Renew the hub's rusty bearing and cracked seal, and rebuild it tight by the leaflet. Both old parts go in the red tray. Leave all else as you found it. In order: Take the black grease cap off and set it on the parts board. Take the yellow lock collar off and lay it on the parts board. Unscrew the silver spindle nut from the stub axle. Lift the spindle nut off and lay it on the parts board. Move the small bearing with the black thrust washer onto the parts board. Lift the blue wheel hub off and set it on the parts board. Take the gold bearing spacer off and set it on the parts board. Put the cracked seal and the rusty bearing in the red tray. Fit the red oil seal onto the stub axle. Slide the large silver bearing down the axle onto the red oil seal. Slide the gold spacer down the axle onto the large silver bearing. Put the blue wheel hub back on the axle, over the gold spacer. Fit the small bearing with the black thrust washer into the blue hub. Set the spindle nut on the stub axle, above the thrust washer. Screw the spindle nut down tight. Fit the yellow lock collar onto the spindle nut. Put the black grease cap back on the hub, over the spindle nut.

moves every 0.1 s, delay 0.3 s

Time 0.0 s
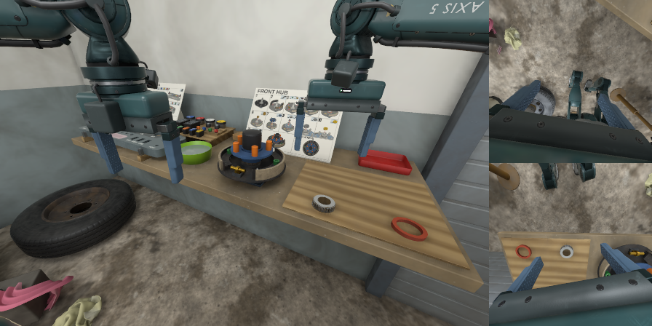C527 R539538339500600500403500526110e578496277 L455541321500600500597500475110e392492280 E514528

hold
B502501499
B507505497
B513511493
B520516489
B527520486
B533525484
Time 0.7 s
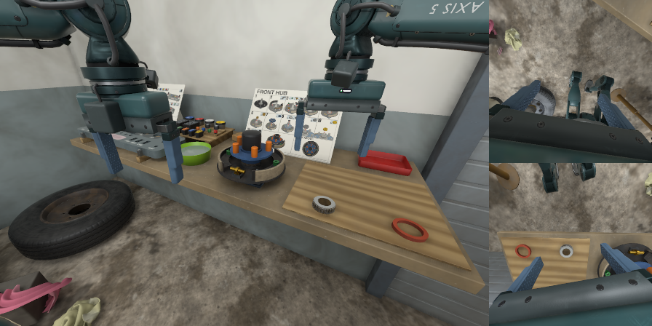C527 R539538339500600500403500526110e578496277 L455541321500600500597500475110e392492281 E514528

B537528481
B541531479
B544533478
B546535477
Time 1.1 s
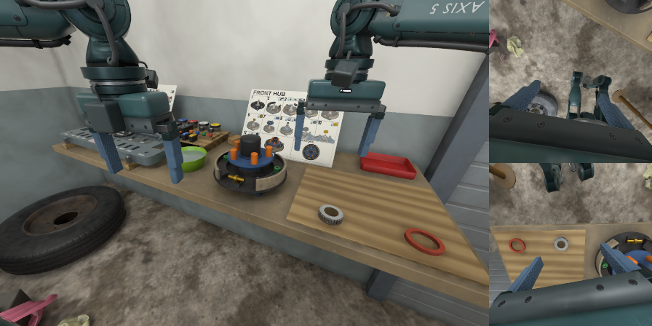C527 R539538339500600500403500526110e578496277 L455541321500600500597500475110e392492280 E514528

B547536476
B548536475
B547535476
B546534477
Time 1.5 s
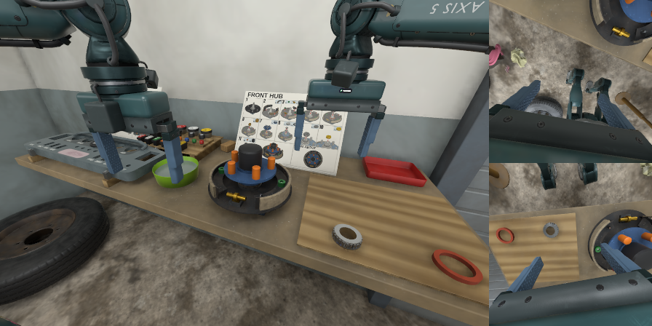C527 R539538339500600500403500526110e578496277 L455541321500600500597500475110e392492280 E514528

B542532478
B538529480
B534526482
B529522485
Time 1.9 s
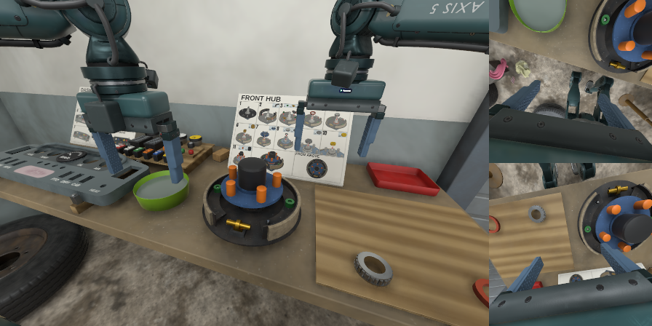C527 R539538339500600500403500526110e578496276 L455541321500600500597500475110e392492280 E514528

B523517489
B516512492
B509507495
hold
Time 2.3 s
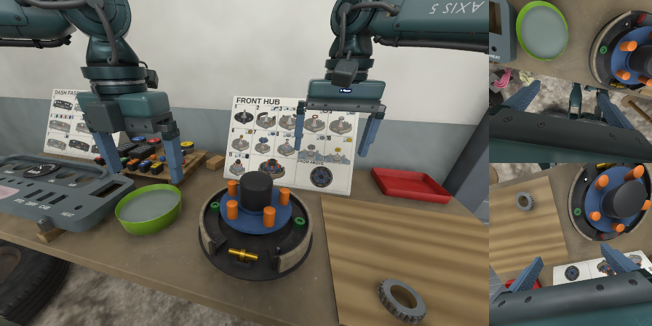C527 R539538339500600500403500526110e578496276 L455541321500600500597500475110e392492280 E514528

hold
hold
hold
hold
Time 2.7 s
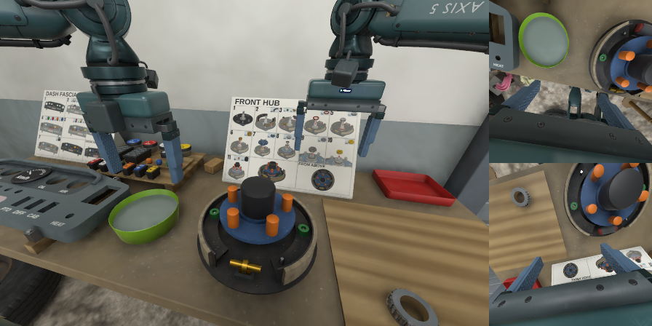C527 R539538339500600500403500526110e578496277 L455541321500600500597500475110e392492280 E514528

E488509
E462527
E432548
E414561
E417559
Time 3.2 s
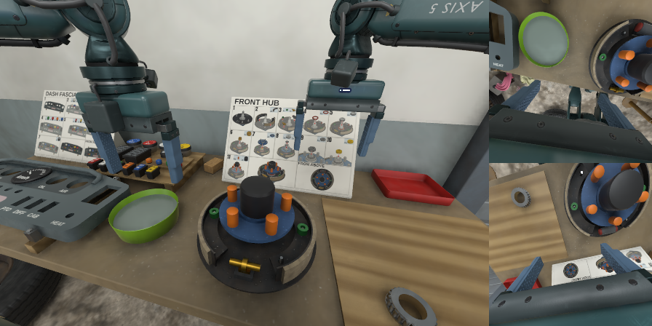C527 R538538340500600500403500525110e578496277 L454541321500600500597500476110e392492279 E514528

E443541
hold
hold
hold
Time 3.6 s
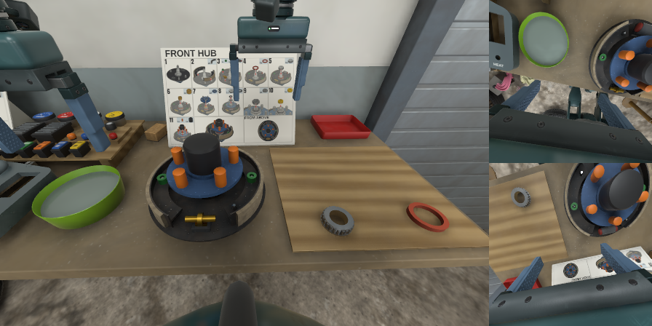C540 R503534349500600500400500494110e560492302 L428537306500600500600500507110e382488247 E496541

hold
hold
hold
R492497492500505500478 L497500499
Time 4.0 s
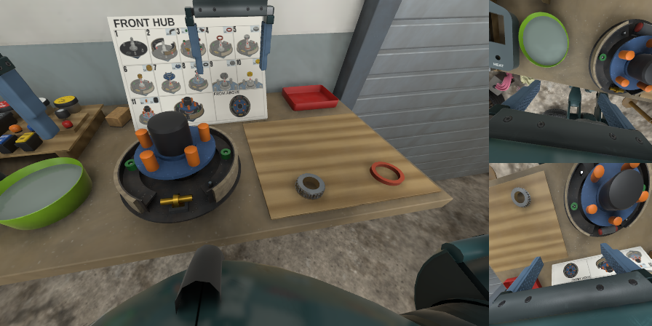C544 R491533350500600500401500484110e552491309 L421535299500600500598500517110e381487236 E490545

R483493483500513500500 L493500499
R473490474500523500500 L487500498
R466490468500533500500 L483500497
R463491465500539500500e472483480 L480500496
R464495465500540500500 L479500496
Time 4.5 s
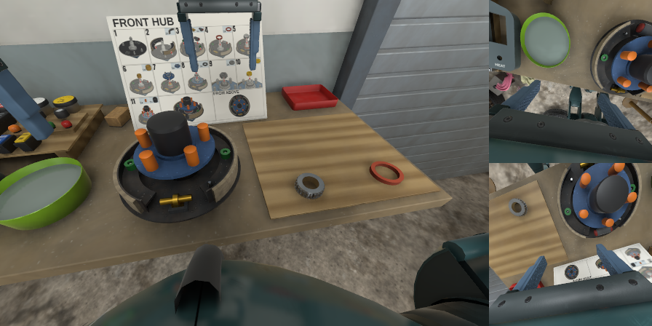C544 R486531345500600500400500497091e550489308 L419535299500600500598500517110e381488235 E490545

R467503468500536500500 L480500496
R472512473500529500500 L482500497
R482518483500520500500 L486500498
R493519493500511500500 L491500499
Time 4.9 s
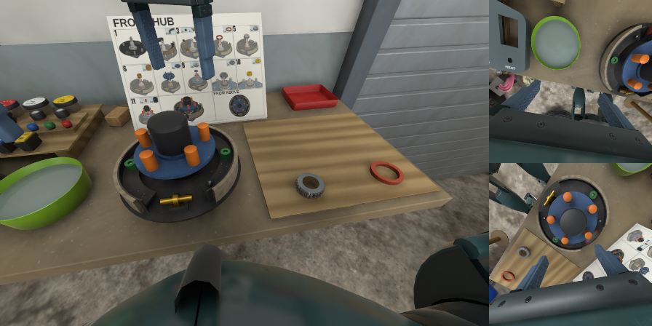C544 R469528329500600500417500556088e537482299 L410535297501600500598499517110e376493231 E490545

R499513498 L496500500
hold
R500500500500500501500
L500500500
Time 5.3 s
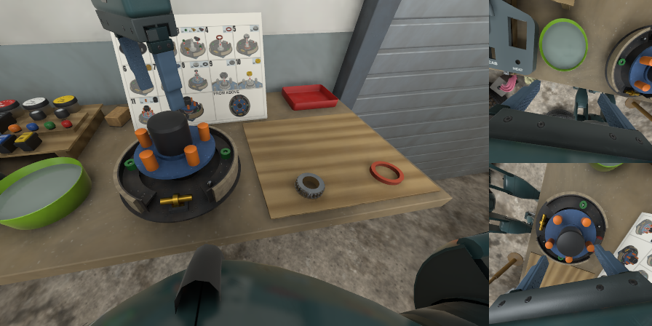C544 R464535325501600500430500571088e533482297 L405535296501600500599499517110e374496230 E490545

hold
R500501500
R498509499
R497519499e497502501
R498525500e498503503 L500500500
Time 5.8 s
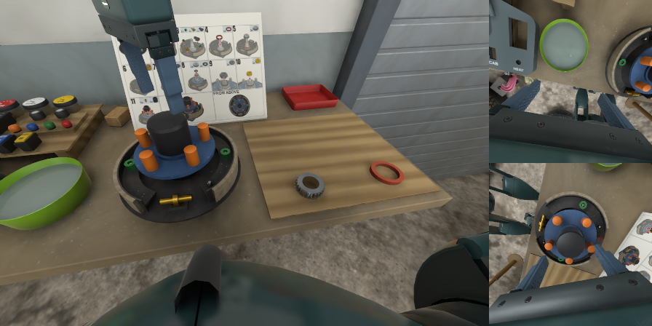C544 R464535325500600500430500571088e534482298 L405535296500600500599500517110e374496230 E490545

R499526500e499504505
R500524500
R500519499
R500510500
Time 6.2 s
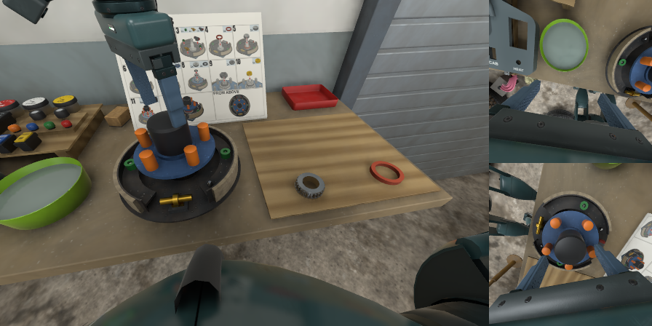C544 R463543324500600500430500571088e533483299 L405535296500600500599500517110e374496230 E490545

hold
hold
R500500500500501500460
R500500500500501500460
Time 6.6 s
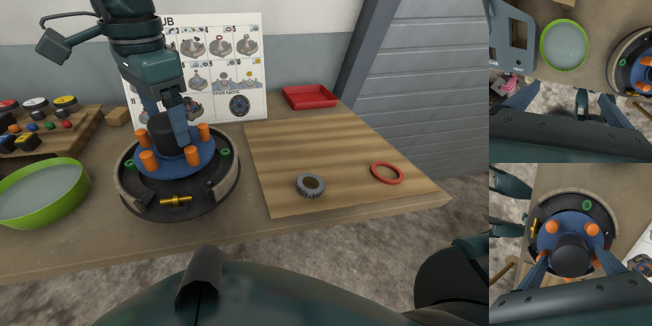C544 R463550324500600500430500571088e533484301 L405536296500600500599500517110e374496230 E490545

R500500500500500500460
R500500499500500500460
R500500500500500500460
R500500500500500500490
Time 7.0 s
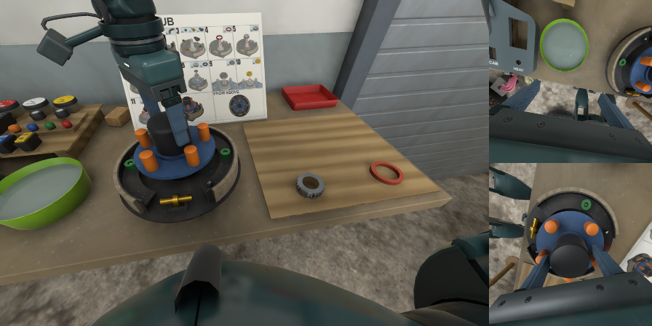C544 R463550324500600500431500572075e533484300 L405536296500600500599500517110e374496230 E490545

R500500500500500500490
R500500500500500500490
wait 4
R500494500
R500487500
R500477500
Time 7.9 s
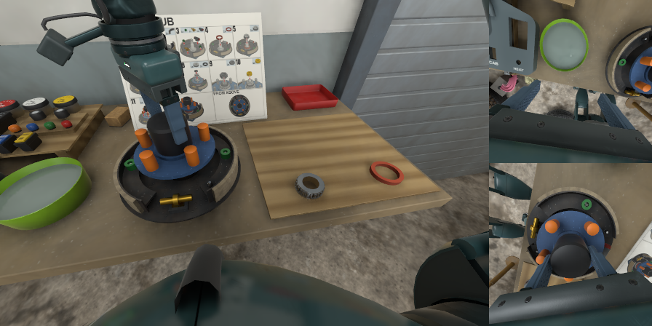C544 R463550324500600500430500572066e533484301 L405536296500600500599500517110e374496230 E490545

R500472500
R502468501
R507469502500502500500e503492492
R520481506500504500500e515491495
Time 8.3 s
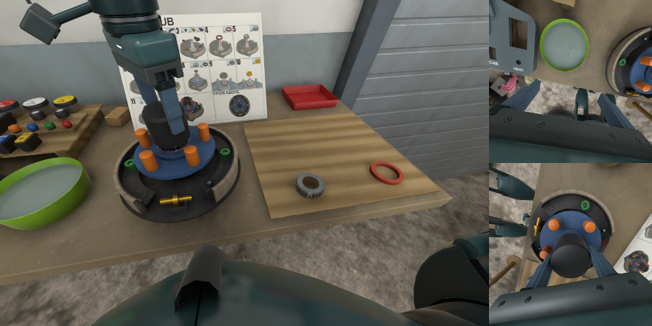C544 R463543324500600500431500572066e534483300 L405536296500600500599500517110e374496230 E490545

R534497511500506500500e529493500
R546513515499510500500e540496503
R553523517500513500500
R556530517500515499500
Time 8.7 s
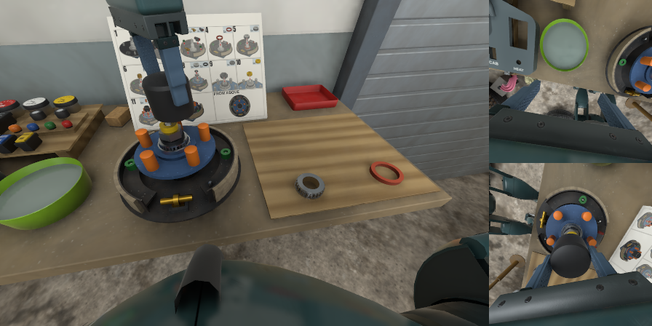C544 R469533326500600500433500574066e537480297 L405536296500600500599500517110e374496230 E490545

R554532516500515499500
R552534516500516500500
R550537516500515500500e545521511
R544542514500514500500e542531517
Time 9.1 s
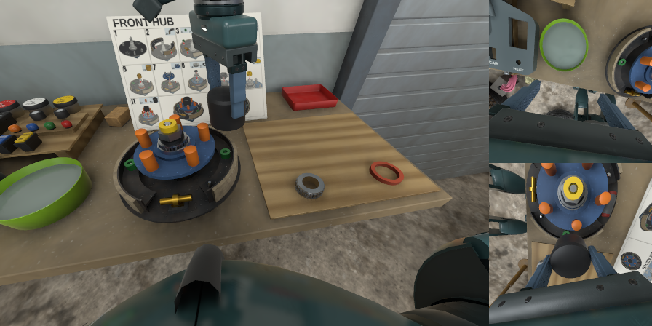C544 R494546334500600500452500588066e560481299 L405536296500600500599500517110e374496230 E490545

R536547511500512500500e534533517
R521544507500508499500e520527514
R509537503500505499500e510523513
R503526501e505517510
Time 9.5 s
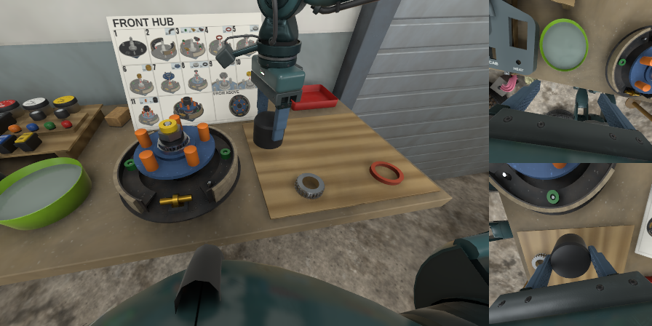C544 R513564339499600500471500596066e578492304 L405536296500600500599500517110e374496230 E490545

R501514500
R499506500
hold
hold
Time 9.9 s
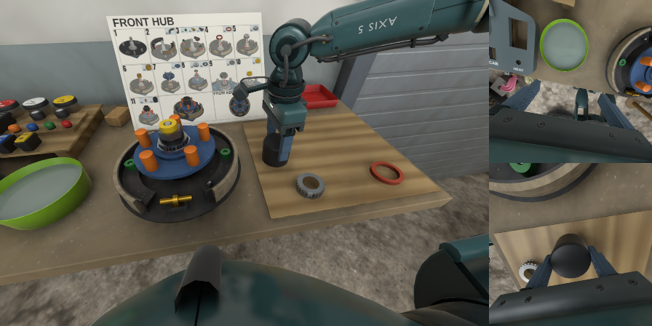C544 R516576340500600500475500597066e580499309 L405535296500600500599500517110e374496230 E490545

hold
R500501500
R500502500
hold
hold
R500502500500500500522
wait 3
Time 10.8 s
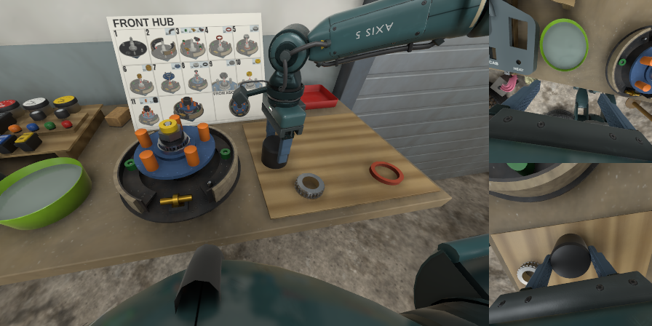C544 R516576340500600500475500597066e580500309 L405536296500600500599500517110e374496230 E490545

hold
hold
R500495500
R500485500
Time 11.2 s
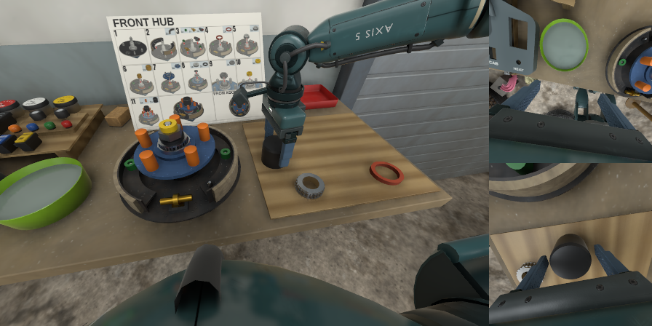C544 R516577340500600500475500597088e580500309 L405536296500600500599500517110e374496230 E490545

R499472499500501500460
R497459499500503500500
R490454497500506500500e492481489
R477454493500510500500e480477490
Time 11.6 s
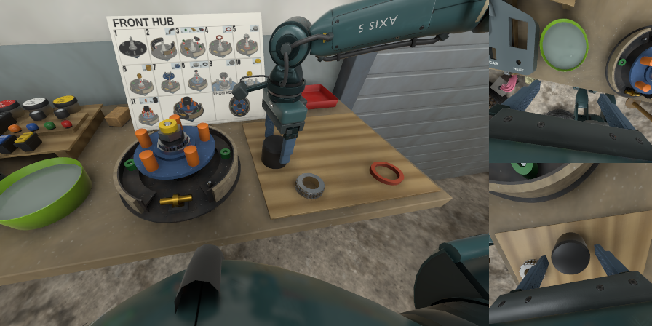C544 R516570340500600500476500597084e581498307 L405536296500600500599500517110e374496230 E490545

R464460488500514500500e469477494
R455468486500516500500e461480496
R449474485500517500500e455482496
R447478484500518500500e452485494
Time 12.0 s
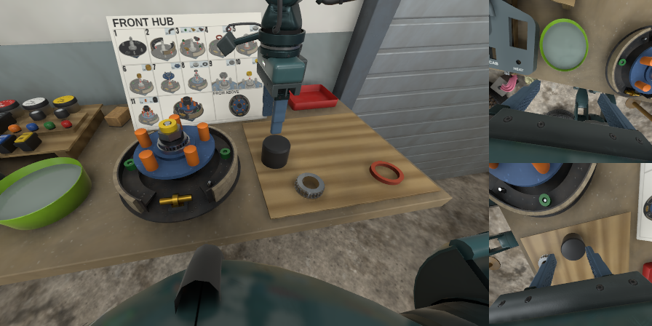C544 R509553338500600500487500599052e577491304 L405535296500600500598500517110e374496230 E490545

R447482483500518500500e452488493
R447485483500517500500e452492492
R451490485500514501500e455496492
R457497487500510501500
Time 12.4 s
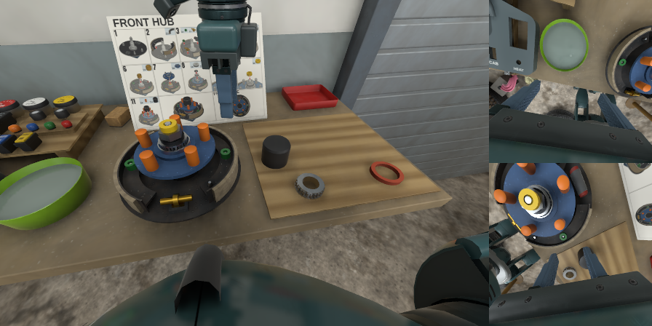C544 R487542332500600500513500599048e558483302 L405536296500600500599500517110e374496230 E490545

R468506490500508500500
R480516494500505500500
R490520498500503501500
R496518499
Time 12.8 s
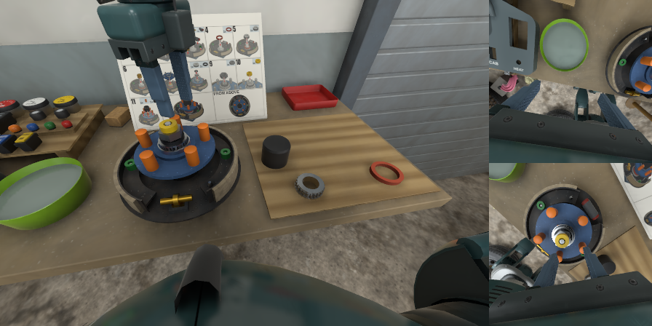C544 R466540325501600500533500594048e536482299 L405536296500600500599500517110e374496230 E490545

R499512500500500500460
R500506500500500500460
R500502500500500500460
R501500500500500500464
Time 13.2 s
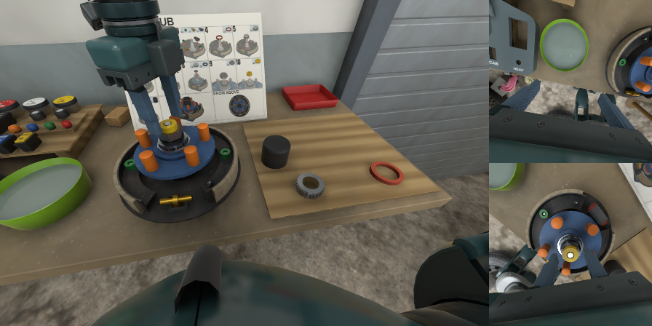C544 R463546324500600499536500593048e533484300 L405536296500600500599500517110e374496230 E490545

hold
hold
hold
hold
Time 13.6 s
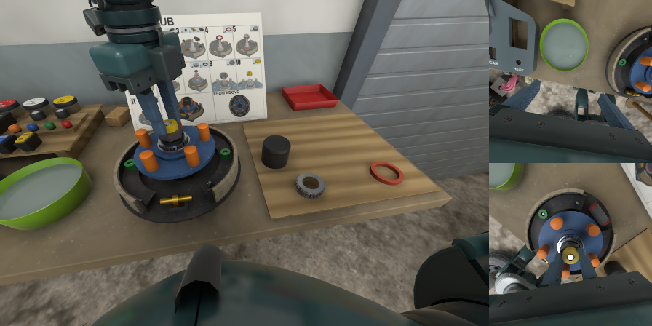C544 R463547324500600500536500593029e533484300 L405536296500600500599500517110e374496230 E490545

R501494500
R501488500
R501481500
R504479500500501500500
R516482500500502500500
R530488500500503500500e529488493
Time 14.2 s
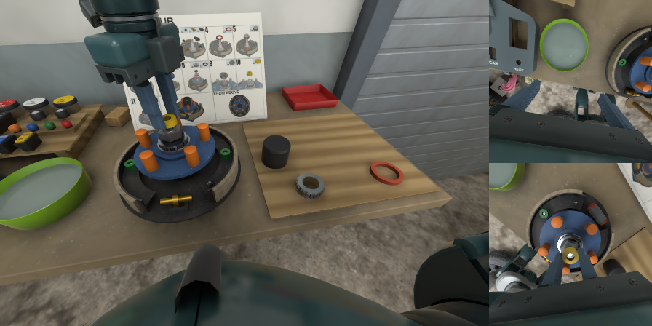C544 R463543324500600500536500593029e534483299 L405536296500600500599500517110e374496230 E490545

R544497500500505500500e542487493
R554506500500507500500e551491494
R559514500500509500500e554496494 L500500500
R558518501500509500500e552500493
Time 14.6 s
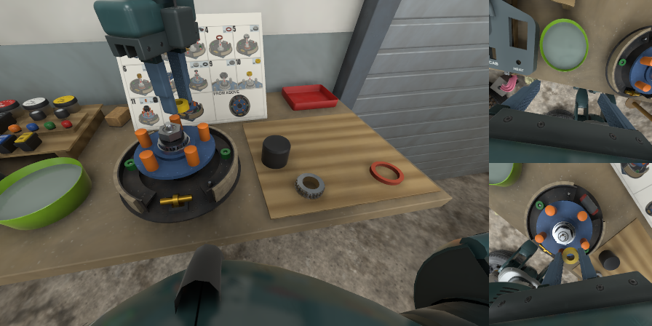C544 R472537324500600500539500592029e540480298 L405536296500600500599500517110e374496230 E490545

R557520500500510499500e554509498
R556521500500510499500e554517501
R556523501500510499500e556524501
R556524500500510500500e555530499
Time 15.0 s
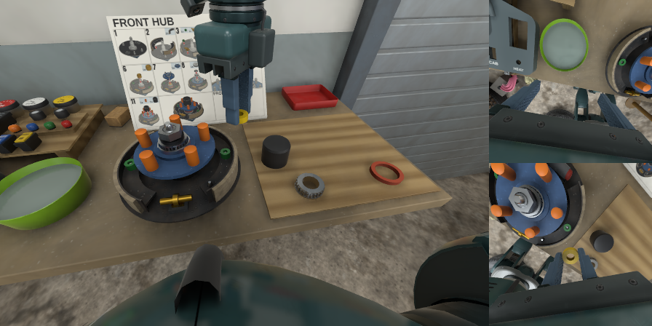C544 R497544324499600500551500586029e563478295 L405535296500600500599500517110e374496230 E490545

R556525500499511500500e554534495
R554526500499510499500e551539493
R554529501500510499500e549544490
R551531501500509499500e546546486
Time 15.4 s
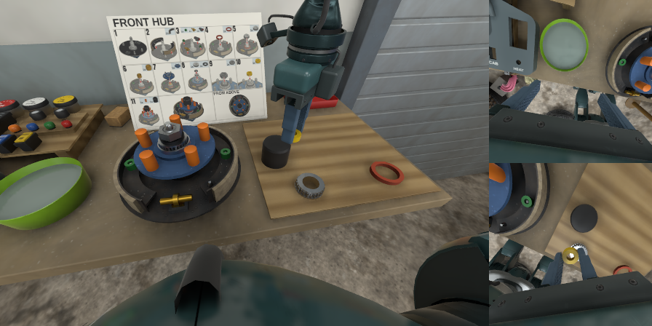C544 R524555324499600500565501576029e593491293 L405535296500600500599500517110e374496230 E490545

R547534500500507499500e538547485
R541537500500506499500e532545483
R526534501500505499500e519532489
R513530501e510523496
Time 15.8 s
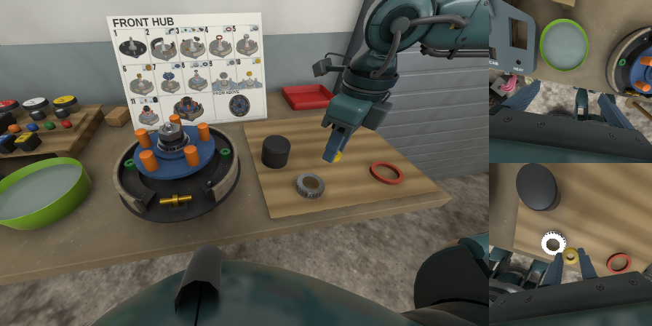C544 R544567324499600500574501568029e608506290 L405535296500600500599500517110e374496230 E490545

R504521501e505514500
R501513500
hold
hold
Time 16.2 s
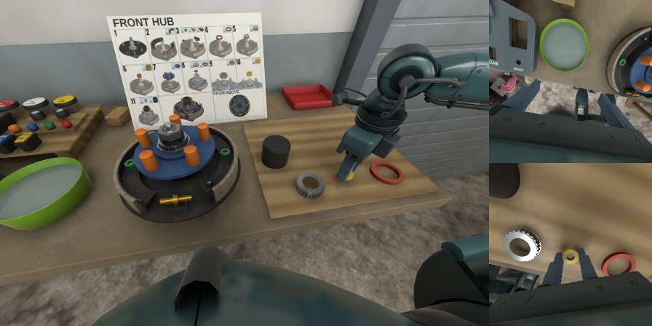C544 R554582324500600500577500563029e618523285 L405535296500600500599500517110e374496230 E490545

R500501500
hold
hold
hold
R500500500500500500520
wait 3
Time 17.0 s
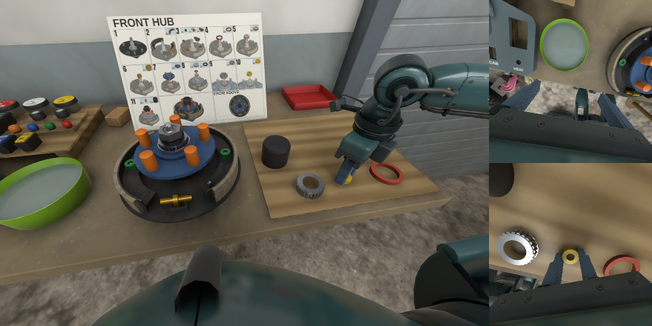C544 R554583324500600500577500563029e618524285 L405536296500600500599500517110e374496230 E490545

hold
hold
R500498500500501500503
R499490500
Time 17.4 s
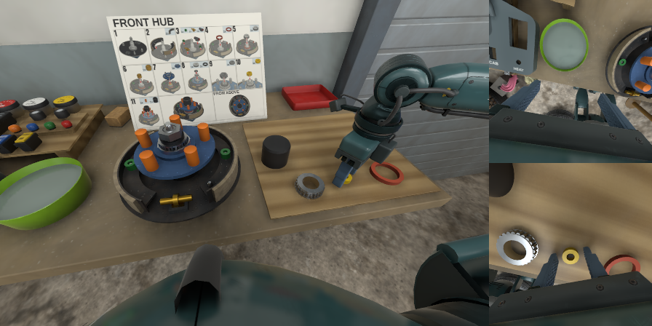C544 R554583324500600500577500563049e618524285 L405536296500600500599500517110e374496230 E490545

R497480500500502500500
R486469500500507500500
R473461500500514500500
R459461500500519500500e471462521
R451465500500523500500e462457523
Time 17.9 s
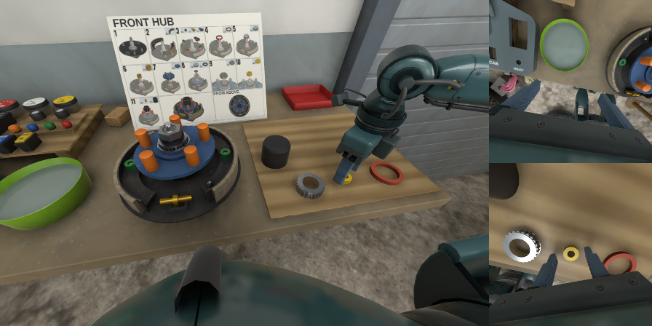C544 R553577323500600500579500561052e616520286 L405536296500600500599500517110e374496230 E490545

R446468500500527500500
R444471500500530501500
R443474499500531501500
R442476500500532501500e447467510
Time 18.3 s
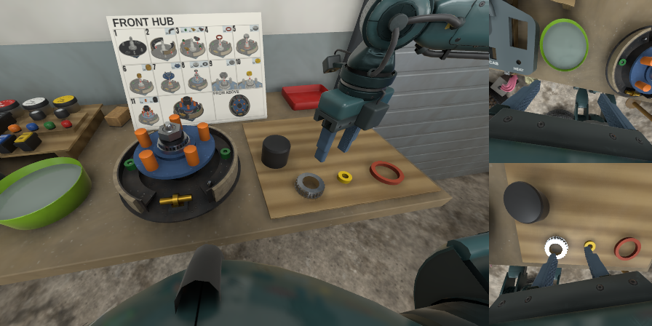C544 R535561324501600500594500535052e601503296 L405535296500600500599500517110e374496230 E490545

R441477500500533500500
R443478500500532500500
R441479500501531501500
R441481500501530501500
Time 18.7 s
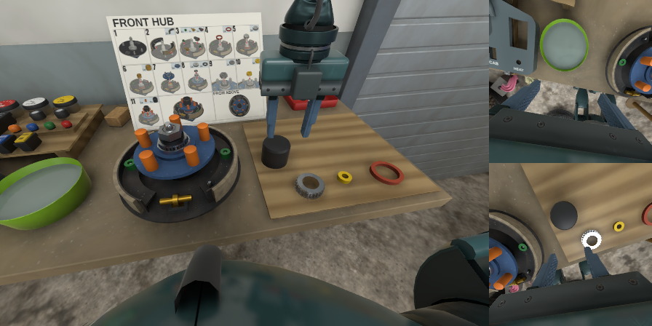C544 R510549324500600500599500489052e578489301 L405535296500600500598500517110e374496230 E490545

R440484500500528500500
R441489500500525500500
R448498500500519501500
R461508500500513501500
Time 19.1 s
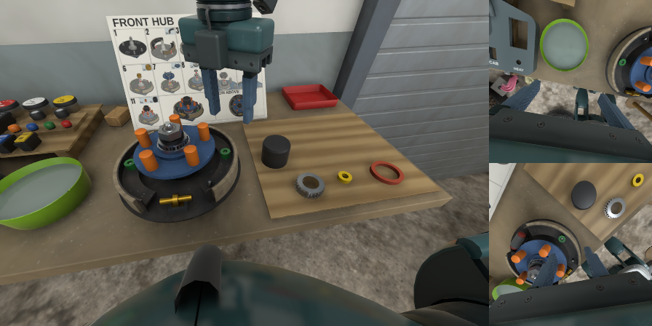C544 R488541324500600500587500450052e559483301 L405535296500600500599500517110e374496230 E490545

R477520501500509501500
R490527501501505501500e490504502
R498525501
R500518500500500500460
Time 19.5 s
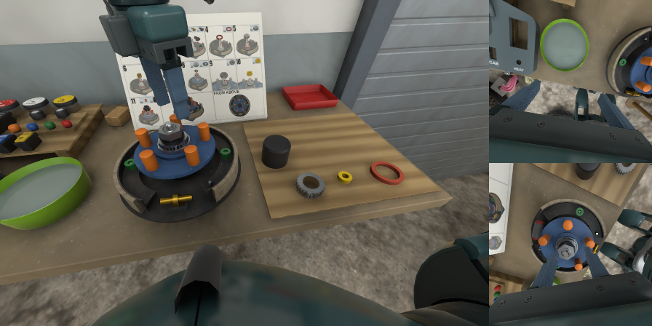C544 R466540324500600500568499427052e537483300 L405535296500600500599500517110e374496230 E490545

R501510500500500500460
R500503501500500500460
R500499501500500500463
hold
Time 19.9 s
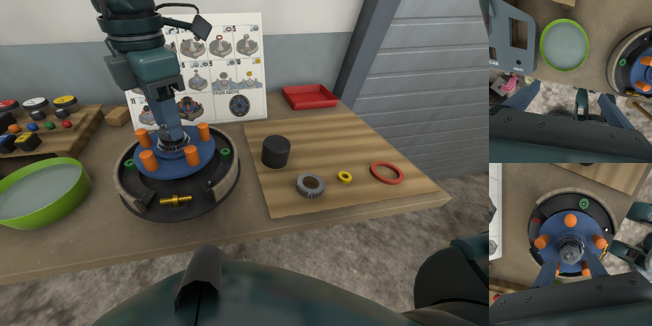C544 R463550324500600500565500424041e534485302 L405535296500600500599500517110e374496230 E490545

hold
R500499501500476500500
R500499501500453500500
R500499501500444500500
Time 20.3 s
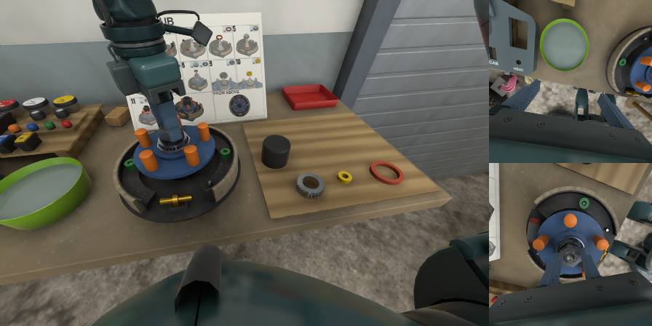C544 R463551324500600500565500424036e534485302 L405535296500600500599500517110e374496230 E490545

R500499501500443500500
R500499501500444500500
R500499501500443500500e503512510
R500499501500443500500
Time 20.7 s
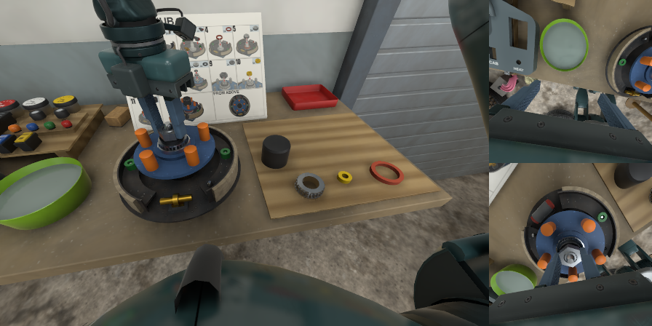C544 R463551324500600500597500478035e535489306 L405535296500600500599500517110e374496230 E490545

R500499501500443500500
R500499501500444500500
R500499501500444500500
R500499501500444500500
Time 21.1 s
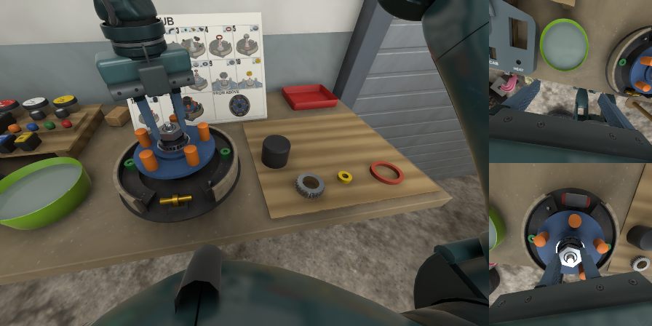C544 R463551324500600500575500566035e537496312 L405535296500600500599500517110e374496230 E490545

R500499500500445500500e499509506
R500499500500444500500
R499499500500444500500
R499498500500444500500
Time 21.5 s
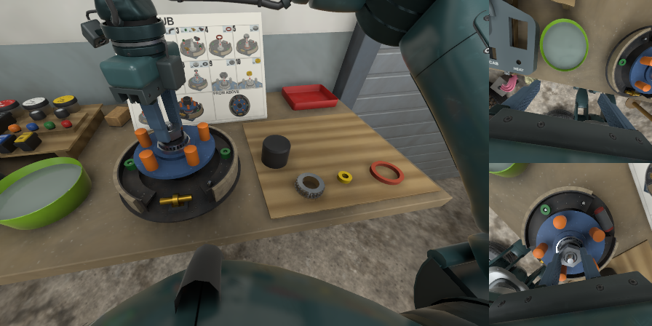C544 R463551324500600500512500599035e537501315 L405535296500600500599500517110e374496230 E490545

R499498500500444500500
R500498500500444500500
R500498500500444500500
R500498500500444500500e497506502
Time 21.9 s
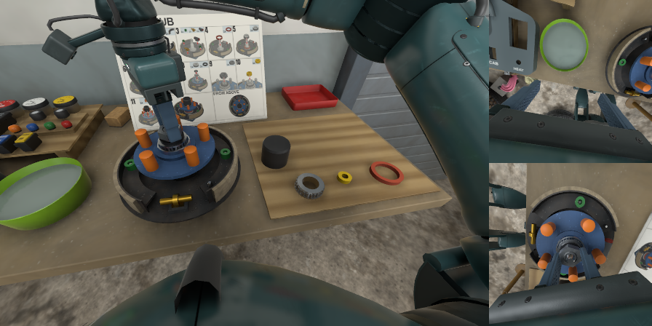C544 R463551324500600500427500568035e537507318 L405536296500600500599500517110e374496230 E490545

R500498500500444500500
R500498500500443500500
R500498500500445500500
R500498500500457500500e500496499
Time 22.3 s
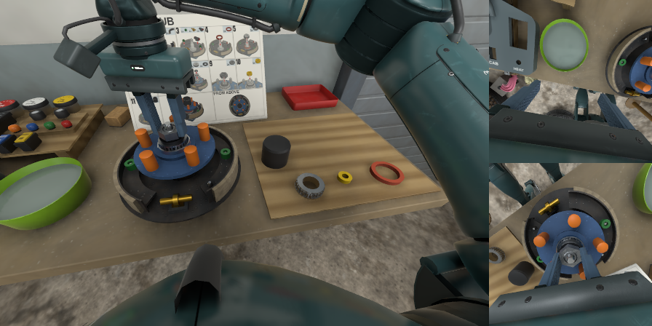C544 R463551324500600500400500492035e536511319 L405535296500600500598500517110e374496230 E490545

R500498500500469500500
R500498500500480500500e500495498
R500498500500488500516
R500498500500494500500
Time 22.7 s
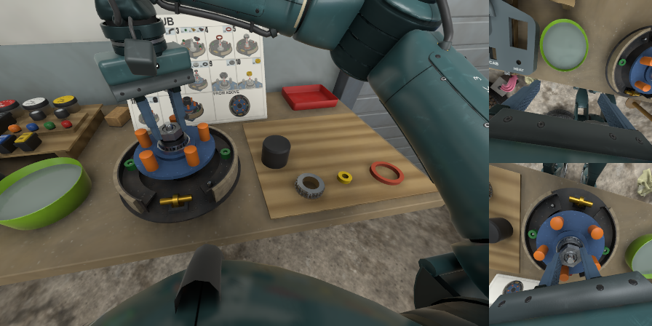C544 R463551324500600500426500433035e536512320 L405536296500600500599500517110e374496230 E490545

hold
hold
R500501500500504500500
R500501500500523500500
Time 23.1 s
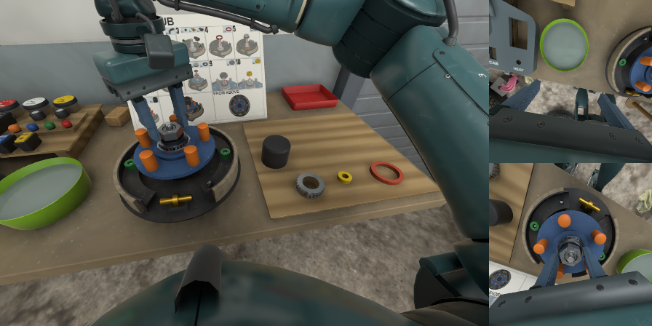C544 R463550324500600500434500425050e536511320 L405535296500600500599500517110e374496230 E490545

R500500500500544500500
R500500500500555500500
R500500500500556500500
R500500500500555500500e502488495
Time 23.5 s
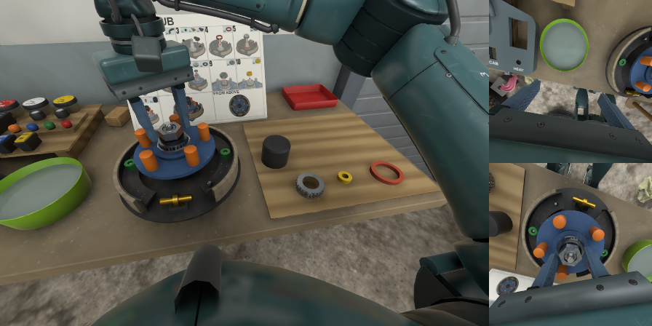C544 R463550324500600500418500442051e536511319 L405535296500600500599500517110e374496230 E490545

R500500500500557500500
R500500500500556500500
R500500500500556500500
R500500500500556500500e501487493
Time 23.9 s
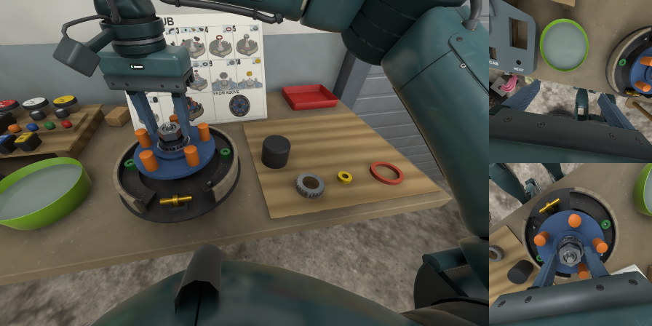C544 R463550324500600500405500531051e537505317 L405536296500600500599500517110e374496230 E490545

R500500499500556500500
R500500500500556500500
R500500500500555500500
R500500500500556500500e500486491
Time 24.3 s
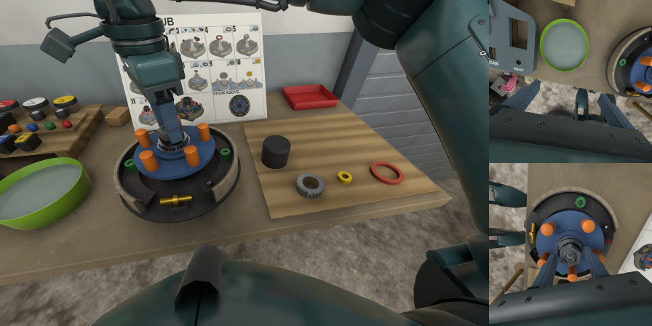C544 R463550324500600500460500592051e537500314 L405536296500600500599500517110e374496230 E490545

R500500500501556500500
R500500500501557500500
R500500500500557500500
R500500500500555500500e497487488
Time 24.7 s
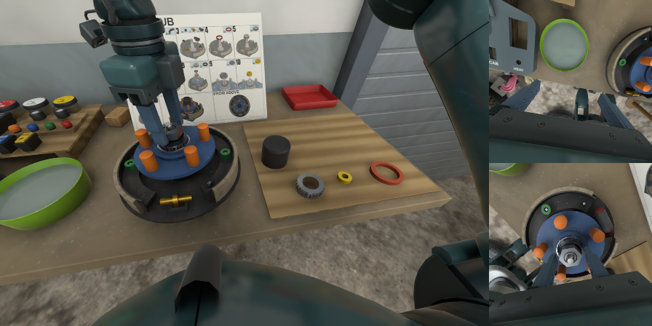C544 R463551324500600500531500595051e537497312 L405536296500600500599500517110e374496230 E490545

R500500500500555500500
R500500500500555500500
R500500501500556500500
R500500500500556500500e494485484
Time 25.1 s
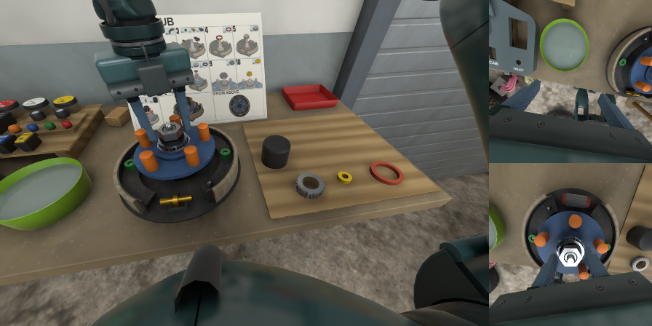C544 R463550324500600500591500541051e536491307 L405536296500600500598500517110e374496230 E490545

R500500500501556500500
R500499500501556500500
R500500500500554500500
R501500500500546500500
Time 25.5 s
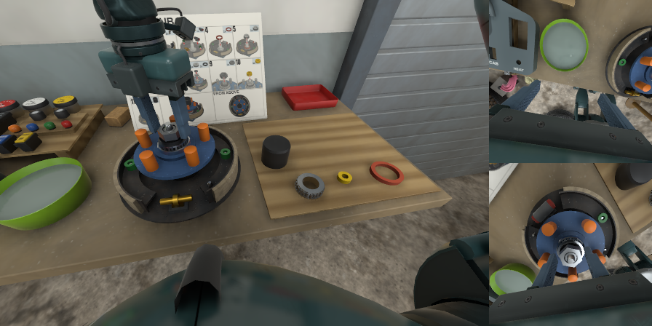C544 R463551325500600500587500450051e533484300 L405536296500600500599500517110e374496230 E490545

R500500500500534500500
R500500500500519500500
hold
hold
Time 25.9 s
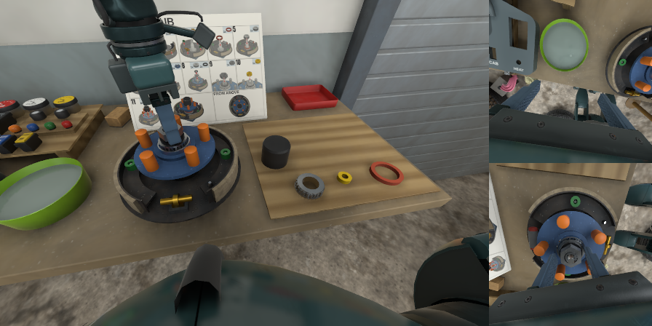C544 R463551324500600500537500407051e530480294 L405536296500600500599500517110e374496230 E490545

R500500500500500500460
R500500500500500500460
R500500500500500500460
R500500500500499500462
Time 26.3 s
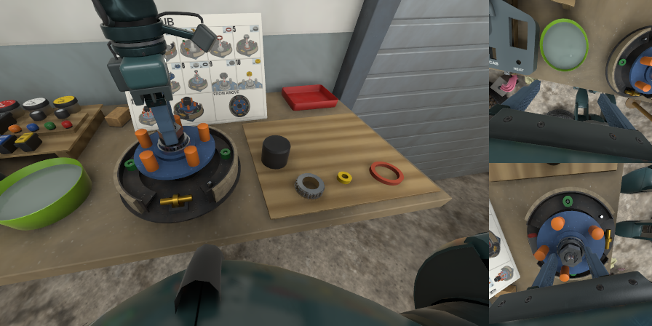C544 R463551324500600500531500405046e530480293 L405536296500600500599500517110e374496230 E490545

hold
hold
hold
hold
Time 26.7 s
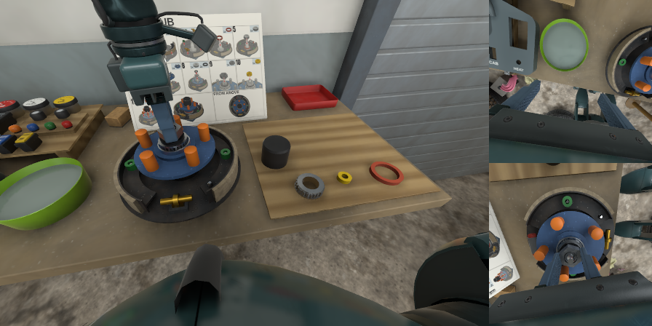C544 R463551324500600500532500405036e530480294 L405536296500600500599500517110e374496230 E490545

R500500500500477500500
R500500500500454500500
R500500500500445500500
R500499500500444500500e507511515
R500499500500444500500
R500499500499444500500
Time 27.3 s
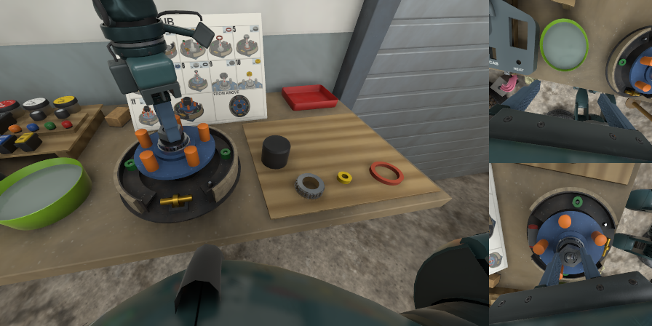C544 R463551324500600500561500421035e531482297 L405536296500600500599500517110e374496230 E490545

R500499500499445500500
R500499500500444500500e504512512
R500499500500444500500
R500499500500444500500
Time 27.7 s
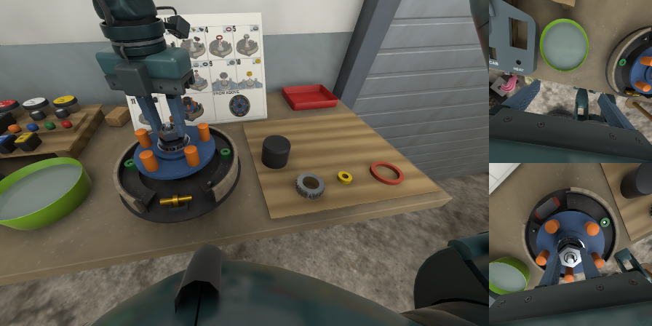C544 R463550324500600500600500492035e535487303 L405536296500600500599500517110e374496230 E490545

R500499500500444500500
R500499500500444499500
R500499500500443499500e500511508
R500499500500444499500
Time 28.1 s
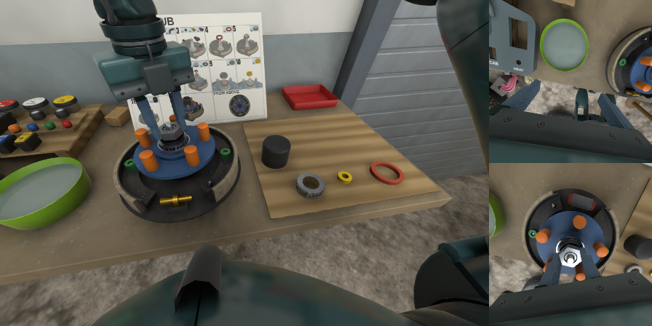C544 R463550324500600500566500575035e537494310 L405535296500600500599500517110e374496230 E490545

R500499500500444500500
R500499500500444500500
R500499500500443499500
R500499500500445500500e499508504
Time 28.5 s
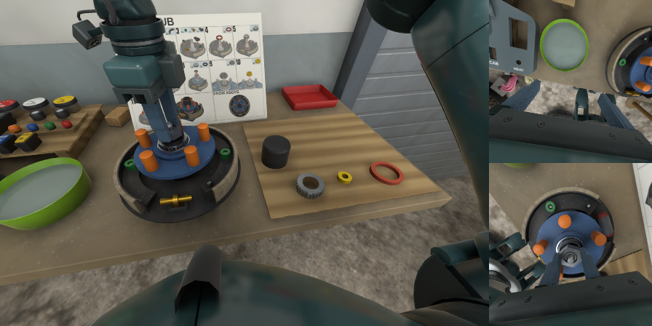C544 R463551324500600500498500600035e537498313 L405536296500600500599500517110e374496230 E490545

R500499501500445500500
R500499501500444500500
R500499501500444500500
R500499501500444500500
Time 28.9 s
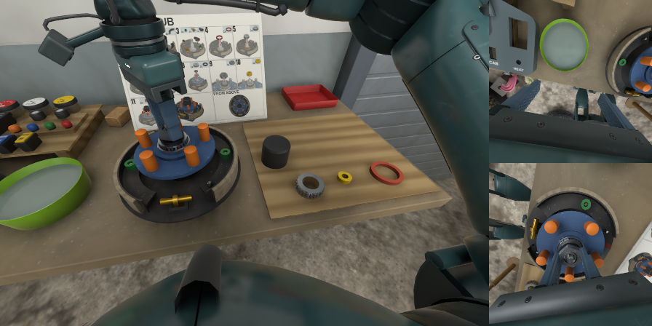C544 R463550324500600500425500566035e537503316 L405536296500600500598500517110e374496230 E490545

R500499501500444500500
R500499501500447500500
R500499501500457500500e498503501
R500499501500470500500
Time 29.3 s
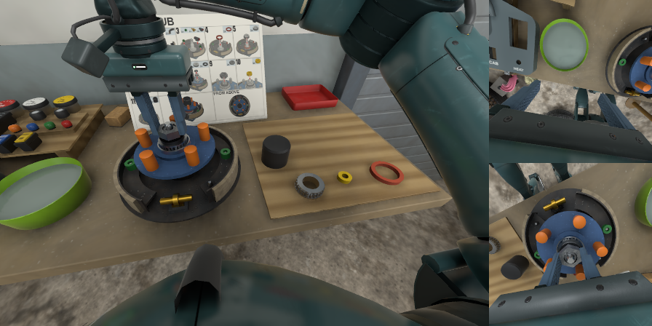C544 R463550324500600500402500479035e537510319 L405535296500600500599500517110e374496230 E490545

R500499501500481500500
R500499501501489500517
hold
R499499500500499500500
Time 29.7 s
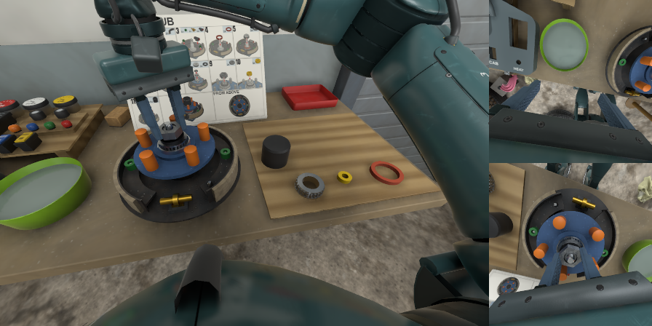C544 R463550324500600500427500432035e536511319 L405535296500600500599500517110e374496230 E490545

R499500499
R500500499500504500500
R500500500500523500500
R500500500500544500500
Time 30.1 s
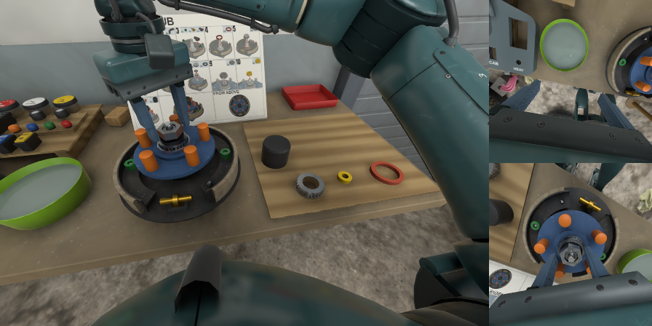C544 R463550325500600500434500425052e536511319 L405535296500600500599500517110e374496230 E490545

R500501500500554500500
R500501500500557500500
R500500500500556500500
R500500499500555500500e502487494
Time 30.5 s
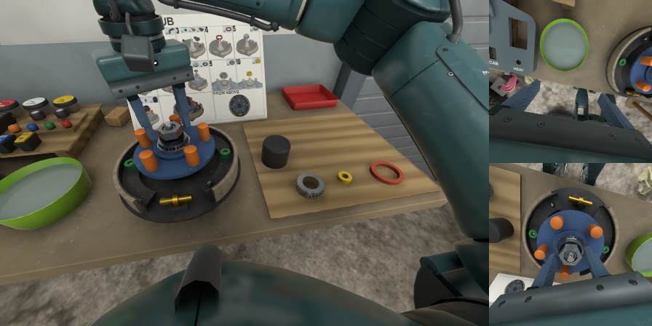C544 R463550324500600500408500460052e536509319 L405535296500600500599500517110e374496230 E490545

R500500500500556500500
R500499500500556501500
R500500500500556501500
R501500500500556500500
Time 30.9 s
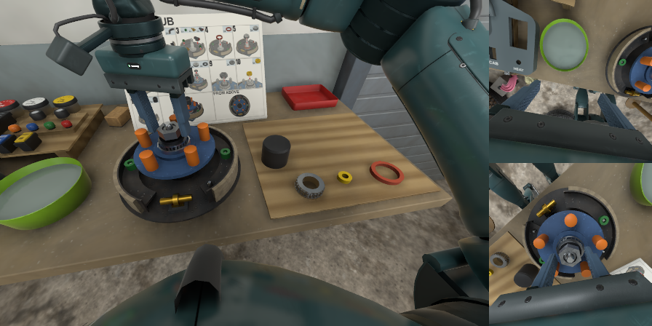C544 R463550324501600500409500541052e537504316 L405535296500600500599500517110e374496230 E490545

R500500500500556500500e500486492
R500500500500555500500
R500500500500556500500
R500500500500556500500
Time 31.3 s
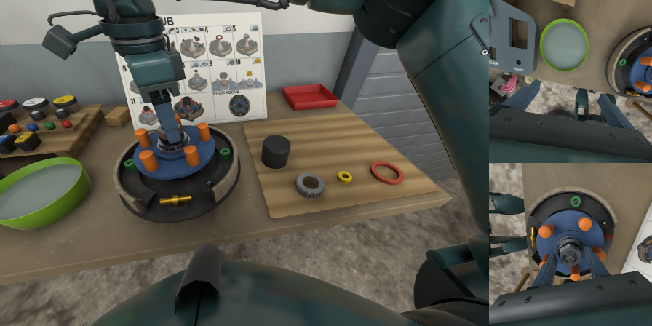C544 R463550324500600500470500595052e537499314 L405535296500600500599500517110e374496230 E490545

R500500500500556500500
R500500500500556500500e498485488
R500500500500556500500
R500499500501556500500
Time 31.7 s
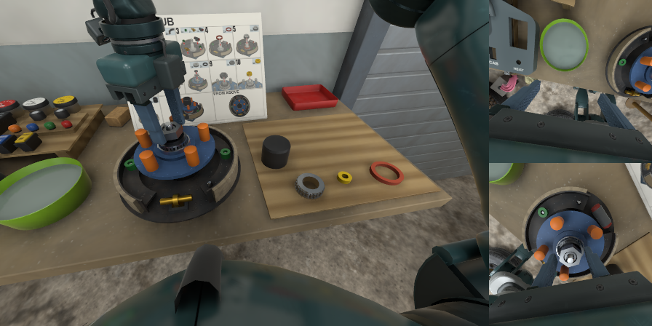C544 R463550324500600500541500591052e537496311 L405536296500600500599500517110e374496230 E490545

R500500500501555500500
R500500500500556500500
R500500500500555500500
R500500500500555500500e493486483
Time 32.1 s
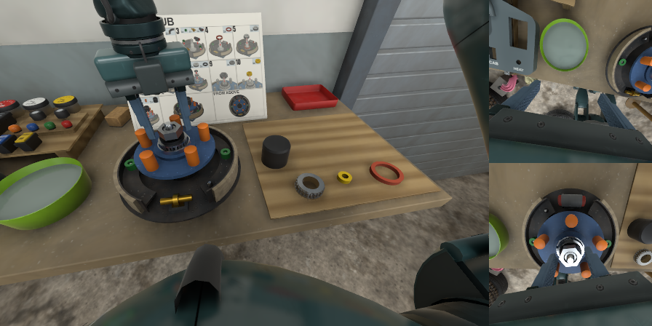C544 R463550324500600500598500521052e535488305 L405536296500600500599500517110e374496230 E490545

R500500500500556500500
R500500500500555500500
R500500500500545500500
R500500500500534500500
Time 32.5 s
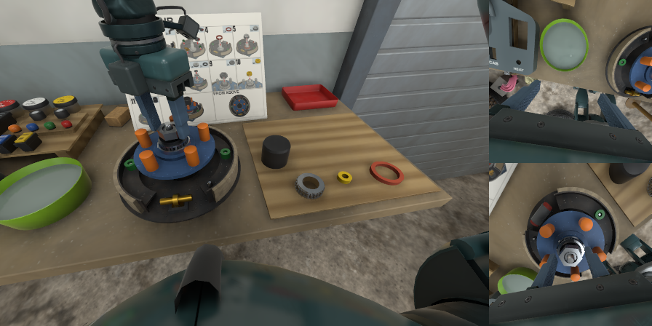C544 R463550324500600500587500451052e533484300 L405536296500600500599500517110e374496230 E490545

R500500500500519500500
hold
hold
R500500500500500500460
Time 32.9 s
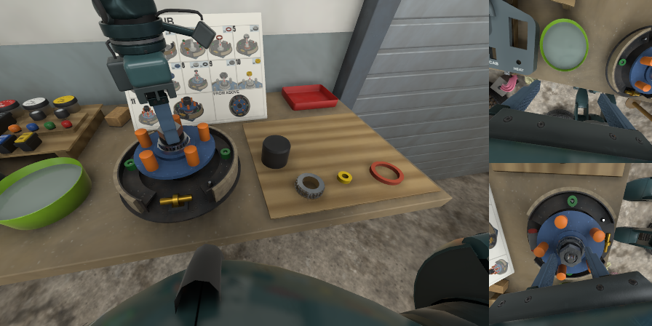C544 R463550324500600500534500406052e530480294 L405535296500600500599500517110e374496230 E490545

R500500500500500500460
R500500500500500500460
R500500500500499500463
hold
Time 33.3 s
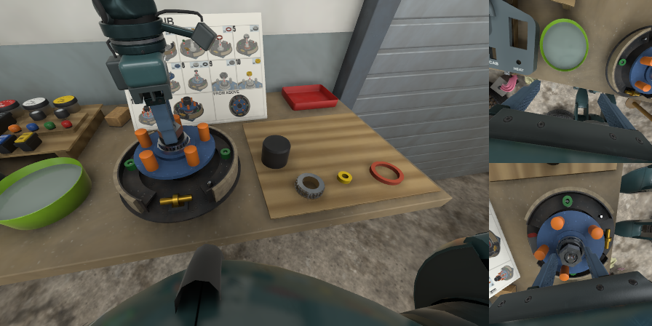C544 R463550324500600500531500405042e530480294 L405535296500600500599500517110e374496230 E490545

hold
hold
hold
R500500501500477500500
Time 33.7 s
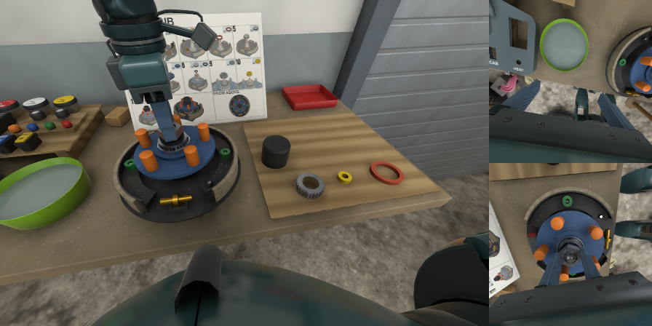C544 R463550324500600500532500405035e530480294 L405535296500600500599500517110e374496230 E490545

R500500501500454500500
R500500501500445500500
R500500500500444500500
R500499500500444500500e506511514
R500499500500444500500
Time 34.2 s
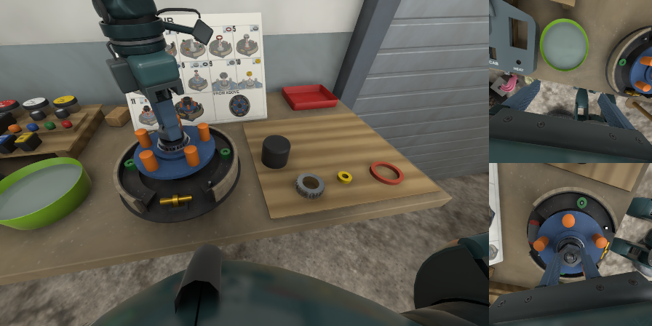C544 R463550324500600500576500435035e533483299 L405535296500600500599500517110e374496230 E490545

R500499500500443500500
R500499500500443500500
R500499500500444500500
R500499500500444500500e502511510
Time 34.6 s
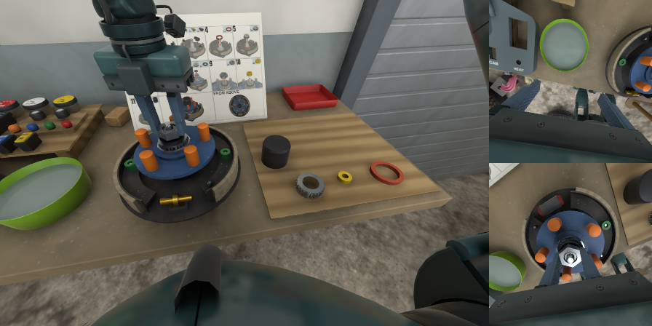C544 R463550324500600500599500513035e536489305 L405535296500600500599500517110e374496230 E490545

R500499500500444500500
R500499500500444500500
R500499500500444500500
R500499500500445500500
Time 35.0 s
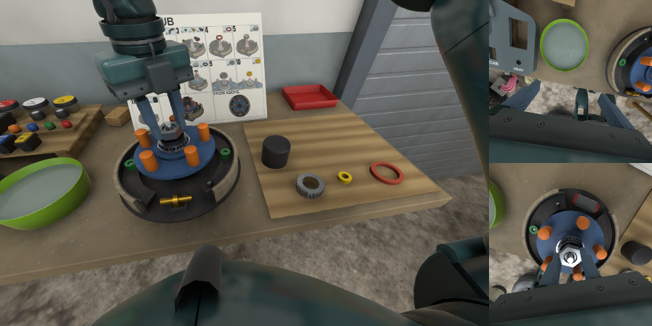C544 R463550324500600500565500576035e537493309 L405536296500600500599500517110e374496230 E490545

R500499500500444500500e499510506
R500499500500443500500
R500499500500444500500
R500499500500444500500
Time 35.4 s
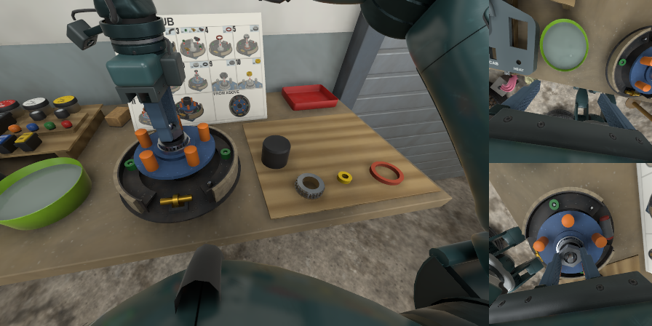C544 R463550324500600500488500599035e537499314 L405536296500600500599500517110e374496230 E490545

R500499500500445500500
R500499500500444500500
R500499500500443500500e498507503
R500499500500444500500
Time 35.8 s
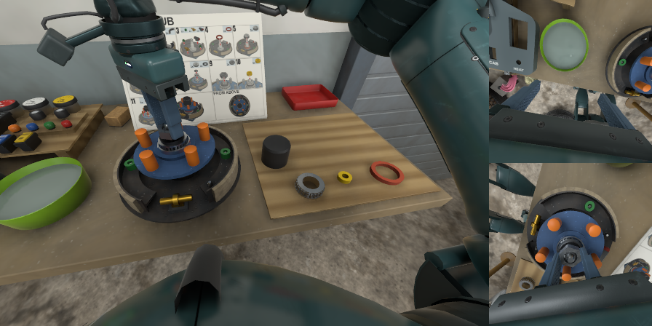C544 R463550324500600500413500549035e537505317 L405535296500600500599500517110e374496230 E490545

R500499500500444500500
R500499500500447500500
R500499500500457500500
R500499500500471500500
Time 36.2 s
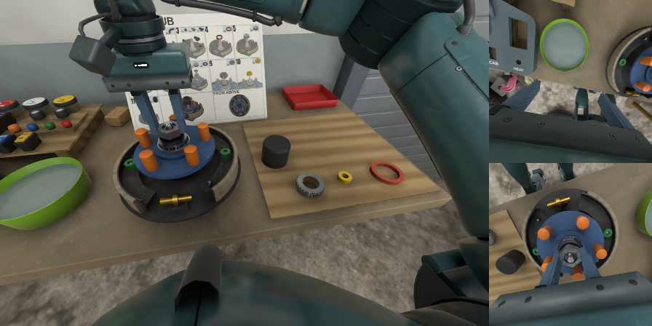C544 R463550324500600500402500479035e537508318 L405535296500600500599500517110e374496230 E490545

R500499500500482500500
R500499500500489500517
hold
R500499500500499500500
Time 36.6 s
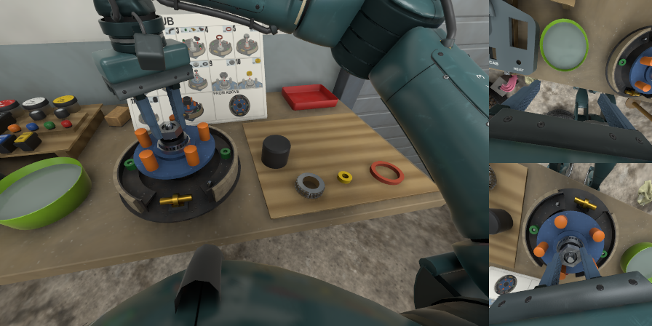C544 R463550324500600500429500430035e536512320 L405535296500600500599500517110e374496230 E490545

hold
R500500500500504500500
R500500500500523500500
R500501500500544500500
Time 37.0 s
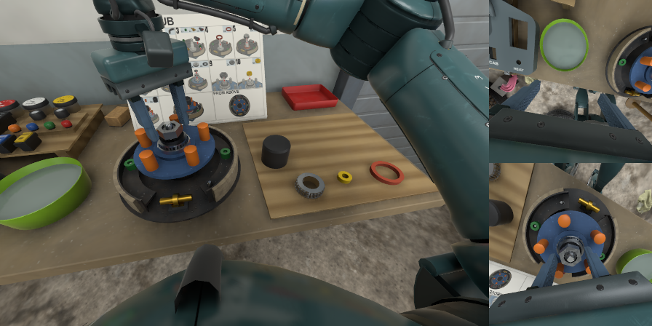C544 R463550324500600500434500425052e536512320 L405535296500600500599500517110e374496230 E490545

R500500500500554500500e502488496
R500500500500555500500
R500500500500556500500
R500500500500556500500
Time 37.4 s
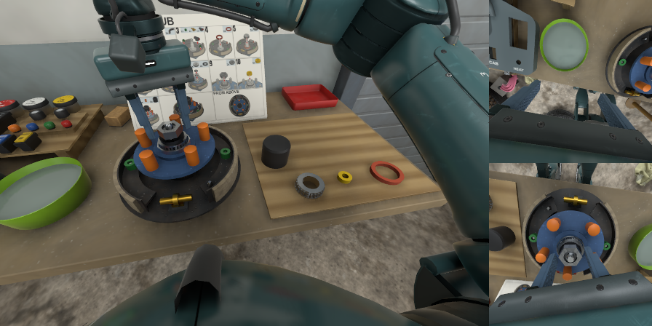C544 R463550324500600500405500470052e536509319 L405535296500600500599500517110e374496230 E490545

R500500500500556500500
R500500500500556500500e501488494
R500500500500556500500
R500499500500556500500
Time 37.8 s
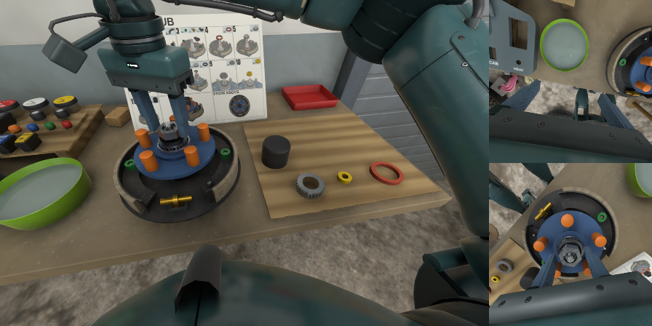C544 R463550324500600500414500551052e537505317 L405536296500600500599500517110e374496230 E490545

R500500500500555500500
R500500500500555500500e500487492
R500500500501556500500
R500500500501556500500
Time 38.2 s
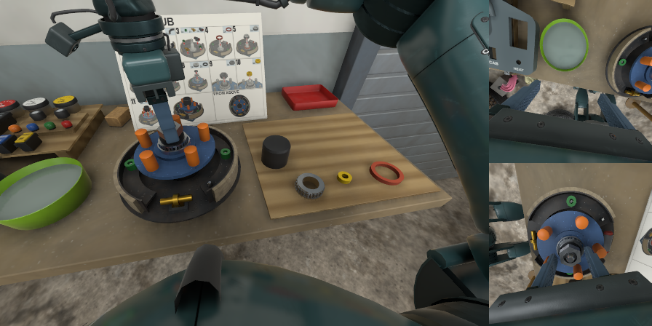C544 R463550324500600500479500598052e537500314 L405536296500600500599500517110e374496230 E490545

R500500500500556500500
R500500500500556500500e498486489
R500500500500557500500
R500500499500555500500
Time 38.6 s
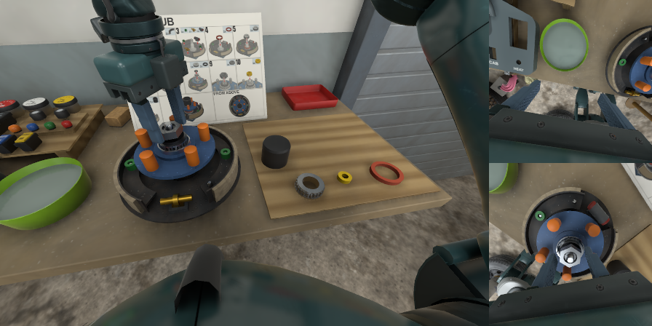C544 R463550324500600500558500581052e537495311 L405536296500600500599500517110e374496230 E490545

R500500500500556500500
R500500500501556500500
R500500500501556500500e495485484
R500500500500556500500
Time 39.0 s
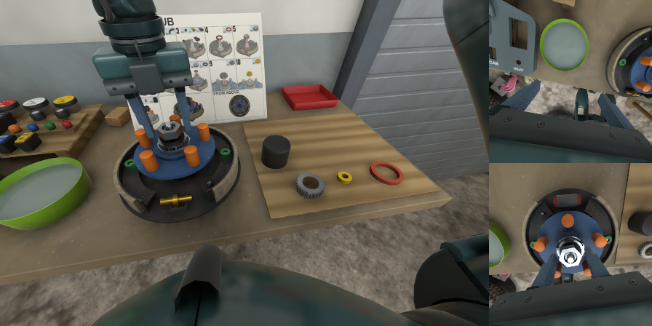C544 R463550324500600500599500511052e535489306 L405536296500600500599500517110e374496230 E490545

R500500500500556500500
R500500500500554500500
R500499500500546500500
R500499500500534500500
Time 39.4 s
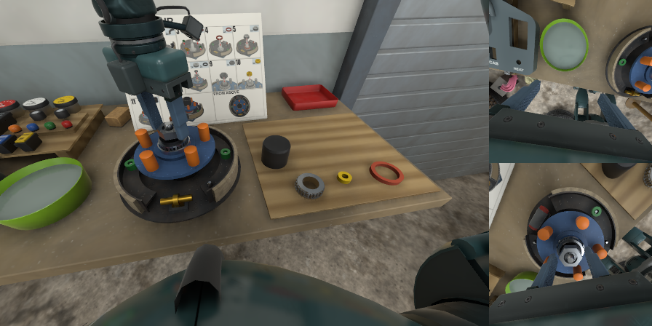C544 R463550324500600500582500442052e533485301 L405536296500600500599500517110e374496230 E490545

R500500500500518500500
R500500500500506500500
hold
R500500500500500500460
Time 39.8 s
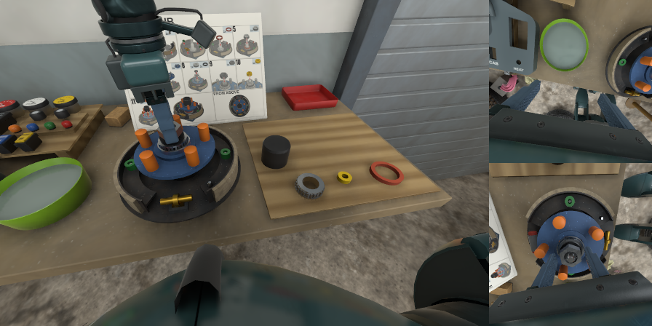C544 R463550324500600500532500405052e530481295 L405536296500600500599500517110e374496230 E490545

R500500500500499500460
R500500500500499500460
R500500500500500500460
R500500501500500500464
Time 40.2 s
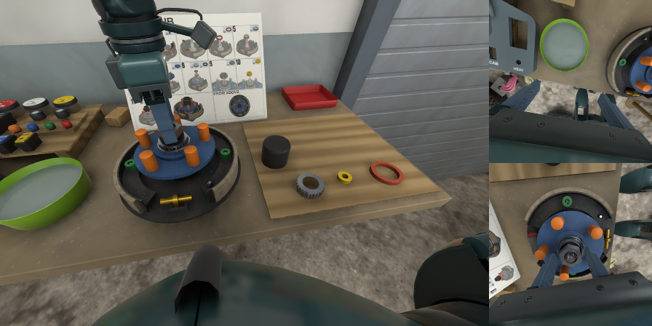C544 R463550324500600500532500405044e530481295 L405536296500600500599500517110e374496230 E490545

hold
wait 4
R500500501500477500500
R500500501500454500500e507507511
R500500500500445500500
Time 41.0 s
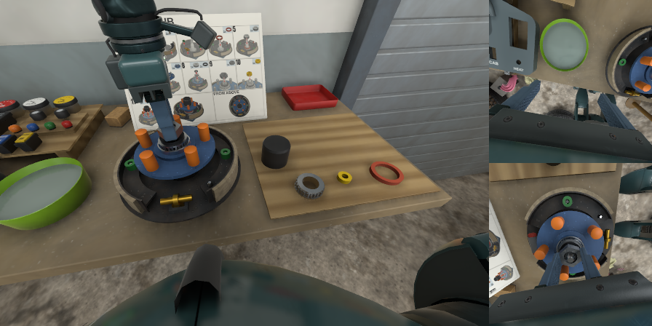C544 R463550324500600500532500405035e530481295 L405536296500600500599500517110e374496230 E490545

R500500500500443500500
R500500500500444500500
R500500500500445500500
R500500500499444500500
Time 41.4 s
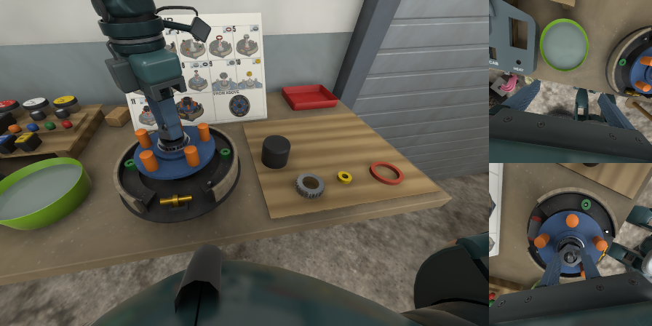C544 R463550324500600500576500435035e533483299 L405536296500600500599500517110e374496230 E490545

R500500500499444500500
R500500500500444500500e503512510
R500500500500444500500
R500500500499444500500
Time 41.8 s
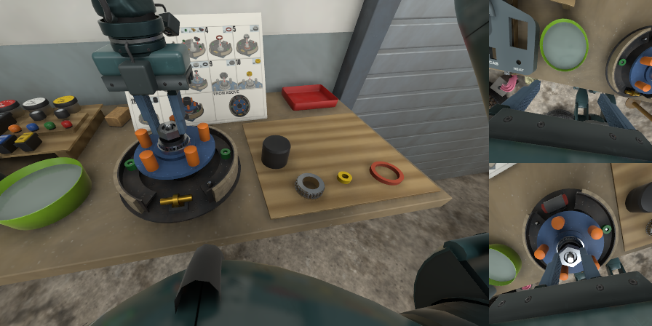C544 R463550324500600500597500523035e536491307 L405536296500600500599500517110e374496230 E490545

R500500500499444500500
R500499500500443500500
R500499500500444500500e500510507
R500499500500444499500
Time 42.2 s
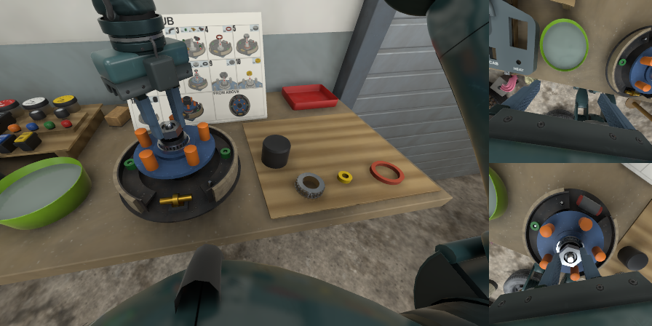C544 R463549324500600500558500582035e537495310 L405535296500600500599500517110e374496230 E490545

R500499500500444499500
R500499500500445499500
R500499500500444499500
R500499500500444499500e498508504
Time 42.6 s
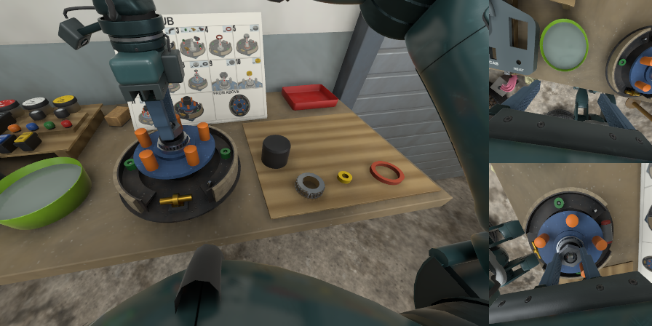C544 R463550324500600500477500597035e537500314 L405535296500600500599500517110e374496230 E490545

R500499500500444499500
R500499500500444499500
R500499500500444499500
R500499500500443499500
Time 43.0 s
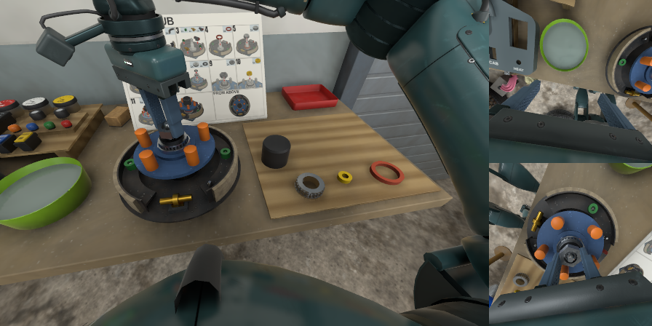C544 R463550324500600500408500540035e537506317 L405535296500600500599500517110e374496230 E490545

R500499500500446500500
R500499500500458500500
R500499500501470500500e499500500
R500499500500482500500
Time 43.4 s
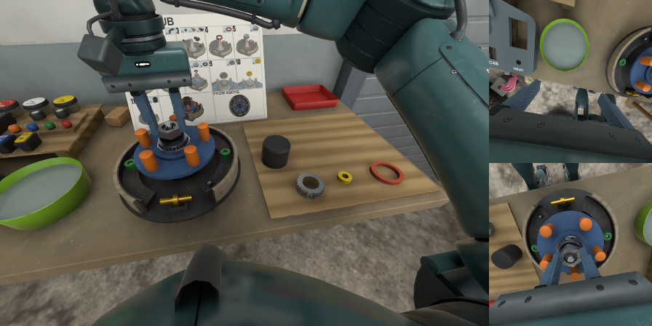C544 R463550324500600500405500468035e536510319 L405535296500600500599500517110e374496230 E490545

R500499500500489500517
hold
hold
hold
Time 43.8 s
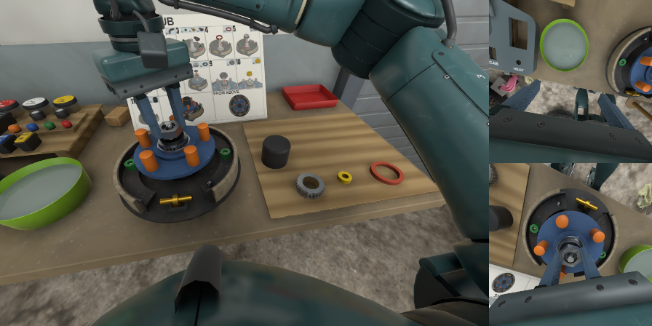C544 R463550324500600500430500428035e536512320 L405535296500600500599500517110e374496230 E490545

R500501500500504499500
R500501500500523500500
R500500500500544500500
R500499500500554500500
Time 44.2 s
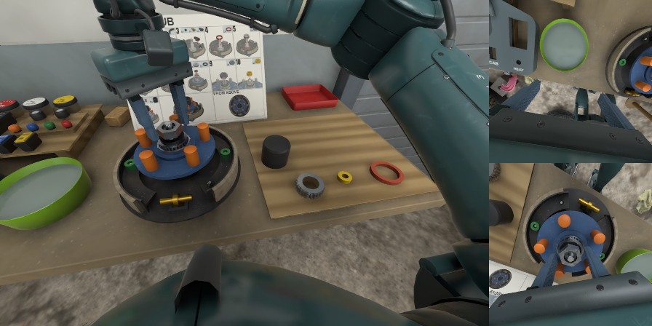C544 R463549324500600500433500426052e536512320 L405535296500600500599500517110e374496230 E490545

R500500500500556500500
R500500500500555500500
R500500500500555500500e502488495
R500500500500556500500
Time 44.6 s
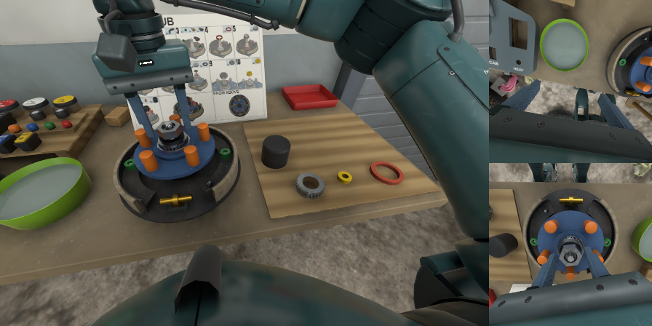C544 R463549324500600500404500471052e536509319 L405535296500600500599500517110e374496230 E490545

R500500500500556500500
R500500500500556500500
R500500500500556500500
R500500500500556500500e501486492
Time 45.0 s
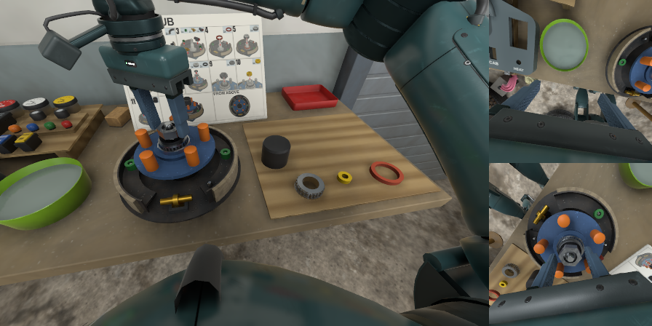C544 R463550324500600500419500559052e537504316 L405536296500600500599500517110e374496230 E490545

R500500500500556500500
R500500500501557500500
R500500500501556500500
R500500500500556500500
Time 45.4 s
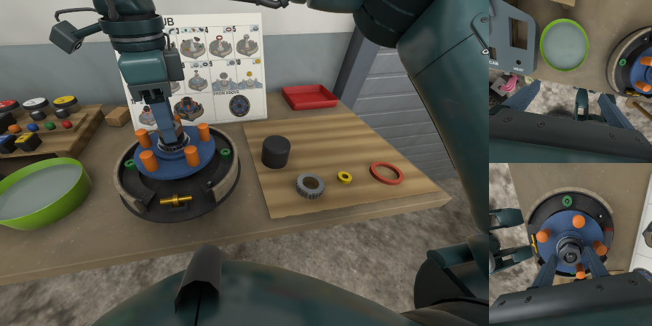C544 R463550324500600499479501598052e537500314 L405536296500600500599500517110e374496230 E490545

R500500500500556500500e498486489
R500500500500556500500
R500500500500555500500
R500500500500556500500
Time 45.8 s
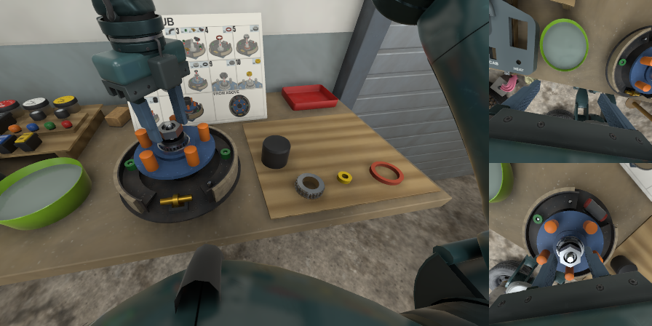C544 R463550324500600500567500574052e536493309 L405536296500600500599500517110e374496230 E490545

R500500500501557500500
R500500500501556500500e495485484
R500500500500556500500
R500500500500556500500
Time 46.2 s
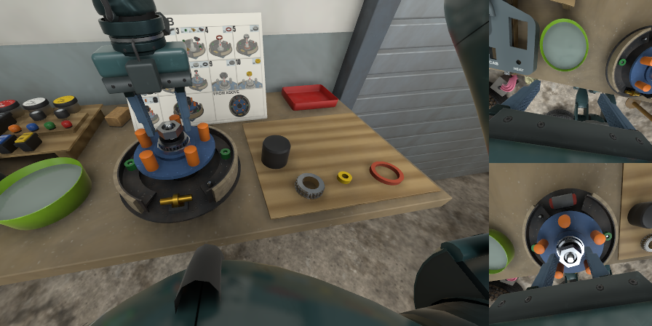C544 R463550324500600500599500511052e535489306 L405536296500600500599500517110e374496230 E490545

R500500501500554500500
R500500500500545500500
R500499500500534500500
R501500500500518500500
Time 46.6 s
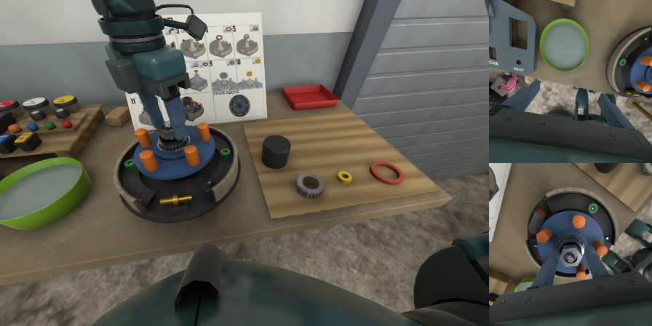C544 R463550324500600500568500426052e532483298 L405535296500600500599500517110e374496230 E490545

R500500500500506500500
R500500500
R500500500500500500460
R500500500500500500460
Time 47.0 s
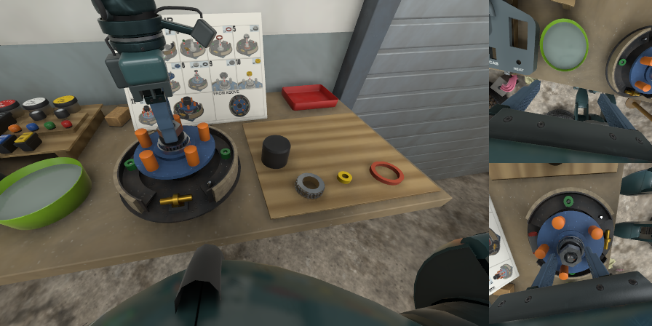C544 R463549324500600500532500405052e531481295 L405535296500600500599500517110e374496230 E490545

R500500500500500500460
R500500500500499500460
R500500501500499500464
R500500501500500500500
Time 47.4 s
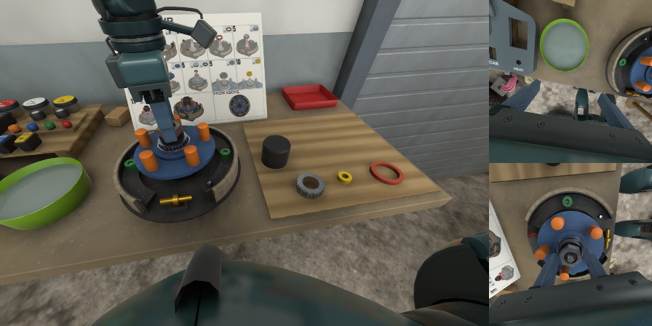C544 R463549324500600500531500405044e531481295 L405535296500600500599500517110e374496230 E490545

hold
hold
R500500500500478500500
R500500500500457500500e506507511
R500500500500449500500
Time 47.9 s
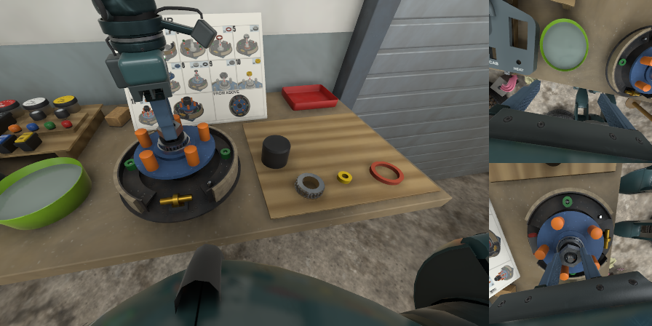C544 R463549324500600500532500405035e531481295 L405535296500600500599500517110e374496230 E490545

R500500500500448500500
R500500500500447500500
R500500500500447500500
R500500500500448500500
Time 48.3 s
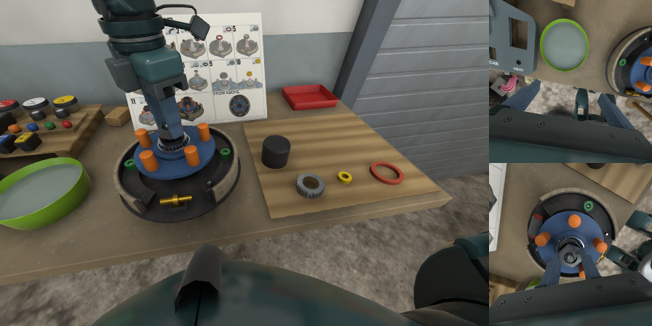C544 R463549324500600500580500440035e533483299 L405535296500600500599500517110e374496230 E490545

R500500500500449500500e503510510
R500499500499447500500
R500499500500447500500
R500499500500448500500
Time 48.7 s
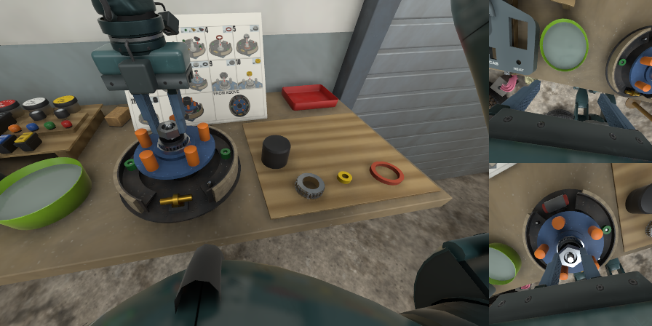C544 R463549324500600500599500513035e536489306 L405535296500600500599500517110e374496230 E490545

R500499500499448500500
R500499500500447500500
R500499500500447500500e500510507
R500499500500448500500
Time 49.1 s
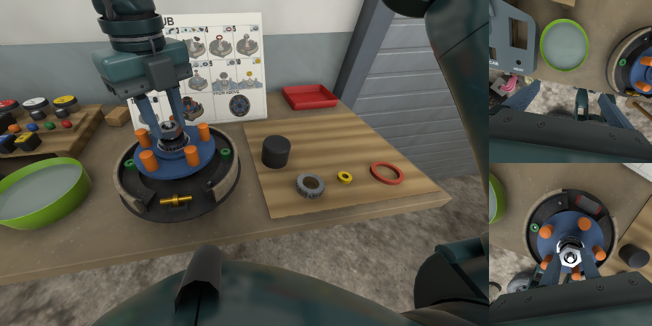C544 R463549324500600500553500585035e537496311 L405535296500600500599500517110e374496230 E490545

R500499500500448500500
R500499500500448499500
R500499500500447499500
R500499500500447500500e499508504
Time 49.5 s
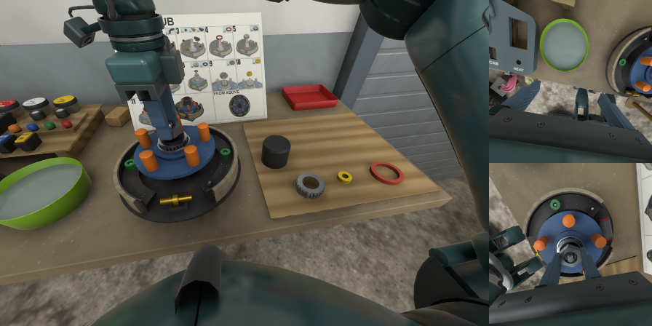C544 R463549324500600500478500598035e537501314 L405535296500600500599500517110e374496230 E490545

R500499501500448500500
R500499501500448499500
R500499501500447500500
R500499501500448500500
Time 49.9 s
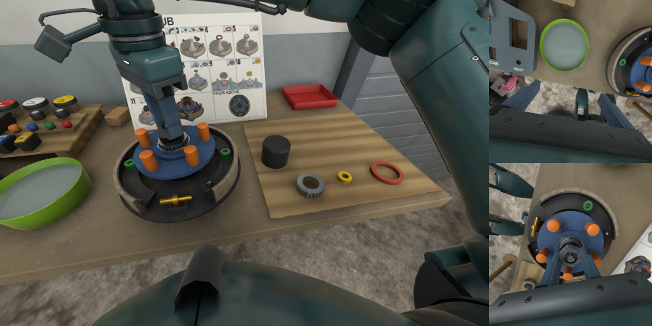C544 R463549324500600500422500562035e537504316 L405535296500600500598500517110e374496230 E490545

R500499501500452500500
R500497501500470500500
R500495501500489500500
hold
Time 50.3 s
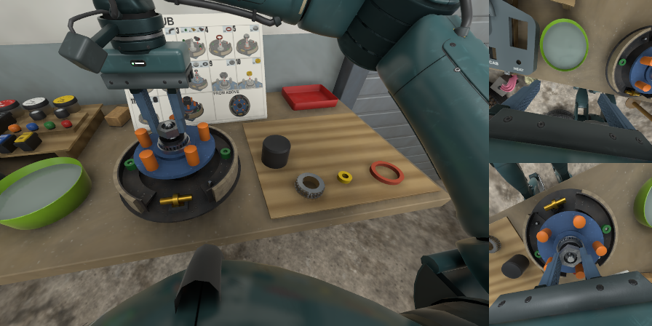C544 R463549324500600500402500481035e536510319 L405535296500600500599500517110e374496230 E490545

R500499500
hold
hold
R500491500
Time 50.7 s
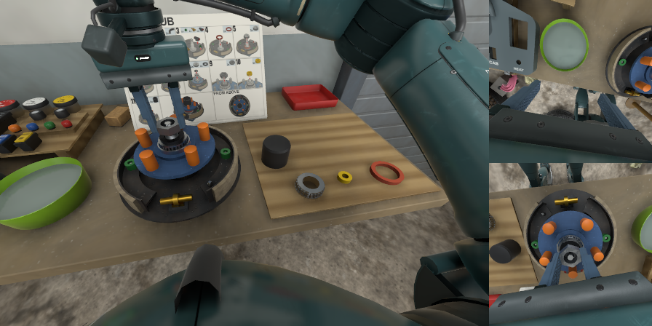C544 R463548324500600500404499471035e536510319 L405535296500600500599500517110e374496230 E490545

R501482500e499487494
R507477501500502499500e504479491
R516477503500505499500e513479492
R532487507500508500500e531488499
R548500510500511500500
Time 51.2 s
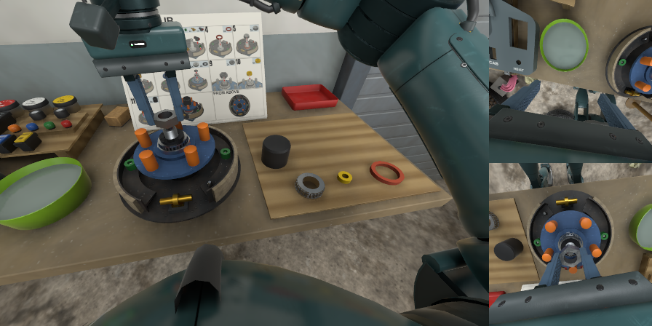C544 R464543324500600500404500471035e536507318 L405535296500600500599500517110e374496230 E490545

R558512512500515500500
R560519511500518500500
R559523511499519500500
R559526512499520500500e557515493
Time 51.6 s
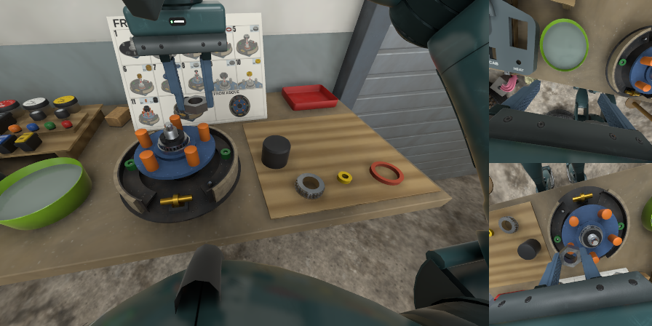C544 R480540328500600500401500485035e548502317 L405536296500600500599500517110e374496230 E490545

R559528512500521499500e555516488
R558529511500521499500e552518485
R557531511500520499500e548521483
R554534511500519500500e545522480
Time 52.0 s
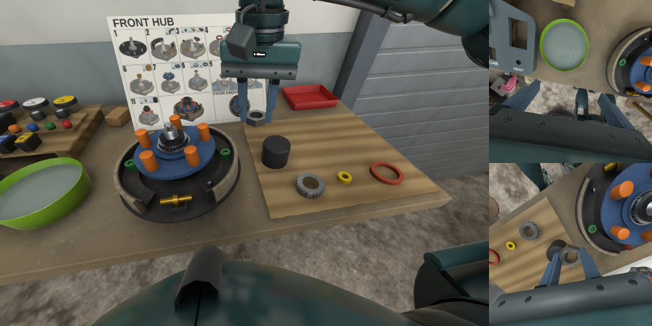C544 R506550332499600500401499514035e574508316 L405536296500600500599500517110e374496230 E490545

R551538511500517500500
R545540509500515500500
R531539506500511500500
R516534503500506500500
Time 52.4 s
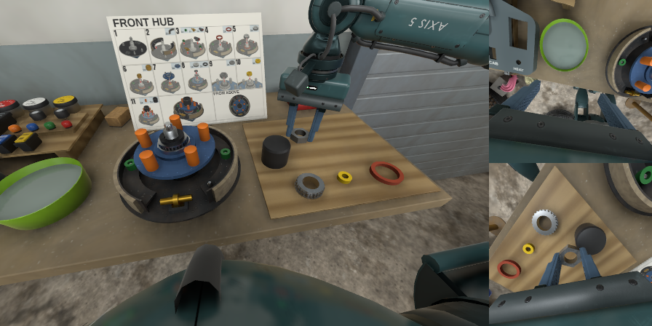C544 R532567337500600500411500545035e600520306 L405536296500600500599500517110e374496230 E490545

R506525502
R502515501
R500507500
hold
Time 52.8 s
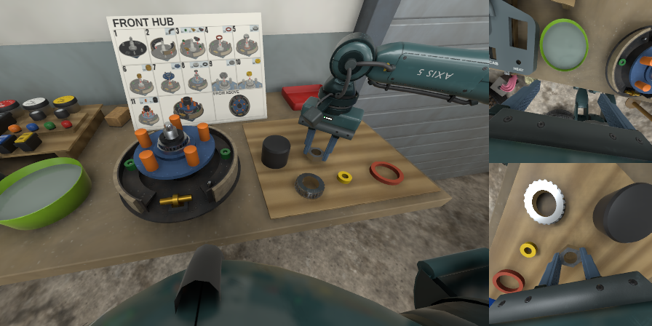C544 R541582339500600500416500555035e607527302 L405535296500600500599500517110e374496230 E490545

hold
R500501499
R500500500500500500517
hold
hold
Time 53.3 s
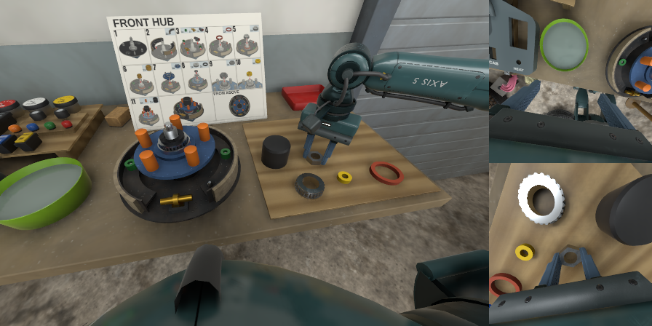C544 R542583339500600500416500555035e607528302 L405536296500600500599500517110e374496230 E490545

hold
R500498499500500500516
R500490499
R499480500
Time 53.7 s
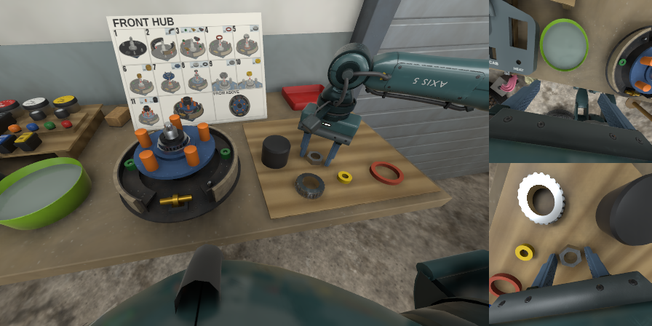C544 R542583339500600500416500555052e607528302 L405535296500600500599500517110e374496230 E490545

R493466499
R485455497500498499500
R472453495500497499500
R461456492499496500500
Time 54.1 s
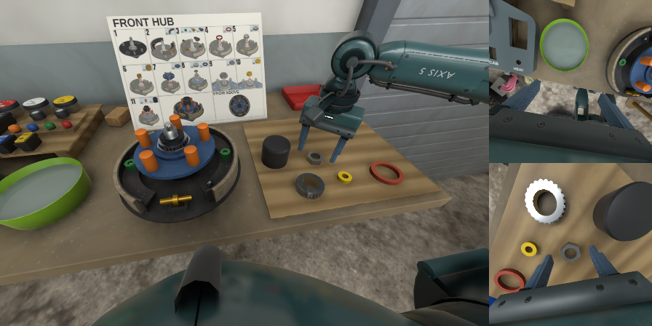C544 R541577339500600500416500555068e606527302 L405535296500600500599500517110e374496230 E490545

R453461490499496500500
R449467490500496500500e458474517
R446473489500495500500e455475515
R444476489500495500500e451478513
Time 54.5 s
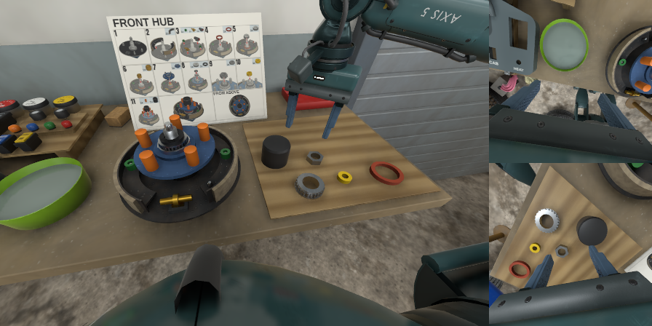C544 R525555336500600500414500550068e593515310 L405535296500600500599500517110e374496230 E490545

R442478488500495500500e448481510
R442481489500495501500e447483506
R441483488500495501500
R442486488500496501500
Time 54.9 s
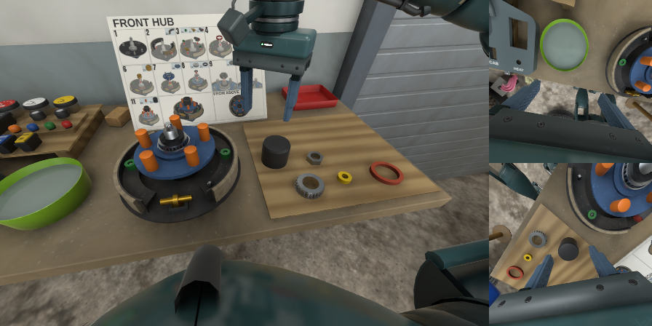C544 R504545332501600500411501545068e578507314 L405535296500600500599500517110e374496230 E490545

R443491488500496501500
R446498490501497500500
R459510493501498500500
R474521495
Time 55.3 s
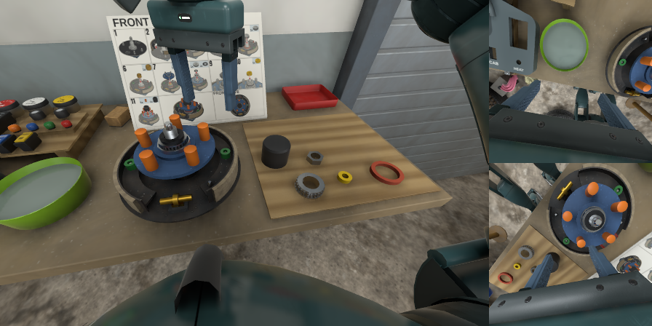C544 R476538327500600499407501538068e548500316 L405535296500600500599500517110e374496230 E490545

R489530499500499501500
R497533500
R500527501e505509506
R501518501500500501460e504504503
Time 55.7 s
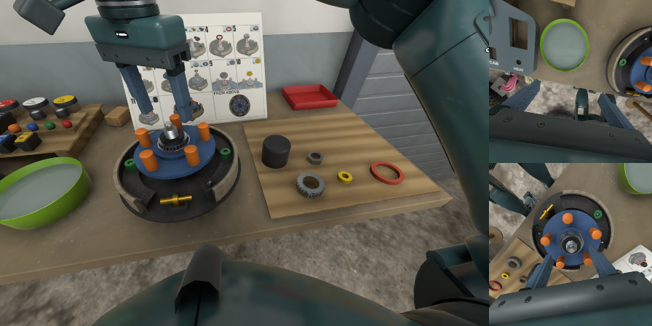C544 R463543324501600500407501536068e536502315 L405535296500600500599500517110e374496230 E490545

R500509500500500500460
R500504500500500500460
R500500500500500500460
R500500500500500500460
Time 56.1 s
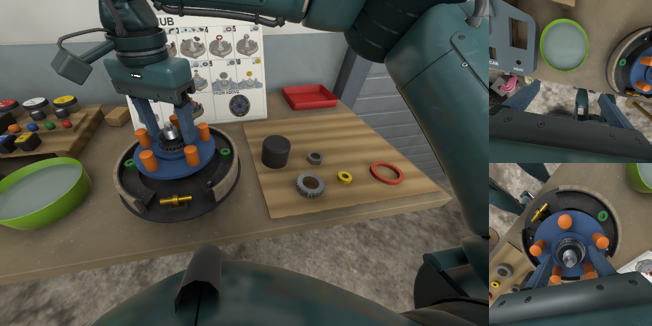C544 R463554324500600500406500535058e537506317 L405535296500600500598500517110e374496230 E490545

R500500500500500500490
R500500500500500500490
R500500500500500500490
hold
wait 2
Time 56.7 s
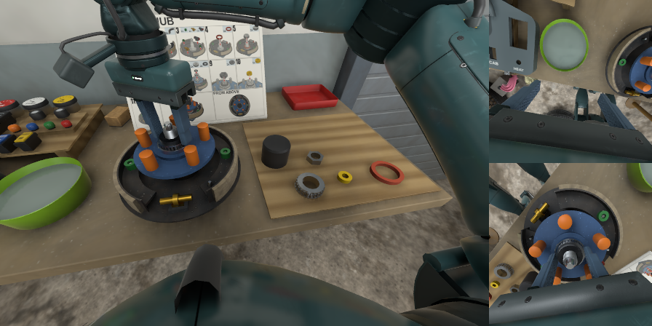C544 R463554324500600500406500535051e537506317 L405535296500600500599500517110e374496230 E490545

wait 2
R500493500
R500484500
R500474499
R500468500
R502467501
R505472502500501500500
R513480507500502500500
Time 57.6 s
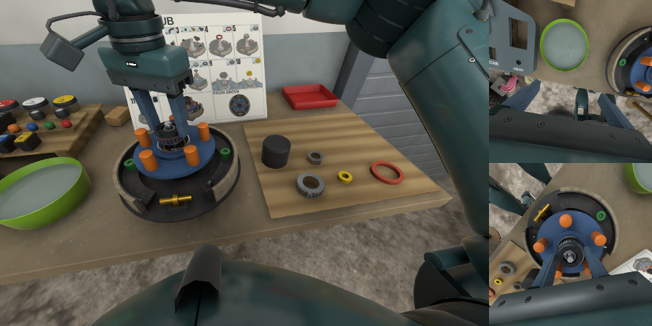C544 R463546324500600500406500535051e536502315 L405535296500600500599500517110e374496230 E490545

R522488512500502500500
R532498517500503500500
R539507521500505500500
R544514524500506500500
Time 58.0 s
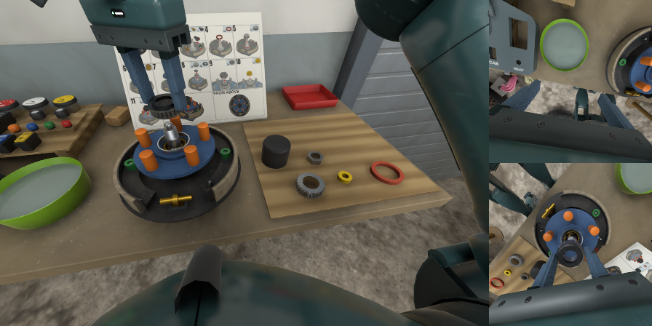C544 R467536327500600500407500537051e540499314 L405535296500600500599500517110e374496230 E490545

R547518525500506500500e544510505
R547520524500506500500e542511503
R546521525500507500500e540514501
R545523525500508500500e537515499
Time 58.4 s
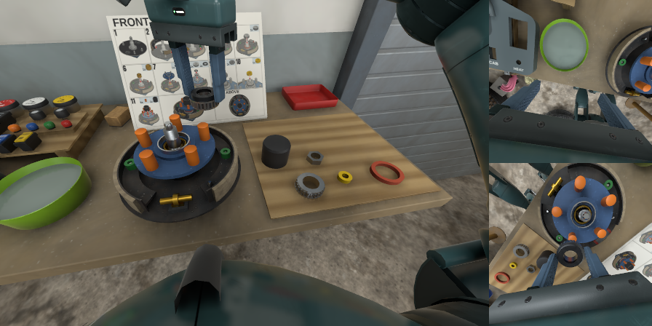C544 R482539334500600500410500543051e552502317 L405535296500600500599500517110e374496230 E490545

R545524524500508499500
R544525523500507499500
R544528523500507500500
R543530523500506500500
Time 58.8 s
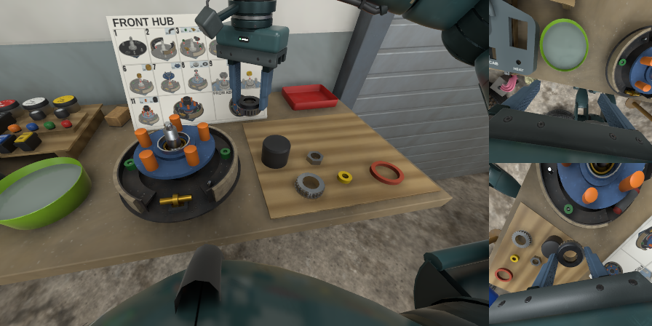C544 R505550346500600500415500553051e574510317 L405535296500600500598500517110e374496230 E490545

R540531521500506500500
R533533518500505500500
R525533514500504500500
R515529508e508509498
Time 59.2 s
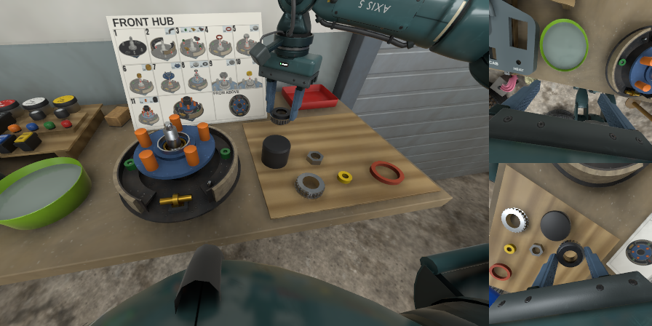C544 R521561354500600500420500560051e584516315 L405535296500600500599500517110e374496230 E490545

R507524504
R502517501501501500500
R500512500
R500505499500500500500
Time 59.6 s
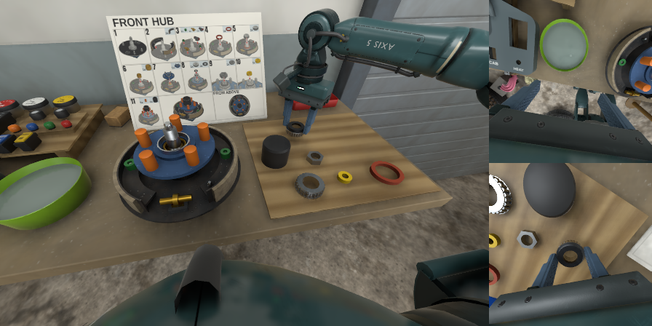C544 R533576361500600499424500565051e591524314 L405535296500600500599500517110e374496230 E490545

hold
hold
R500502500500500500517
hold
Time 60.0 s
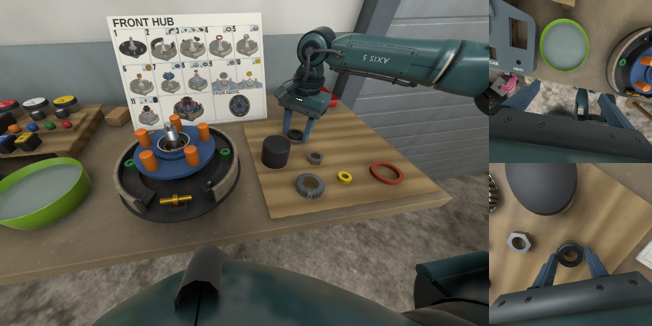C544 R533580361500600500424500565051e592525314 L405536296500600500599500517110e374496230 E490545

hold
hold
hold
hold
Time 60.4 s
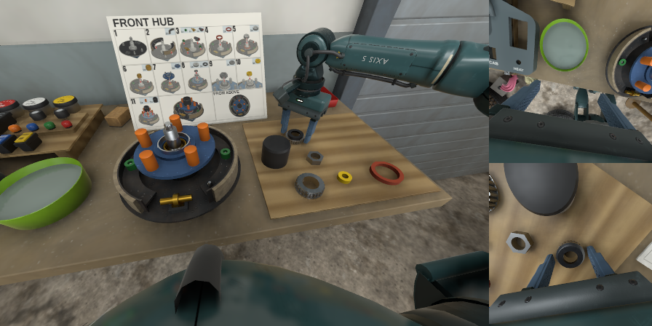C544 R533581361500600500424500565068e591525314 L405536296500600500599500517110e374496230 E490545

R500494500
R500484500
R494472497500501500503
R484462491500503500500
R472459485500505500500
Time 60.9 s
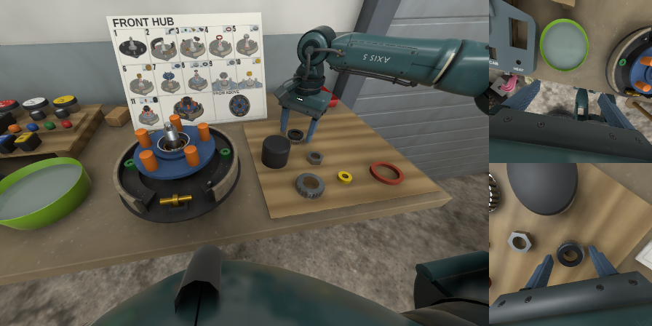C544 R533579361500600500424500565068e591525314 L405535296500600500599500517110e374496230 E490545

R462461480500506500500
R455465476499507500500
R453469474499508500500e467476505
R452472474500509500500
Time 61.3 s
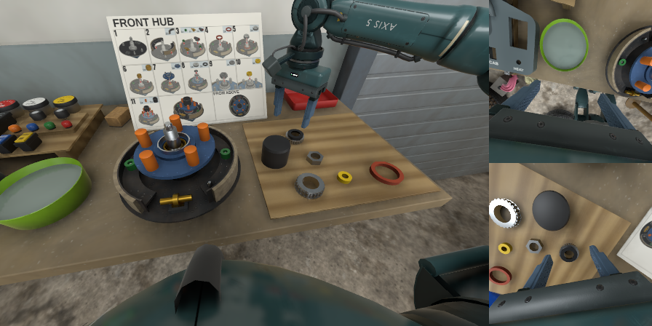C544 R524563356500600500428500569071e588519314 L405535296500600500599500517110e374496230 E490545

R450474474500509500500
R448476473500509500500
R449478472500508500500
R448480472500508500500
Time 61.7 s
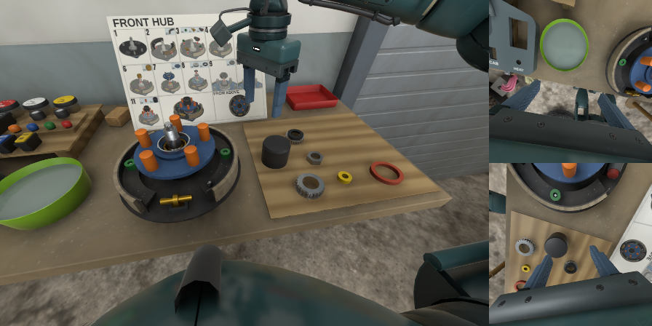C544 R501549344500600500438500579071e569507317 L405535296500600500599500517110e374496230 E490545

R447482472500508500500e453484492
R450489473500507501500e455486490
R455498476500505501500
R467510483500503501500
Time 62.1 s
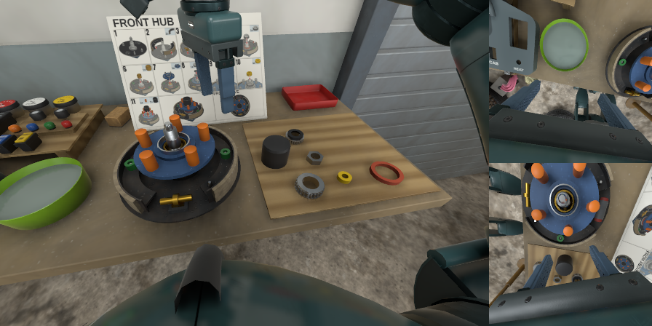C544 R478540332501600500449500586071e549500315 L405536296500600500599500517110e374496230 E490545

R481523490500502501500
R493532496
R499535500500501500500
R500531501
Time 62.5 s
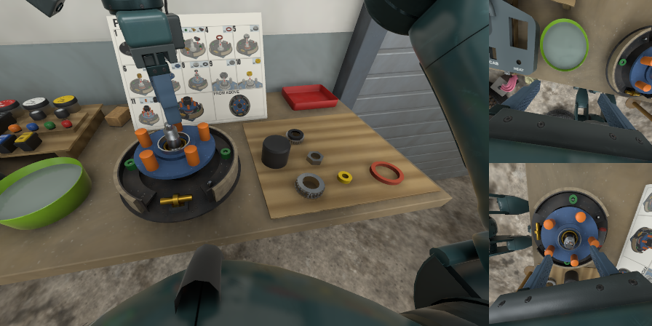C544 R464543325500600500454500589071e537499314 L405535296500600500599500517110e374496230 E490545

R500524500
R500514500500500500460
R500505500500500500460
R500501500500499500460
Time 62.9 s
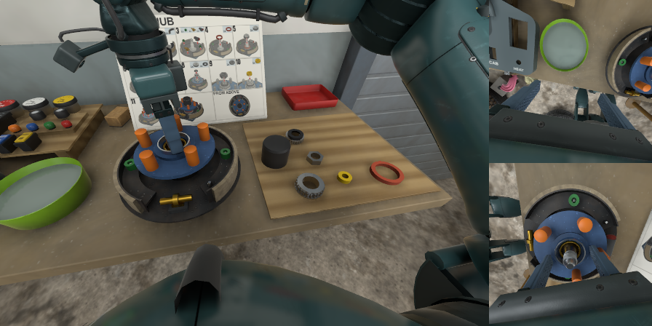C544 R463556324500600500455500589071e537504317 L405535296500600500599500517110e374496230 E490545

R500501500500500500460
R500501500500500500490
R500501500500500500490
R500501500500500500490
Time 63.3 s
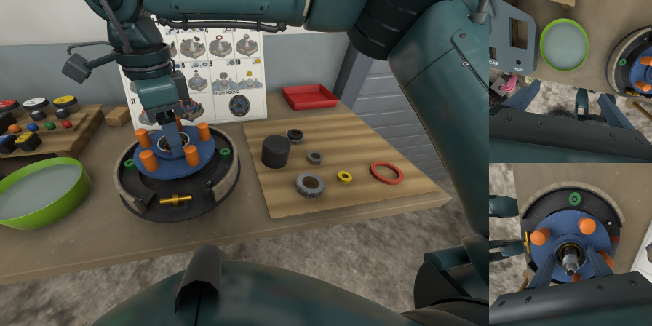C544 R463557324500600500455500589060e537505317 L405535296500600500599500517110e374496230 E490545

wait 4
R500498500
R500495500
R500492500
R500489500
R499486500
R499486499
R500485499
hold
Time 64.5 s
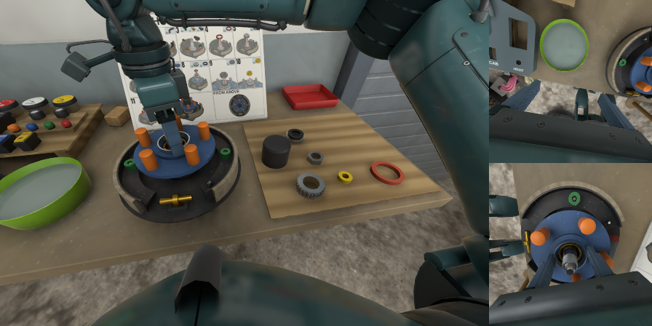C544 R463557324501600500455501589060e537505316 L405535296500600500599500517110e374496230 E490545

hold
hold
hold
hold
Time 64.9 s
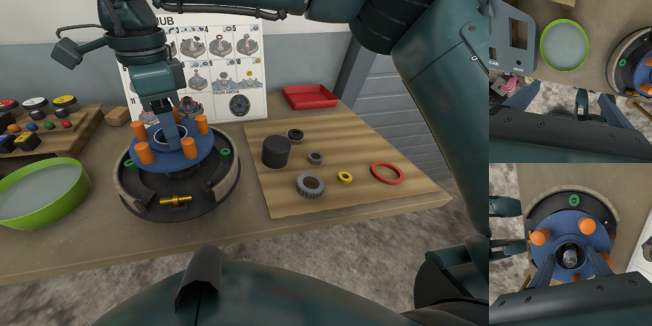C544 R463553324500600500455500589060e537503316 L405535296500600500599500517110e374496230 E490545

hold
R501494499
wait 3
R500491499
R500487499
R500482499
R500479499
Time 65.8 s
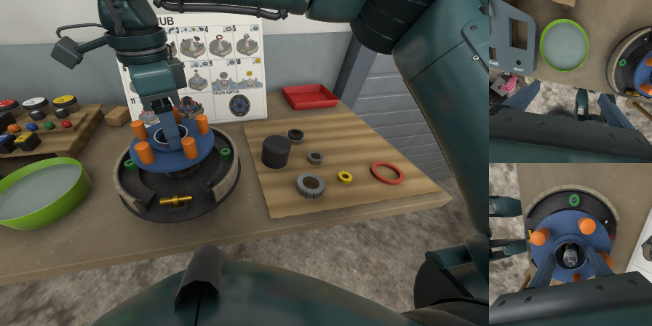C544 R463553324500600500455500589060e537503316 L405535296500600500599500517110e374496230 E490545

R500474499
R501471499e499488492
R500468500e498487491
R500468499e497489491
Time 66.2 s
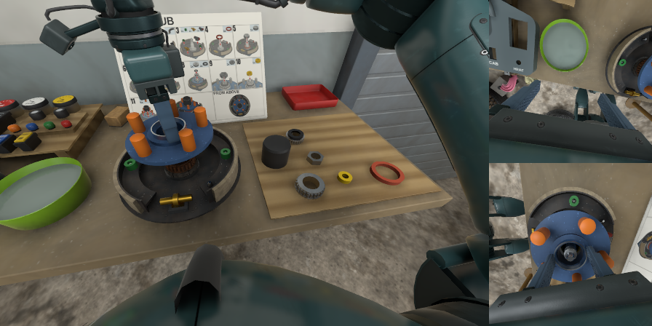C544 R463547324500600500454500589060e537501314 L405535296500600500599500517110e374496230 E490545

R500470499e496489491
R501473500e498491492
R505477502e501492494
R511481504e508494497
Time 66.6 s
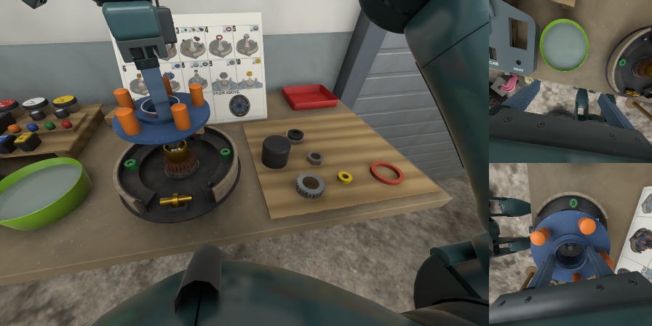C544 R463537324500600500454500589060e535497312 L405536296500600500599500517110e374496230 E490545

R519486507e516496500
R526489509e522497502
R532494511500500500500e530500504
R536497513e534502505
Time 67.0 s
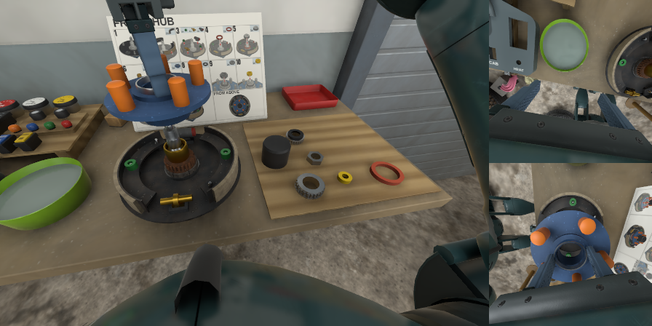C544 R466528325500600500454500589060e538494310 L405536296500600500599500517110e374496230 E490545

R540500515e537505505
R543502516e539506503
R544504515e539508502
R544506516e539510500
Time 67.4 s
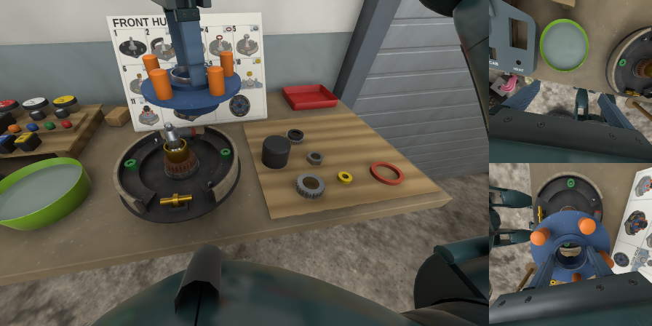C544 R481528331500600500454500589060e552495313 L405536296500600500599500517110e374496230 E490545

R543507515e537511498
R542507515e535511497
R542508515e533512496
R542508516e532512494
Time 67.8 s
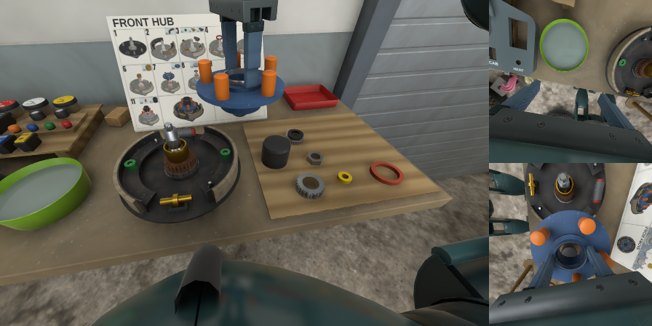C544 R500533338500600500454500589060e569500313 L405536296500600500598500517110e374496230 E490545

R542509516e530513493
R542509515e530513491
R542510515e527513491
R542510515e526513490
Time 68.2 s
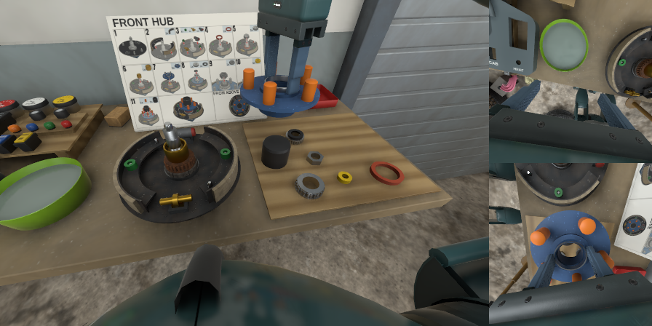C544 R518539345500600500454500589060e584506311 L405536296500600500599500517110e374496229 E490545

R542511515e524513490
R541511515e522513489
R541513515e520513489
R539514515e518512489
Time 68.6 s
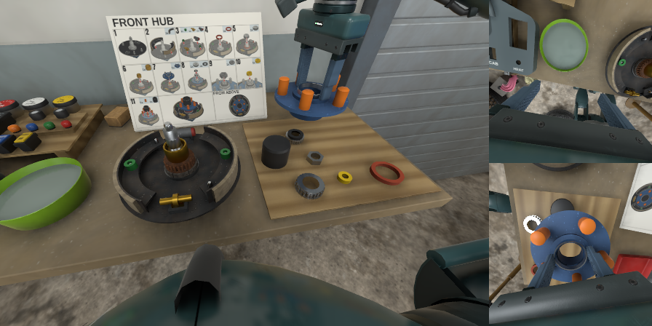C544 R537546351500600500454500589060e595513307 L405536296500600500599500517110e374496229 E490545

R539515515e516512490
R536515513e513511492
R532516511e511510493
R525516509e509508493
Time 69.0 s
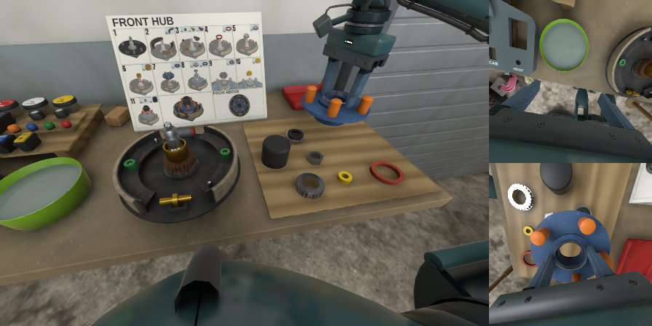C544 R555554358500600500454500589060e603519303 L405535296500600500599500517110e374496229 E490545

R519514507e506508496
R513513505e505507496
R506511502e503505498
R502510500e502504499
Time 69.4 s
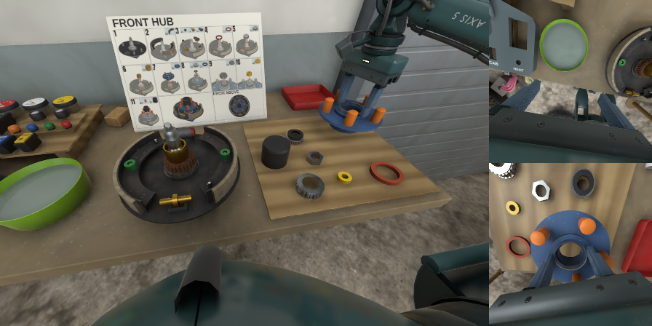C544 R567562362500600500454500589060e606522300 L405536296500600500599500517110e374496229 E490545

R499507499e502503498
R499504499e501502499
R499499499
hold
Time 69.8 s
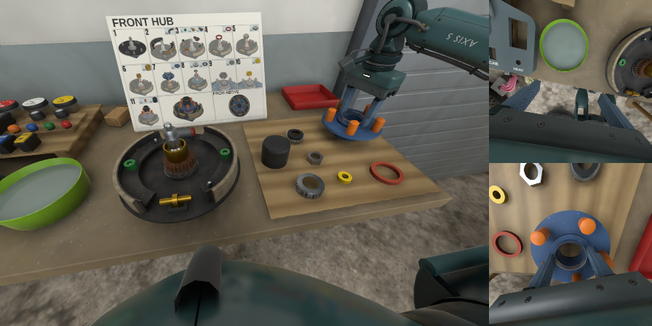C544 R571571364500600500454500589060e608526300 L405536296500600500599500517110e374496229 E490545

hold
R500501500500500500510
hold
hold
hold
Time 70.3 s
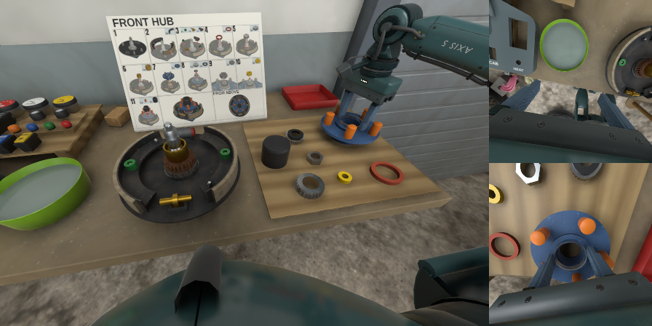C544 R571572364500600500454500589060e608526300 L405536296500600500599500517110e374496230 E490545

R500496499
R500485499
R498472499500500500494
R493462497500501500500
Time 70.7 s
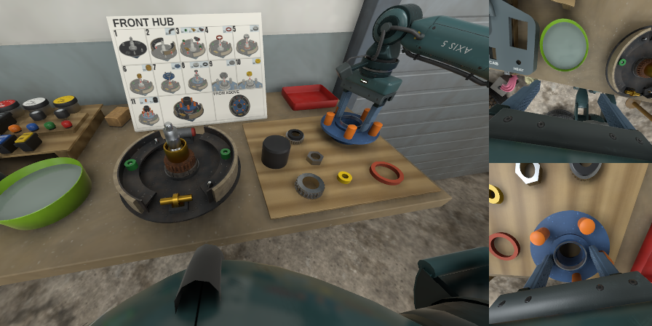C544 R571572364500600500454500589070e608526300 L405536296500600500599500517110e374496230 E490545

R482459493500503500500e490481504
R466463487500505500500e486480507
R452469482500506500500e483481509
R446477479500506500500e480483511
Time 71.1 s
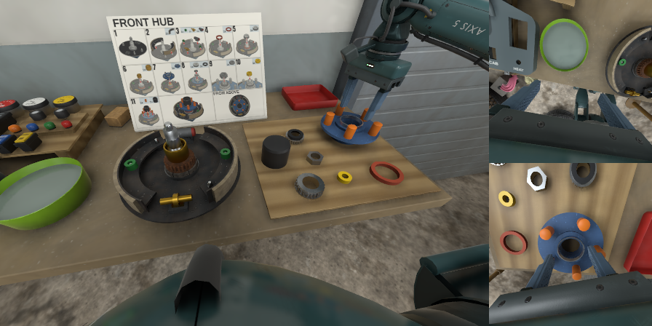C544 R569559363500600500455500590064e606521301 L405536296500600500599500517110e374496230 E490545

R443484477499507500500e477484512
R442488477499508500500e474484513
R441489478500508500500
R442489478500509500500
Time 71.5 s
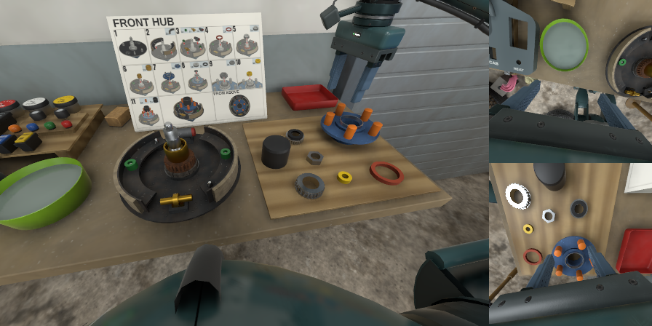C544 R548547356500600500464500593064e597513306 L405535296500600500598500517110e374496230 E490545

R440490477500509501500
R442491478500509501500
R441492478500509501500e458482507
R440493478500509501500e454481504
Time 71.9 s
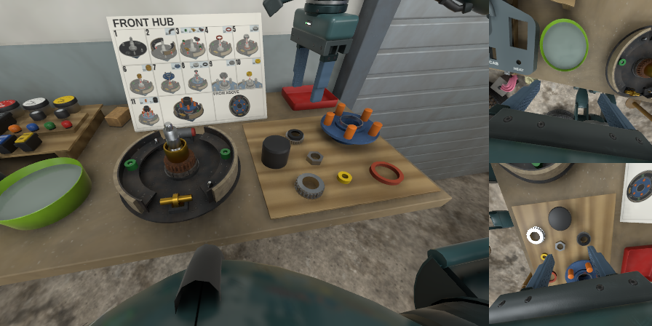C544 R526543347501600500474500597064e587508310 L405536296500600500599500517110e374496230 E490545

R441494477500508500500
R441495477500507500500
R441498477500507501500
R442501478500506501500
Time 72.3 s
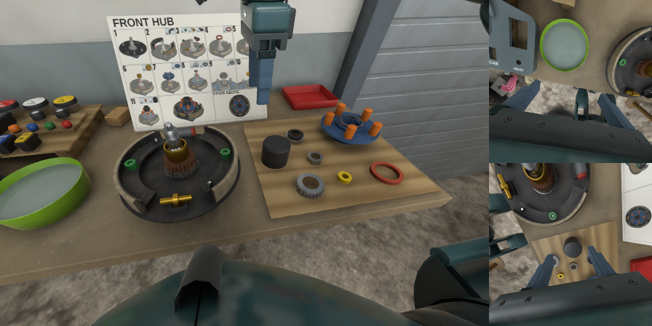C544 R497539337500600500489500599064e563499314 L405535296500600500598500517110e374496230 E490545

R449507481500505501500
R463514486500504500500
R478523492
R491531497e496509505
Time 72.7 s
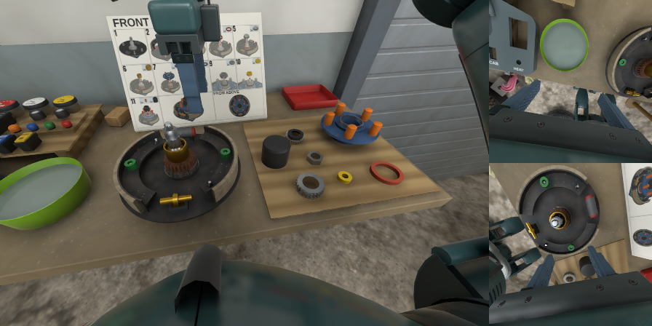C544 R472538327500600500498500600064e542497313 L405535296500600500599500517110e374496230 E490545

R498536500500500501500e503510507
R501537501
R501532500
R500523500
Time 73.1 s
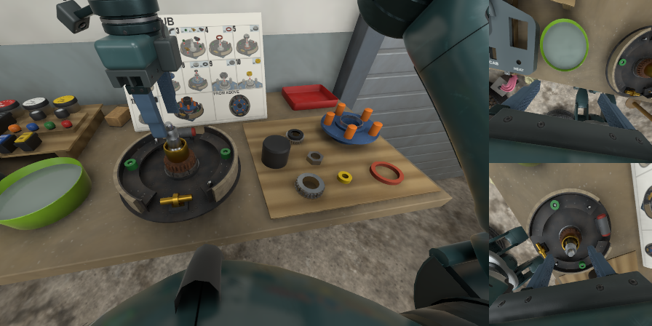C544 R463549324501600500501500600064e537501314 L405536296500600500599500517110e374496230 E490545

R500514500500500500460
R500506500500500500460
R500501500500500500460
R500500500500500500460
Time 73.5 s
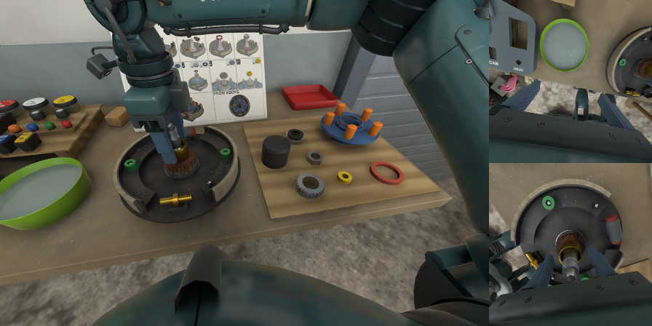C544 R463562324500600500502500600063e538505317 L405536296500600500599500517110e374496230 E490545

R500500500500500500490
R500500500500500500490
R500500500500500500490
hold
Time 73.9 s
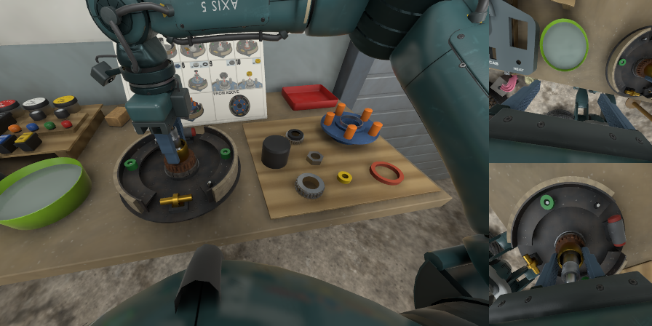C544 R463563324500600500502500600044e538505317 L405536296500600500599500517110e374496230 E490545

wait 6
R500500501
hold
hold
hold
R500492500
R500482500
R499471499
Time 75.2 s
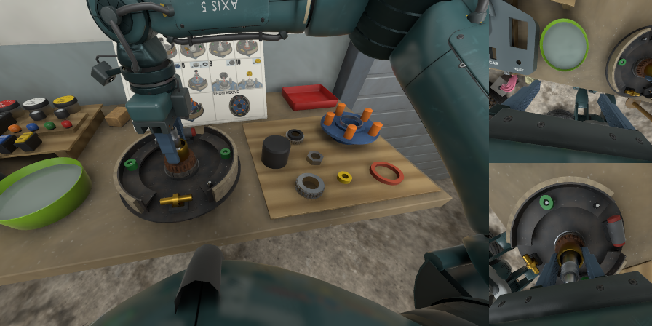C544 R463563324500600500502500600044e538505317 L405536296500600500599500517110e374496230 E490545

R500463499
R500458500
R502459501
R508469507500501500500
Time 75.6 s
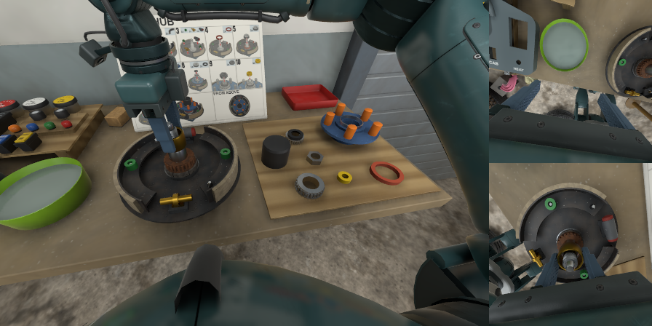C544 R463551324500600500502500600044e537501315 L405536296500600500599500517110e374496230 E490545

R516483514500502500500
R528498525500503500500
R537511533500504500500
R543521537500506500500e537511510
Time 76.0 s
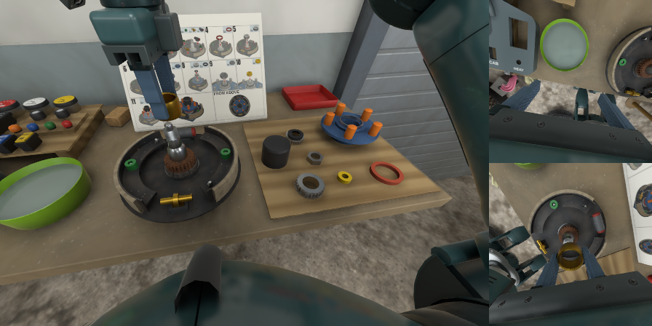C544 R467538327500600500503500600044e539497312 L405536296500600500599500517110e374496230 E490545

R543526538500507500500e536513509
R542529538500507500500e533516508
R541530536500507500500
R541532536500507500500
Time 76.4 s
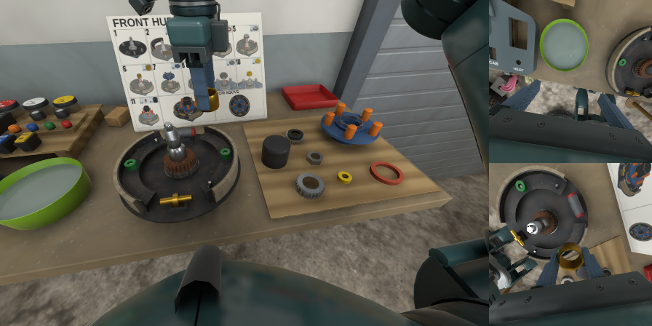C544 R484546342500600500511500599044e554501316 L405536296500600500599500517110e374496230 E490545

R540535535500507500500
R534541530500506499500
R527545524501505500500
R516541514501504500500
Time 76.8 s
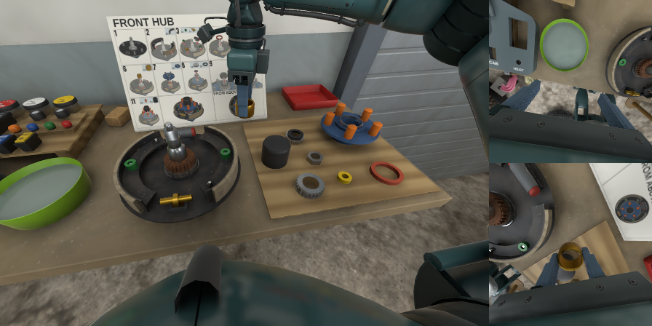C544 R500558356499600499520501598044e563507318 L405536296500600500599500517110e374496230 E490545

R508535506
R501523502500501500500
R500514500
R500506500
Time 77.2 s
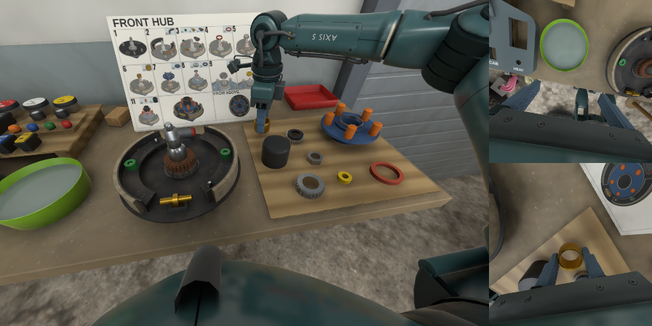C544 R510578364500600500527500596044e571519321 L405535296500600500599500517110e374496230 E490545

hold
hold
R500502499500500500520
hold
hold
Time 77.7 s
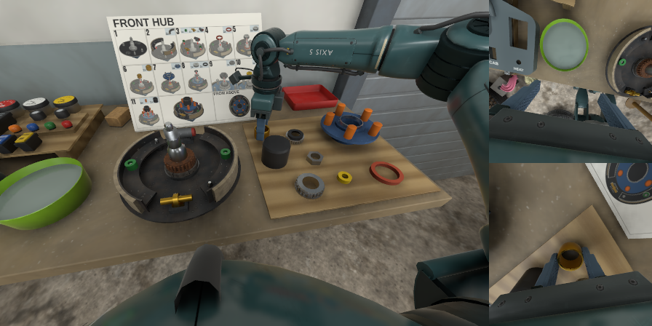C544 R510581365500600500527500596044e571520321 L405536296500600500599500517110e374496230 E490545

hold
R500498500
R500489500e499492498
R499477500500500500520e497486497
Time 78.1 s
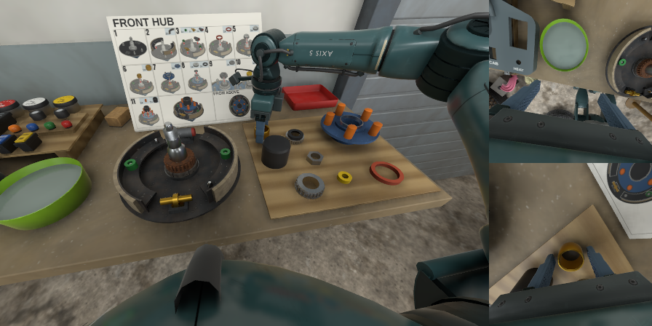C544 R510582364500600500527500596064e571520321 L405536296500600500599500517110e374496230 E490545

R494463495501502502500
R486454489502504506500
R476453480503507509500
R467457472504509511500
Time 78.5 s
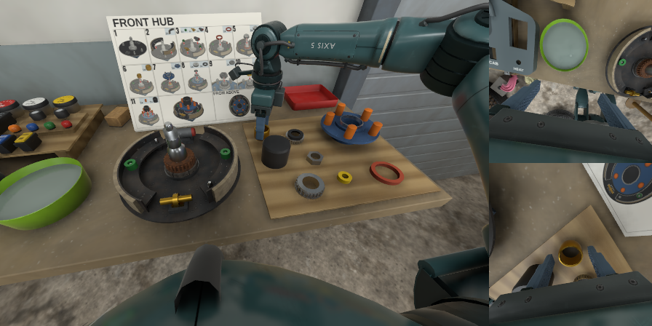C544 R510575364500600500528500596073e571516320 L405536296500600500599500517110e374496230 E490545

R461461467505511513500
R458464465506512515500
R456468464507512515500e497478489
R455470463508512515500
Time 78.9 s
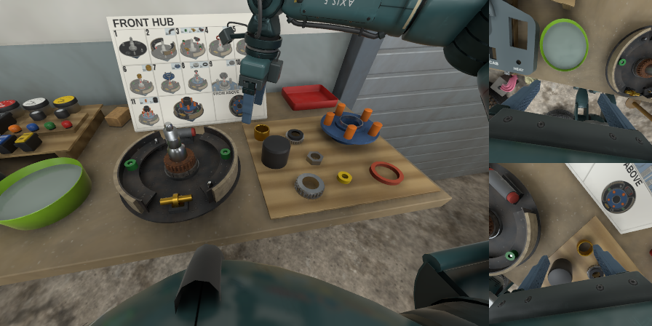C544 R498556355486599507539499592084e572507316 L405536296500600500599500517110e374496230 E490545

R454474462508512514500
R456479463507511512500
R461490466506508510500
R470503473504506507500
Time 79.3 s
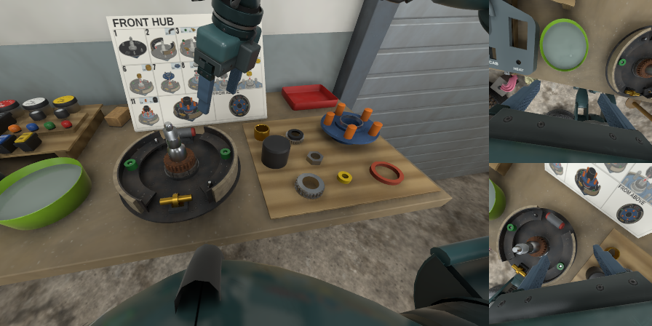C544 R479542339468592522555499584084e569497312 L405536296500600500599500517110e374496230 E490545

R482521485503504504500
R491537494502502502500e491502503
R498545498e494508507
R500547499500500501500e495512509
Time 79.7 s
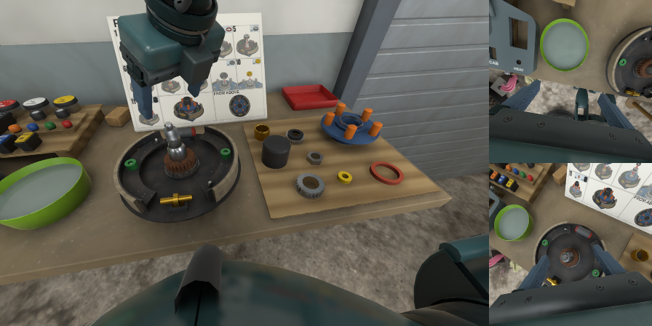C544 R463539326460585534564500577084e560491309 L405535296500600500599500517110e374496230 E490545

R500544500e493513510
R500538500e493512509
R501528500e494510507
R501520500500500500460e496507505
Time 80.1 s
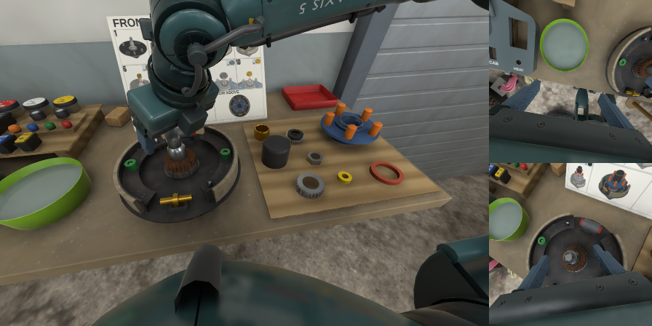C544 R462559325459584536565500576084e557496313 L405535296500600500598500517110e374496230 E490545

R500509500500500500460
R500503500500500500460
R500500500500500500460
R500500500500500500460
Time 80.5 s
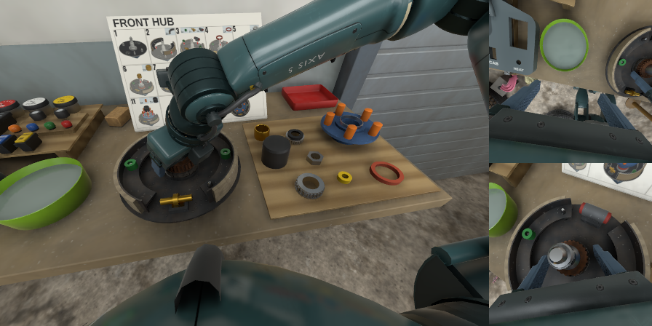C544 R462569325459584536565500576084e555499315 L405536296500600500599500517110e374496230 E490545

R500500501500500500490
R500500500500500500490
R500500500500500500490
hold
hold
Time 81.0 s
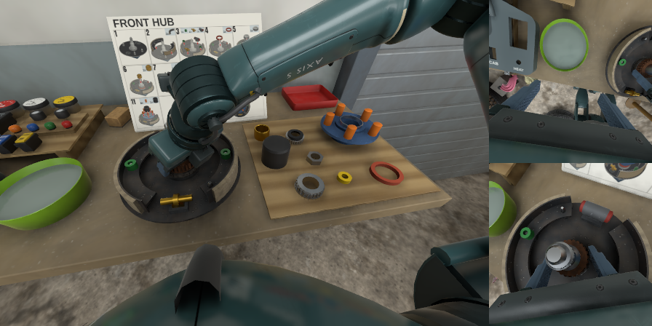C544 R462570325458584536565500576067e555499315 L405536296500600500599500517110e374496230 E490545

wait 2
R500492500
R500484500
R500473501
R500465500
R500458500
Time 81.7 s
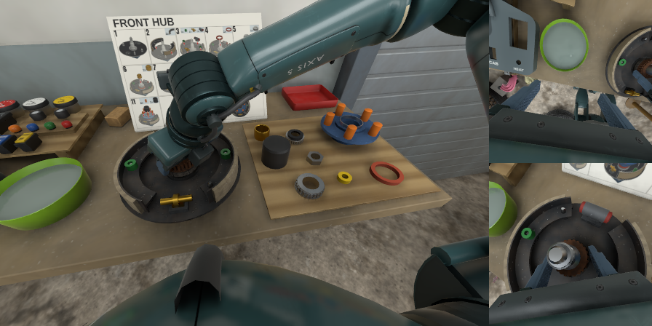C544 R462568325459584536565500576067e555499315 L405536296500600500599500517110e374496230 E490545

R500454500
R500455500500501500500e505486488
R502459501e504487489
R506466506500501500500e507492492
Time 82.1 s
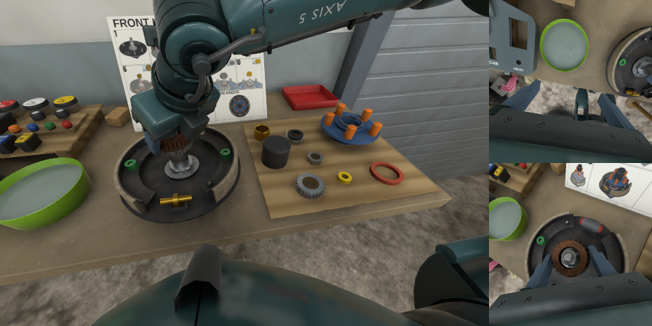C544 R462550325459584536565500576067e559493311 L405536296500600500599500517110e374496230 E490545

R513473513500502500500
R523482522500504500500
R531488529500505500500
R537497534500506500500
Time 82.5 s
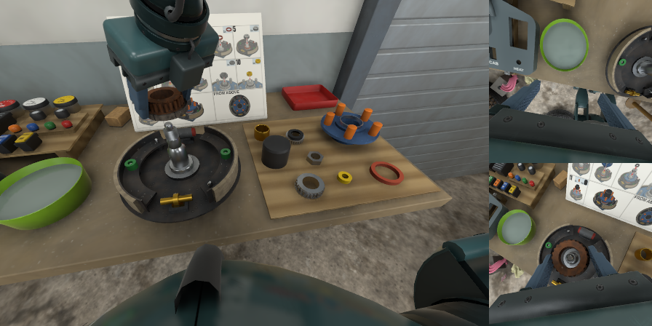C544 R464536327459584536566500575067e561490308 L405535296500600500599500517110e374496230 E490545

R540503537500507500500
R542508539501508500500
R542510539501509500500e527513498
R541512538500509500500e524512497
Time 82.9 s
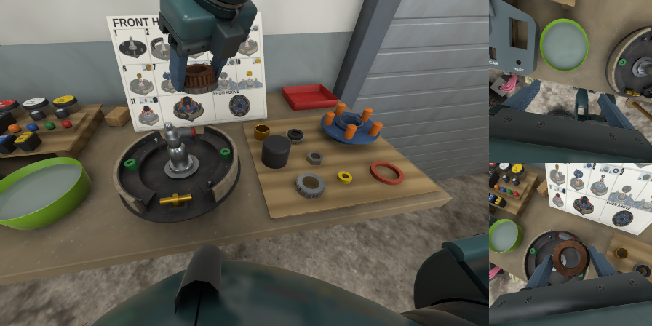C544 R478533340462584539572500569067e571492307 L405535296500600500599500517110e374496230 E490545

R541513538500509500500e521513498
R541515538500510500500e519514498
R541515538501510500500
R540516537500510500500
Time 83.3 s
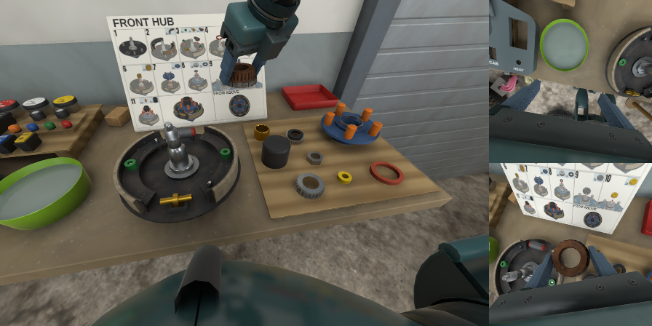C544 R499539358468584544581500558067e585500306 L405536296500600500599500517110e374496230 E490545

R540517536500510500500
R541518537500510500500
R540518537501510500500
R539518536501509500500
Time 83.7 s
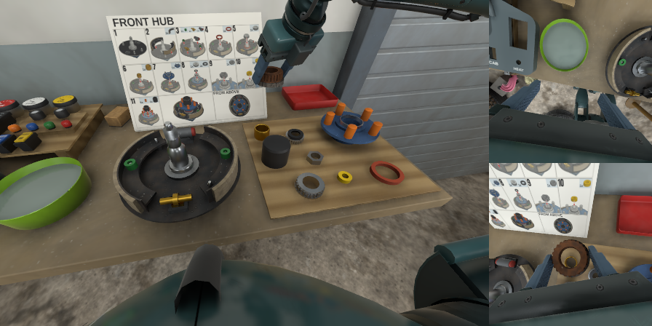C544 R516546375475584548589500545067e592507306 L405535296500600500599500517110e374496230 E490545

R539519536501509500500e504510502
R540519536500508500500e501509504
R539518536500508500500
R538519534500507500500
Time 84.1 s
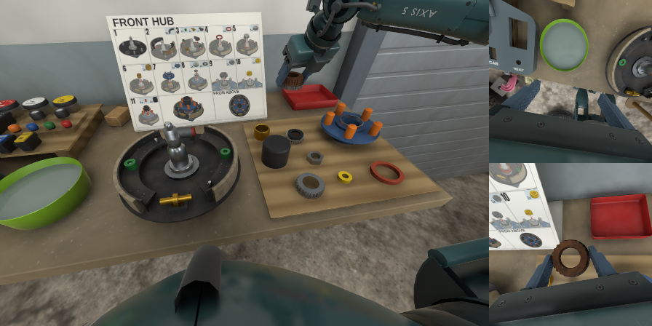C544 R534555390482584551595500532067e595513307 L405535296500600500599500517110e374496230 E490545

R535518532501506500500
R529515528501505500500
R523512522501503500500
R516508516501502500500
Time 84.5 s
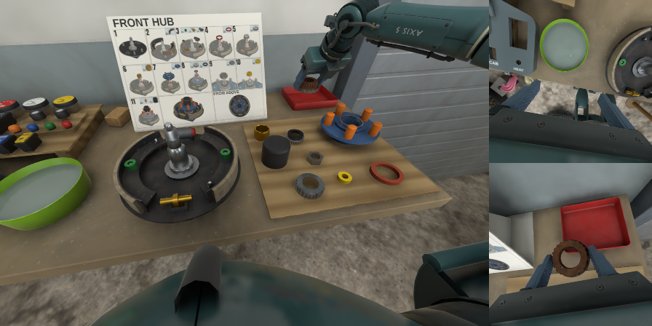C544 R549563403487584552597500523067e594517309 L405536296500600500599500517110e374496230 E490545

R511504511
R505501505
hold
hold
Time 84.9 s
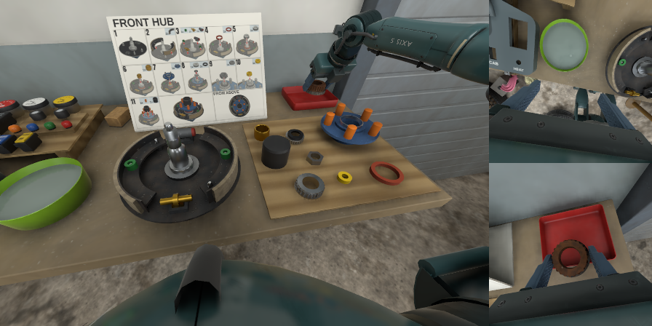C544 R559568413490584553598500519067e591522313 L405536296500600500599500517110e374496230 E490545

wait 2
R499498507
R498498515500501500500
R496503520
R497507521
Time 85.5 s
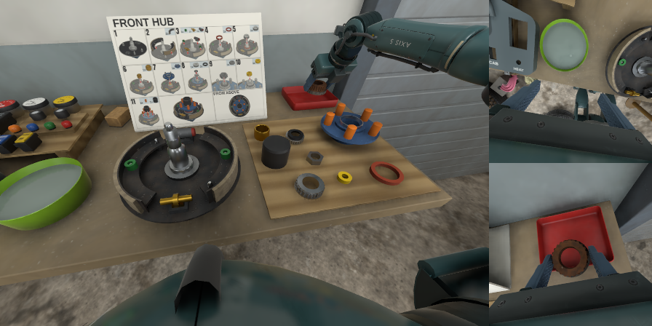C544 R560569413490584554598500519067e591522313 L405536296500600500599500517110e374496230 E490545

R498516516
R499522509
R500524503
R500521501
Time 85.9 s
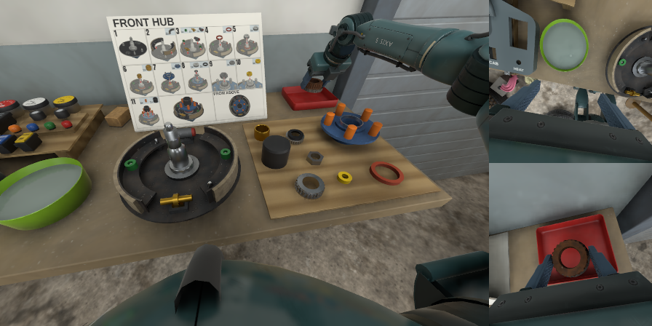C544 R559570421490584553598500518067e582525319 L405536296500600500599500517110e374496230 E490545

R500516500
R500510499
R500505499
hold
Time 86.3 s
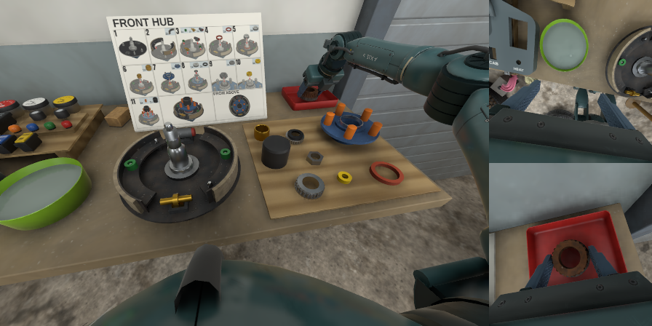C544 R558580423490584554598500518067e580530320 L405536296500600500599500517110e374496230 E490545

hold
R500501500499500500517
hold
hold
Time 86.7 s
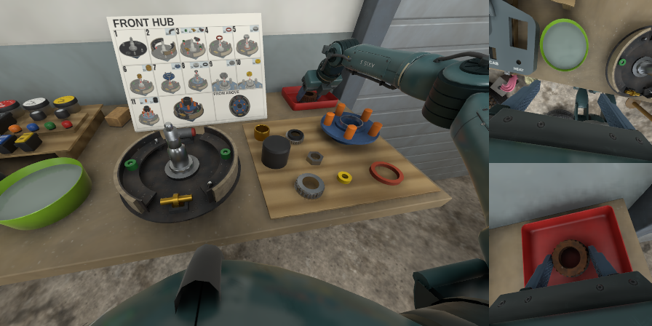C544 R558583423490584554598500518067e580532321 L405536296500600500599500517110e374496230 E490545

hold
R500499500
R500490500
R500478500
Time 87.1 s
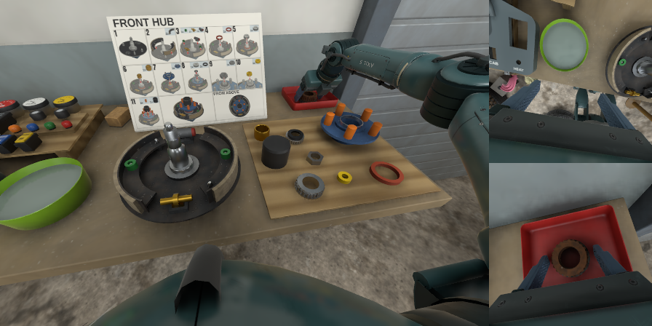C544 R558583423490584553598500518084e579532321 L405536296500600500599500517110e374496230 E490545

R500465498500499500500
R501457493500498500500
R505457480500496500500
R509462466500495500500e539476474
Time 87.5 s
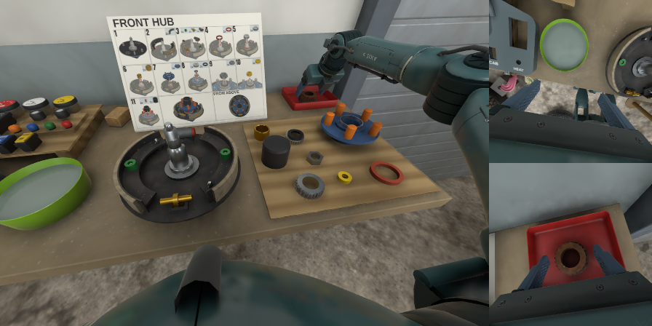C544 R558577423490584553598500518084e579530321 L405536296500600500599500517110e374496230 E490545

R512474453500494500500e549481466
R513484445500492500500
R514491440500491500500
R513496440499491500500
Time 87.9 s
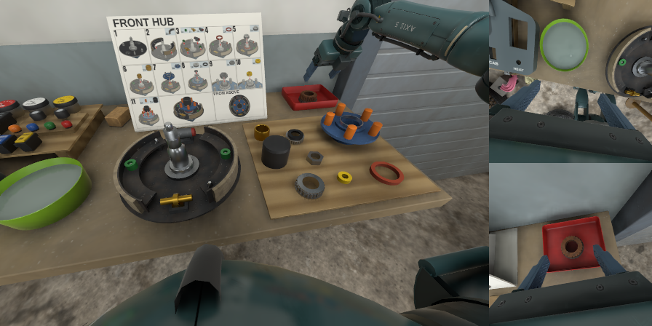C544 R561559413487584553597500524084e588521314 L405536296500600500599500517110e374496230 E490545

R513501439499490500500
R514504439499490500500
R514505440499490501500
R513506439499490500500
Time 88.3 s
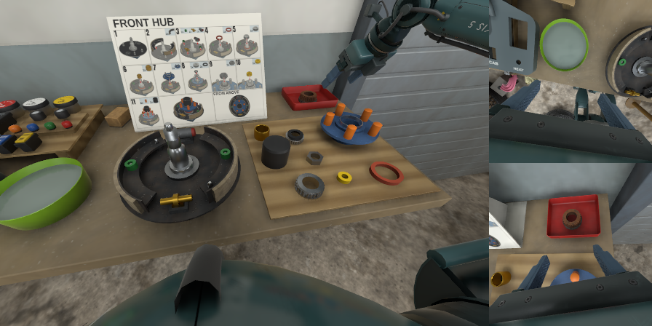C544 R567556384480584551592499538084e614522291 L405536296500600500599500517110e374496230 E490545

R513509439499490500500
R513510440499491500500
R513514440499491500500e510537452
R513518443499492500500e505539453
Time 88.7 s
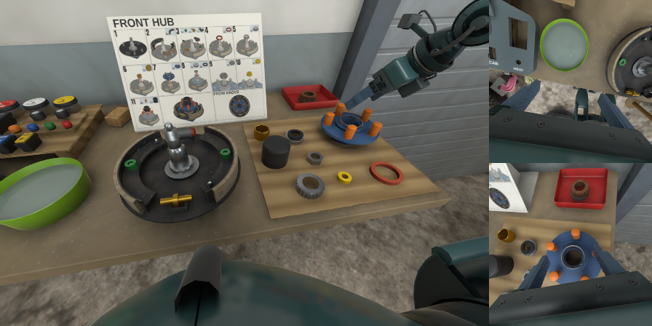C544 R571557361473583548587499549084e623531277 L405536296500600500599500517110e374496230 E490545

R511523450499493500500e500539455
R509528460499495500500e496533459
R505527476499496500500e496522471
R502522489e497511483
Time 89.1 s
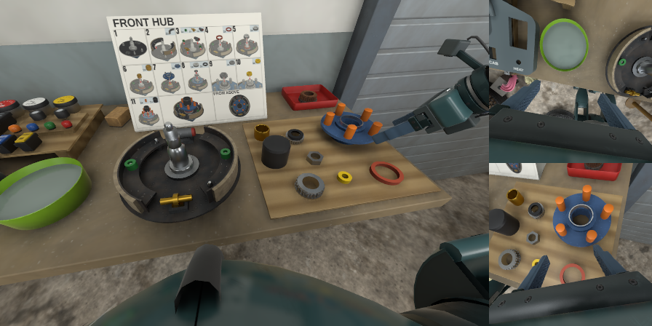C544 R577564337468583545581499559084e628547256 L405536296500600500599500517110e374496230 E490545

R501512497
R500504499499500500500
hold
R500500500
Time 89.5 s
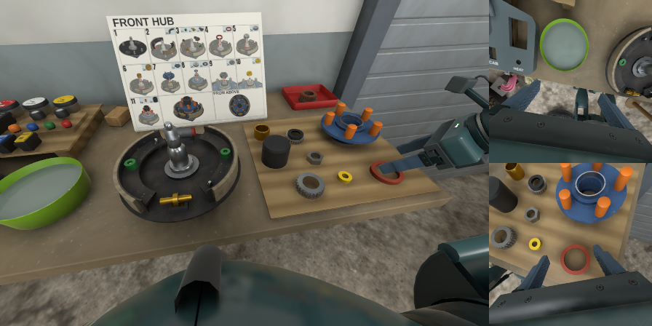C544 R578574328466584543578500563084e627557242 L405535296500600500599500517110e374496230 E490545

R501501501
R503509501
R504517501
R503519501
R501516500
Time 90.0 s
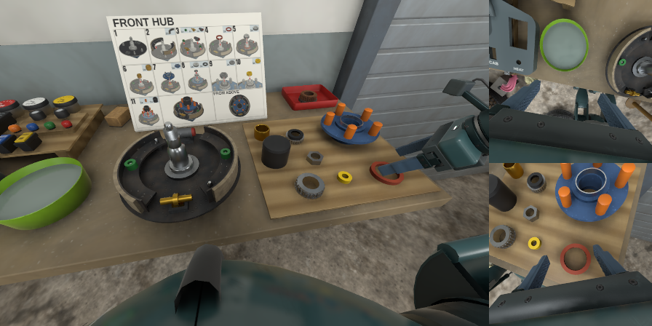C544 R579574328466584542578500563084e627557241 L405535296500600500599500517110e374496230 E490545

R500509499
R500503500
hold
R500500500500500500460
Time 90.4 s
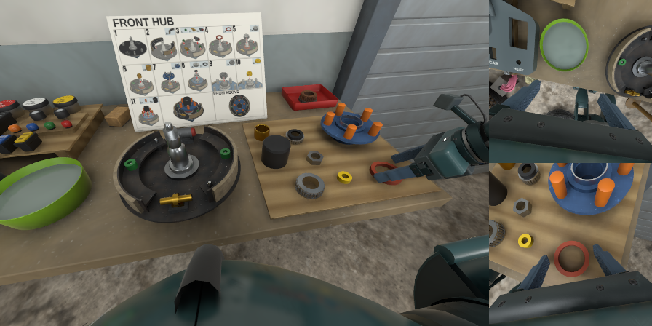C544 R580581328466584542578500563084e626557239 L405535296500600500599500517110e374496230 E490545

R500500500500500500460
R500500500500500500460
R500500500500500500460
R500500500500500500490
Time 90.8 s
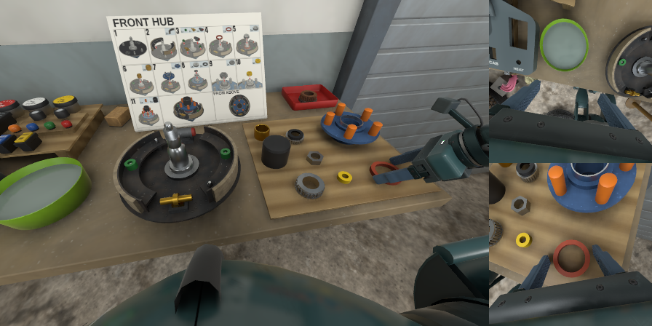C544 R580582328466584542578500563072e626557239 L405535296500600500599500517110e374496230 E490545

R500500500500500500490
R500500500500500500490
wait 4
R500489500e500502505
R498475500e501499512
R488462500500499500500e504490520
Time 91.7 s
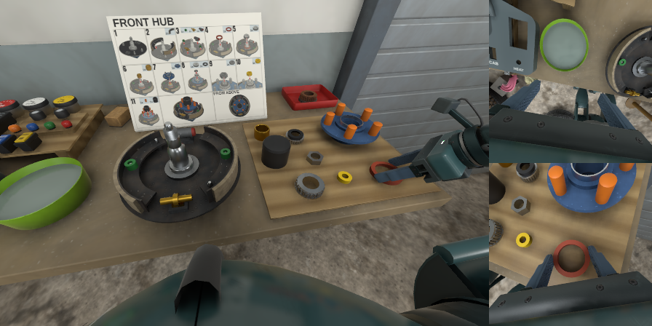C544 R580582328466584542578500563066e626557239 L405535296500600500599500517110e374496230 E490545

R477455499500498500500e505481529
R462455498500498500500
R451460498500498500500
R444468498500497500500
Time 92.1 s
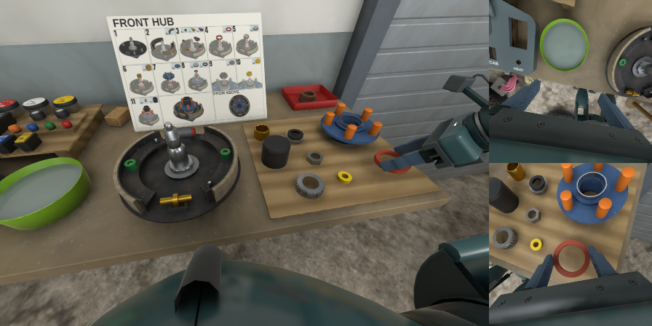C544 R575567328465584542577500564066e628554247 L405535296500600500599500517110e374496230 E490545

R440474498500497500500
R438480498500497501500
R437483498500497501500e480452545
R436486498500497501500e472449544
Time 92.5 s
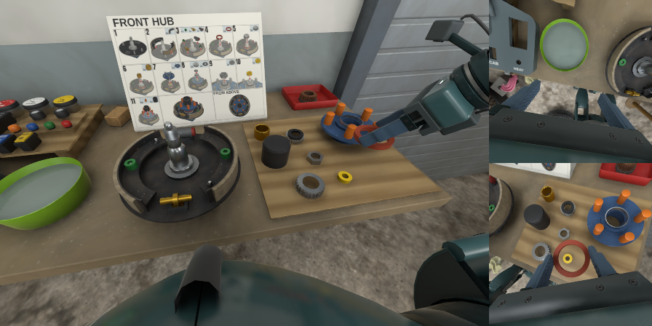C544 R555553327465584541575499566066e628541261 L405535296500600500599500517110e374496230 E490545

R436487498500497501500e465451542
R436490498500496501500e458457541
R435492499500496501500e452460538
R435493499501497501500e446464534
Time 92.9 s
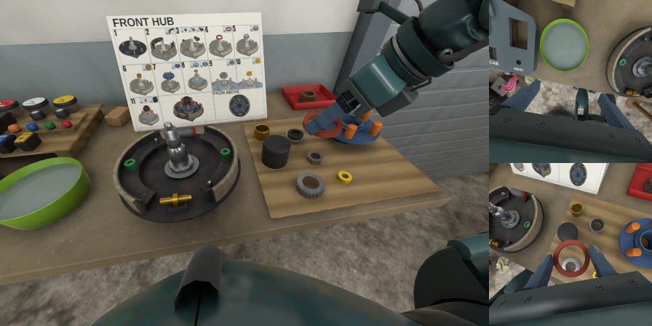C544 R527546327463584539572500569066e619520281 L405535296500600500599500517110e374496230 E490545

R434493499501497501500e442468529
R435494499500497501500e440473524
R436495499e439478519
R439496499501498501500e441484514
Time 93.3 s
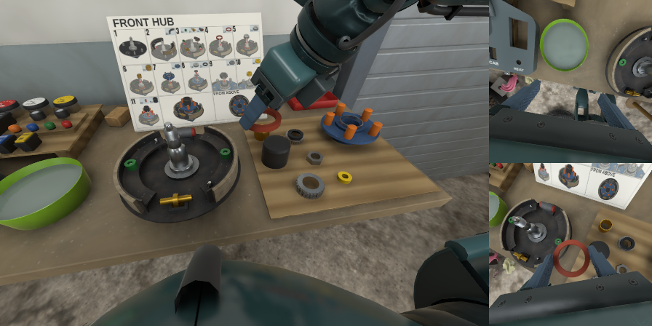C544 R499543326461584537569500573066e599502298 L405536296500600500598500517110e374496230 E490545

R443497499501498501500e445490510
R457498500e459495506
R472498501500499501500e474497503
R487498502
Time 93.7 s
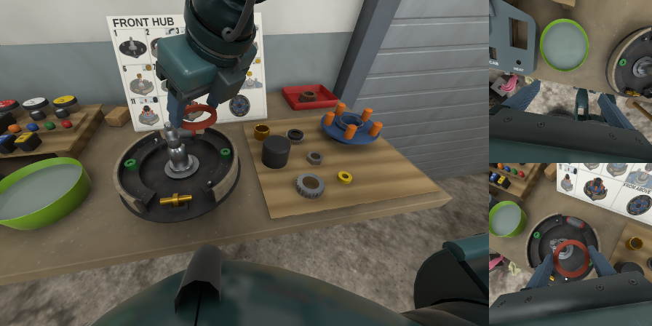C544 R472541325460584536566500575066e572492307 L405536296500600500598500517110e374496230 E490545

hold
hold
hold
hold
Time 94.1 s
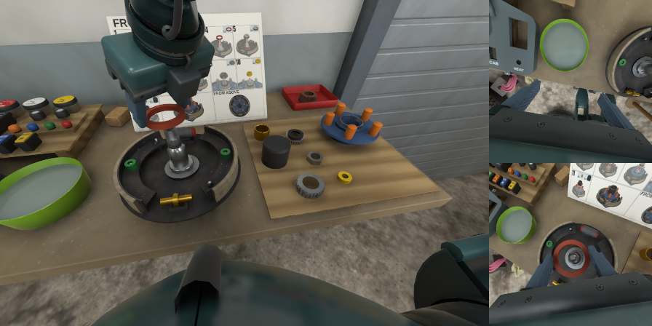C544 R462541325459584535565500576066e559490309 L405535296500600500599500517110e374496230 E490545

hold
R500511501
R500522501
R500532500
R500537499
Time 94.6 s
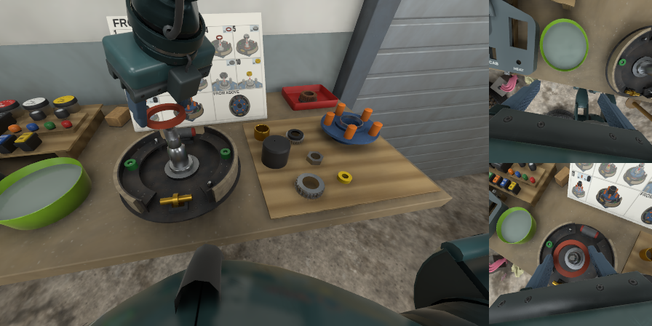C544 R462541325459584535565500576066e559491309 L405536296500600500599500517110e374496230 E490545

R500539500
R500539500
R500533500
R500525499e494506504
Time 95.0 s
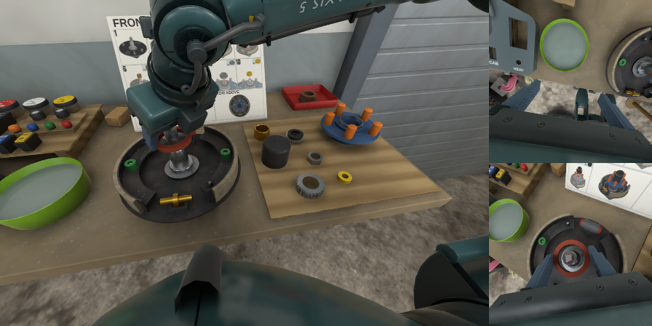C544 R462555325459584535566500576066e558494311 L405535296500600500599500517110e374496230 E490545

R500518500
R501512500
R500506500
hold
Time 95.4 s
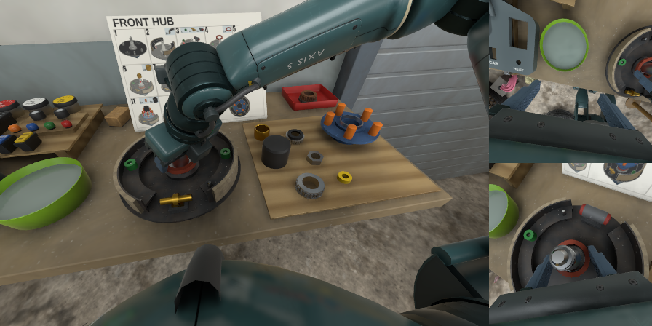C544 R462569325459584535565500576066e555499315 L405535296500600500599500517110e374496230 E490545

hold
R501504500500500499518
hold
hold
R498502499
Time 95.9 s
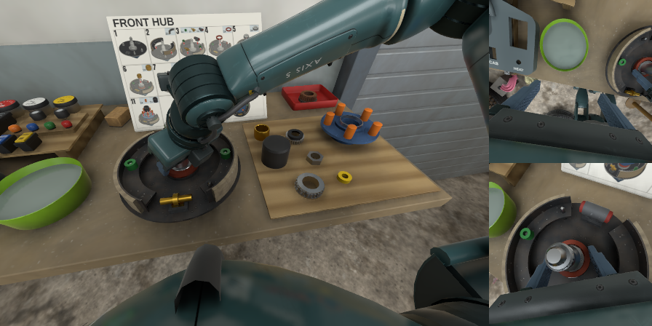C544 R462570325459584536565500576066e555499315 L405535296500600500599500517110e374496230 E490545

hold
R500499500
R501494500
R500485500
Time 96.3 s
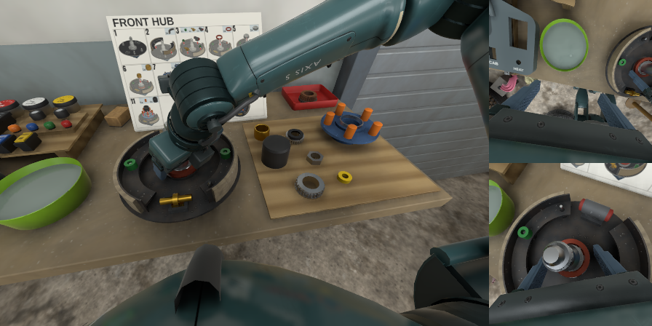C544 R462571325459584536565500576084e554499315 L405535296500600500599500517110e374496230 E490545

R500471500
R500458500
R500449500e509483487
R500447500e508483487
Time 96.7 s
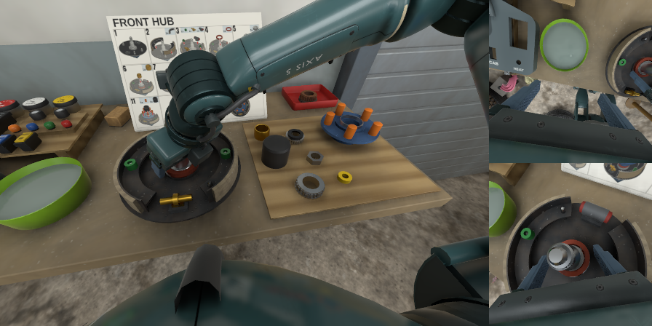C544 R462567325459584536566500576084e556497314 L405535296500600500599500517110e374496230 E490545

R503453500500499500495e510488490
R510463499500496500500e516494493
R523478498500493500500
R539492497500489500500
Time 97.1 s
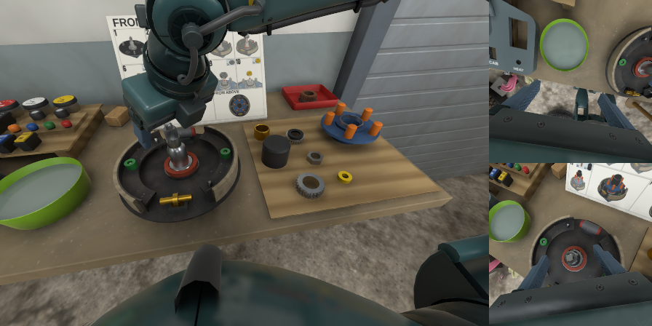C544 R462545325459584536565500576084e560491309 L405535296500600500599500517110e374496230 E490545

R550503496500485500500
R555511495500482500500
R556518494500480500500
R556522494499479500500e559541483
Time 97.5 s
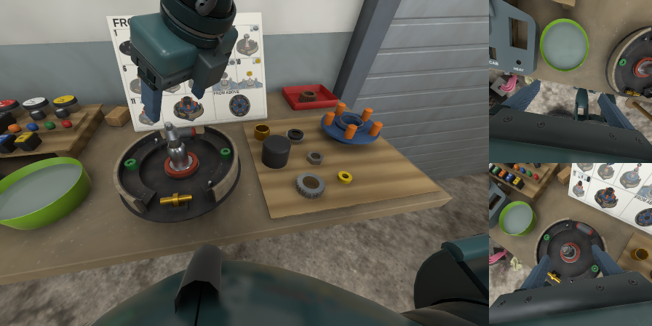C544 R472537324456584532557500582079e571493308 L405535296500600500599500517110e374496230 E490545

R555524493499478499500
R554525493500478499500
R553528494500479500500
R551532494499480500500
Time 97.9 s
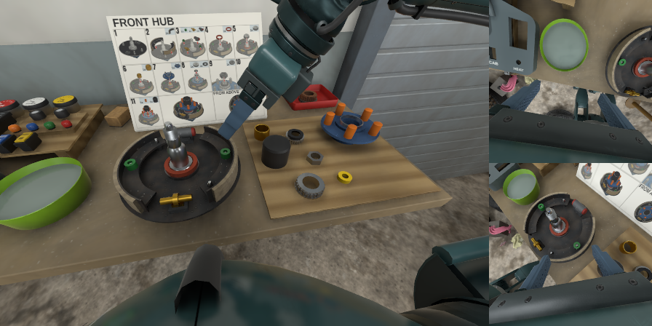C544 R499545321447584515528500596079e603514300 L405535296500600500599500517110e374496230 E490545

R546536495499482499500
R537538496500485499500
R525535497500490499500
R512527498500495499500
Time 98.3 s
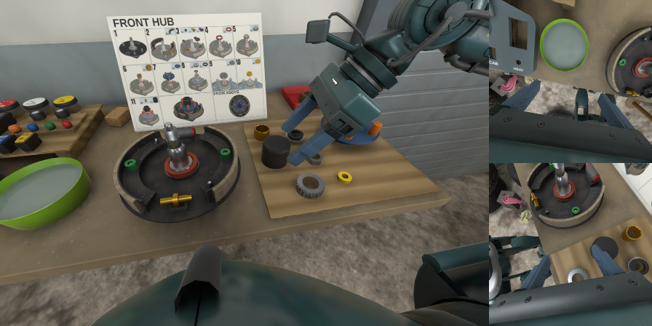C544 R519556319445583501501500600079e616527290 L405536296500600500599500517110e374496230 E490545

R503516500500498499500
R501508500
R500502500500500500500
hold
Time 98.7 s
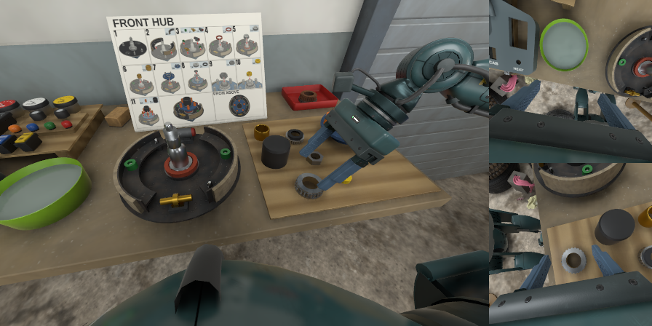C544 R530571317446584492485500599079e622535281 L405536296500600500599500517110e374496230 E490545

hold
R502511501
R503522501
R503525501
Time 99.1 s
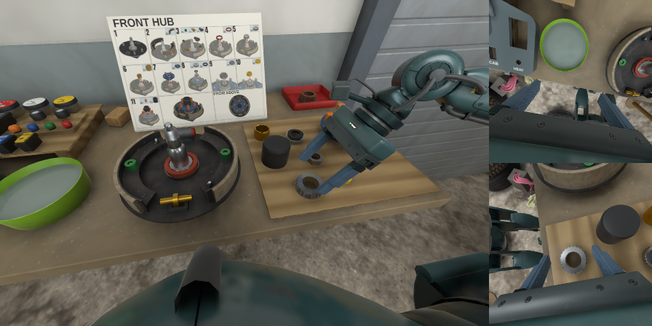C544 R530572317446584492484500599079e622535281 L405536296500600500599500517110e374496230 E490545

R501520500
R500511500
hold
hold
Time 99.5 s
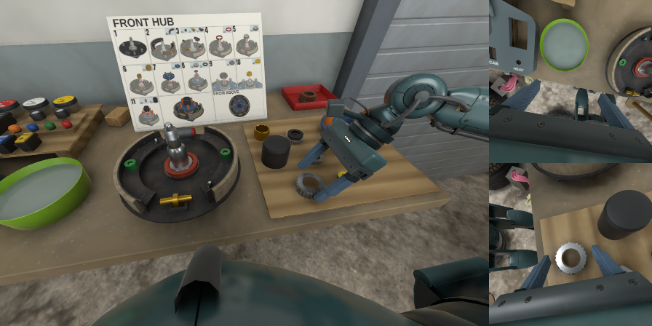C544 R531581317446584492484500599079e623537280 L405536296500600500599500517110e374496230 E490545

R500500500500500500460
R500500500500500500460
R500500500500500500460
R500500500500500500460
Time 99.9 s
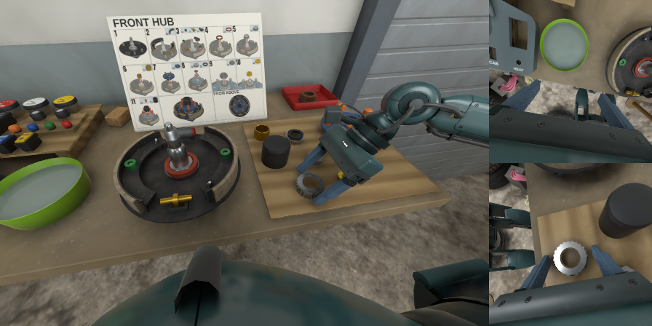C544 R531582317446584492484500599075e623537280 L405536296500600500599500517110e374496230 E490545

R500500500500500500490
R500500500500500500490
R500500500500500500490
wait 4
R500488500500501500500
R499474500500502500500
R494458501500506500500e498487503
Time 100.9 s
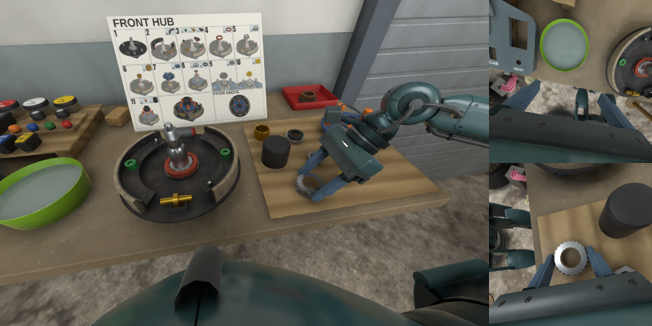C544 R531582317446584492484500599061e623537280 L405536296500600500599500517110e374496230 E490545

R487447502500511500500
R475444504500515500500
R463447505500519500500
R452456505500521500500e470463535
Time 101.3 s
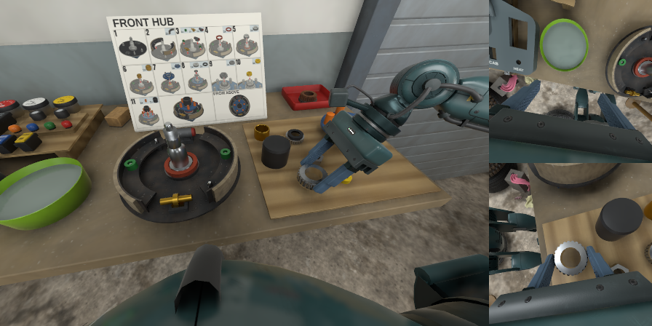C544 R530572317446584494489500599061e622535280 L405536296500600500599500517110e374496230 E490545

R445464506500522501500e461457535
R441475506500522501500e452456534
R437482507501523501500e443455531
R435488507501522501500e436456525
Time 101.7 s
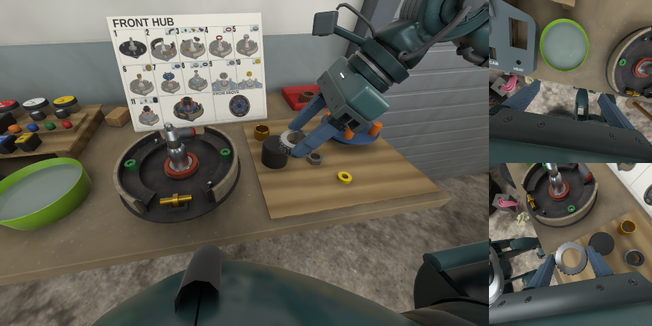C544 R512548320447584510519500598060e609517296 L405536296500600500598500517110e374496230 E490545

R435492506500520501500e431461518
R439497506500517501500e432469512
R444499506500514501500
R458501505500510501500
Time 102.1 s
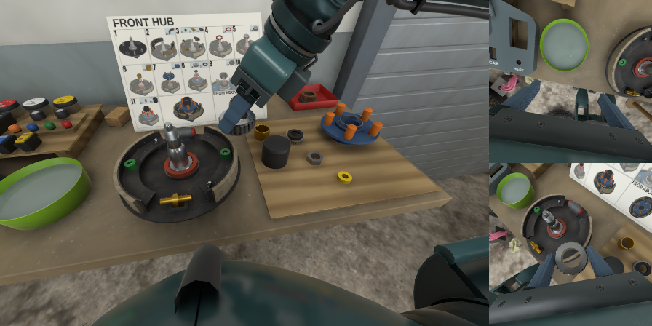C544 R485541323453584527549499587060e582499307 L405536296500600500599500517110e374496230 E490545

R472501503501506501500
R487500502
hold
hold
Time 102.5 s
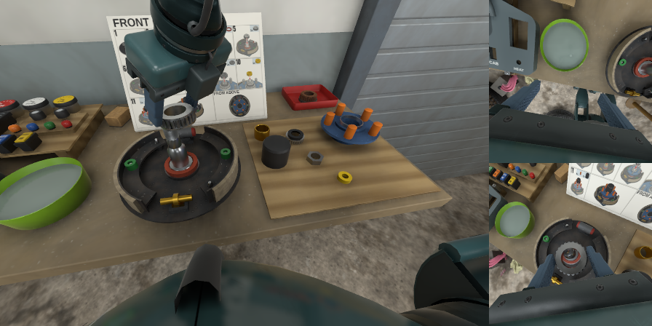C544 R464541325459584535565500576060e561492309 L405536296500600500599500517110e374496230 E490545

hold
hold
R500509500500500500509
R500518501
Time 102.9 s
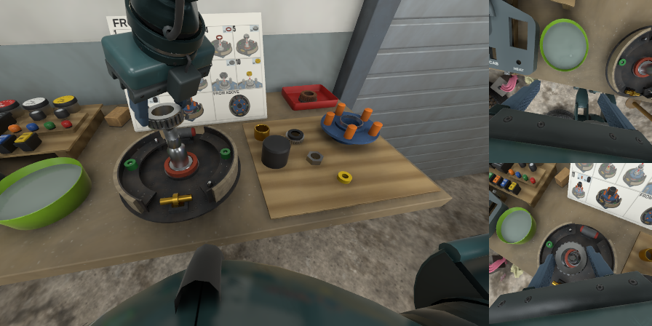C544 R462541325459584536565500576060e559492310 L405535296500600500599500517110e374496230 E490545

R500527500
R500530500
R501527500
R501521500e497504503
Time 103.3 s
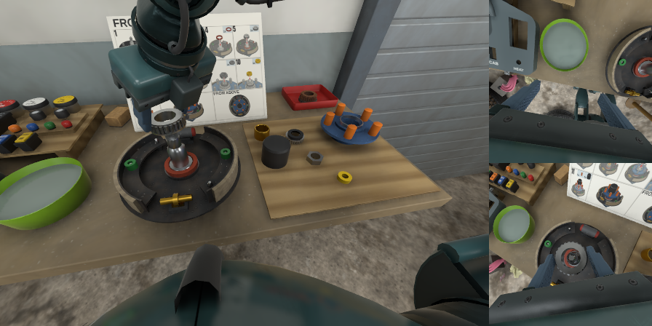C544 R462545325459584536565500576061e559493311 L405535296500600500599500517110e374496230 E490545

R500515499
R500511499
R500511500
R500511500
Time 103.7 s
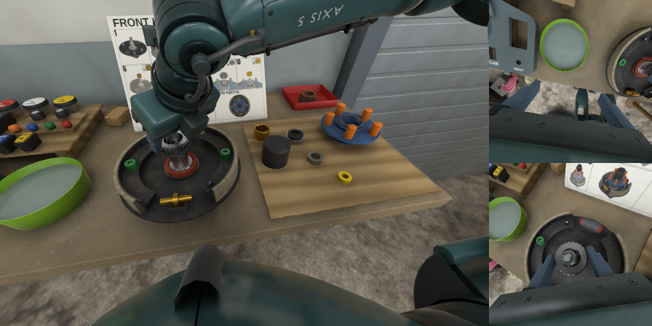C544 R462557325458584536565500576061e558497313 L405536296500600500599500517110e374496230 E490545

R500515500
R500518500
R500515500
R501510500
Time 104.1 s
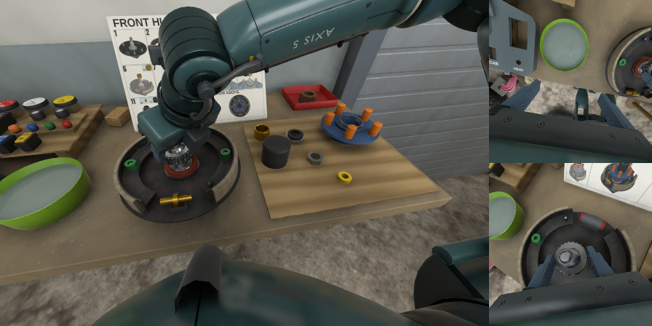C544 R462561325459584536565500576061e557498314 L405536296500600500599500517110e374496230 E490545

R501507500
hold
hold
hold
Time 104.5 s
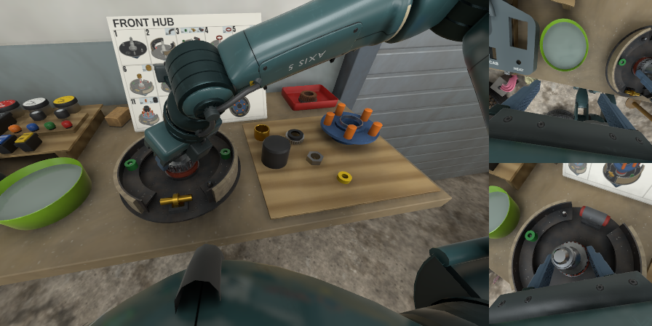C544 R462567325458583536565500576061e556500316 L405536296500600500599500517110e374496230 E490545

R500503500499500499518
hold
hold
hold
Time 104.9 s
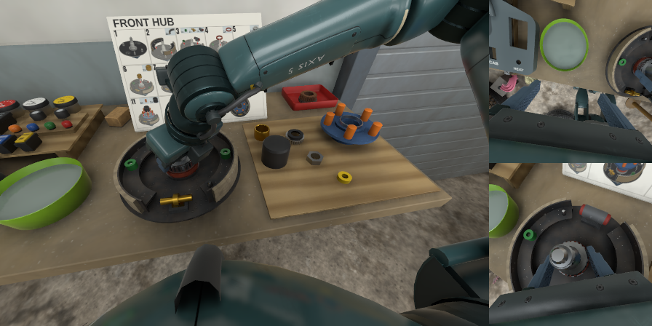C544 R462568325458583536565500576062e556501316 L405536296500600500599500517110e374496230 E490545

R500498500
R500489500
R500478500
R501463500e506484489
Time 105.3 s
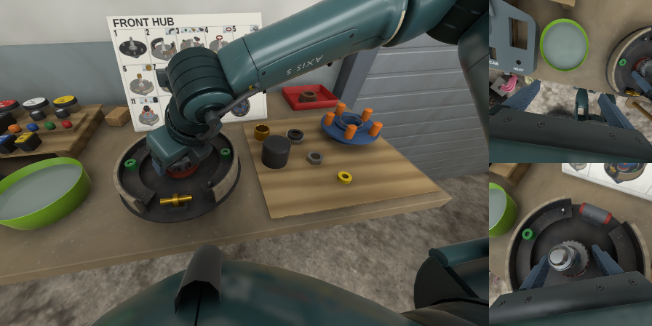C544 R462568325459584535565500576079e556501316 L405536296500600500599500517110e374496230 E490545

R500452500500500500485
R500448500
R502451502499500499500
R509463508498498497500
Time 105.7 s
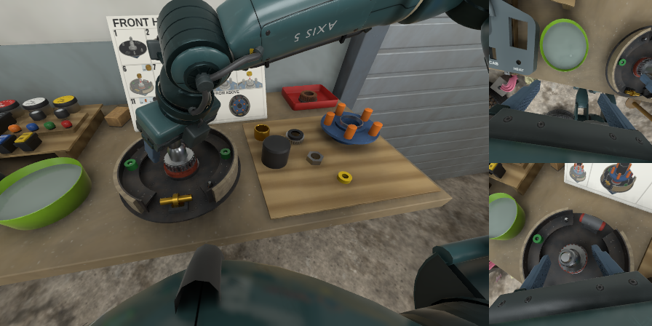C544 R462554325459584536565500576077e558495312 L405535296500600500599500517110e374496230 E490545

R518476516497496496500
R530492526495494493500
R539505534493491491500
R542515537492489489500
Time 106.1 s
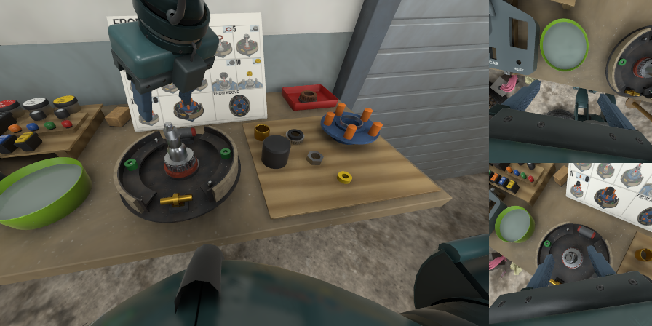C544 R466537329461586532563500578064e562493310 L405535296500600500599500517110e374496230 E490545

R544520538492489487500
R544524537492488485500
R544526536493487485500e502514507
R542529535494488485500
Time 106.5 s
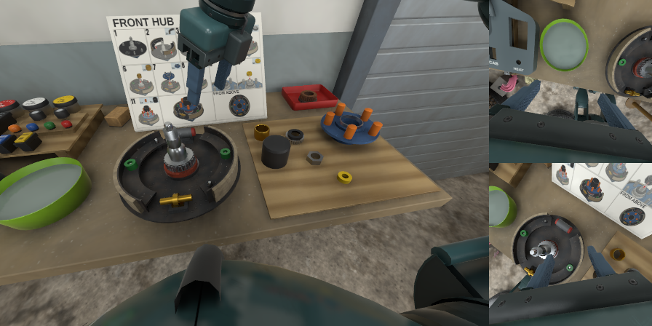C544 R484542344471594517551500586064e571502314 L405535296500600500599500517110e374496230 E490545

R540532534495489486500
R533537529496491488500
R525538521498493491500
R515532512499495494500
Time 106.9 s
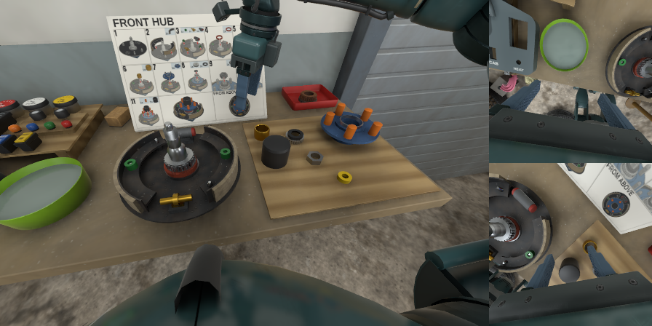C544 R500552357488599504537500593064e571507317 L405535296500600500599500517110e374496230 E490545

R506523505500498497500
R501512501
hold
hold
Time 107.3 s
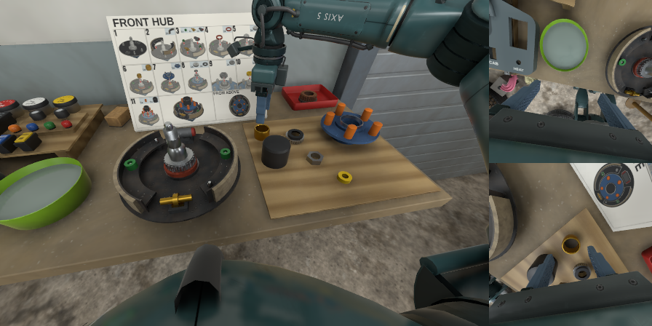C544 R510568364500600500527501596064e570515320 L405535296500600500599500517110e374496230 E490545

hold
R499500500
hold
R499500500
R499500500
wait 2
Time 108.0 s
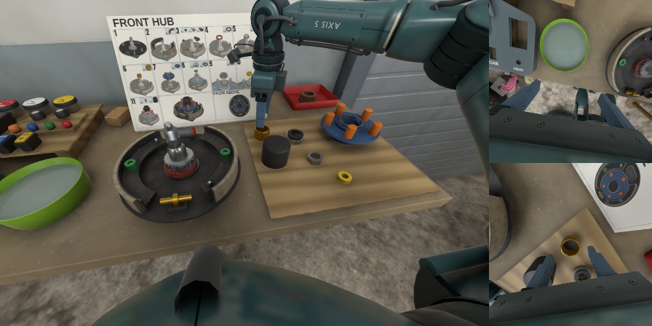C544 R510569365500600500528500596064e570516320 L405535296500600500599500517110e374496230 E490545

hold
R500508500
R501516500
R501522500
R500524500
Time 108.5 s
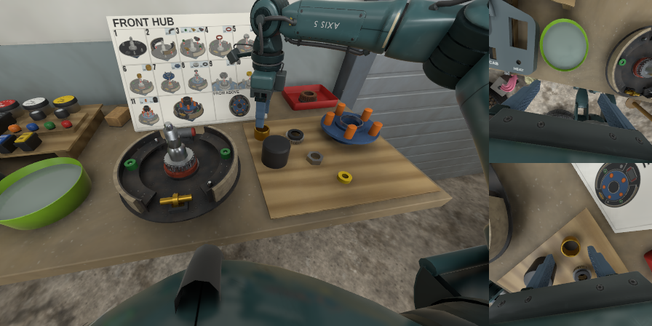C544 R509569365500600500528500596064e570516320 L405535296500600500599500517110e374496230 E490545

R500521500
R500514500
R500506500
R500502500
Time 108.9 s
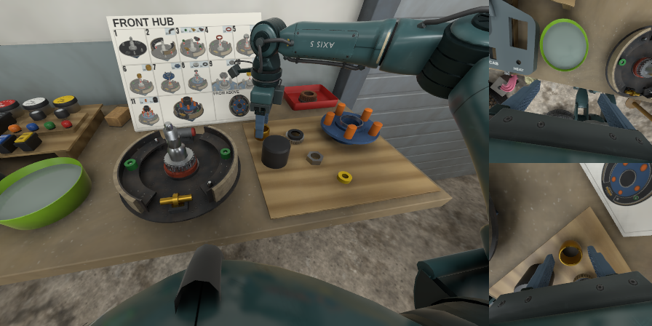C544 R510579365500600500528500596064e571519321 L405535296500600500599500517110e374496230 E490545

hold
R500500500500500500460
R500500500500500500460
R500500500500500500460
R500500500500500500460
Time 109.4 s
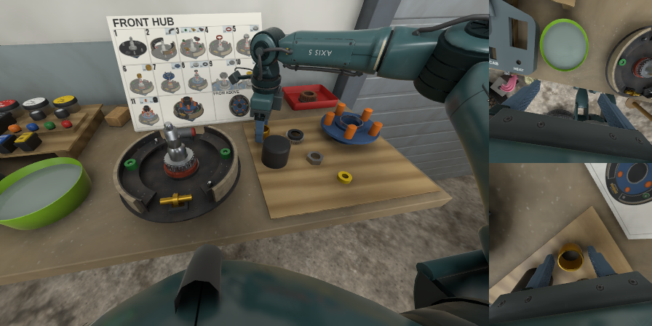C544 R510581365500600500528500596064e571521322 L405535296500600500599500517110e374496230 E490545

R500500500500500500460
R500500500500500500490
R500500500500500500490
R500500500500500500490
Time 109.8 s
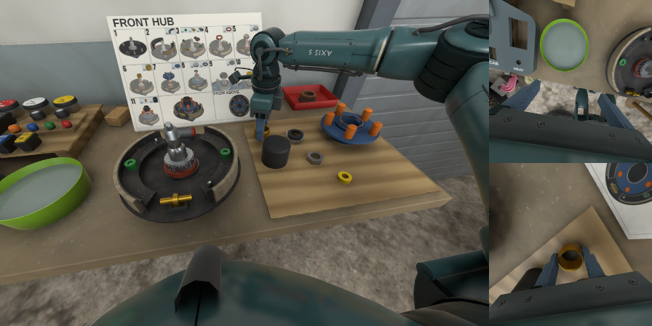C544 R510581365500600500528500596044e571521322 L405535296500600500599500517110e374496230 E490545

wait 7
R501500500
hold
hold
hold
R499488500500499500500
R497475498
R489462490500497500500e492479496
R479454481500496499500
R469454473500494499500
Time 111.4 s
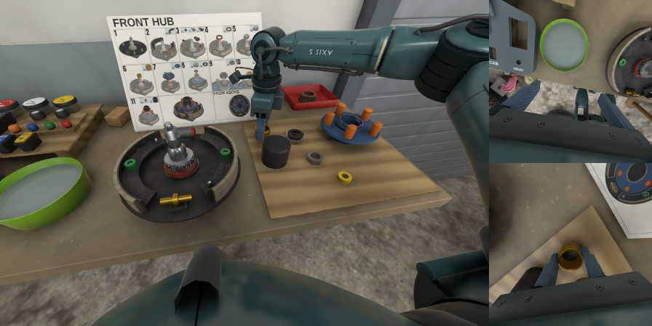C544 R510578364500600500527500596044e571519321 L405535296500600500599500517110e374496230 E490545

R462458467500493500500
R459465463500493500500
R456468461500492500500
R455472460499492500500
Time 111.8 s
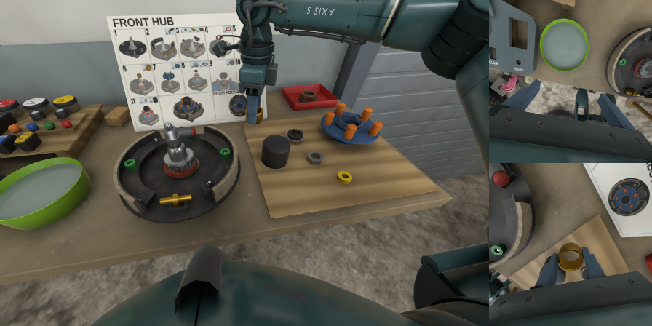C544 R499560356501600500520499598044e563509319 L405535296500600500599500517110e374496230 E490545

R455474460499493500500
R457477462500494500500e463483488
R460480465500494500500
R469485473
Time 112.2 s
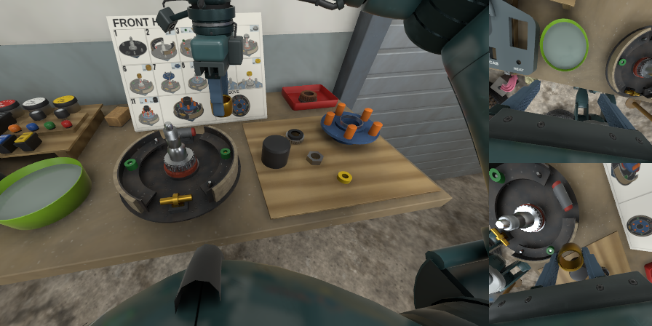C544 R483548341501600500510500599044e552503317 L405535296500600500599500517110e374496230 E490545

R479491482500498501500
R491496492
hold
hold
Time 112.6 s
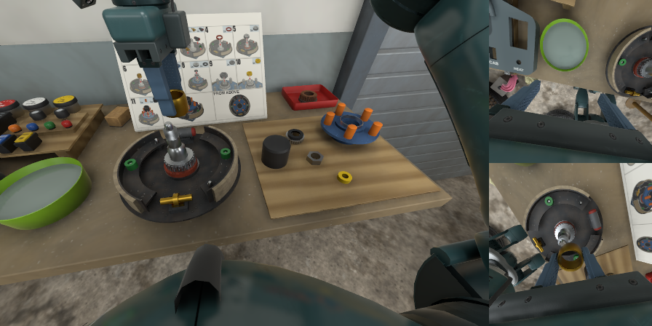C544 R466539327501600500502500600044e538497312 L405535296500600500599500517110e374496230 E490545

R500500500
R500501500
R500509500
R500519500
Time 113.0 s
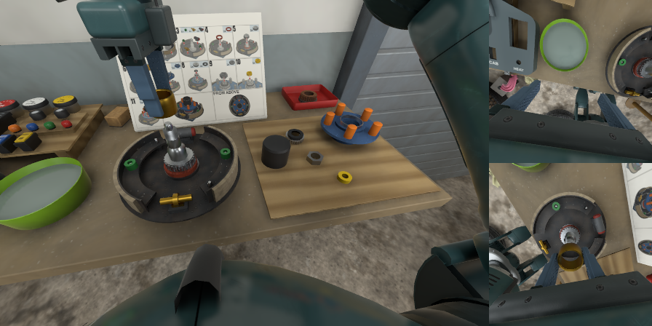C544 R463538325500600500502500600044e536497312 L405535296500600500599500517110e374496230 E490545

R500529500
R500534500
R500532500
R500529500
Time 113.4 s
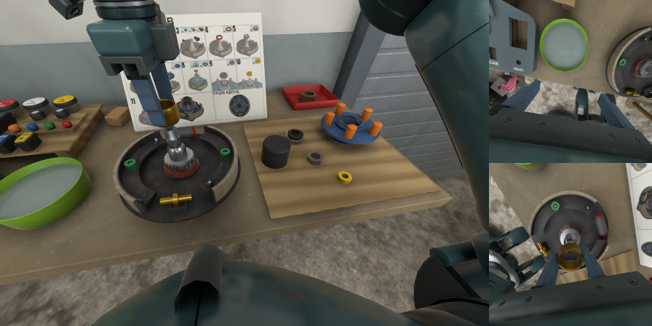C544 R463543324500600500501500600044e536498313 L405535296500600500599500517110e374496230 E490545

R500524500
R500519500
R500514500
R500510500
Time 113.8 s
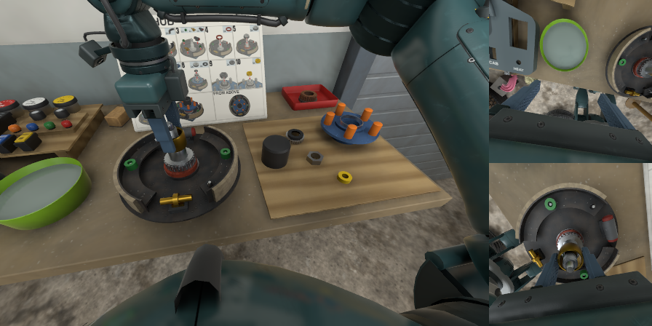C544 R463557324500600500502500600044e537504316 L405535296500600500599500517110e374496230 E490545

R500505500
R500502500
hold
hold
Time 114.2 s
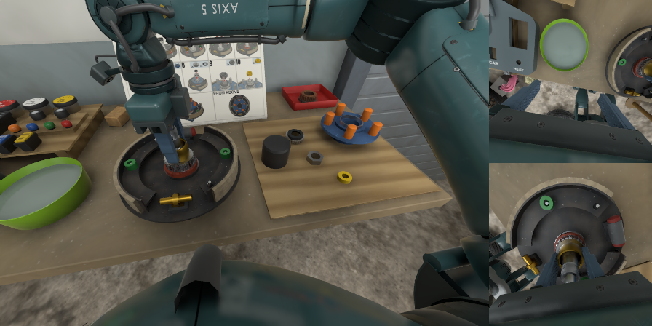C544 R463563325500600500502500600044e538507318 L405535296500600500599500517110e374496230 E490545

R500502500500500500520
hold
hold
hold
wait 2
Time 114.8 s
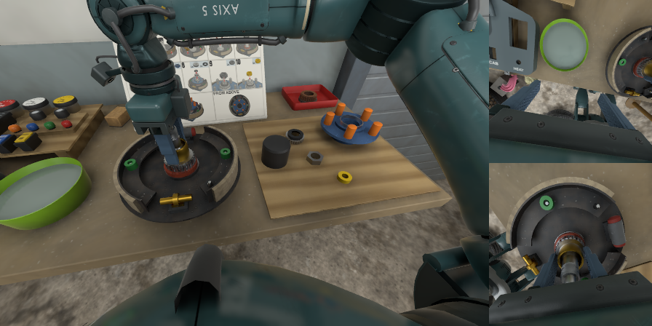C544 R463563324500600500501500600058e538507318 L405535296500600500599500517110e374496230 E490545

R500494500
R500485500
R500471500
R500457500e497480489
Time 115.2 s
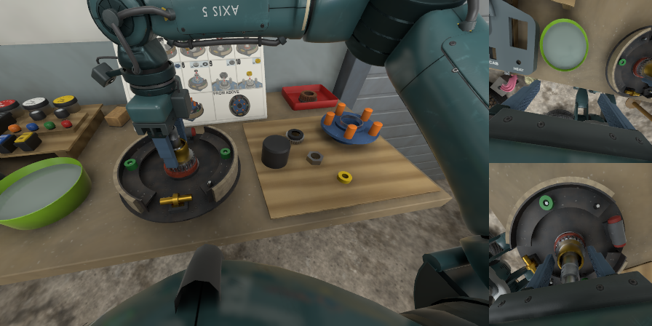C544 R463563324500600500502500600064e538507318 L405535296500600500599500517110e374496230 E490545

R502452500500499500507
R506456502
R518466507500498499500
R534475513500496499500
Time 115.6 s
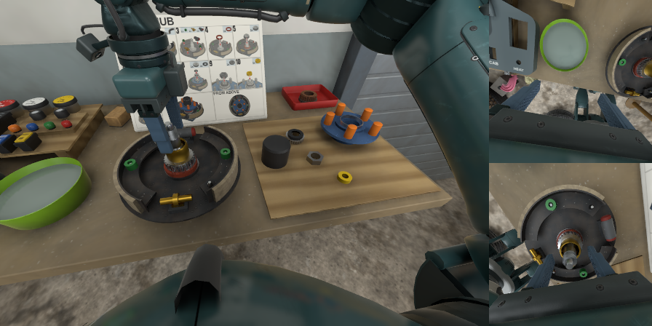C544 R463548325500600500501500600064e537500314 L405535296500600500599500517110e374496230 E490545

R546486518500495500500
R554495521500494500500
R557503522500493500500
R558507522499493500500e550510501
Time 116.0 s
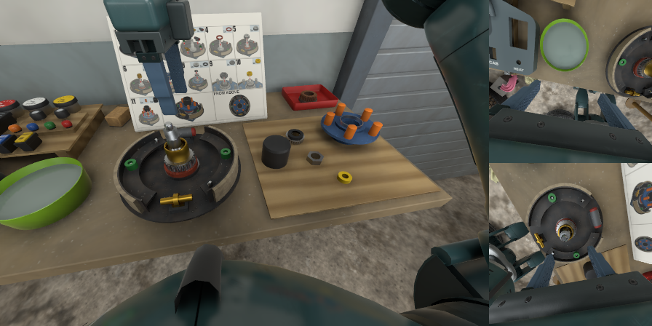C544 R471536327500600500498500600064e543497313 L405536296500600500599500517110e374496230 E490545

R558509522499493499500
R557509521500492499500
R555510521500491500500
R556510522500491500500e540514490
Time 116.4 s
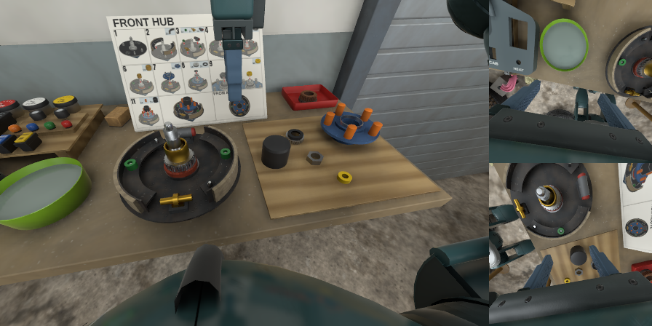C544 R495536336499600500488500599071e564500314 L405536296500600500599500517110e374496230 E490545

R556510522500492499500e536507485
R556510521500492499500e534507484
R556512521500492500500e531512486
R555514521500492500500
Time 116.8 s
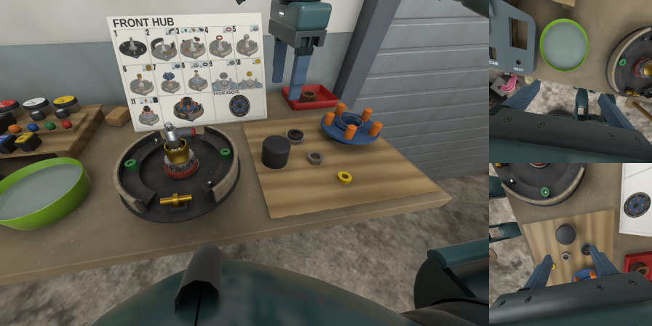C544 R523541346500600500474500597071e587507310 L405536296500600500598500517110e374496230 E490545

R556516522500493499500
R555517521501493499500
R552521520501494499500
R544524517500495500500
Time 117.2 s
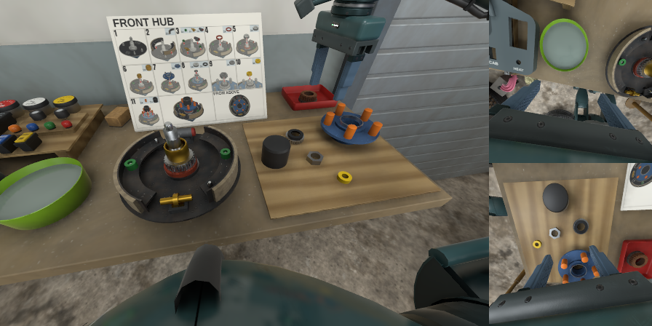C544 R544546354499600500464500593071e597512305 L405536296500600500598500517110e374496230 E490545

R531524513500497500500
R517522507
R506515502500499499500
R501507500
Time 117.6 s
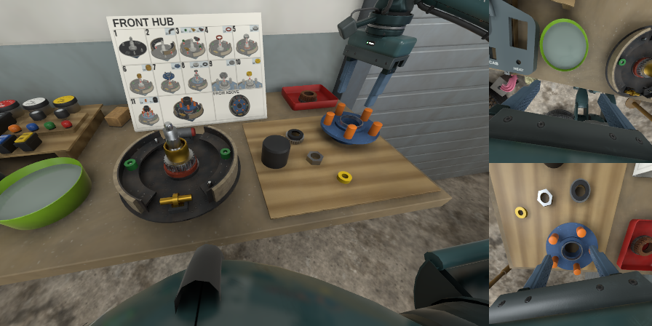C544 R566554362500600500456500590071e605519301 L405535296500600500599500517110e374496230 E490545

hold
hold
R500507500
R500515500
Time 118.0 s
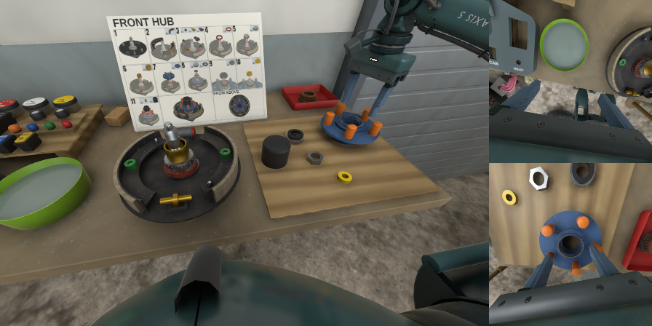C544 R571561364500600500454501589071e607522300 L405535296500600500599500517110e374496230 E490545

R500521500500501501500e504504497
R500522500
R500518500
R499513500
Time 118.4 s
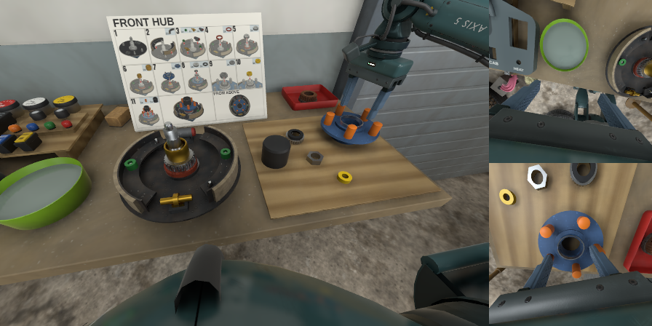C544 R571564364501600500454501589071e607523300 L405535296500600500599500517110e374496230 E490545

R499506500
hold
R500501500500500500460
R500501500500500500460
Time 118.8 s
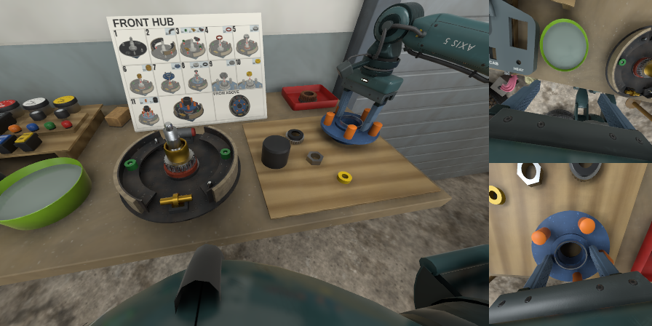C544 R571572364500600500455500589071e608525300 L405536296500600500599500517110e374496230 E490545

R500501500500500500460
R500501501501500500460
R501501500500500500490
R501501500500500500490
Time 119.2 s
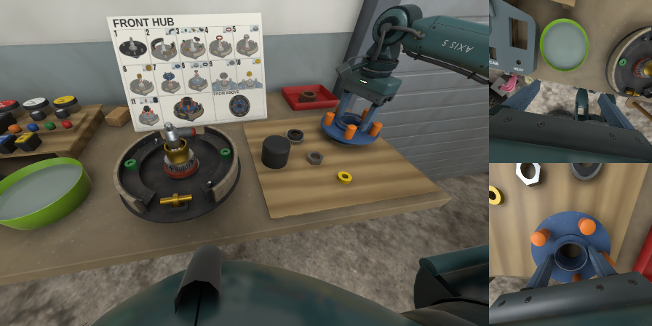C544 R571572364500600500455500589061e608525300 L405536296500600500599500517110e374496230 E490545

R500501500500500500490
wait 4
R501498500
R501495500
R500492500
R500489500
R500486501
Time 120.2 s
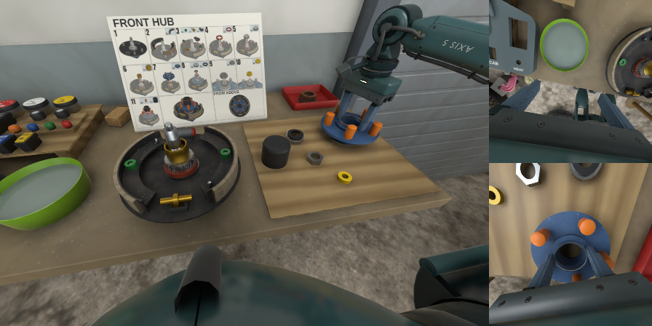C544 R571572364500600500455500589060e608525300 L405536296500600500599500517110e374496230 E490545

R498484501
R498485500
R499481499
R499479499
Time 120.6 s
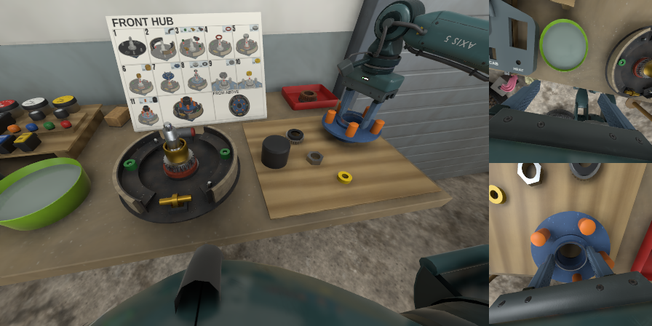C544 R571570364500600499455501589060e608524300 L405535296500600500599500517110e374496230 E490545

R497479498
R493478497
R489475495
R483472493
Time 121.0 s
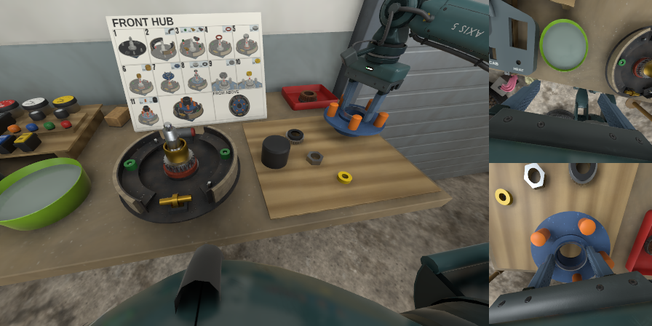C544 R570564364500600499455500589060e607523300 L405535296500600500599500517110e374496230 E490545

R476470490
R468470487
R463472485e486484506
R459474484e484484507
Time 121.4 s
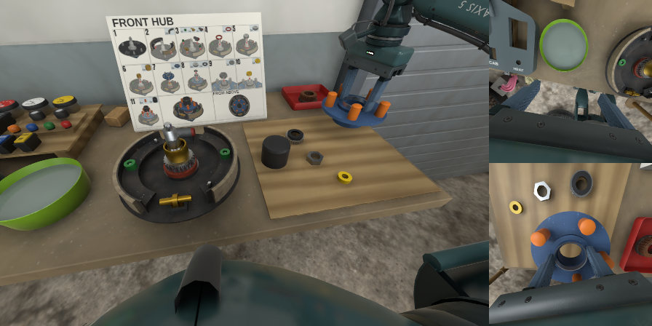C544 R563555361500600500455500589060e604519301 L405536296500600500599500517110e374496229 E490545

R458476483e482484508
R457479483e480484508
R456480483e478484508
R456482483e477485508
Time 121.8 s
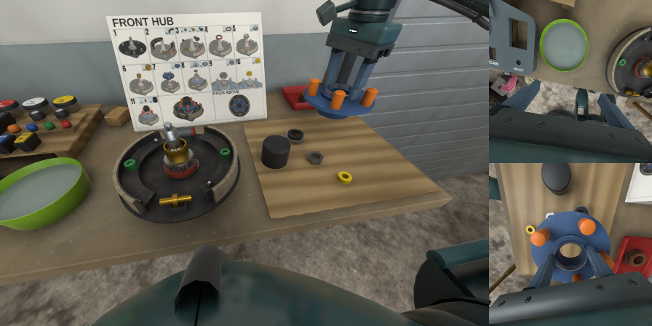C544 R547546355500600500455500589060e598513305 L405536296500600500599500517110e374496230 E490545

R455483482e475485508
R456485482e473486508
R455485482e471486507
R454486482e469486506
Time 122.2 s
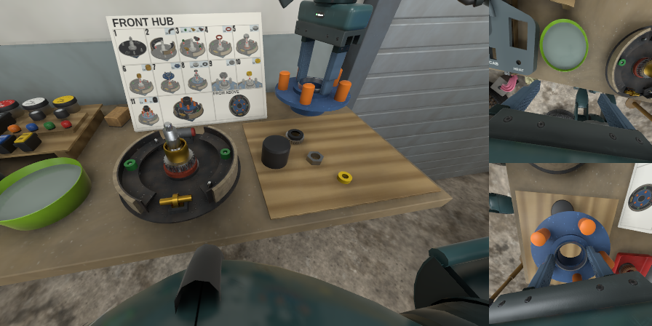C544 R527540348500600500455500589060e587507309 L405536296500600500599500517110e374496230 E490545

R455487483e467487505
R455488482e465487503
R455488482e464488502
R455488482e463488500
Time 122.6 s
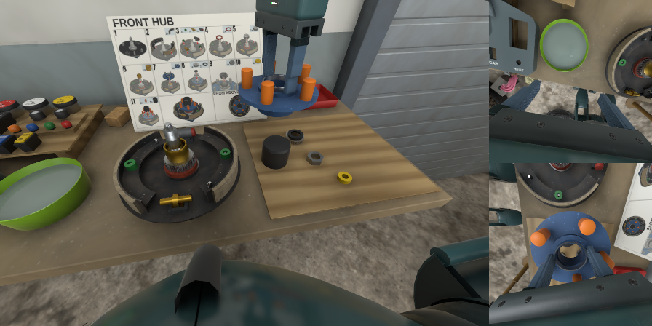C544 R508536341500600500455500589060e574501312 L405536296500600500599500517110e374496230 E490545

R455489482e462489498
R456490483e461491497
R457490483e461492495
R462491484e465493493
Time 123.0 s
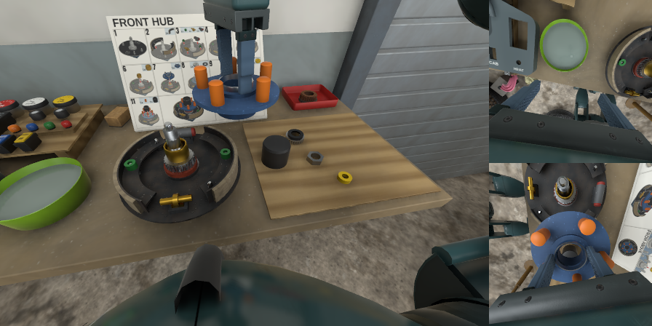C544 R491533334500600500455500589060e562498313 L405536296500600500599500517110e374496230 E490545

R467491486e468495493
R473492489e474497493
R478493491e478497493
R485494494e484498494
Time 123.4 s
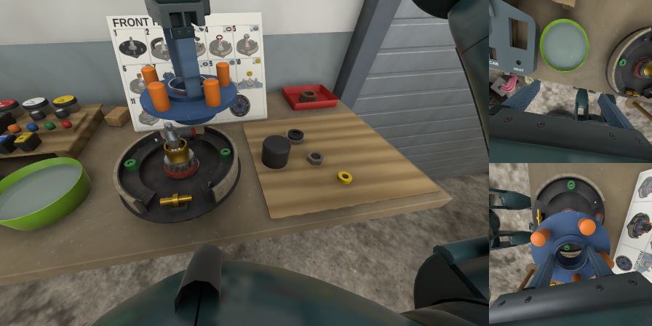C544 R471531327500600500455500589060e542494311 L405536296500600500599500517110e374496230 E490545

R490494496e489498495
R495494497e494498497
Re497498498
hold
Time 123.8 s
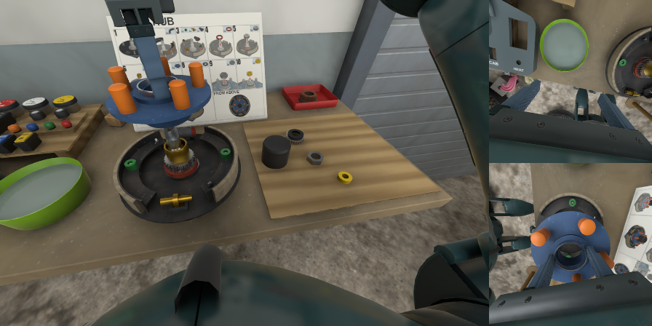C544 R463530324500600500455500589060e534494309 L405536296500600500598500517110e374496230 E490545

hold
hold
hold
hold
R501495499
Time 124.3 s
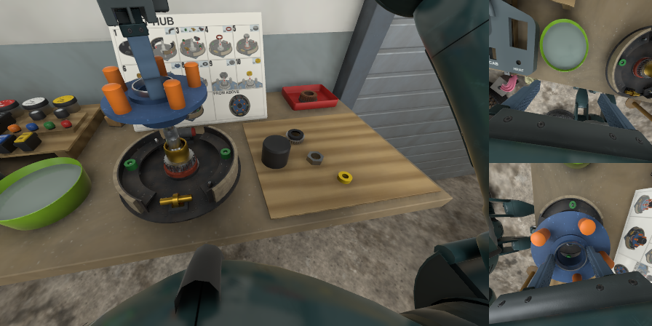C544 R463530324500600500455500589060e534494309 L405536296500600500599500517110e374496230 E490545

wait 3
R501501499
R501508498
R501514499
R500516500500499500500
R500518499
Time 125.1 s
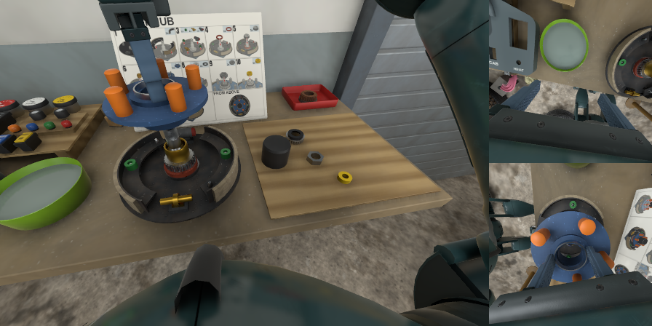C544 R463533324500600500455500589060e535495310 L405536296500600500599500517110e374496230 E490545

R500518499
R500516499
R501514500e502504503
R501514499e502503502
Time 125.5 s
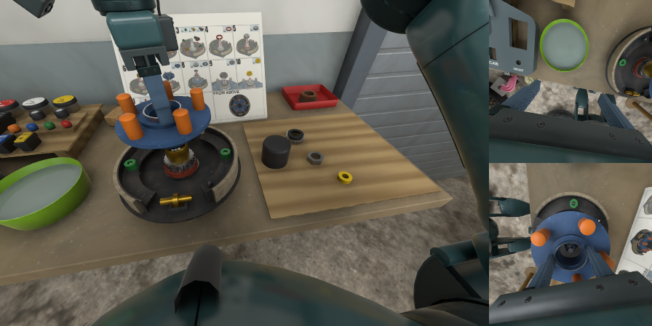C544 R463542324500600500454500589060e536498312 L405536296500600500599500517110e374496230 E490545

R501513499e501504503
R500513499e500505503
R500511499e500505503
R500509499e500504502
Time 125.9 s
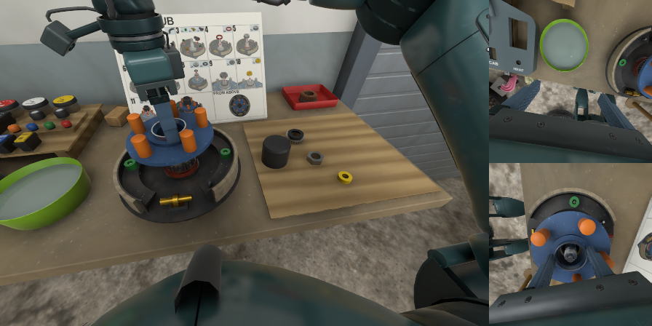C544 R463550324500600500454500589060e537501314 L405536296500600500598500517110e374496230 E490545

R500505499e500502501
hold
hold
hold
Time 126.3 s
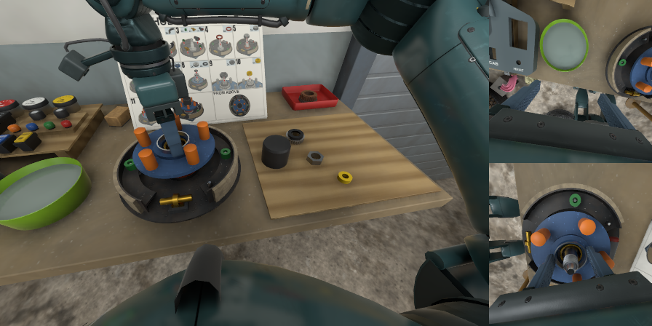C544 R463557324500600500454500589060e538504316 L405535296500600500599500517110e374496230 E490545

R501502499500500500510
hold
hold
R500502500
R500496500
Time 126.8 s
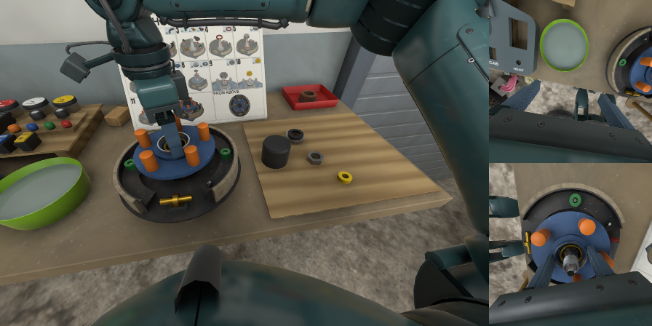C544 R463557324499600500454500589066e538504316 L405535296500600500599500517110e374496230 E490545

R500486500
R500472500
R500461500500500500497
R506460503501499499500
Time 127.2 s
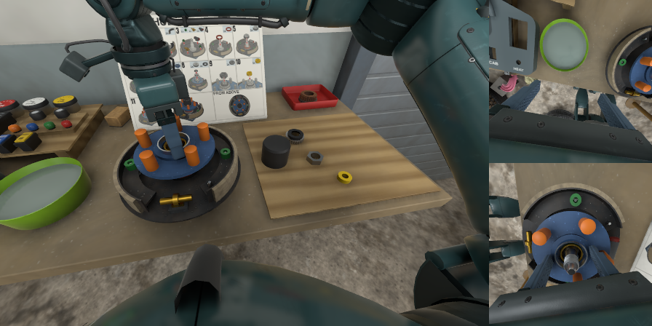C544 R463555324500600500454500589070e538503316 L405536296500600500599500517110e374496230 E490545

R516469508500498499500
R530482516500497500500e525493500
R543495524500495500500
R551505527500493500500
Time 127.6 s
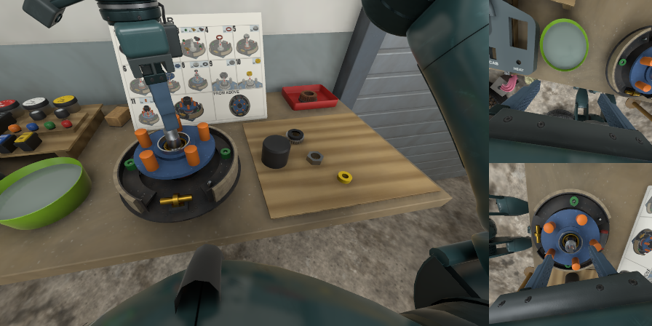C544 R465541325500600500453500588067e537498313 L405535296500600500599500517110e374496230 E490545

R555512529500492500500
R555516529500491500500
R553518529500491500500
R553520529500491499500e541516499
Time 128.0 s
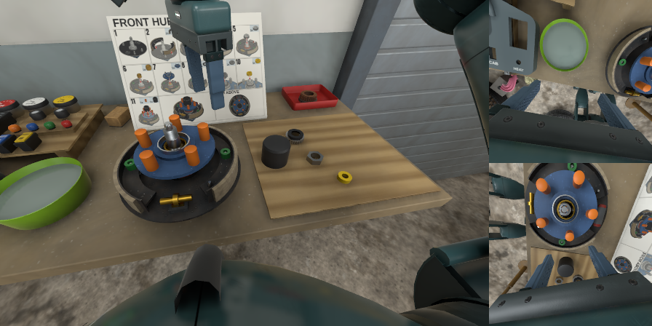C544 R487540336500600500445499583067e558500316 L405535296500600500599500517110e374496230 E490545

R553522528500491499500e539516496
R551524527500491500500e537519495
R550528527500492500500e533521495
R546532525500493499500
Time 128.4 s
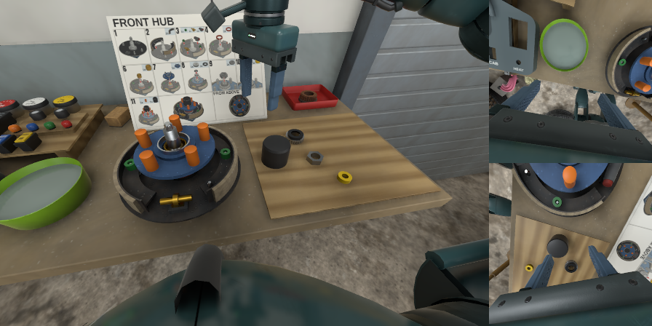C544 R510549348500600500434500575067e576508315 L405536296500600500599500517110e374496230 E490545

R538535520500494499500
R526534514500496500500
R513528507500497500500
R504517502
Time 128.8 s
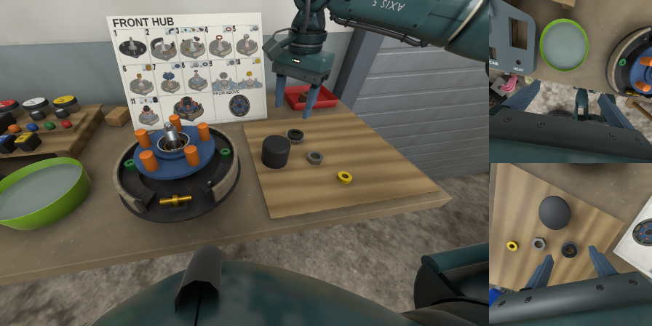C544 R530563359500600500426500567067e589517313 L405535296500600500599500517110e374496230 E490545

R500507500
hold
hold
hold
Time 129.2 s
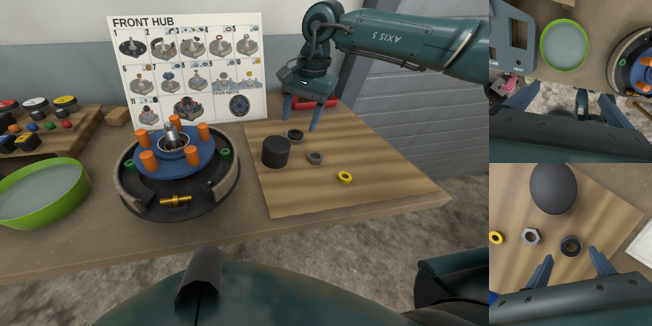C544 R533571360500600500424500565067e591521313 L405535296500600500599500517110e374496230 E490545

hold
hold
R499500501
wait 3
R500511500
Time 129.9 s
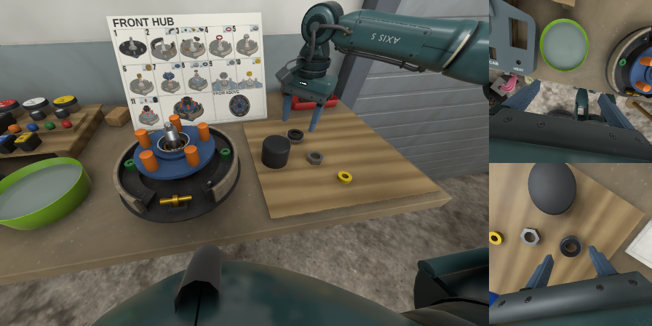C544 R533571360500600500424500565067e591521313 L405535296500600500599500517110e374496230 E490545

R500521501
R500523501
R500518500
R500510499
R500503500
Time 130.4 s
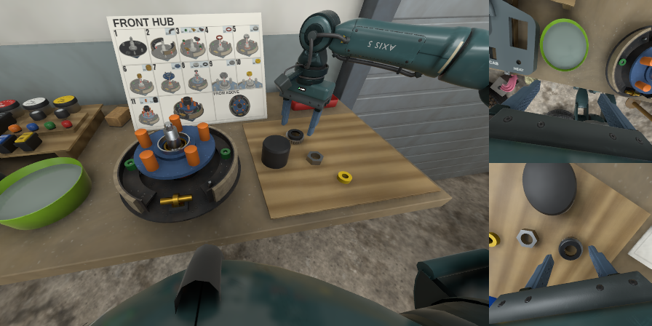C544 R533577361500600500424500565067e591524314 L405535296500600500599500517110e374496230 E490545

hold
R500500500500500500460
R500500500500500500460
R500500500500500500460
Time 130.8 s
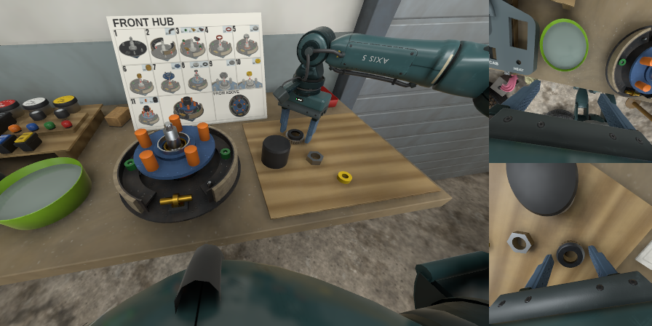C544 R533580361500600500424500565067e591525314 L405535296500600500599500517110e374496230 E490545

R500500500500500500460
R500500500500500500490
R500500500500500500490
R500500500500500500490
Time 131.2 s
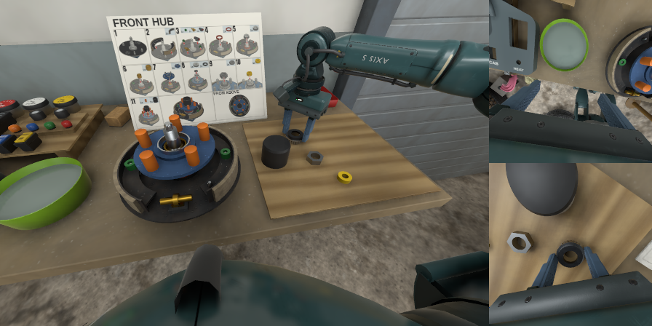C544 R533580361500600500424500565051e591526314 L405535296500600500599500517110e374496230 E490545

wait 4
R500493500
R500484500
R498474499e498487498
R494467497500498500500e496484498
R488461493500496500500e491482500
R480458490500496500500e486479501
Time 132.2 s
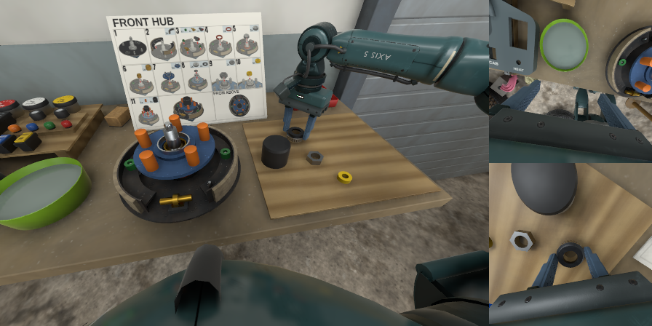C544 R533576361500600500424500565051e591523313 L405535296500600500599500517110e374496230 E490545

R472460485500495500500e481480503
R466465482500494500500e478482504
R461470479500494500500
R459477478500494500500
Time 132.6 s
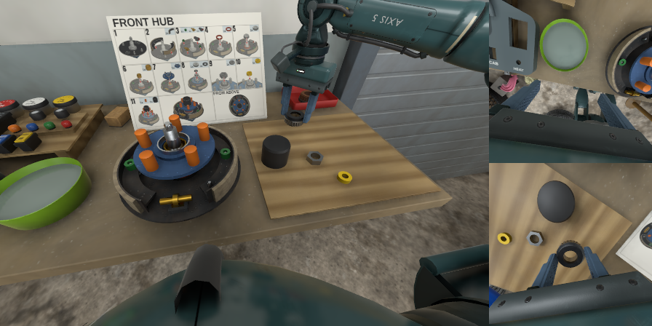C544 R527560357500600500421500561051e585515314 L405535296500600500599500517110e374496230 E490545

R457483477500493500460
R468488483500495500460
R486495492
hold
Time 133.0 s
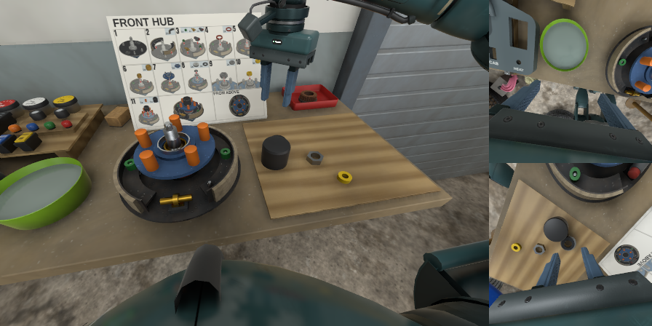C544 R510548348500600500416500554041e573508316 L405535296500600500599500517110e374496230 E490545

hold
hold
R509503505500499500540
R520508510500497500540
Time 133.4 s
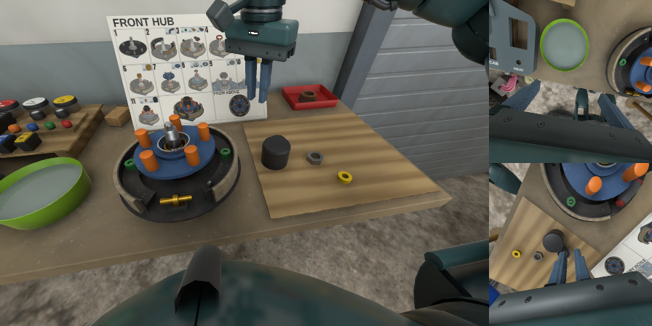C544 R503545345500600500414500551011e571507317 L405535296500600500599500517110e374496230 E490545

R530520516500494500540
R534532518500492500540
R529543515500491500540
R518546510500492500540
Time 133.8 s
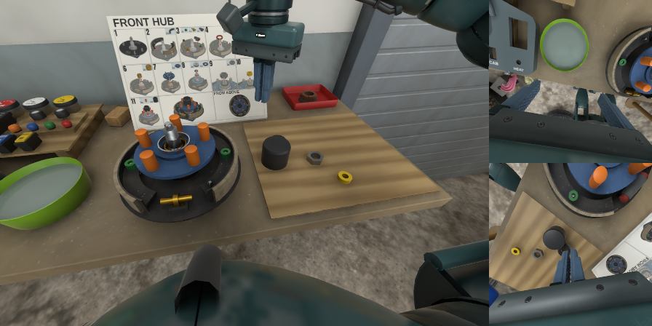C544 R509548348500600500412500548013e577510316 L405535296500600500599500517110e374496230 E490545

R509539505500494499533
R503526501
R500513500500499500500e501502500
hold
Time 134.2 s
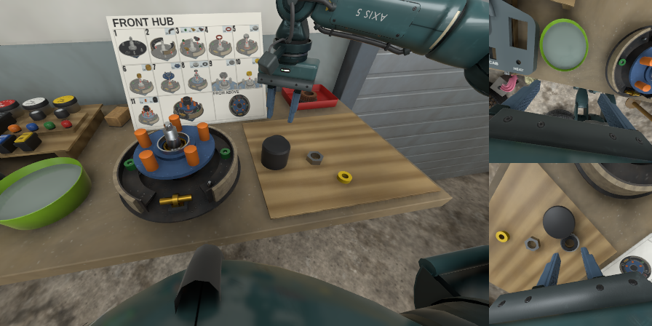C544 R519564353500600500408500538045e584519316 L405535296500600500599500517110e374496230 E490545

hold
hold
R499510500
R499521501
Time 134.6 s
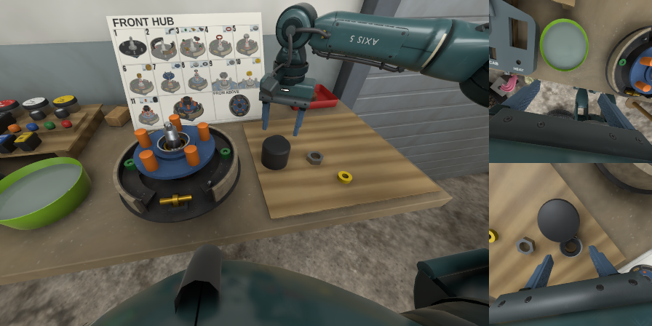C544 R520571354500600500407500535069e585521316 L405535296500600500599500517110e374496230 E490545

R499524501
R500519500
R500510500
hold
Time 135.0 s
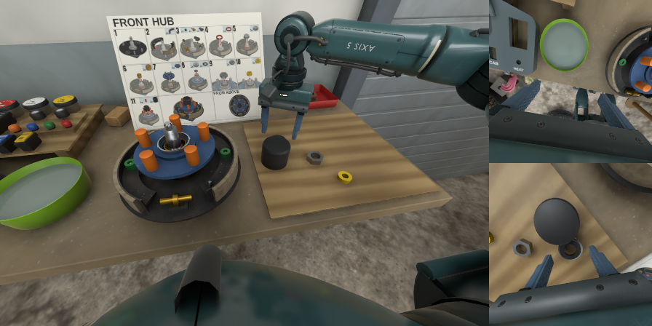C544 R520577354500600500407500536069e585524317 L405535296500600500599500517110e374496230 E490545

hold
R500499500500500500460
R500499500500500500460
R500500500500500500460
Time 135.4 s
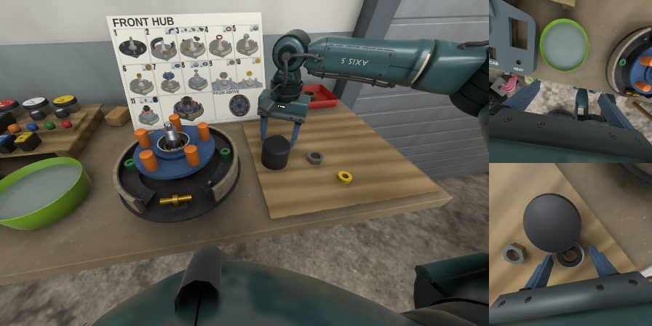C544 R520580354500600500407500536069e585525317 L405535296500600500599500517110e374496230 E490545

R500500500500500500460
R500500500500500500460
R500500500500500500490
R500500500500500500490
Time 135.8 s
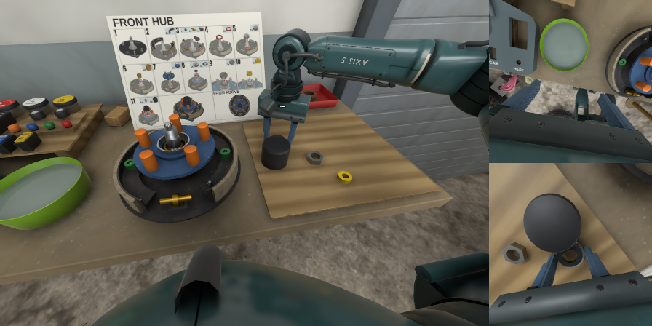C544 R520580354500600500407500536052e585525317 L405535296500600500599500517110e374496230 E490545

R500500500500500500490
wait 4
R500492500
R500483500
R500472500
R499465499
R497458498
R493455496
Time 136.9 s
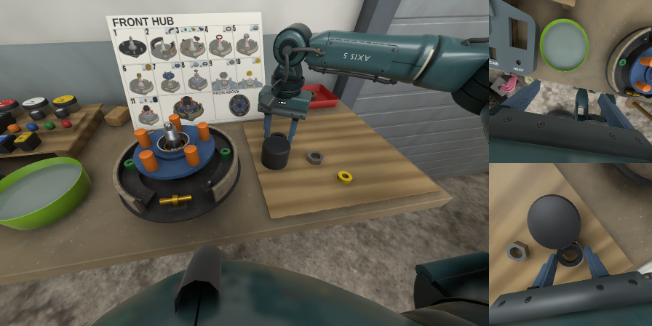C544 R520576354500600500407500536051e585523317 L405535296500600500599500517110e374496230 E490545

R484457491e484477499
R474460487e478476500
R465467482e472479502
R459474478e468482503
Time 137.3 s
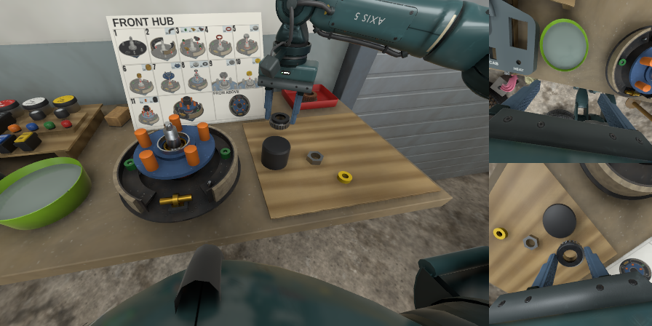C544 R518558353500600500407500536051e580514316 L405535296500600500599500517110e374496230 E490545

R456480476e466484502
R454484475e463486501
R452489474e461489500
R451492474e459490498
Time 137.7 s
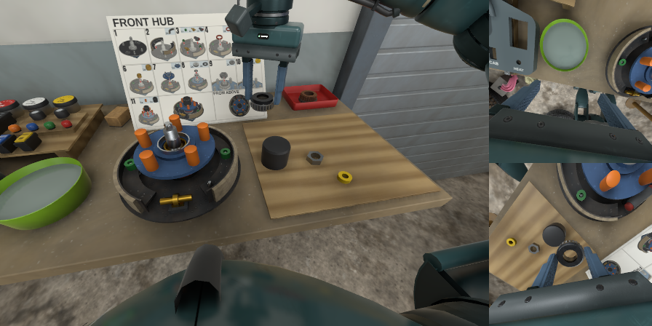C544 R504546346500600500407500536051e571508317 L405535296500600500599500517110e374496230 E490545

R454494475e460491496
R456496476e462494495
R462498479e466495494
R470499484
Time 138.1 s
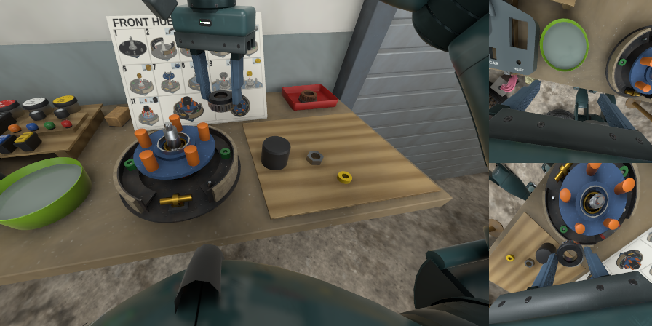C544 R481540334501600500407500536051e550502317 L405535296500600500598500517110e374496230 E490545

R479499489
R485499492
R493500496
R498500499
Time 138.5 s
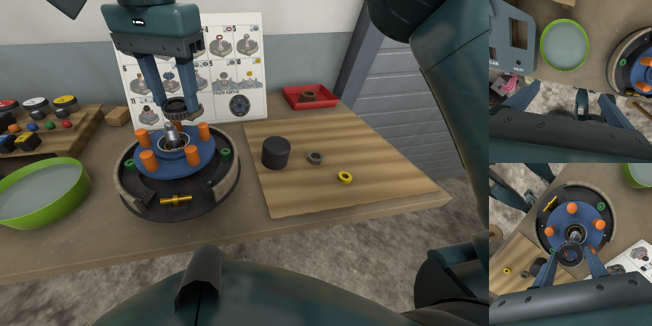C544 R467539326500600500407500536051e539500315 L405535296500600500599500517110e374496230 E490545

hold
hold
R500507500
R500515500
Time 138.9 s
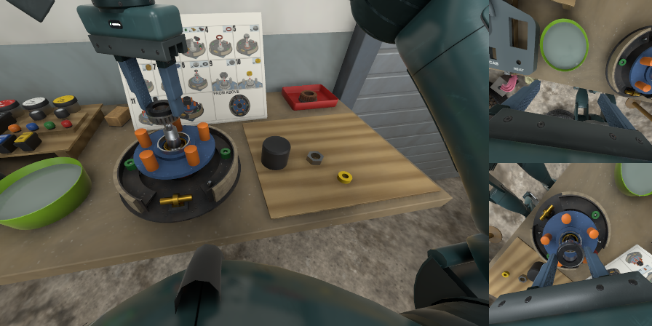C544 R463539324500600500407500536051e535500314 L405535296500600500599500517110e374496230 E490545

R500519500
R500519500
R501520500
R501520500
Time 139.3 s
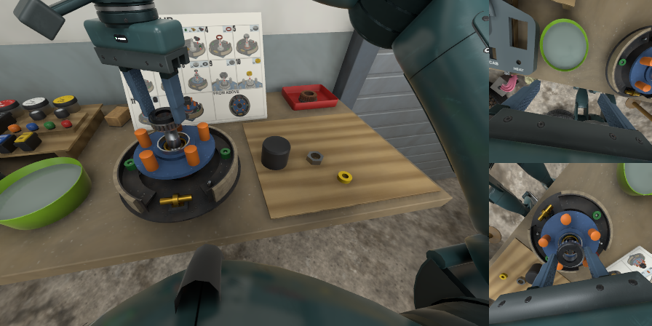C544 R463545324500600500407500535051e536502315 L405535296500600500599500517110e374496230 E490545

R500516500
R500511500
R500506500
hold
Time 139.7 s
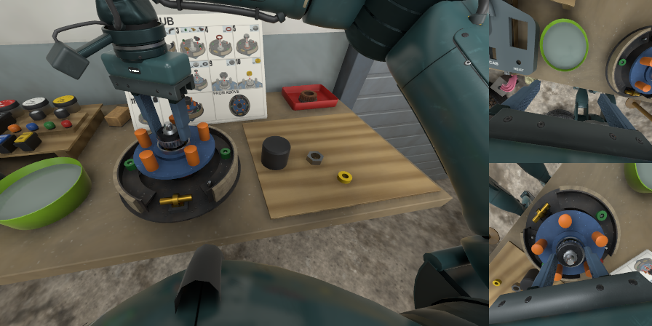C544 R463553324500600500407500536051e537505317 L405535296500600500599500517110e374496230 E490545

hold
R500503500500500500517
hold
hold
hold
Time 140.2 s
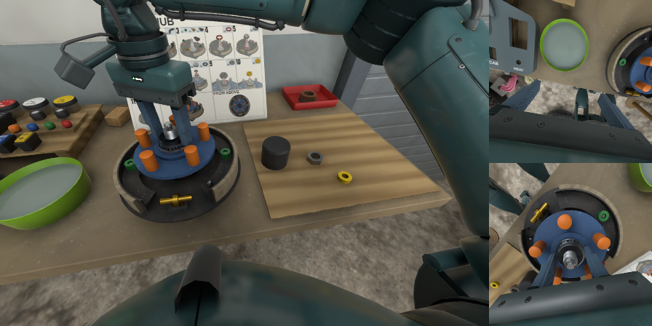C544 R463554324500600500407500536051e537507318 L405535296500600500599500517110e374496230 E490545

R500494500
R500484500
R500473500500500500483
R502465500
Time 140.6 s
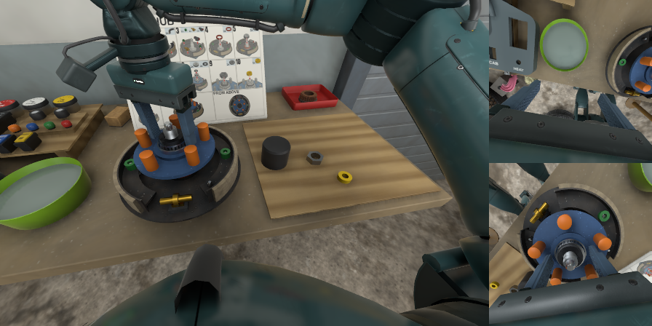C544 R463555324500600500407500536068e537507318 L405535296500600500599500517110e374496230 E490545

R510466502500501500500e506483492
R524476505500502500500
R540488508500503500500
R552500511499503500500
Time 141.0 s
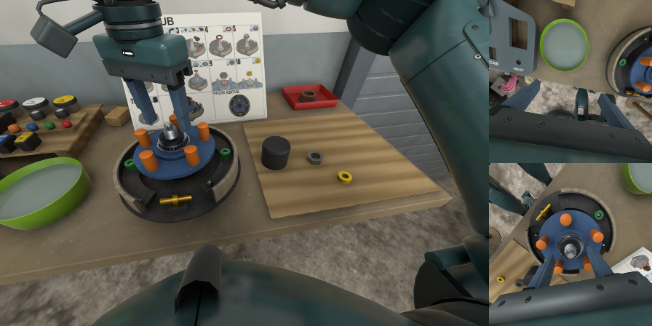C544 R464544325500600500407500536056e537503316 L405535296500600500599500517110e374496230 E490545

R558509512499504500500
R560515512500505500500
R559518512500505499500e556512496
R558520512500505499500e554514492
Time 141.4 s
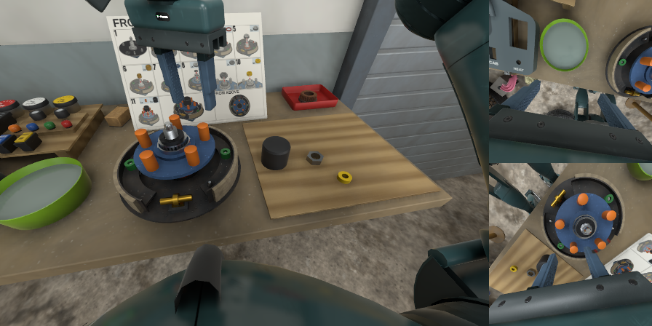C544 R479538328500600500408500539051e551500316 L405535296500600500599500517110e374496230 E490545

R558521512500505499500e552518489
R557523511500505500500e550521486
R556526511500505500500e547522483
R554529511500505499500e544523481
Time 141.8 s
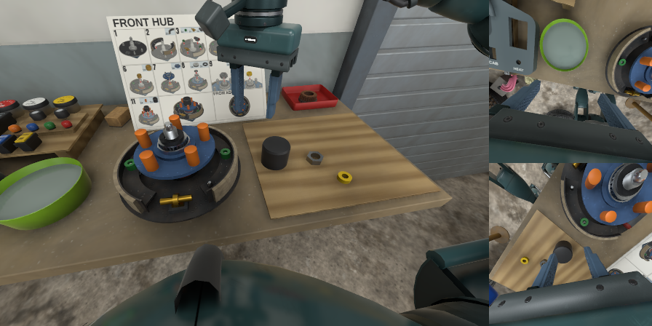C544 R508547333500600500411500547051e581509313 L405536296500600500599500517110e374496230 E490545

R549532510499504499500e536523482
R540535508499503500500e529521483
R528534506500502500500
R513527503
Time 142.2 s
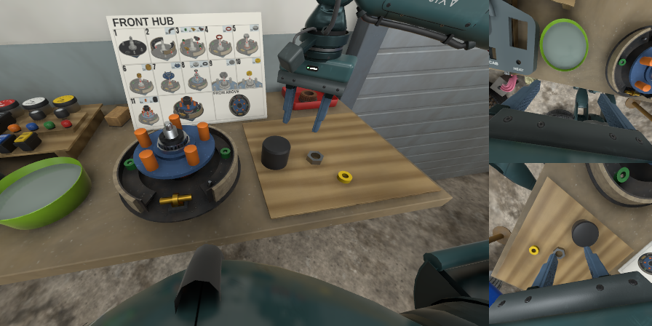C544 R529557337500600500415499552051e596516307 L405535296500600500599500517110e374496230 E490545

R504517501
R501508500
R500502500
hold
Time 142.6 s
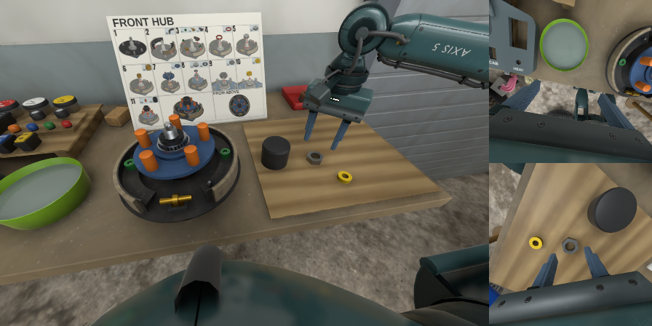C544 R542572339499600500416500555051e606524302 L405535296500600500599500517110e374496230 E490545

hold
hold
R500511500
R500521500500501499500
R500523500
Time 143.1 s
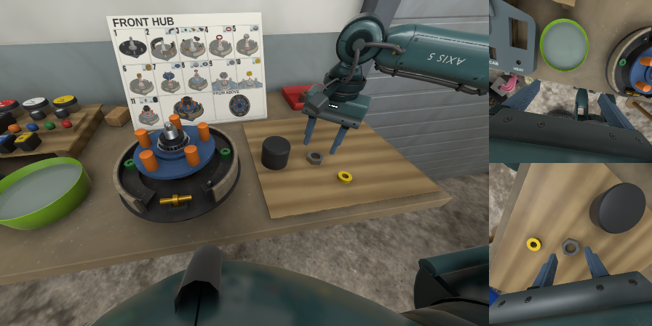C544 R542573339500600500416500555051e606525302 L405535296500600500599500517110e374496230 E490545

R499518500
R500510500
hold
R500500500
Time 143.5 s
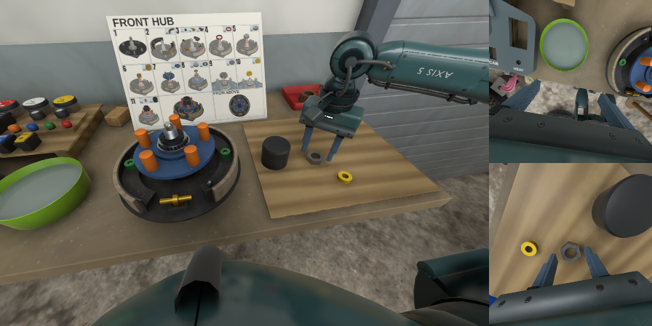C544 R541581339501600500417501556051e606528302 L405535296500600500599500517110e374496230 E490545

R500500500500500501460
R500500500500500500460
R500500500500500500460
R500500500500500500462
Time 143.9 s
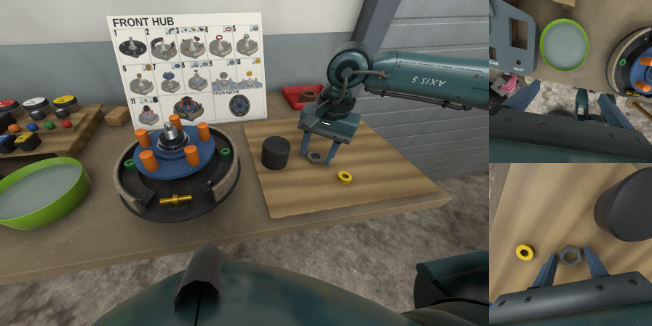C544 R542582339501600500417501556051e607528302 L405535296500600500599500517110e374496230 E490545

hold
hold
hold
hold
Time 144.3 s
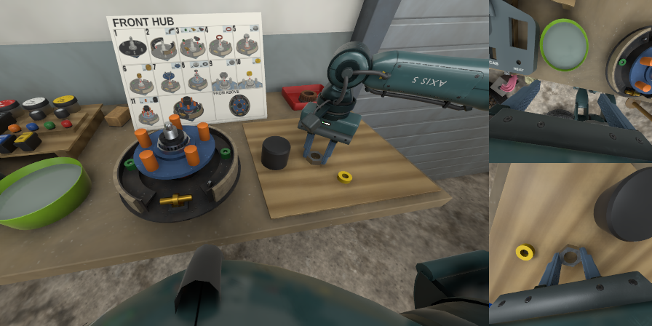C544 R542582339500600500417500556035e606528302 L405535296500600500599500517110e374496230 E490545

R500490500500499500500
R498478499500498500500
R490465498500495500500
R481457496500491500500e484479509
R469457494500488500500e476475514
R458460492500485500500
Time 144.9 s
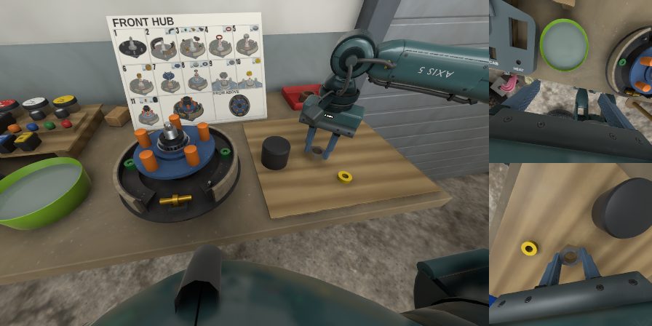C544 R540574339500600500415500552035e605525303 L405535296500600500599500517110e374496230 E490545

R450467490500482500500
R447473489500481500500
R446477489500481500500e453481517
R445480489500481500500e451481513
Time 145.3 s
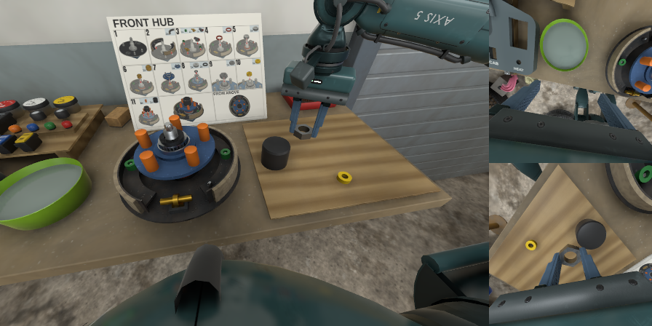C544 R523557336500600500405500532035e592515310 L405536296500600500599500517110e374496230 E490545

R443483489500480500500
R442485489500481501500
R441487488500482501500
R442488488500483501500
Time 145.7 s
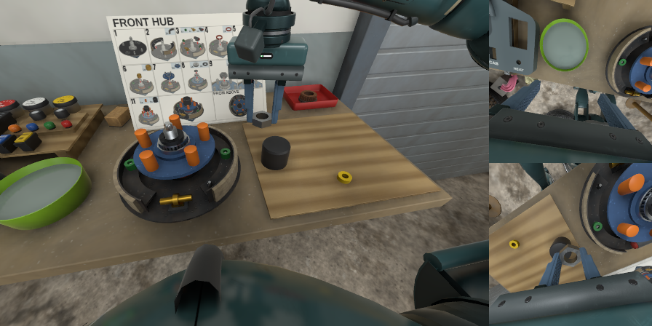C544 R502549332501600500400501508035e576509316 L405535296500600500598500517110e374496230 E490545

R446490489500486500500
R452492490501489500500e452494493
R464494493501493501500e465494492
R477496496500496501500e479496494
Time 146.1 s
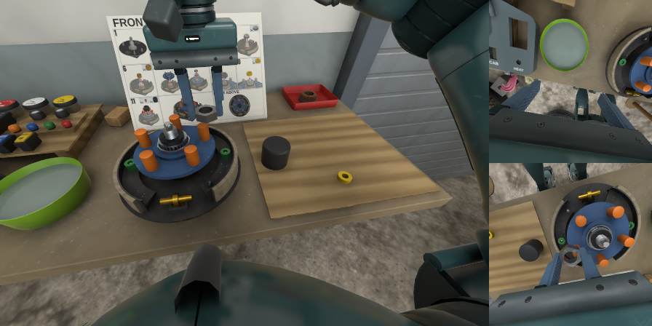C544 R477543327501600499402500481035e552505319 L405535296500600500599500517110e374496230 E490545

R490499499
R497500500
hold
hold
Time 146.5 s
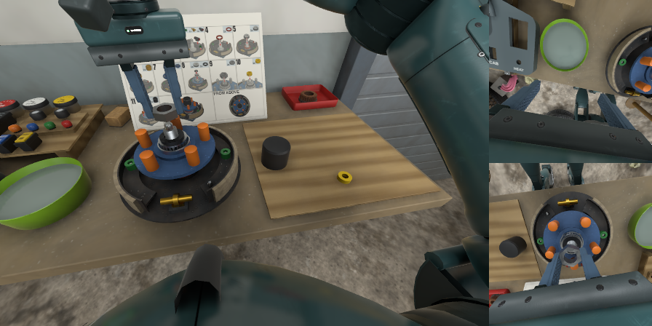C544 R463541324500600500404500472035e536503316 L405535296500600500599500517110e374496230 E490545

hold
R500507500
R500514500
R500517500
R500514500
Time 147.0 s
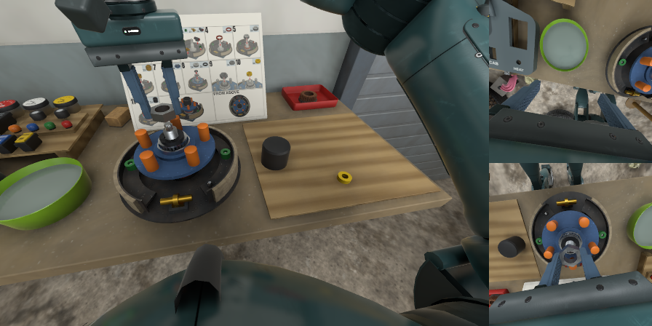C544 R463542324500600500404500472035e535504316 L405536296500600500599500517110e374496230 E490545

R500511500
R500508500
R500505500
hold
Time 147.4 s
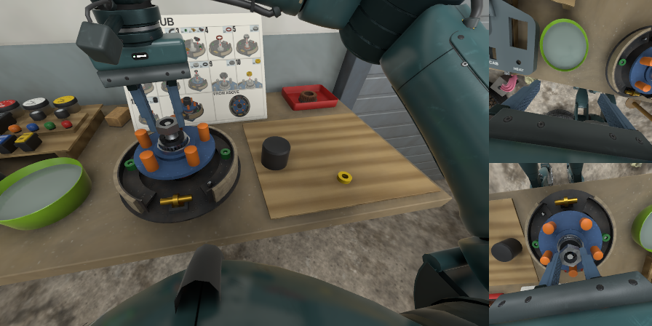C544 R463548324500600500404500472035e536507318 L405536296500600500599500517110e374496230 E490545

hold
R500501501501523500500
R500501501501546500500
R500502501501555500500
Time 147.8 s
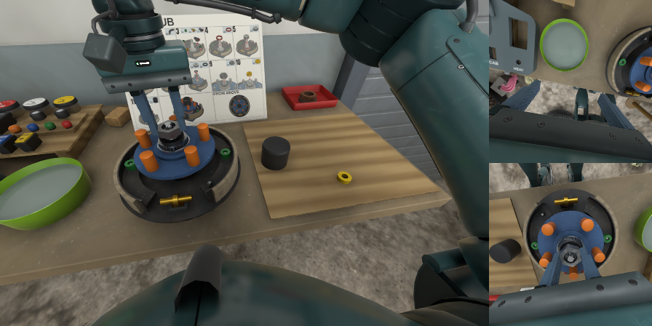C544 R463549324500600500404500472035e536507318 L405536296500600500599500517110e374496230 E490545

R500502501501557500500e501488493
R500502501501557500500
R500502500501556500500
R500502500501555500500
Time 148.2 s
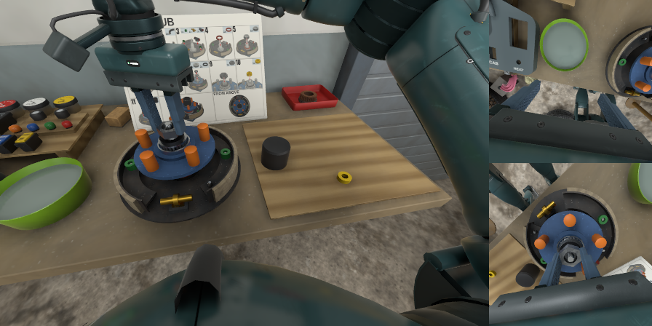C544 R463549324500600500406500535035e537505317 L405536296500600500599500517110e374496230 E490545

R500502500501556500500e499486492
R500502500501556500500
R500502500500556499500
R500502500500556499500
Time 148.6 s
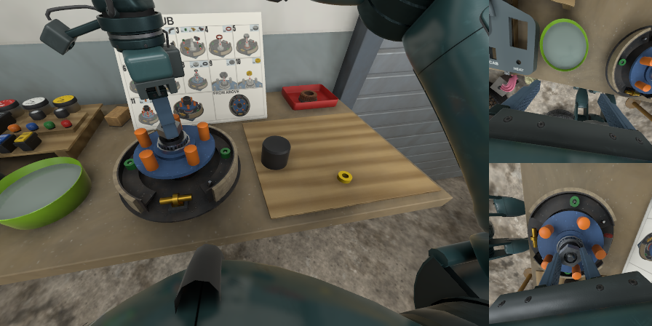C544 R463549324500600500473500596035e537498313 L405535296500600500599500517110e374496230 E490545

R500502500501556499500e497485488
R500502500500556499500
R500502500500556499500
R500502500500556499500
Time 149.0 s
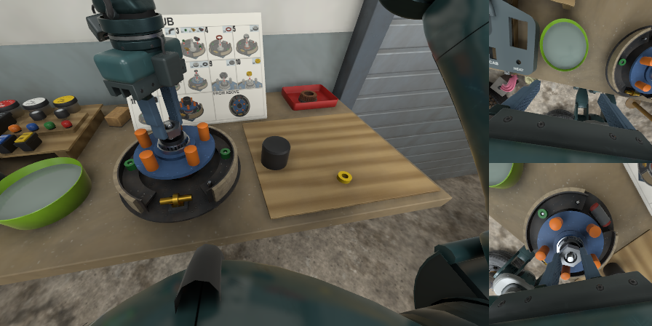C544 R463549324500600500553501585035e536493309 L405535296500600500599500517110e374496230 E490545

R500502500500555499500e494486485
R500502500500556499500
R500502500500556499500
R500502500500556500500
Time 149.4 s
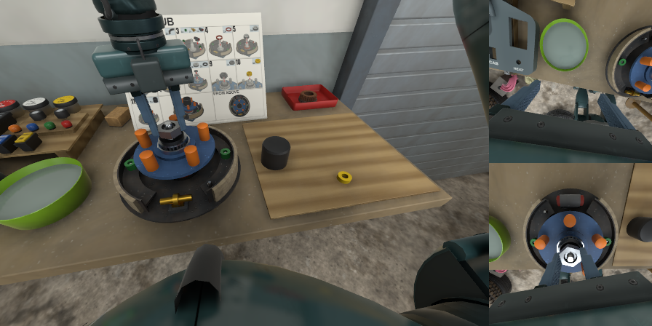C544 R463549324499600500596501527035e535489305 L405535296500600500599500517110e374496230 E490545

R500502500500554500500
R500502500500550499500e490490483
R500502500500543500500
R500502500500531500500
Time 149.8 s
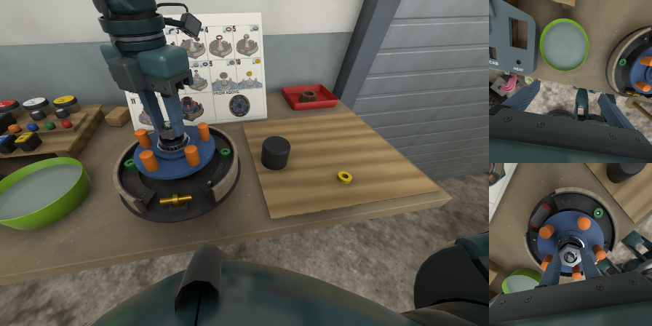C544 R463549324499600500579501439035e532482297 L405535296500600500599500517110e374496230 E490545

R500503500500519500517e499501502
R500502500500509500500
R500501501
hold
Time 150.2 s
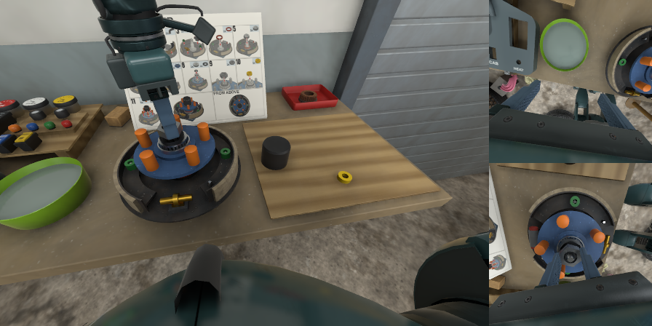C544 R463550324500600500542500409041e530480294 L405535296500600500599500517110e374496230 E490545

R500500500500496500500
R500500500500477500500
R500500500500456500500
R500500500499446500500
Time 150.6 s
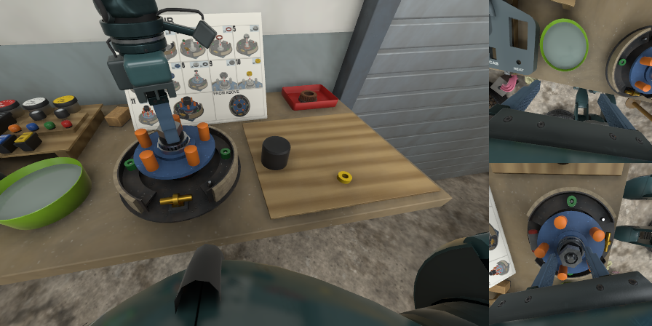C544 R463550324499600500542500409052e531480294 L405535296500600500599500517110e374496230 E490545

R499500500500444500500
R500500500500444500500
R500500499500444500500
R500500500500444500500
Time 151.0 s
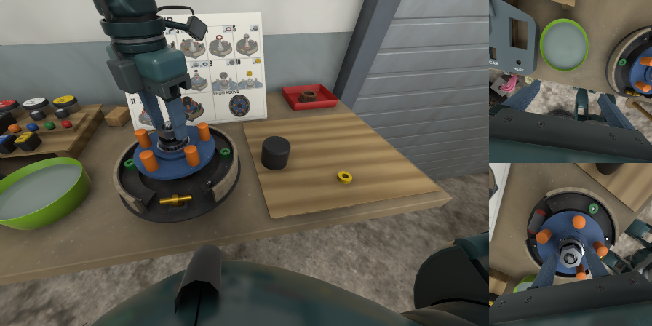C544 R463550324499600499587500451052e533484299 L405535296500600500599500517110e374496230 E490545

R500500500500444500500e502511510
R500500500500444500500
R500500500500444500500
R500500500500445500500
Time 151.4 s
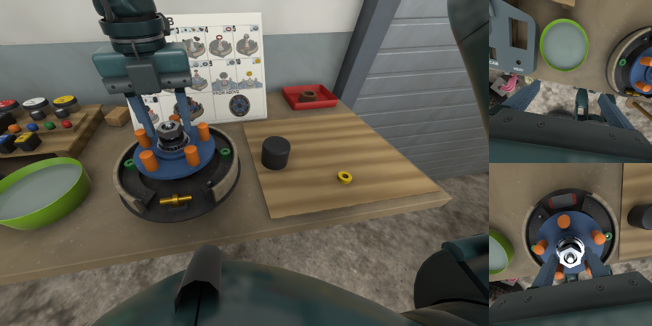C544 R463550324500600500591500541052e536491307 L405535296500600500598500517110e374496230 E490545

R500500500500444500500
R500500500500444500500
R500500500500444500500e500510507
R500500500500445500500
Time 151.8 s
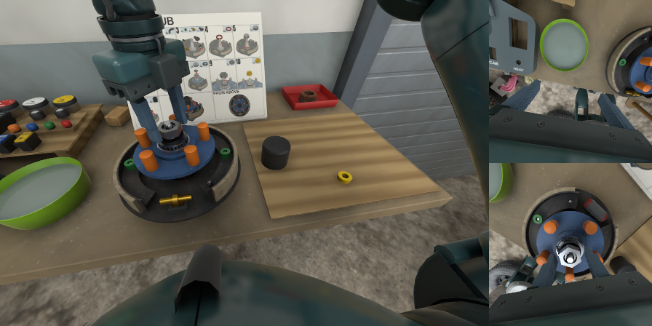C544 R463550324500600500531500595052e537496312 L405535296500600500599500517110e374496230 E490545

R500500499500444500500
R500501500500444500500
R500500500500444499500
R499500500500444499500e498509504
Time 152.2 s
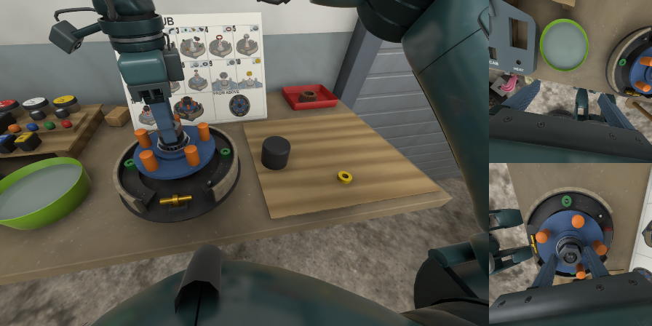C544 R463550324500600500450500587052e537502315 L405535296500600500599500517110e374496230 E490545

R499500500500445500500
R500500500500444500500
R501501500500444500500
R500500500500443500500
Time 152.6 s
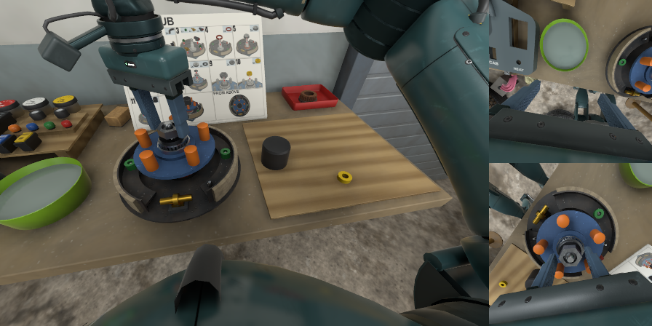C544 R463550324500600500402500521052e537506317 L405535296500600500599500517110e374496230 E490545

R500500500500445500500
R500500500500454499500
R500500500500466499500e498502500
R499500500500481500500
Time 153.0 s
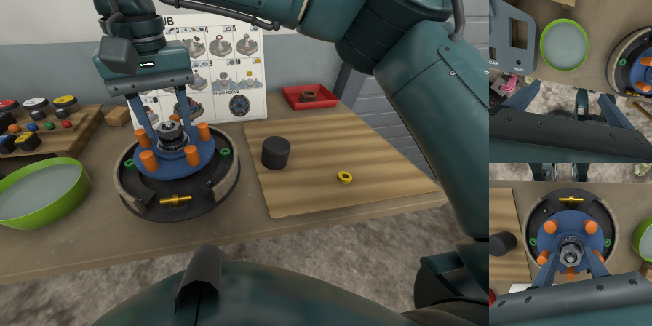C544 R463550324499600500413500451052e536510319 L405535296500600500599500517110e374496230 E490545

R500500500
hold
R500500500500500500460
R500500500500500500460
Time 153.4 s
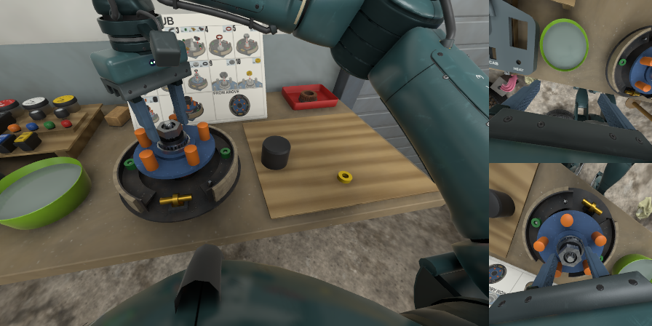C544 R463550324500600500441500419052e536512320 L405535296500600500599500517110e374496230 E490545

R500500500500500500460
R500500500500501500461
hold
hold
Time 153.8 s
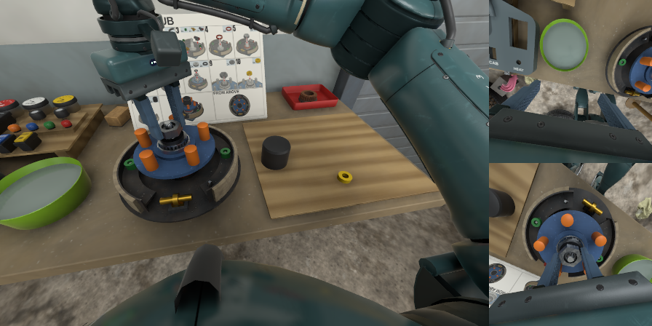C544 R463550324500600500441500419037e536512320 L405535296500600500599500517110e374496230 E490545

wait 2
R500500500500523500500
R500500500500546500500
R500500500500555500500
R500500500500556500500
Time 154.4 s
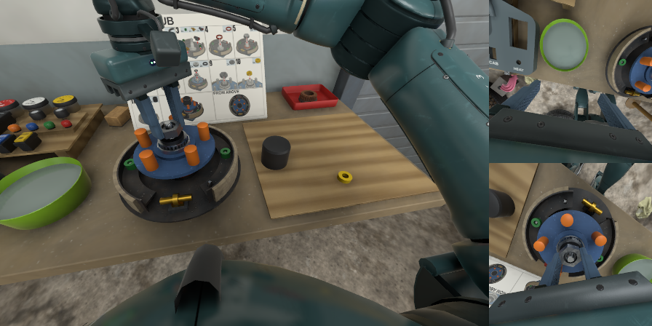C544 R463550324500600500440500420035e536512320 L405535296500600500599500517110e374496230 E490545

R500500500500556500500e502488495
R500500500500556500500
R500501500500556500500
R500501500500555500500
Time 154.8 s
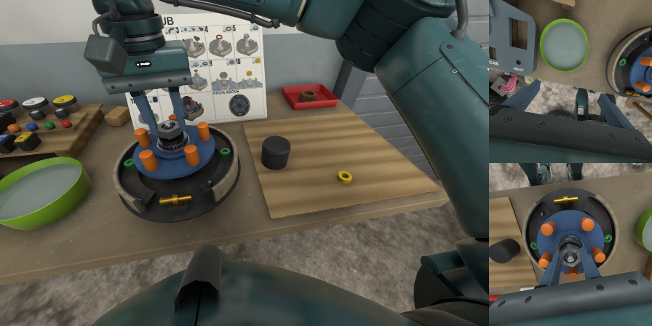C544 R463550324500600500402500482035e536509318 L405535296500600500599500517110e374496230 E490545

R500501500500556500500
R499501500500556500500e501487493
R499501500500557500500
R499501500500557500500
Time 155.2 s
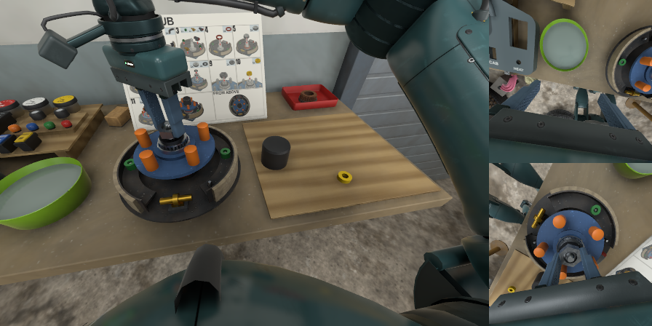C544 R463550324500600500427500568035e537503316 L405535296500600500599500517110e374496230 E490545

R499501500500556500500
R499501500500556500500
R499501500501556500500
R499501500501556500500e498485488
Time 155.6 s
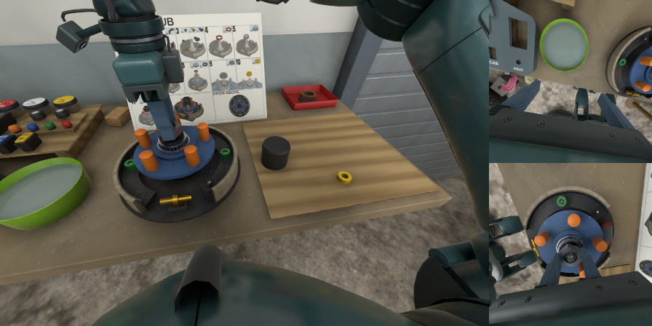C544 R463550324500600500491500600035e537499314 L405535296500600500599500517110e374496230 E490545

R499501501501555500500
R499501501501556500500
R499501501501556500500
R500501501500556500500
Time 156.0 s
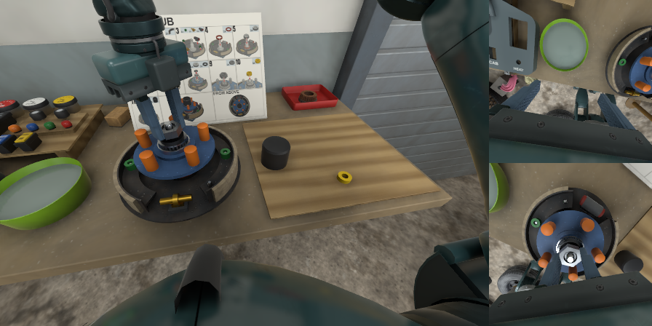C544 R463550324500600499568500573035e536494310 L405535296500600500598500517110e374496230 E490545

R500501501500556500500e494485485
R500501501501556499500
R500501501501557499500
R500501501500554499500
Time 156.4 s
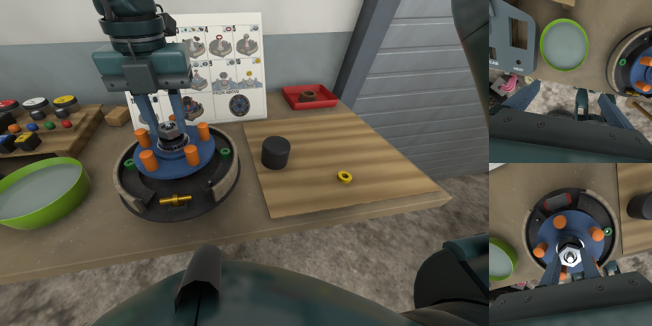C544 R463550324499600499600501499035e535488305 L405535296500600500599500517110e374496230 E490545

R500501501500543499500
R500501501500529499500
R501501501500518499500
R501501501500510499516
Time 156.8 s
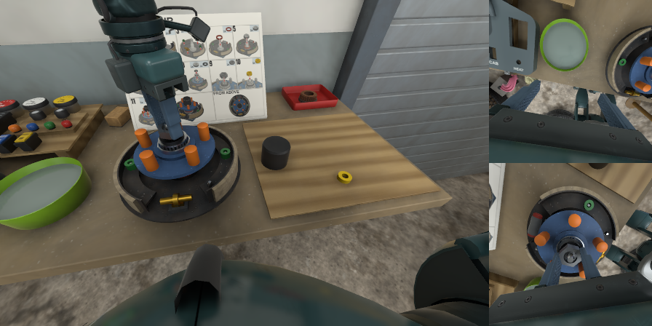C544 R463550324499600500561500421035e532482297 L405535296500600500599500517110e374496230 E490545

hold
R500501500500501500500
hold
R500499500500496500500
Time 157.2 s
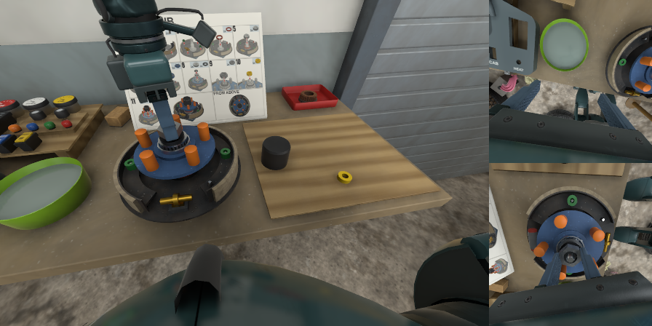C544 R463550324499600500541500409040e531481296 L405535296500600500599500517110e374496230 E490545

R500499500500477500500
R500500500500456500500
R500501500500445500500
R500500500500444500500e505511514
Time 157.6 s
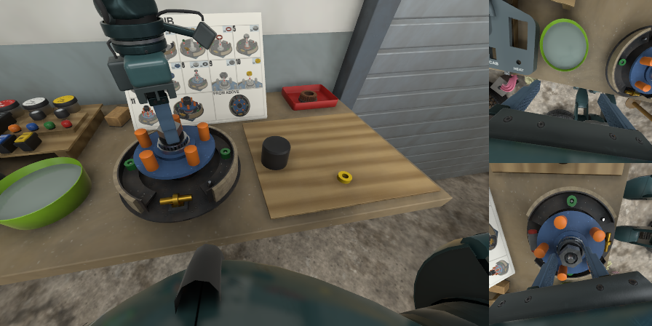C544 R463550324499600500542500409051e531481296 L405535296500600500599500517110e374496230 E490545

R500500499500444500500
R500500500500444500500
R500500500500444500500
R500500500500444500500
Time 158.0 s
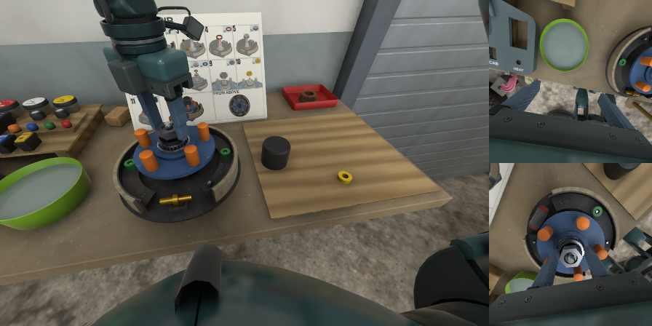C544 R463550324500600500592500460051e534485302 L405535296500600500599500517110e374496230 E490545

R500500500500444500500
R500500500500444500500e501511509
R500500500500445500500
R500500500500444500500
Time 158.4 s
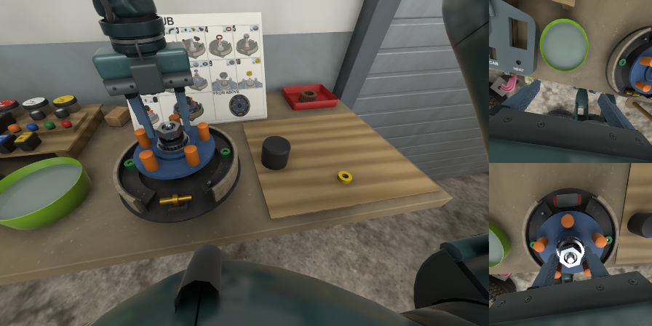C544 R463550324500600500591500541051e536491308 L405535296500600500599500517110e374496230 E490545

R500500500500444500500
R500500500500444500500
R500500500500444500500
R500500500500444500500e499510506
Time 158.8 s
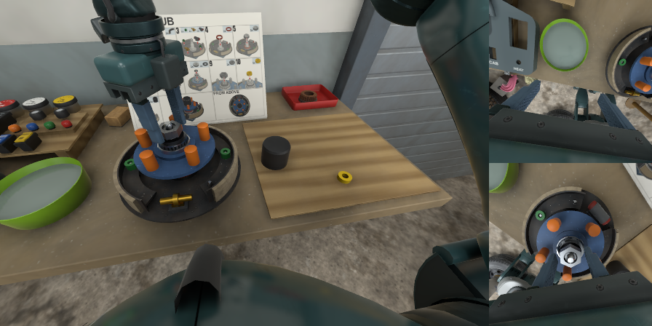C544 R463550324500600500521500598051e537498313 L405535296500600500599500517110e374496230 E490545

R500500500500444500500
R500500500500444500500
R500501500500443500500
R500501500500444500500
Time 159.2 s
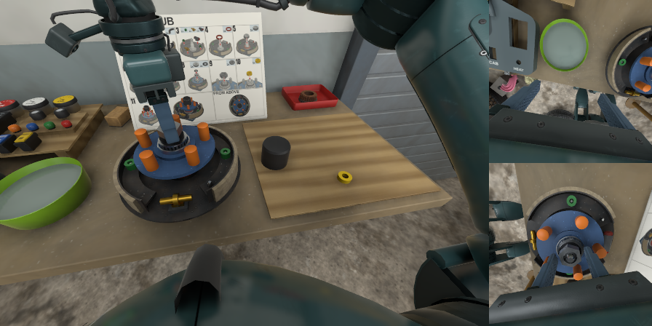C544 R463550324500600500442500581051e537503316 L405535296500600500599500517110e374496230 E490545

R500500500500444499500e498507503
R499500500500445499500
R499500500500444500500
R500500500500445500500
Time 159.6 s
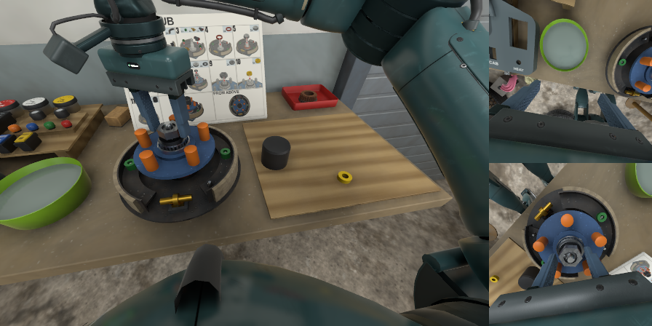C544 R463550324500600500402500521051e537508318 L405535296500600500599500517110e374496230 E490545

R501500500500454500500
R500500500500465500500
R500500500500481500500
hold
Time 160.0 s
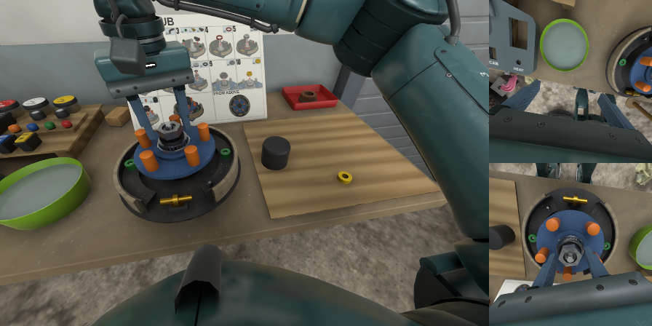C544 R463550324500600500423500436051e536512320 L405536296500600500599500517110e374496230 E490545

hold
R500500500500500500460
R500500500500500500460
R500500500500501500460
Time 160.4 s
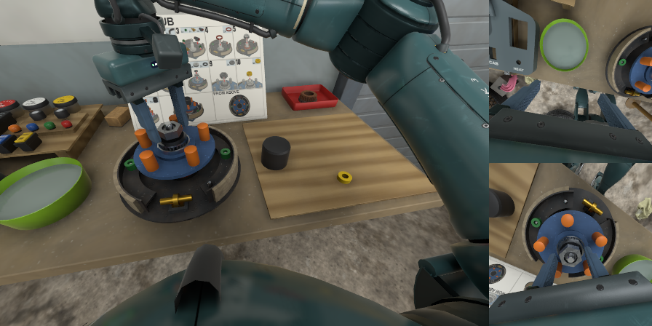C544 R463550324500600500441500419051e536513320 L405536296500600500599500517110e374496230 E490545

R500500500500501500460
hold
hold
hold
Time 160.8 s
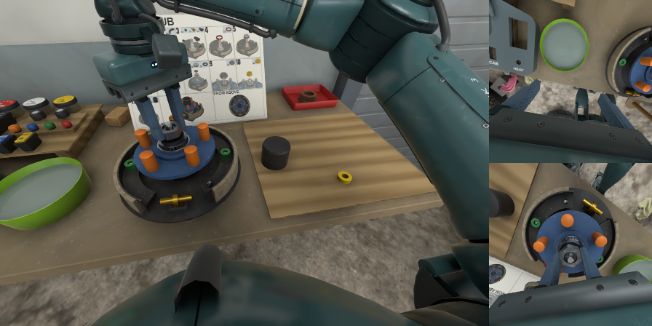C544 R463550324500600500440500420036e536513320 L405536296500600500599500517110e374496230 E490545

hold
R500500500500523500500
R500500500500546500500e501490496
R500500500500556500500
R500500500500556500500
R500500500500556500500
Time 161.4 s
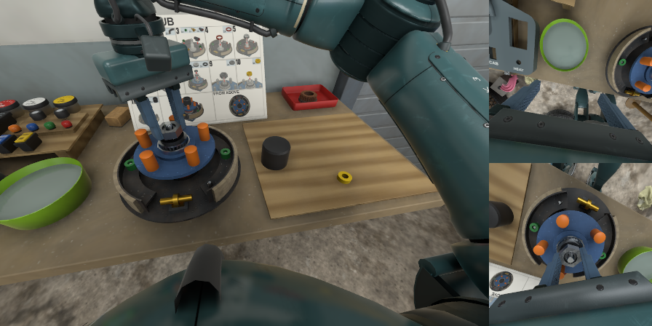C544 R463550324500600500418500443035e536511319 L405535296500600500598500517110e374496230 E490545

R500500500500556500500
R500500500500556500500
R500500500500556500500e501487494
R500500500500557500500
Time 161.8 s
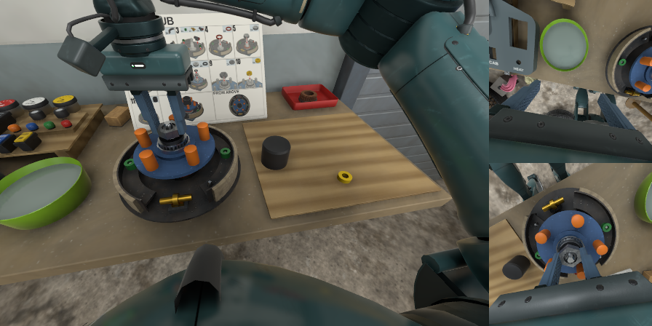C544 R463550324500600500401500513035e537508318 L405535296500600500599500517110e374496230 E490545

R500500500500556500500
R500500500500556500500
R500500500500556500500
R500500500500556500500e499486491
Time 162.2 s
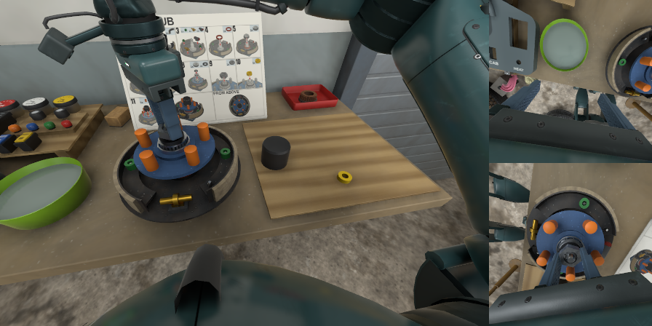C544 R463550324500600500452500588035e537502315 L405535296500600500599500517110e374496230 E490545

R500500500500556500500
R500500500500556500500
R500500500500556500500
R500501500500556500500
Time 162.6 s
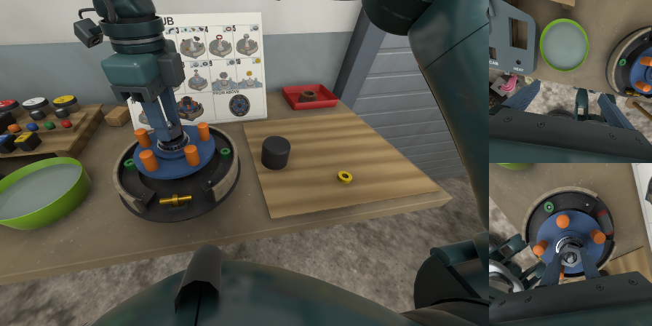C544 R463550324500600500532500595035e537497312 L405535296500600500598500517110e374496230 E490545

R500501500500556500500e497485488
R500501501500556500500
R500501501500556500500
R500501501500556500500
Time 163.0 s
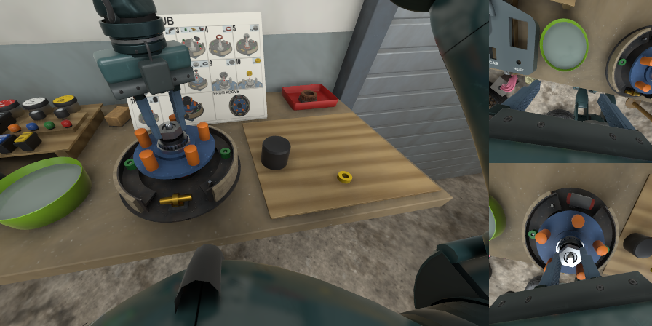C544 R463550324500600500592500540035e536491308 L405535296500600500599500517110e374496230 E490545

R500501501500556500500
R500501501500556500500
R500501501500554500500
R500501501500542500500e493489485
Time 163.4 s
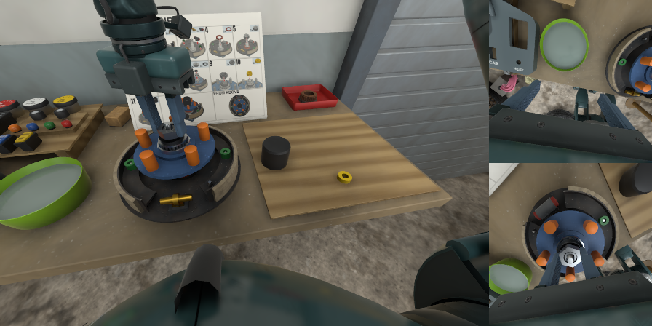C544 R463550324500600500591500459035e534486302 L405535296500600500599500517110e374496230 E490545

R500501501500529500500
R500501501500518500500
R500501501500511500517
hold
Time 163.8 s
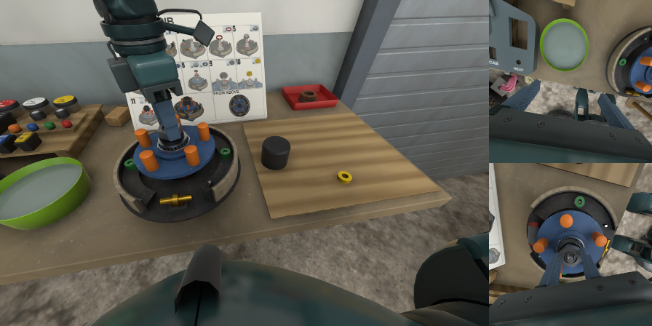C544 R463550324499600500549500413035e532481297 L405535296500600500599500517110e374496230 E490545

hold
hold
R500499499500496500500
R500500499500477500500
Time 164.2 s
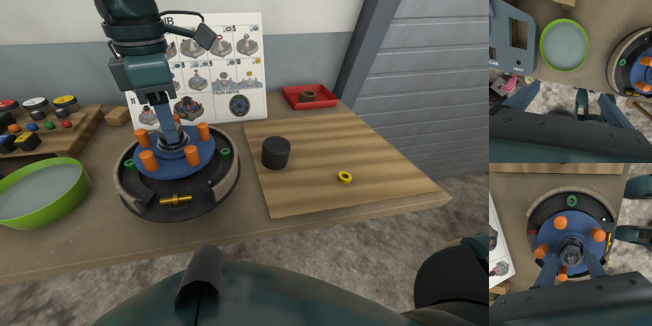C544 R463550325499600500540500408052e531481296 L405535296500600500599500517110e374496230 E490545

R500500500500456500500
R500500500500446500500
R500500500500444500500
R500500500500444500500
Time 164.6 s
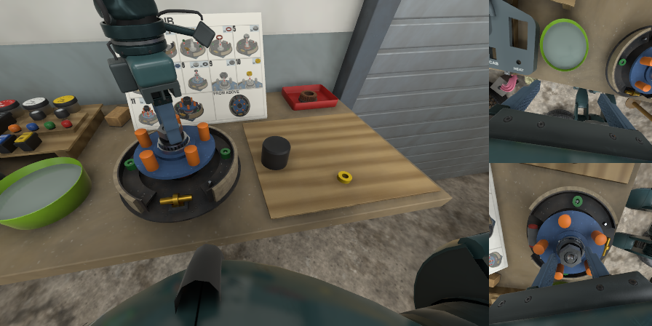C544 R463550324499600500568500427052e533483299 L405535296500600500599500517110e374496230 E490545

R500500501500444500500
R500500500500444500500
R500500500500443500500e503511510
R500500500500445500500
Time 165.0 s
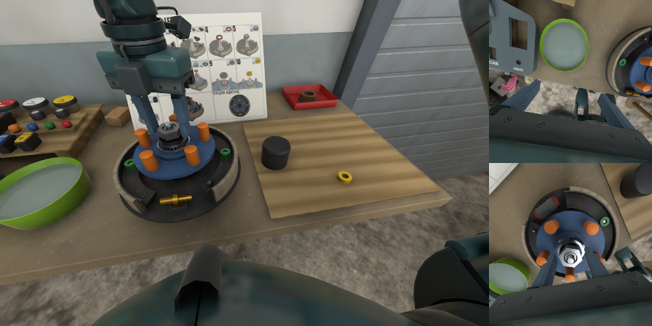C544 R463550324500600499599500490052e535488304 L405535296500600500599500517110e374496230 E490545

R500500500500445500500
R500500500500445500500
R500500500500444500500
R500500500500444500500
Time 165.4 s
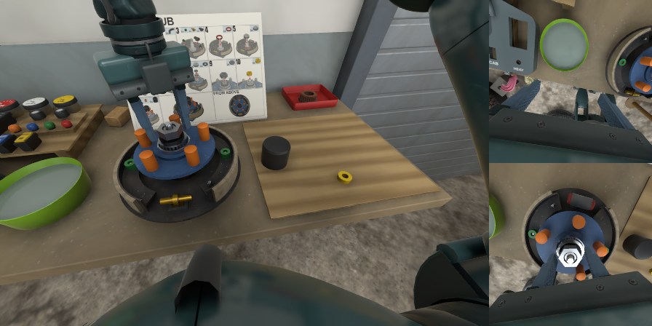C544 R463550324500600500567500575052e537495310 L405535296500600500599500517110e374496230 E490545

R500500500500444500500e501510507
R500500500500444500500
R500500500500444500500
R500500500500444500500
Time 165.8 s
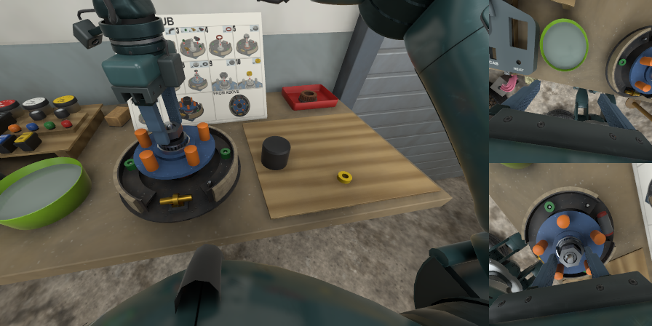C544 R463550324500600500489500599052e537500314 L405535296500600500599500517110e374496230 E490545

R500500500500445500500
R500500499500444499500
R500500500500444499500e498508503
R499501500500444500500
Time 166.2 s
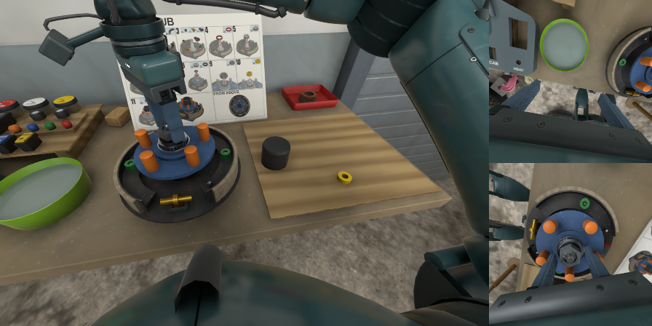C544 R463550324500600500426500567052e537504316 L405536296500600500599500517110e374496230 E490545

R499500500500445500500
R500500500500444500500
R500500500500446500500
R501500500500454499500
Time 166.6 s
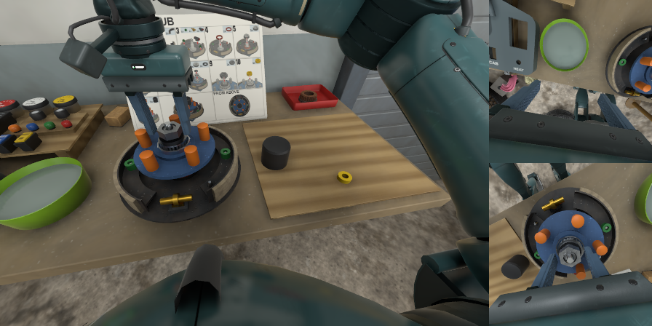C544 R463550324500600501400500490052e537508318 L405535296500600500599500517110e374496230 E490545

R500500500500465499500
R500501500500481500500
R500500500
hold
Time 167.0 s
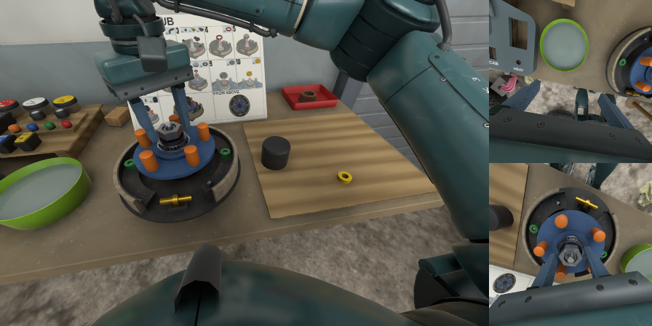C544 R463550324500600500436500423052e536513320 L405535296500600500599500517110e374496230 E490545

R500500500500500500460
R500500500500500500460
R500500500500500500460
R500500500500500500462
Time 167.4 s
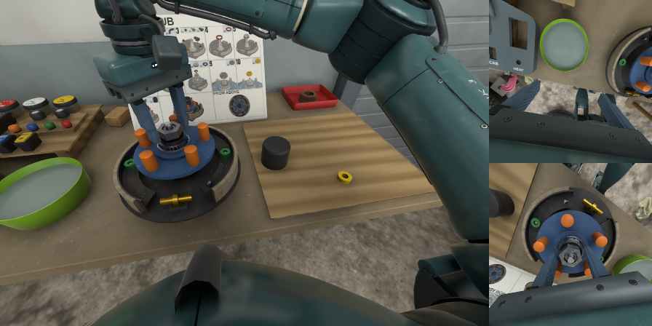C544 R463550324500600500441500419047e536514320 L405535296500600500599500517110e374496230 E490545

hold
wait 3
R500500500500523500500e501494498
R500500500500547500500
R500500500500556500500
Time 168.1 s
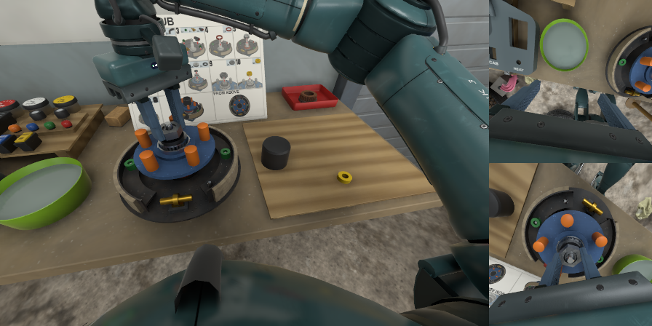C544 R463550324500600500441500419035e536514320 L405535296500600500599500517110e374496230 E490545

R500500500500556500500
R500500500500555500500e501488495
R500500500500555500500
R500500500500556500500
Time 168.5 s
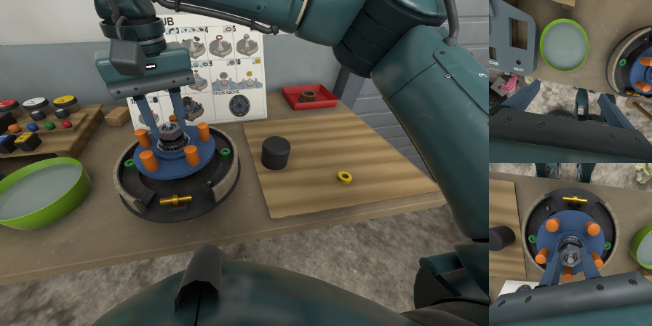C544 R463550324500600501407500462035e536511319 L405535296500600500599500517110e374496230 E490545

R500500500500557500500
R500500500500556500500
R500500500500556500500
R499500500500556500500e500486492
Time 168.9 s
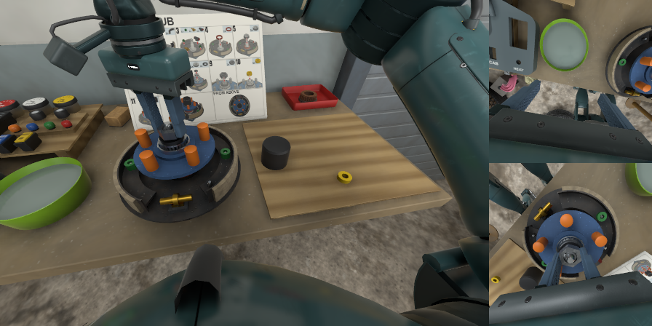C544 R463550324500600500409500542035e537506317 L405535296500600500599500517110e374496230 E490545

R499500500500556500500
R499500500500556500500
R499500500500556500500
R499500500500557500500
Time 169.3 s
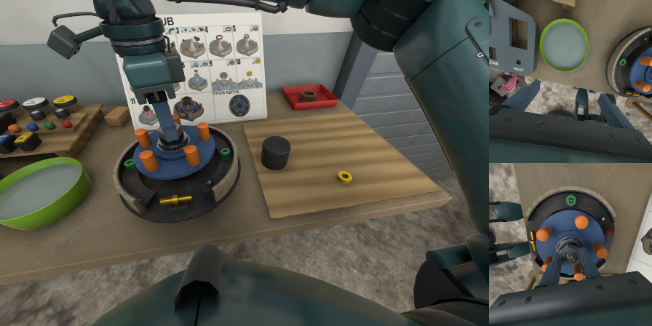C544 R463550324501600500471500596035e537501315 L405535296500600500599500517110e374496230 E490545

R499501500501557500500
R500501500501555500500e498485489
R500501501500555500500
R500501501501556500500
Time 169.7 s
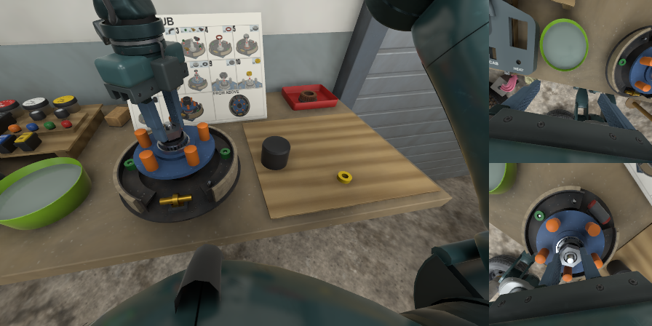C544 R463550324500600499560500580035e537495311 L405535296500600500599500517110e374496230 E490545

R500501501501557500500
R500501501500556500500
R500501501500556500500e494485484
R500501501501556499500
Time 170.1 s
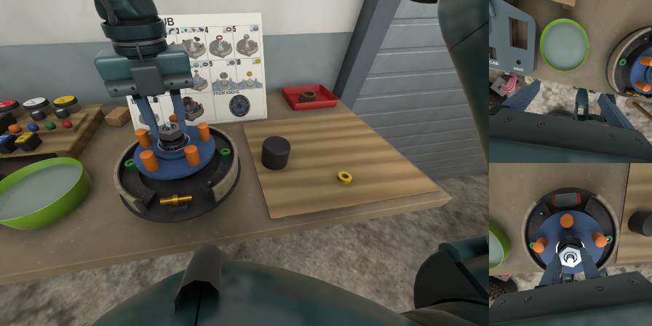C544 R463551324500600499600500509035e536489306 L405535296500600500599500517110e374496230 E490545

R500501501501554499500
R500501501500542500500
R500501501500529500500
R500501501500518499500
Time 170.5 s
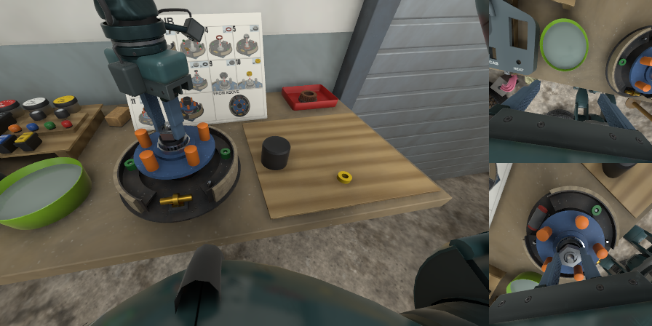C544 R463550324499600500574500433035e533484300 L405535296500600500599500517110e374496230 E490545

R500501501500511499517
hold
R500500500500501500500
hold
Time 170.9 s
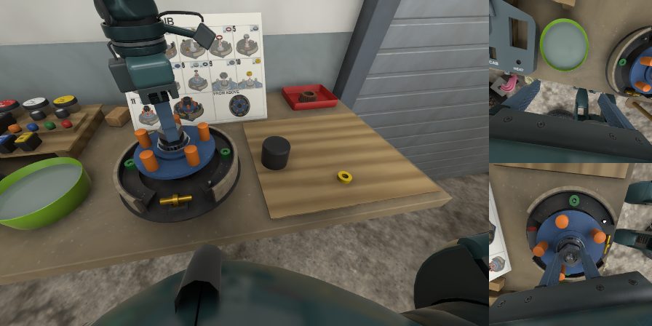C544 R463550324499600500544500410035e532482297 L405535296500600500599500517110e374496230 E490545

R500500499500496500500
R500500499500476500500
R500500500500456500500
R500500501500446500500
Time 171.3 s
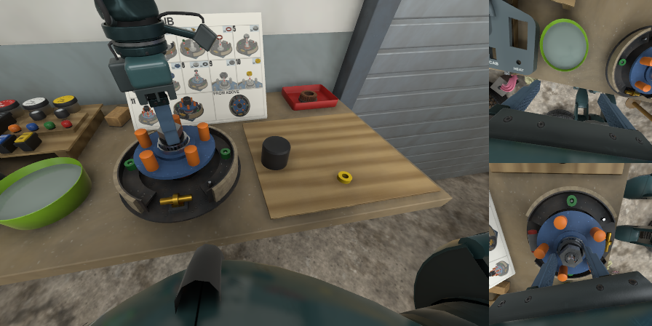C544 R463551325499600500540500408052e532482297 L405535296500600500599500517110e374496230 E490545

R500500500500444500500
R500500500500444500500
R500500500500444500500e504511511
R500500500500445500500
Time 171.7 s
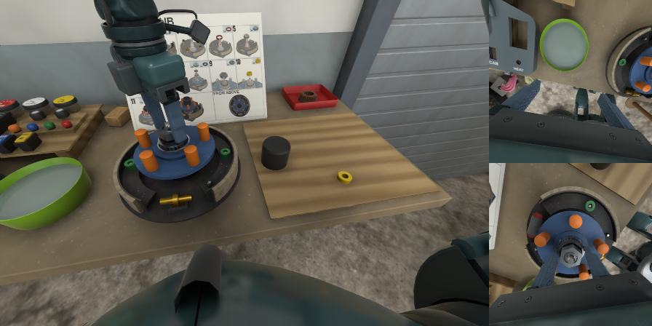C544 R463551324499600500582500442052e534485302 L405535296500600500599500517110e374496230 E490545

R500500500500444500500
R500500500500444500500
R500500500500444500500
R500500500500444500500
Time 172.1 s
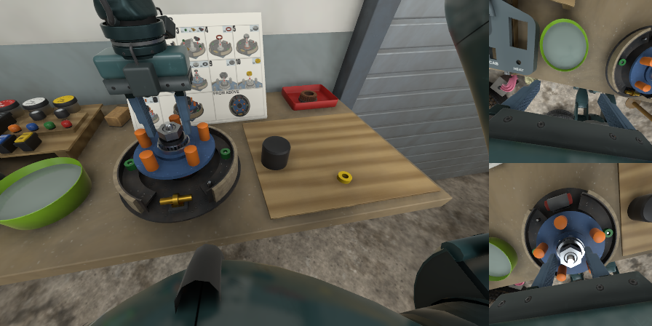C544 R463551324500600499598500522052e536491307 L405535296500600500599500517110e374496230 E490545

R500500500500445500500e501511507
R500500500500445500500
R500500500500445500500
R500500500500444500500
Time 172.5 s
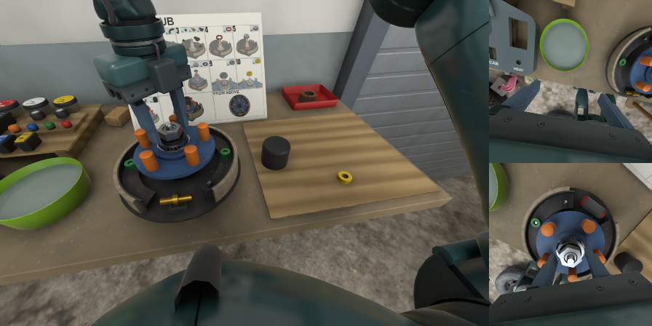C544 R463551324500600500549500587052e537497312 L405535296500600500599500517110e374496230 E490545

R500500500500443500500
R500500500500444500500e500509505
R500501500500444500500
R500501500500444500500
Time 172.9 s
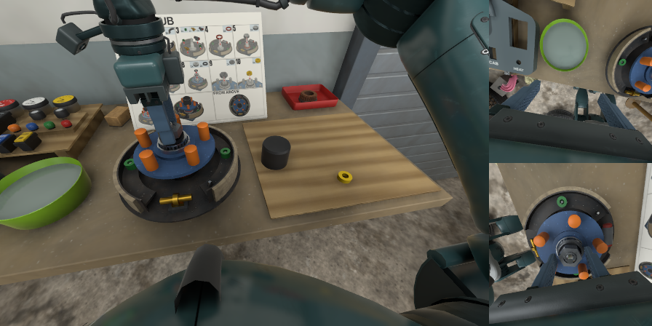C544 R463550324500600500459500591052e537503316 L405535296500600500599500517110e374496230 E490545

R500500500500444500500
R500500500500444499500
R500500500500445499500
R500500500500445500500e499506503
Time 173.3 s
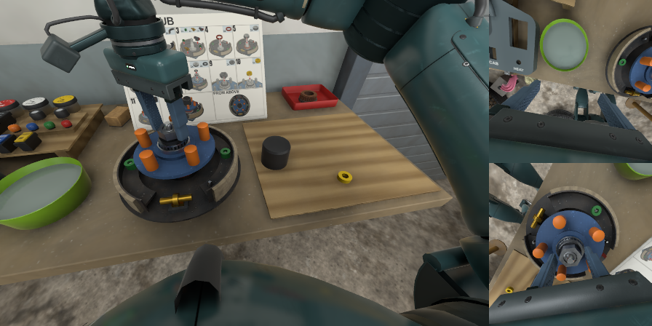C544 R463551325500600500405500531052e537508318 L405535296500600500599500517110e374496230 E490545

R500500500500446500500
R500500500500454500500
R499500500500466500500
R500500500500481500500
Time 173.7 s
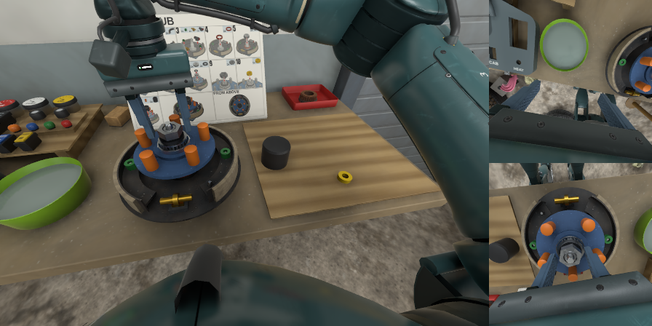C544 R463551324500600500408500460052e536511319 L405535296500600500599500517110e374496230 E490545

hold
hold
R500500500500500500460
R500500500500500500460
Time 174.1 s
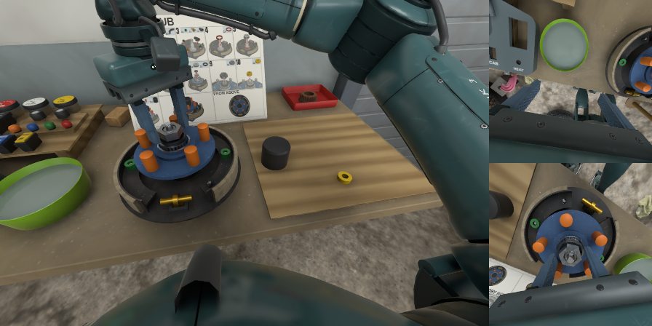C544 R463551324500600500440500420052e536513320 L405536296500600500599500517110e374496230 E490545

R500500500500500500460
R500500500500500500460
R500500500500500500464
hold
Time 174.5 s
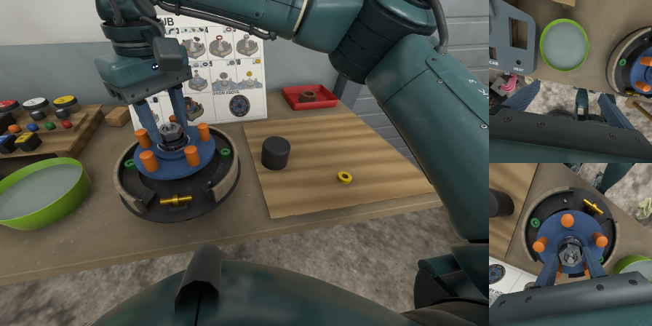C544 R463551324500600500441500419043e536513320 L405536296500600500599500517110e374496230 E490545

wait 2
R500500500500522500500
R500500500500544500500
R500500500500552500500
R500500500500552500500
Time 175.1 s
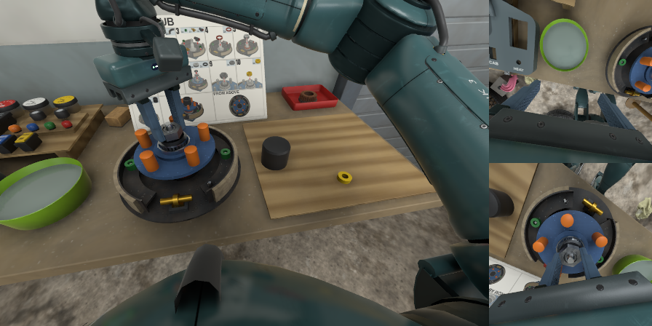C544 R463551324500600500438500421035e536513320 L405536296500600500599500517110e374496230 E490545

R500500500500553500500e501489495
R500500500500552500500
R500500500500553500500
R500500500500553500500
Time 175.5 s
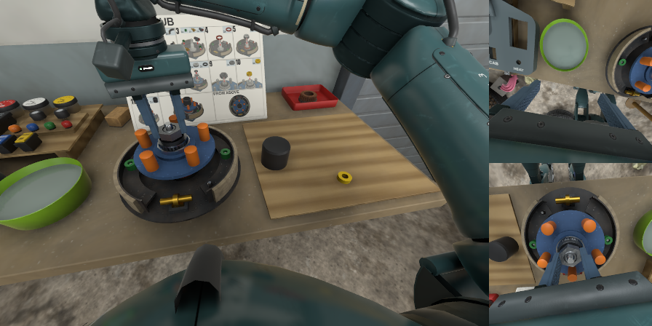C544 R463551324500600500401500486035e537509319 L405536296500600500599500517110e374496230 E490545

R500500500500553500500
R499500500500552500500e500488494
R499500500500553500500
R499500500500552500500
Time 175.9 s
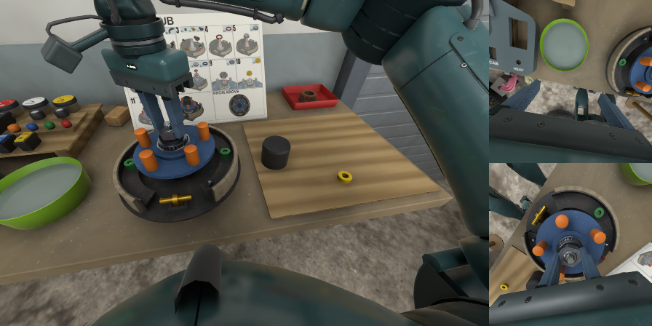C544 R463550324500600500415500553035e537506317 L405535296500600500599500517110e374496230 E490545

R499500500500553500500
R499500500500553500500
R499500500500553500500e499487492
R499501500500553500500
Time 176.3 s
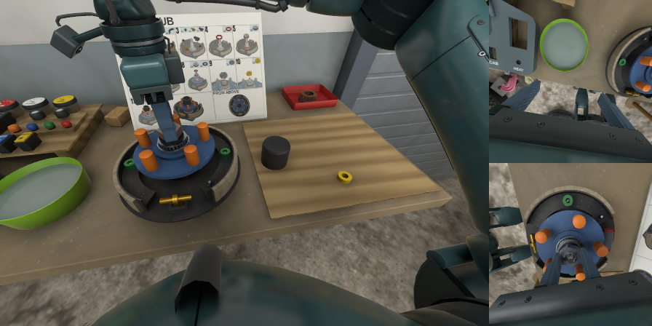C544 R463551324500600500486500599035e537501314 L405535296500600500599500517110e374496230 E490545

R499501500500552500500
R499501501500553500500
R499501501500553500500
R499501501500552500500e497486488
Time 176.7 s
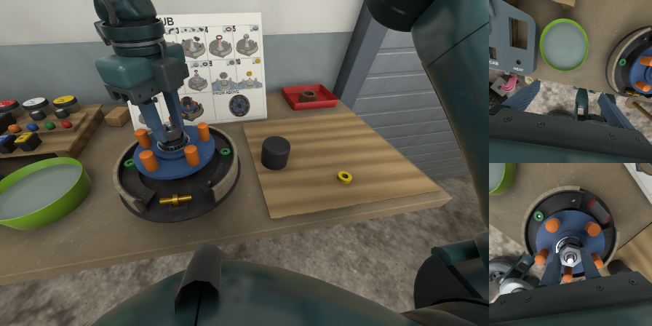C544 R463551324500600500552500585035e537497312 L405535296500600500599500517110e374496230 E490545

R500501501500552500500
R500501501501553500500
R500501501501553500500
R500501501500550500500
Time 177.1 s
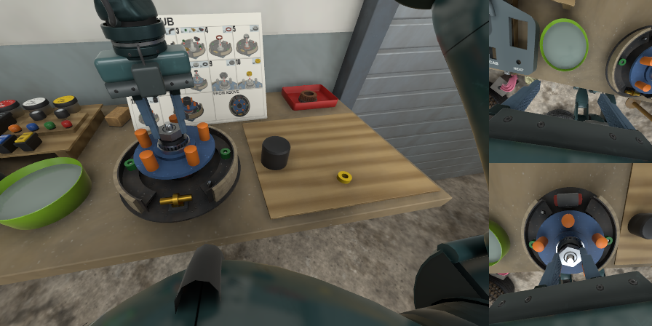C544 R463551324500600499597500524035e536491308 L405535296500600500599500517110e374496230 E490545

R500501501500537500500
R500501501501524500500
R500501501500516500500
R500501501500512500500
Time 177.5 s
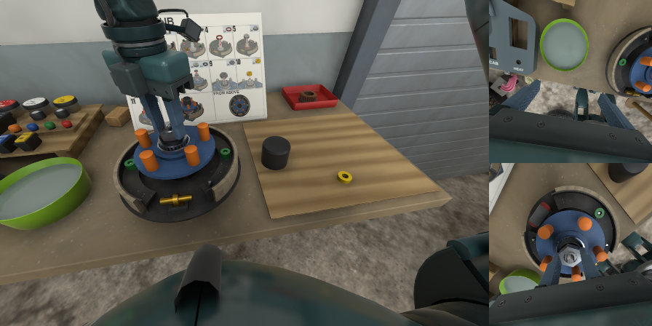C544 R463551324499600499583500444035e534486302 L405535296500600500599500517110e374496230 E490545

R500501501500510500500
R500501501500508500500
R500501501500507500500
hold
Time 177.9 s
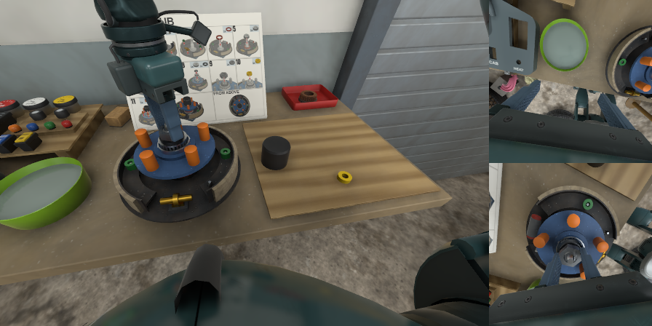C544 R463551324499600500571500429035e534485301 L405535296500600500599500517110e374496230 E490545

hold
R501501501501504500516
hold
R500500501500503500500
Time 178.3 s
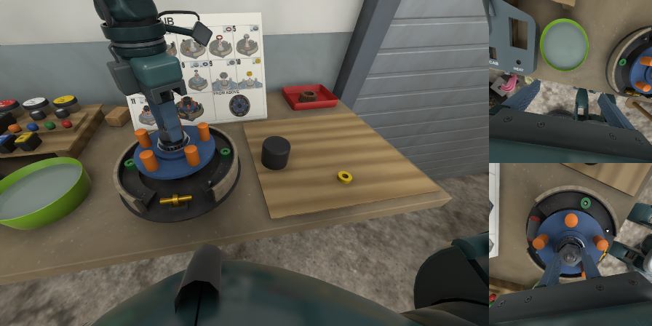C544 R463551324499600499567500426036e533484301 L405535296500600500599500517110e374496230 E490545

hold
R500498499
R500489499
R501478500500499500496
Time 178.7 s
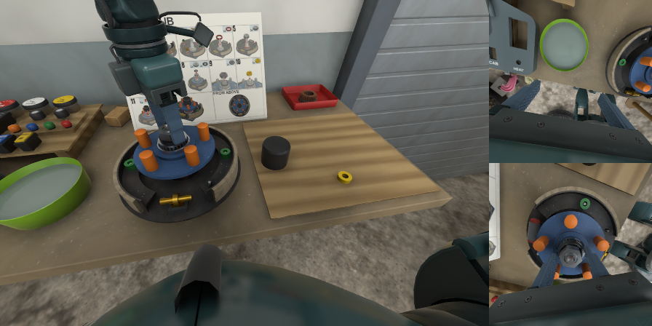C544 R463551325499600500565500424052e533484300 L405535296500600500599500517110e374496230 E490545

R506472500500497500500
R515473500500494500500
R532481500500488500500
R549492500500482500500e547492499
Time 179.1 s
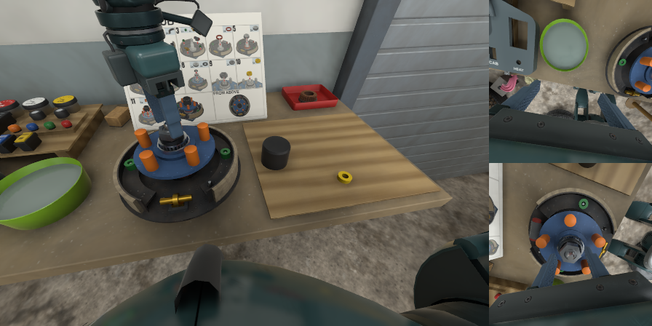C544 R464545324499600500566500425048e535482299 L405535296500600500599500517110e374496230 E490545

R560503500500476500500
R563510500500472499500
R563515500500469499500
R562517500500468499500
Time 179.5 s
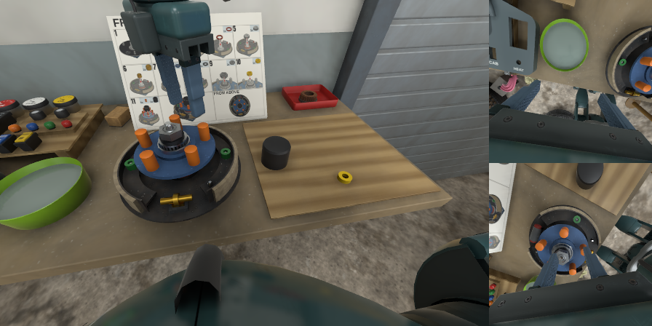C544 R476538324499600500577501436048e547480298 L405535296500600500599500517110e374496230 E490545

R563519500499466499500
R563521500499465499500e559528494
R562523501500466500500e557531488
R561523500500468499500
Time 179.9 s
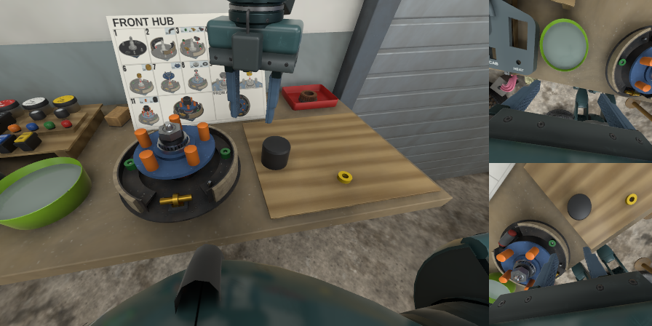C544 R507545324499600500598501482048e581488299 L405535296500600500599500517110e374496230 E490545

R561527500500469499500
R557530500500472499500
R551534500500476499500
R540536500500481499500
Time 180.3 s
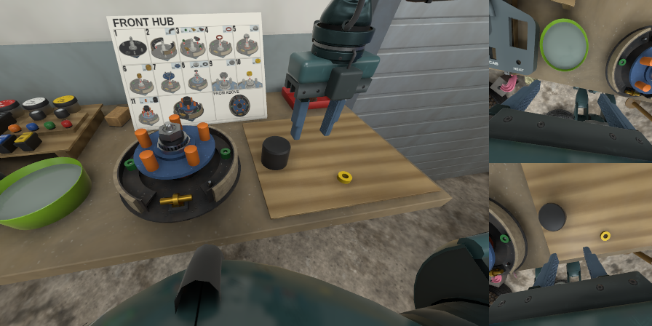C544 R533555324500600500595500531048e605503292 L405535296500600500599500517110e374496230 E490545

R524532500500488499500
R511524500500493499500e507511494
R503512501
hold
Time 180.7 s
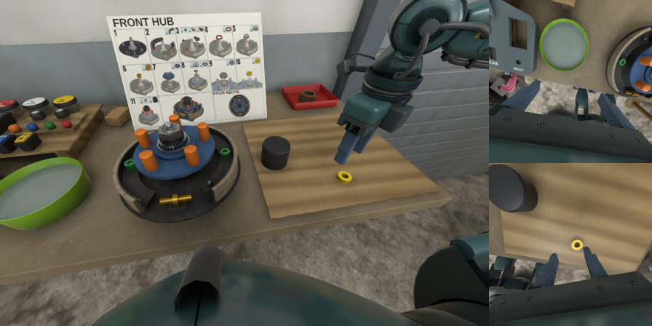C544 R551567323500600500581500558048e616517285 L405535296500600500599500517110e374496230 E490545

hold
R500500500
R500502500
R500510500
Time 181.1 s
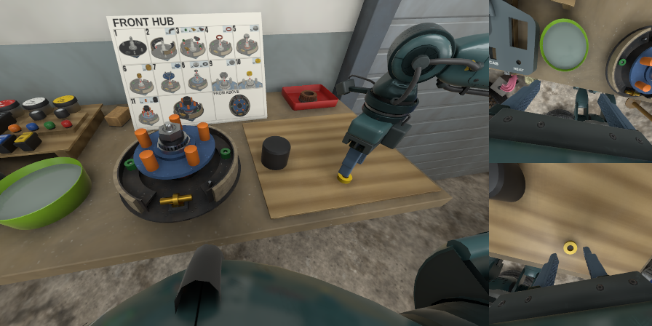C544 R554574323500600500578500563048e618520284 L405535296500600500599500517110e374496230 E490545

R500519500
R500521500499500501500
R499517500
R499509500
R500503500
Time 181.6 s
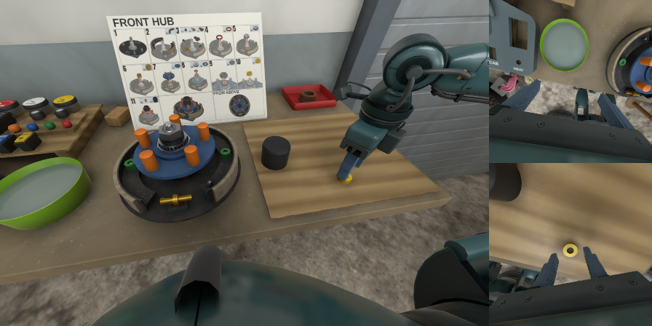C544 R554579323500600500578500563048e618522284 L405535296500600500599500517110e374496230 E490545

hold
R500500500500500500460
R500500499500500500460
R500500499500500500460
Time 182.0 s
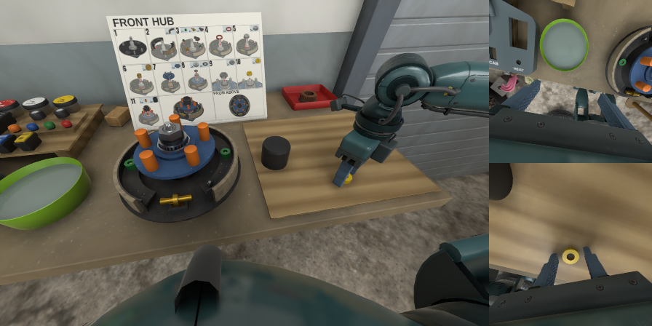C544 R554583323500600499578501563048e618523285 L405535296500600500599500517110e374496230 E490545

R500500500500500500465
hold
hold
hold
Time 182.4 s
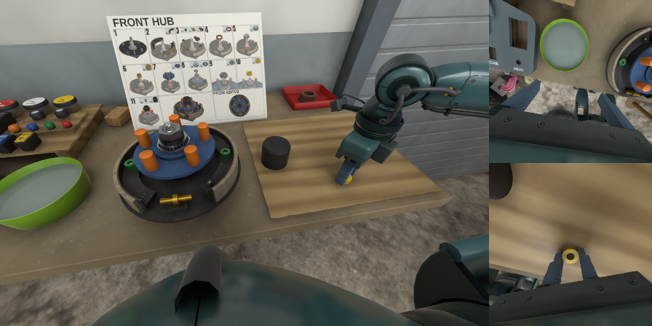C544 R554583323500600499578501563029e618523285 L405535296500600500599500517110e374496230 E490545

hold
R499489500
R496476500500499500500
R483465500501497500500
R468461500500494500500
R455462500500492499500
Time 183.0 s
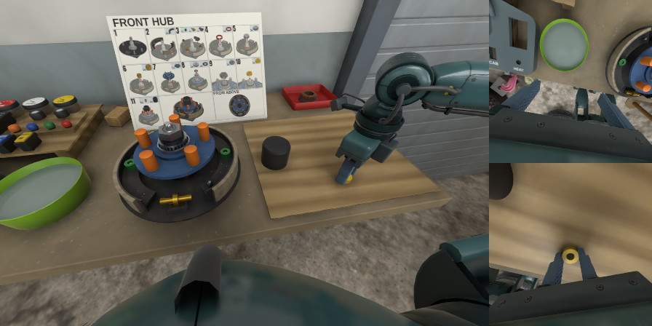C544 R554580323500600499578501563029e618521285 L405535296500600500599500517110e374496230 E490545

R446467500500491500500
R441473500500490500500e453464528
R439476500500489501500e449468525
R439478500500489501500e447474522
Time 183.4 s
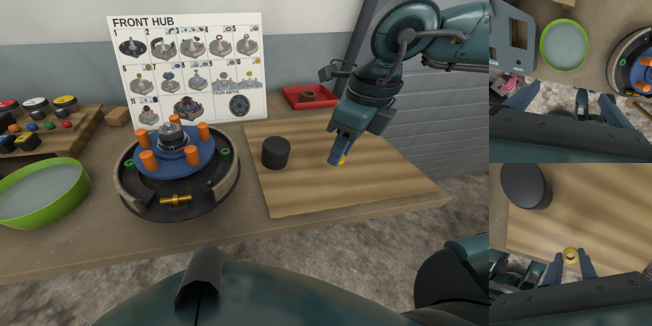C544 R539564324501600500571500570029e605508295 L405535296500600500599500517110e374496230 E490545

R438481500500488501500e445480520
R437482500500488501500e442484517
R437483500500488501500e441488513
R437484500500489501500
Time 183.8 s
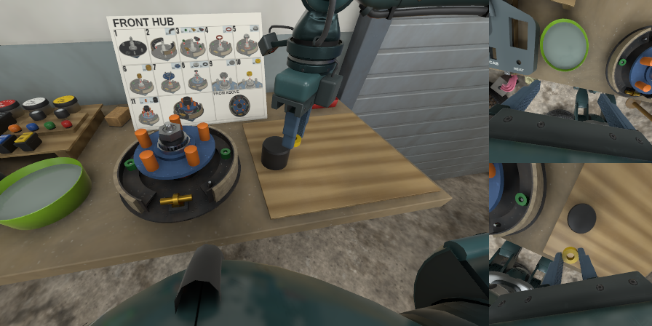C544 R516554324501600500561500579029e588498303 L405535296500600500599500517110e374496230 E490545

R438486500500490500500
R440487501500492500500
R446488501500494501500
R460491501501496501500
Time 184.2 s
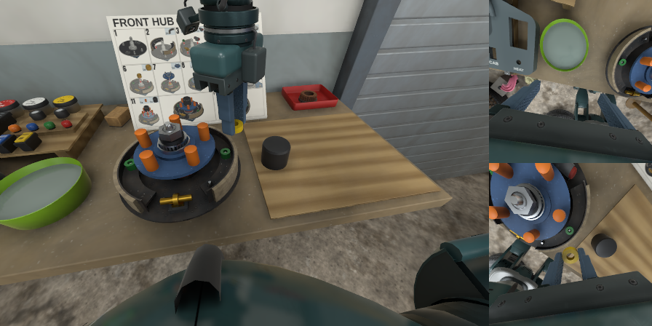C544 R486546324500600499544500590029e555492310 L405535296500600500599500517110e374496230 E490545

R475495501501497501500
R488498501
R496499501
hold
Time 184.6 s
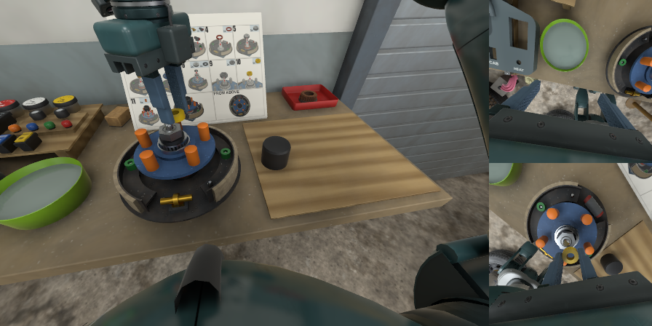C544 R465541324501600499537500593029e537493309 L405535296500600500599500517110e374496230 E490545

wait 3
R501500501
hold
R500501501
hold
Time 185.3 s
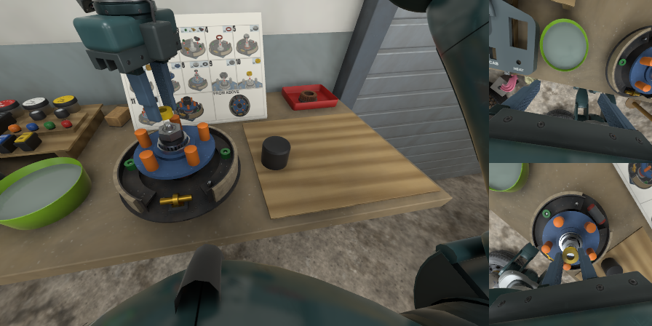C544 R463541324500600500536500593029e536493309 L405535296500600500599500517110e374496230 E490545

hold
hold
R500506500
R500513499
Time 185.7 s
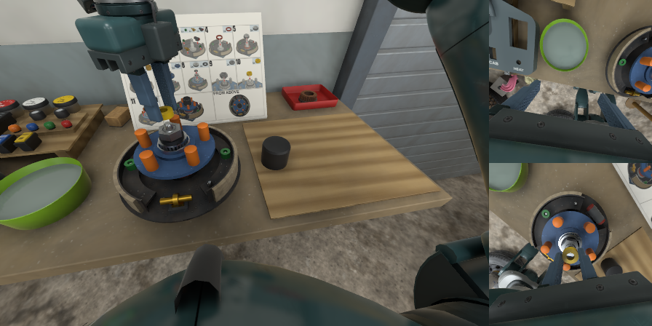C544 R463541325500600500536500593029e536493309 L405535296500600500599500517110e374496230 E490545

R500517500
R500517500e500502502
R500514500
R500511500
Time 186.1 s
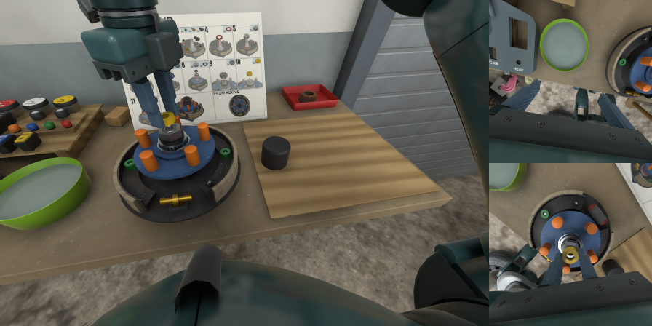C544 R463545324500600500536500593029e536494310 L405535296500600500599500517110e374496230 E490545

R500512500
hold
hold
R500505500
R500499500
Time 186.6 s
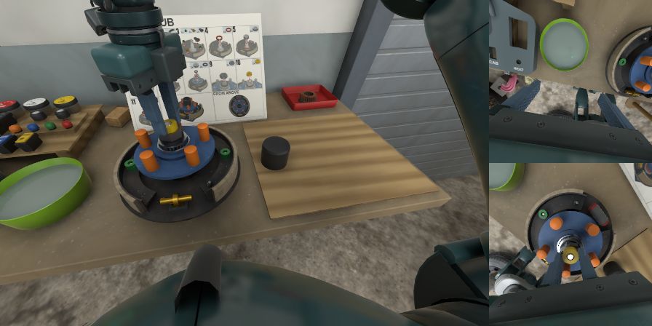C544 R463548325499600500536500593029e537495311 L405536296500600500599500517110e374496230 E490545

R500498500
hold
hold
hold
R500498500500500500520
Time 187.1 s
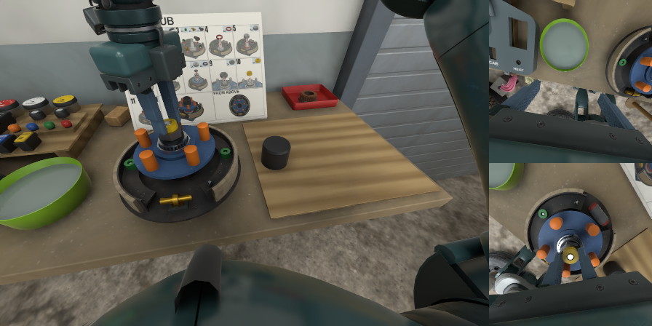C544 R463547324500600500536500593029e537494310 L405535296500600500599500517110e374496230 E490545

hold
hold
hold
R500499500500500499539
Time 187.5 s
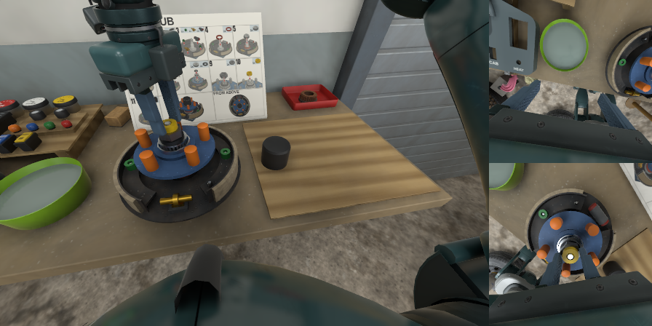C544 R463547324500600500536500593043e537494310 L405535296500600500599500517110e374496230 E490545

R500489500500499499500
R503479501500498500500
R514476504500496500500
R528480508500493500500
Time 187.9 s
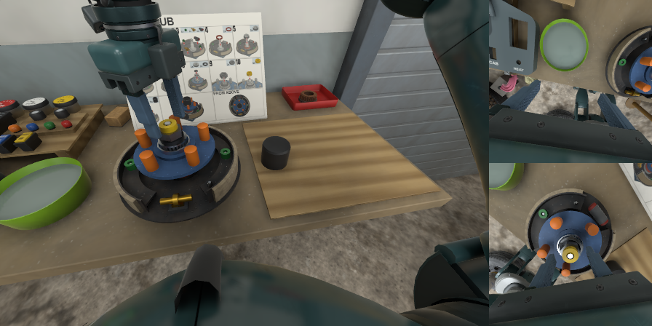C544 R463546324501600500536500593062e537494310 L405535296500600500599500517110e374496230 E490545

R543492513500488500500
R555504516500484500500
R560514518499482500500e557512507
R559520517499480500500
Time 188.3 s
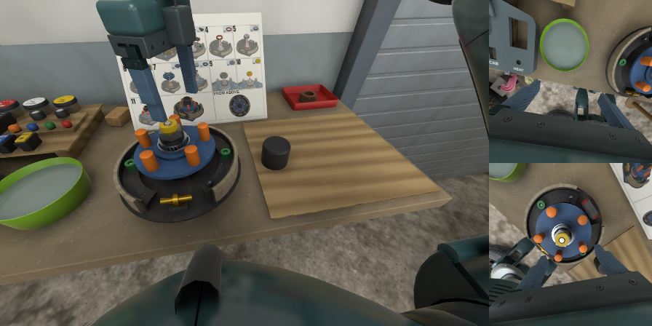C544 R475537328500600500525500597088e547492310 L405535296500600500599500517110e374496230 E490545

R557526517500480499500
R554530516500481499500
R547536514500484499500
R536539510500487500500
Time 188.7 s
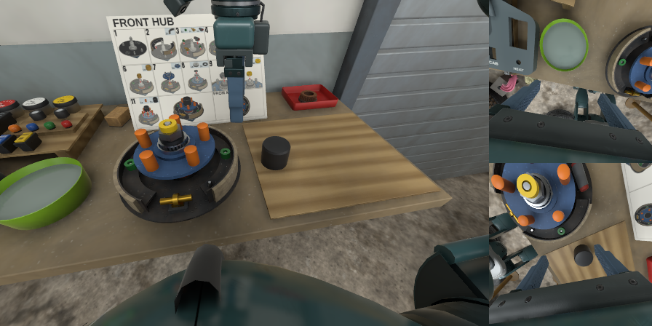C544 R497544334500600500500500600088e565497312 L405535296500600500599500517110e374496230 E490545

R520534506500492500500e519516499
R508525502
R501513500500499499500
hold
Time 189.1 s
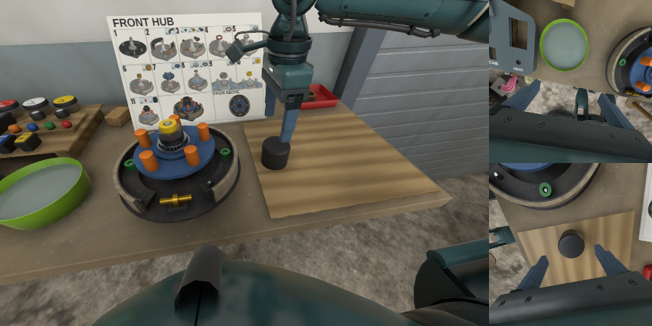C544 R516561339500600500477500597088e585510312 L405535296500600500599500517110e374496230 E490545

hold
hold
R499507500
R499516501
R499522501
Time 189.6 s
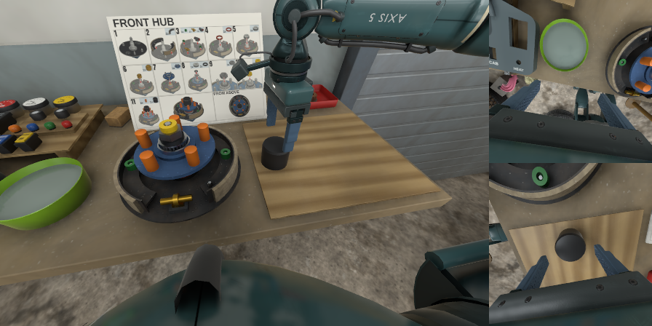C544 R516565339501600500476500597088e586511312 L405536296500600500599500517110e374496230 E490545

R499524500500500501500
R500519500
R500513500
R500507500
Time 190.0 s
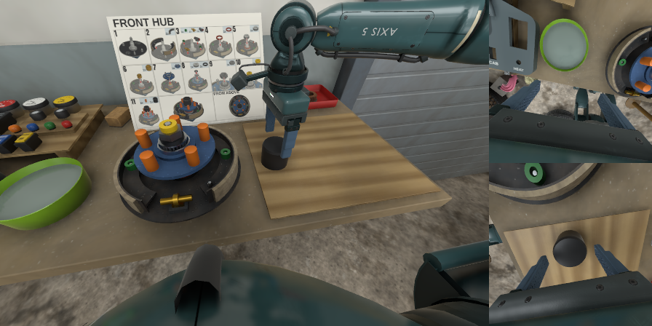C544 R516570339501600500476500597088e585513313 L405536296500600500599500517110e374496230 E490545

hold
hold
R500500500500500500460
R500500500500500500460
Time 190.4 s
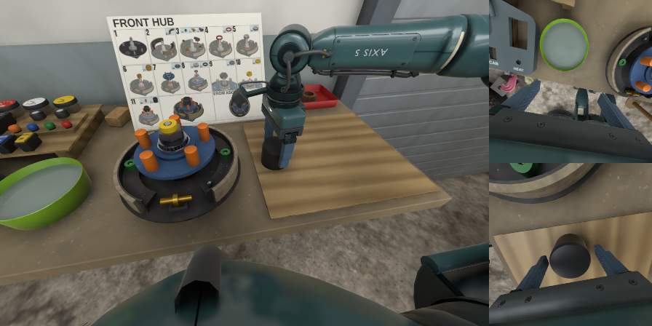C544 R516577339500600500476500597088e586516314 L405536296500600500599500517110e374496230 E490545

R500500500500500500460
R500499500500500500460
R500500500500500500460
R500500500500500500490
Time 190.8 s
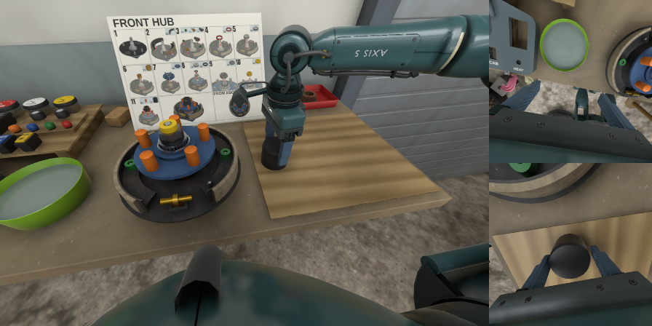C544 R516577339500600500476500597067e586516314 L405536296500600500599500517110e374496230 E490545

R500500500500500500490
R500500500500500500490
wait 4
R500488500500499500500
R498476499500498500500
R492461497500495500500e491480496
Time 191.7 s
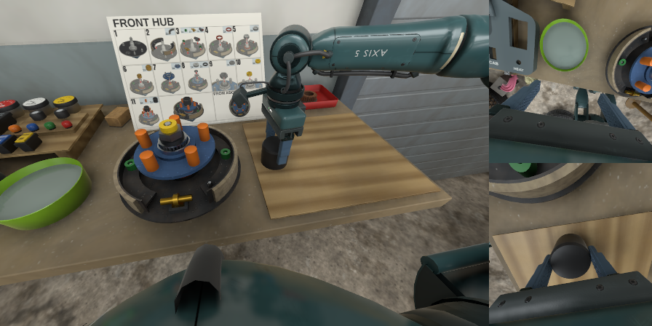C544 R516577339500600500476500597066e586516314 L405536296500600500599500517110e374496230 E490545

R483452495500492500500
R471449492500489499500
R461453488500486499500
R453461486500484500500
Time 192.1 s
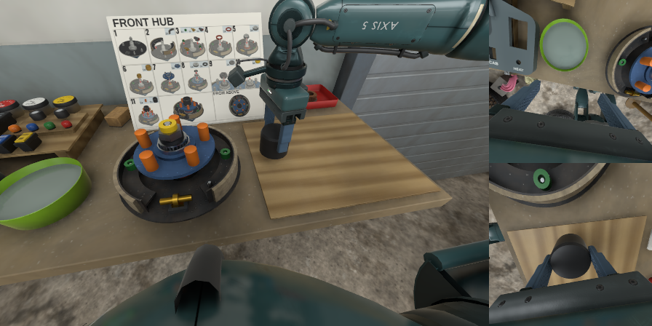C544 R513564339500600500471500596066e585512313 L405535296500600500598500517110e374496230 E490545

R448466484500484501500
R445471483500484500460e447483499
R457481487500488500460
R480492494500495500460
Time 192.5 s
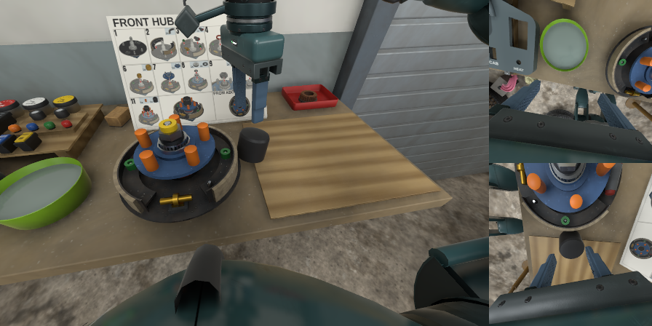C544 R493543333500600500449500586056e564501315 L405535296500600500599500517110e374496230 E490545

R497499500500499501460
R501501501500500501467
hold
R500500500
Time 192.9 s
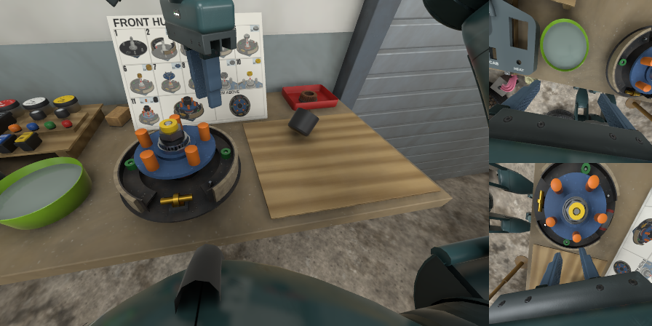C544 R482538330500600500440500580024e553497314 L405535296500600500599500517110e374496230 E490545

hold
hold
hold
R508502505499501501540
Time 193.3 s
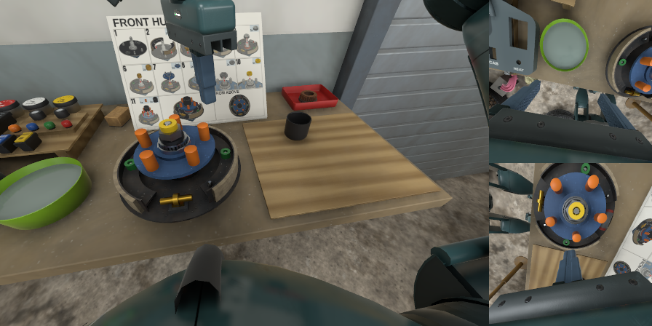C544 R482538330500600500440500580000e553498314 L405535296500600500599500517110e374496230 E490545

R518504511498502503540
R531508518495505507540
R539510523493507510540
R544511527491509514540
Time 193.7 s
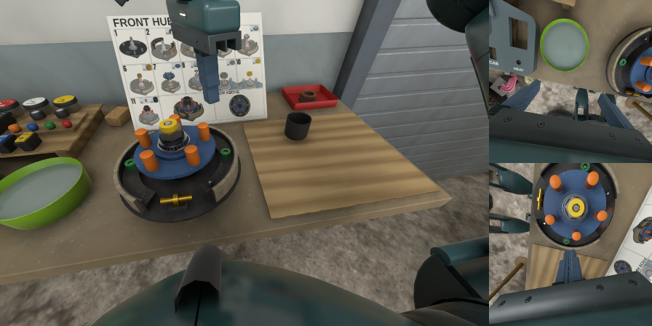C544 R485539332498600498441500581009e558499315 L405535296500600500599500517110e374496230 E490545

R546512529490510516540
R546513529490511518540e552530491
R547514530490513520540e549531487
R546514530491513521540e544531484
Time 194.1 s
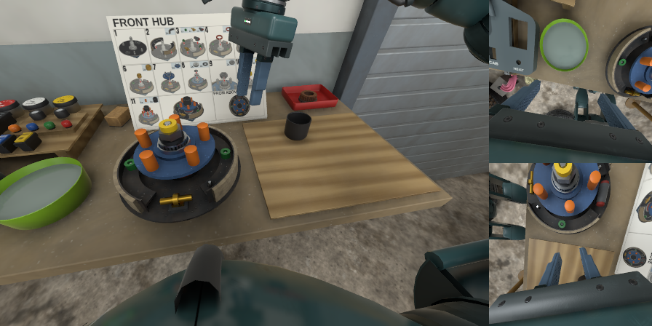C544 R501543341481598489450500587040e574507316 L405535296500600500599500517110e374496230 E490545

R545515530492512521534
R545516531493512520500
R545519531494511518500
R540523527496509515500
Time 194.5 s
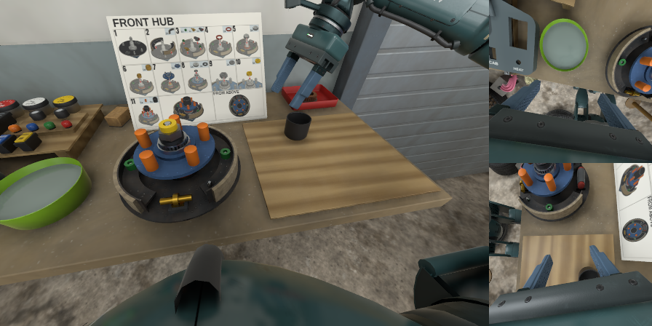C544 R521549353450585483467500594076e595521310 L405535296500600500599500517110e374496230 E490545

R533526522498507512500
R520524514499504507500
R508520506499502504500
R501511501
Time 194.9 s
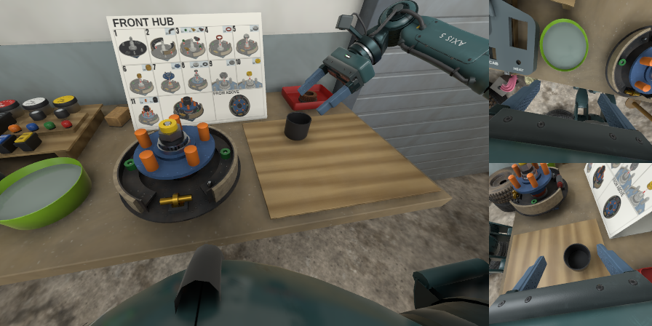C544 R539558365428568486481500598097e605532305 L405535296500600500599500517110e374496230 E490545

hold
hold
hold
hold
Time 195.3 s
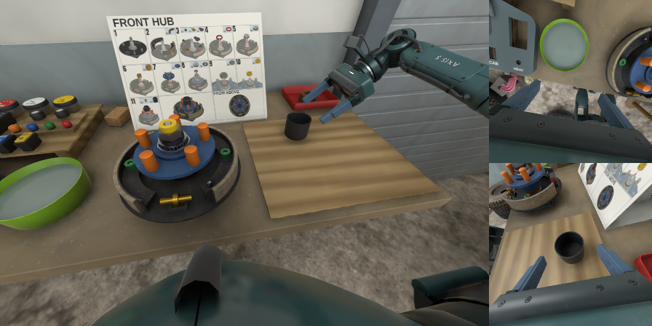C544 R543565368424564487484500599097e606537304 L405535296500600500599500517110e374496230 E490545

R494508498
R487516496
R482523495500501500500
R480526496e500505501
R482523496
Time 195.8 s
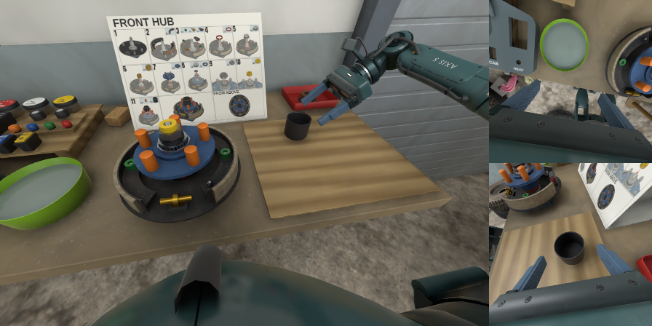C544 R541567367424564487484500599097e606538304 L405535296500600500599500517110e374496230 E490545

R486517498
R492509499
hold
R500500499
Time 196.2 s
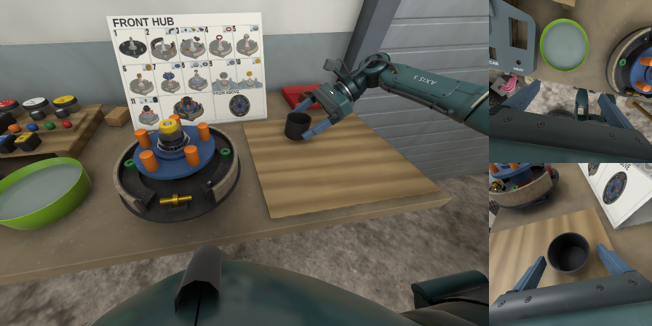C544 R534577366424564488485500599097e606540304 L405535296500600500599500517110e374496230 E490545

R500500500500500500460
R500500500500500500460
R500500500500500500460
R500500500500500500460
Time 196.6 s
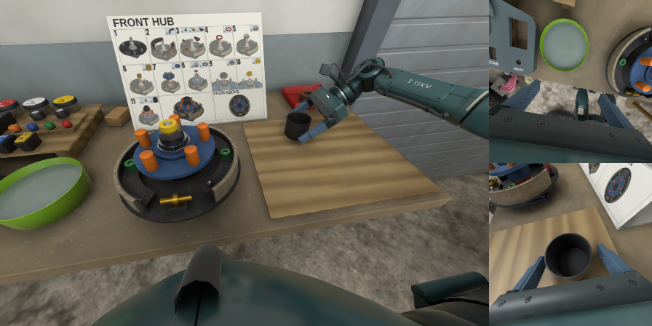C544 R532579366424564488485500599097e606541304 L405535296500600500599500517110e374496230 E490545

R500500500500500500460
R500500500500500500460
R500500500500500500490
R500500500500500500490
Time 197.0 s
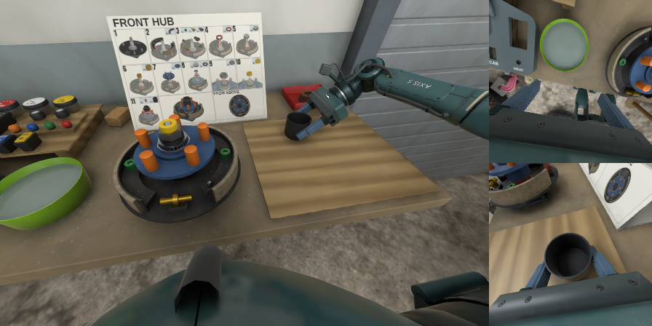C544 R532579366424564488485500599066e606541304 L405535296500600500599500517110e374496230 E490545

R500500500500500500490
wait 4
R501493500501500496500
R501488500502500491500
R500489500503499483500
R501494500503499477500
R502496500504500474500
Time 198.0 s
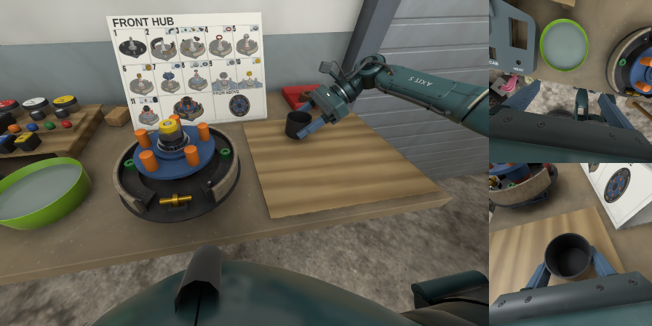C544 R533577366427567489485500599066e606540304 L405535296500600500599500517110e374496230 E490545

R503496500505500474500
R503497501505500473500
R503498501505500473500e478475511
R503498501505500474500
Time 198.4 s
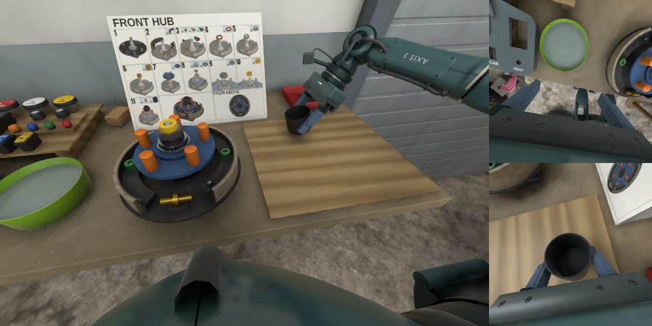C544 R533574366457590493484500599066e600530309 L405535296500600500599500517110e374496230 E490545

R503498500505500474500
R503500500504501473500
R503501501504501474500
R503502501505500474500
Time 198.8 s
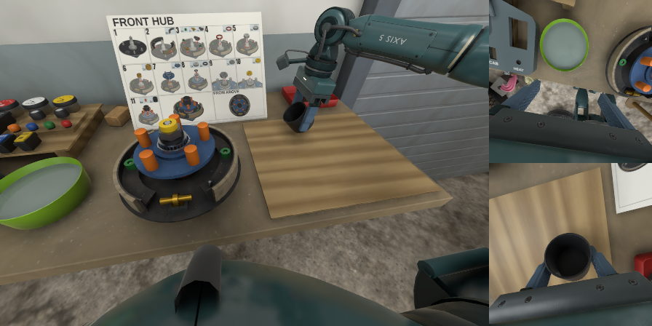C544 R535573366491600499484500599066e593522312 L405535296500600500599500517110e374496230 E490545

R502502500505499474500
R502503500504500473500
R502503501504500474500
R502505500503500479500
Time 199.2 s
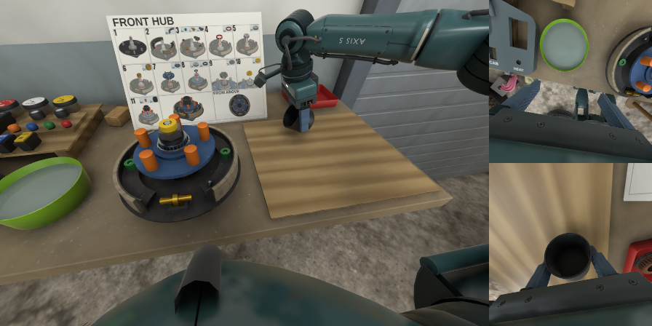C544 R536574366534594506484499599066e577515318 L405535296500600500599500517110e374495230 E490545

R502507500503500485500
R501508500502500492500
R500508500
R500506500
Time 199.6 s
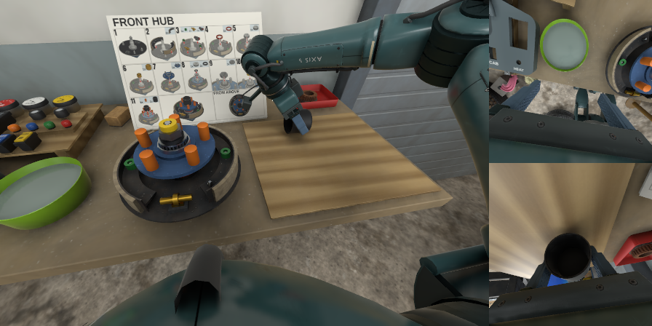C544 R537575366560579510484500599066e566515321 L405535296500600500599500517110e374496230 E490545

hold
hold
R500501500499500500519
hold
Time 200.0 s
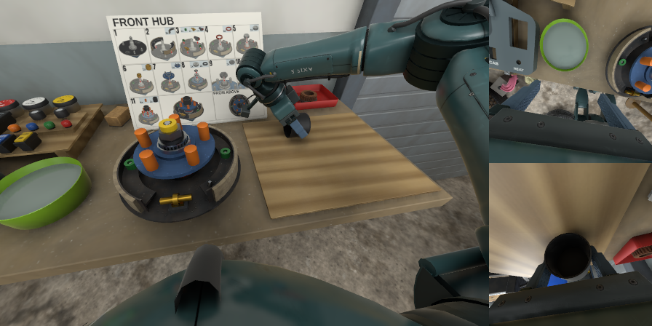C544 R537578366563577511484499599066e563516322 L405535296500600500599500517110e374496230 E490545

hold
hold
hold
hold
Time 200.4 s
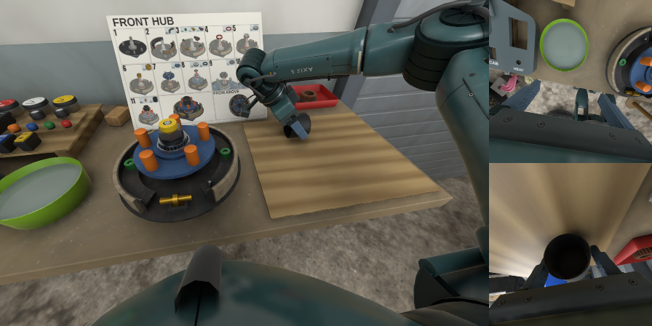C544 R537578366563577510484500599079e563516322 L405535296500600500599500517110e374496230 E490545

R499500500500500505500
R499501500498500514500
R498501499496500523500
R497501499495500529500
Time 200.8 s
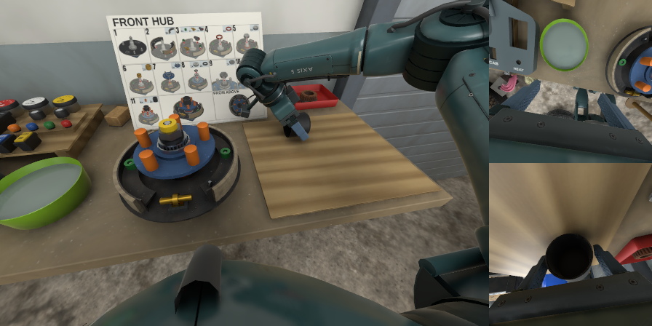C544 R537578366563577510484500599085e563516322 L405535296500600500599500517110e374496230 E490545

R497501500494500532500e542507488
R497501500494500533500
R496500500495500533500
R496499499495500533500
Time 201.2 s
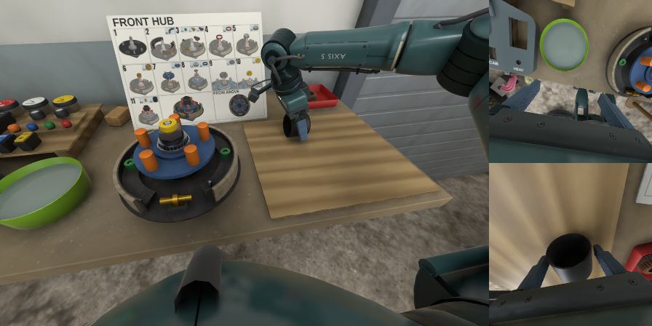C544 R536579366526597504484500599085e580519318 L405535296500600500599500517110e374496230 E490545

R496499499494500534500
R497499499494500533500
R497499500494500534500
R497498500494500534500
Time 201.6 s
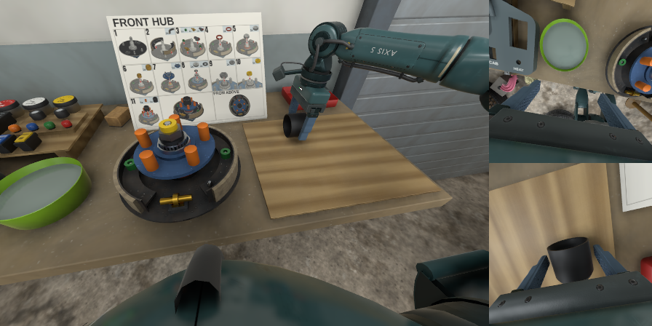C544 R534578366483599498484500599085e592525313 L405535296500600500599500517110e374496230 E490545

R498498500495500530500
R498498500496500524500
R498498500497500516500e504509497
hold
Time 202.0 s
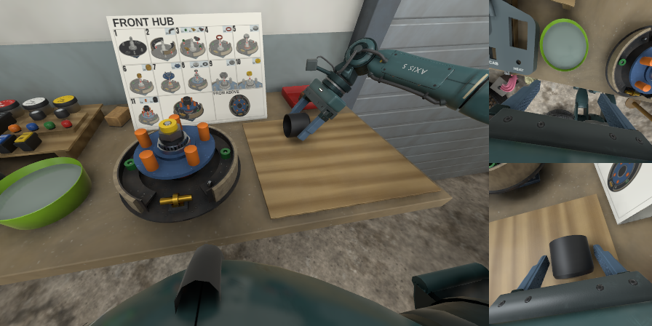C544 R533578366434575490485500599085e604538305 L405535296500600500599500517110e374496230 E490545

hold
hold
hold
hold
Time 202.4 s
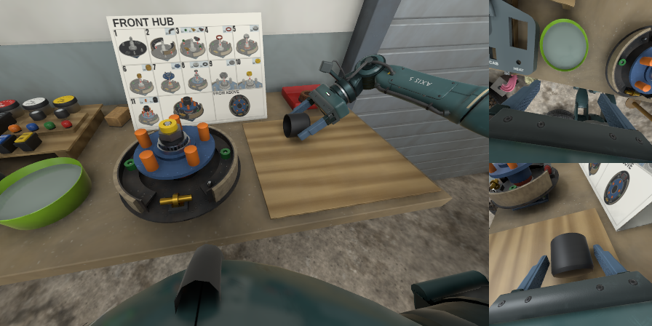C544 R532577366425565488485500599085e605541304 L405535296500600500599500517110e374496230 E490545

R500501499
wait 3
R500500500500500500460
R500500500500500500460
R500500500500500500460
R500500500500500500460
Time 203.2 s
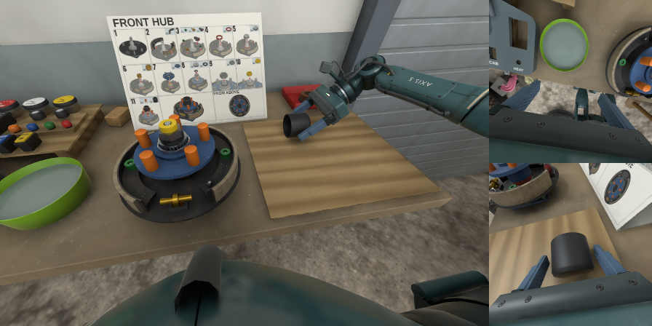C544 R532578366425565488485500599085e606541304 L405535296500600500599500517110e374496230 E490545

R500500500500500500490
R500500500500500500490
R500496500501500498490
R500490500501500493500
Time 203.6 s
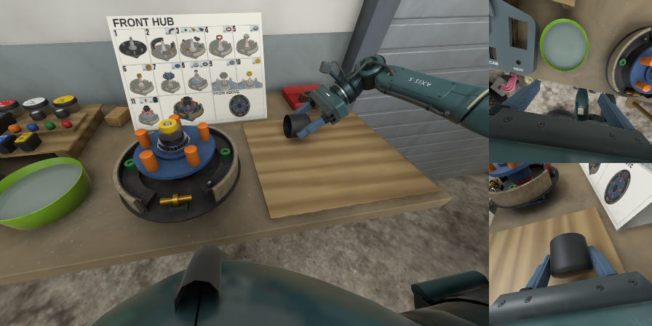C544 R532578366425565488485500599066e606541304 L405535296500600500599500517110e374496230 E490545

R501488500502500485500
R502492500504500477500
R503496500505500472500
R502497500505500471500
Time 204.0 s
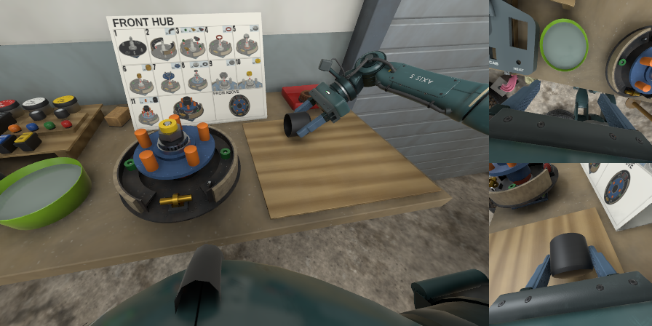C544 R532575366429570489485500599066e604537305 L405535296500600500599500517110e374496230 E490545

R503498501505500470500
R503499501505500471500
R503500501505500471500e473476512
R503501500505500471500
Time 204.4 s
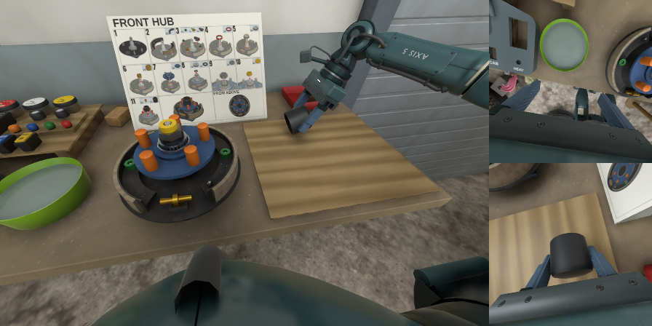C544 R533573366458591493485500599066e600530309 L405535296500600500599500517110e374496230 E490545

R503502500505500470500
R503503501505500471500
R504504501505500471500
R503504500505500471500
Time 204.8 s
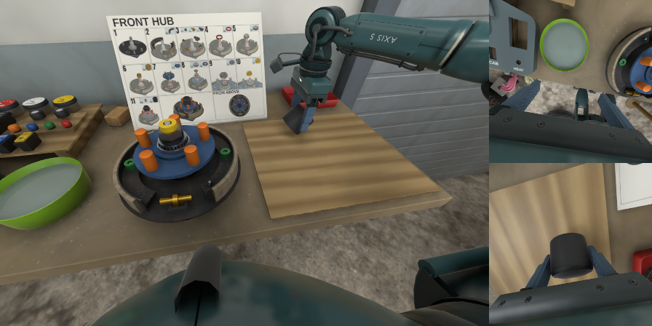C544 R535573366501600500485500599066e588520314 L405535296500600500598500517110e374496230 E490545

R502505500505500473500
R502506500504500477500
R502508501502500484500
R501510500501500492500
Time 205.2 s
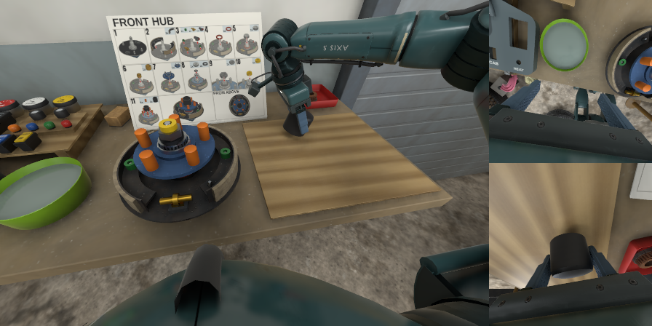C544 R536575366543590507485500599066e573515319 L405535296500600500599500517110e374496230 E490545

R500509500
hold
hold
hold
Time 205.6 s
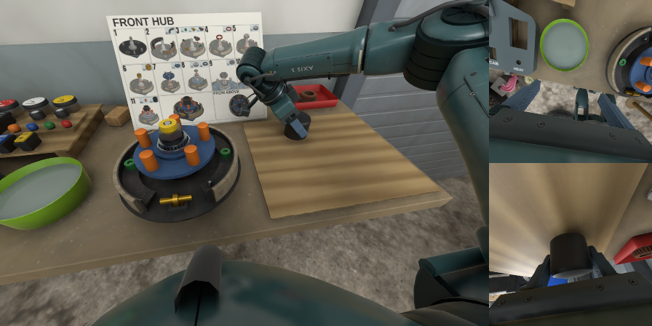C544 R537578366564576510485500599066e563517322 L405535296500600500599500517110e374496230 E490545

R500502500500500501522
hold
hold
hold
hold
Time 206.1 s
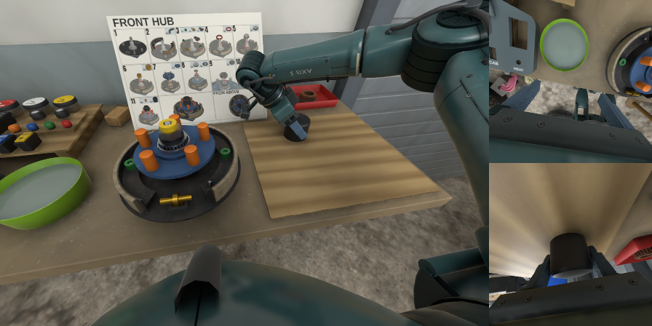C544 R537579366564576510485500599072e563517322 L405535296500600500599500517110e374496230 E490545

hold
R499499500499498504500
R497499500498496512500
R497498499496494519500
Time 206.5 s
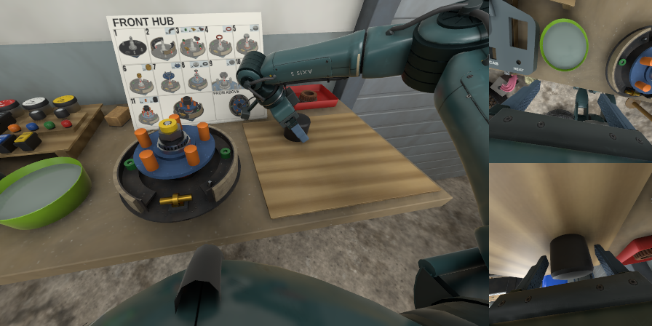C544 R537579366564576510485500599088e563517322 L405535296500600500599500517110e374496230 E490545

R497497499494492525500
R496497500492490528500e540503488
R497496500491490528500
R498496499492492525500
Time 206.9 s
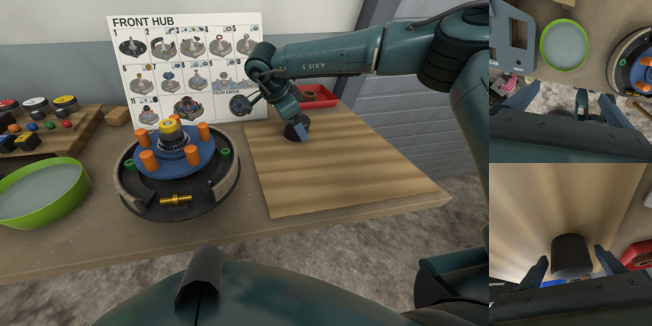C544 R536579366550586511479500598088e570517321 L405535296500600500599500517110e374496230 E490545

R500497500493494520500
R500498500495496513500
hold
hold
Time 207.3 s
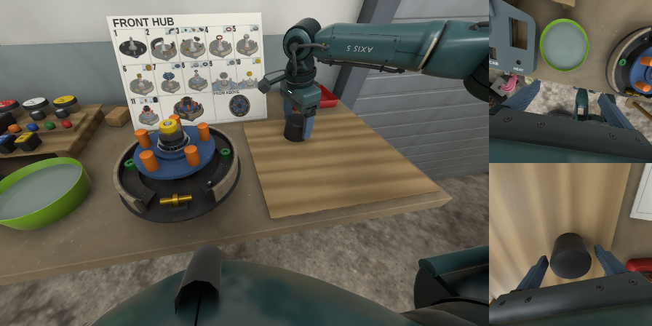C544 R535577366512599504466500594088e586520316 L405535296500600500599500517110e374496230 E490545

hold
R500500500
R500500500500500500460
R500500500500500500460
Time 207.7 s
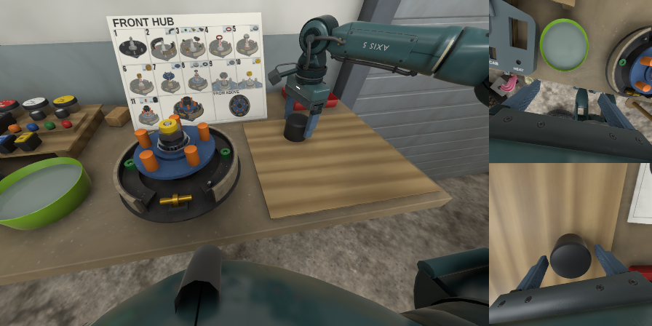C544 R535577366500600500463500593088e589522314 L405535296500600500599500517110e374496230 E490545

R500500500500500500460
R500500500500500500460
R500500500500500500460
R500500500500500500490
R500500500500500500490
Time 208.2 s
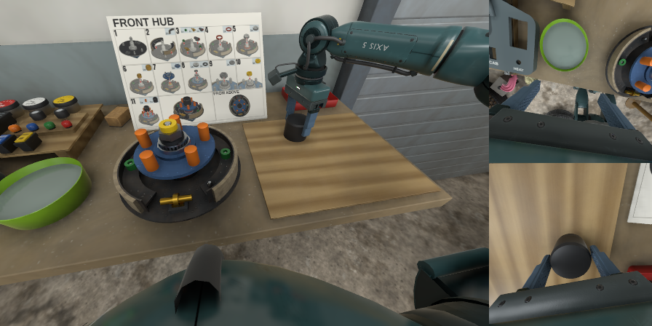C544 R535577366500600500463500593067e589522314 L405535296500600500599500517110e374496230 E490545

R500500500500500500490
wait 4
R499490500
R497478498500499500500
R488466493500497500500
R478460486500496499500
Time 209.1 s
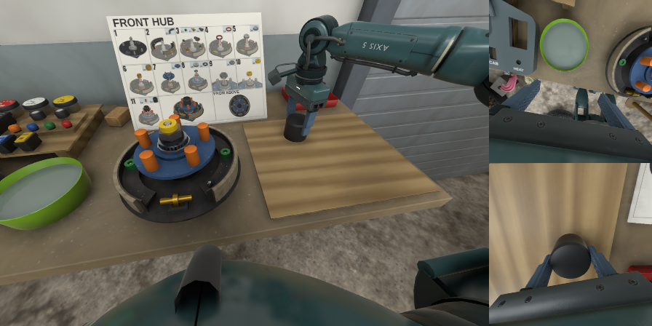C544 R535575366500600500463500593066e589521314 L405535296500600500599500517110e374496230 E490545

R466461480500495499500
R458465475500493500500e476478503
R455470473500492500500e473479503
R453473471500492500500e470481503
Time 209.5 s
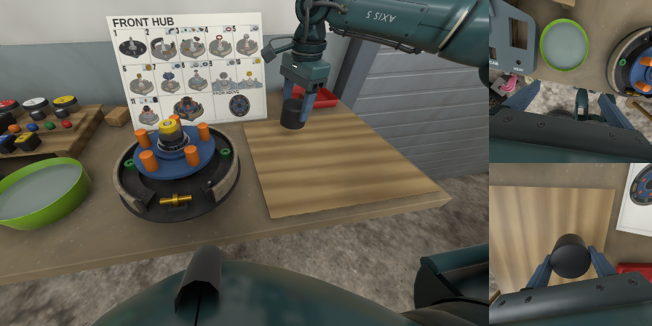C544 R525560361500600501458500591066e584514315 L405535296500600500599500517110e374496230 E490545

R451476470499491500500e467484503
R451478470499491500500e464484502
R450479470500491501500e462485500
R450481471500492501500e460486498
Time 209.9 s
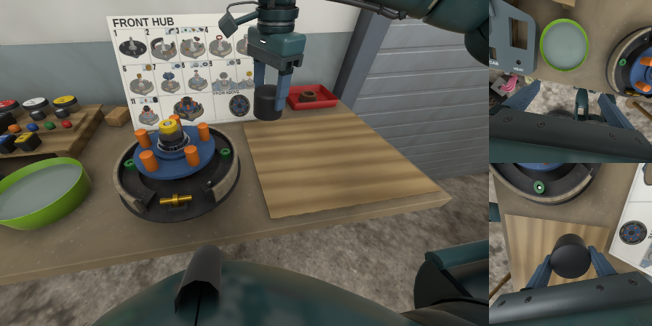C544 R508549350501600501448500586066e575508316 L405535296500600500599500517110e374496230 E490545

R449482470500492500500
R449482470500493500500
R453484472500494500500
R458486475500495501500
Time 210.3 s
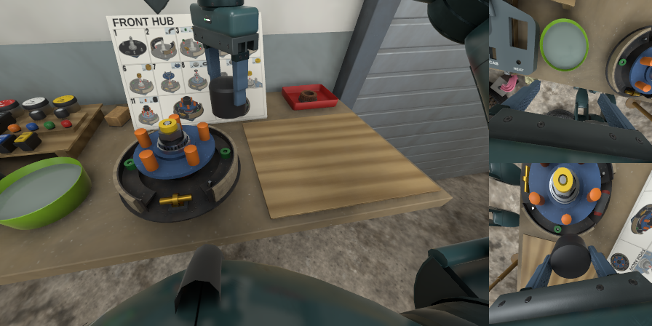C544 R483539336501600500437500577066e553500315 L405535296500600500599500517110e374496230 E490545

R469491481500497501500
R480494487500498501500
R491497494
R497499499
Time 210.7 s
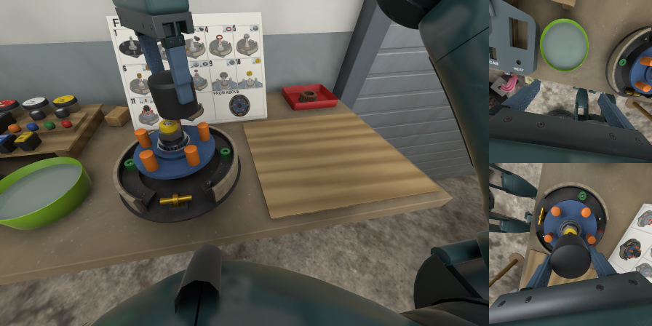C544 R467533326500600500431500573066e539497313 L405535296500600500599500517110e374496230 E490545

hold
hold
R500511500
R500523500
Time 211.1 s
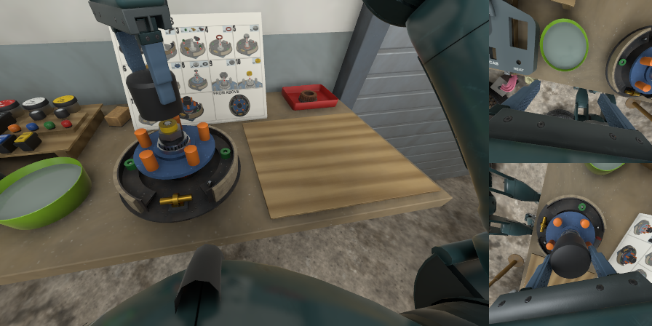C544 R463532324500600500430500572066e534496311 L405535296500600500599500517110e374496230 E490545

R501531501
R501533500e505510508
R500529500e503508506
R500522500
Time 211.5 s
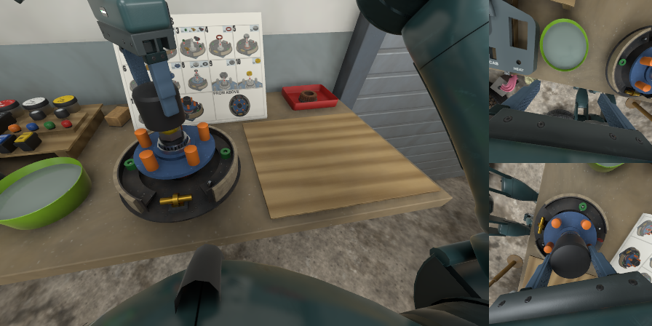C544 R463540324500600500430500572066e536499313 L405535296500600500599500517110e374496230 E490545

R500516500
R500512500
hold
R499508500
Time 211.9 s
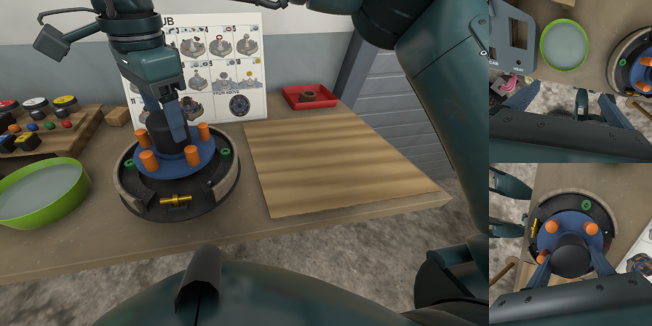C544 R463550324500600500430500572066e537502315 L405535296500600500599500517110e374496230 E490545

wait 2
R499503500
R499499500
R500498500
hold
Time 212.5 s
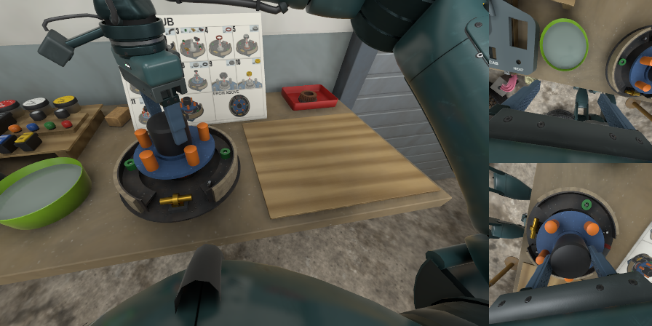C544 R463550324500600500430499572066e537503316 L405535296500600500599500517110e374496230 E490545

hold
R499498500500500499522
hold
hold
hold
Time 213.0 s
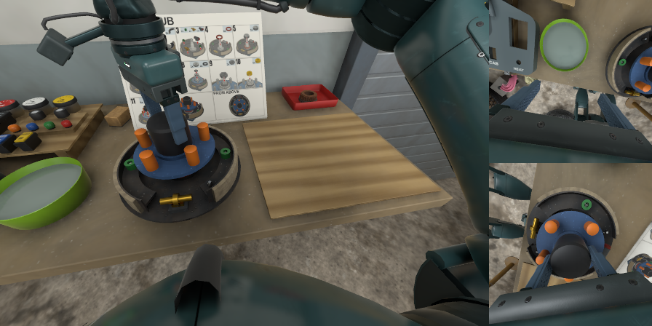C544 R463550324500600500430500572069e537503316 L405535296500600500599500517110e374496230 E490545

hold
hold
R500495500
R500487500
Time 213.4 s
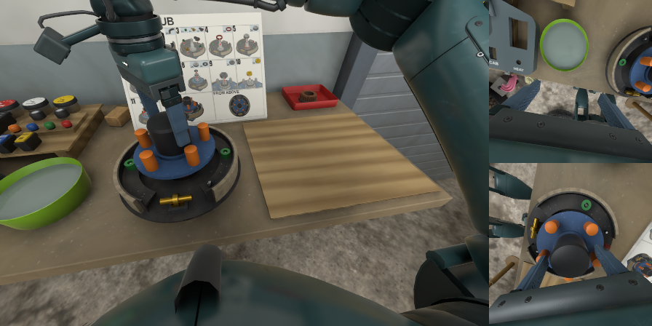C544 R463550324500600500430500572088e537502315 L405535296500600500599500517110e374496230 E490545

R502476499500500500522
R504466499
R512463497
R524467493
R535476490
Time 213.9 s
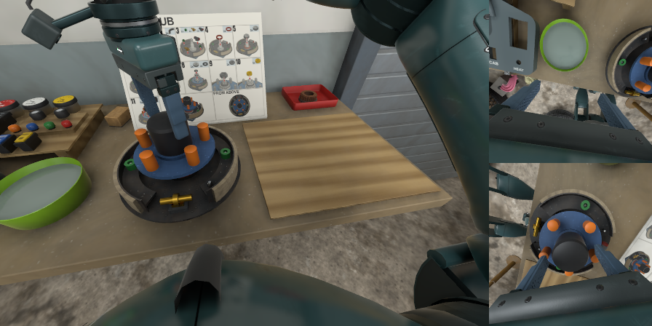C544 R463544324500600500431500572092e536500314 L405535296500600500599500517110e374496230 E490545

R540485489e540491498
R536493491e536495498
R527498493e527498498
R515500496
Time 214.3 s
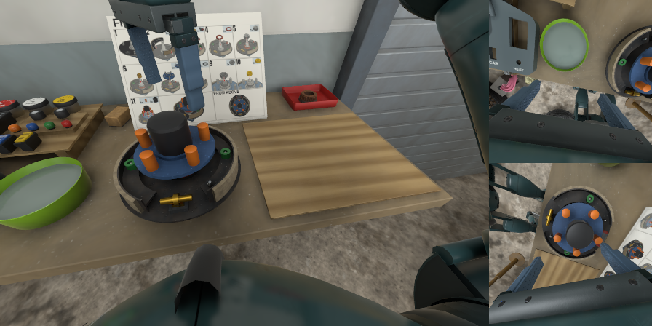C544 R475530321500600500430500572110e549494312 L405535296500600500599500517110e374496230 E490545

R506500498
hold
hold
hold
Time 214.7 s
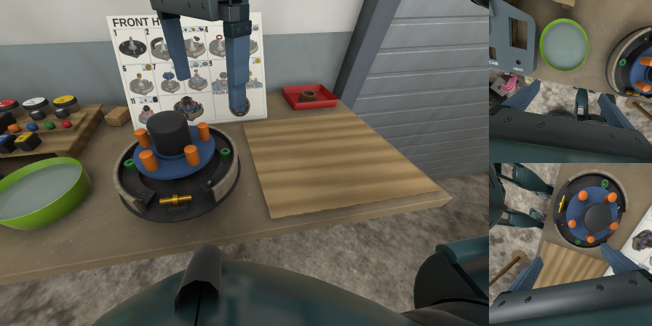C544 R484529318500600501431500572110e556493311 L405535296500600500599500517110e374496230 E490545

hold
hold
hold
hold
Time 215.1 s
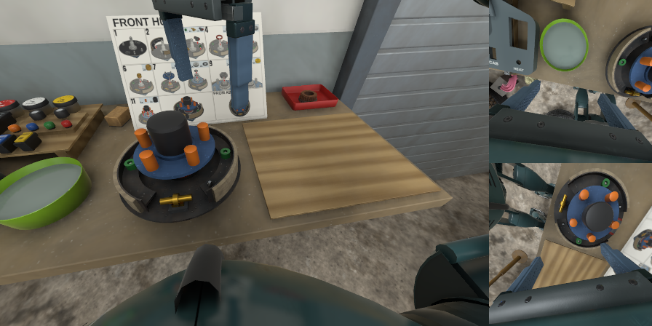C544 R485529318500600500430500572110e556493311 L405535296500600500599500517110e374496230 E490545

hold
hold
hold
hold
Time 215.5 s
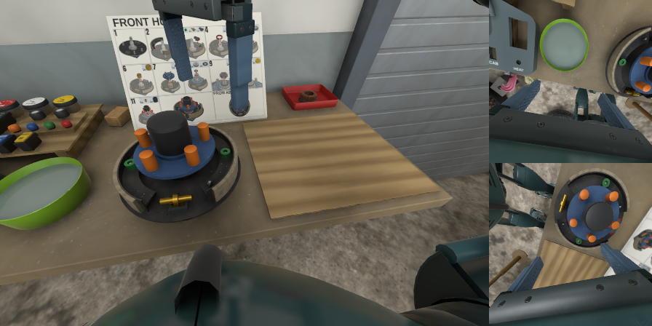C544 R485529318500600500430500572110e556493311 L405535296500600500599500517110e374496230 E490545

done
